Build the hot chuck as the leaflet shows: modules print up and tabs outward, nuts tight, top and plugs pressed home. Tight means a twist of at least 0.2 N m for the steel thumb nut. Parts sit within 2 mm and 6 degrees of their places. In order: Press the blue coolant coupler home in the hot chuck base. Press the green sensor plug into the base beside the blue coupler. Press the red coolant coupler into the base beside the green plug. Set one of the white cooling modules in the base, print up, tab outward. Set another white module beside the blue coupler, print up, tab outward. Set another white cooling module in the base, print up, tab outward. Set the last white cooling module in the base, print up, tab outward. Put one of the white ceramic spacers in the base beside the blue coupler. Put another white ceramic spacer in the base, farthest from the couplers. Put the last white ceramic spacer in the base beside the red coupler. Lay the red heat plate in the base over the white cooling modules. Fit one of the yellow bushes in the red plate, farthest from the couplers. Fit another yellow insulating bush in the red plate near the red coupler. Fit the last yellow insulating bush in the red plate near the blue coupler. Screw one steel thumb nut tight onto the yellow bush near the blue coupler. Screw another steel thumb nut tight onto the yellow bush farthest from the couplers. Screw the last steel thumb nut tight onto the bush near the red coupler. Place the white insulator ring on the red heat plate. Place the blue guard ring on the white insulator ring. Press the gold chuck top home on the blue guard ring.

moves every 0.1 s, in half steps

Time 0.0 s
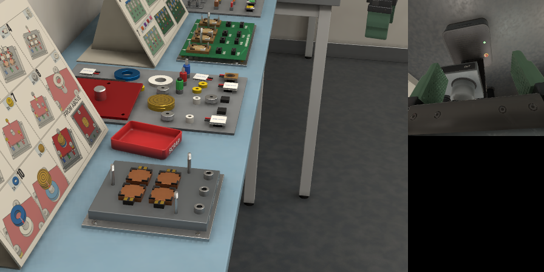C528 R587603557499600500534500594094e650552501

hold
B503500500
B510500499
B520500497
B531500495
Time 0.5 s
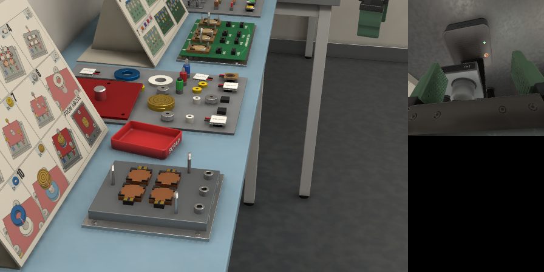C528 R583603560499600500534500594094e647552503

B541500493
B550500492
B556499491
B562499490
B567499490
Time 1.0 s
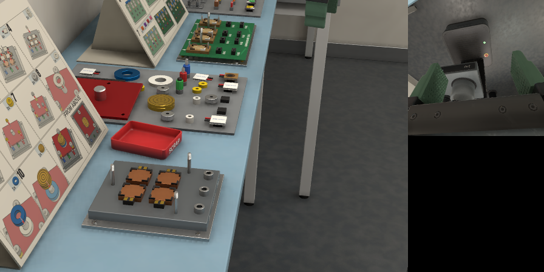C528 R559603572499600500537500593094e623552513

B570499492
B572499490
B571499490
B569499491
B565500492
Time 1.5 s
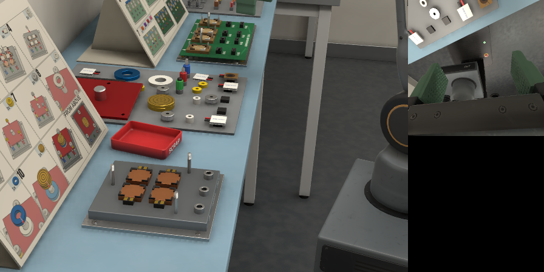C528 R530603588499600500541500591094e590552528

B559500492
B553500492
B545500492
B536500495
B526500495
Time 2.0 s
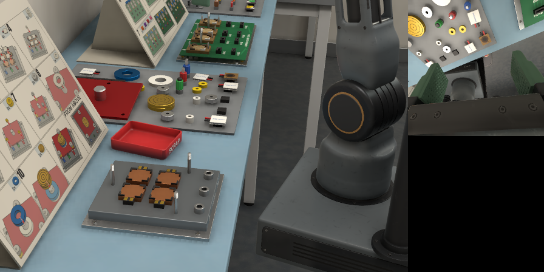C528 R507603602500600500543500590094e566552539

B516500497
hold
hold
hold
hold
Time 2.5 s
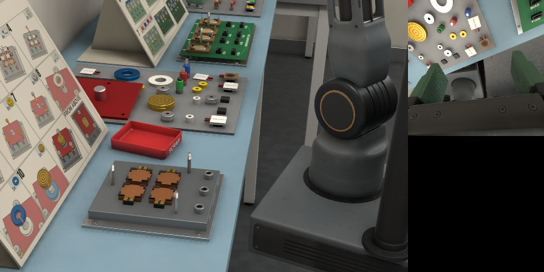C528 R505603603499600500543500590094e563552541

R492522500500500500460
R483548502500500500460
R470580504500498500460
R465602503500498500460
R465606503500498500460
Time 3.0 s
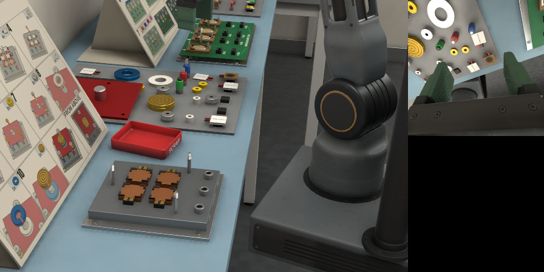C528 R499620604500600500542500591070e559553544

R470596504500498500460
R482574501500498500460
R492552500
R497524500
R500508500
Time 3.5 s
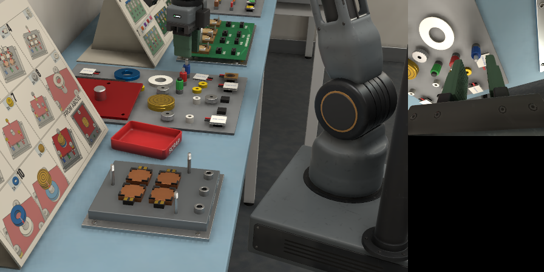C528 R496635604500600500541500591025e553556549

hold
hold
R500510500
R500522500
R500532500
R500534500
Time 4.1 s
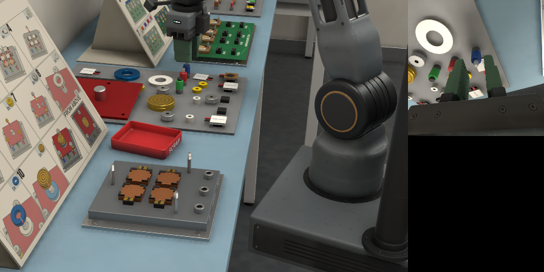C528 R496639604500600500541500591025e552556550

R500532500
R500528500
R500522500
R500516500500500500475
hold
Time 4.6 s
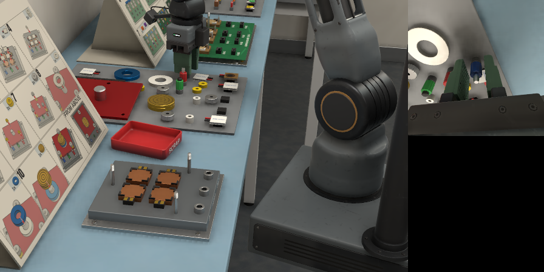C528 R496645604500600500541500591025e550557552

hold
hold
hold
hold
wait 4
R500496500
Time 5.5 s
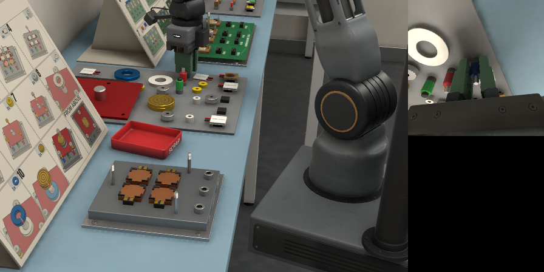C528 R496646604500600500541500591014e550557552

R500476500
R502452496
R503436480
R507434461
R513448432
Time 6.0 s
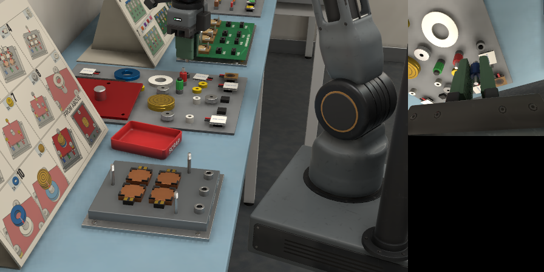C528 R496636601500600500541500591014e555554547

R518470406
R521490386
R523500373
R524504369
R524504369
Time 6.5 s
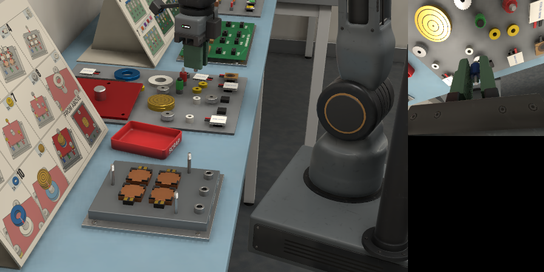C528 R501630574500600500541500591014e570550532

R521504369500498500500
R520506367
R516506366
R513504366497500500500
R509504367
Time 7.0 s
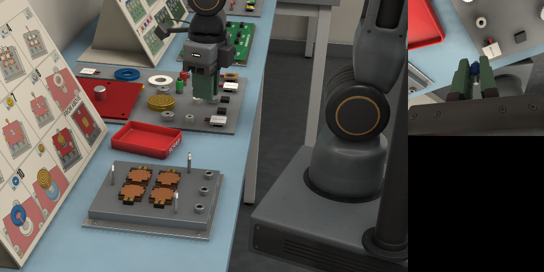C528 R506631537500600501541499591014e584551528

R506506367
R500506367
R496504366
R493504363
R492506364
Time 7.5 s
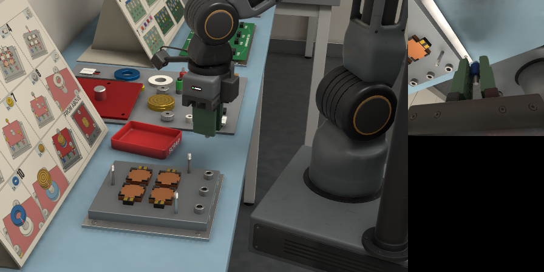C528 R506632502500600501541499591014e578550531

R490506365
R489506367
R491508375
R492512394
R495518425499498501500
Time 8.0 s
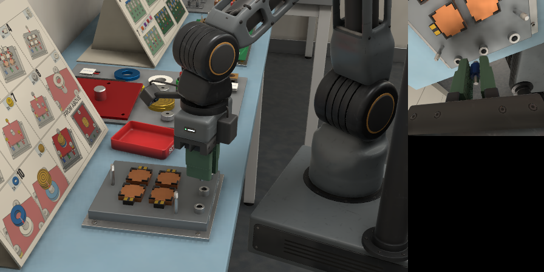C528 R504634471500600500541500591014e563551521

R494524453
R496518479
hold
hold
hold
R501502499
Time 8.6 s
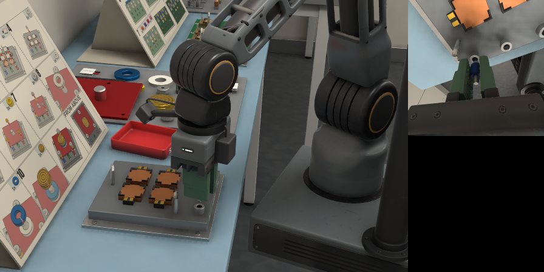C528 R503637465500600500540500592014e560552517

R502506496499500499500
R502508496
R501508499
R501508501
R500510500
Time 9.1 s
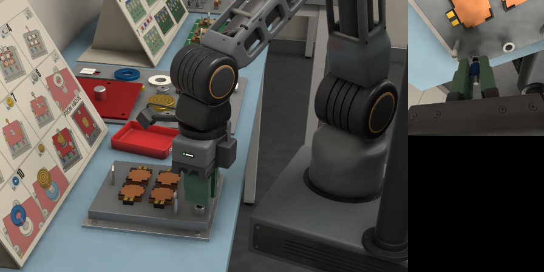C528 R503639464500600499540501592014e559553516

R499510499
R500512500
R503518500
R503520500
R503520500
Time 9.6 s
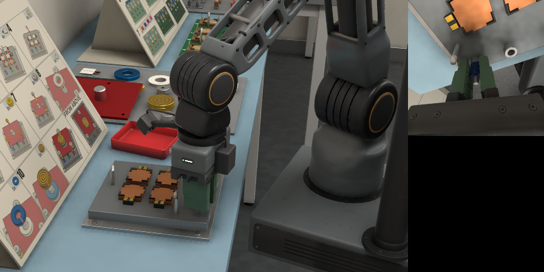C528 R503642464500600499540501592014e558553515

R503526500
hold
hold
R503534500
R503540500
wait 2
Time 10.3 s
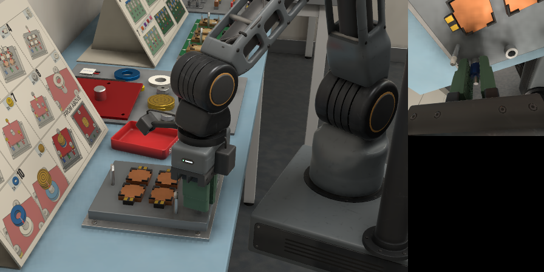C528 R503642464499600499540502592014e558553515

R503526500
R503514500
R503504500
R503496500
hold
R503494500
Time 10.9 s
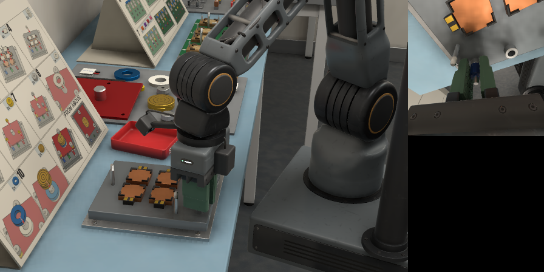C528 R503642464500600499540501592014e558553515

hold
hold
R501500501500500500500
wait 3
R501500501500500500510
R501500501500500500507
hold
hold
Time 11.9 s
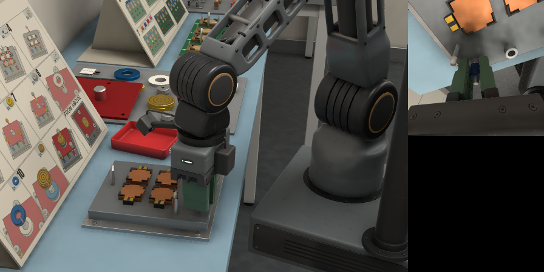C528 R503642464500600499540501592014e558553515

hold
hold
R499498499
R501496499
R501496499
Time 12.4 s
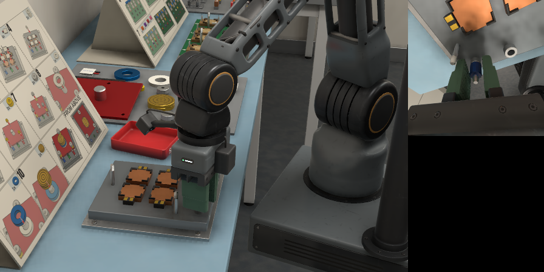C528 R503641464500600499540501592021e559553515

hold
R500488500
R500466500
R500440503500500500504
R501420510501498499500
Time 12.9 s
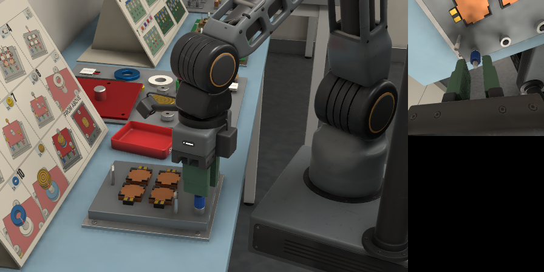C528 R503633464500600499540501592021e561552517

R507414524501496499500
R513432546500492500500
R517460570500490500500
R518488597500490500500
R513506615500488500500
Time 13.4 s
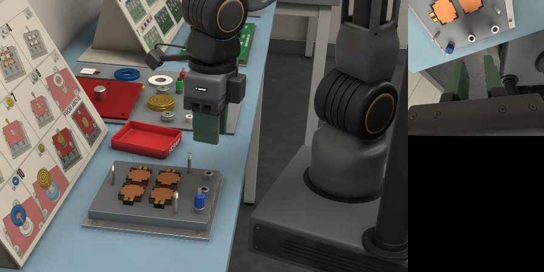C528 R507621478500600499534501594025e572550528

R503514627501484499500
R491516633501484499500
R484516634501482499500
R480516635501482501500
R477516635501482501500
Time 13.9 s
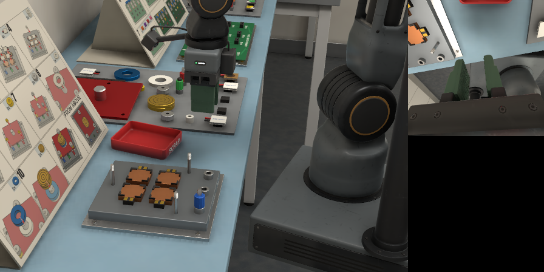C528 R504625515500600498518502598025e584551532

R476516637503482500500
R473516637503480500500
R474516635503480500500
R476516637503482500500
R474516635503484500500
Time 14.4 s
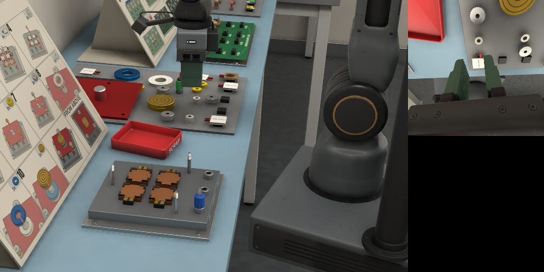C528 R498628550500600499501501600025e576550529

R472518635503484500500
R474518632500486500500
R478522621500488500500
R481526601503490500500
R487532568503494500500
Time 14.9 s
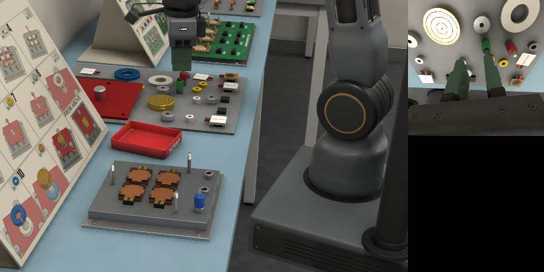C528 R493633580500600499490501600025e560552538

R492530535501496501500
R497518514
R498506504
hold
hold
R497512500501500499500
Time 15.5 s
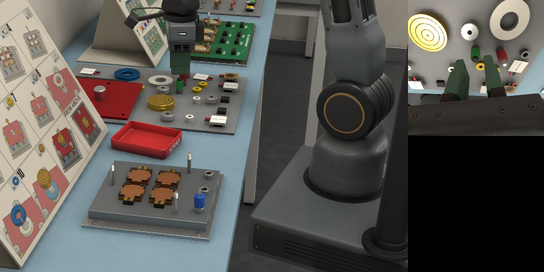C528 R492637583500600499489501599025e557553540

R499522499
R499528499
R500528500
R499526501
R500524500
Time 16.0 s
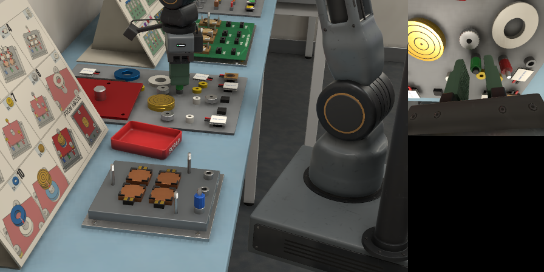C528 R492643582500600500489500599025e554553542

R500518500
R500512500500500500475
R500506500
hold
hold
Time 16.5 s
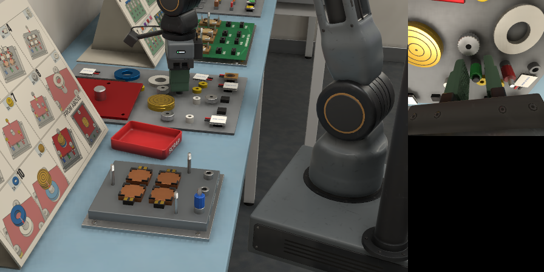C528 R492646582500600500489500599025e553554542

hold
hold
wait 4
R500496500
R500478500
R500458494
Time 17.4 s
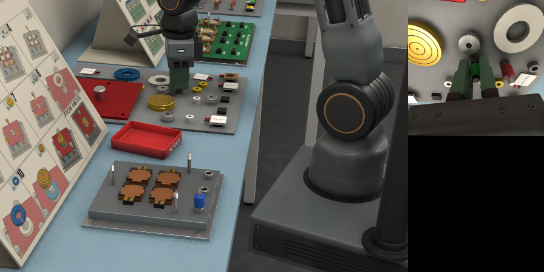C528 R492644582501600500489500599014e554554542

R506448475
R511452451
R519466421
R522480396500500500500
R527492380
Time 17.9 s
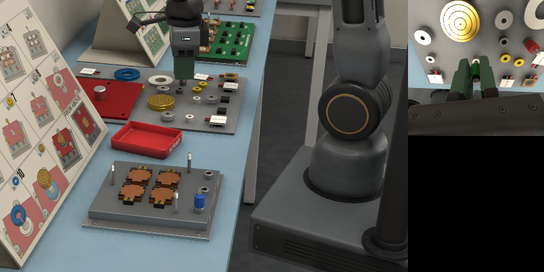C528 R495634567500600501489499599014e565551533

R528498376
R528502379
R527502378
R528500376
R528500376
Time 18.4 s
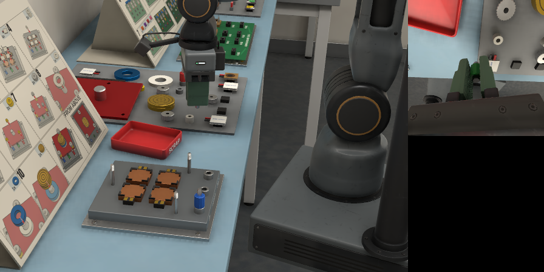C528 R502634538500600501489499599014e579550529

R527500378
R524502375
R520502373
R516500374
R508500376
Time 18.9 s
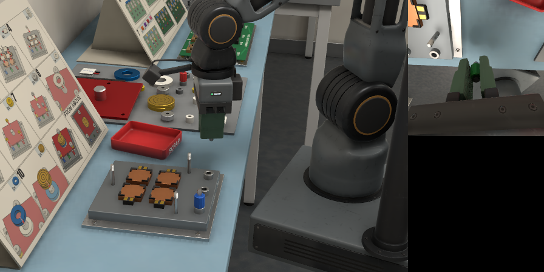C528 R508634503500600501489499599014e580550532

R501502383
R488506395
R481508410
R480516436
R488522462499498501500
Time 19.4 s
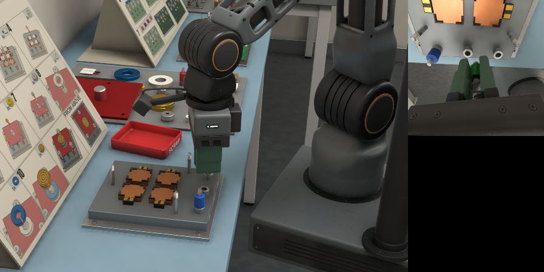C528 R506635480501600501489500599014e567551524

R493516484
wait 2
R500500500
hold
R500502500
R500506500499502501500
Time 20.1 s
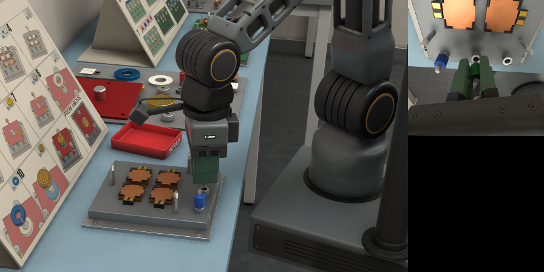C528 R505638476500600500488500599014e565551523

R500508500
R501506501
R500508500
R500510500
R500510500
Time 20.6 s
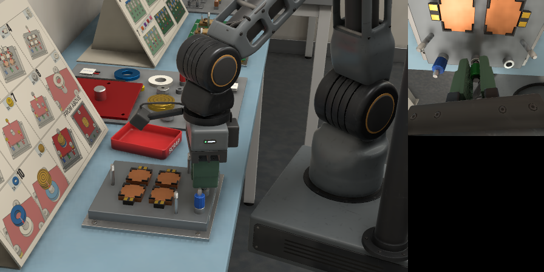C528 R505640476500600499489501599014e564551522

R500512500
R500520500
R500526500
R501532501
R501540501
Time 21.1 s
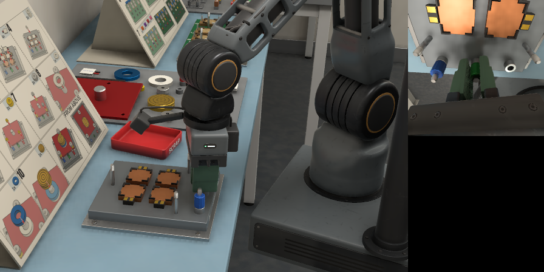C528 R505642476499600499489501599014e564551522

R501540501
hold
R501538501
hold
R501536501
R501526501
R501514501
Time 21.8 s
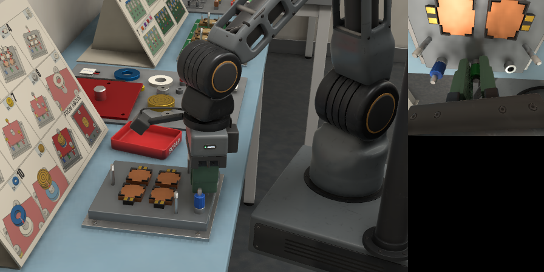C528 R505642476499600499489501599014e564551522

R501506501
R501498501
hold
R501496501
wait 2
R500500500500500500500
hold
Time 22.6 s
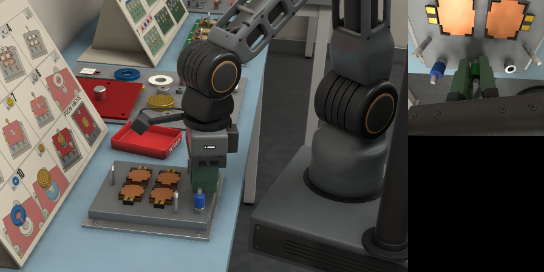C528 R505642476499600499489501599014e564551522

hold
hold
R500500500500500500510
R500500500500500500506
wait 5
R501498501
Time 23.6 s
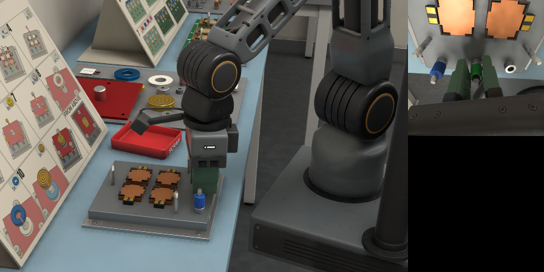C528 R505642476499600499489501599020e564551522

R501496501501500499500
hold
R499490499
R500470500
R500444503500500500505
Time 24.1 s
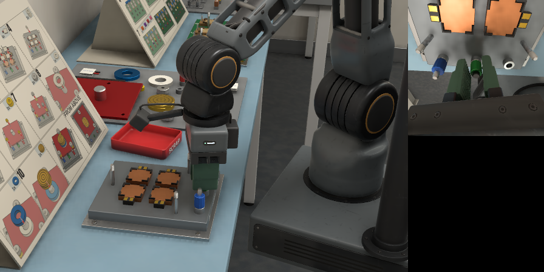C528 R505640476499600500489500599020e565551522

R498422513
R497418528
R495434549500498500500
R493460573
R489486599
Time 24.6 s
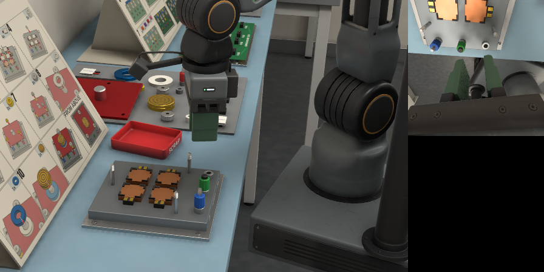C528 R504622486499600499488501599025e574550529

R488502617500498500500
R487512626
R489514630501498499500
R489514633501498499500
R487514631501496499500
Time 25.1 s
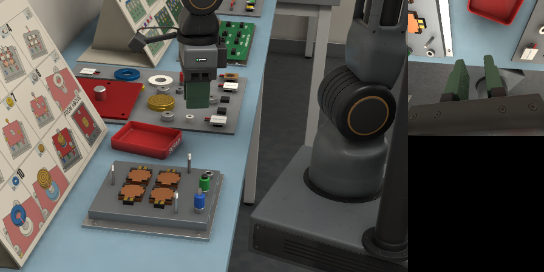C528 R501624518500600499487501599025e581550531

R487514631
R487516631503498500500
R486516633503498500500
R487516631503496500500
R486514633
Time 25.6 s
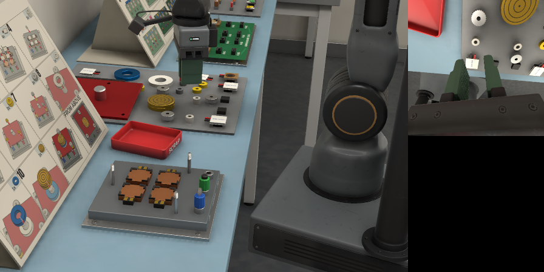C528 R498627552500600499484501599025e574550529

R487514631
R486516633500498500500
R487516628
R489518616503498500500
R491522595
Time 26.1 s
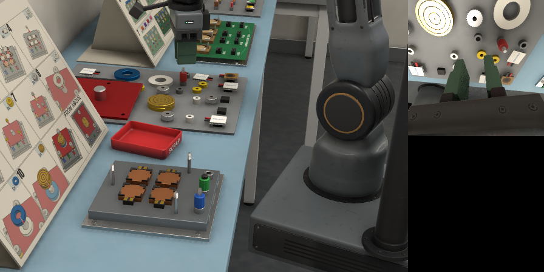C528 R495630581500600498483501599025e560552539

R493526562
R494524537
R498514516
hold
R500500500
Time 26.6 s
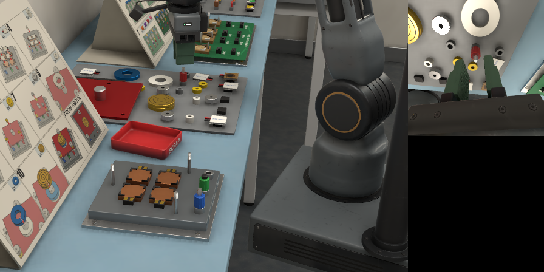C528 R494635593500600500482500598025e555554544

hold
hold
R499512499500498500500
R497522500
R497532500
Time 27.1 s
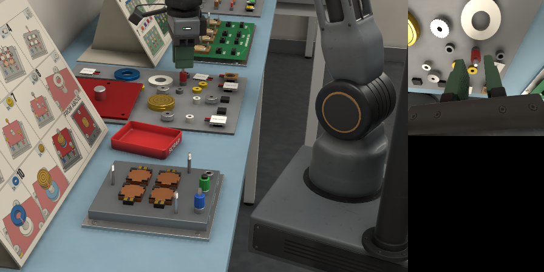C528 R494638593500600500481500598025e554554545

R499534499
R501532499
R500526500
R500522500
R500516500500500500475
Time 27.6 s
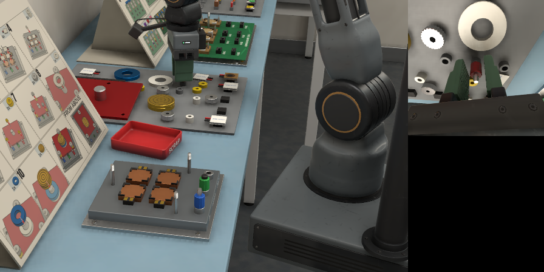C528 R494645593500600500482500598025e552555547

R500508500
hold
R500500500
hold
hold
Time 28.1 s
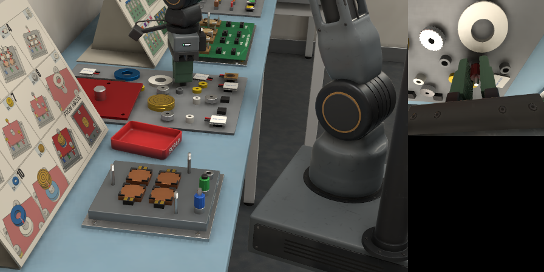C528 R494646593500600500482500598014e551555547

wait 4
R500494500
R501478499
R503460492
R511454465
R518458433
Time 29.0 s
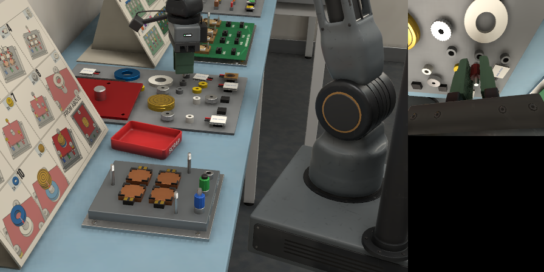C528 R495639590500600500482500598014e555554543

R528474402
R534488382
R537494374
R535496372
R531498371497498500500
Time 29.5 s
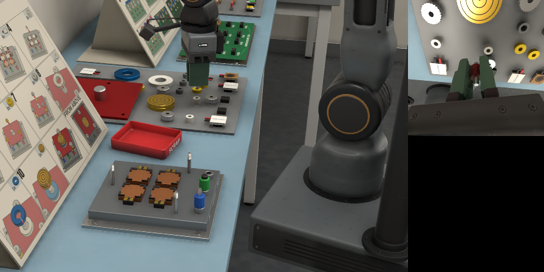C528 R502635561500600501482499598014e573550530

R528498368
R523498368
R517498367
R510498366
R506496364
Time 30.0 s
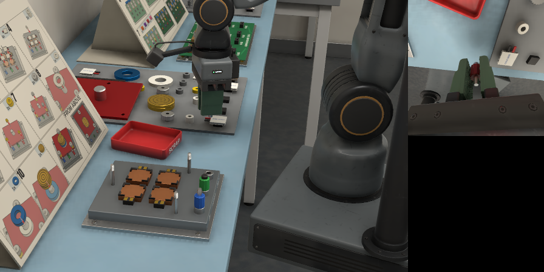C528 R508635527500600500481500598014e585551530

R499496366
R496498368
R496502377
R497506392497498500500
R496512424
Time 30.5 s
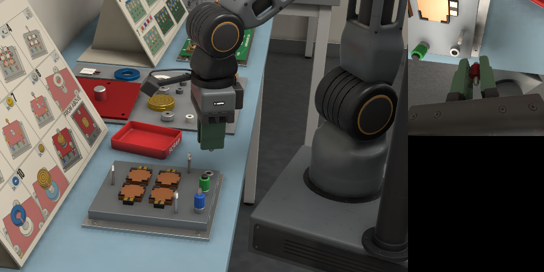C528 R507635495500600500480500598014e576550531

R497518453
R496516479
R497508491500500500500
hold
hold
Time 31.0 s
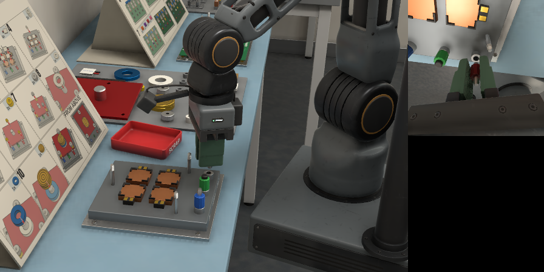C528 R507637489500600499480501598014e572550528

R500502500
R500506500501500501500
R500508500
R500508500
R500508500
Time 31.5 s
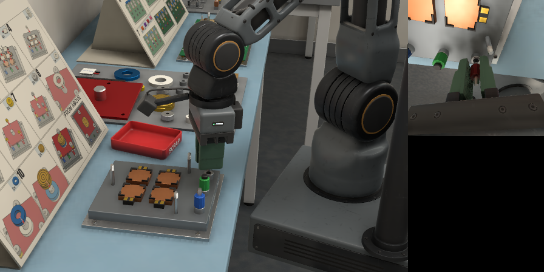C528 R507639489499600500480500598014e571550528

R500510500
R501512501
R501514501
R501522501
R501528501
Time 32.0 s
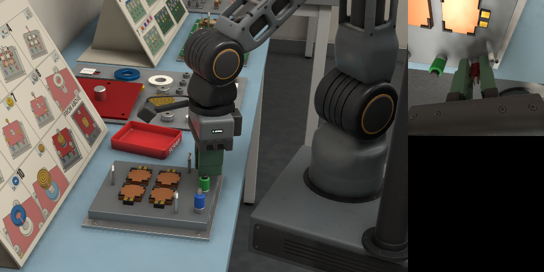C528 R506642489499600500480500598014e570550527

R503530500
R504536502
R504538502
hold
hold
R504524502
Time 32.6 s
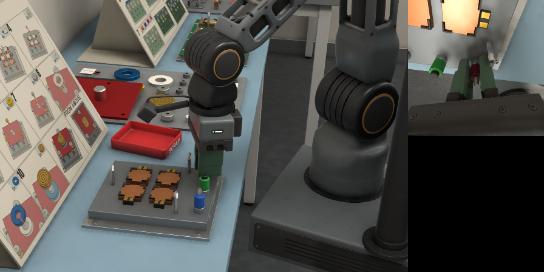C528 R506642489498600499480500598014e569550527

R503514500
R503504500
R503496500
hold
hold
R500500500500500500500
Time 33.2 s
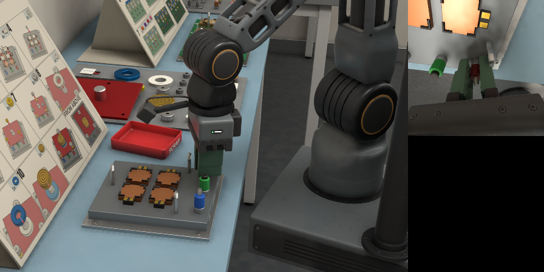C528 R506642489499600500480500598014e570550527

hold
hold
hold
R500500500500500500510
R500500500500500500506
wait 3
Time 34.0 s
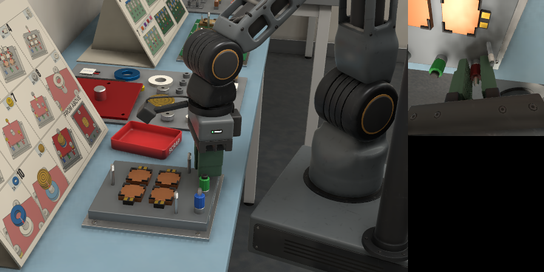C528 R506642489499600499480500598020e570550527

hold
hold
R503498500
R503496500
R501496501501500499500
R500496500
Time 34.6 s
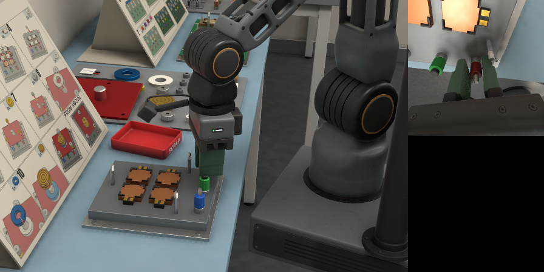C528 R507641489500600500480500598020e570550527

R500480500
R500458500500500500519
R500432506500502500500
R497414514500504500500
R494420531
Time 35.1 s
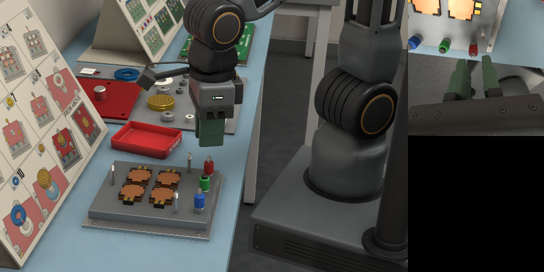C528 R506626491499600500481500598024e575550530

R489444549500504500500
R481474573500506500500
R472498593500508500500
R458512607500508500500
R448518613501510499500
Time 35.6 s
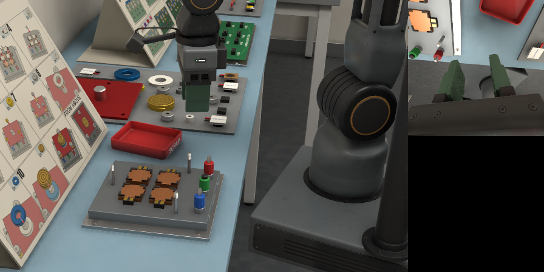C528 R501622510499600499486501599039e580550531

R439518613501510499500
R435518612501510501500
R432518612501510501500
R430518612503512500500
R428518610503512500500
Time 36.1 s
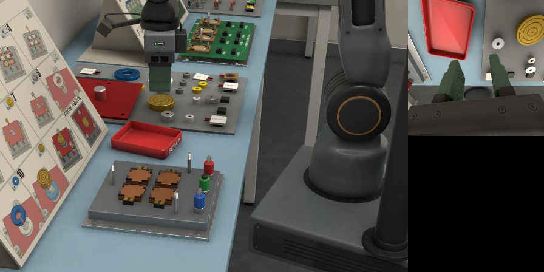C528 R484626539500600499496501600039e564551530

R427520609501512501500
R428518607500512500500
R427518609500512500500
R427518609501512501500
R430520609501510501500
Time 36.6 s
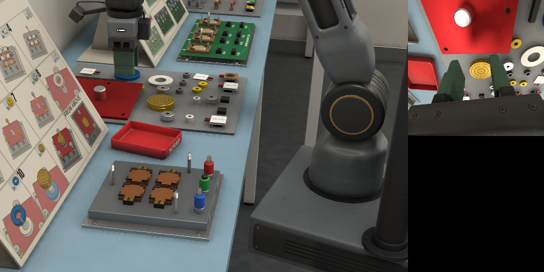C528 R464630569500600499507501600039e543557540

R428520607503510500500
R425520610501510501500
R427520609501510501500
R428520607500510500500
R434530596500508500500
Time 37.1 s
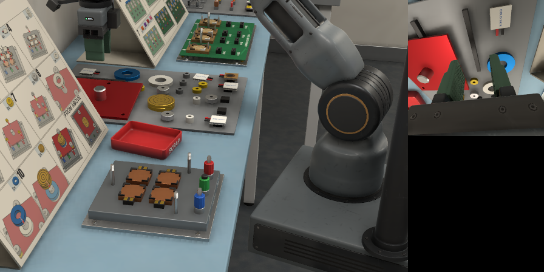C528 R448634595500600499515500599039e522575556

R444540581501506501500
R463544552501504501500
R480544528
R490532510
R497514503
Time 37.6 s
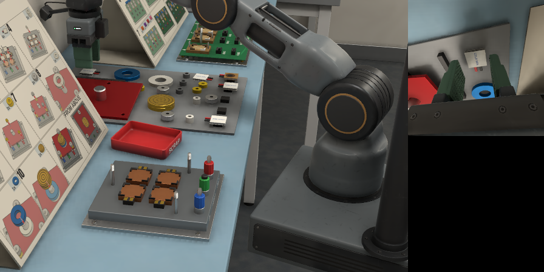C528 R440643607500600499518500598039e513593564

hold
hold
R499510501500502500500
R499520501
R499522501
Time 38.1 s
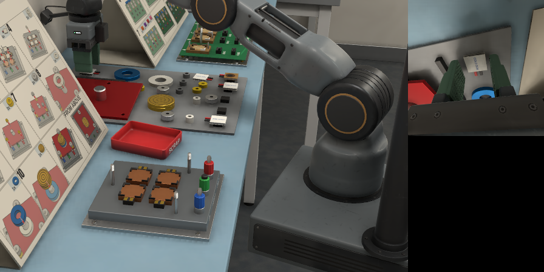C528 R440646607500600500519500598039e513594565

R500516500
R500510500
R500506500500500500487
hold
R500502500
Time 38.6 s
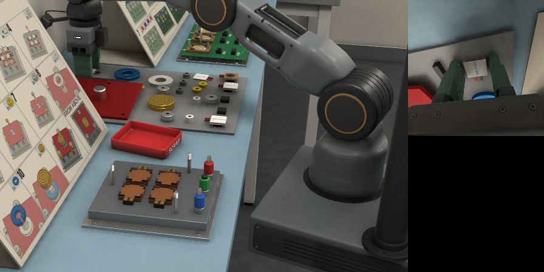C528 R440648607500600500519500598039e513594565

hold
hold
hold
hold
R500498500501500501496
hold
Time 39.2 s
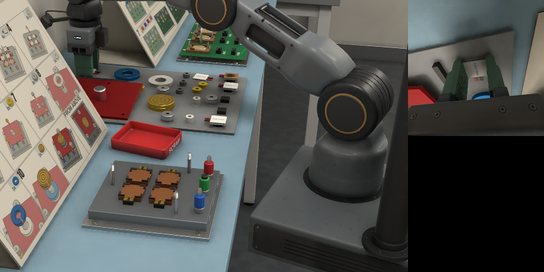C528 R440648607499600500519500598029e513594565

hold
R500496500
R500478497499502499500
R504456490500506500500
R513446471500510500500
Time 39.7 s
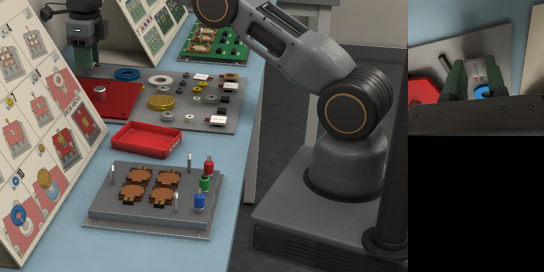C528 R440643606499600500522500598029e513592564

R524448447500516500500
R536464416500524500500
R546482392500530500500
R554492380499536499500
R554498380499540499500
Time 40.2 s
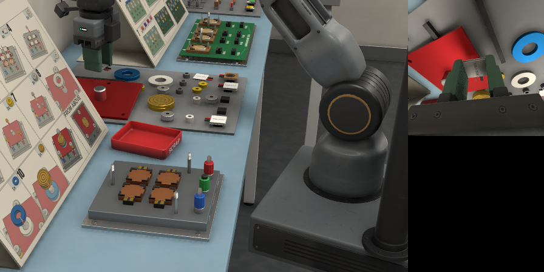C528 R450636584499600500542500591029e526570550

R554502380499542499500
R554500377499542499500
R554500377499544499500
R552500378499546499500
R552500378500548500500
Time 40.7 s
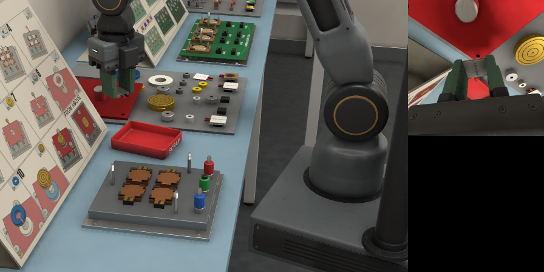C528 R463636553500600500574500568029e541558536

R552500378500548500500
R552500378497548500500
R551500379497546500500
R549500375499546499500
R545500374499544499500
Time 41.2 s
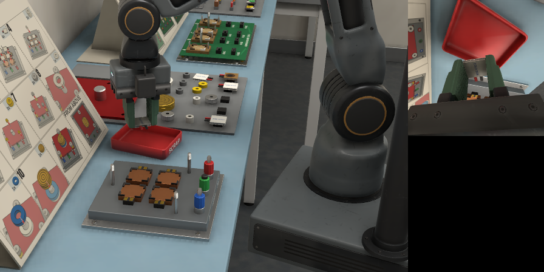C528 R478637518500600500596500527029e554553528

R538500372499542499500
R528500370499540501500
R510500377500536500500
R493500385499532499500
R477504395499528499500
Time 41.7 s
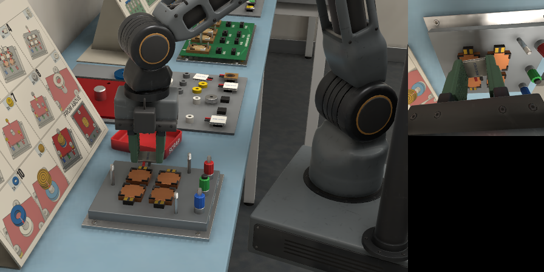C528 R481637487500600500600500495029e553553520

R468508406499522501500
R470516431499516501500
R481520460499510501500
R491514481
R496506493
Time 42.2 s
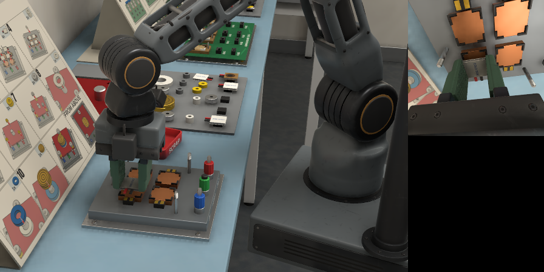C528 R477640474499600500599501485029e545557513

hold
hold
R499502501499500499500
R500504503496500498500
R500506503
R500506503497500500500
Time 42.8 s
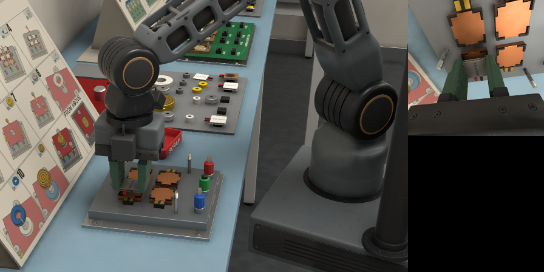C528 R476641474500600498599500485029e545558513

hold
R501504501
R501506501
R500506500
R499506499
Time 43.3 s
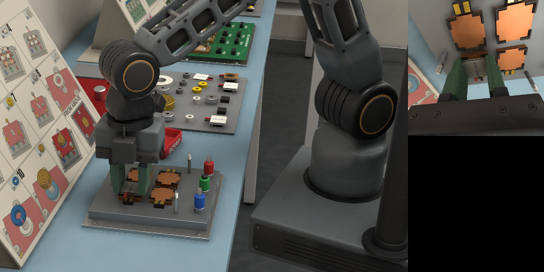C528 R477642475500600497599500485029e544558513

R500504497
R499506499
R499506501
hold
R500506503
R501506501
hold
hold
R500506500
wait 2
R500500500500500500500
hold
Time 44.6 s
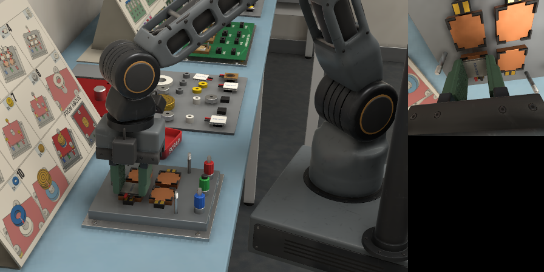C528 R477642475500600497599500485029e544558513

hold
hold
R500500500500500500510
R500500500500500500506
hold
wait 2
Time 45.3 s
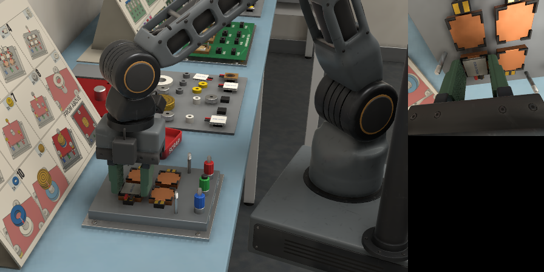C528 R477642475500600497599500485035e544558513

R499504501
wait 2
R499496501499500499500
R499476501
R501454507500498500504
R505442523500492500500
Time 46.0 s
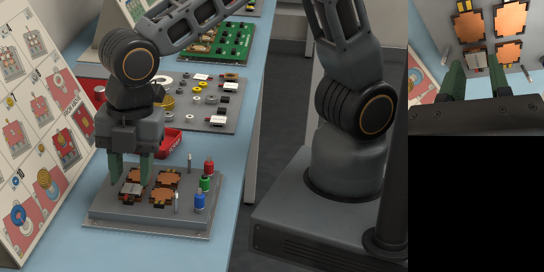C528 R477636476500600497599500486035e546557514

R509448547500486500500
R514464575500480500500
R519484598500474500500
R522498615500468500500
R521506621503464500500
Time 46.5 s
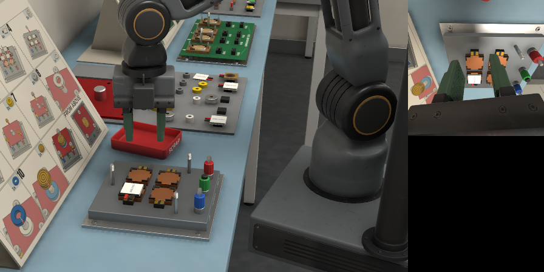C528 R481630499500600497600500508039e556552523

R524508624503462500500
R523508625501460501500
R523508625501458501500
R523508625503456500500
R524508626503454500500
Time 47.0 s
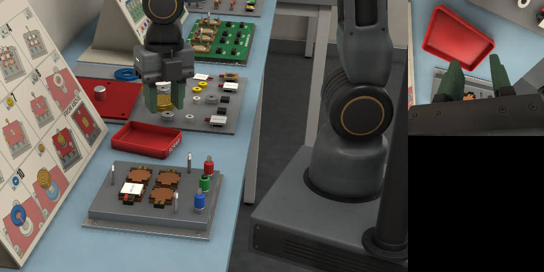C528 R487632531500600498590501544039e565551529

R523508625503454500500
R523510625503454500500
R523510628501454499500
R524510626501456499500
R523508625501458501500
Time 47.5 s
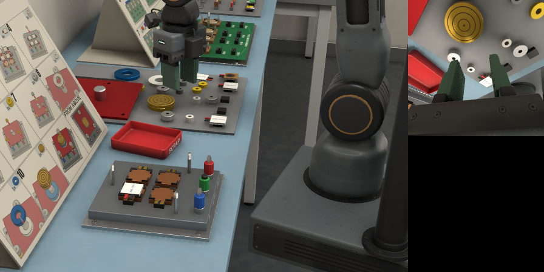C528 R493634560500600498568501573039e565551533

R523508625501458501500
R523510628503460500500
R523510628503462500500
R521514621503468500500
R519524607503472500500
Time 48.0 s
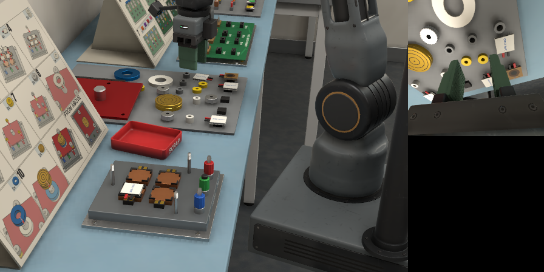C528 R500637594500600499538501593039e558553542

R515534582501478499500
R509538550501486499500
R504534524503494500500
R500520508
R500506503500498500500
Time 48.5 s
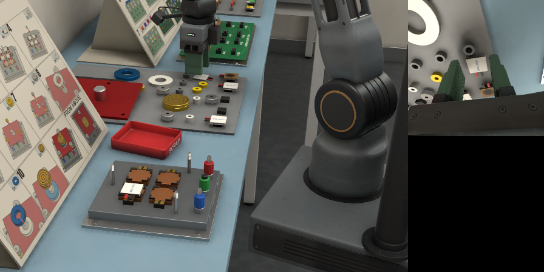C528 R502644604500600500529500596039e554555550

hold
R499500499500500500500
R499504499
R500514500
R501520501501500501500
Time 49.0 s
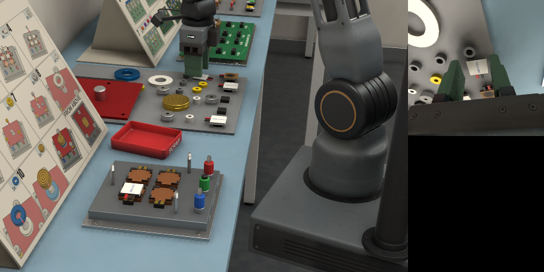C528 R502646604500600500529500596039e553556550

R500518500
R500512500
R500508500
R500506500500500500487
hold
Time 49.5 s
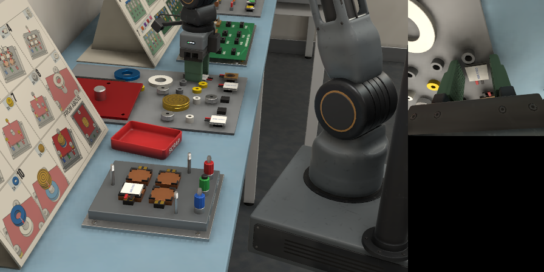C528 R502649604500600500529500596037e552556551

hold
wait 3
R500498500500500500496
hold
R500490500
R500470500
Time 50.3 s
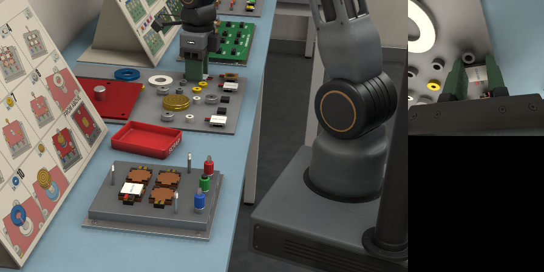C528 R501648604500600500529500596029e553556551

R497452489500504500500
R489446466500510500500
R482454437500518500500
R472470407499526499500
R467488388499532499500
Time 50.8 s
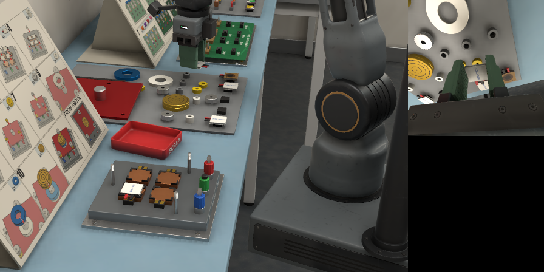C528 R498637592500600501540500592029e558553542

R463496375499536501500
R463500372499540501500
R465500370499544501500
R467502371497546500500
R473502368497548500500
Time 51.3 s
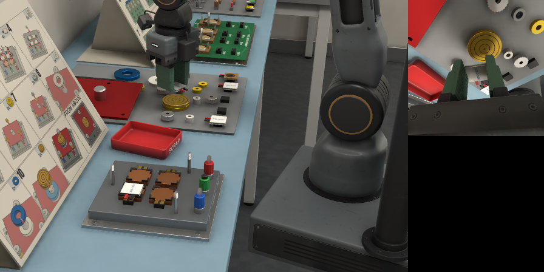C528 R489636559500600500570500571029e561551534

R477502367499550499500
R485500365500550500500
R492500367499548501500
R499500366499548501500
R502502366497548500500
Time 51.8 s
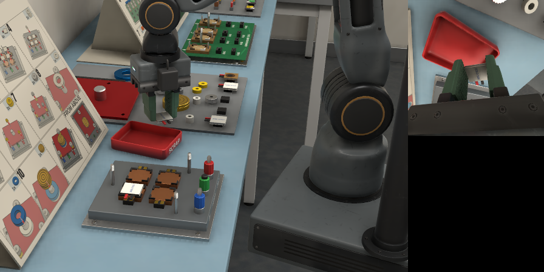C528 R485636525500600500594500535029e562551529

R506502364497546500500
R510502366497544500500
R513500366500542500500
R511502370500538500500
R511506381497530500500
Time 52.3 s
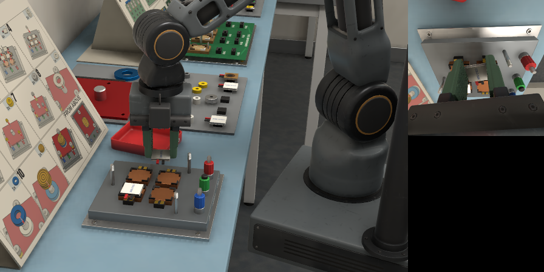C528 R487636493500600500600500500029e558552522

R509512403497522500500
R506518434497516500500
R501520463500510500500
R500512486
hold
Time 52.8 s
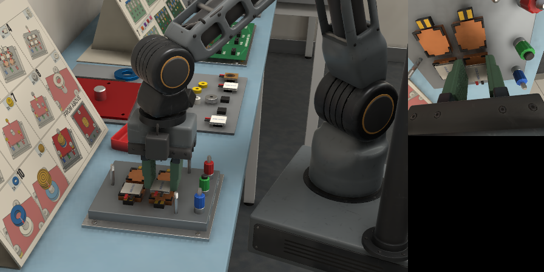C528 R489640475500600500599500485029e553554516

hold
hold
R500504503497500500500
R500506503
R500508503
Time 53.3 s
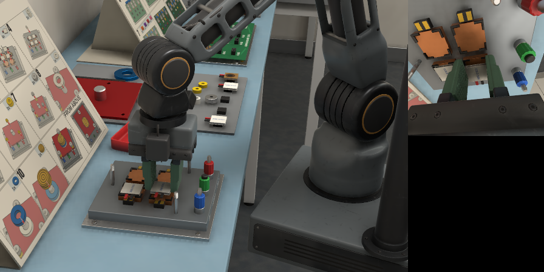C528 R489641475500600498599500485029e553554516

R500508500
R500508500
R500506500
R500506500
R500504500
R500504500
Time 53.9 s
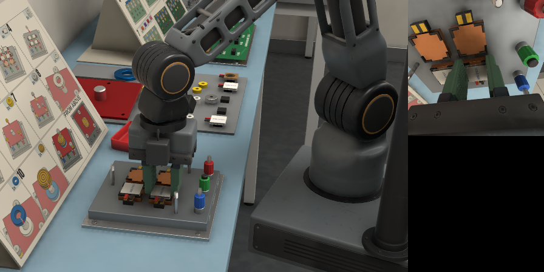C528 R489642475500600499599500485029e552554516

R499504501
hold
R500504503
R501504501
hold
hold
R500504500
hold
hold
R500500500
hold
hold
hold
R500500500500500500510
R500500500500500500506
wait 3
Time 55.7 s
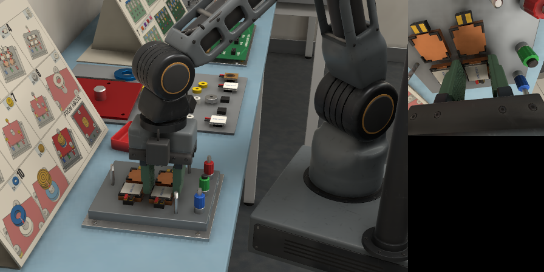C528 R489643475500600499599500485039e553554516

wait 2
R500502500
R500504500
hold
R501494501500500500504
R500474503500498500500
R503454514500494500500
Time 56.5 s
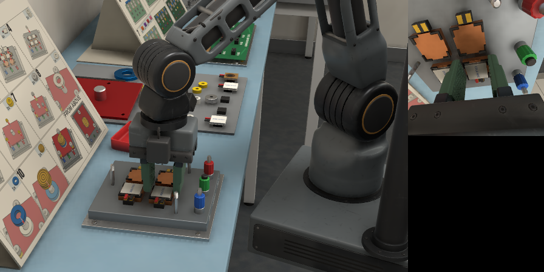C528 R489641475500600499599500485035e554554516

R509446536500486500500
R517454564500476500500
R525476595500466500500
R530496615500460500500
R534506625500452500500
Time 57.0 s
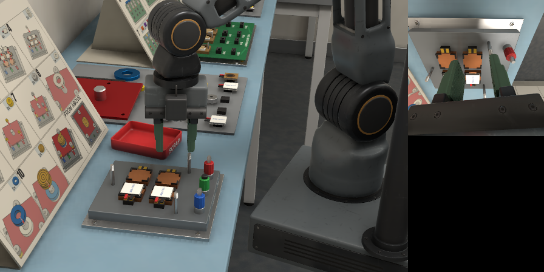C528 R494632494500600498600501508039e566551526

R534508628501448499500
R534510628501446499500
R535510630503442500500
R535510630501440501500
R533510629501440501500
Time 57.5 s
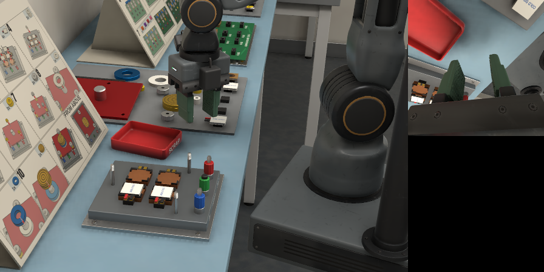C528 R502634524500600498586501550039e580550530

R533510629503442500500
R534510628503442500500
R534512628503444500500
R533512629503446500500
R534510631501448499500
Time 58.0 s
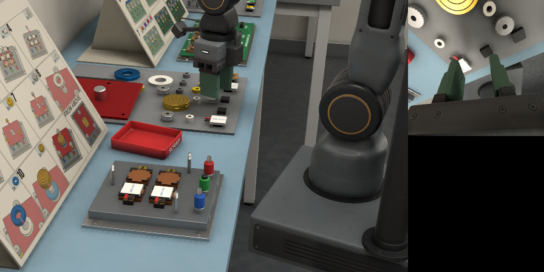C528 R512637560499600498547502588039e580550526

R533510627501454499500
R529514614503462500500
R525518592503472500500
R517524564503480500500
R508524534
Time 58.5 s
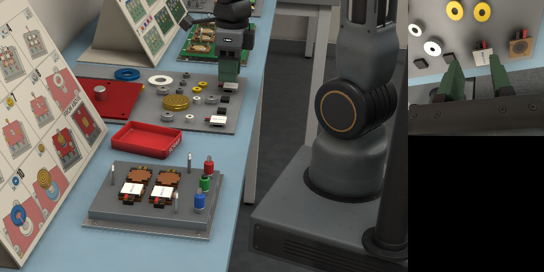C528 R519641585499600499518501598039e571550533

R503514514501496499500
hold
hold
hold
R500512500
R501522499501498501500
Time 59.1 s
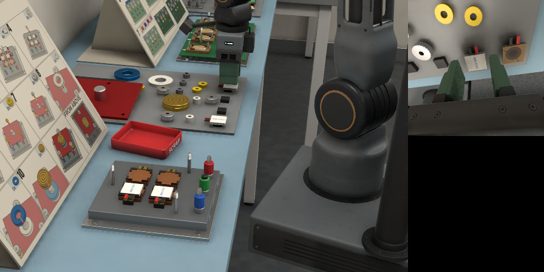C528 R519643587500600500516500599039e569550534

R503520500
R503512500
R500508500
R499506499500500500487
hold
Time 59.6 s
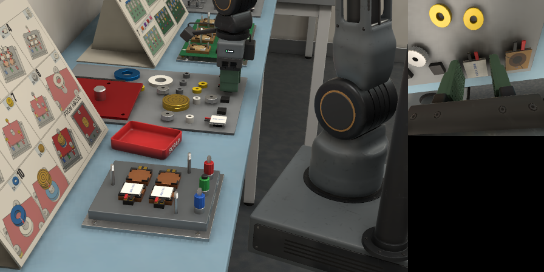C528 R519647587499600500515500599039e568550535

R500500500
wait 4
R500500500500500500496
hold
hold
R500496500
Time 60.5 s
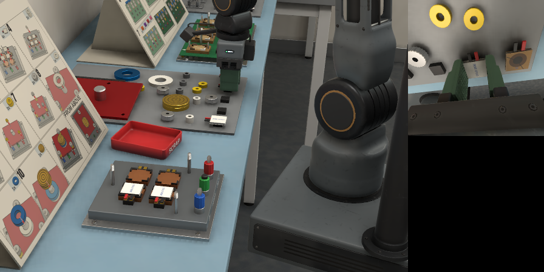C528 R519647587499600500515500599029e568550535

R499480496500502500500
R495464489500508500500
R484460463500520500500
R472466433500534500500
R462480406500550500500
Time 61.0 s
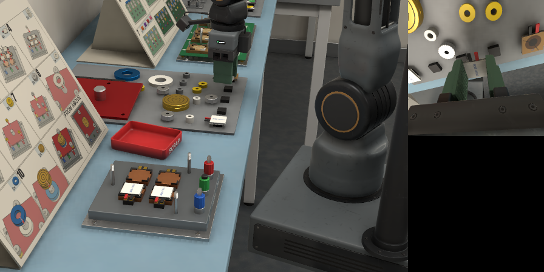C528 R515639577499600501532499595029e573550530

R457490392500562500500
R454496386497572500500
R454498386497576500500
R454498389499576501500
R454498389499578501500
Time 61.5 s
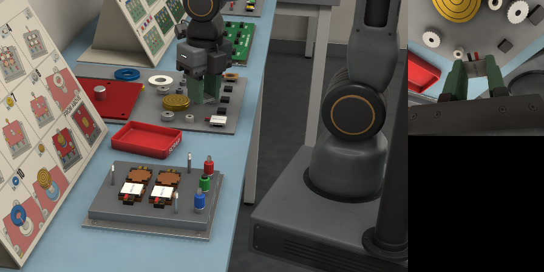C528 R504638549500600501583500556029e577550528

R454498386499578501500
R453500384499576501500
R452500383499572501500
R452498383497566500500
R453498382497550500500
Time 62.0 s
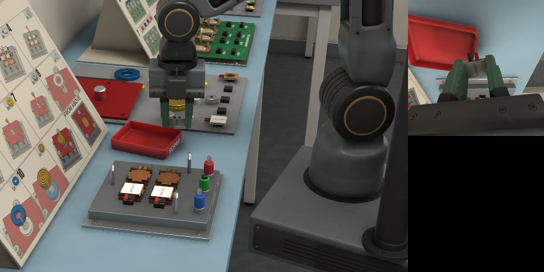C528 R491637519500600500600500496029e568550529

R453498382499534501500
R457500383499518501500
R463500386
R477500398
R495500416
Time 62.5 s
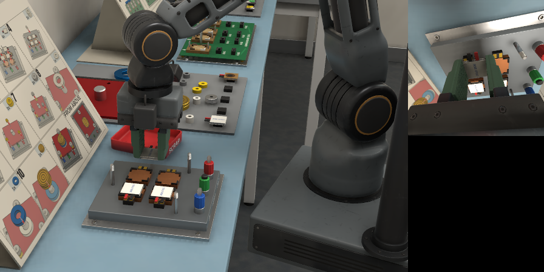C528 R483637491500600500599500485029e555553522

R520502445
R539504471
R538514488
R528522495
R513518499
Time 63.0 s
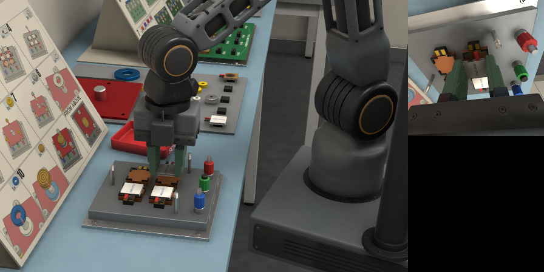C528 R490640485500600499599500485029e557552521

hold
R500500500
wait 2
R500502500497500500500
R499506501
R500506503497500500500
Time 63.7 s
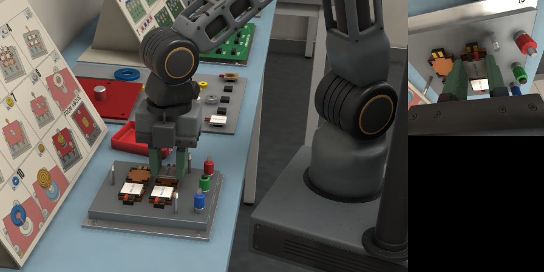C528 R490641485500600498599500485029e557552521

R500506500
R500506500
R500506500
R500506500
R500506500
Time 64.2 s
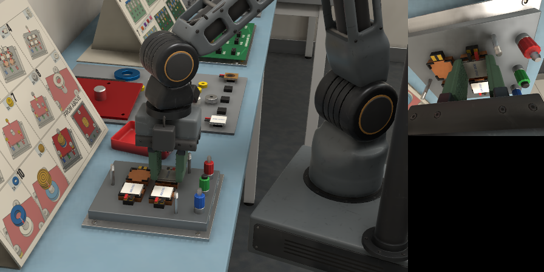C528 R490642485500600497599500485029e557552520

hold
R499504501
hold
R500504503
R501504501
hold
hold
hold
R500504500
hold
hold
R500500500
hold
hold
hold
R500500500500500500510
R500500500500500500506
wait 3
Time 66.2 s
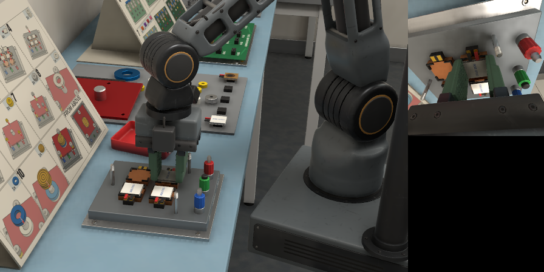C528 R490642485500600497599500485029e557552520

hold
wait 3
R500502500
hold
hold
R501494501500500500504
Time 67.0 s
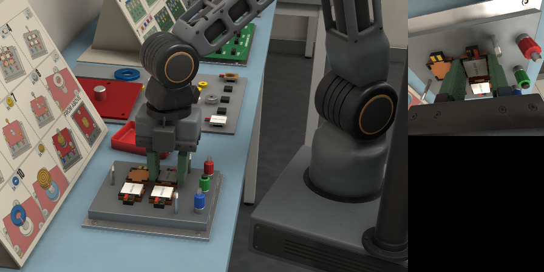C528 R490642485500600498599500485035e557552520

R501472501500496500500
R508450509500488500500
R522442520500474500500
R540456539500460500500
R552480563500444500500
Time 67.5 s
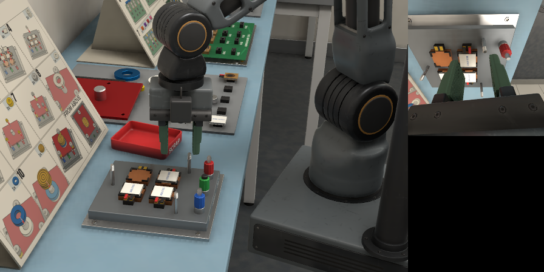C528 R496632491500600497600500508039e565551525

R556502585501432501500
R546512597501424501500
R536514604503422500500
R526514605503420500500
R523514608503418500500
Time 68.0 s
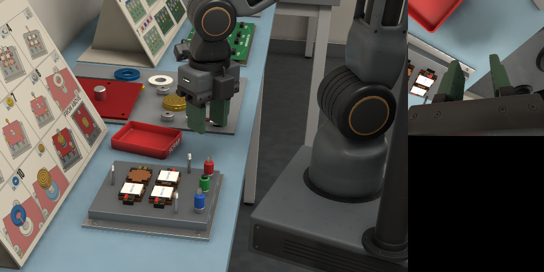C528 R507634516500600498572502569039e582550531

R520516614503418500500
R519518615503422500500
R517520608503432500500
R515522591501446499500
R510526562501466499500
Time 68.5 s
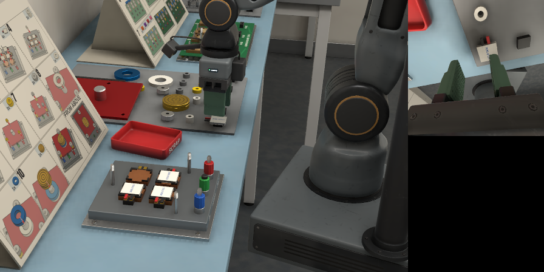C528 R512639542500600499521501598039e586551527

R505526537503482500500
R501516516501492501500
hold
hold
R500510500501500499500
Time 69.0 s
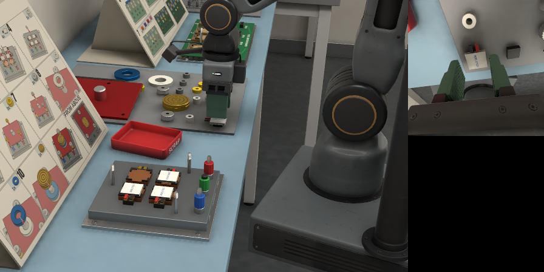C528 R512642545499600499515501599039e583551527

R501520501
R501522501
R500516500
R500510500
R500506500500500500487
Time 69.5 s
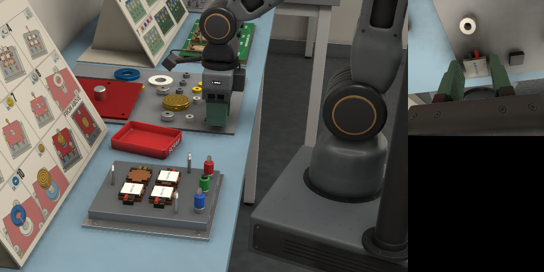C528 R512647545500600500515500599039e581550528

hold
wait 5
R500500500500500500496
hold
hold
R500496500
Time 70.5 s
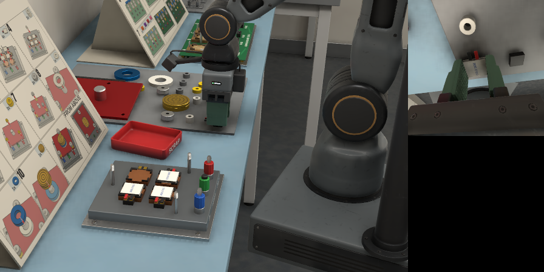C528 R512647545500600500515500599029e580550528

R497478497500504500500
R493460490500510500500
R482454467500524500500
R469460444500540500500
R454474420500558500500
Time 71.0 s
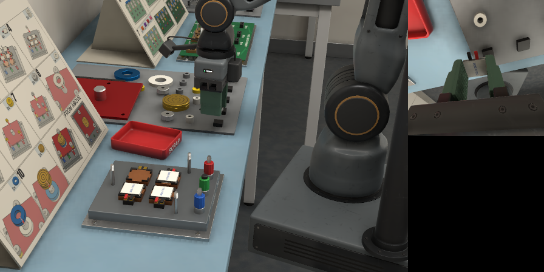C528 R508638539500600500532500595029e583551528

R447488407500570500500
R444498404500576500500
R447502407499578501500
R448502408499580501500
R448502408499580501500
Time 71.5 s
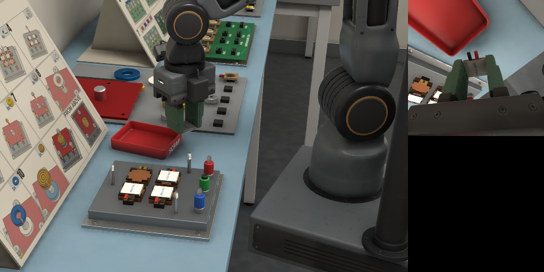C528 R495637515500600500584499555029e569550529

R446502405499580501500
R444502401499578501500
R448506405499568501500
R452510415499556501500
R465516440499540501500
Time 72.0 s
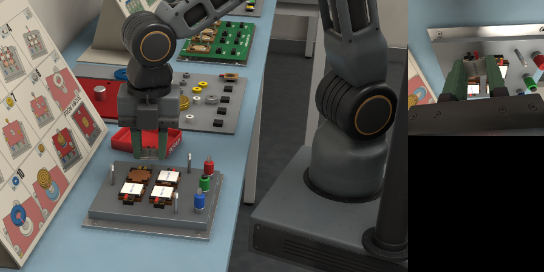C528 R483637494500600500600500500029e553553521

R478522463500522500500
R490516484500510500500
hold
hold
hold
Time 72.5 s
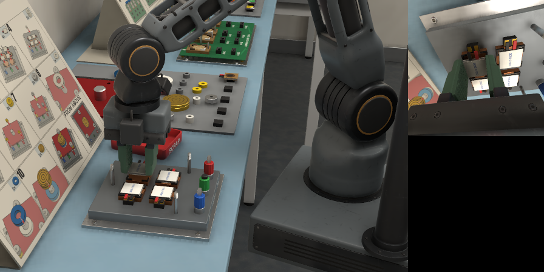C528 R478640487500600500599500485029e548555518

R501504501497500500500
R501506501494500500500
R501506501
R501506501
R501506501
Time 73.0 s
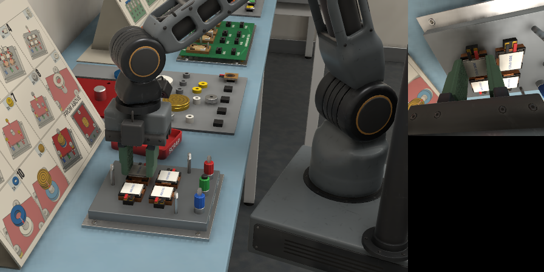C528 R479642487500600497599499485029e549555518

R500506500
R499506499
hold
R499506501
hold
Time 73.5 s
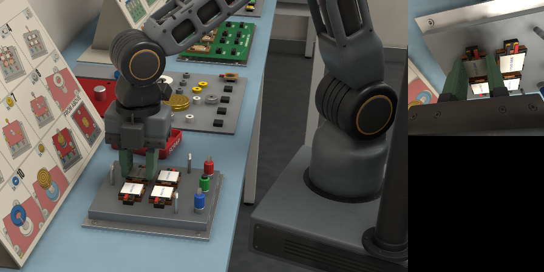C528 R479642487500600498599500485029e548555518

R500504503
hold
R503504503
hold
R501504501
R501504501500500497500
hold
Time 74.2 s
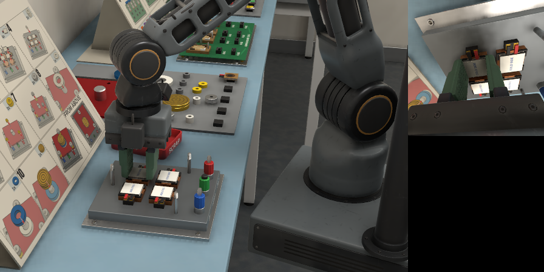C528 R479642487500600497599500485029e548555518

hold
R500500500500500500500
hold
hold
hold
R500500500500500500510
R500500500500500500506
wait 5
R501502501
R500504503
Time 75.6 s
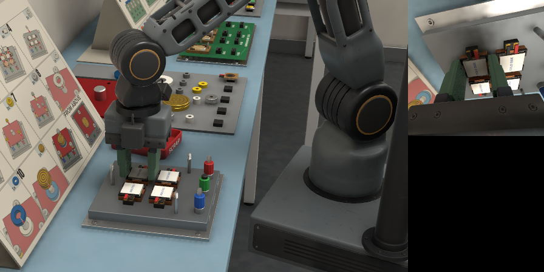C528 R479642487500600497599500485035e548555518

hold
R501502501
R501486504
R503468509499500499490
R509458527500498500500
R519462554500494500500
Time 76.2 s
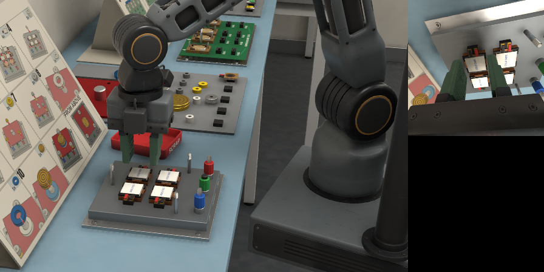C528 R480636491500600497599499486029e551554520

R528478587500490500500
R534494611501488499500
R540506623503486500500
R542508625503484500500
R541510624501482501500
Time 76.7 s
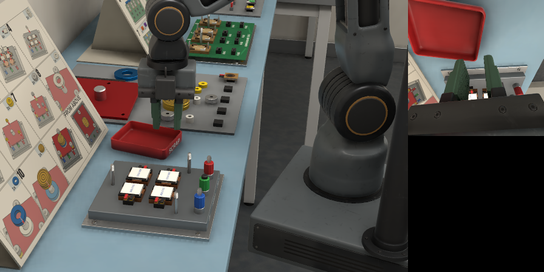C528 R490636520500600498600500498025e565551528

R540512623503484500500
R537514614503486500500
R533518601503488500500
R524524574501492499500
R515528544501496499500
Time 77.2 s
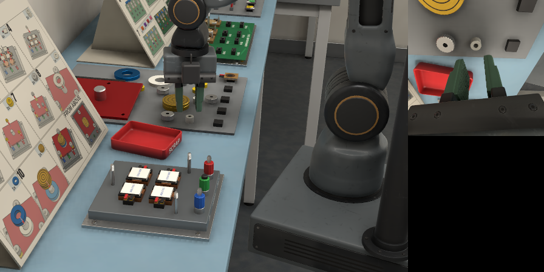C528 R498640544500600498600500508025e571550530

R505522520
R501510507
hold
hold
R500510500501498501500
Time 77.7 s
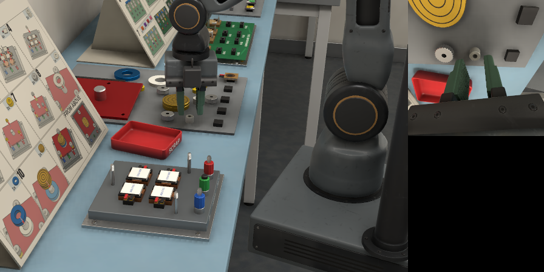C528 R498642546500600499600500509025e570550530

R500520500
R500526500
R499522499
R499518499
R500512500500500500486
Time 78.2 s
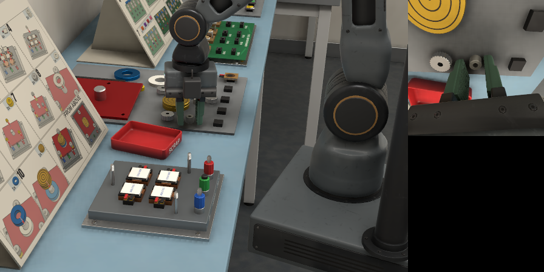C528 R498648546500600500600500510025e567550531

hold
hold
R500500500
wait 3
R500500500500500500496
R500500500500500500505
hold
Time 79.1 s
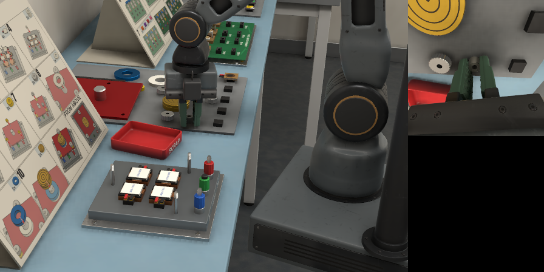C528 R498648546500600500600501510014e566550531

R500496500
R500478497
R500458492
R501448469
R498450443
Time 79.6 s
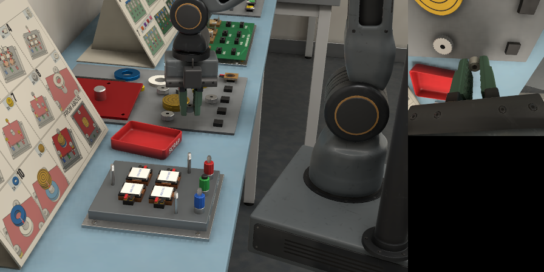C528 R498640541499600500600501510014e571550530

R496462415
R495474394
R496482380
R494486373497498500500
R496490371
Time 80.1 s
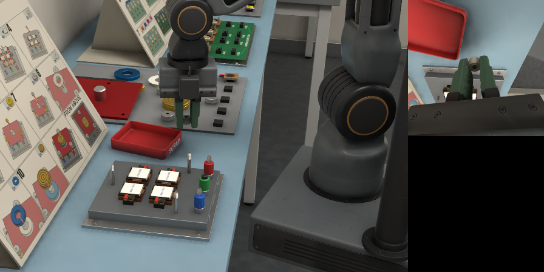C528 R497634513500600500599500511014e573550529

R496490371
R496488371
R496490371
R494490370
R496492374500498500500
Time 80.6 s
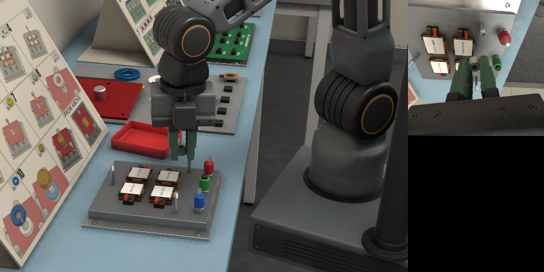C528 R496631480500600500599500511014e564551523

R497494387
R495500402
R496510432497500500500
R498518458
R499514482
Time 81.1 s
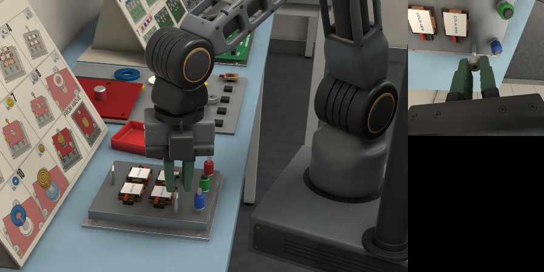C528 R495632461500600499599500512014e556554514

hold
hold
hold
R500504500
R499506501
R499508501
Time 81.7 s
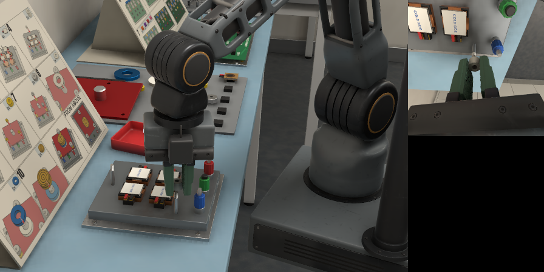C528 R495633461500600499599500512014e555554513

R499508501
R500508500
R500508500
R500512500
R500514500
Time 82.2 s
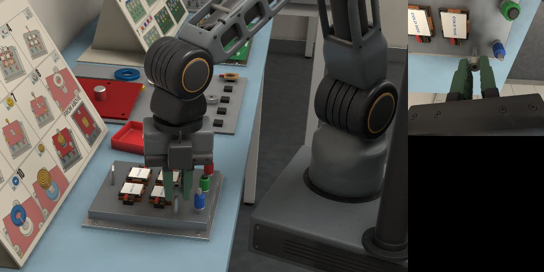C528 R495636461500600499599500512014e554554512

R500520500
R500526500
R500528500
R500526500
R500520500
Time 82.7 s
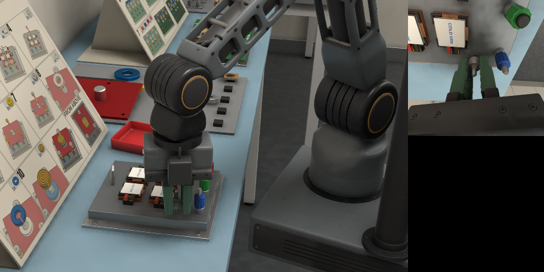C528 R495642461500600499599500512014e552555511

R500514500
R501508501
R501506501
hold
hold
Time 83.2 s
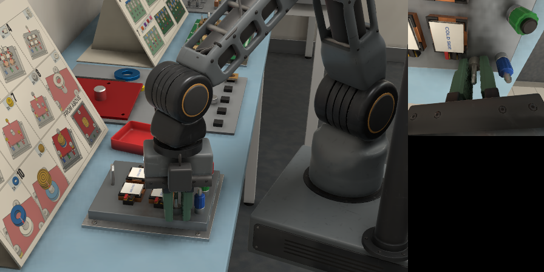C528 R495644461500600499599500512014e552556510

R500500500501500499510
R500500500500500500506
hold
hold
hold
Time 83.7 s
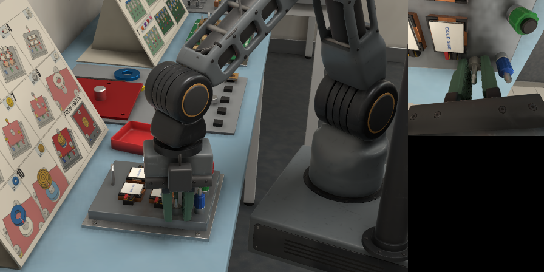C528 R495644461500600499599500512020e552556510

hold
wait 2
R500496500
R500474500
R500448500500500500505
R503422500500498500500
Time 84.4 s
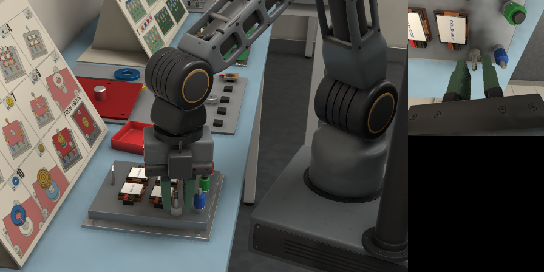C528 R495637461500600499599500512020e553555512

R508414500501494499500
R520430500500492500500
R524460508500492500500
R511484534500488500500
R490496565500484500500
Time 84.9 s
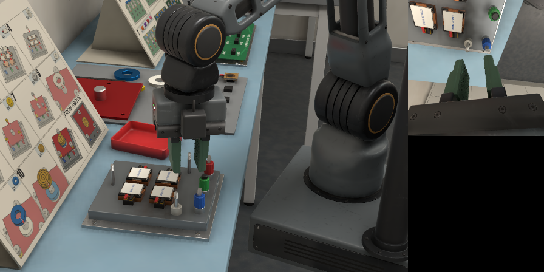C528 R498625463500600499598501519025e560552517

R468502597501480499500
R454504614501474499500
R445506622500470500500
R444504623500468500500
R444504623500466500500
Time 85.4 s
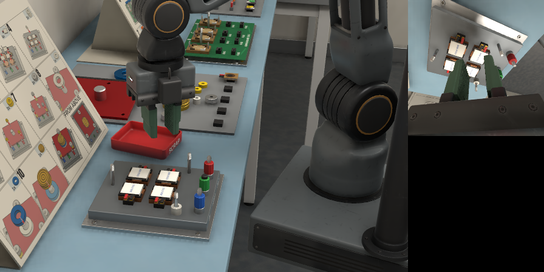C528 R487626492500600499591500541025e561551524

R442504625501464501500
R442504625501464501500
R441504623503462500500
R441506623503462500500
R439506625501462501500
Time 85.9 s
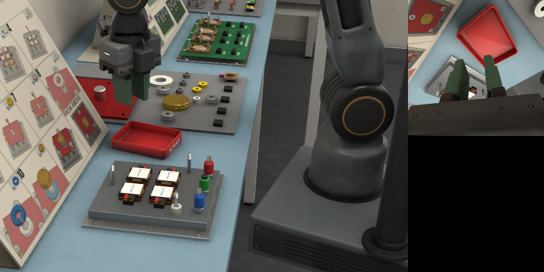C528 R473627523500600499573500568025e553553528

R438504623501464501500
R432504620501464501500
R424504611501466501500
R416506603501466501500
R408506583501470499500
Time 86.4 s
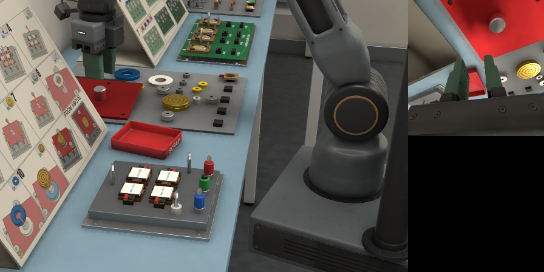C528 R453628555500600499546501589025e536560537

R405504560501474499500
R397510537501476501500
R398522523501478501500
R416544511501482501500
R439560506501484501500
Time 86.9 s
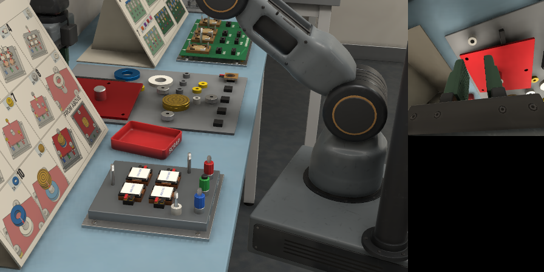C528 R430633564500600500528500596025e513581544

R466560502500488503500
R483552500
R496528498500498500500
R499510499500498500500
hold
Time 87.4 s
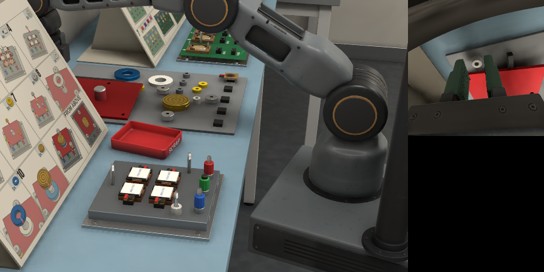C528 R426642564500600499523501597025e508587544

hold
R500510500
R500522500
R500526500
R500524500
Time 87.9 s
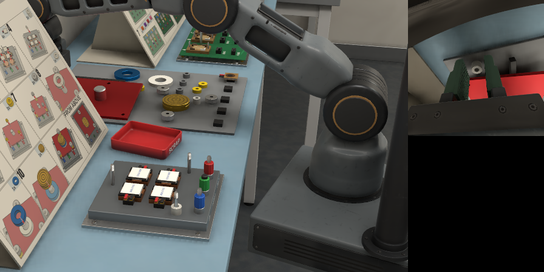C528 R426646564500600499523501597025e508588544

R500516500
R500512500500500500485
hold
hold
R500500500
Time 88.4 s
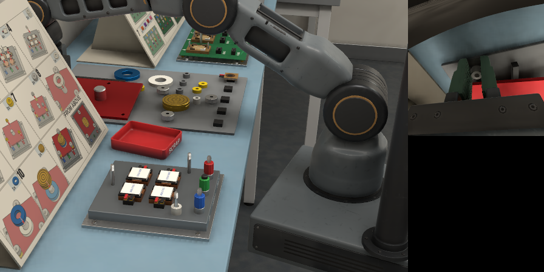C528 R426648564500600499523501597014e508588544

hold
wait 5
R500496500
R501476499
R504454499
R517432498
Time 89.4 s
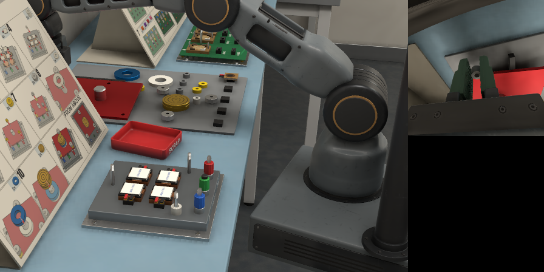C528 R427642563500600499523501597014e509587544

R531422495
R554430493
R574452490
R592476486
R598490481
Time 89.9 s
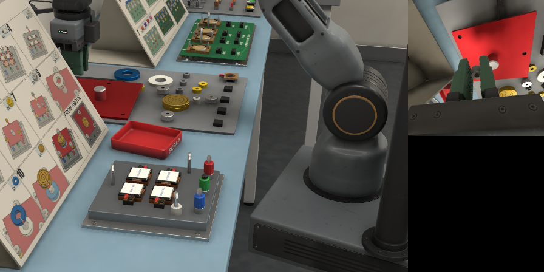C528 R445629561499600500523501597014e524569541

R594498471
R584500458
R568500441
R554500426
R540500406
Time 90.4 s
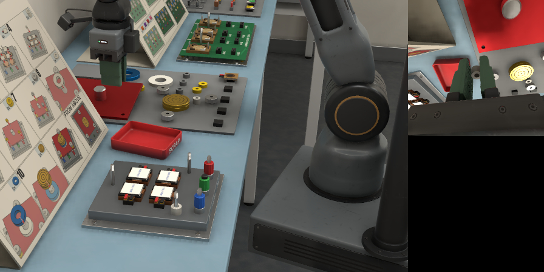C528 R463629546500600500523500597014e542557535

R531500390
R518500380500500500500
R508500376
R504500371
R503500373
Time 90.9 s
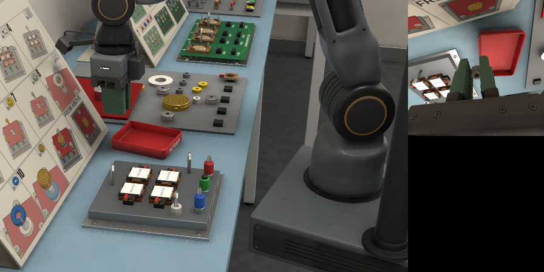C528 R467629518500600500523500597014e547555526

R501500371
R501502374
R500504384
R501508402
R499514432
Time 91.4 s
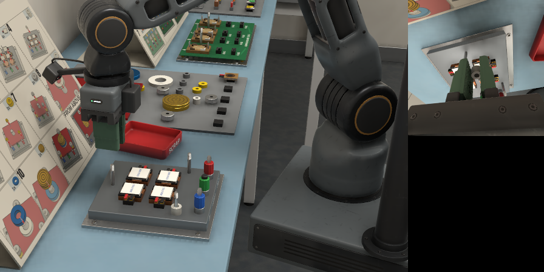C528 R467630486500600500523500597014e543557517

R499520459
R499516482
hold
hold
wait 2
R499502501
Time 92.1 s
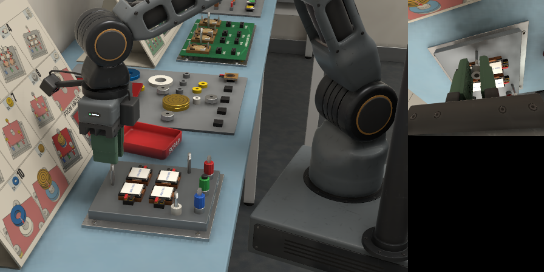C528 R467633482500600500523500597014e541559515

R499504501500502497500
R499506501
R499508501499500499500
R501508501
R501508501
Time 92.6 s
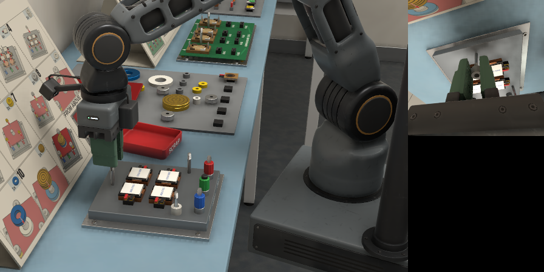C528 R467635483501600499524501597014e540559515

R500510500
R500516500
R500522500
R500524500
R500526500
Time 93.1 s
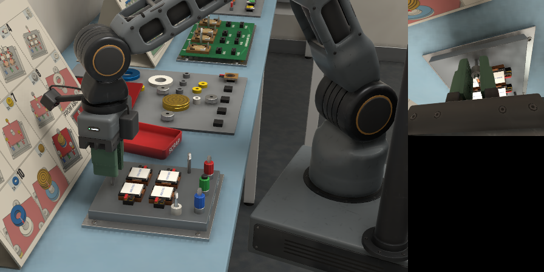C528 R467640483501600499524501597014e539560514

R500526500
R500522500
R500516500
R500508500
R501504501
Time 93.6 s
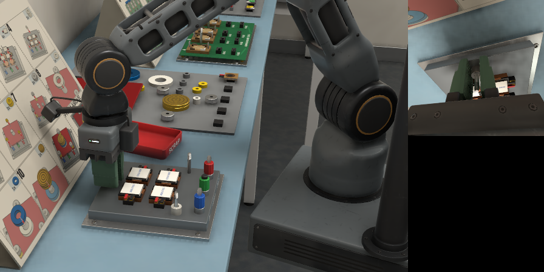C528 R467644483501600499524501597014e538561514

hold
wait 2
R500500500500500500510
R500500500500500500506
hold
hold
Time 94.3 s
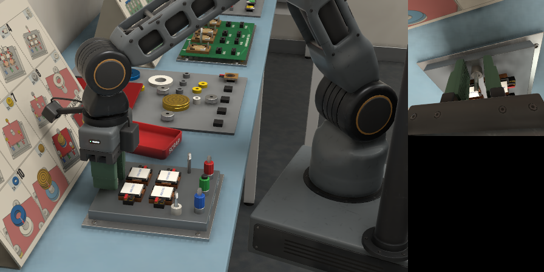C528 R467644483501600499524501597024e538561514

hold
hold
R500484500
R500460500
R503434500501498501505
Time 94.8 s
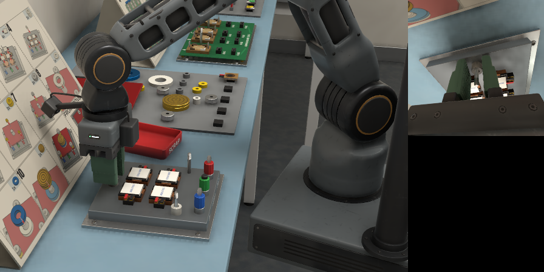C528 R467641483501600499524501597020e539560514

R506414500500496503500
R516418499498494504500
R531446501498494504500
R542478521497492506500
R547498555497488508500
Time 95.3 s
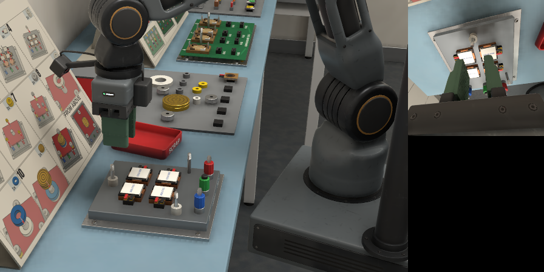C528 R473625484497600498519503598025e549555518

R546506592495484513500
R544510613497480517500
R540512625498478518500
R537512628498478518500
R534512628500476520500
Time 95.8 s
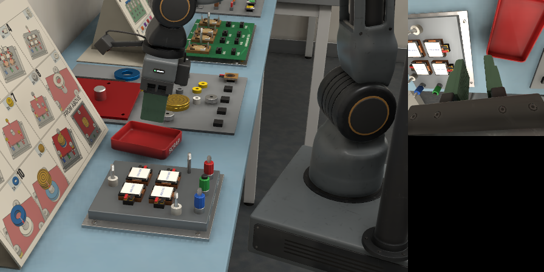C528 R483627509485599494503507600025e571550529

R535512630498476521500
R535512630501476521500
R533512629502478520500
R534512631502478520500
R534514631502480520500
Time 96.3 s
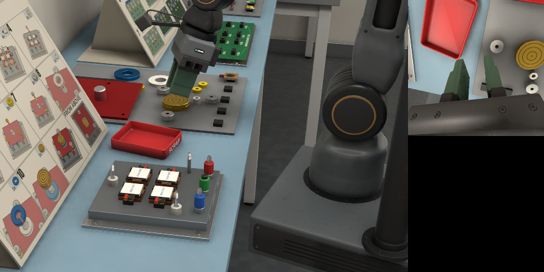C528 R493631545467593487478506597025e583551526

R531518622504484518500
R527528610503486514500
R521538580504490510500
R510544545503494506500
R504534518503496503500
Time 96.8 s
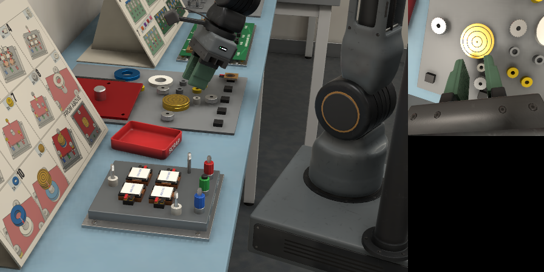C528 R499637568457589485468500595025e575550528

R501518507
R500504503
hold
hold
hold
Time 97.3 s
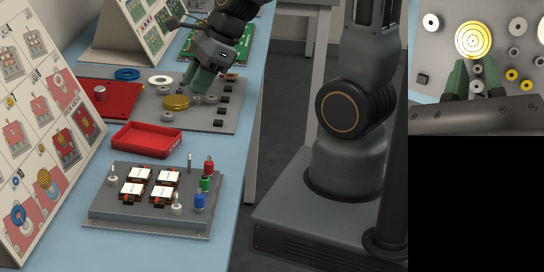C528 R500641569457589485466499594025e574550529

R500510500
R499520499499500501500
R499522499
R500516500
R501512499
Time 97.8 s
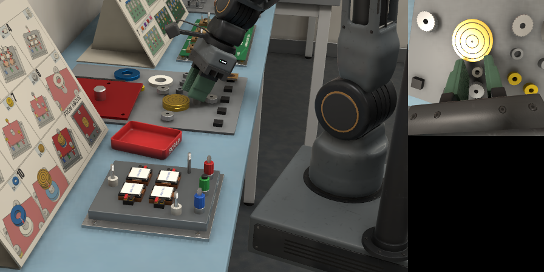C528 R499645569457589485467500594025e572550531

R500510500500500500486
hold
hold
hold
hold
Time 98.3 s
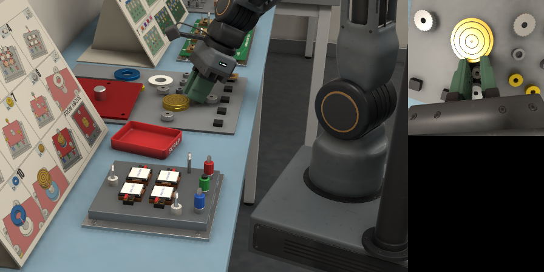C528 R499646569457589485466500594014e571550532

hold
hold
R500500500500500500496
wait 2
R500494500
R500478497
R500458492500502500500
R498450463500504500500
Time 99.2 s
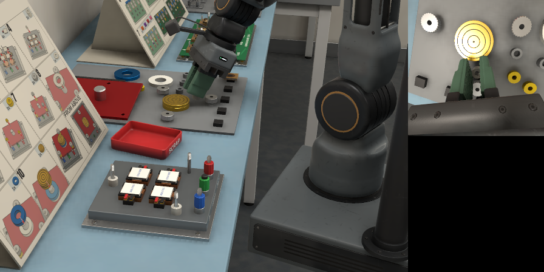C528 R499641568456589485467500594014e574550529

R497452431499508499500
R497464398500512497500
R497474381499516499500
R497482373500518500500
R496484371500518500500
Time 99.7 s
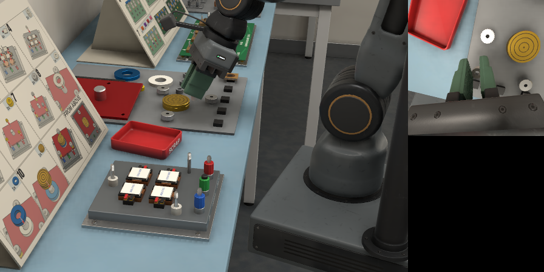C528 R499633546456589490477500597014e593553523

R494484370499520501500
R493484368497520500500
R496484368497518500500
R496484368499516501500
R496490380499514501500
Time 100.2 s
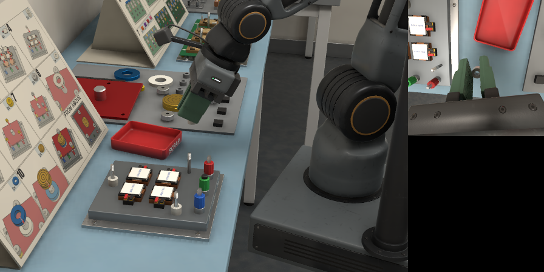C528 R497628510455589498495500600014e594553537

R495496397497512500500
R496508426497508500500
R500516453500504500500
R500514480
hold
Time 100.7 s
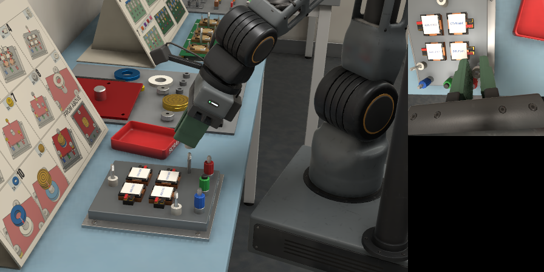C528 R497630493455589501502500600014e583551536

hold
R500500500
hold
R500504500499500501500
R500508500
R500508500
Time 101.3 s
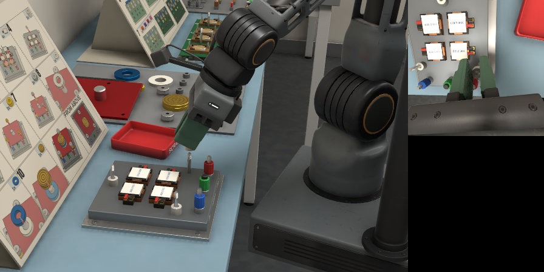C528 R497630493454589500502501600014e583551536

R500508500
R500508500
R500510500
R500512500
R501514501
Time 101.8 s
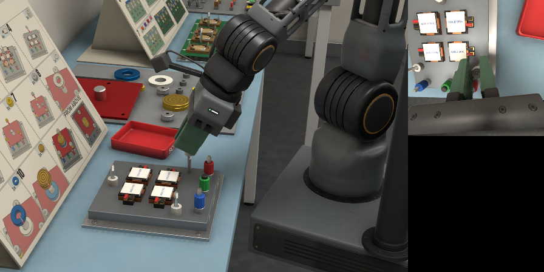C528 R497633493454589500502501600014e582551535

R501520501
R500526500
R500528500
R500528500
R500520500
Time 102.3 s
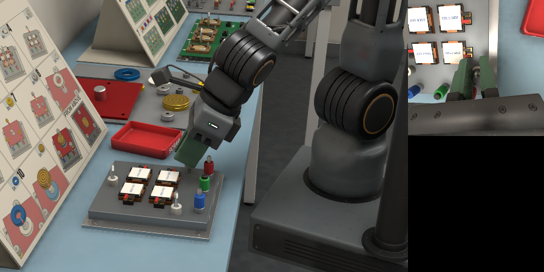C528 R497639493454589500502501600014e579550533

R500514500
R500508500
R500504500
R500502500
hold
hold
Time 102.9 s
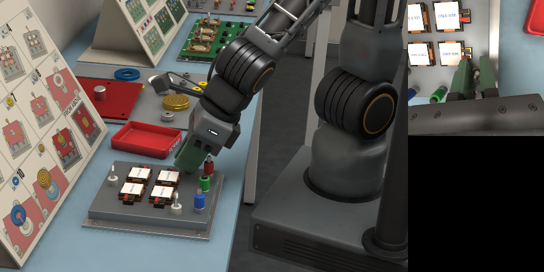C528 R497642493454589500502501600014e578550532

R500500500500500500510
R500500500500500500506
hold
hold
hold
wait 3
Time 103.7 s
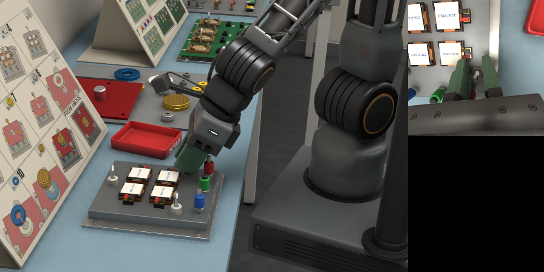C528 R497642493454589500502501600020e578550532

R500486500
R500462500
R500434503499502499513
R500410508499504496500
R499412523499506493500
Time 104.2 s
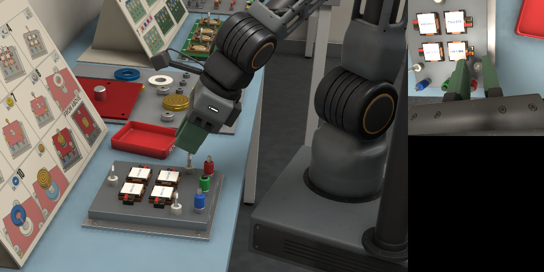C528 R497630493455589500503501600023e584551536

R498436538499508490500
R487472562499510490500
R470500584499512487500
R453516601499516484500
R437522608499520479500
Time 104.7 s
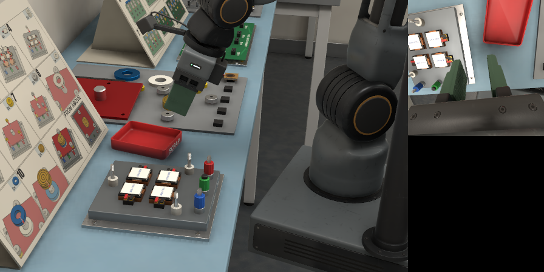C528 R491622511465594502513503599033e586551533

R428522610501522477500
R424522609501522477500
R423522607502522479500
R423522607503522480500
R420522607503522480500
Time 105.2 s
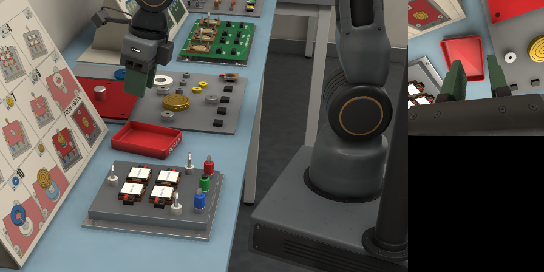C528 R473628539485599506531499595033e560551530

R420520607505522482500
R423522602505520485500
R430524592505516487500
R445526572504512490500
R464530549504508493500
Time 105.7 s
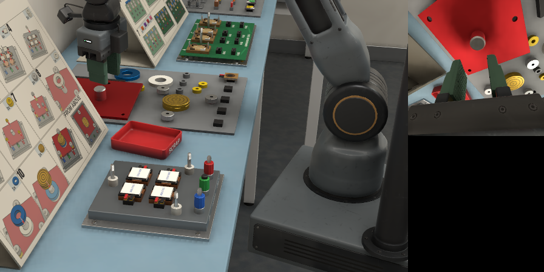C528 R456632561499600509544492589033e534561539

R481524524
R493514510
hold
R500500500500500500500
hold
hold
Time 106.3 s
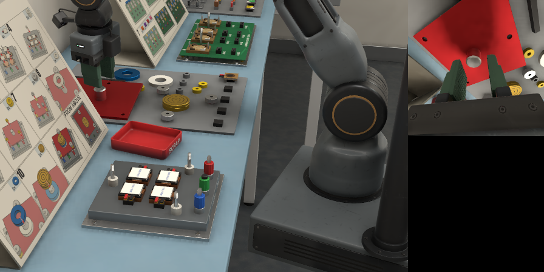C528 R452636566502599511546490588033e530564540

R500512500
R499522499
R499532499501500499500
R500534500
R501530499
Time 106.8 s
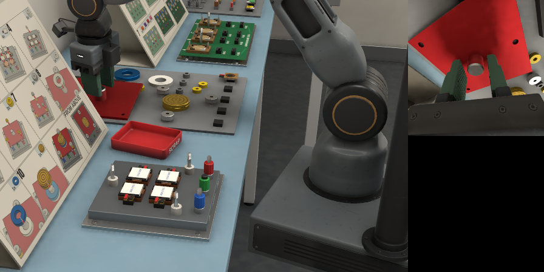C528 R452642566502599511546489588033e529565540

R500522500500500500467
R500510500
hold
hold
hold
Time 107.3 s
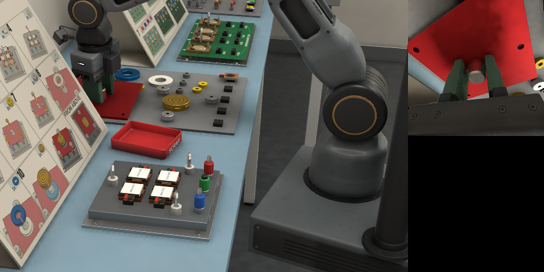C528 R452645566502599511546489588023e528566541

hold
hold
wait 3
R500496500
R503476500
R507452499
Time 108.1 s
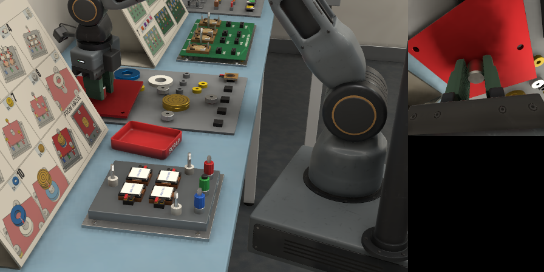C528 R453642566502599511546489588023e528565541

R523436498
R544434494
R575448489
R597468485
R602486480
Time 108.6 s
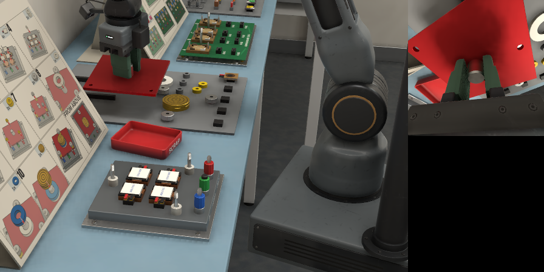C528 R469630563502599511546489588023e544556537

R594494474500498500500
R581498461499490499500
R566498448497480497500
R548496429496466496500
R536496410496454496500
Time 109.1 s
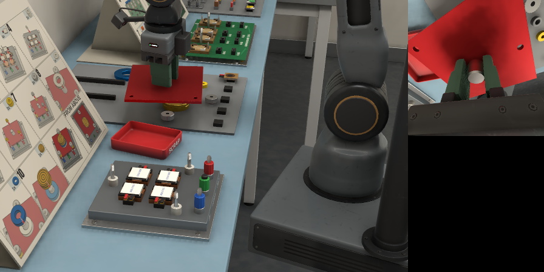C528 R486630552501599510534490594023e563551531

R521496392494442494500
R508494381494432494500
R497494375494424494500
R491494375493422496500
R486496375490420496500
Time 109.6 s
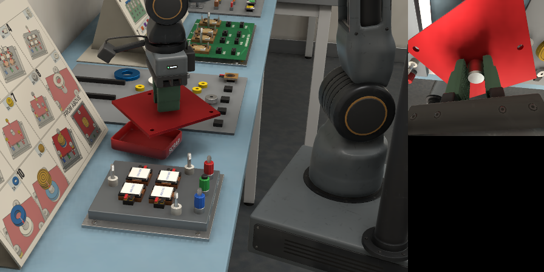C528 R488629522501600507474494596023e567550528

R484494374492420497500
R486494370493422498500
R489496370493426498500
R489500378494436500500
R490504397494450500500
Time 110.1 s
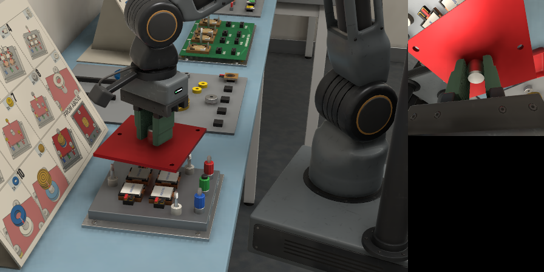C528 R484628488500600501418499557023e558552522

R492510428497466500500
R494516456497480500500
R496512479
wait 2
R500498500
hold
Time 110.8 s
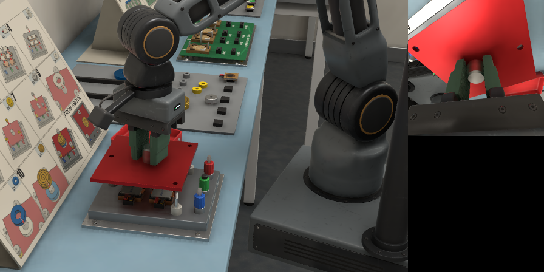C528 R483631480500600499411500546023e554554518

R500502500501498501500
R501504501501496501500
R501506501
R501504501
R500506500
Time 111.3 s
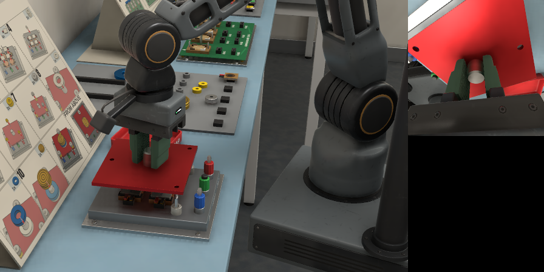C528 R484633480500600500410500545023e553554518

R500506500
R500508500
R500508500
R500512500
R500514500
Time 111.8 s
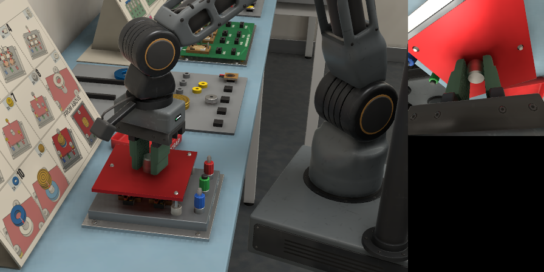C528 R484636480500600500410500545023e552554517

R501516501
R501514501
R500512500
R500508500
R500504500
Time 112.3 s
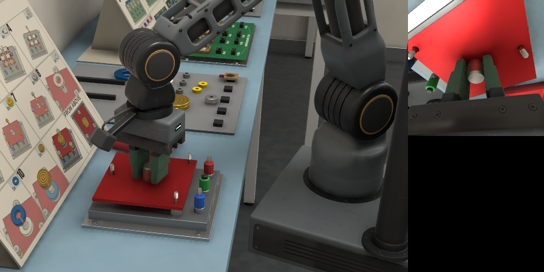C528 R484639480500600500410500545023e551554517

R501502501
R500500500
R500500500500500500500
hold
hold
R500502500500500500510
R500502500500500500506
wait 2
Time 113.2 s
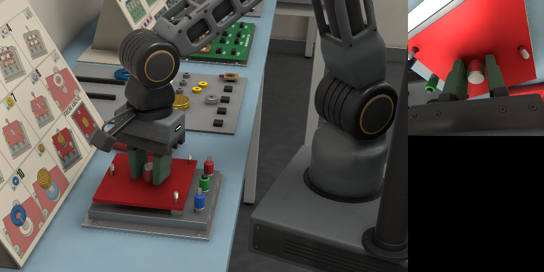C528 R484640480500600500410500545033e551555517

hold
hold
R500486500
R500462500
R503436506
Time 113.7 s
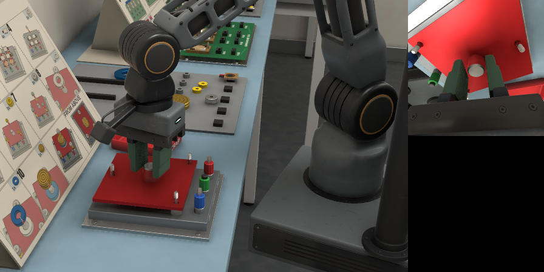C528 R484635480500600500410500545029e552554517

R507416513
R516420526
R527440543
R538472569500498500500
R545496593
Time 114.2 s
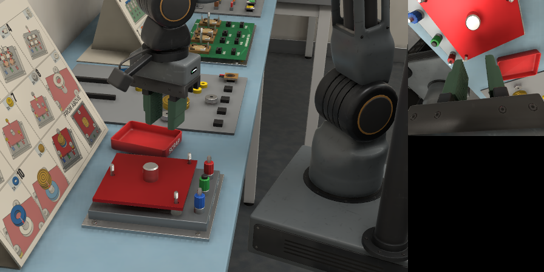C528 R490620491500600500410500544029e563551524

R544512613
R537518622501498499500
R527520626
R520522631500498500500
R515522632500498500500
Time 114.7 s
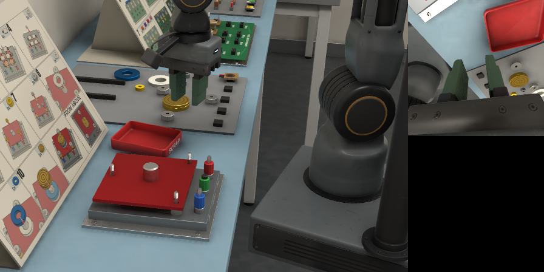C528 R498625523499600499410500543029e578550530

R513520632503496500500
R510520632
R511520633
R510522632500498500500
R508522633
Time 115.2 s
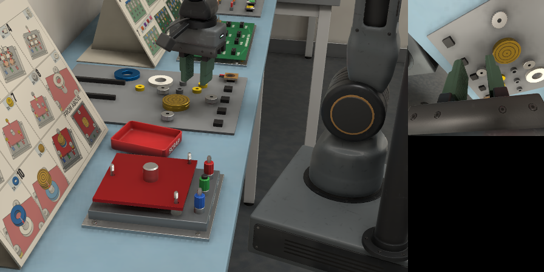C528 R501629553499600499409500541029e577550528

R508522633503498500500
R510522635503498500500
R510526626
R507538609503498500500
R505544581
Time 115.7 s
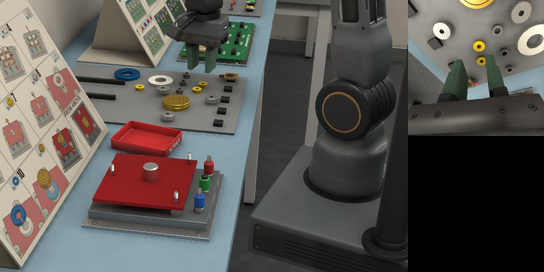C528 R504637587499600500408499539029e564551537

R502546545
R500536520
R500518506
R500504503500500500500
hold
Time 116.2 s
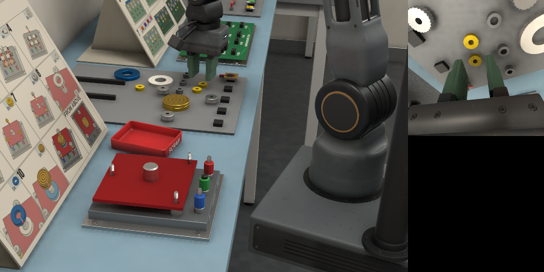C528 R504643591499600500408499539029e560552542

hold
R500510500
R503520500
R503524500
R503520500
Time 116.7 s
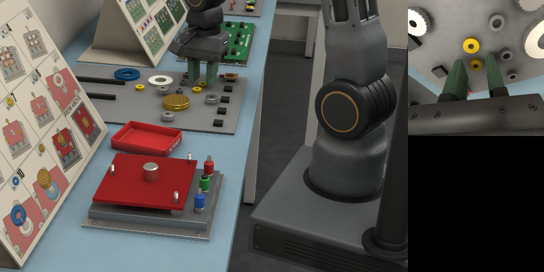C528 R505647591499600500408499539029e559553543

R500516500
R500510500500500500486
hold
hold
hold
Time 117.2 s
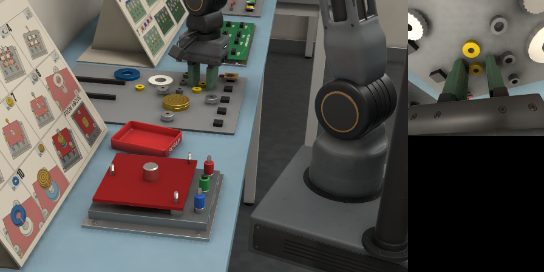C528 R505648591499600500408499539024e558553544

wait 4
R500500500500500500496
hold
R500496500
R499480499
R496462490
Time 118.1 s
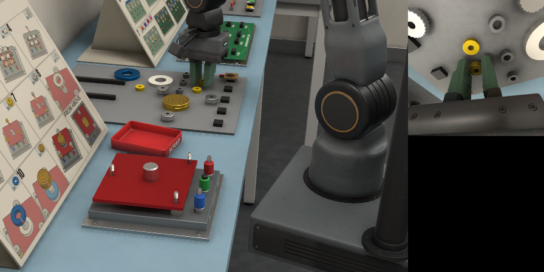C528 R505647591499600500408499539018e558553543

R488454464
R479458434
R470470405
R464482387
R460488377
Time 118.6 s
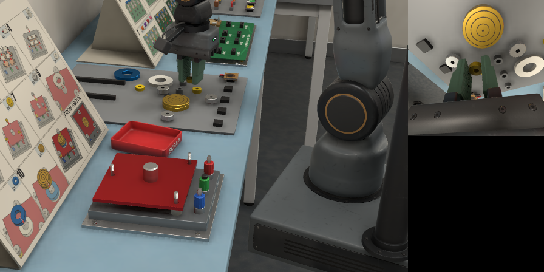C528 R498638573499600501408499539018e565551535

R460490377
R459488376
R460488377
R459490376
R460490377
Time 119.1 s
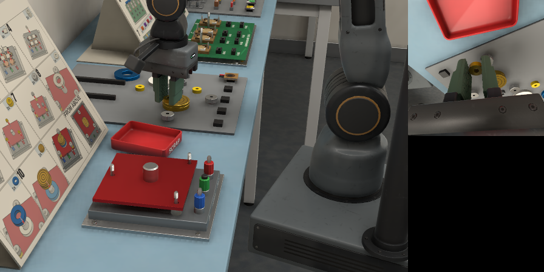C528 R487635538500600501408499539018e565551531

R459490376
R460490377497502500500
R460490377
R459490376
R459490376
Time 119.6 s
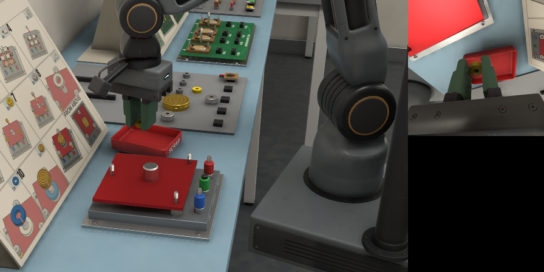C528 R477631506500600500408500540018e555552525

R460492380
R463496392
R468502406
R477510433
R487516460
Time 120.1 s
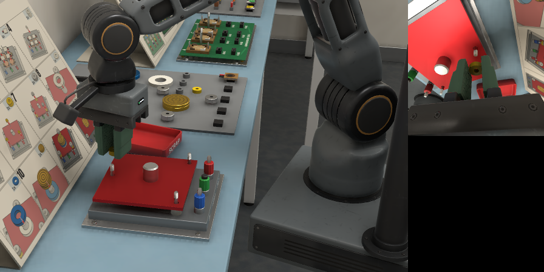C528 R469632483500600500408500540018e544557516

R493514484
hold
R500502500
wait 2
R499502501
R499504501
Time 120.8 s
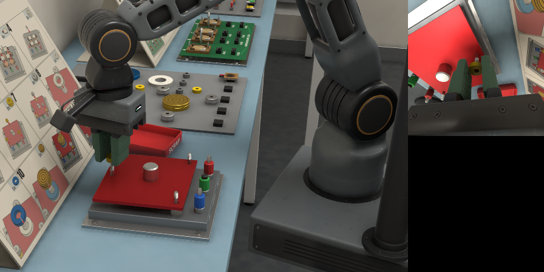C528 R468633482500600499408500540018e542558515

R499506501499502501500
R500508500
R500508500
R500508500
R500510500
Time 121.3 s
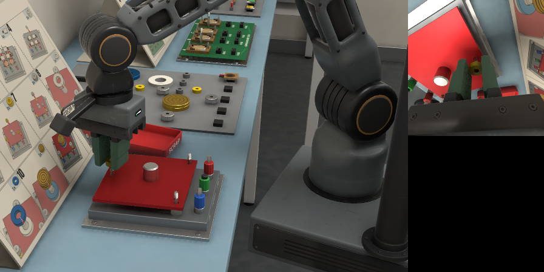C528 R468635482499600499409500540018e542558515

R500512500
R500516500
R500516500
R500514500
R500510500
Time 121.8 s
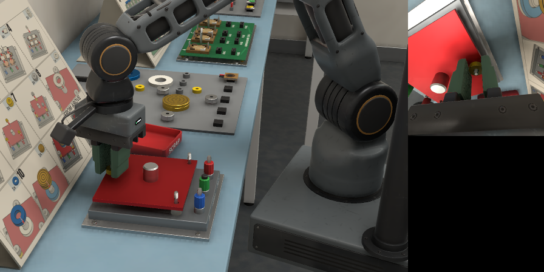C528 R468639482499600499409500540018e541559515

R500508500
hold
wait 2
R500502500500500500510
R500502500500500500506
hold
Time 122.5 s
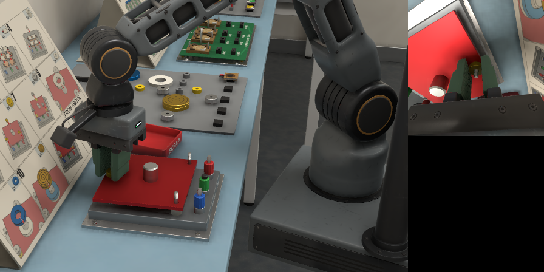C528 R468640482499600499409500540018e540559514

hold
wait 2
R500498500
hold
R500486500
R500466500
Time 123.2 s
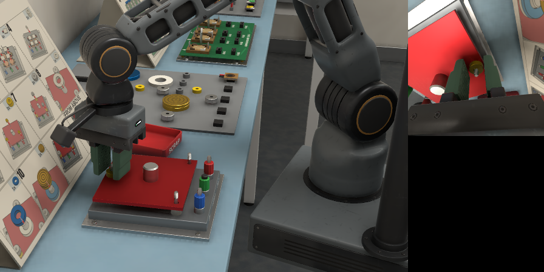C528 R468638482499600499409500540024e541559514

R501446510500500500505
R501438524
R500448550
R500468575500502500500
R503490599
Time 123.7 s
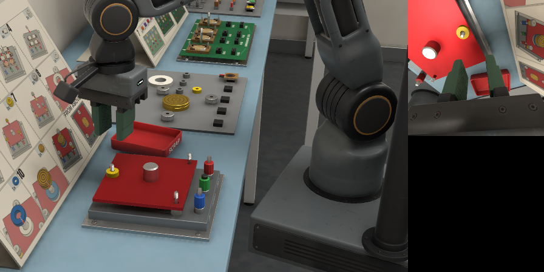C528 R468626494499600498409500541029e546556519

R503502616501502499500
R501510626501504499500
R501514626
R503514627501504501500
R503512630503504500500
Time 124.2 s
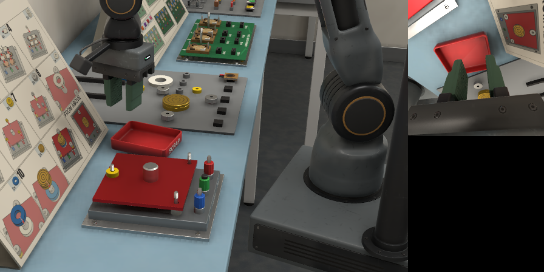C528 R469629526499600499410500544029e550554528

R501512629503504500500
R501514626501504499500
R501514629
R501514629503504500500
R503514627503504500500
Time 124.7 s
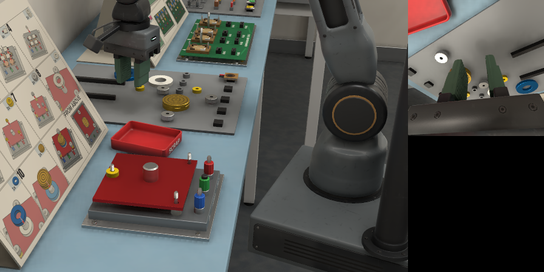C528 R470632556500600500411500546029e548555536

R501514629501504501500
R500522619
R501532602501502499500
R501540571501502499500
R499542540
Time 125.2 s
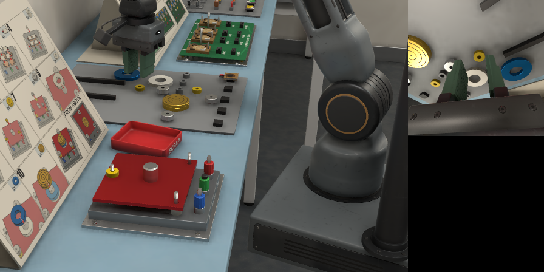C528 R471639583500600500413500549029e541559546

R498532516
R498516504
hold
hold
hold
R501510499
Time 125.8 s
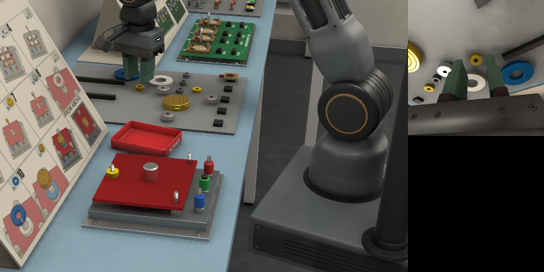C528 R471643585500600500413499549029e539560548

R503520500
R501524501
R499520501
R500516500
R500512500500500500485
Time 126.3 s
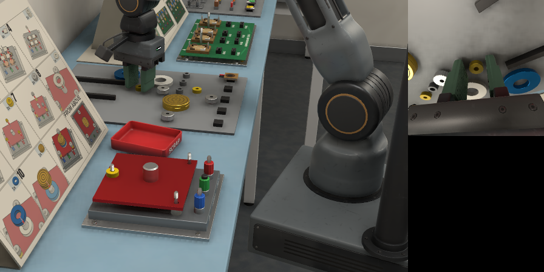C528 R471648585500600500413500549029e538561549

hold
hold
hold
hold
hold
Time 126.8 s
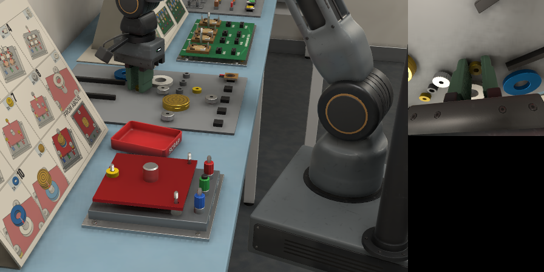C528 R471648585500600500413500549018e538561549

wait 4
R500496500
R502480496
R507464490
R523456467
R541460441
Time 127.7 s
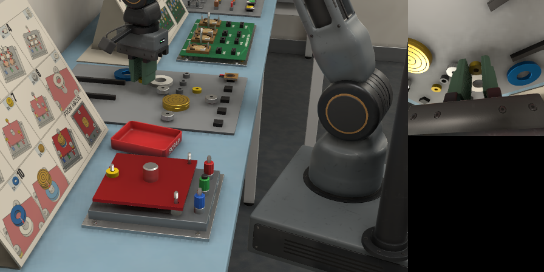C528 R474641581499600500413499549018e542559546

R553470416
R556482402
R551488391
R542488385
R535486381
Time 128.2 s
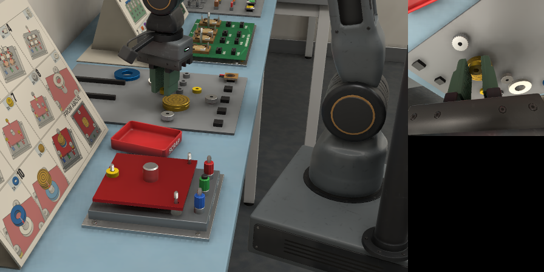C528 R486637554499600501413499549018e559552534

R531486379
R527486378
R524486377
R522486379
R524486377
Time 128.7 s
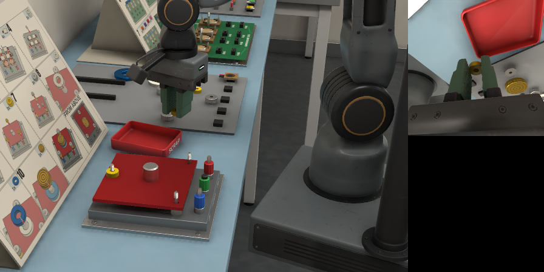C528 R493633526500600501413499549018e570550529

R522486379
R521488380
R519492390
R516498407
R511508437499498499500
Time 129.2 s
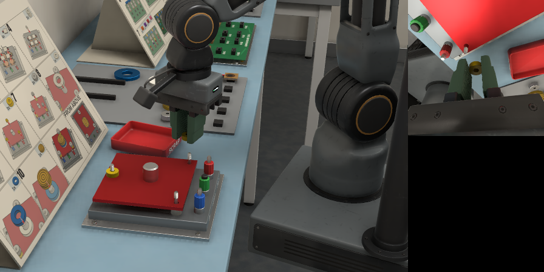C528 R498631496500600500413500549018e570550528

R505516462
R502512482
R500506494499500501500
hold
hold
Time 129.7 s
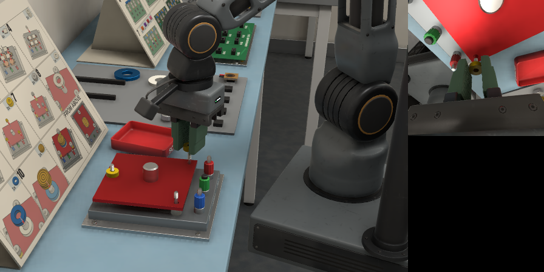C528 R499633492500600500412500548018e569550527

R500502500
R501504501
R501506501499500501500
R501506501
R500506500
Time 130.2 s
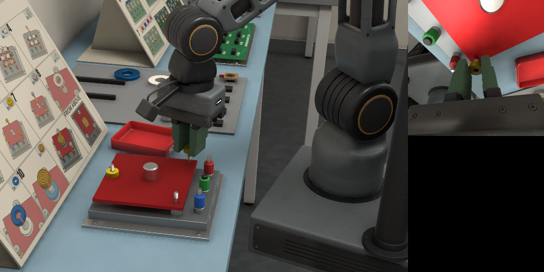C528 R499634493499600499412499548018e569550527

R500508500
R500510500
R500512500
R500514500
R500516500
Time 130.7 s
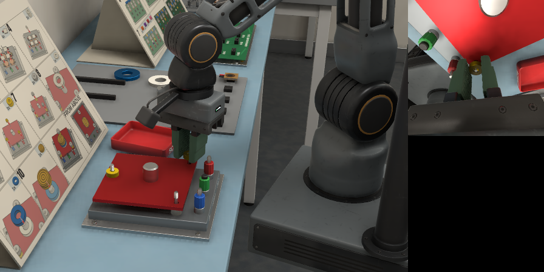C528 R499638493499600499412500548018e568550526

R500514500
R500512500
R500508500
hold
R500502500
hold
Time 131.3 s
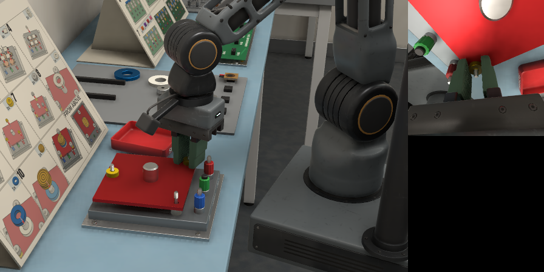C528 R499640492499600499412500548018e566550526

hold
R501500501500500500510
R501500501500500500507
hold
hold
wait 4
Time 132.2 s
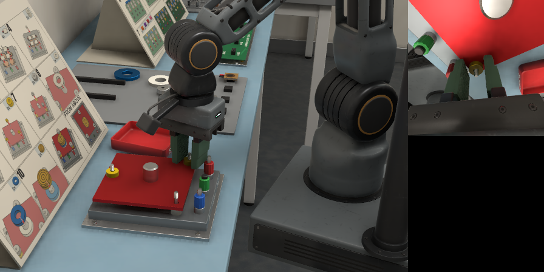C528 R499640493499600499412500548025e566550526

R500496500
R500476500
R500452503500500500504
R507436513500502500500
R515436530500504500500
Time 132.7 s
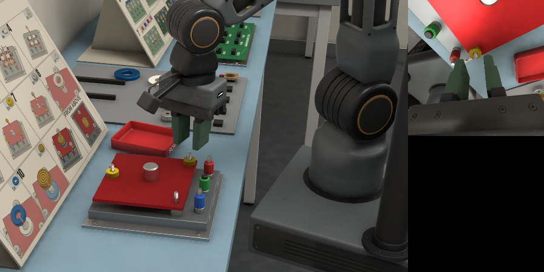C528 R499632494499600499413500548025e571550528

R527458557500506500500
R534486584501508499500
R529504608501512499500
R517512622501514499500
R506516627500514500500
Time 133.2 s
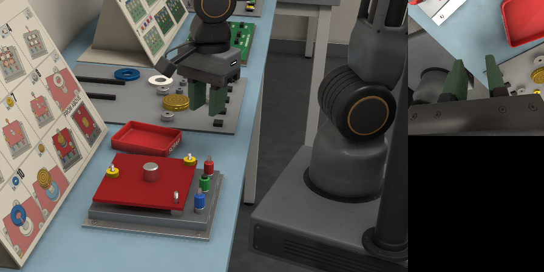C528 R506628519499600499418500557029e585551532

R497516630500514500500
R493516634503514500500
R490516634504514499500
R489516633503516500500
R486516633501516499500
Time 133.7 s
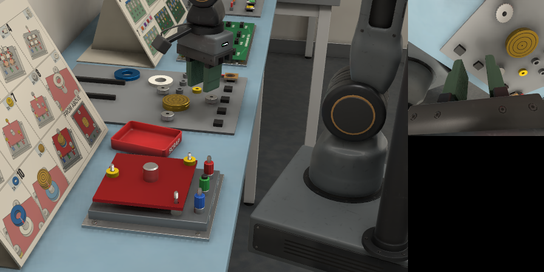C528 R504631553499600499426500567029e580550527

R487518634501514499500
R487520631503512500500
R490528617503510500500
R491538595503508500500
R493544562503506500500
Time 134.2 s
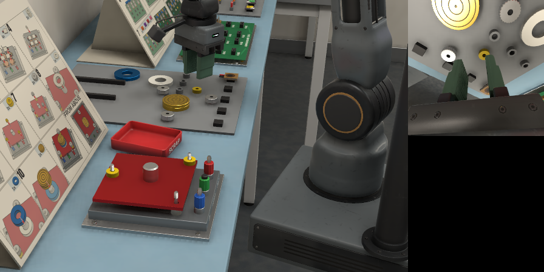C528 R502638582500600500433500574029e564551536

R496540531
R498526510
hold
hold
hold
R499512501
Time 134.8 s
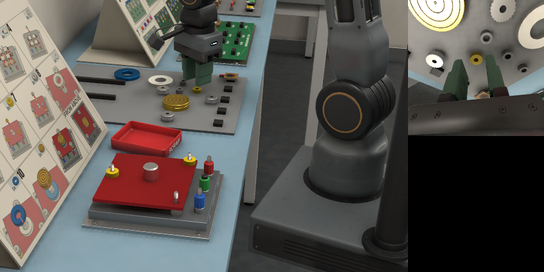C528 R502643584500600501433499574029e561552539

R500522500499502501500
R500524500
R500520500500500500500
R500516500
R500510500500500500486
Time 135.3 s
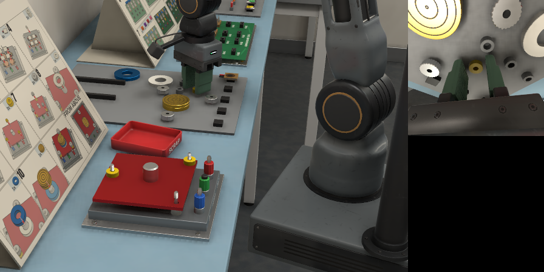C528 R501648584500600500433500575029e558552541

R500504500
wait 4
R500500500500500500496
hold
hold
hold
R500496500
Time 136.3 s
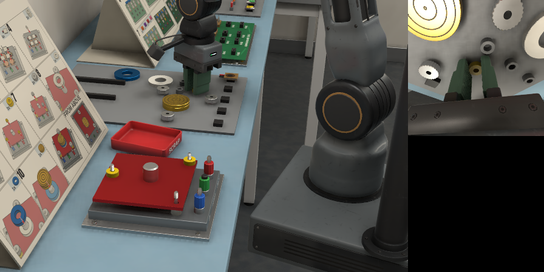C528 R502648584499600500434499575018e558552541

R500478500
R499458496
R499446479
R497446456
R496458424500502500500
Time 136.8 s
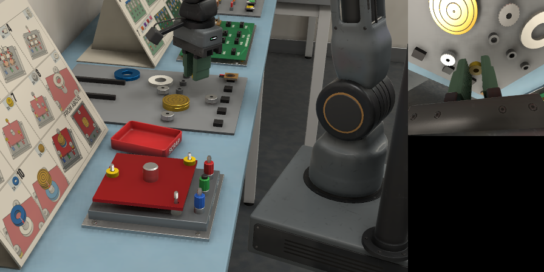C528 R501638580499600500434499575018e564551536

R495472397
R494486381500502500500
R493490374499502499500
R492494373497504500500
R492494373
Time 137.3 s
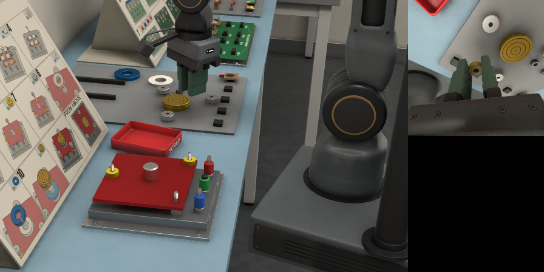C528 R499634550500600501435499576018e574550529

R493496374497504500500
R493496374
R492496373499504499500
R492494373
R492494373499504501500
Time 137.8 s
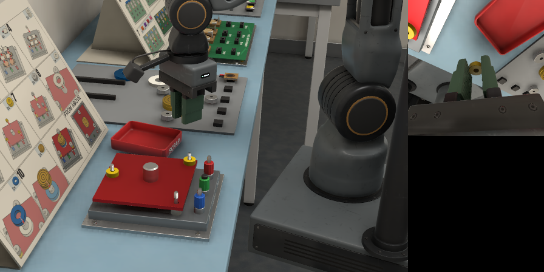C528 R497632514500600501438500578018e574550529

R493494374
R492494373497504500500
R492494373
R492496373499502499500
R491496375500502500500
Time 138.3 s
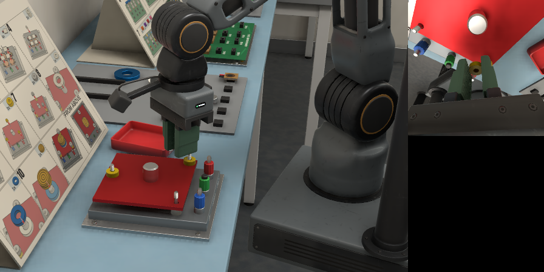C528 R495630485500600500440500580018e564551524

R491500387
R494504404497502500500
R496514432497502500500
R497520459
R498514483
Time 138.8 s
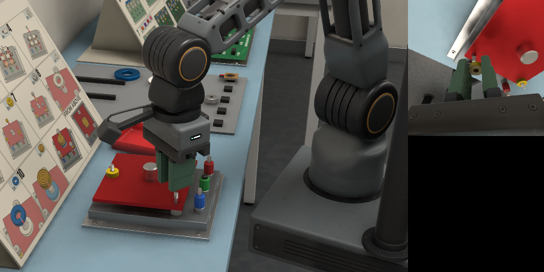C528 R494632464500600500441500581018e555554514

R499506496
hold
hold
R500502500501500499500
R501506499
R501508499
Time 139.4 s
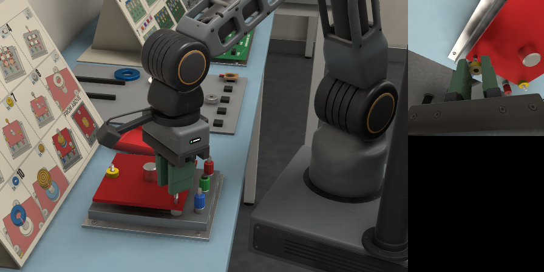C528 R494633463500600500441500581018e555554513

R501508501
R500506500
R500508500
R500510500
R500512500
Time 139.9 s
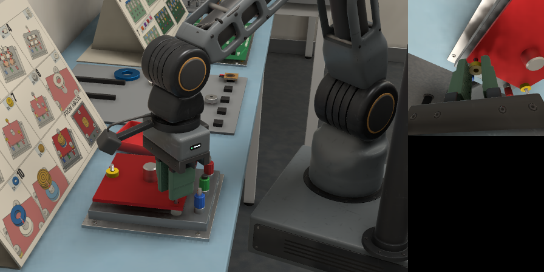C528 R494636463501600500441500581018e554554513

R500514500
R500516500
R501514501
R500512500
R500508500
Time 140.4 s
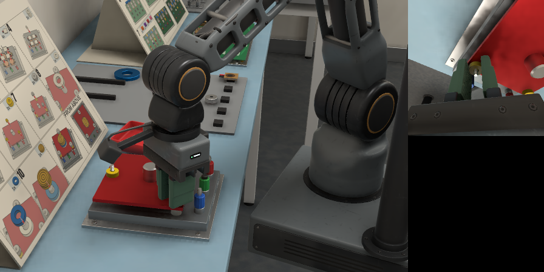C528 R494639463501600500441500581018e553555512

hold
hold
R500502500501500499510
R500502500501500499507
hold
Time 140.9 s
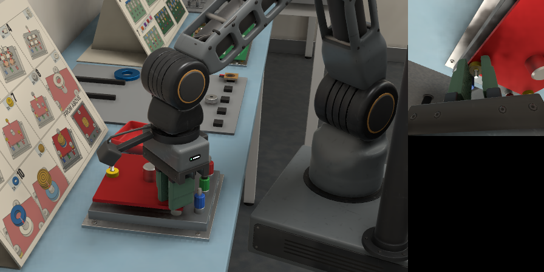C528 R494640463501600501441500581018e553555512

hold
hold
hold
hold
R500498500
R500494500
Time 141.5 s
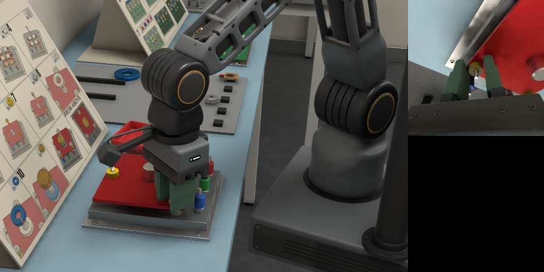C528 R494640463501600501441500581025e553555512

R500476500
R500456503500498500510
R501444516500492500500
R504442533500486500500
R507456560500480500500
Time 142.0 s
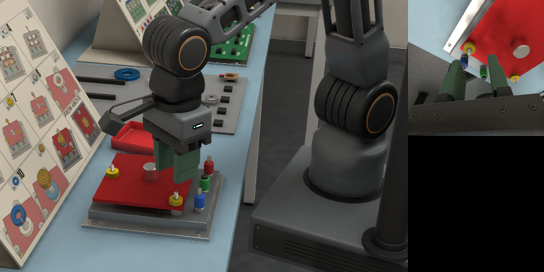C528 R494628467501600501435500576035e557553516

R511476581500472500500
R512496605500462500500
R513508618500456500500
R509514625500450500500
R503514625500448500500
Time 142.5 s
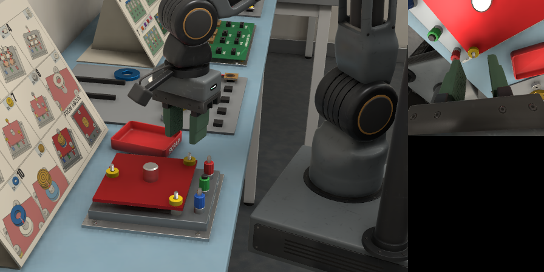C528 R497628496500600500412500547035e569550527

R494514627500446500500
R487512626500444500500
R479512625501444501500
R475514624503446500500
R470516622503450500500
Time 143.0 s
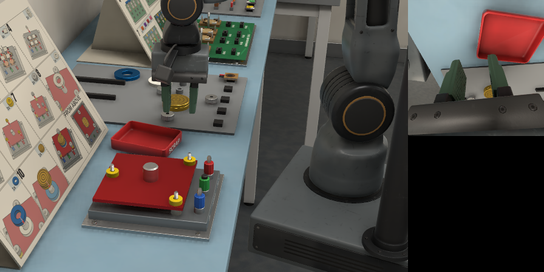C528 R494631525500600500400500506035e572550529

R468518620500454500500
R471526603500462500500
R477534583501470501500
R483540552503480500500
R492538527503490500500
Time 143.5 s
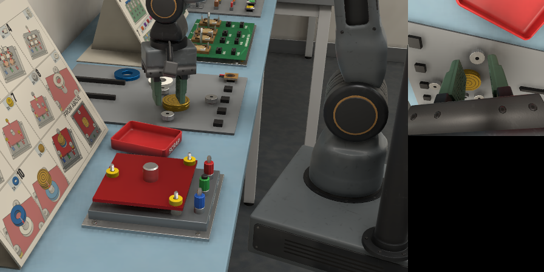C528 R488638548500600499403500474035e562551532

R496524510501496501500
R500510503
hold
hold
R497510500
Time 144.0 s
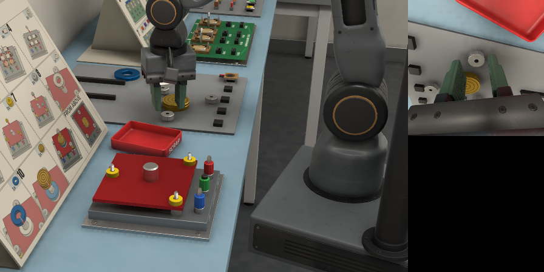C528 R487642549499600500404499473035e560551532

R497520500
R500526500
R501524501
R500518500
R500512500500500500484
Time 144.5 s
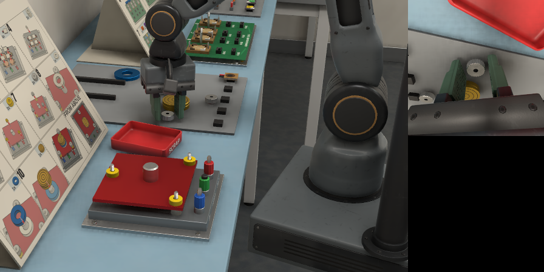C528 R487647550499600500404499473035e557552533

R500506500
hold
hold
hold
hold
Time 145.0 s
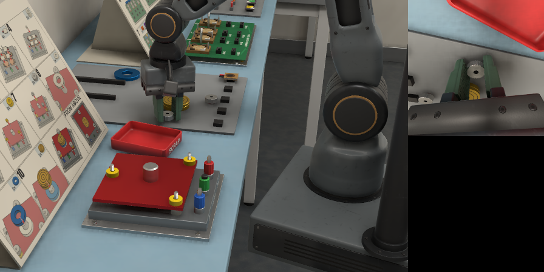C528 R487648550499600500404499473023e557552533

hold
hold
R500500500500500500495
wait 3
R501496499
R500480494500498500500
R500462486500494500500
R502454459500484500500
R506458428500474500500
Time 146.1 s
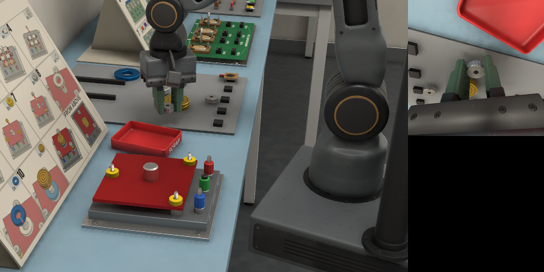C528 R488641544499600500406499465023e561551532

R508468398500464500500
R511478384499456499500
R511484376499448499500
R513484374499444499500
R511486376499442499500
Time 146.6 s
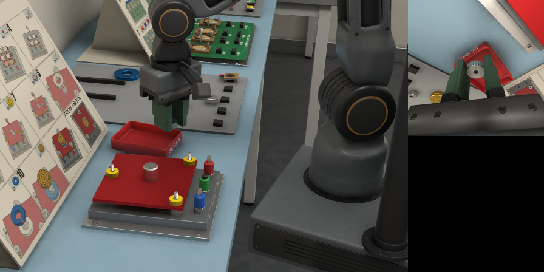C528 R490635513500600500429500429023e566550528

R511486376499440499500
R511486376497442500500
R510484374497444500500
R510486374499446499500
R510488377500450500500
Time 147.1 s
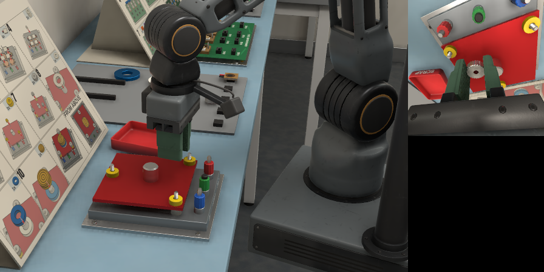C528 R493631484500600500468500405023e562551523

R511492390499458501500
R508496407497468500500
R504508435499480499500
R502516459499488499500
R502512482
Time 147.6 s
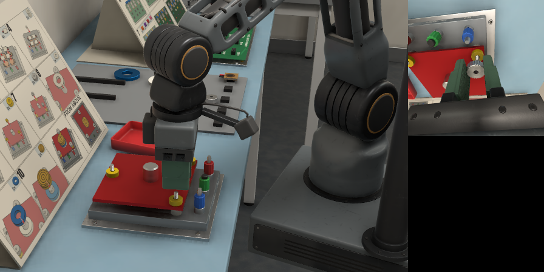C528 R495632463500600500494500400023e556554514

hold
hold
hold
R499504501
R497506503
R497508503
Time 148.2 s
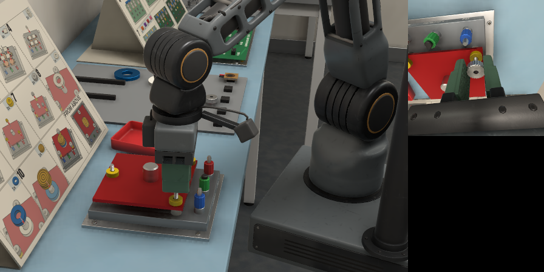C528 R494633463500600499494499400023e555554514

R499508501
R501508501
R501508501
R500508500
R500510500
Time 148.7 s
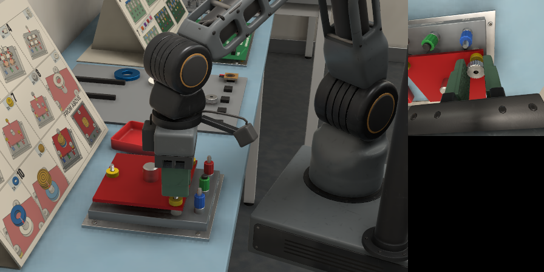C528 R494635463500600499494499400023e555554514

R500510500
R500508500
hold
R499506501
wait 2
R500506500500546500500
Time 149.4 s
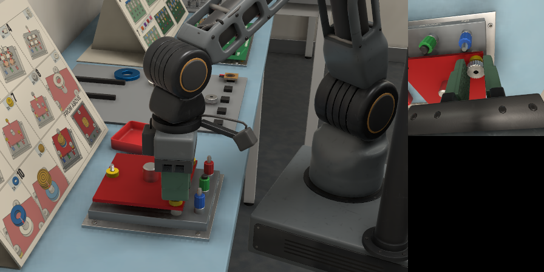C528 R494636463500600499494499400023e554554513

R500506500500594500500
R500506500501618499500
R499506501501620499500
R497506500501620499500
R497506500501620499500
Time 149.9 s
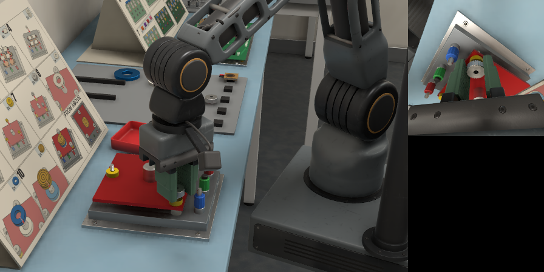C528 R494636463500600499415500447023e554554513

R497506500500620500500
R497506500500620500500
R497506500501620499500
R497506500501622499500
R497506503500622500500
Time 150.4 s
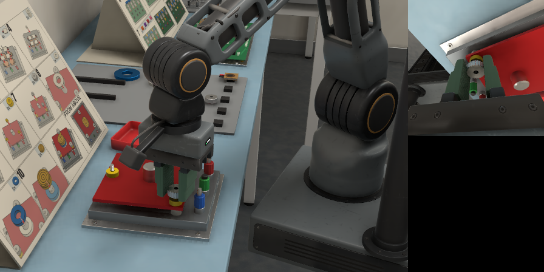C528 R494636463500600499413501549023e554554513

R497506503500620500500
R497506503500620500500
R497506503501620499500
R497506503501622499500
R497506503500620500500
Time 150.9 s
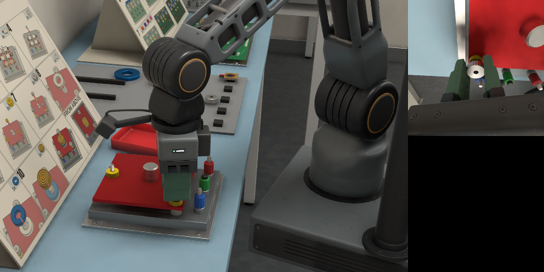C528 R494636463501600499500501600023e554554513

R497506503501620501500
R498506504503620500500
R500506503500622500500
R500506503500622500500
R500506503501622499500
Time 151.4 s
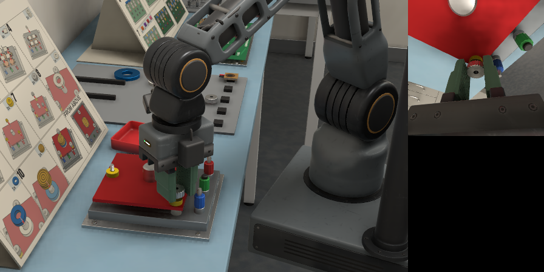C528 R494636463500600499588501548023e554554513

R500506503501620499500
R500506503501620499500
R500506503501616499510
R500506503501594499506
R500506503501564499500
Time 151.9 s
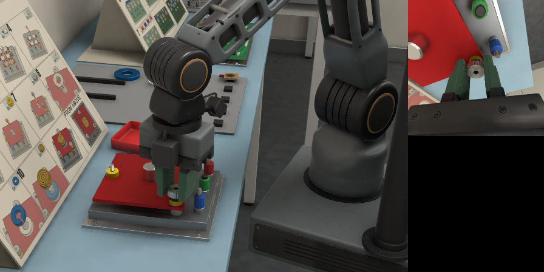C528 R494636463500600499588500453023e554554513

R500506503501534499500
R500502500
hold
hold
hold
hold
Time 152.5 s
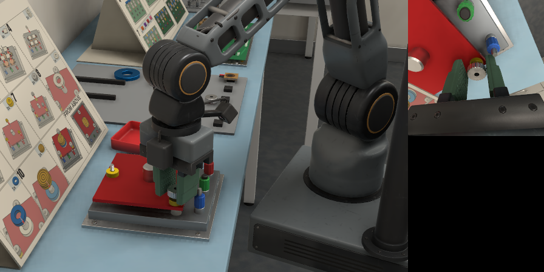C528 R494637463501600500580499440029e554554513

R500500500500452500500
R500500500500404500500
R499500501499380501500
R499498501499380501500
R499498501500378500500
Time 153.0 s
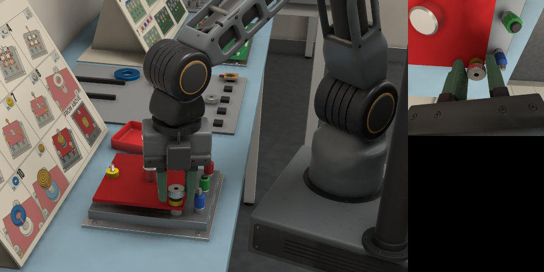C528 R494637463500600499598500522029e554554513

R499500499500380500500
R499500499500378500500
R499500501500380500500
R499500501500378500500
R500500500500380500500
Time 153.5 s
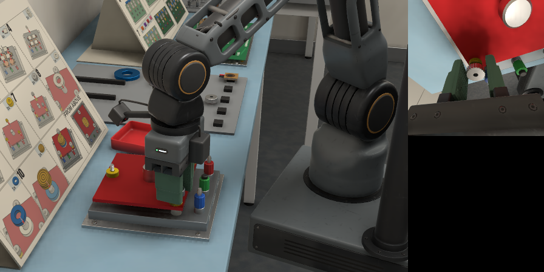C528 R494637463500600499536501593029e554554513

R500498500500380500500
R500498500500378500500
R500500500500380500500
R501500499500378500500
R501500499500380500500
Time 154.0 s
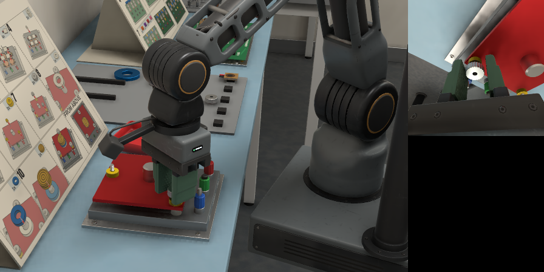C528 R494637463500600499427501568029e554554513

R500500500500378500500
R500500500500380500500
R500500500500380500500
R501498499500378500500
R501498499500380500500
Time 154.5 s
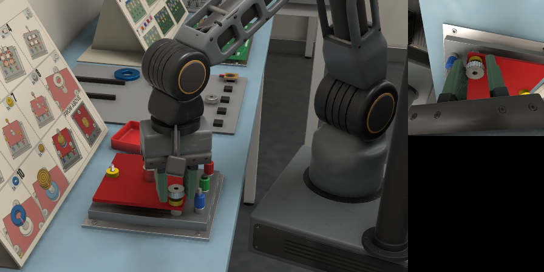C528 R494637463500600499405500468029e554554513

R501500501500380500500
R501500501500380500500
R500500500500378500500
R500498500500380500500
R501500501500380500500
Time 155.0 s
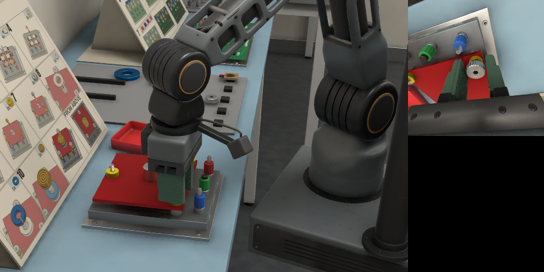C528 R494637463500600500484500401029e554554513

R501500501499384501493
R500500500497408500500
R499498501499438499500
R499500501500468500500
R500500503501488501493
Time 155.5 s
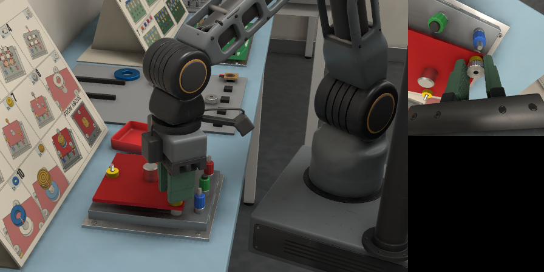C528 R494637463500600499542499409024e554554513

hold
R500500503500502500493
R500500503500502500504
hold
hold
R501500501501548499500
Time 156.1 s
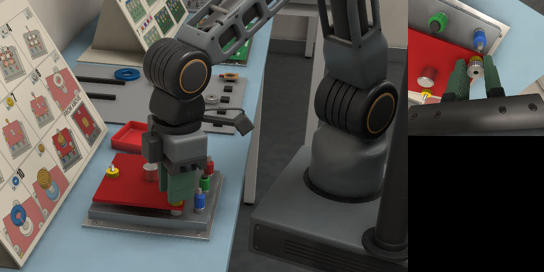C528 R494637463500600499541499409023e554554513

R500500500501598499500
R500500500500622500500
R500500500500620500500
R500500500501620499500
R500500500501620499500
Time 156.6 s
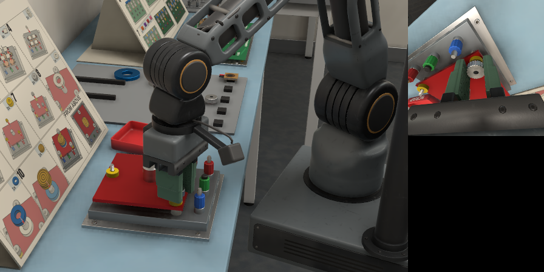C528 R494637463500600499440499420023e554554513

R500500500501622499500
R497500500501620499500
R497500500501620499500
R497500500500620500500
R497500500500622500500
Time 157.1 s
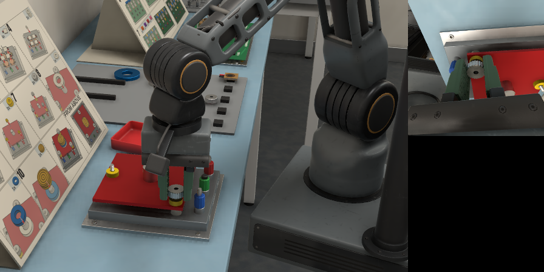C528 R494637463500600499401500514023e554554513

R497500500500622500500
R497500500500622500500
R497500500500620500500
R496500501500622500500
R497500503500620500500
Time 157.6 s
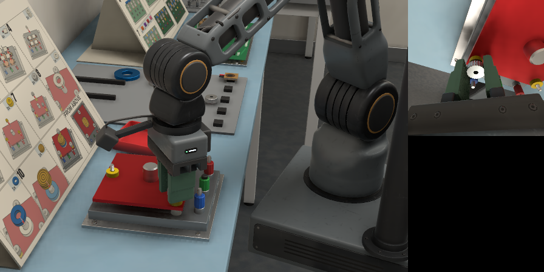C528 R494637463500600499467501594023e554554513

R497500503500620500500
R497500503500622500500
R497500503500622500500
R497500503500620500500
R498500504500622500500
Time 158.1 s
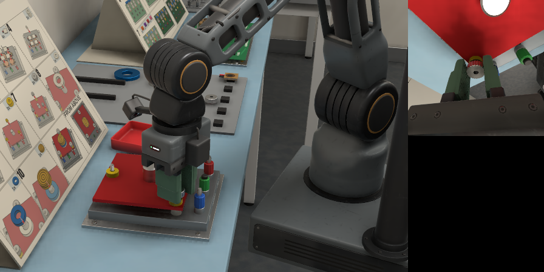C528 R494637463500600499567501574023e554554513

R498500504500622500500
R500500503501620499500
R500500503501620499500
R500500503500622500500
R500500503500616500510
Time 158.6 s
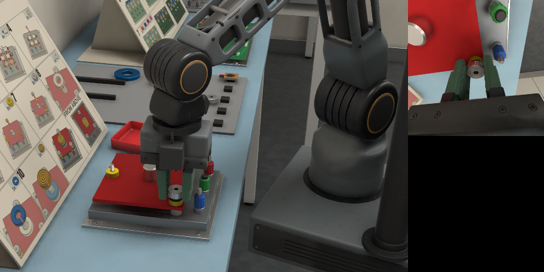C528 R494637463500600499597500476023e554554513

R500500503500592500506
R500500503500564500500
R500500503500532500500
R500500503500512500500
hold
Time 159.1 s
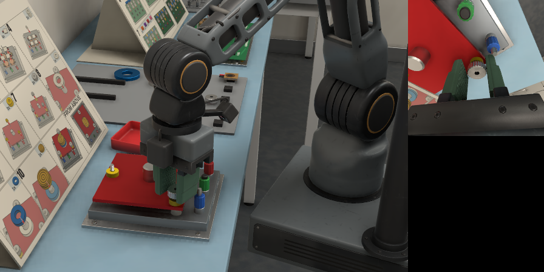C528 R494637463500600499580500440029e554554513

hold
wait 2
R500500500500452500500
R500500500500404500500
R499500501500380500500
R499500501500378500500
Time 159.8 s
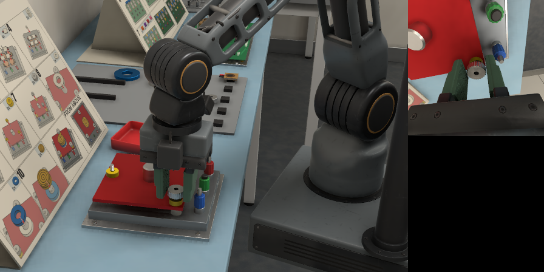C528 R494637463500600499598500479029e554554513

R499500501500378500500
R500498500500380500500
R499498499500378500500
R499500499500380500500
R500500500501378499500
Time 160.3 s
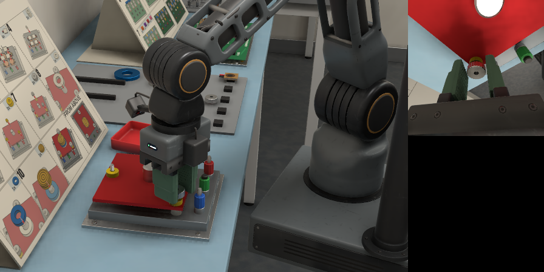C528 R494637463500600499555501583029e554554513

R500500500500380500500
R500500500500378500500
R500500500500378500500
R500500500500380500500
R499500499500378500500
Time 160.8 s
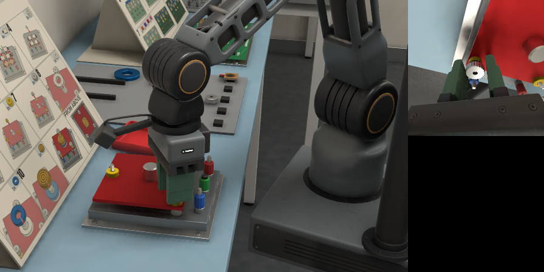C528 R494637463500600499453500588029e554554513

R500500500500378500500
R500500500500380500500
R501498499500380500500
R501498499500380500500
R501500501500378500500
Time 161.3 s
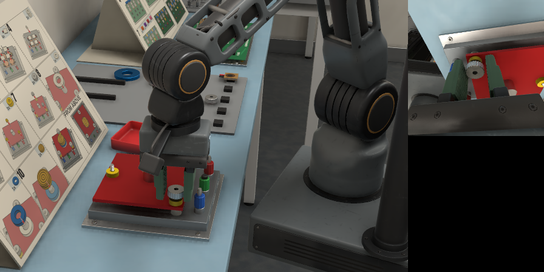C528 R494637463500600499401500510029e554554513

R501500501500380500500
R500500500500380500500
R500500500500380500500
R501500501500378500500
R501500501500378500500
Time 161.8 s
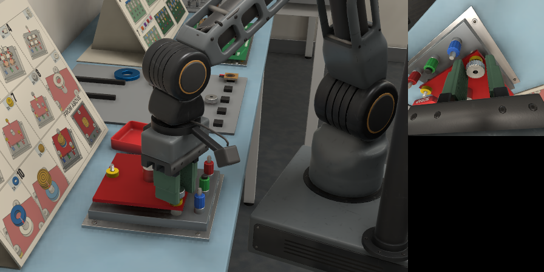C528 R494637463500600500444500417029e554554513

R500498500500378500500
R500500500500384500493
R501500501500410500500
R501500501500438500500
R500498500499468499500
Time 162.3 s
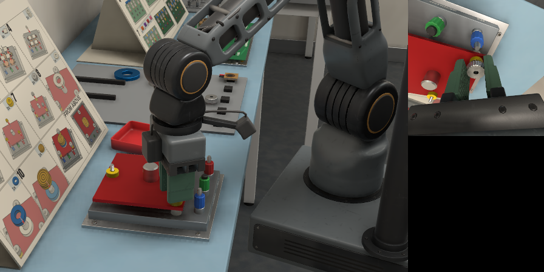C528 R494637463500600500539500408024e554554513

R499500501499488499493
R499500501500498500500
R499500501500500500493
R499500501500502500504
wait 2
R499500501500548500500
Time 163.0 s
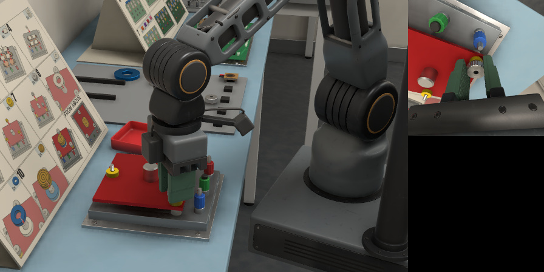C528 R494637463501600500544499410023e554554513

R500500500500596500500
R500500500500620500500
R500500500501622501500
R500500500501622501500
R499500501500622500500
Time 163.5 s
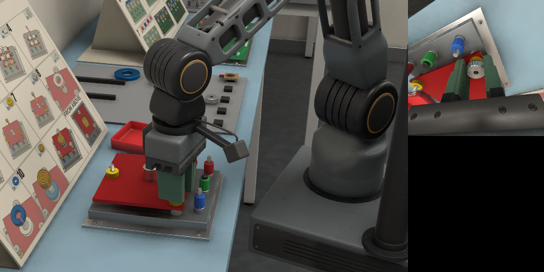C528 R494637463500600499450499413023e554554513

R497500500500622500500
R497500500501620499500
R497500500501620499500
R497500500500622500500
R497500500500622500500
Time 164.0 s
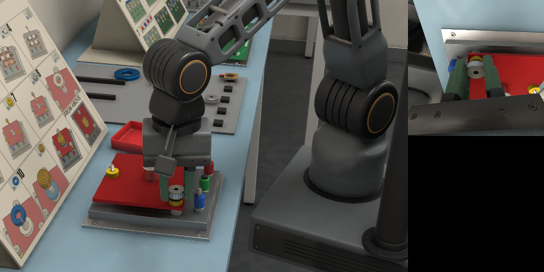C528 R494637463500600499400500504023e554554513

R497500500500620500500
R497500503500620500500
R497500503500622500500
R497500503501622499500
R497500503501620499500
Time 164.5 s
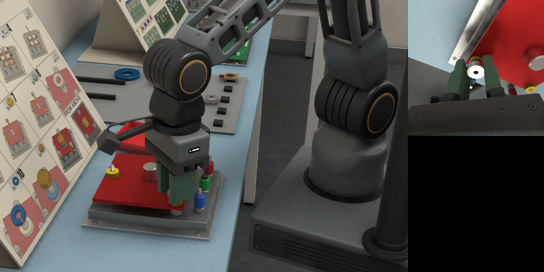C528 R494637463500600499447501584023e554554513

R497500503500622500500
R497500503500622500500
R500500503500622500500
R500500503501620501500
R500500503501622501500
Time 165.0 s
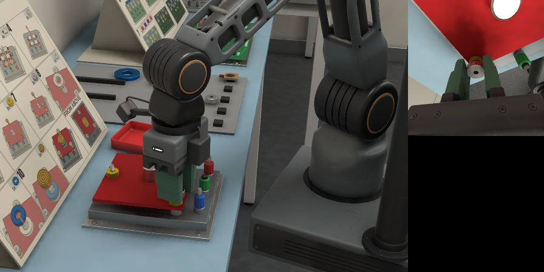C528 R494637463500600499550501587023e554554513

R500500503501622499500
R500500503501620499500
R500500503501620499500
R500500503501622499500
R500500503501616499510
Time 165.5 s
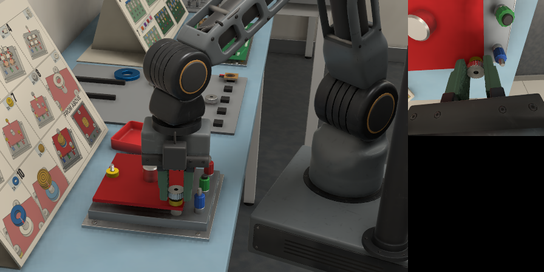C528 R494637463500600499599500486023e554554513

R500500503501592499506
R500500503501564499500
R500498500501532499500
hold
R500500500
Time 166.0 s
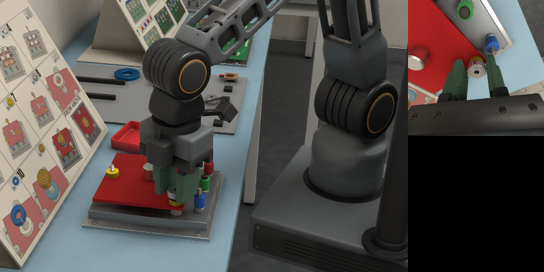C528 R494637463501600500580499440029e554554513

R501500501500500500500
hold
R500500500
hold
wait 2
R500500500500452500500
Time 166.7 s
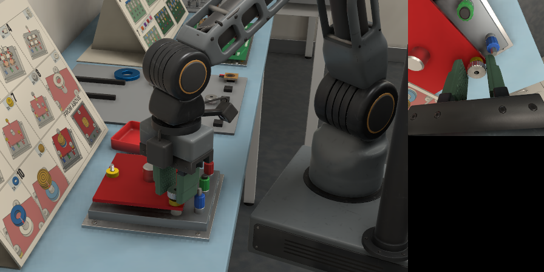C528 R494637463501600500580499440029e554554513

R500500500500404500500
R499500501500382500500
R499500501500380500500
R499500501500378500500
R500498500499378499500
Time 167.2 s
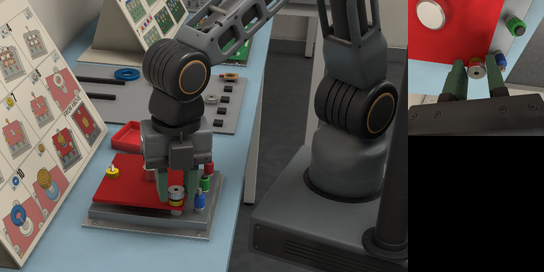C528 R494637463500600500598500522029e554554513

R500498500499380499500
R497500500500380500500
R499500499499380501500
R500500500500380500500
R500500500500378500500
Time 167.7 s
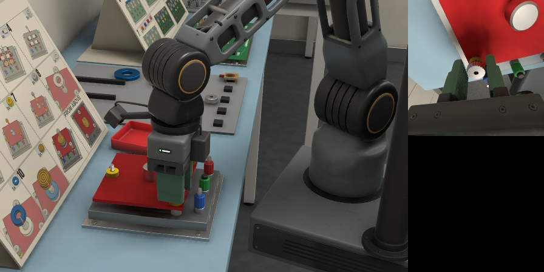C528 R494637463500600499527501596029e554554513

R500500500500378500500
R500500500499380499500
R500498500500380500500
R499500499500378500500
R501500499500378500500
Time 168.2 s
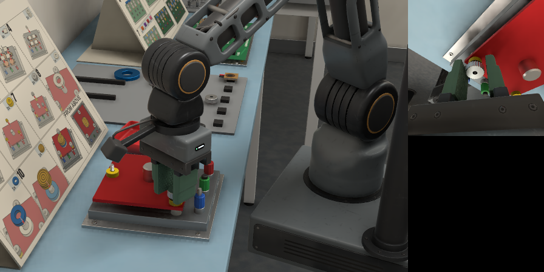C528 R494637463500600499420500560029e554554513

R501500501500380500500
R501500501500380500500
R500498500500380500500
R501500499500378500500
R501500499500378500500
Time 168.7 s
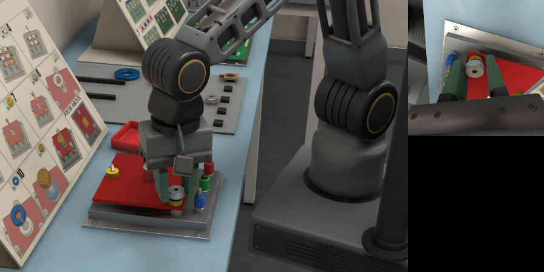C528 R494637463500600500409500458029e554554513

R501500501500378500500
R501498501500378500500
R501500501500380500500
R500500500499380499500
R500500500499384499493
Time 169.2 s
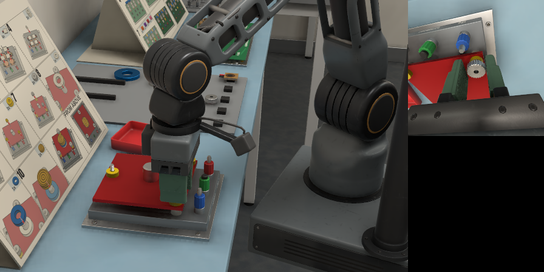C528 R494637463500600500494500400029e554554513

R499500501499406501500
R501500501499436501500
R501500501500468500493
hold
hold
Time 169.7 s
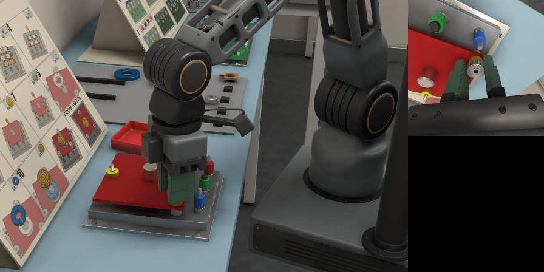C528 R494637463500600499543499410024e554554513

R500500503500500500493
R500500503500500500504
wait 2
R501500501500550500500
R501500501501598499500
R500500500501620499500
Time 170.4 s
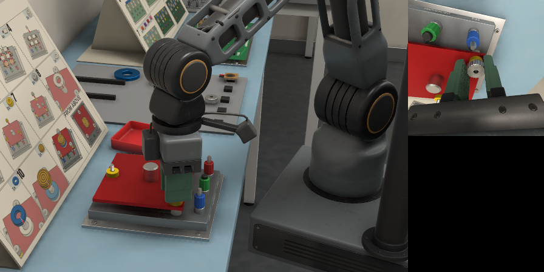C528 R494637463500600499512499401024e554554513

R500500500500622500500
R500500500500622500500
R500500500501620499500
R500500500501620499500
R499500499500620500500
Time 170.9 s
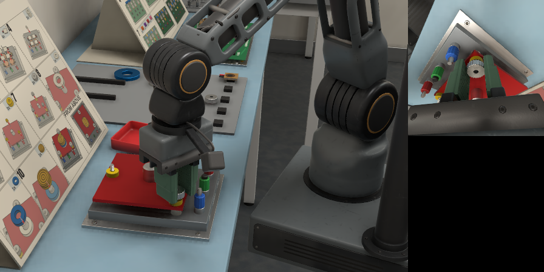C528 R494637463500600499418500443024e554554513

R497500500500622500500
R497500500500622500500
R497500500500622500500
R497500500500622500500
R497500500500622500500
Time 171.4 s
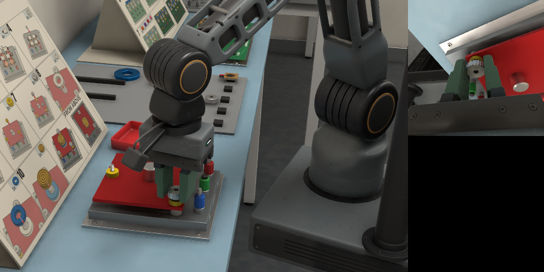C528 R494637463500600499411500546024e554554513

R497500500500620500500
R496500501500620500500
R497500503500622500500
R497500503500620500500
R497500503500620500500
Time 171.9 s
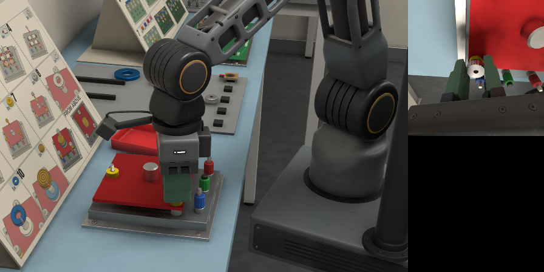C528 R494637463500600499498501600024e554554513

R497500503500622500500
R497500503500622500500
R498500504501620499500
R498500504501620499500
R500500503503620500500
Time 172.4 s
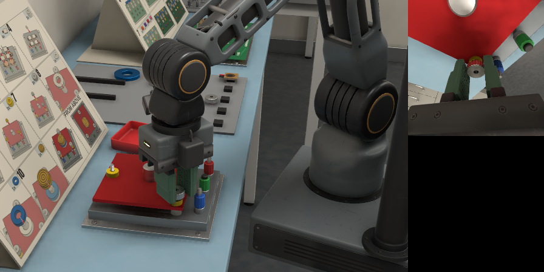C528 R494637463501600499588500548024e554554513

R500500503501620501500
R500500500501622501504
R500500500500618500510
R500500500500594500506
R499500501500564500500
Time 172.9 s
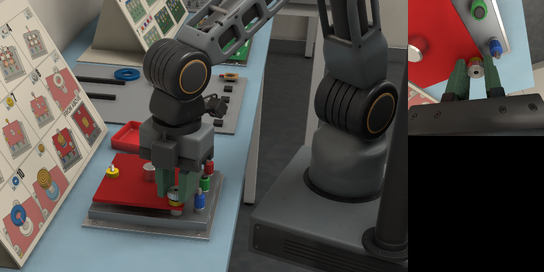C528 R494637463500600499588499452023e554554513

R499500501500532500500
hold
hold
hold
hold
hold
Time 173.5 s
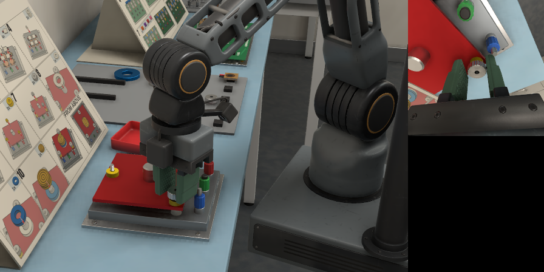C528 R494637463500600499580499440029e554554513

R500500500500454500500
R500498500500408500500
R500498500500386500500
R499500501500384500500
R499500501500384500500
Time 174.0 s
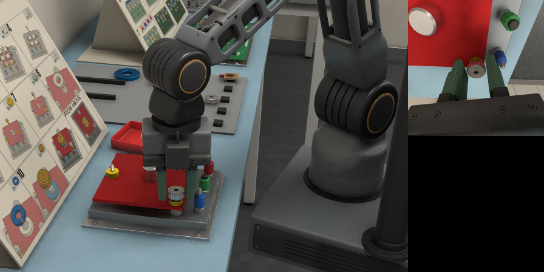C528 R494637463500600500598500519029e554554513

R499500501500384500500
R500500500500384500500
R499500499500382500500
R499500499499382499500
R500500500499384499500
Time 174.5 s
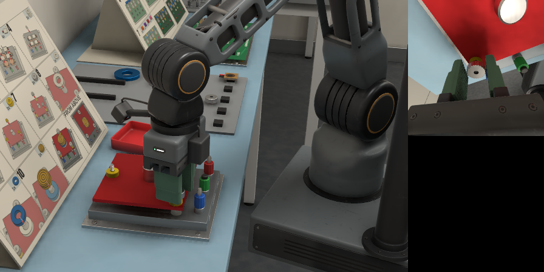C528 R494637463501600500533500595029e554554513

R500500500500384500500
R500498500499384501500
R499498499500384500500
R500500500500384500500
R501500499500382500500
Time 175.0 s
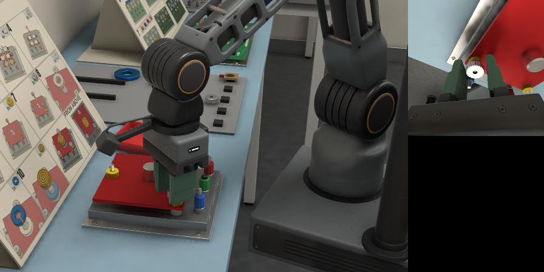C528 R494637463500600500444500583029e554554513

R500500500500382500500
R500500500500384500500
R500500500500384500500
R501498499500384500500
R501498499500388500493
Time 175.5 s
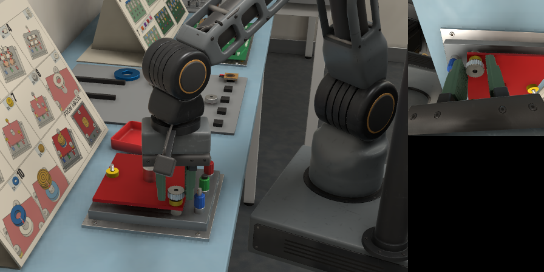C528 R494637463500600500402500483029e554554513

R500500500500410500500
R501500501500438500500
R501500501500468500500
R499500499500488500493
hold
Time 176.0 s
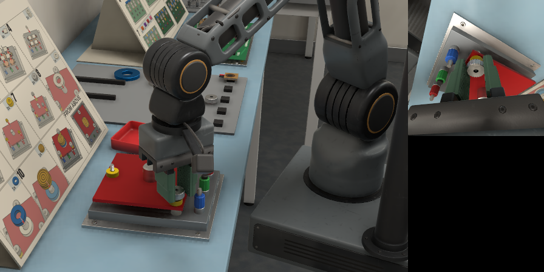C528 R494637463500600500416500446023e554554513

R499500499500500500493
R499500499500502500504
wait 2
R499500499500548500492
R499500499500594500500
R497500500500618500500
R497500500500620500500
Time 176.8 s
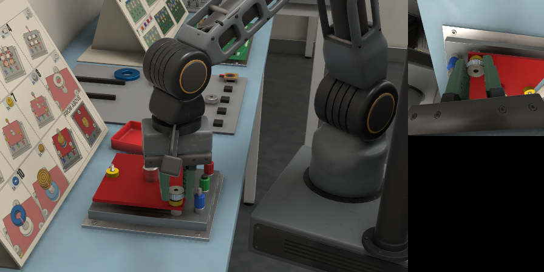C528 R494637463500600500401500485023e554554513

R497500500500622500500
R497500500500622500500
R497500500500622500500
R497500500500620500500
R496500501500608500500
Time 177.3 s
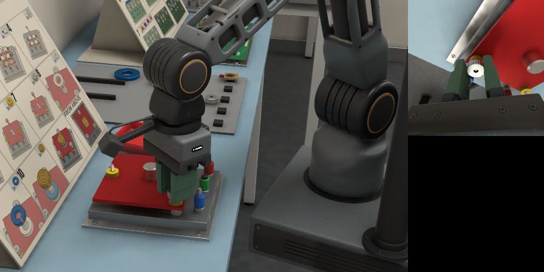C528 R494637463500600499447501585023e554554513

R496500501500594500500
R497500503500580500500
R497500503500568500500
R497500503500562500500
R497500503500562500500
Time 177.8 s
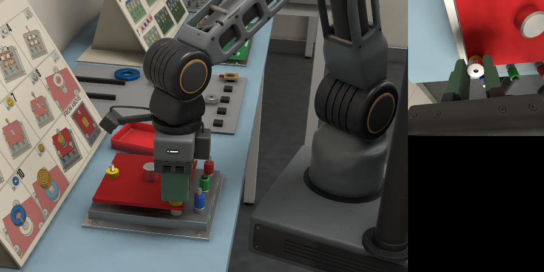C528 R494637463500600499513501599023e554554513

R497500503500562500500
R497500503500560500500
R497500503500560500500
R497500503501562499500
R497500503501562499500
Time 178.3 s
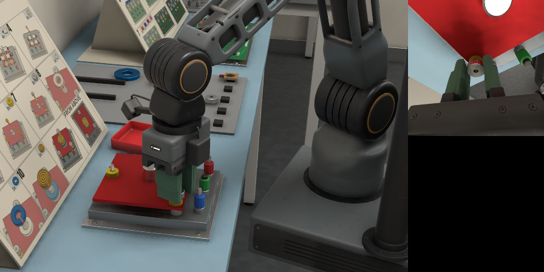C528 R494637463500600499561501579023e554554513

R498500504500562500500
R498500504500562500500
R498500504500562500500
R498500504501560499500
R498500504501562499500
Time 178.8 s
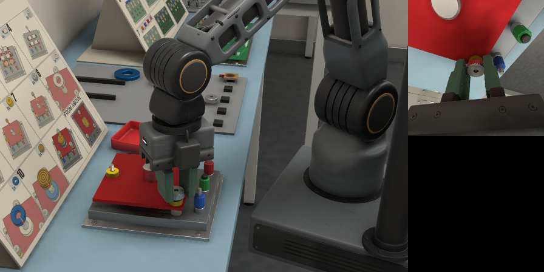C528 R494637463500600499593500538023e554554513

R498500504501562499500
R498500504501560501500
R500500503501548501500
R500500503501534499500
R500500500500498500500
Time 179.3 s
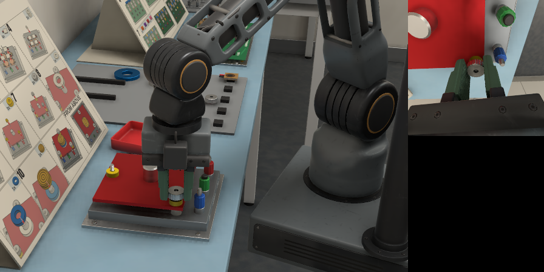C528 R494637463500600499600500497023e554554513

hold
hold
hold
hold
R499498501500518500500
R500498503500536500500
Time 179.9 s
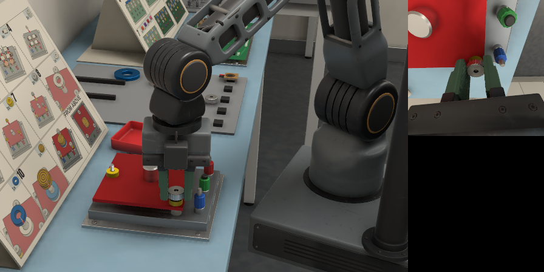C528 R494637463500600499600500499023e554554513

R501498501500532500500
R500498500500516500500
hold
hold
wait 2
R500496500
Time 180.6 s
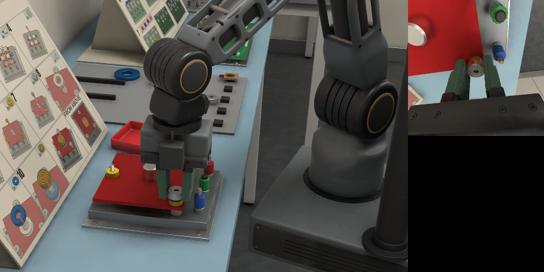C528 R494637463500600499599500486023e554554513

hold
hold
R500496500500504500510
R500496500500502500506
hold
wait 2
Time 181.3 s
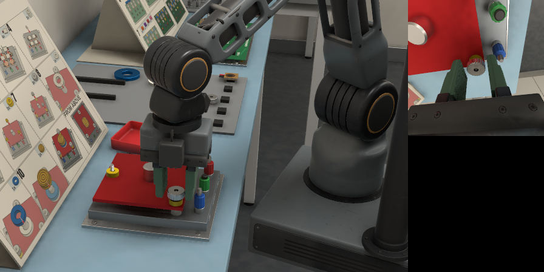C528 R494636463500600499599500485032e555554513

hold
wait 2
R501490501
R500470503
R501458518500494500506
R505460545500482500500
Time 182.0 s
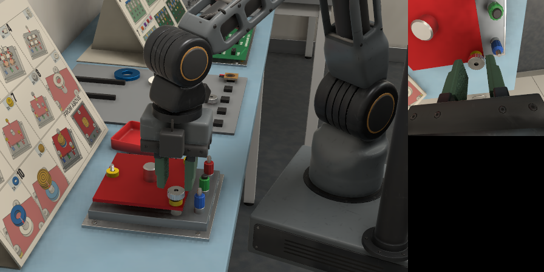C528 R494632464500600499599500485029e556553515

R510472577500468500500
R513488604500454500500
R514500619500444500500
R516506626500436500500
R516508626500432500500
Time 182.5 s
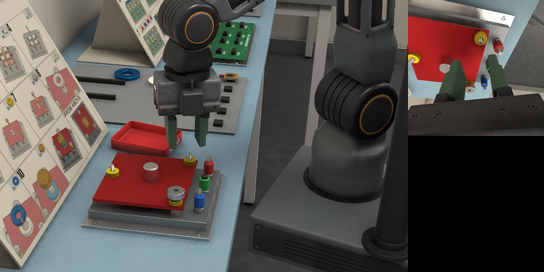C528 R498628490500600498596501528035e569550527

R514508625503428500500
R514508625503424500500
R514510628503422500500
R514510628501422501500
R514508628501422501500
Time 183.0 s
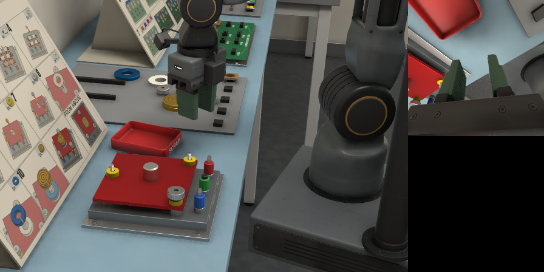C528 R502631523500600499558501581035e580550530

R516508626503424500500
R516510626503426500500
R514510628503430500500
R514510628503436500500
R512518616503444500500
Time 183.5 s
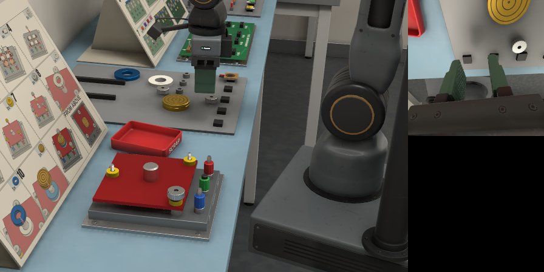C528 R506633555499600499499501600035e579550527

R512528599501454499500
R508536572501466499500
R503540541503478500500
R501532516503488500500
R500516506
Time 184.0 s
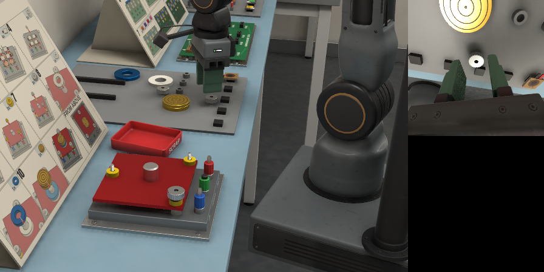C528 R508641571500600500471500596035e570550531

hold
hold
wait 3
R500502500
hold
hold
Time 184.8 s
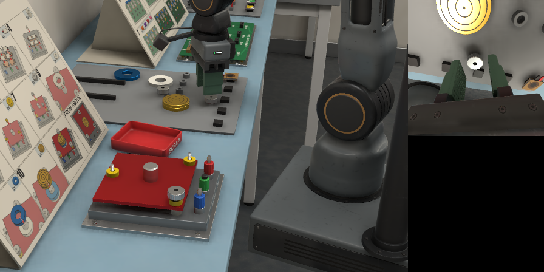C528 R508642571500600500471500596035e570550532

hold
R504502499
R507508499500502500500
R507518499
R503528500
R500526500
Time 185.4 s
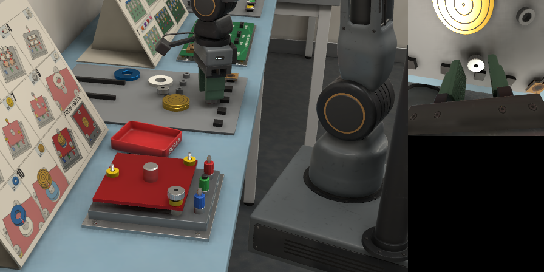C528 R509645571500600500472500596035e569550532

R500520500500500500484
hold
R500504500
R500500500
hold
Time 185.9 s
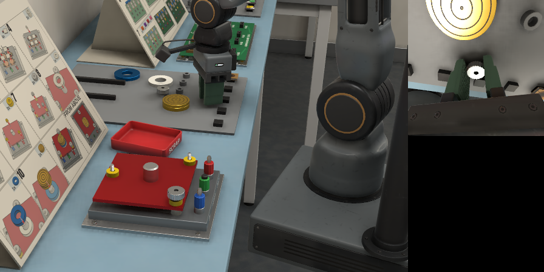C528 R509648571500600500472500596023e568550533

hold
hold
R500500500500500500495
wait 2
R500496500
R499478499
R497460494500498500500
R488452473500486500500
R476456446500474500500
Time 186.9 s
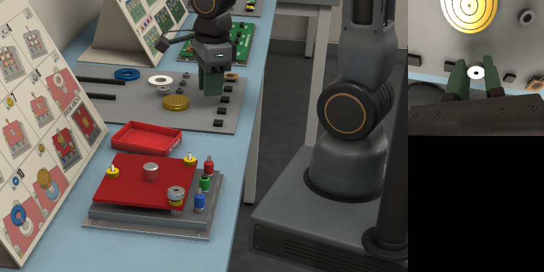C528 R508641569500600500469500595023e571550531

R461466416500458500500
R454476397497448500500
R449484386497438500500
R449488386499434501500
R447490384500428500500
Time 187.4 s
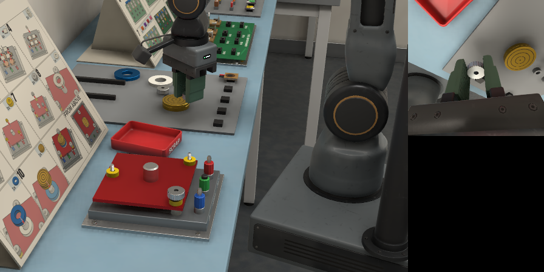C528 R496635543500600500429499570023e572550530

R447490384499426499500
R447488384497424500500
R447488384499424501500
R447488384499426501500
R447490384499428501500
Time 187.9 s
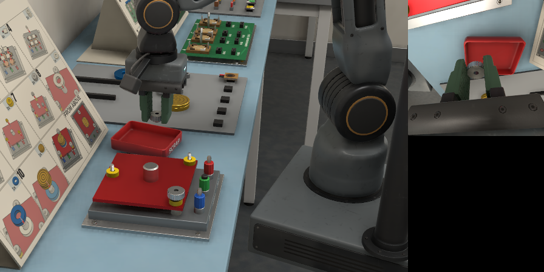C528 R483632513500600500401500511023e560551527

R449490386497432500500
R450490387497438500500
R454494397500450500500
R461500413500460500500
R472510441499474501500
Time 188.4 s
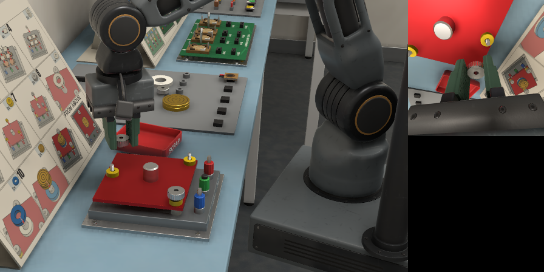C528 R471629486500600500408500462023e546556518

R482518464499484501500
R492514486
hold
hold
hold
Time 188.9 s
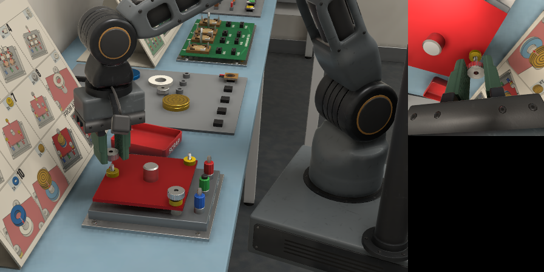C528 R468632482499600500410499455023e542558515

R503502500
R503506500
R503508500503500500500
R500508500
R500508500
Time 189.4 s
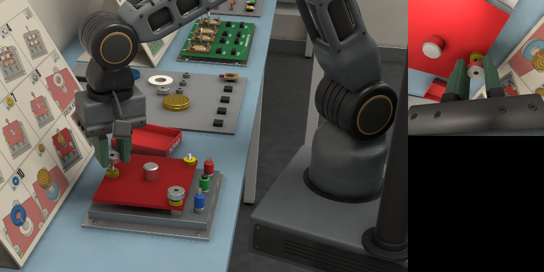C528 R469634482499600501410500456023e542558515

R500508500
R501508501
R500508500
R500508500
R500508500
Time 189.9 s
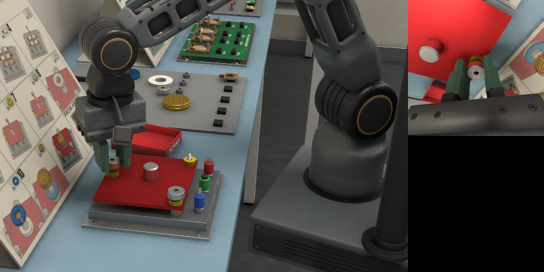C528 R468636482499600501410500456023e542558515

R500506500
R501504501
hold
hold
R501504501500548500500
R499504501499596501500
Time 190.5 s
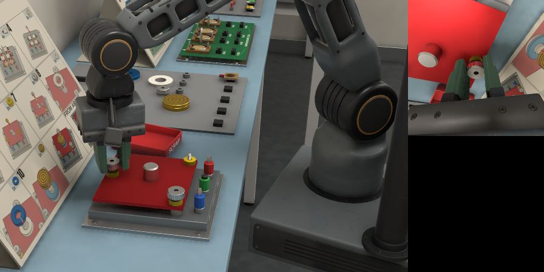C528 R468636482499600501403499476023e542559514

R499504501499620501500
R500504503499622501500
R500504503499622501500
R500504503499620501500
R500504503499622501500
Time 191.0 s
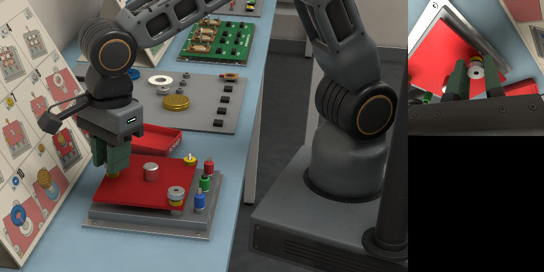C528 R468636482499600500432499573023e541559514

R501504504500624500500
R503504503500624500500
R503504503500622500500
R503504503500622500500
R503504503499622501500
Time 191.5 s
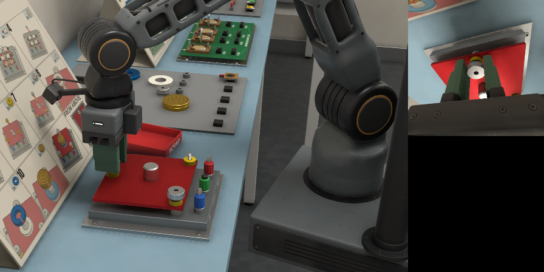C528 R468636482499600500533500594023e541559515

R504504502499624501500
R504504502500622500500
R503504500500622500500
R503504500499624501500
R503504500499622501500
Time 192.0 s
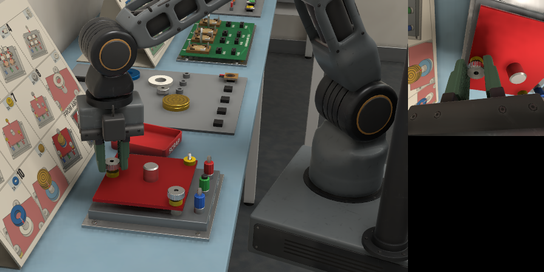C528 R468636483499600500599501515023e541559515

R503504500499622501500
R501504499499622501500
R501504499499618501510
R501504499499594501506
R501504499499566501500
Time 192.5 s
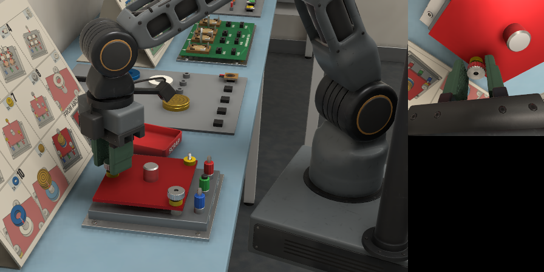C528 R469637482500600500574500432028e541558515

R500502500501534501500
R500500500
hold
R500500500
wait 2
R500500500499452499500
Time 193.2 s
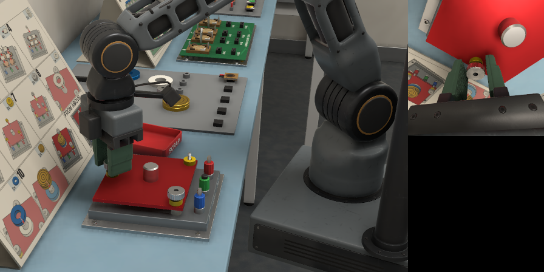C528 R469637482499600501563501422029e542558515

R500500500499404499500
R499500501500382500500
R499498501501380499500
R499498501501378499500
R500500500501378499500
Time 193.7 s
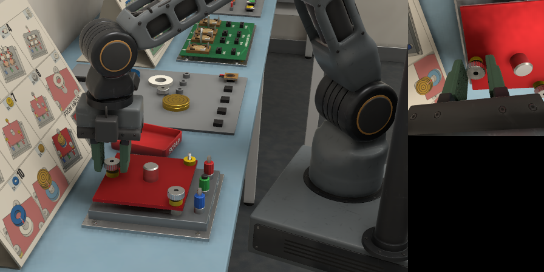C528 R468637482499600501600501497029e541559515

R500500500500378500500
R500500500500378500500
R499500501501380499500
R500500500501380499500
R499500499501378499500
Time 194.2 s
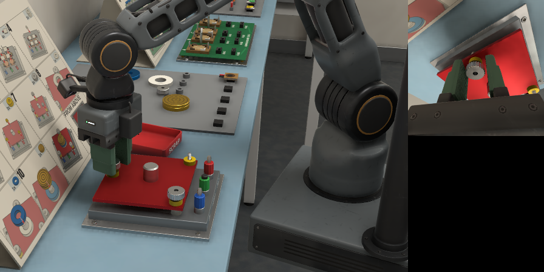C528 R468637482499600501550500587029e541559515

R500498500501378499500
R500498500501378499500
R500500500500380497500
R499500499500380497500
R499500499501380499500
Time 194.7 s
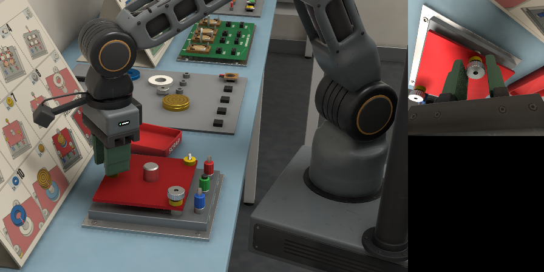C528 R468637482500600500438500578029e541559515

R501500499500380500500
R503500500500380500500
R501500501501380499500
R500498500501378499500
R501498499501378499500
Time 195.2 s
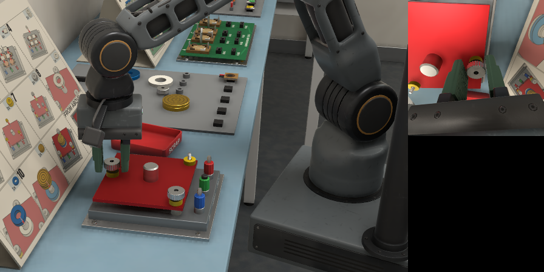C528 R468637482499600501402500482029e541559514

R501500499500380500500
R501500501500380500500
R501500501501378499500
R501498501501380499500
R500500500501384499493
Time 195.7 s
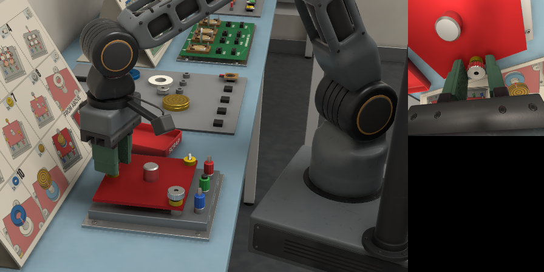C528 R469636482499600501469500405029e542558515

R499500501500408500500
R500500500500438500500
R500498500500468500500
R500498500500488500493
hold
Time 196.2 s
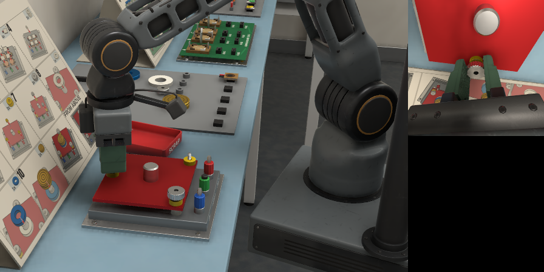C528 R469636482499600501519501402023e542558515

R500498500500500500493
R500498500500500500504
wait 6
R501498499500548500500
R501498499500596500500
R501498499499620501500
R500498500499622501500
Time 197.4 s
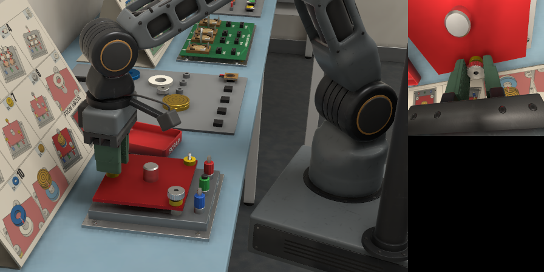C528 R469637482499600501466500406023e542558515

R500498500499620501500
R500498500499620501500
R500498500499620501500
R500498500499622501500
R500498500499622501500
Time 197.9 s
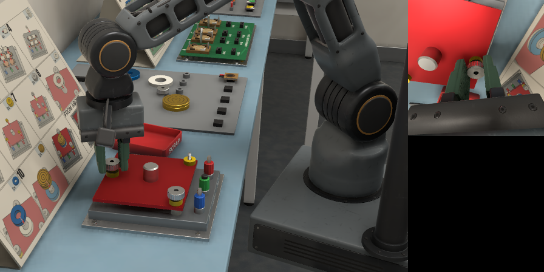C528 R468637482500600501403500475023e541559514

R500498500500622503500
R500498500500622503500
R501498501500620503500
R501498501500622503500
R501498501500622503500
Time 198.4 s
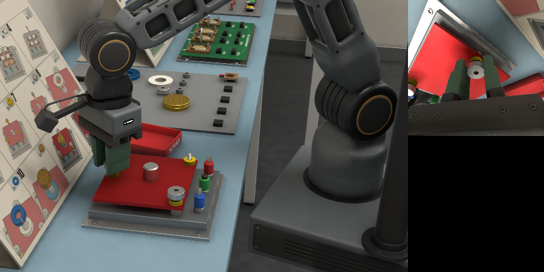C528 R468637482500600500441499581023e541559514

R501498501500620503500
R501498501499620501500
R501498501499620501500
R501498501499620501500
R501498501499622501500
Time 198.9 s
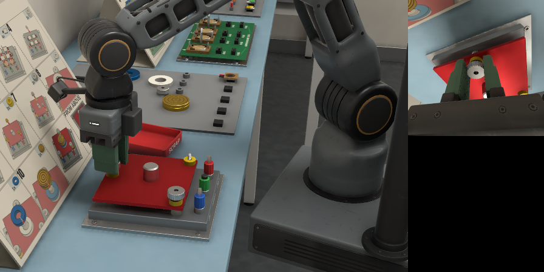C528 R468637482500600500544500590023e541559515

R503498500499622501500
R503498500500620503500
R503498500500620503500
R503498500499622501500
R503498500499620501500
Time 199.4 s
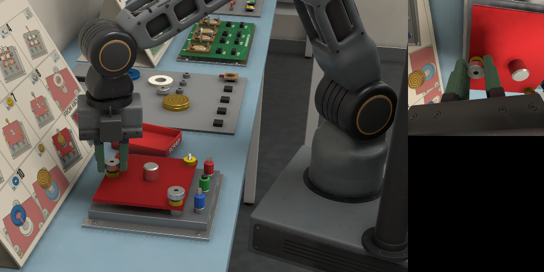C528 R468637482500600501600500504023e541559515

R503498500499622501500
R503498500500616503510
R501498499500594503506
R501498499500562503500
R501498499499532501500
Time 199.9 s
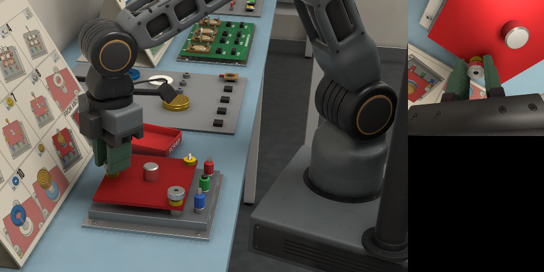C528 R468637482500600501566501425023e541559515

hold
hold
hold
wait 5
R501502501
hold
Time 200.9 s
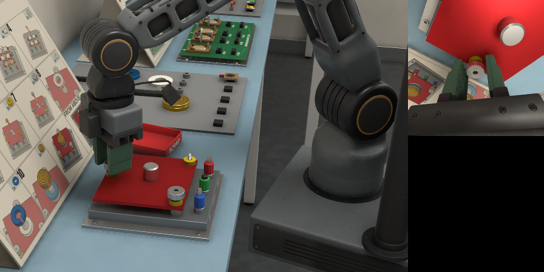C528 R469637482499600500562500422029e542558515

hold
hold
R500498500500452500500
R499498501501404499500
R499500501501380499500
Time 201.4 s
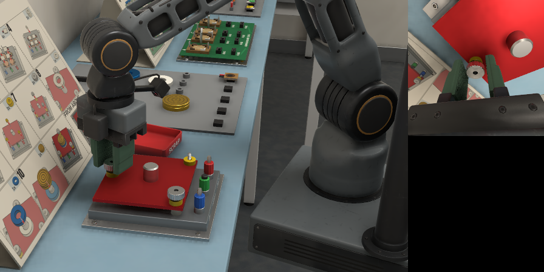C528 R469636482499600500589501455029e542558515

R499500501501380499500
R500500500500380500500
R500500500500378500500
R500500500501380499500
R499500501501380499500
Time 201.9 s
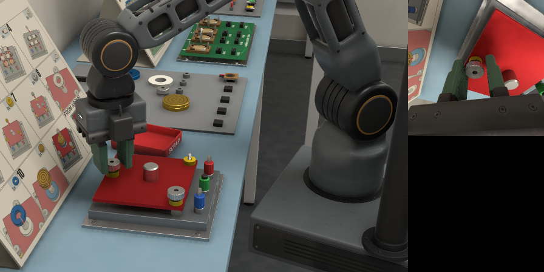C528 R469637482499600501582500557029e542558515

R499500499501380499500
R499500499501378499500
R499500499501380499500
R500500500500380497500
R500500500500378497500
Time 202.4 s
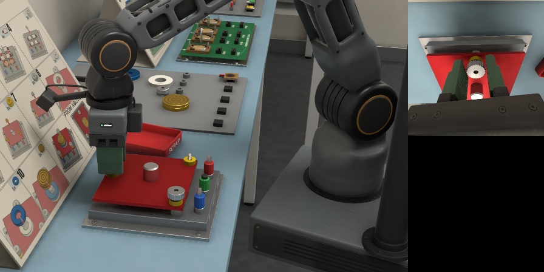C528 R468637482500600501488499599029e541559514

R500498500500380500500
R500500500500380500500
R500500500501378499500
R500500500501378499500
R501498499501378499500
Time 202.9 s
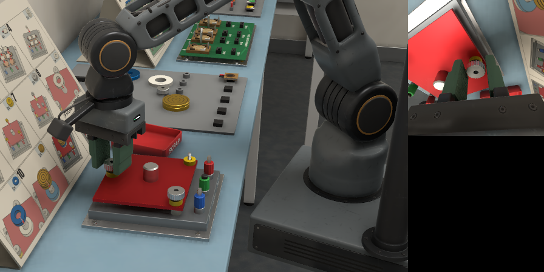C528 R468637482499600501411499545029e541559514

R501498499500380500500
R500500500500380500500
R501500501501380499500
R501500501501380499500
R501500499501380499500
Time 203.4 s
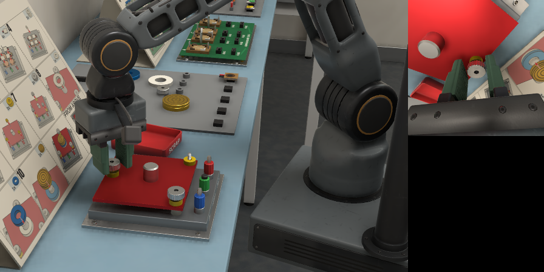C528 R469636482499600500424500435029e542558515

R500500500501378499500
R501500501501378499500
R501500501500384500493
R501500501499408499500
R500498500500438500500
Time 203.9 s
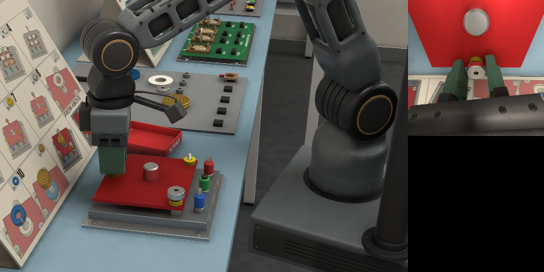C528 R469637482499600500509500400029e542558515

R499500501500468500500
R500500500500488500493
hold
R500500500500500500493
R500500500500500500504
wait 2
R500500500500548500500
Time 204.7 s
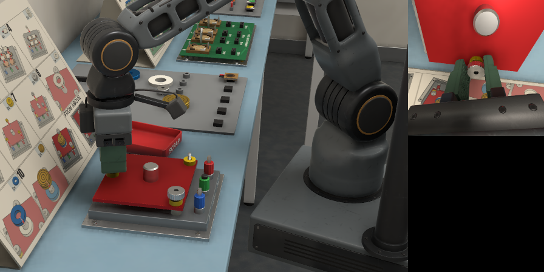C528 R469636482499600500518500402024e542558515

R500500500500596500500
R500500500499620501500
R500500500499620501500
R500500500499620501500
R500500500500620500500
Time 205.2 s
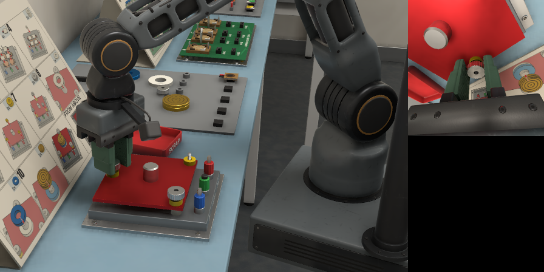C528 R469637482499600500429500429024e542558515

R499500501499622501500
R499500501499620501500
R499500501499620501500
R500500503500622500500
R501500501500622500500
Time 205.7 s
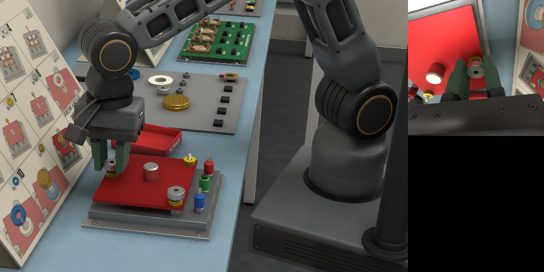C528 R468637482499600500404499529023e541559514

R501500501499622501504
R501500501499622501500
R501500501499622501500
R501500501500620500500
R501500501500622500500
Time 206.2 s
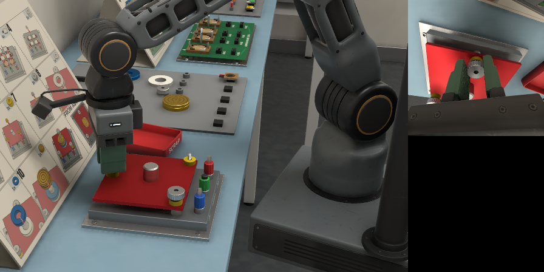C528 R468637482499600500481500598023e541559515

R501500501500620500500
R501500501499620501500
R501500501499622501500
R503500503499622501500
R501500501499622501500
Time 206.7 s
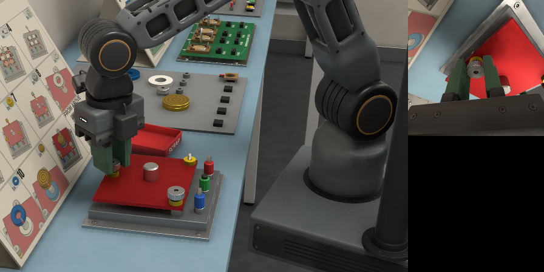C528 R468637482499600500578500563023e541559515

R503500500499620501500
R503500500499620501500
R503500500499622501500
R503500500500622503500
R503500500500616503510
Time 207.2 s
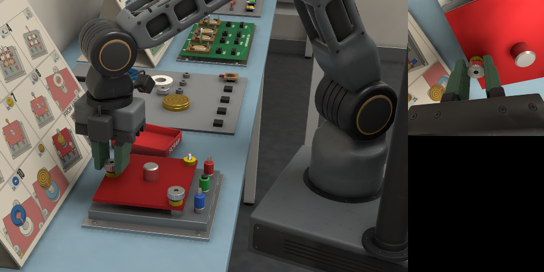C528 R468637482500600500592501461023e541559515

R503500500499592501506
R503500500500562500500
R503500500500532500500
hold
hold
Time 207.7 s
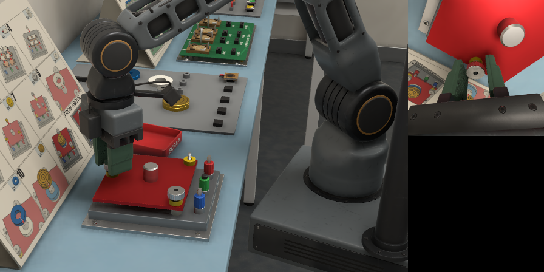C528 R469637482500600500562500422029e542558515

hold
hold
hold
R500498500500452500500
R499498501500404500500
R499500501501382499500
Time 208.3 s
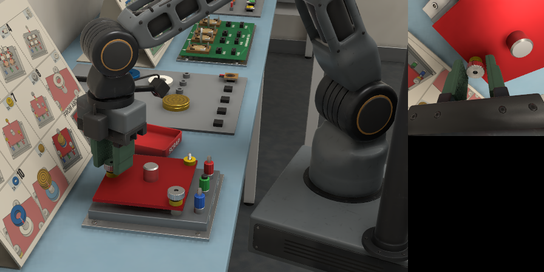C528 R469637482499600500589501455029e542558515

R499500501501380499500
R500500500501380499500
R500500500500380500500
R500500500500380500500
R499500501501378499500
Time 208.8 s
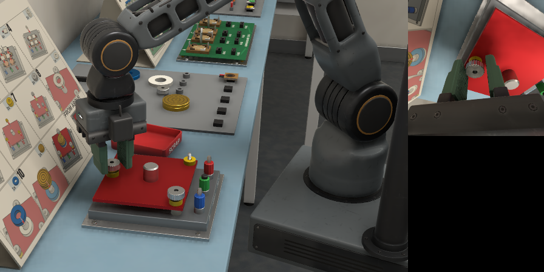C528 R469637482499600500582501557029e542558515

R499500501501378499500
R499500499501380499500
R499500499501380499500
R499500499501380499500
R500500500500380497500
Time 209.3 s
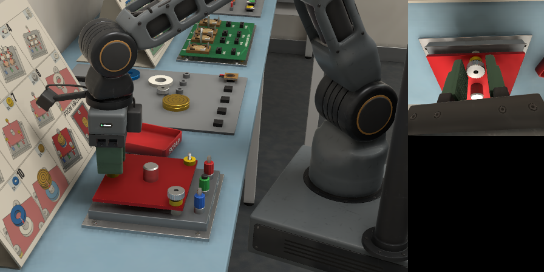C528 R468637482499600501499499600029e541559515

R500498500500378497500
R500500500500378500500
R501500499500380500500
R501500499501380499500
R501498499501378499500
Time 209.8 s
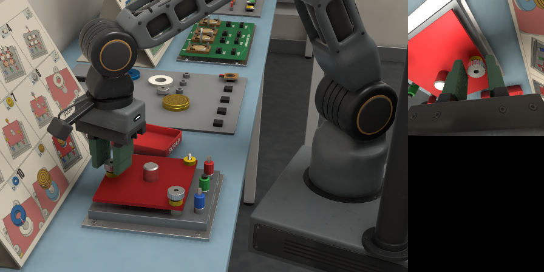C528 R468637482499600501407499536029e541559515

R500500500501378499500
R501500501500380500500
R500500500501380499500
R501498501501378499500
R501500499501378499500
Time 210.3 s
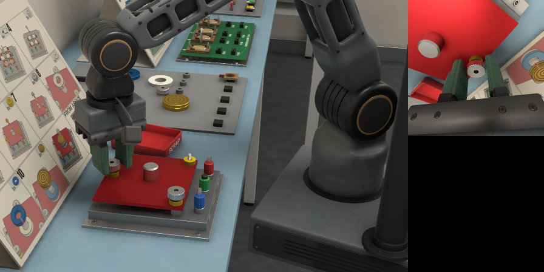C528 R468636482499600501418500443029e541559514

R501500501500380500500
R501500501500380500500
R501500501501386499493
R500500500501408499500
R500500500500436500500
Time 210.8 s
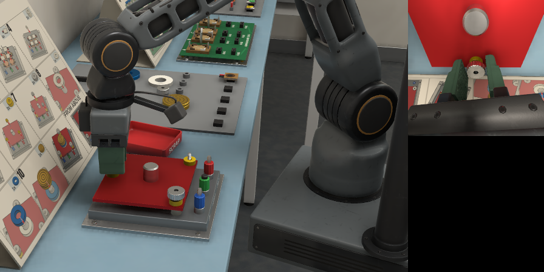C528 R469637482499600501503501400029e542558515

R500498500500468500500
R500498500500488500493
hold
R500498500500500500493
R500498500500502500504
hold
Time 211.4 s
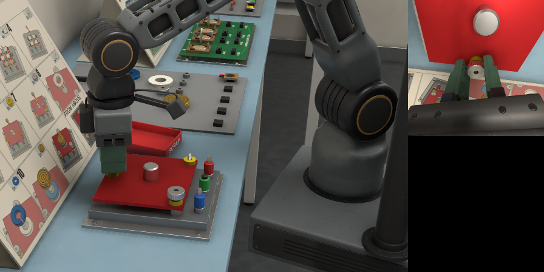C528 R469637482499600501518501402024e542558515

hold
hold
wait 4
R500498500500546500500
R500498500499594501500
R500498500499620501500
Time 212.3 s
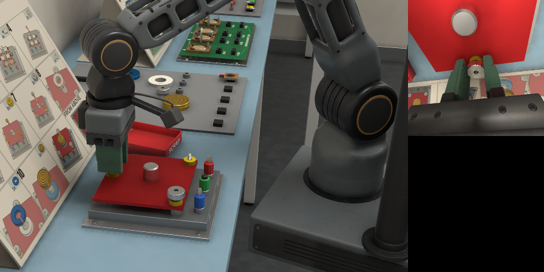C528 R469636482499600501476500403023e542558515

R500498500499622501500
R500498500499622501500
R500498500499620501500
R500498500499620501500
R500498500499620501500
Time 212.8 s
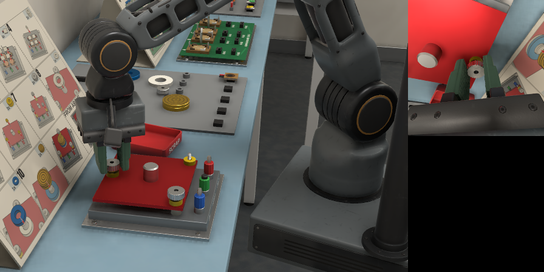C528 R468637482499600501403500476023e541559514

R499498501499620501500
R500498503499622501500
R500498503499622501500
R500498503500620503500
R501498501501620501500
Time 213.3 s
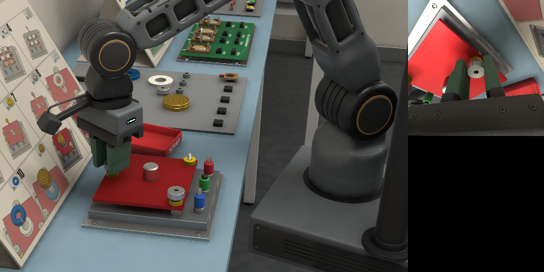C528 R468637482499600500425499567023e541559515

R503498503500620500500
R503498503499622501500
R503498503499620501500
R503498503499622501500
R503498503500622500500
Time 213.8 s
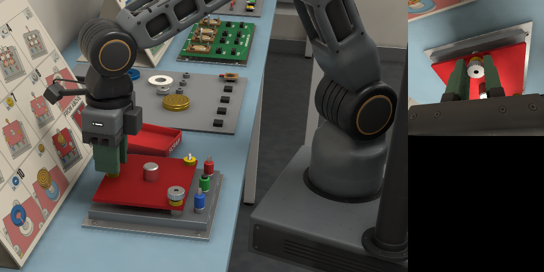C528 R468637482499600500534500594023e541559515

R504498502500620500500
R504498502499620501500
R504498502499622501500
R503498500499622501500
R503498500499620501500
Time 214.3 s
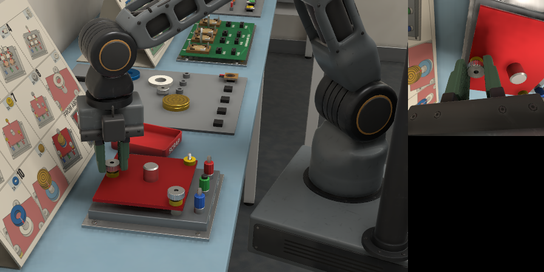C528 R468637482500600501599500514023e541559515

R503498500499620501500
R503498500499620501500
R501498499500616503510
R501498499500592503506
R501498499499564501500
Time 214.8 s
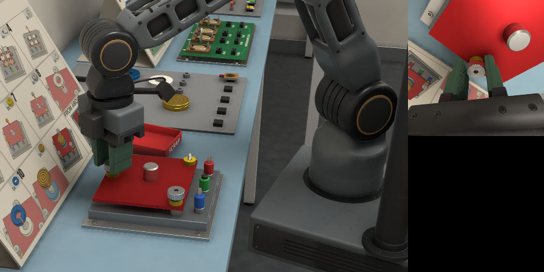C528 R469636482499600500570501428031e542558515

R501498499500532500500
R500500500500512500500
hold
hold
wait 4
R501502501
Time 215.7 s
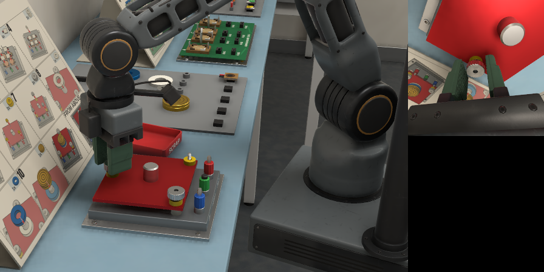C528 R469636482499600500563501422029e542558515

hold
hold
hold
R500500500500454500500
R500500500500406500500
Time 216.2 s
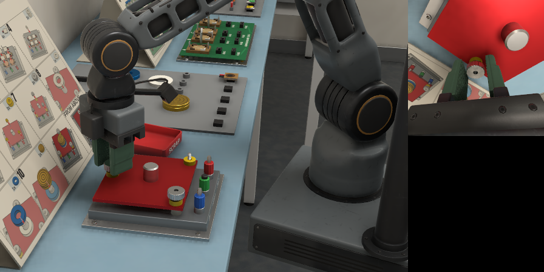C528 R469637482499600500578501437029e542558515

R499498501501384499500
R499498501501384499500
R499500501501382499500
R500500500500384500500
R500500500500384500500
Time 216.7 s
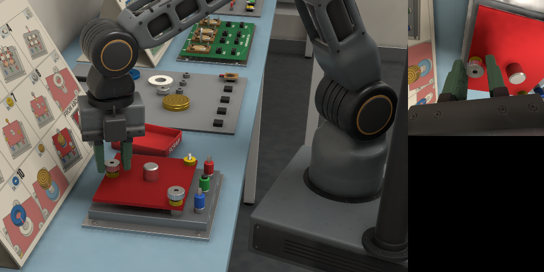C528 R469637482499600500594501535029e542558515

R500500500501382499500
R497500500501384499500
R499500499501384499500
R500500500500384497500
R500500500500384497500
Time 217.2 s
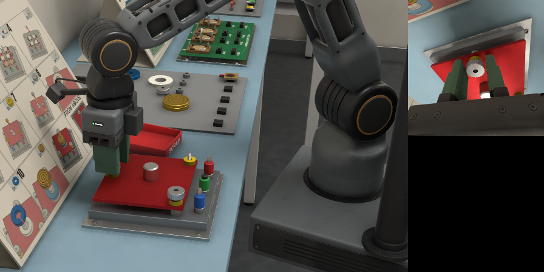C528 R468637482500600500517500599029e541559515

R500500500501382499500
R500500500500382500500
R501498499500384500500
R500498500501384499500
R500500500501382499500
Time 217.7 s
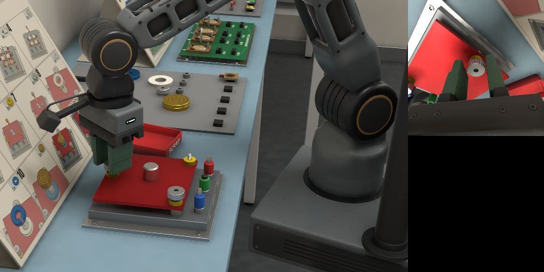C528 R468636482499600501423499564029e542558515

R499500499501384499500
R500500500500384500500
R501500499500384500500
R503500500501384499500
R501500499501382499500
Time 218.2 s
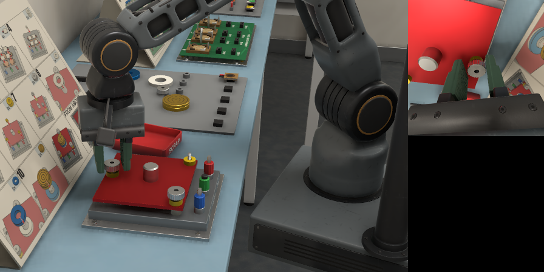C528 R469636482499600501406499466029e542558515

R500500500501382499500
R501500501501388499493
R501498501500412500500
R500498500500438500500
R500500500500468500500
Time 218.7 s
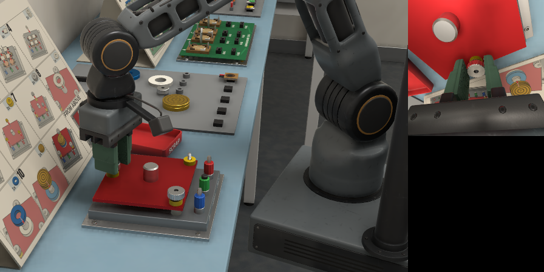C528 R469636482499600501458500409025e542558515

R500500500500488500493
hold
R500500500500500500493
R500500500500500500504
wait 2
R500500500500548500492
R500500500500596500500
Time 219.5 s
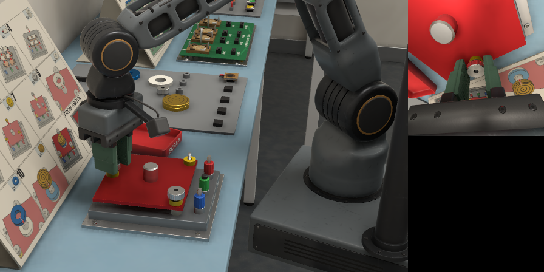C528 R469636482499600501441500420024e542558515

R499500501499618501500
R499500501499616501500
R499500501499618501500
R499500501499618501500
R500500503499620501500
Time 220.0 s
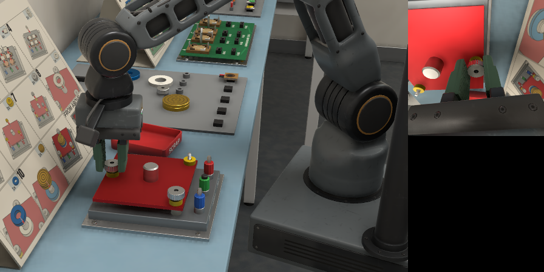C528 R468636482500600500401500512023e541559514

R500500503499620501500
R500500503500618503500
R501500504500618503500
R503500503501618501500
R503500503500618500500
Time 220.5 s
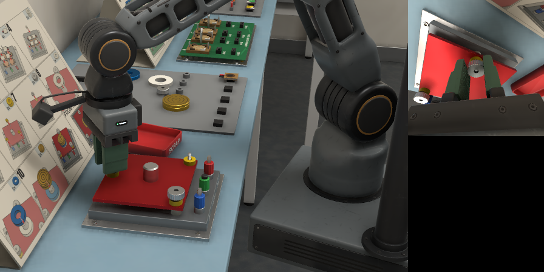C528 R468636482499600500462499592023e541559515

R503500503500606500500
R503500503500592500500
R503500503500576500500
R503500503500566500500
R504500502499562501500
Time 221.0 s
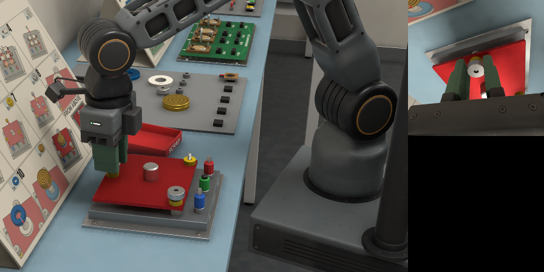C528 R468636482500600500534500594023e541559515

R504500502499560501500
R504500502500560500500
R504500502500560500500
R504500502500558500500
R503500500500558500500
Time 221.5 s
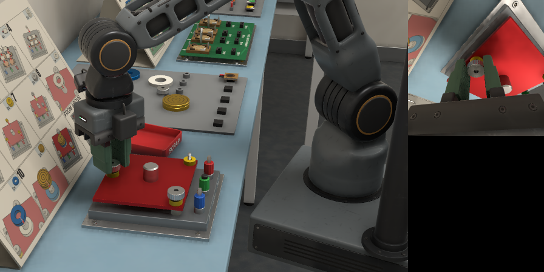C528 R468636482499600501573500568023e541559515

R503500500500560500500
R503500500499560501500
R503500500499560501500
R503500500499558501500
R503500500500546500500
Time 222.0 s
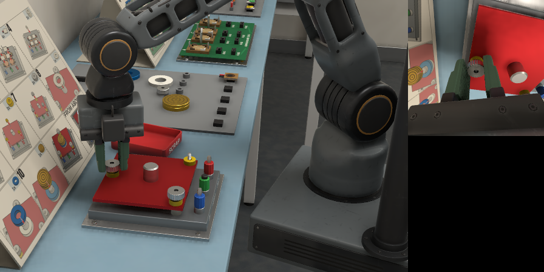C528 R468636482499600501597501523023e541558515

R503500500500530500500
R503500500500522500500
R503500500500522500500
R503500500500522500500
R503500500500522500500
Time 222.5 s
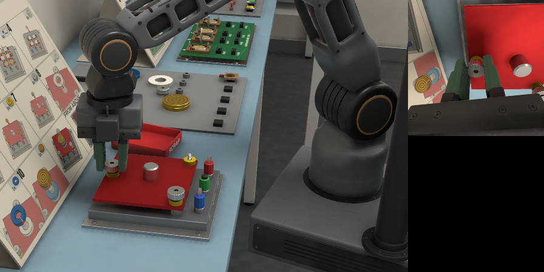C528 R468636482499600501600501501023e542558515

R503500500500522500500
R503500500500522500500
R500500500500496500500
hold
hold
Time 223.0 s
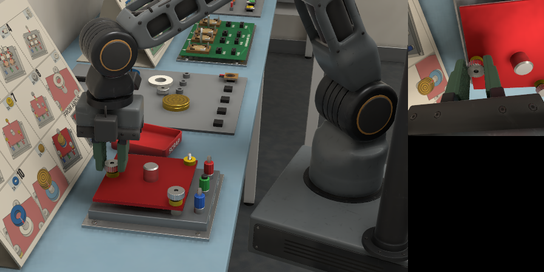C528 R468636482499600501600501495023e541559515

hold
hold
R500500500500498500510
R500500500500498500507
hold
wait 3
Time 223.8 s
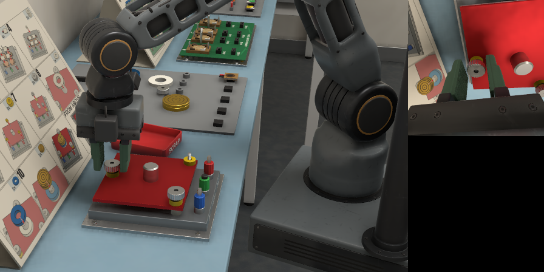C528 R468637482499600501600501495030e541559515

R501494501
R500476503500498500500
R503460511500494500503
R505458537500484500500
R508466569500472500500
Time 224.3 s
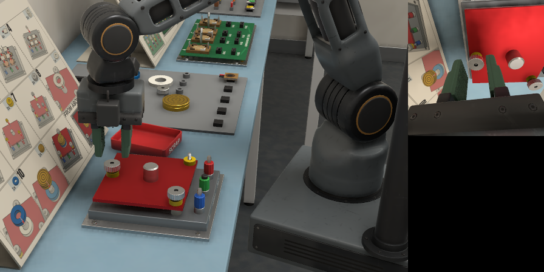C528 R469630486499600501600501501030e544557517

R512484602500458500500
R516498621500448497503
R517506628500438497500
R517508628500432500500
R518510629500428500500
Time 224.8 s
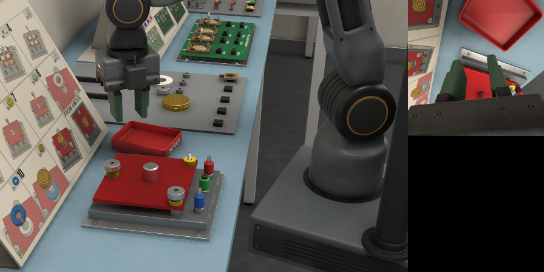C528 R472629512499600500591501542033e553553526

R517510631501424499500
R516512629501424499500
R517510628501424499500
R516510629501424499500
R516510629500426500500
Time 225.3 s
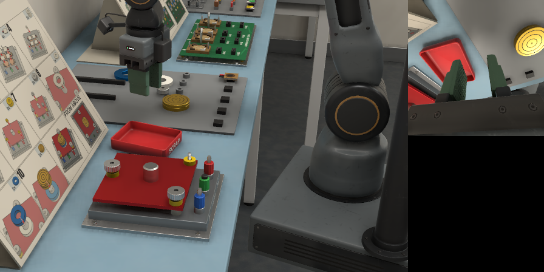C528 R477631545499600500545501589033e555552533

R516512629500432500500
R517514625500438500500
R515524611501448499500
R511534589503460500500
R506540555503474500500
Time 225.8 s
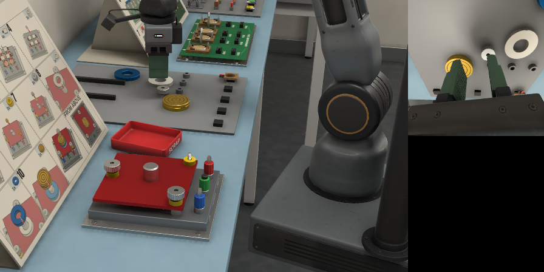C528 R482637578500600499489501599033e551554541

R502538526500484500500
R500524508
hold
hold
hold
hold
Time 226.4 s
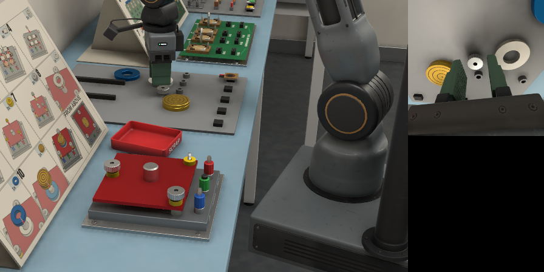C528 R482642581500600499482501598033e548556544

R504502499503500500500
R509508497503502500500
R509518497
R503526500
R500528500
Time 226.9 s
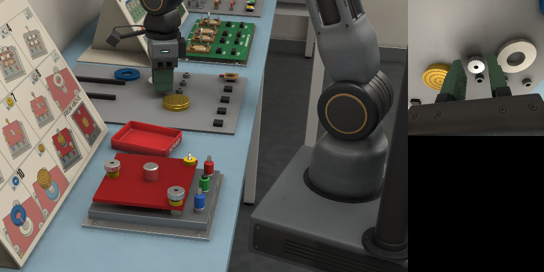C528 R483645581500600501483499599033e548556544

R500520500500500500486
R500510500
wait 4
R500500500500500500493
R500500500500500500504
R500494500
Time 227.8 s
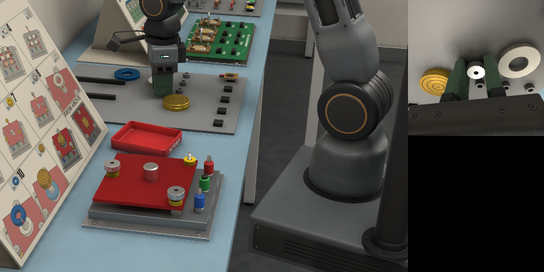C528 R483648581500600501483499599025e547556544

R502476496500496500500
R503456489500490500500
R506446463500478500500
R511448437500464500500
R516462404500446500500
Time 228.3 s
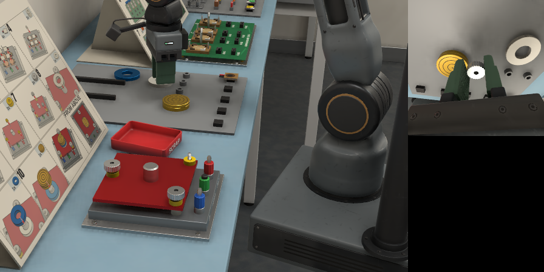C528 R485638574499600501468499595025e554553539

R521476383499432499500
R523486373499424499500
R523488373499418499500
R523490376499416499500
R522490379499416499500
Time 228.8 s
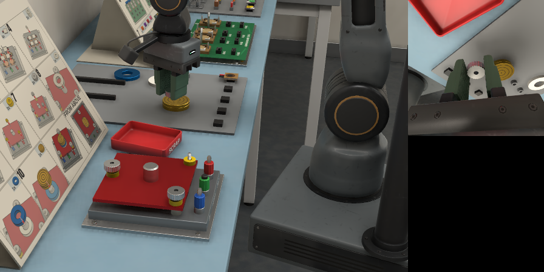C528 R490633542500600501416499554025e567550530

R524490377499416499500
R524490375499416499500
R524490372497418500500
R523490370497422500500
R521494377499432499500
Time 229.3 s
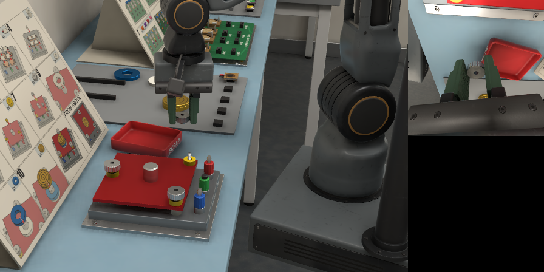C528 R496631510499600501401499484025e572550529

R519500393499446499500
R513510424499464499500
R508516453497480500500
R502514479497492500500
hold
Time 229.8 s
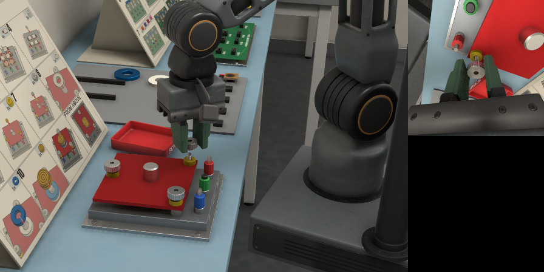C528 R499632493500600500410500456025e569550527

hold
R500500500
hold
R500502500503500500500
R500504500
R500504500
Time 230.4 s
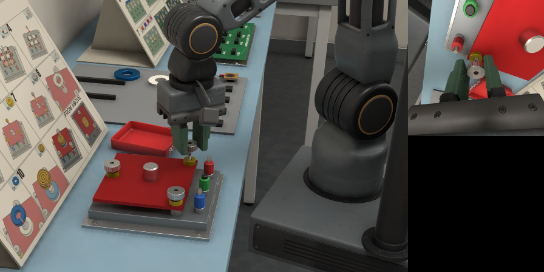C528 R499633492500600501410500456025e569550527

R499506501
R499506501
R500508500
R501508501
R501510501
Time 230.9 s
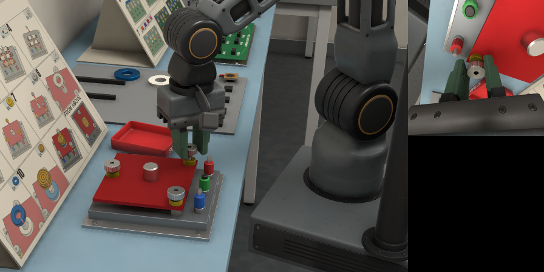C528 R499635492500600501410500456025e568550526

R500508500
R500506500
R500506500
hold
hold
R500504500500546500500
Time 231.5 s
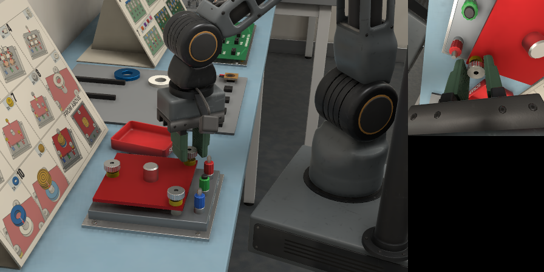C528 R499636492500600501410500456025e567550526

R500506500500594500500
R499506501500618500500
R499506501501620501500
R499506501501622501500
R500506503500622503500
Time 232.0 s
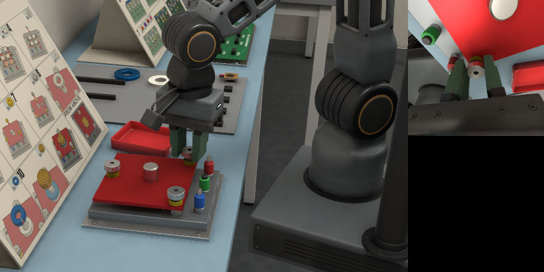C528 R499636492500600501407500538025e567550526

R500506503500620503500
R500506503501620501500
R501506501501622501500
R501506501501622501500
R501506501501622501500
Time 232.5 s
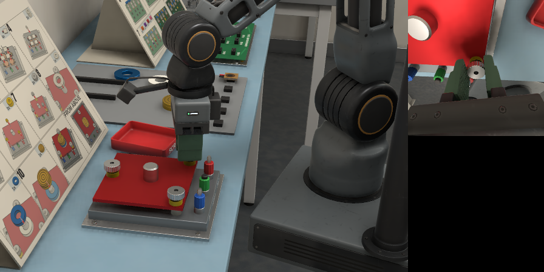C528 R498636493500600500499500600025e567550526

R501506501501622501500
R501506501501622501500
R503506500501620501500
R503506500500620500500
R503506500500620500500
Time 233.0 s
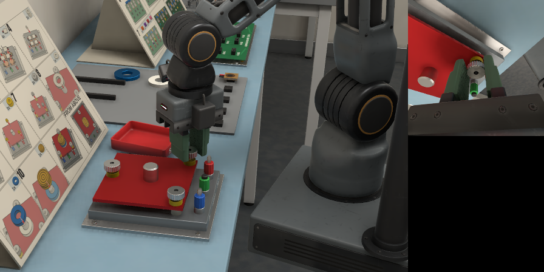C528 R499636493500600501588500548025e567550526

R503506500501620501500
R503506500500620503500
R501506499500622503500
R501506499500618503510
R501506499501594501505
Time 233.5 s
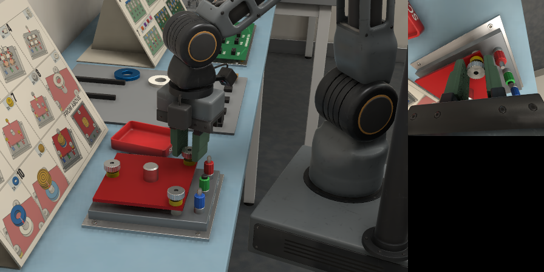C528 R499637493500600501585500447025e567550526

R501506499500564500500
R501504499500534500500
hold
hold
hold
hold
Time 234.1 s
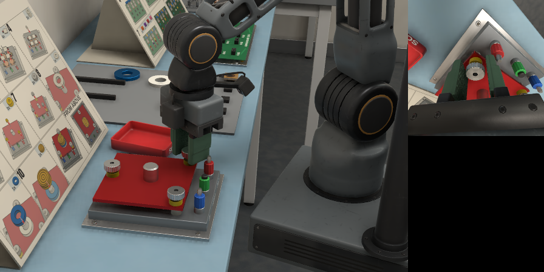C528 R499637493500600501566500425030e567550526

hold
R499500501500452500500
R499500501500404500500
R499500501499382499500
R499500501500378497500
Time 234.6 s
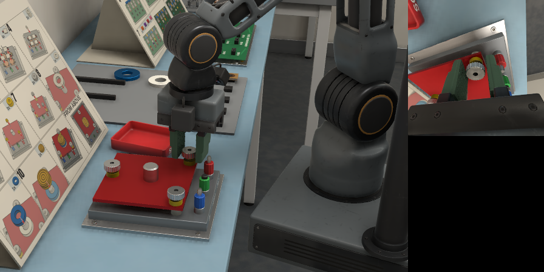C528 R499637493500600501595500469030e567550526

R499500501500378497500
R499500499500380500500
R500500500499380499500
R500500500500380497500
R500498500500380497500
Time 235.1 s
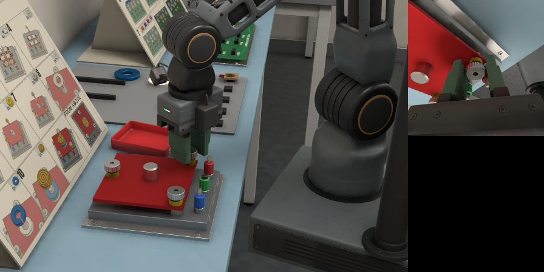C528 R499637493500600501572499569030e567550526

R499498499500380500500
R499500499500378500500
R500500500500380497500
R500500500500380497500
R500500500500380497500
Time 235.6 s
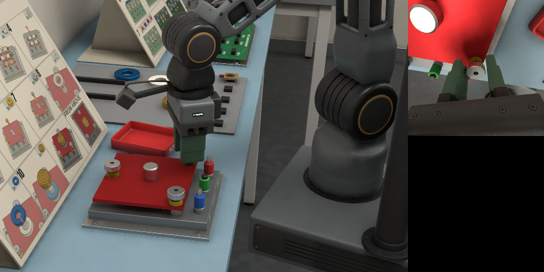C528 R499637493500600501473499596030e567550526

R500500500500380500500
R500500500499380499500
R501500499500378497500
R501500499501378499500
R501498499500380500500
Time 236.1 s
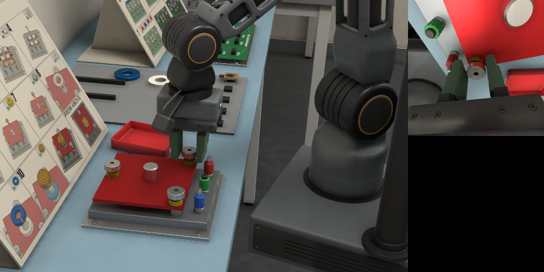C528 R499637492500600501401500510030e567550526

R500498500499380499500
R500500500500380497500
R501500501501380499500
R501500501500378500500
R501500501499378499500
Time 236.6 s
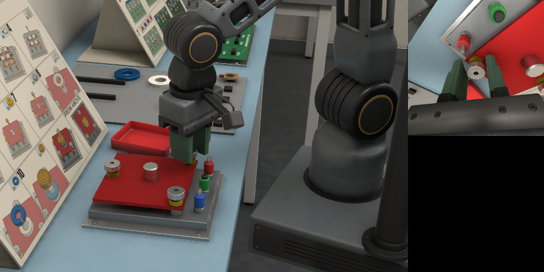C528 R499637492500600501435501424030e567550526

R500500500500380497500
R500498500501384499493
R500498500500408500500
R501500501499438499500
R500500503499468499500
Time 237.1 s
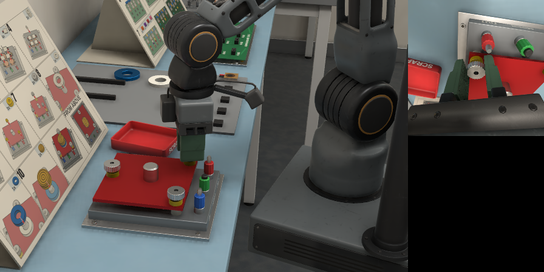C528 R499637493500600501520501402025e567550526

R500500500500488500493
hold
R500500500500500500493
R500500500500500500504
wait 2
R500500500500548500500
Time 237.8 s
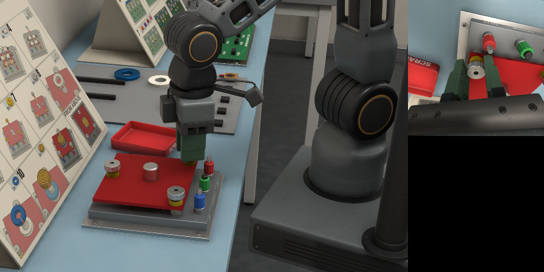C528 R499637493500600501523501403025e567550526

R499500499501596501500
R499500499501620501500
R499500499500622503500
R499500499500620503500
R500500500500620503500
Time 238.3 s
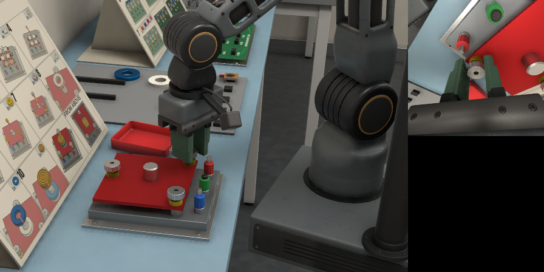C528 R499637492500600501425501434025e567550526

R499500501500622503500
R499500501500622503500
R499500501500622503500
R499500501500622503500
R499500501500622503500
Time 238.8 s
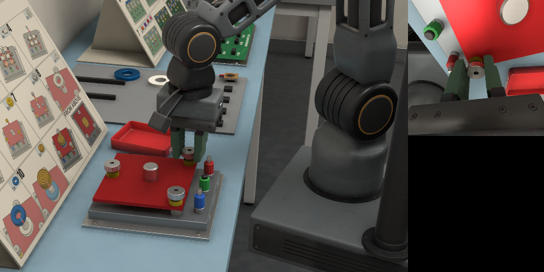C528 R499637492500600501407500536025e567550526

R500500503500620503500
R500500503501620501500
R500500503501622501500
R501500501501622501500
R501500501501620501500
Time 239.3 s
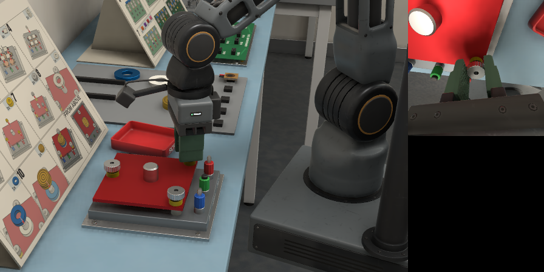C528 R498637493500600500488500599025e567550526

R503500503501620501500
R503500503501620501500
R503500503501622501500
R503500500501622501500
R503500500501622501500
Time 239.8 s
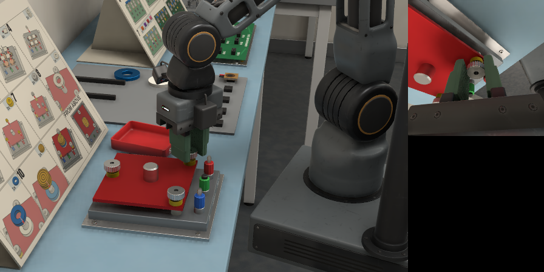C528 R499637493500600501582500557025e567550526

R503500500501620501500
R503500500501620501500
R503500500500620503500
R501500499500622503500
R501500499500616503510
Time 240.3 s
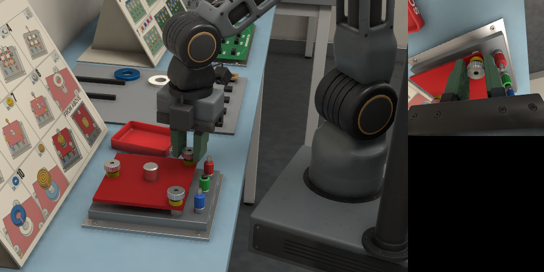C528 R499637493500600501589500455025e567550526

R501500499500592503505
R501500499501562501500
R501500499501532501500
R501500499501512501500
R500500500
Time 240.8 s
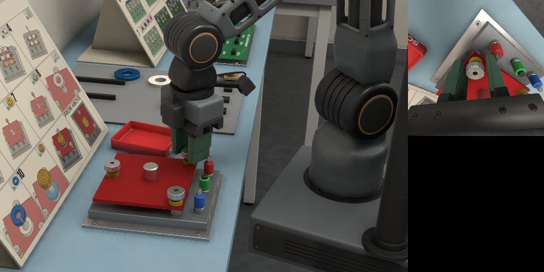C528 R499637493500600501565501424030e567550526

hold
hold
hold
R500500500499452499500
R499500501499404499500
R499500501499380499500
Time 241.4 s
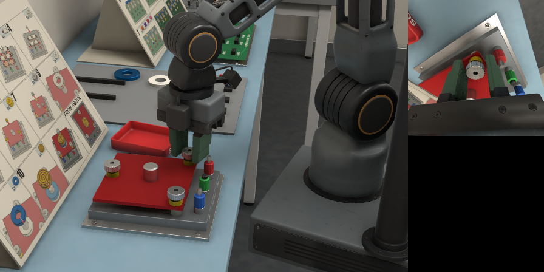C528 R499637493500600501586500449030e567550526

R499500501501378499500
R499498501501378499500
R500498500500378497500
R500500500499380499500
R499500499499380499500
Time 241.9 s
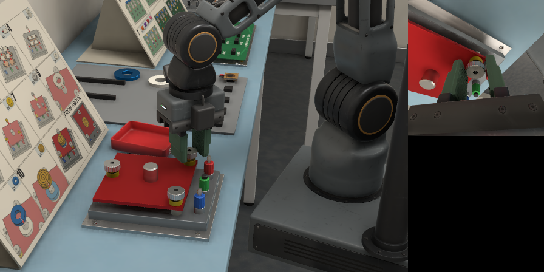C528 R499637493500600501580500560030e567550526

R497500500500378497500
R497500500501378499500
R500500500500380500500
R501500499499380499500
R500500500500378497500
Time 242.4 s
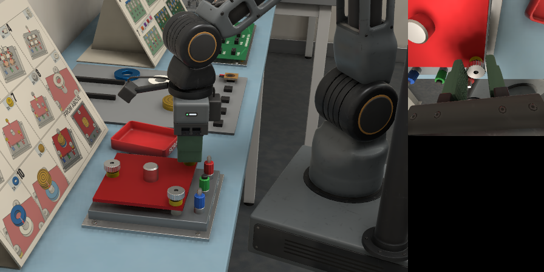C528 R499637493500600500484499599030e567550526

R500500500501378499500
R500500500501378499500
R501500499500380497500
R500500500500380497500
R500500500499380499500
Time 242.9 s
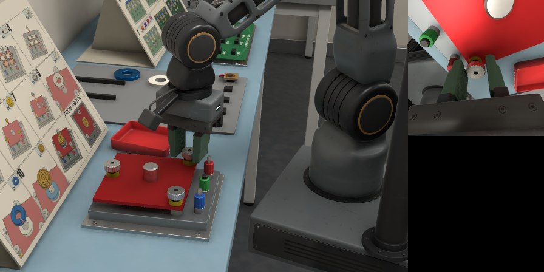C528 R499637493500600501405500532030e567550526

R500500500499378499500
R501500499501378499500
R503500500501380499500
R503500500499380499500
R501498501499380499500
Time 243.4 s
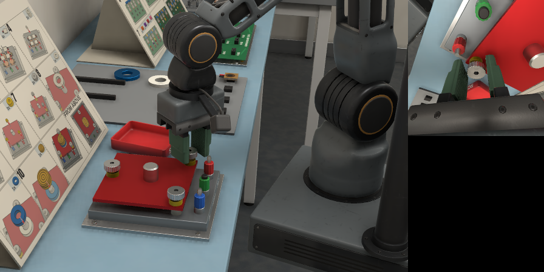C528 R499637492500600501428500431030e567550526

R500498500499378499500
R500500500501380499500
R499500501501384499493
R501500501500408500500
R501500501499436499500
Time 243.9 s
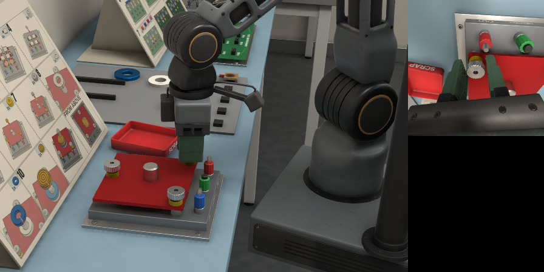C528 R499637493500600501514501401030e567550526

R500500500499468499500
R497500500500488500500
R499500499500498500493
hold
R499500499500502500493
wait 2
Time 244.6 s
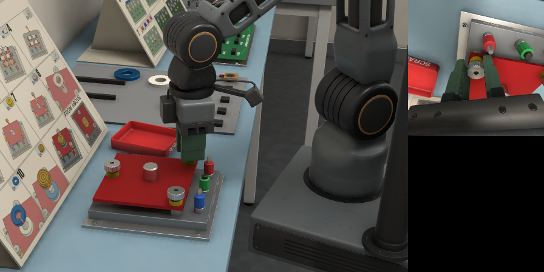C528 R499637493500600501523501403023e567550526

R499500499501550501500
R499500499500598503500
R499500499500620503500
R499500499501622501500
R499500499501622501500
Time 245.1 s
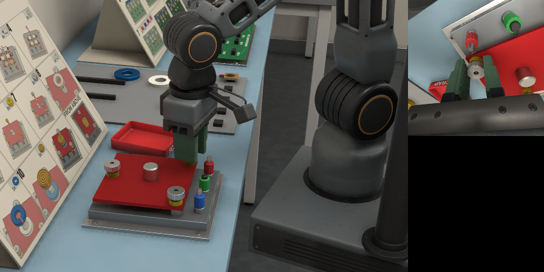C528 R499637492500600500450501414023e567550526

R497500500501622501500
R499500501501620501500
R499500501503620503500
R499500501503620503500
R499500501500622503500
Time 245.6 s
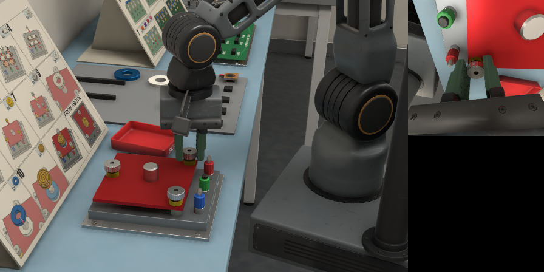C528 R499637492500600501400500504023e567550526

R500500503500622503500
R500500503500622503500
R500500503501622501500
R501500501501622501500
R501500501501620501500
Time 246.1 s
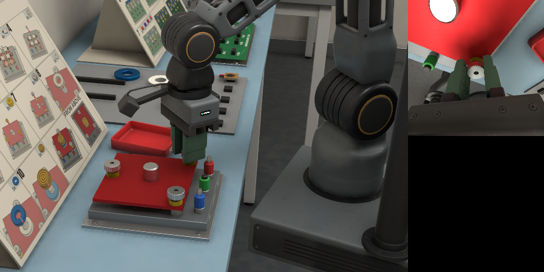C528 R498637492500600500448500585023e567550526

R503500503503620503500
R503500503503620503500
R503500503501622501500
R504500502501622501500
R503500500501620501500
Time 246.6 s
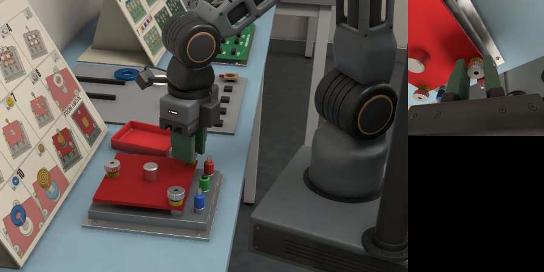C528 R498637493500600501560500580023e567550526

R503500500501620501500
R503500500500622503500
R503500500500622503500
R503500500500620503500
R501500499500622503500
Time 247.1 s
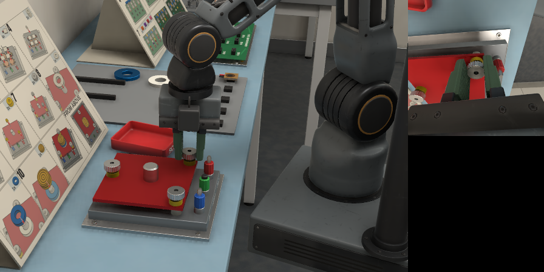C528 R499637493500600501599500486023e567550526

R501500499500618503510
R501500499500592503506
R501500499500562503500
R501500499501532501500
hold
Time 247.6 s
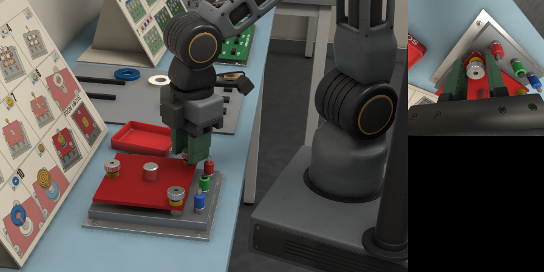C528 R499637493500600501565500424029e567550526

hold
hold
hold
hold
R499498501500452500500
R499498501499404499500
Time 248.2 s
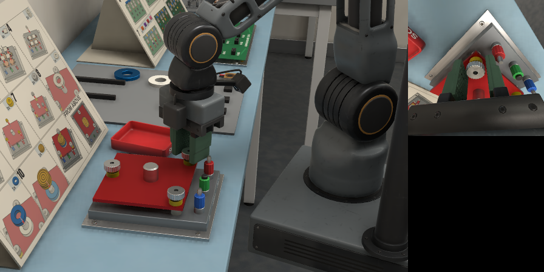C528 R499637493500600501580501440029e567550526

R499500501499382499500
R499500501500380497500
R500500500501378499500
R499500499499380499500
R500500500499378499500
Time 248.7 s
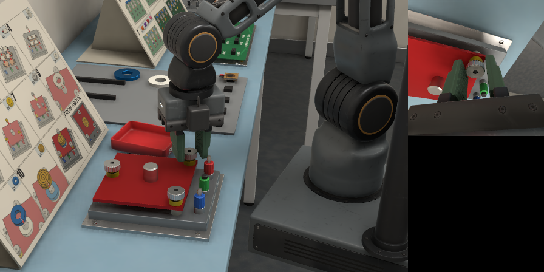C528 R499637493500600501595500532029e567550526

R499500501500378497500
R500500500501378499500
R499500499499380499500
R499500499499380499500
R499500499501380499500
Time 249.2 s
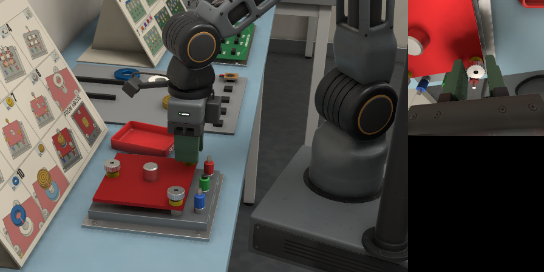C528 R498637493500600501506499600029e567550526

R500500500501378499500
R500500500500380497500
R500500500500380497500
R500500500499380499500
R501498499499378499500
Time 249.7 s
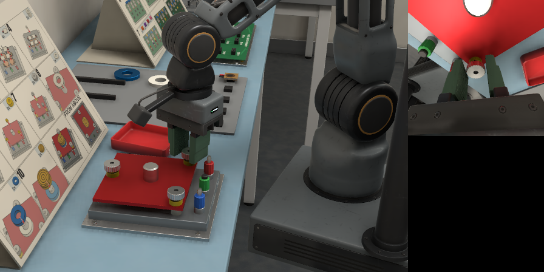C528 R498637492500600501421500561029e567550526

R501498499500380500500
R501500499501378499500
R501500501501378499500
R500500500500378497500
R500500500499380499500
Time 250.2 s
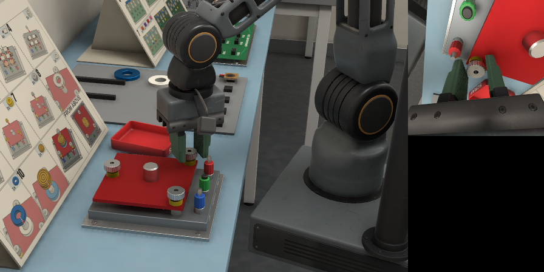C528 R499637492500600501409500458029e567550526

R501500501499380499500
R501500501500380500500
R501500501501380499500
R500500500501384499493
R500498500500406497500
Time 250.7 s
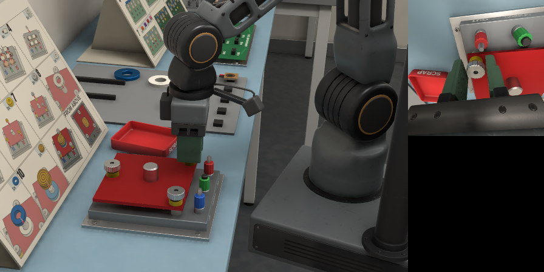C528 R499637492500600501502501400029e567550526

R500498500499436499500
R499500501500468500500
hold
R500500500500498500493
hold
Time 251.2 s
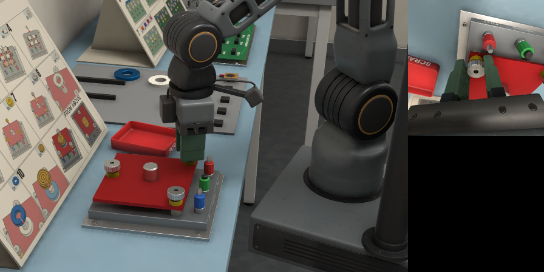C528 R499637493500600501523501403024e567550526

R500500500500500500493
R500500500500500500504
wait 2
R500500500500548500500
R501500499499598501500
R501500499500620503500
R501500499501620501500
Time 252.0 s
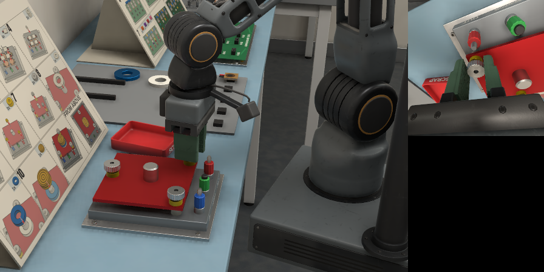C528 R499637493499600501459501409024e567550526

R500500500500620500500
R499500499499620501500
R499500501500622503504
R499500501500622503500
R499500501500620503500
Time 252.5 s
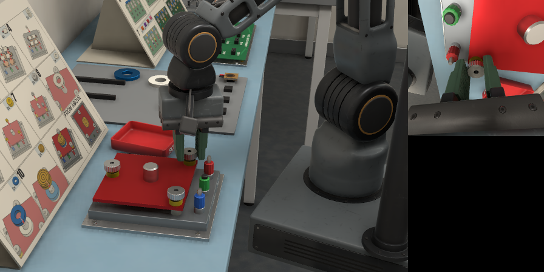C528 R499637492500600501400500493023e567550526

R499500501500620503500
R500500503501622501500
R500500503500622503500
R500500503500620503500
R501500501501622501500
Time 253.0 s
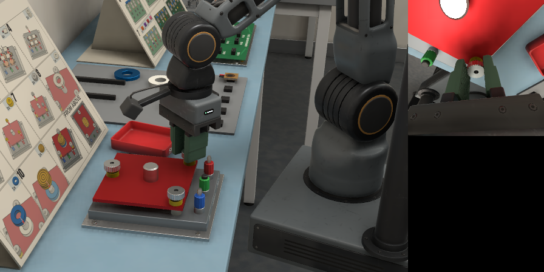C528 R498637492500600500438500579023e567550526

R501500501501622501500
R503500503501620501500
R503500503501620501500
R503500503501620501500
R504500502501622501500
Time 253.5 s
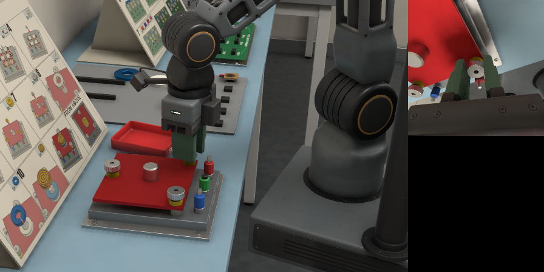C528 R498637493500600501550499587023e567550526

R503500500501620501500
R503500500501622501500
R503500500500622503500
R503500500500622503500
R503500500500620503500
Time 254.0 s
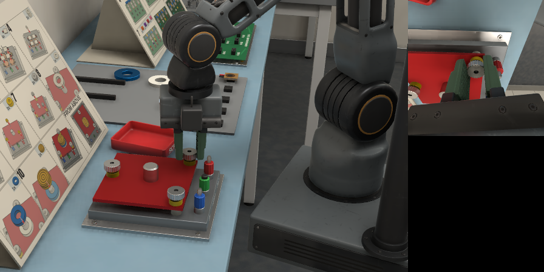C528 R499637493500600501600500496023e567550526

R501500499500620503500
R501500499500616503510
R501500499500592503506
R501500499501562501500
R501500499501532501500
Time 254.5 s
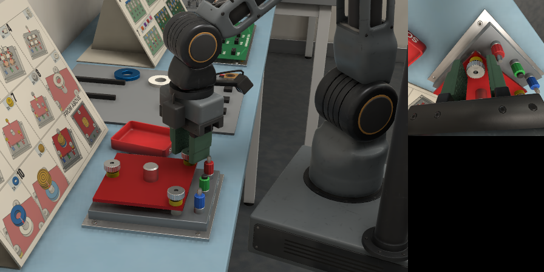C528 R499637493500600501567501426033e567550526

hold
hold
R500500500500500500500
hold
hold
hold
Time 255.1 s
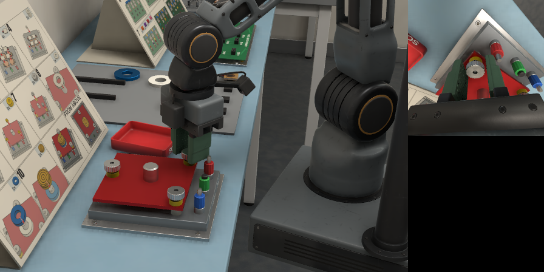C528 R499637493500600501565501424029e567550526

R499500501500454500500
R499500501499408499500
R499500501499386499500
R499500501500384497500
R499500501501384499500
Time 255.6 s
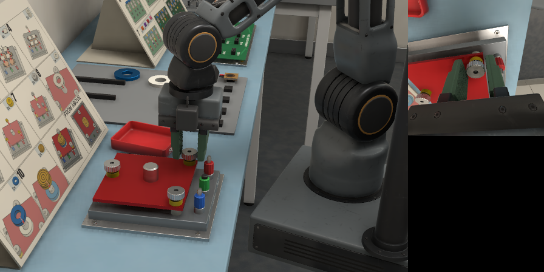C528 R499637493500600501600500497029e567550526

R499500499500384500500
R500500500499384499500
R500498500500384497500
R499498501500384497500
R499500499500384497500
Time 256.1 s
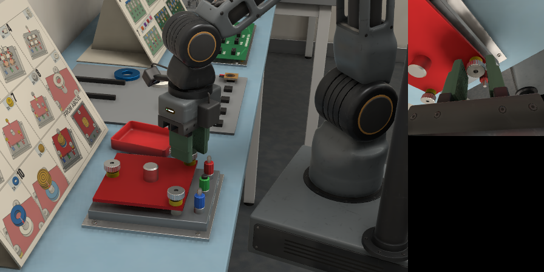C528 R499637493500600501554499584029e567550526

R500502500499384499500
R500500500500384500500
R500500500500384500500
R499500499501384499500
R499500499500384497500
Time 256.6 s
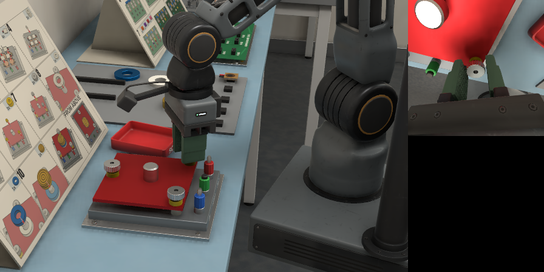C528 R498637493500600501454499589029e567550526

R501498499500384497500
R501500499500384497500
R501500499500384500500
R500500500500384500500
R501500501499384499500
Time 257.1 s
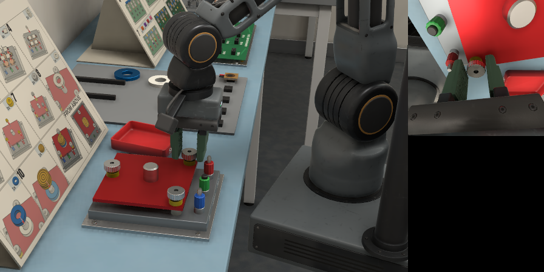C528 R499637492500600501400500506029e567550526

R500500500500384497500
R500500500501384499500
R500498500500384500500
R501500501499388499493
R501500501500410497500
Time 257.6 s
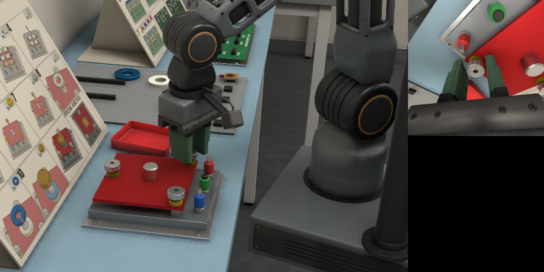C528 R499637492500600501442500418029e567550526

R500500500501438499500
R500500500500468500500
hold
R500500500500500500493
hold
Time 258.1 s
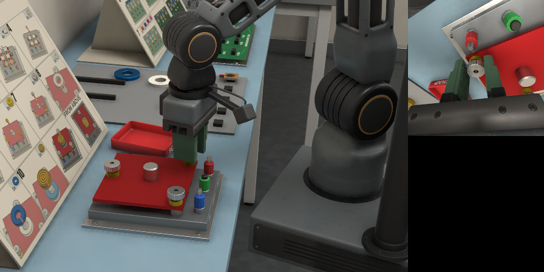C528 R499637493500600501460501408024e567550526

R500500500500500500493
R500500500500500500504
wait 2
R500500500499546501492
R500500500500594503500
R500500500500618503500
R500500500499618501500
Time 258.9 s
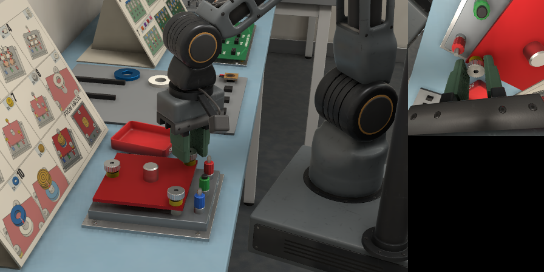C528 R499637492500600501413501450024e567550526

R500500500499618501500
R500500500500618503500
R500500500500618503500
R500500500500618503500
R500500500500620503500
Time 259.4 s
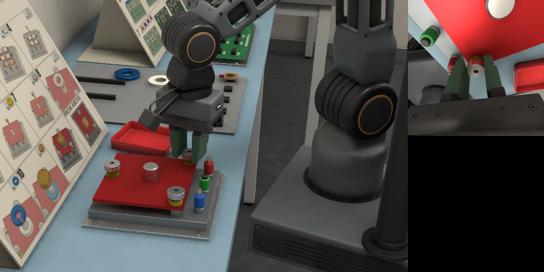C528 R499637492501600501409500541024e567550526

R499500501500620503500
R499500501501618504500
R500500503503616503500
R501500501501604501500
R501500501501588501500
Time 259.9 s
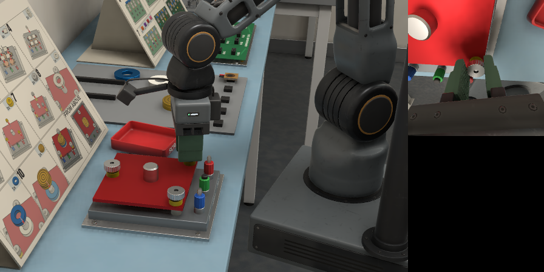C528 R499637493500600500488500599024e567550526

R501500501501574501500
R501500501501566501500
R501500501501560501500
R501500501501560501500
R501500501500560500500
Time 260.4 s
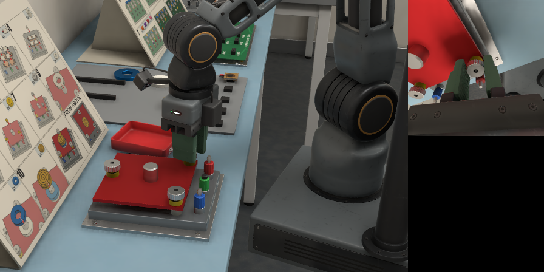C528 R499637493500600501550500586024e567550526

R500500503500560500500
R500500503500558500500
R500500503501560501500
R501500501501560501500
R501500501500558500500
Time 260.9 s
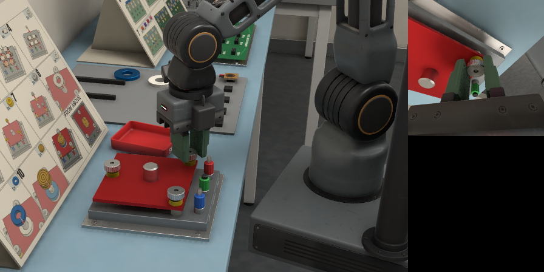C528 R499637493500600501584500554023e567550526

R501500501500544500500
R501500501500530500500
R501500501500524500500
R501500501500522500500
R501500501500522500500
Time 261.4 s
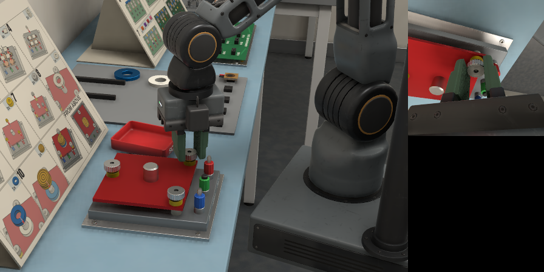C528 R499637493500600500596500528023e567550526

R501500501500522500500
R500500500500494500500
hold
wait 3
R500500500500498500510
R500500500500498500506
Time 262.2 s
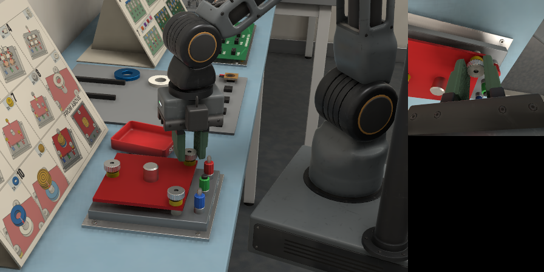C528 R499637493500600501596500527023e567550526

hold
hold
hold
hold
hold
hold
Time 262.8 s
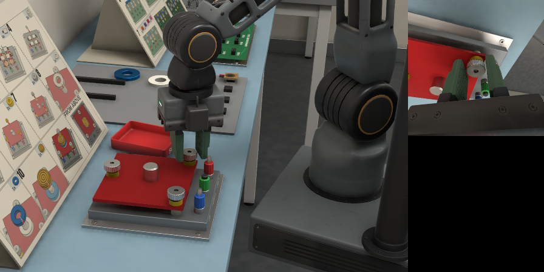C528 R499637493500600501596500528029e567550526

R500490500
R501470501
R504456510500498500534
R508454528
R510464554500496500500
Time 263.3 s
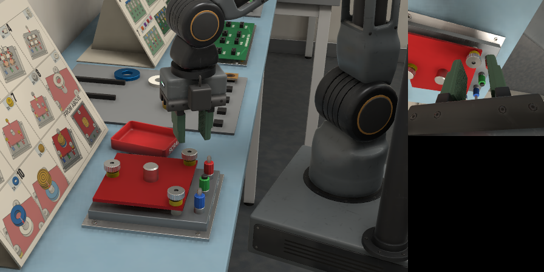C528 R500628496500600500596500529036e572550528

R512484582500494500500
R508502603500492500500
R497510616500492500500
R487512623501490499500
R477512624501488499500
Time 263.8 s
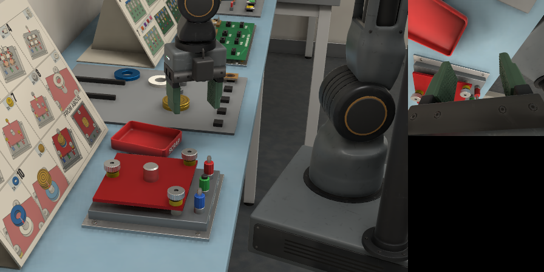C528 R500629524500600500593500537063e579550530

R470514625500488500500
R465514625500488500500
R463512624501488499500
R463512624501488499500
R463512624501488501500
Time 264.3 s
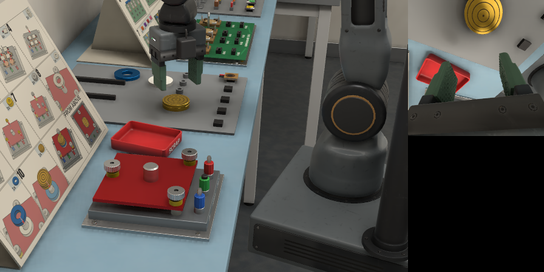C528 R491632556500600499589500546063e567550531

R463514624501488501500
R465514622501488501500
R463516624501488499500
R466518615501490499500
R470528598501492501500
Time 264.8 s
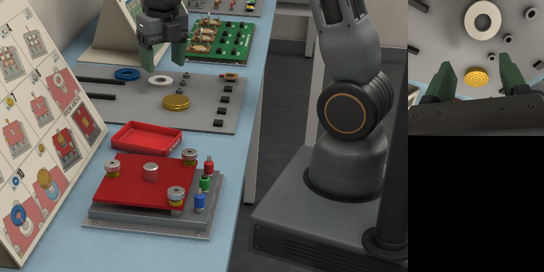C528 R483635584500600499584500554063e551555543

R477538574501494501500
R485542545
R492536521
R497520506
hold
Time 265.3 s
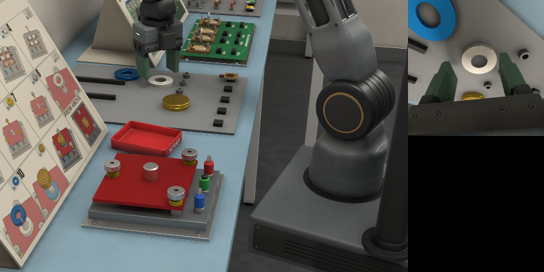C528 R480643595500600499582500557063e543559551

hold
hold
R503504500
R507508502500502500500
R506516503
R503522500
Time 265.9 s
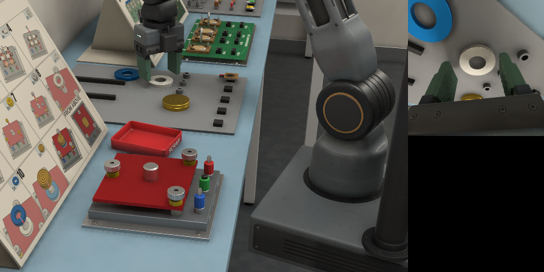C528 R481645595500600500583500556063e543559551

R500522500
R500516500500500500485
R500510500
hold
hold
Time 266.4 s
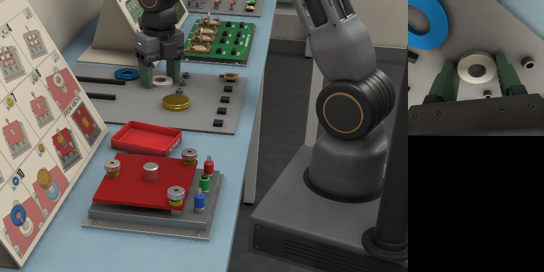C528 R481649595500600500583500556056e542560552

hold
hold
R500500500500500500495
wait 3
R500494500
R500476500
R500454494
R501440475
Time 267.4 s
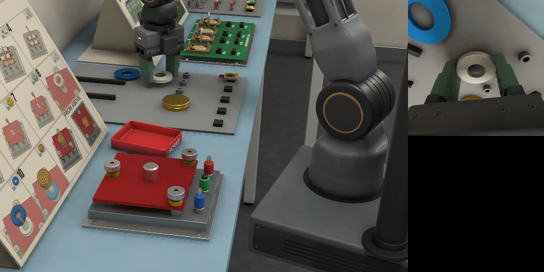C528 R481646595500600500583500556052e544559550

R501438449
R503454417
R504472391
R504486374500502500500
R503490370
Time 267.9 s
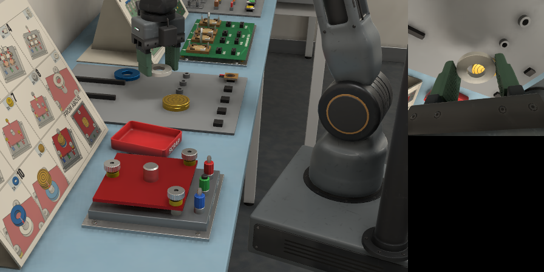C528 R482634572500600500583500556052e553553539

R504492366
R504492366497502500500
R504492369
R503492367
R503492367500502500500
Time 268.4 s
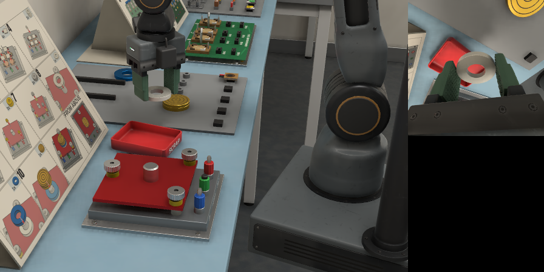C528 R482632541500600500584500554052e561551531

R503492367
R504494366
R504494366497502500500
R503492367
R503492370
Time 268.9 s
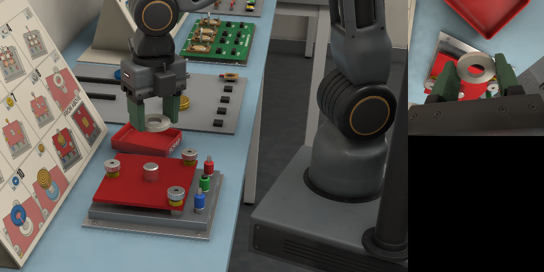C528 R483630504500600500585500553052e560551525

R503496378
R502502395
R502512426
R500518456
R498514480
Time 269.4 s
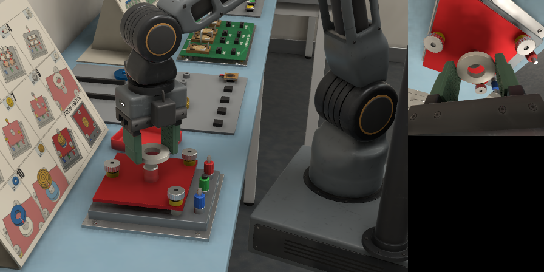C528 R484630482500600500585500553052e554553519

R499506493500502500500
hold
hold
R499504501499500499500
R499506501
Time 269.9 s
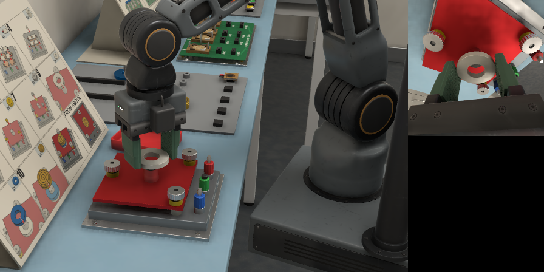C528 R484632480500600499585500552052e554553518

R499508501
R499508501
R500508500
R500510500
R500512500
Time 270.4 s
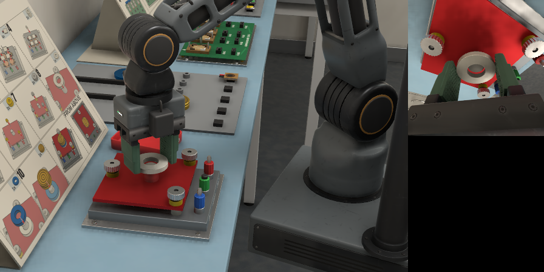C528 R484634480501600499585500552052e553554518

R500514500
R500516500
R500518500
R500518500
R500514500
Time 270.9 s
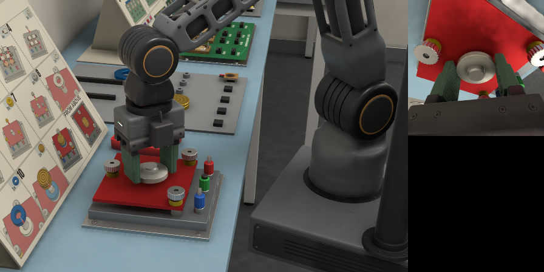C528 R484639480501600499585500552052e551554517

R500510500
hold
R501502501
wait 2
R500500500500500500510
R500500500500500500506
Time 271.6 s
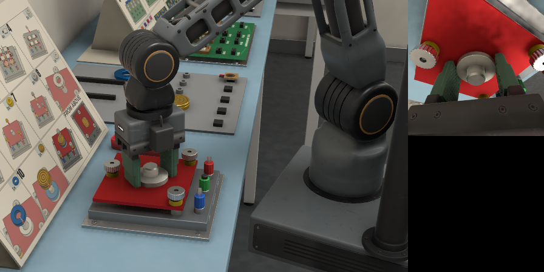C528 R484640480500600499585500552052e551554517

hold
hold
hold
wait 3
R500488500
R500466500
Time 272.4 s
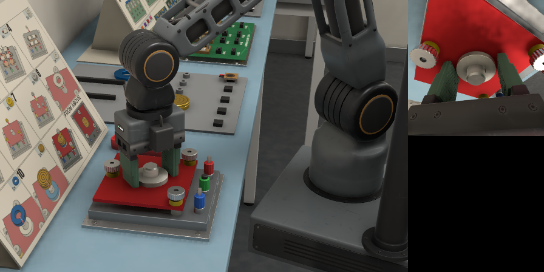C528 R484639480500600499585500552058e551554517

R500440506500502500509
R497422514
R494424531500502500500
R490440551500504500500
R486468577
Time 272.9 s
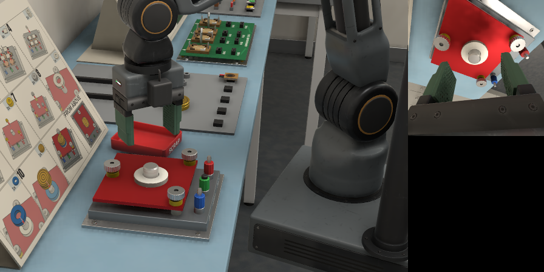C528 R483622486500600499586501551067e557552521

R482492600500506500500
R479508614500506500500
R478514621500508500500
R477518627501508499500
R476520628503508500500
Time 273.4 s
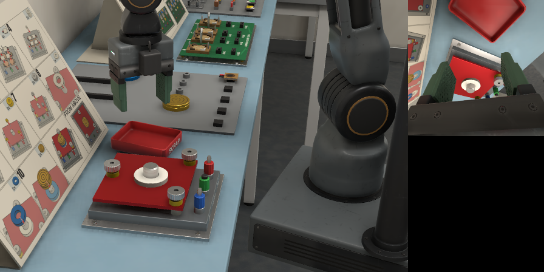C528 R478623515500600498589501545067e558552527

R477520627501508501500
R477520627501508501500
R477518630500510500500
R476518628501510499500
R476520628503508500500
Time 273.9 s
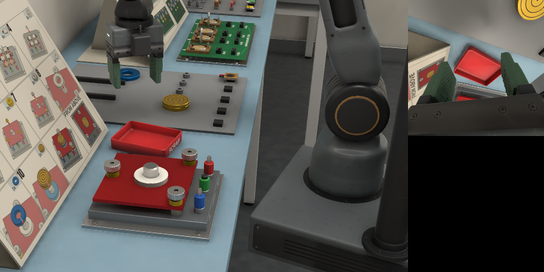C528 R472628548500600498592500538067e551553534

R475520627503508500500
R475520627501508501500
R476520628501508501500
R477520627501508501500
R476520625501508501500
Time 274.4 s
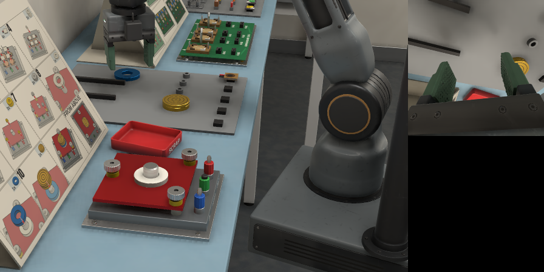C528 R466633581500600498595501532067e539560546

R478526618503506500500
R479536603503506500500
R486544572
R491546539500502500500
R495536515
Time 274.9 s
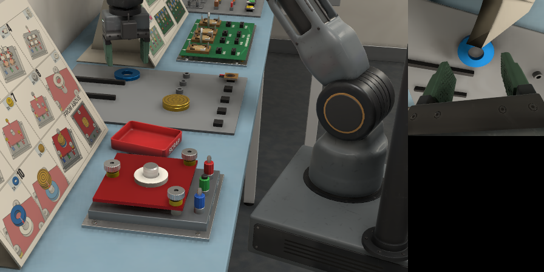C528 R462641603500600499596500528067e530570558

R497518506
hold
hold
hold
R501510499
R503520500501500501500
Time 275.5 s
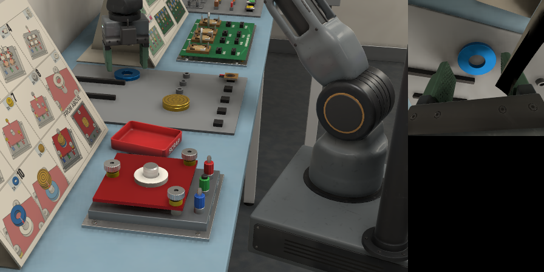C528 R462644604500600499596500527067e529571559

R501522501
R501516501
R500510500
R500508500500502500485
hold
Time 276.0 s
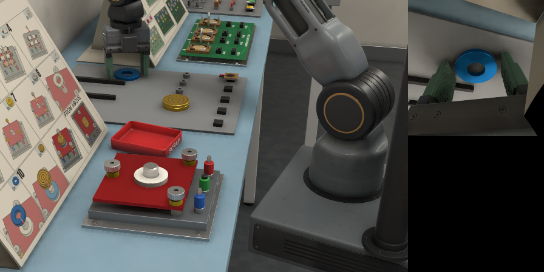C528 R462648604499600500596501527067e529571559

R500502500500500500500
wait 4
R500500500500500500496
hold
hold
R500494500
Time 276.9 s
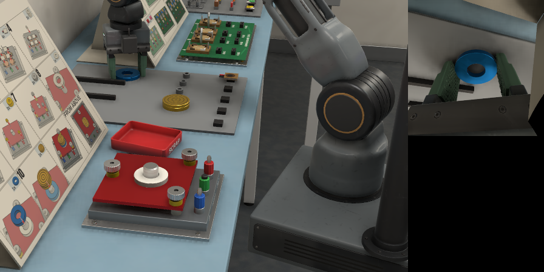C528 R462648604499600500596501527055e529571559

R500476500
R502456496
R509450480
R519456459
R529470426
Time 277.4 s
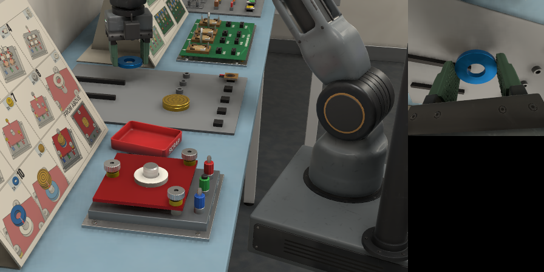C528 R465638598499600500596501527055e533567555

R532484397
R531490379
R527490375
R521490372
R518490372
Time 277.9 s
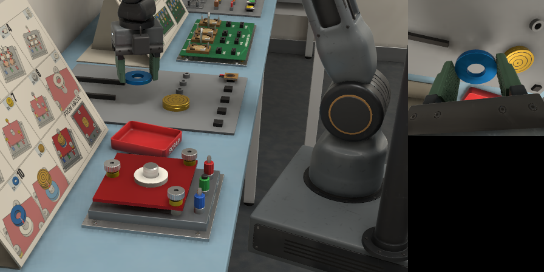C528 R472636567499600500596501527055e545556541

R518488369
R520488370
R517488370
R517488370
R517488370499498499500
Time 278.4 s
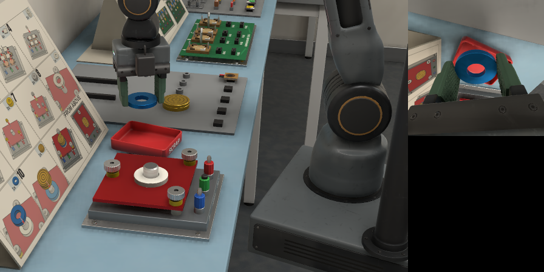C528 R476633533499600500596501527055e555552531

R517490370
R517488370
R518488369
R517488367
R517490370
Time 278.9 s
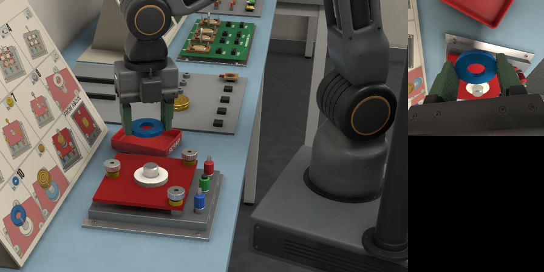C528 R481630500500600500596500528055e557552525

R515494383
R512498400
R509508428
R504516455
R500512480
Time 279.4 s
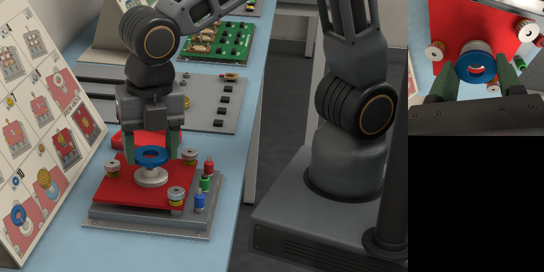C528 R484631481500600500596500528055e554553519

R500506494
hold
R500500500
hold
R500502500499500501500
R500506500
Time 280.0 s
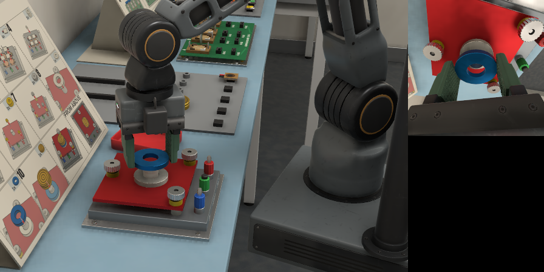C528 R484632480500600499596501528055e554553518

R500506500
R500508500
R501508501
R501510501
R500510500
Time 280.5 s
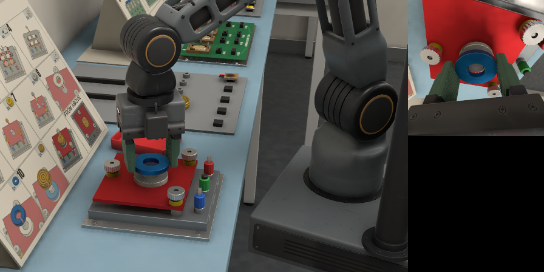C528 R484635480500600499596501528055e553554518

R500512500
R500514500
R500514500
R500510500
R500506500
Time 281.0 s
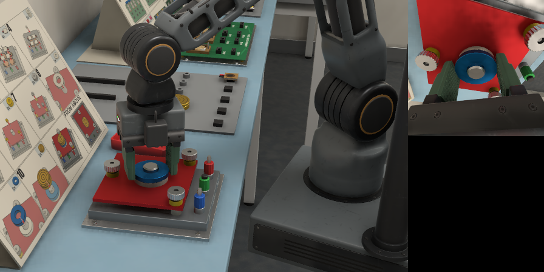C528 R484638480499600499596501528055e552554517

R500504500
hold
hold
R500500500500498500510
R500500500500498500507
hold
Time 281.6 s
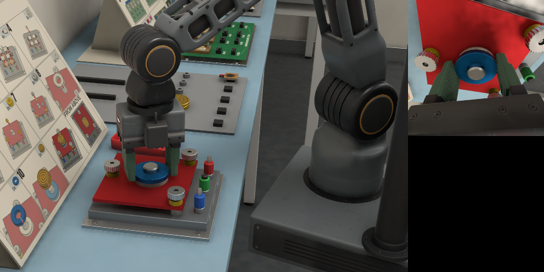C528 R484638480500600499596501529060e552554517

hold
hold
hold
R500496500
R500478500
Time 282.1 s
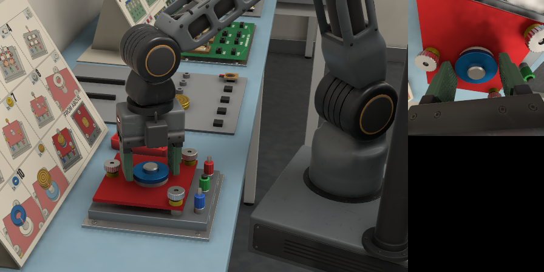C528 R484637480500600499596501529062e552554517

R501458504
R501444518
R502444534500502500503
R504462560
R505480584
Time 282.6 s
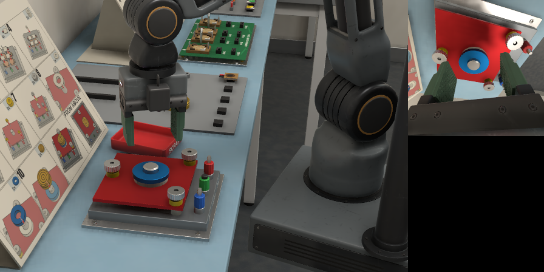C528 R484626487499600499596501528065e558552522

R508500606
R509510616
R510514623
R509514625
R510516623
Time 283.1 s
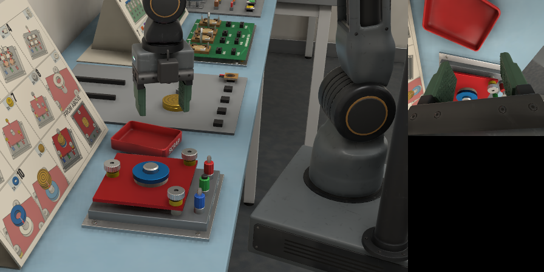C528 R487628516499600498596501528065e566550528

R510516623
R509516622501502499500
R507516623
R509518625
R510520620
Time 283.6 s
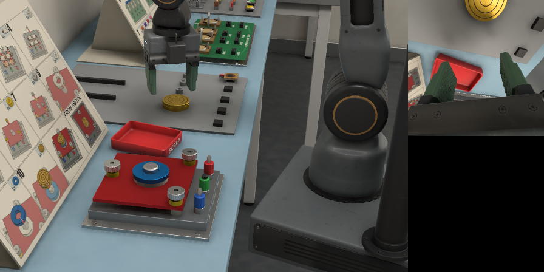C528 R490632551500600498596501527065e566550531

R508530603
R504538582
R502542551
R501538524
R500524508
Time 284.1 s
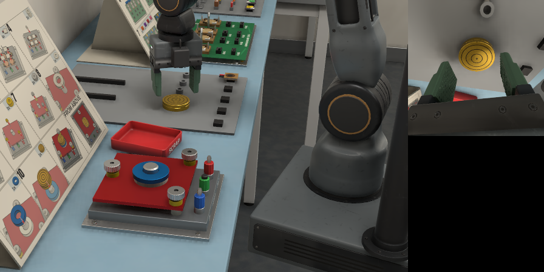C528 R491642566500600499596500527065e559552536

hold
hold
hold
R501510499501502501500
R503520500
R501526501
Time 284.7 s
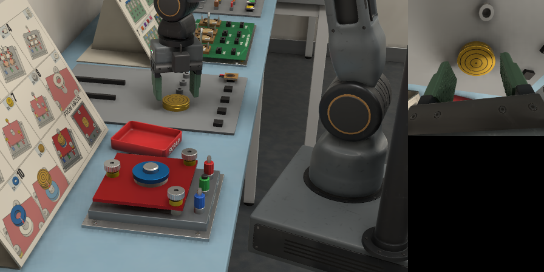C528 R491644566499600500597501526065e558552536

R499524501
R500520500
R501514499500500500460
R500506500500500500460
R500502500500500500460
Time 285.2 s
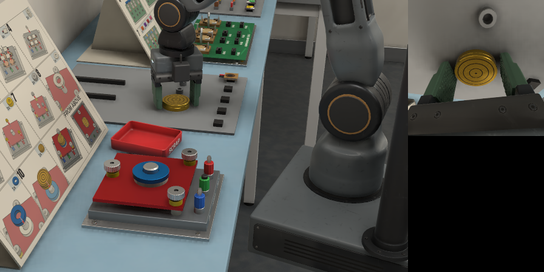C528 R491648566499600500597501526065e556552537

hold
R500500500500500500460
R499500501500500500460
R500500500500500500490
R500500500500500500490
R500500500500500500490
R500498500
R500494500
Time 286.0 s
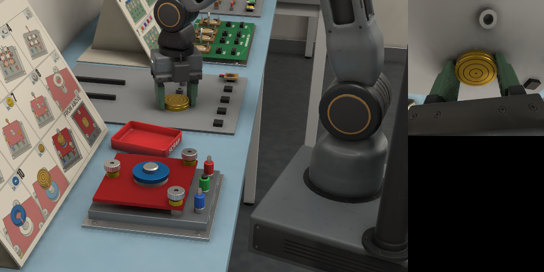C528 R491648566499600500597501526054e556553537

R499480496
R499464487
R497456459
R495456428
R491464398
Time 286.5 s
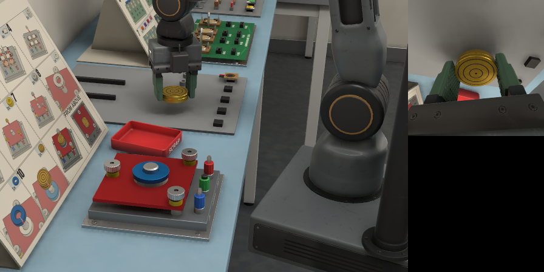C528 R490640558499600500597501526054e561551534

R491474384
R490482377
R491484375
R491484375499498501500
R490482374
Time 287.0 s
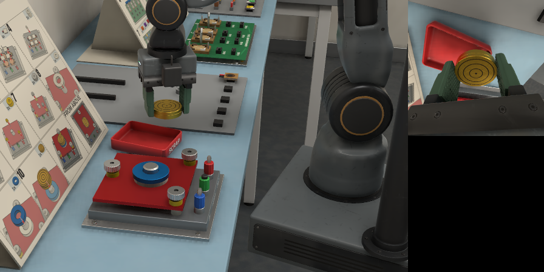C528 R488635527499600500596501527054e565550529

R489482375
R489484375
R490484377499498499500
R490484380
R491488389
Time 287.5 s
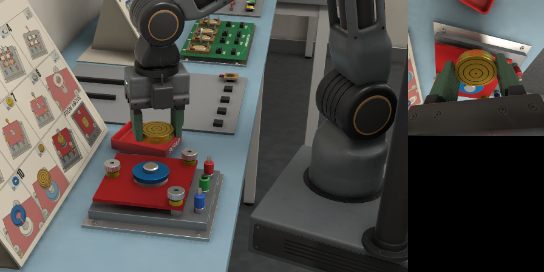C528 R485630495500600500596500528054e559552524

R491496406
R493508435
R495516460
R498512483
hold
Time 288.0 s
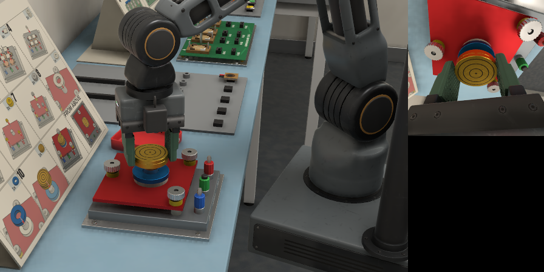C528 R484632480500600500596500528054e554554518

hold
hold
R501502501
R501506501
R501508501
R500508500
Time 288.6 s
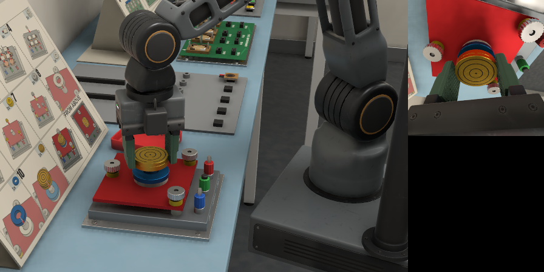C528 R484633480500600500596500528054e553554518

R500508500
R500510500
R501510501
R501510501
R500514500
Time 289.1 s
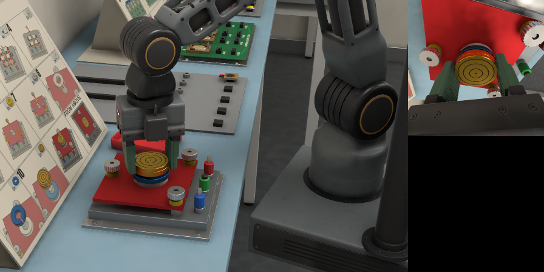C528 R484635480500600499596500528054e553554518

R500518500
R500522500
R500526500
R499526501499500499500
hold
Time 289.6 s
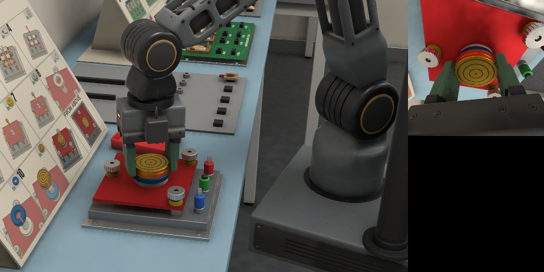C528 R484636480499600499596501529054e552554518

hold
R499516501
R499506501
R499500501
R499496501
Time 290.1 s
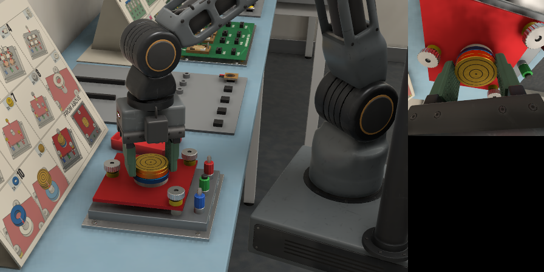C528 R484636480499600498596501528053e553554518

hold
hold
R500500500500500500500
hold
hold
hold
R500500500500500500510
R500500500500500500507
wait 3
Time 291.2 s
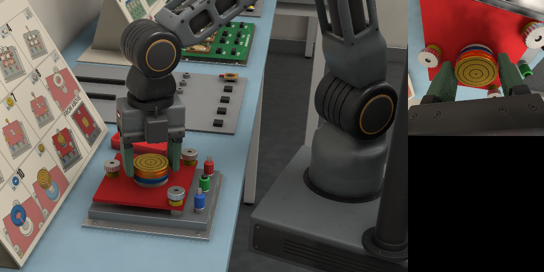C528 R484636480499600498596501529060e553554518

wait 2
R499498501
R499496501501500499500
R499496501
R500496500
R500478500
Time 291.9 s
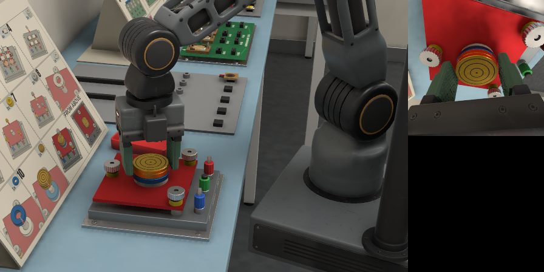C528 R484635480500600499596500529060e553554518

R501452501500502500512
R513420507
R528396515500500500500
R541390522
R545404526
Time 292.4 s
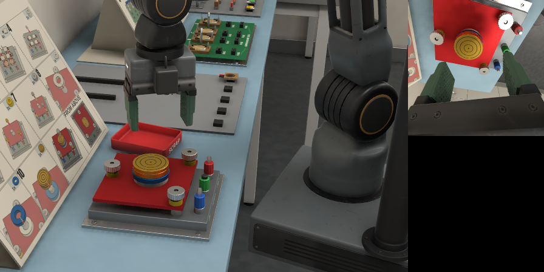C528 R489614483500600499596501528072e562551523

R538436522
R528466515
R515490507
hold
hold
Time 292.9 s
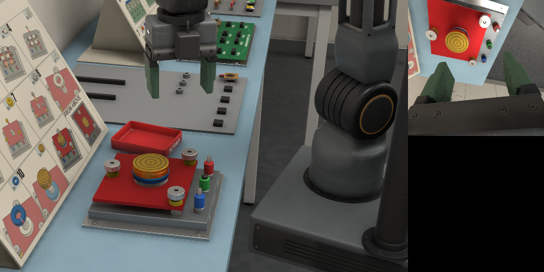C528 R495605486500600499596501528072e569550527

hold
hold
hold
hold
hold
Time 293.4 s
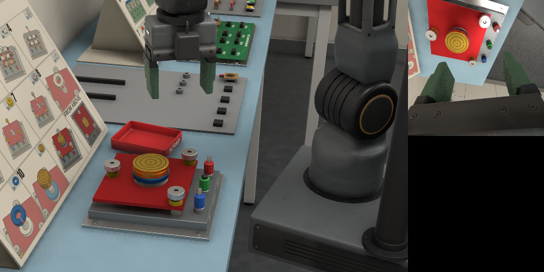C528 R495606486500600499596500528072e569550527

hold
hold
hold
hold
hold
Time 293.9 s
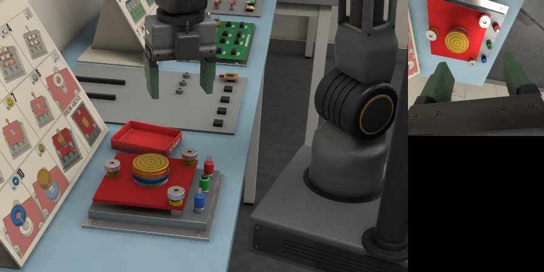C528 R495606486500600499596500528072e569550527

done
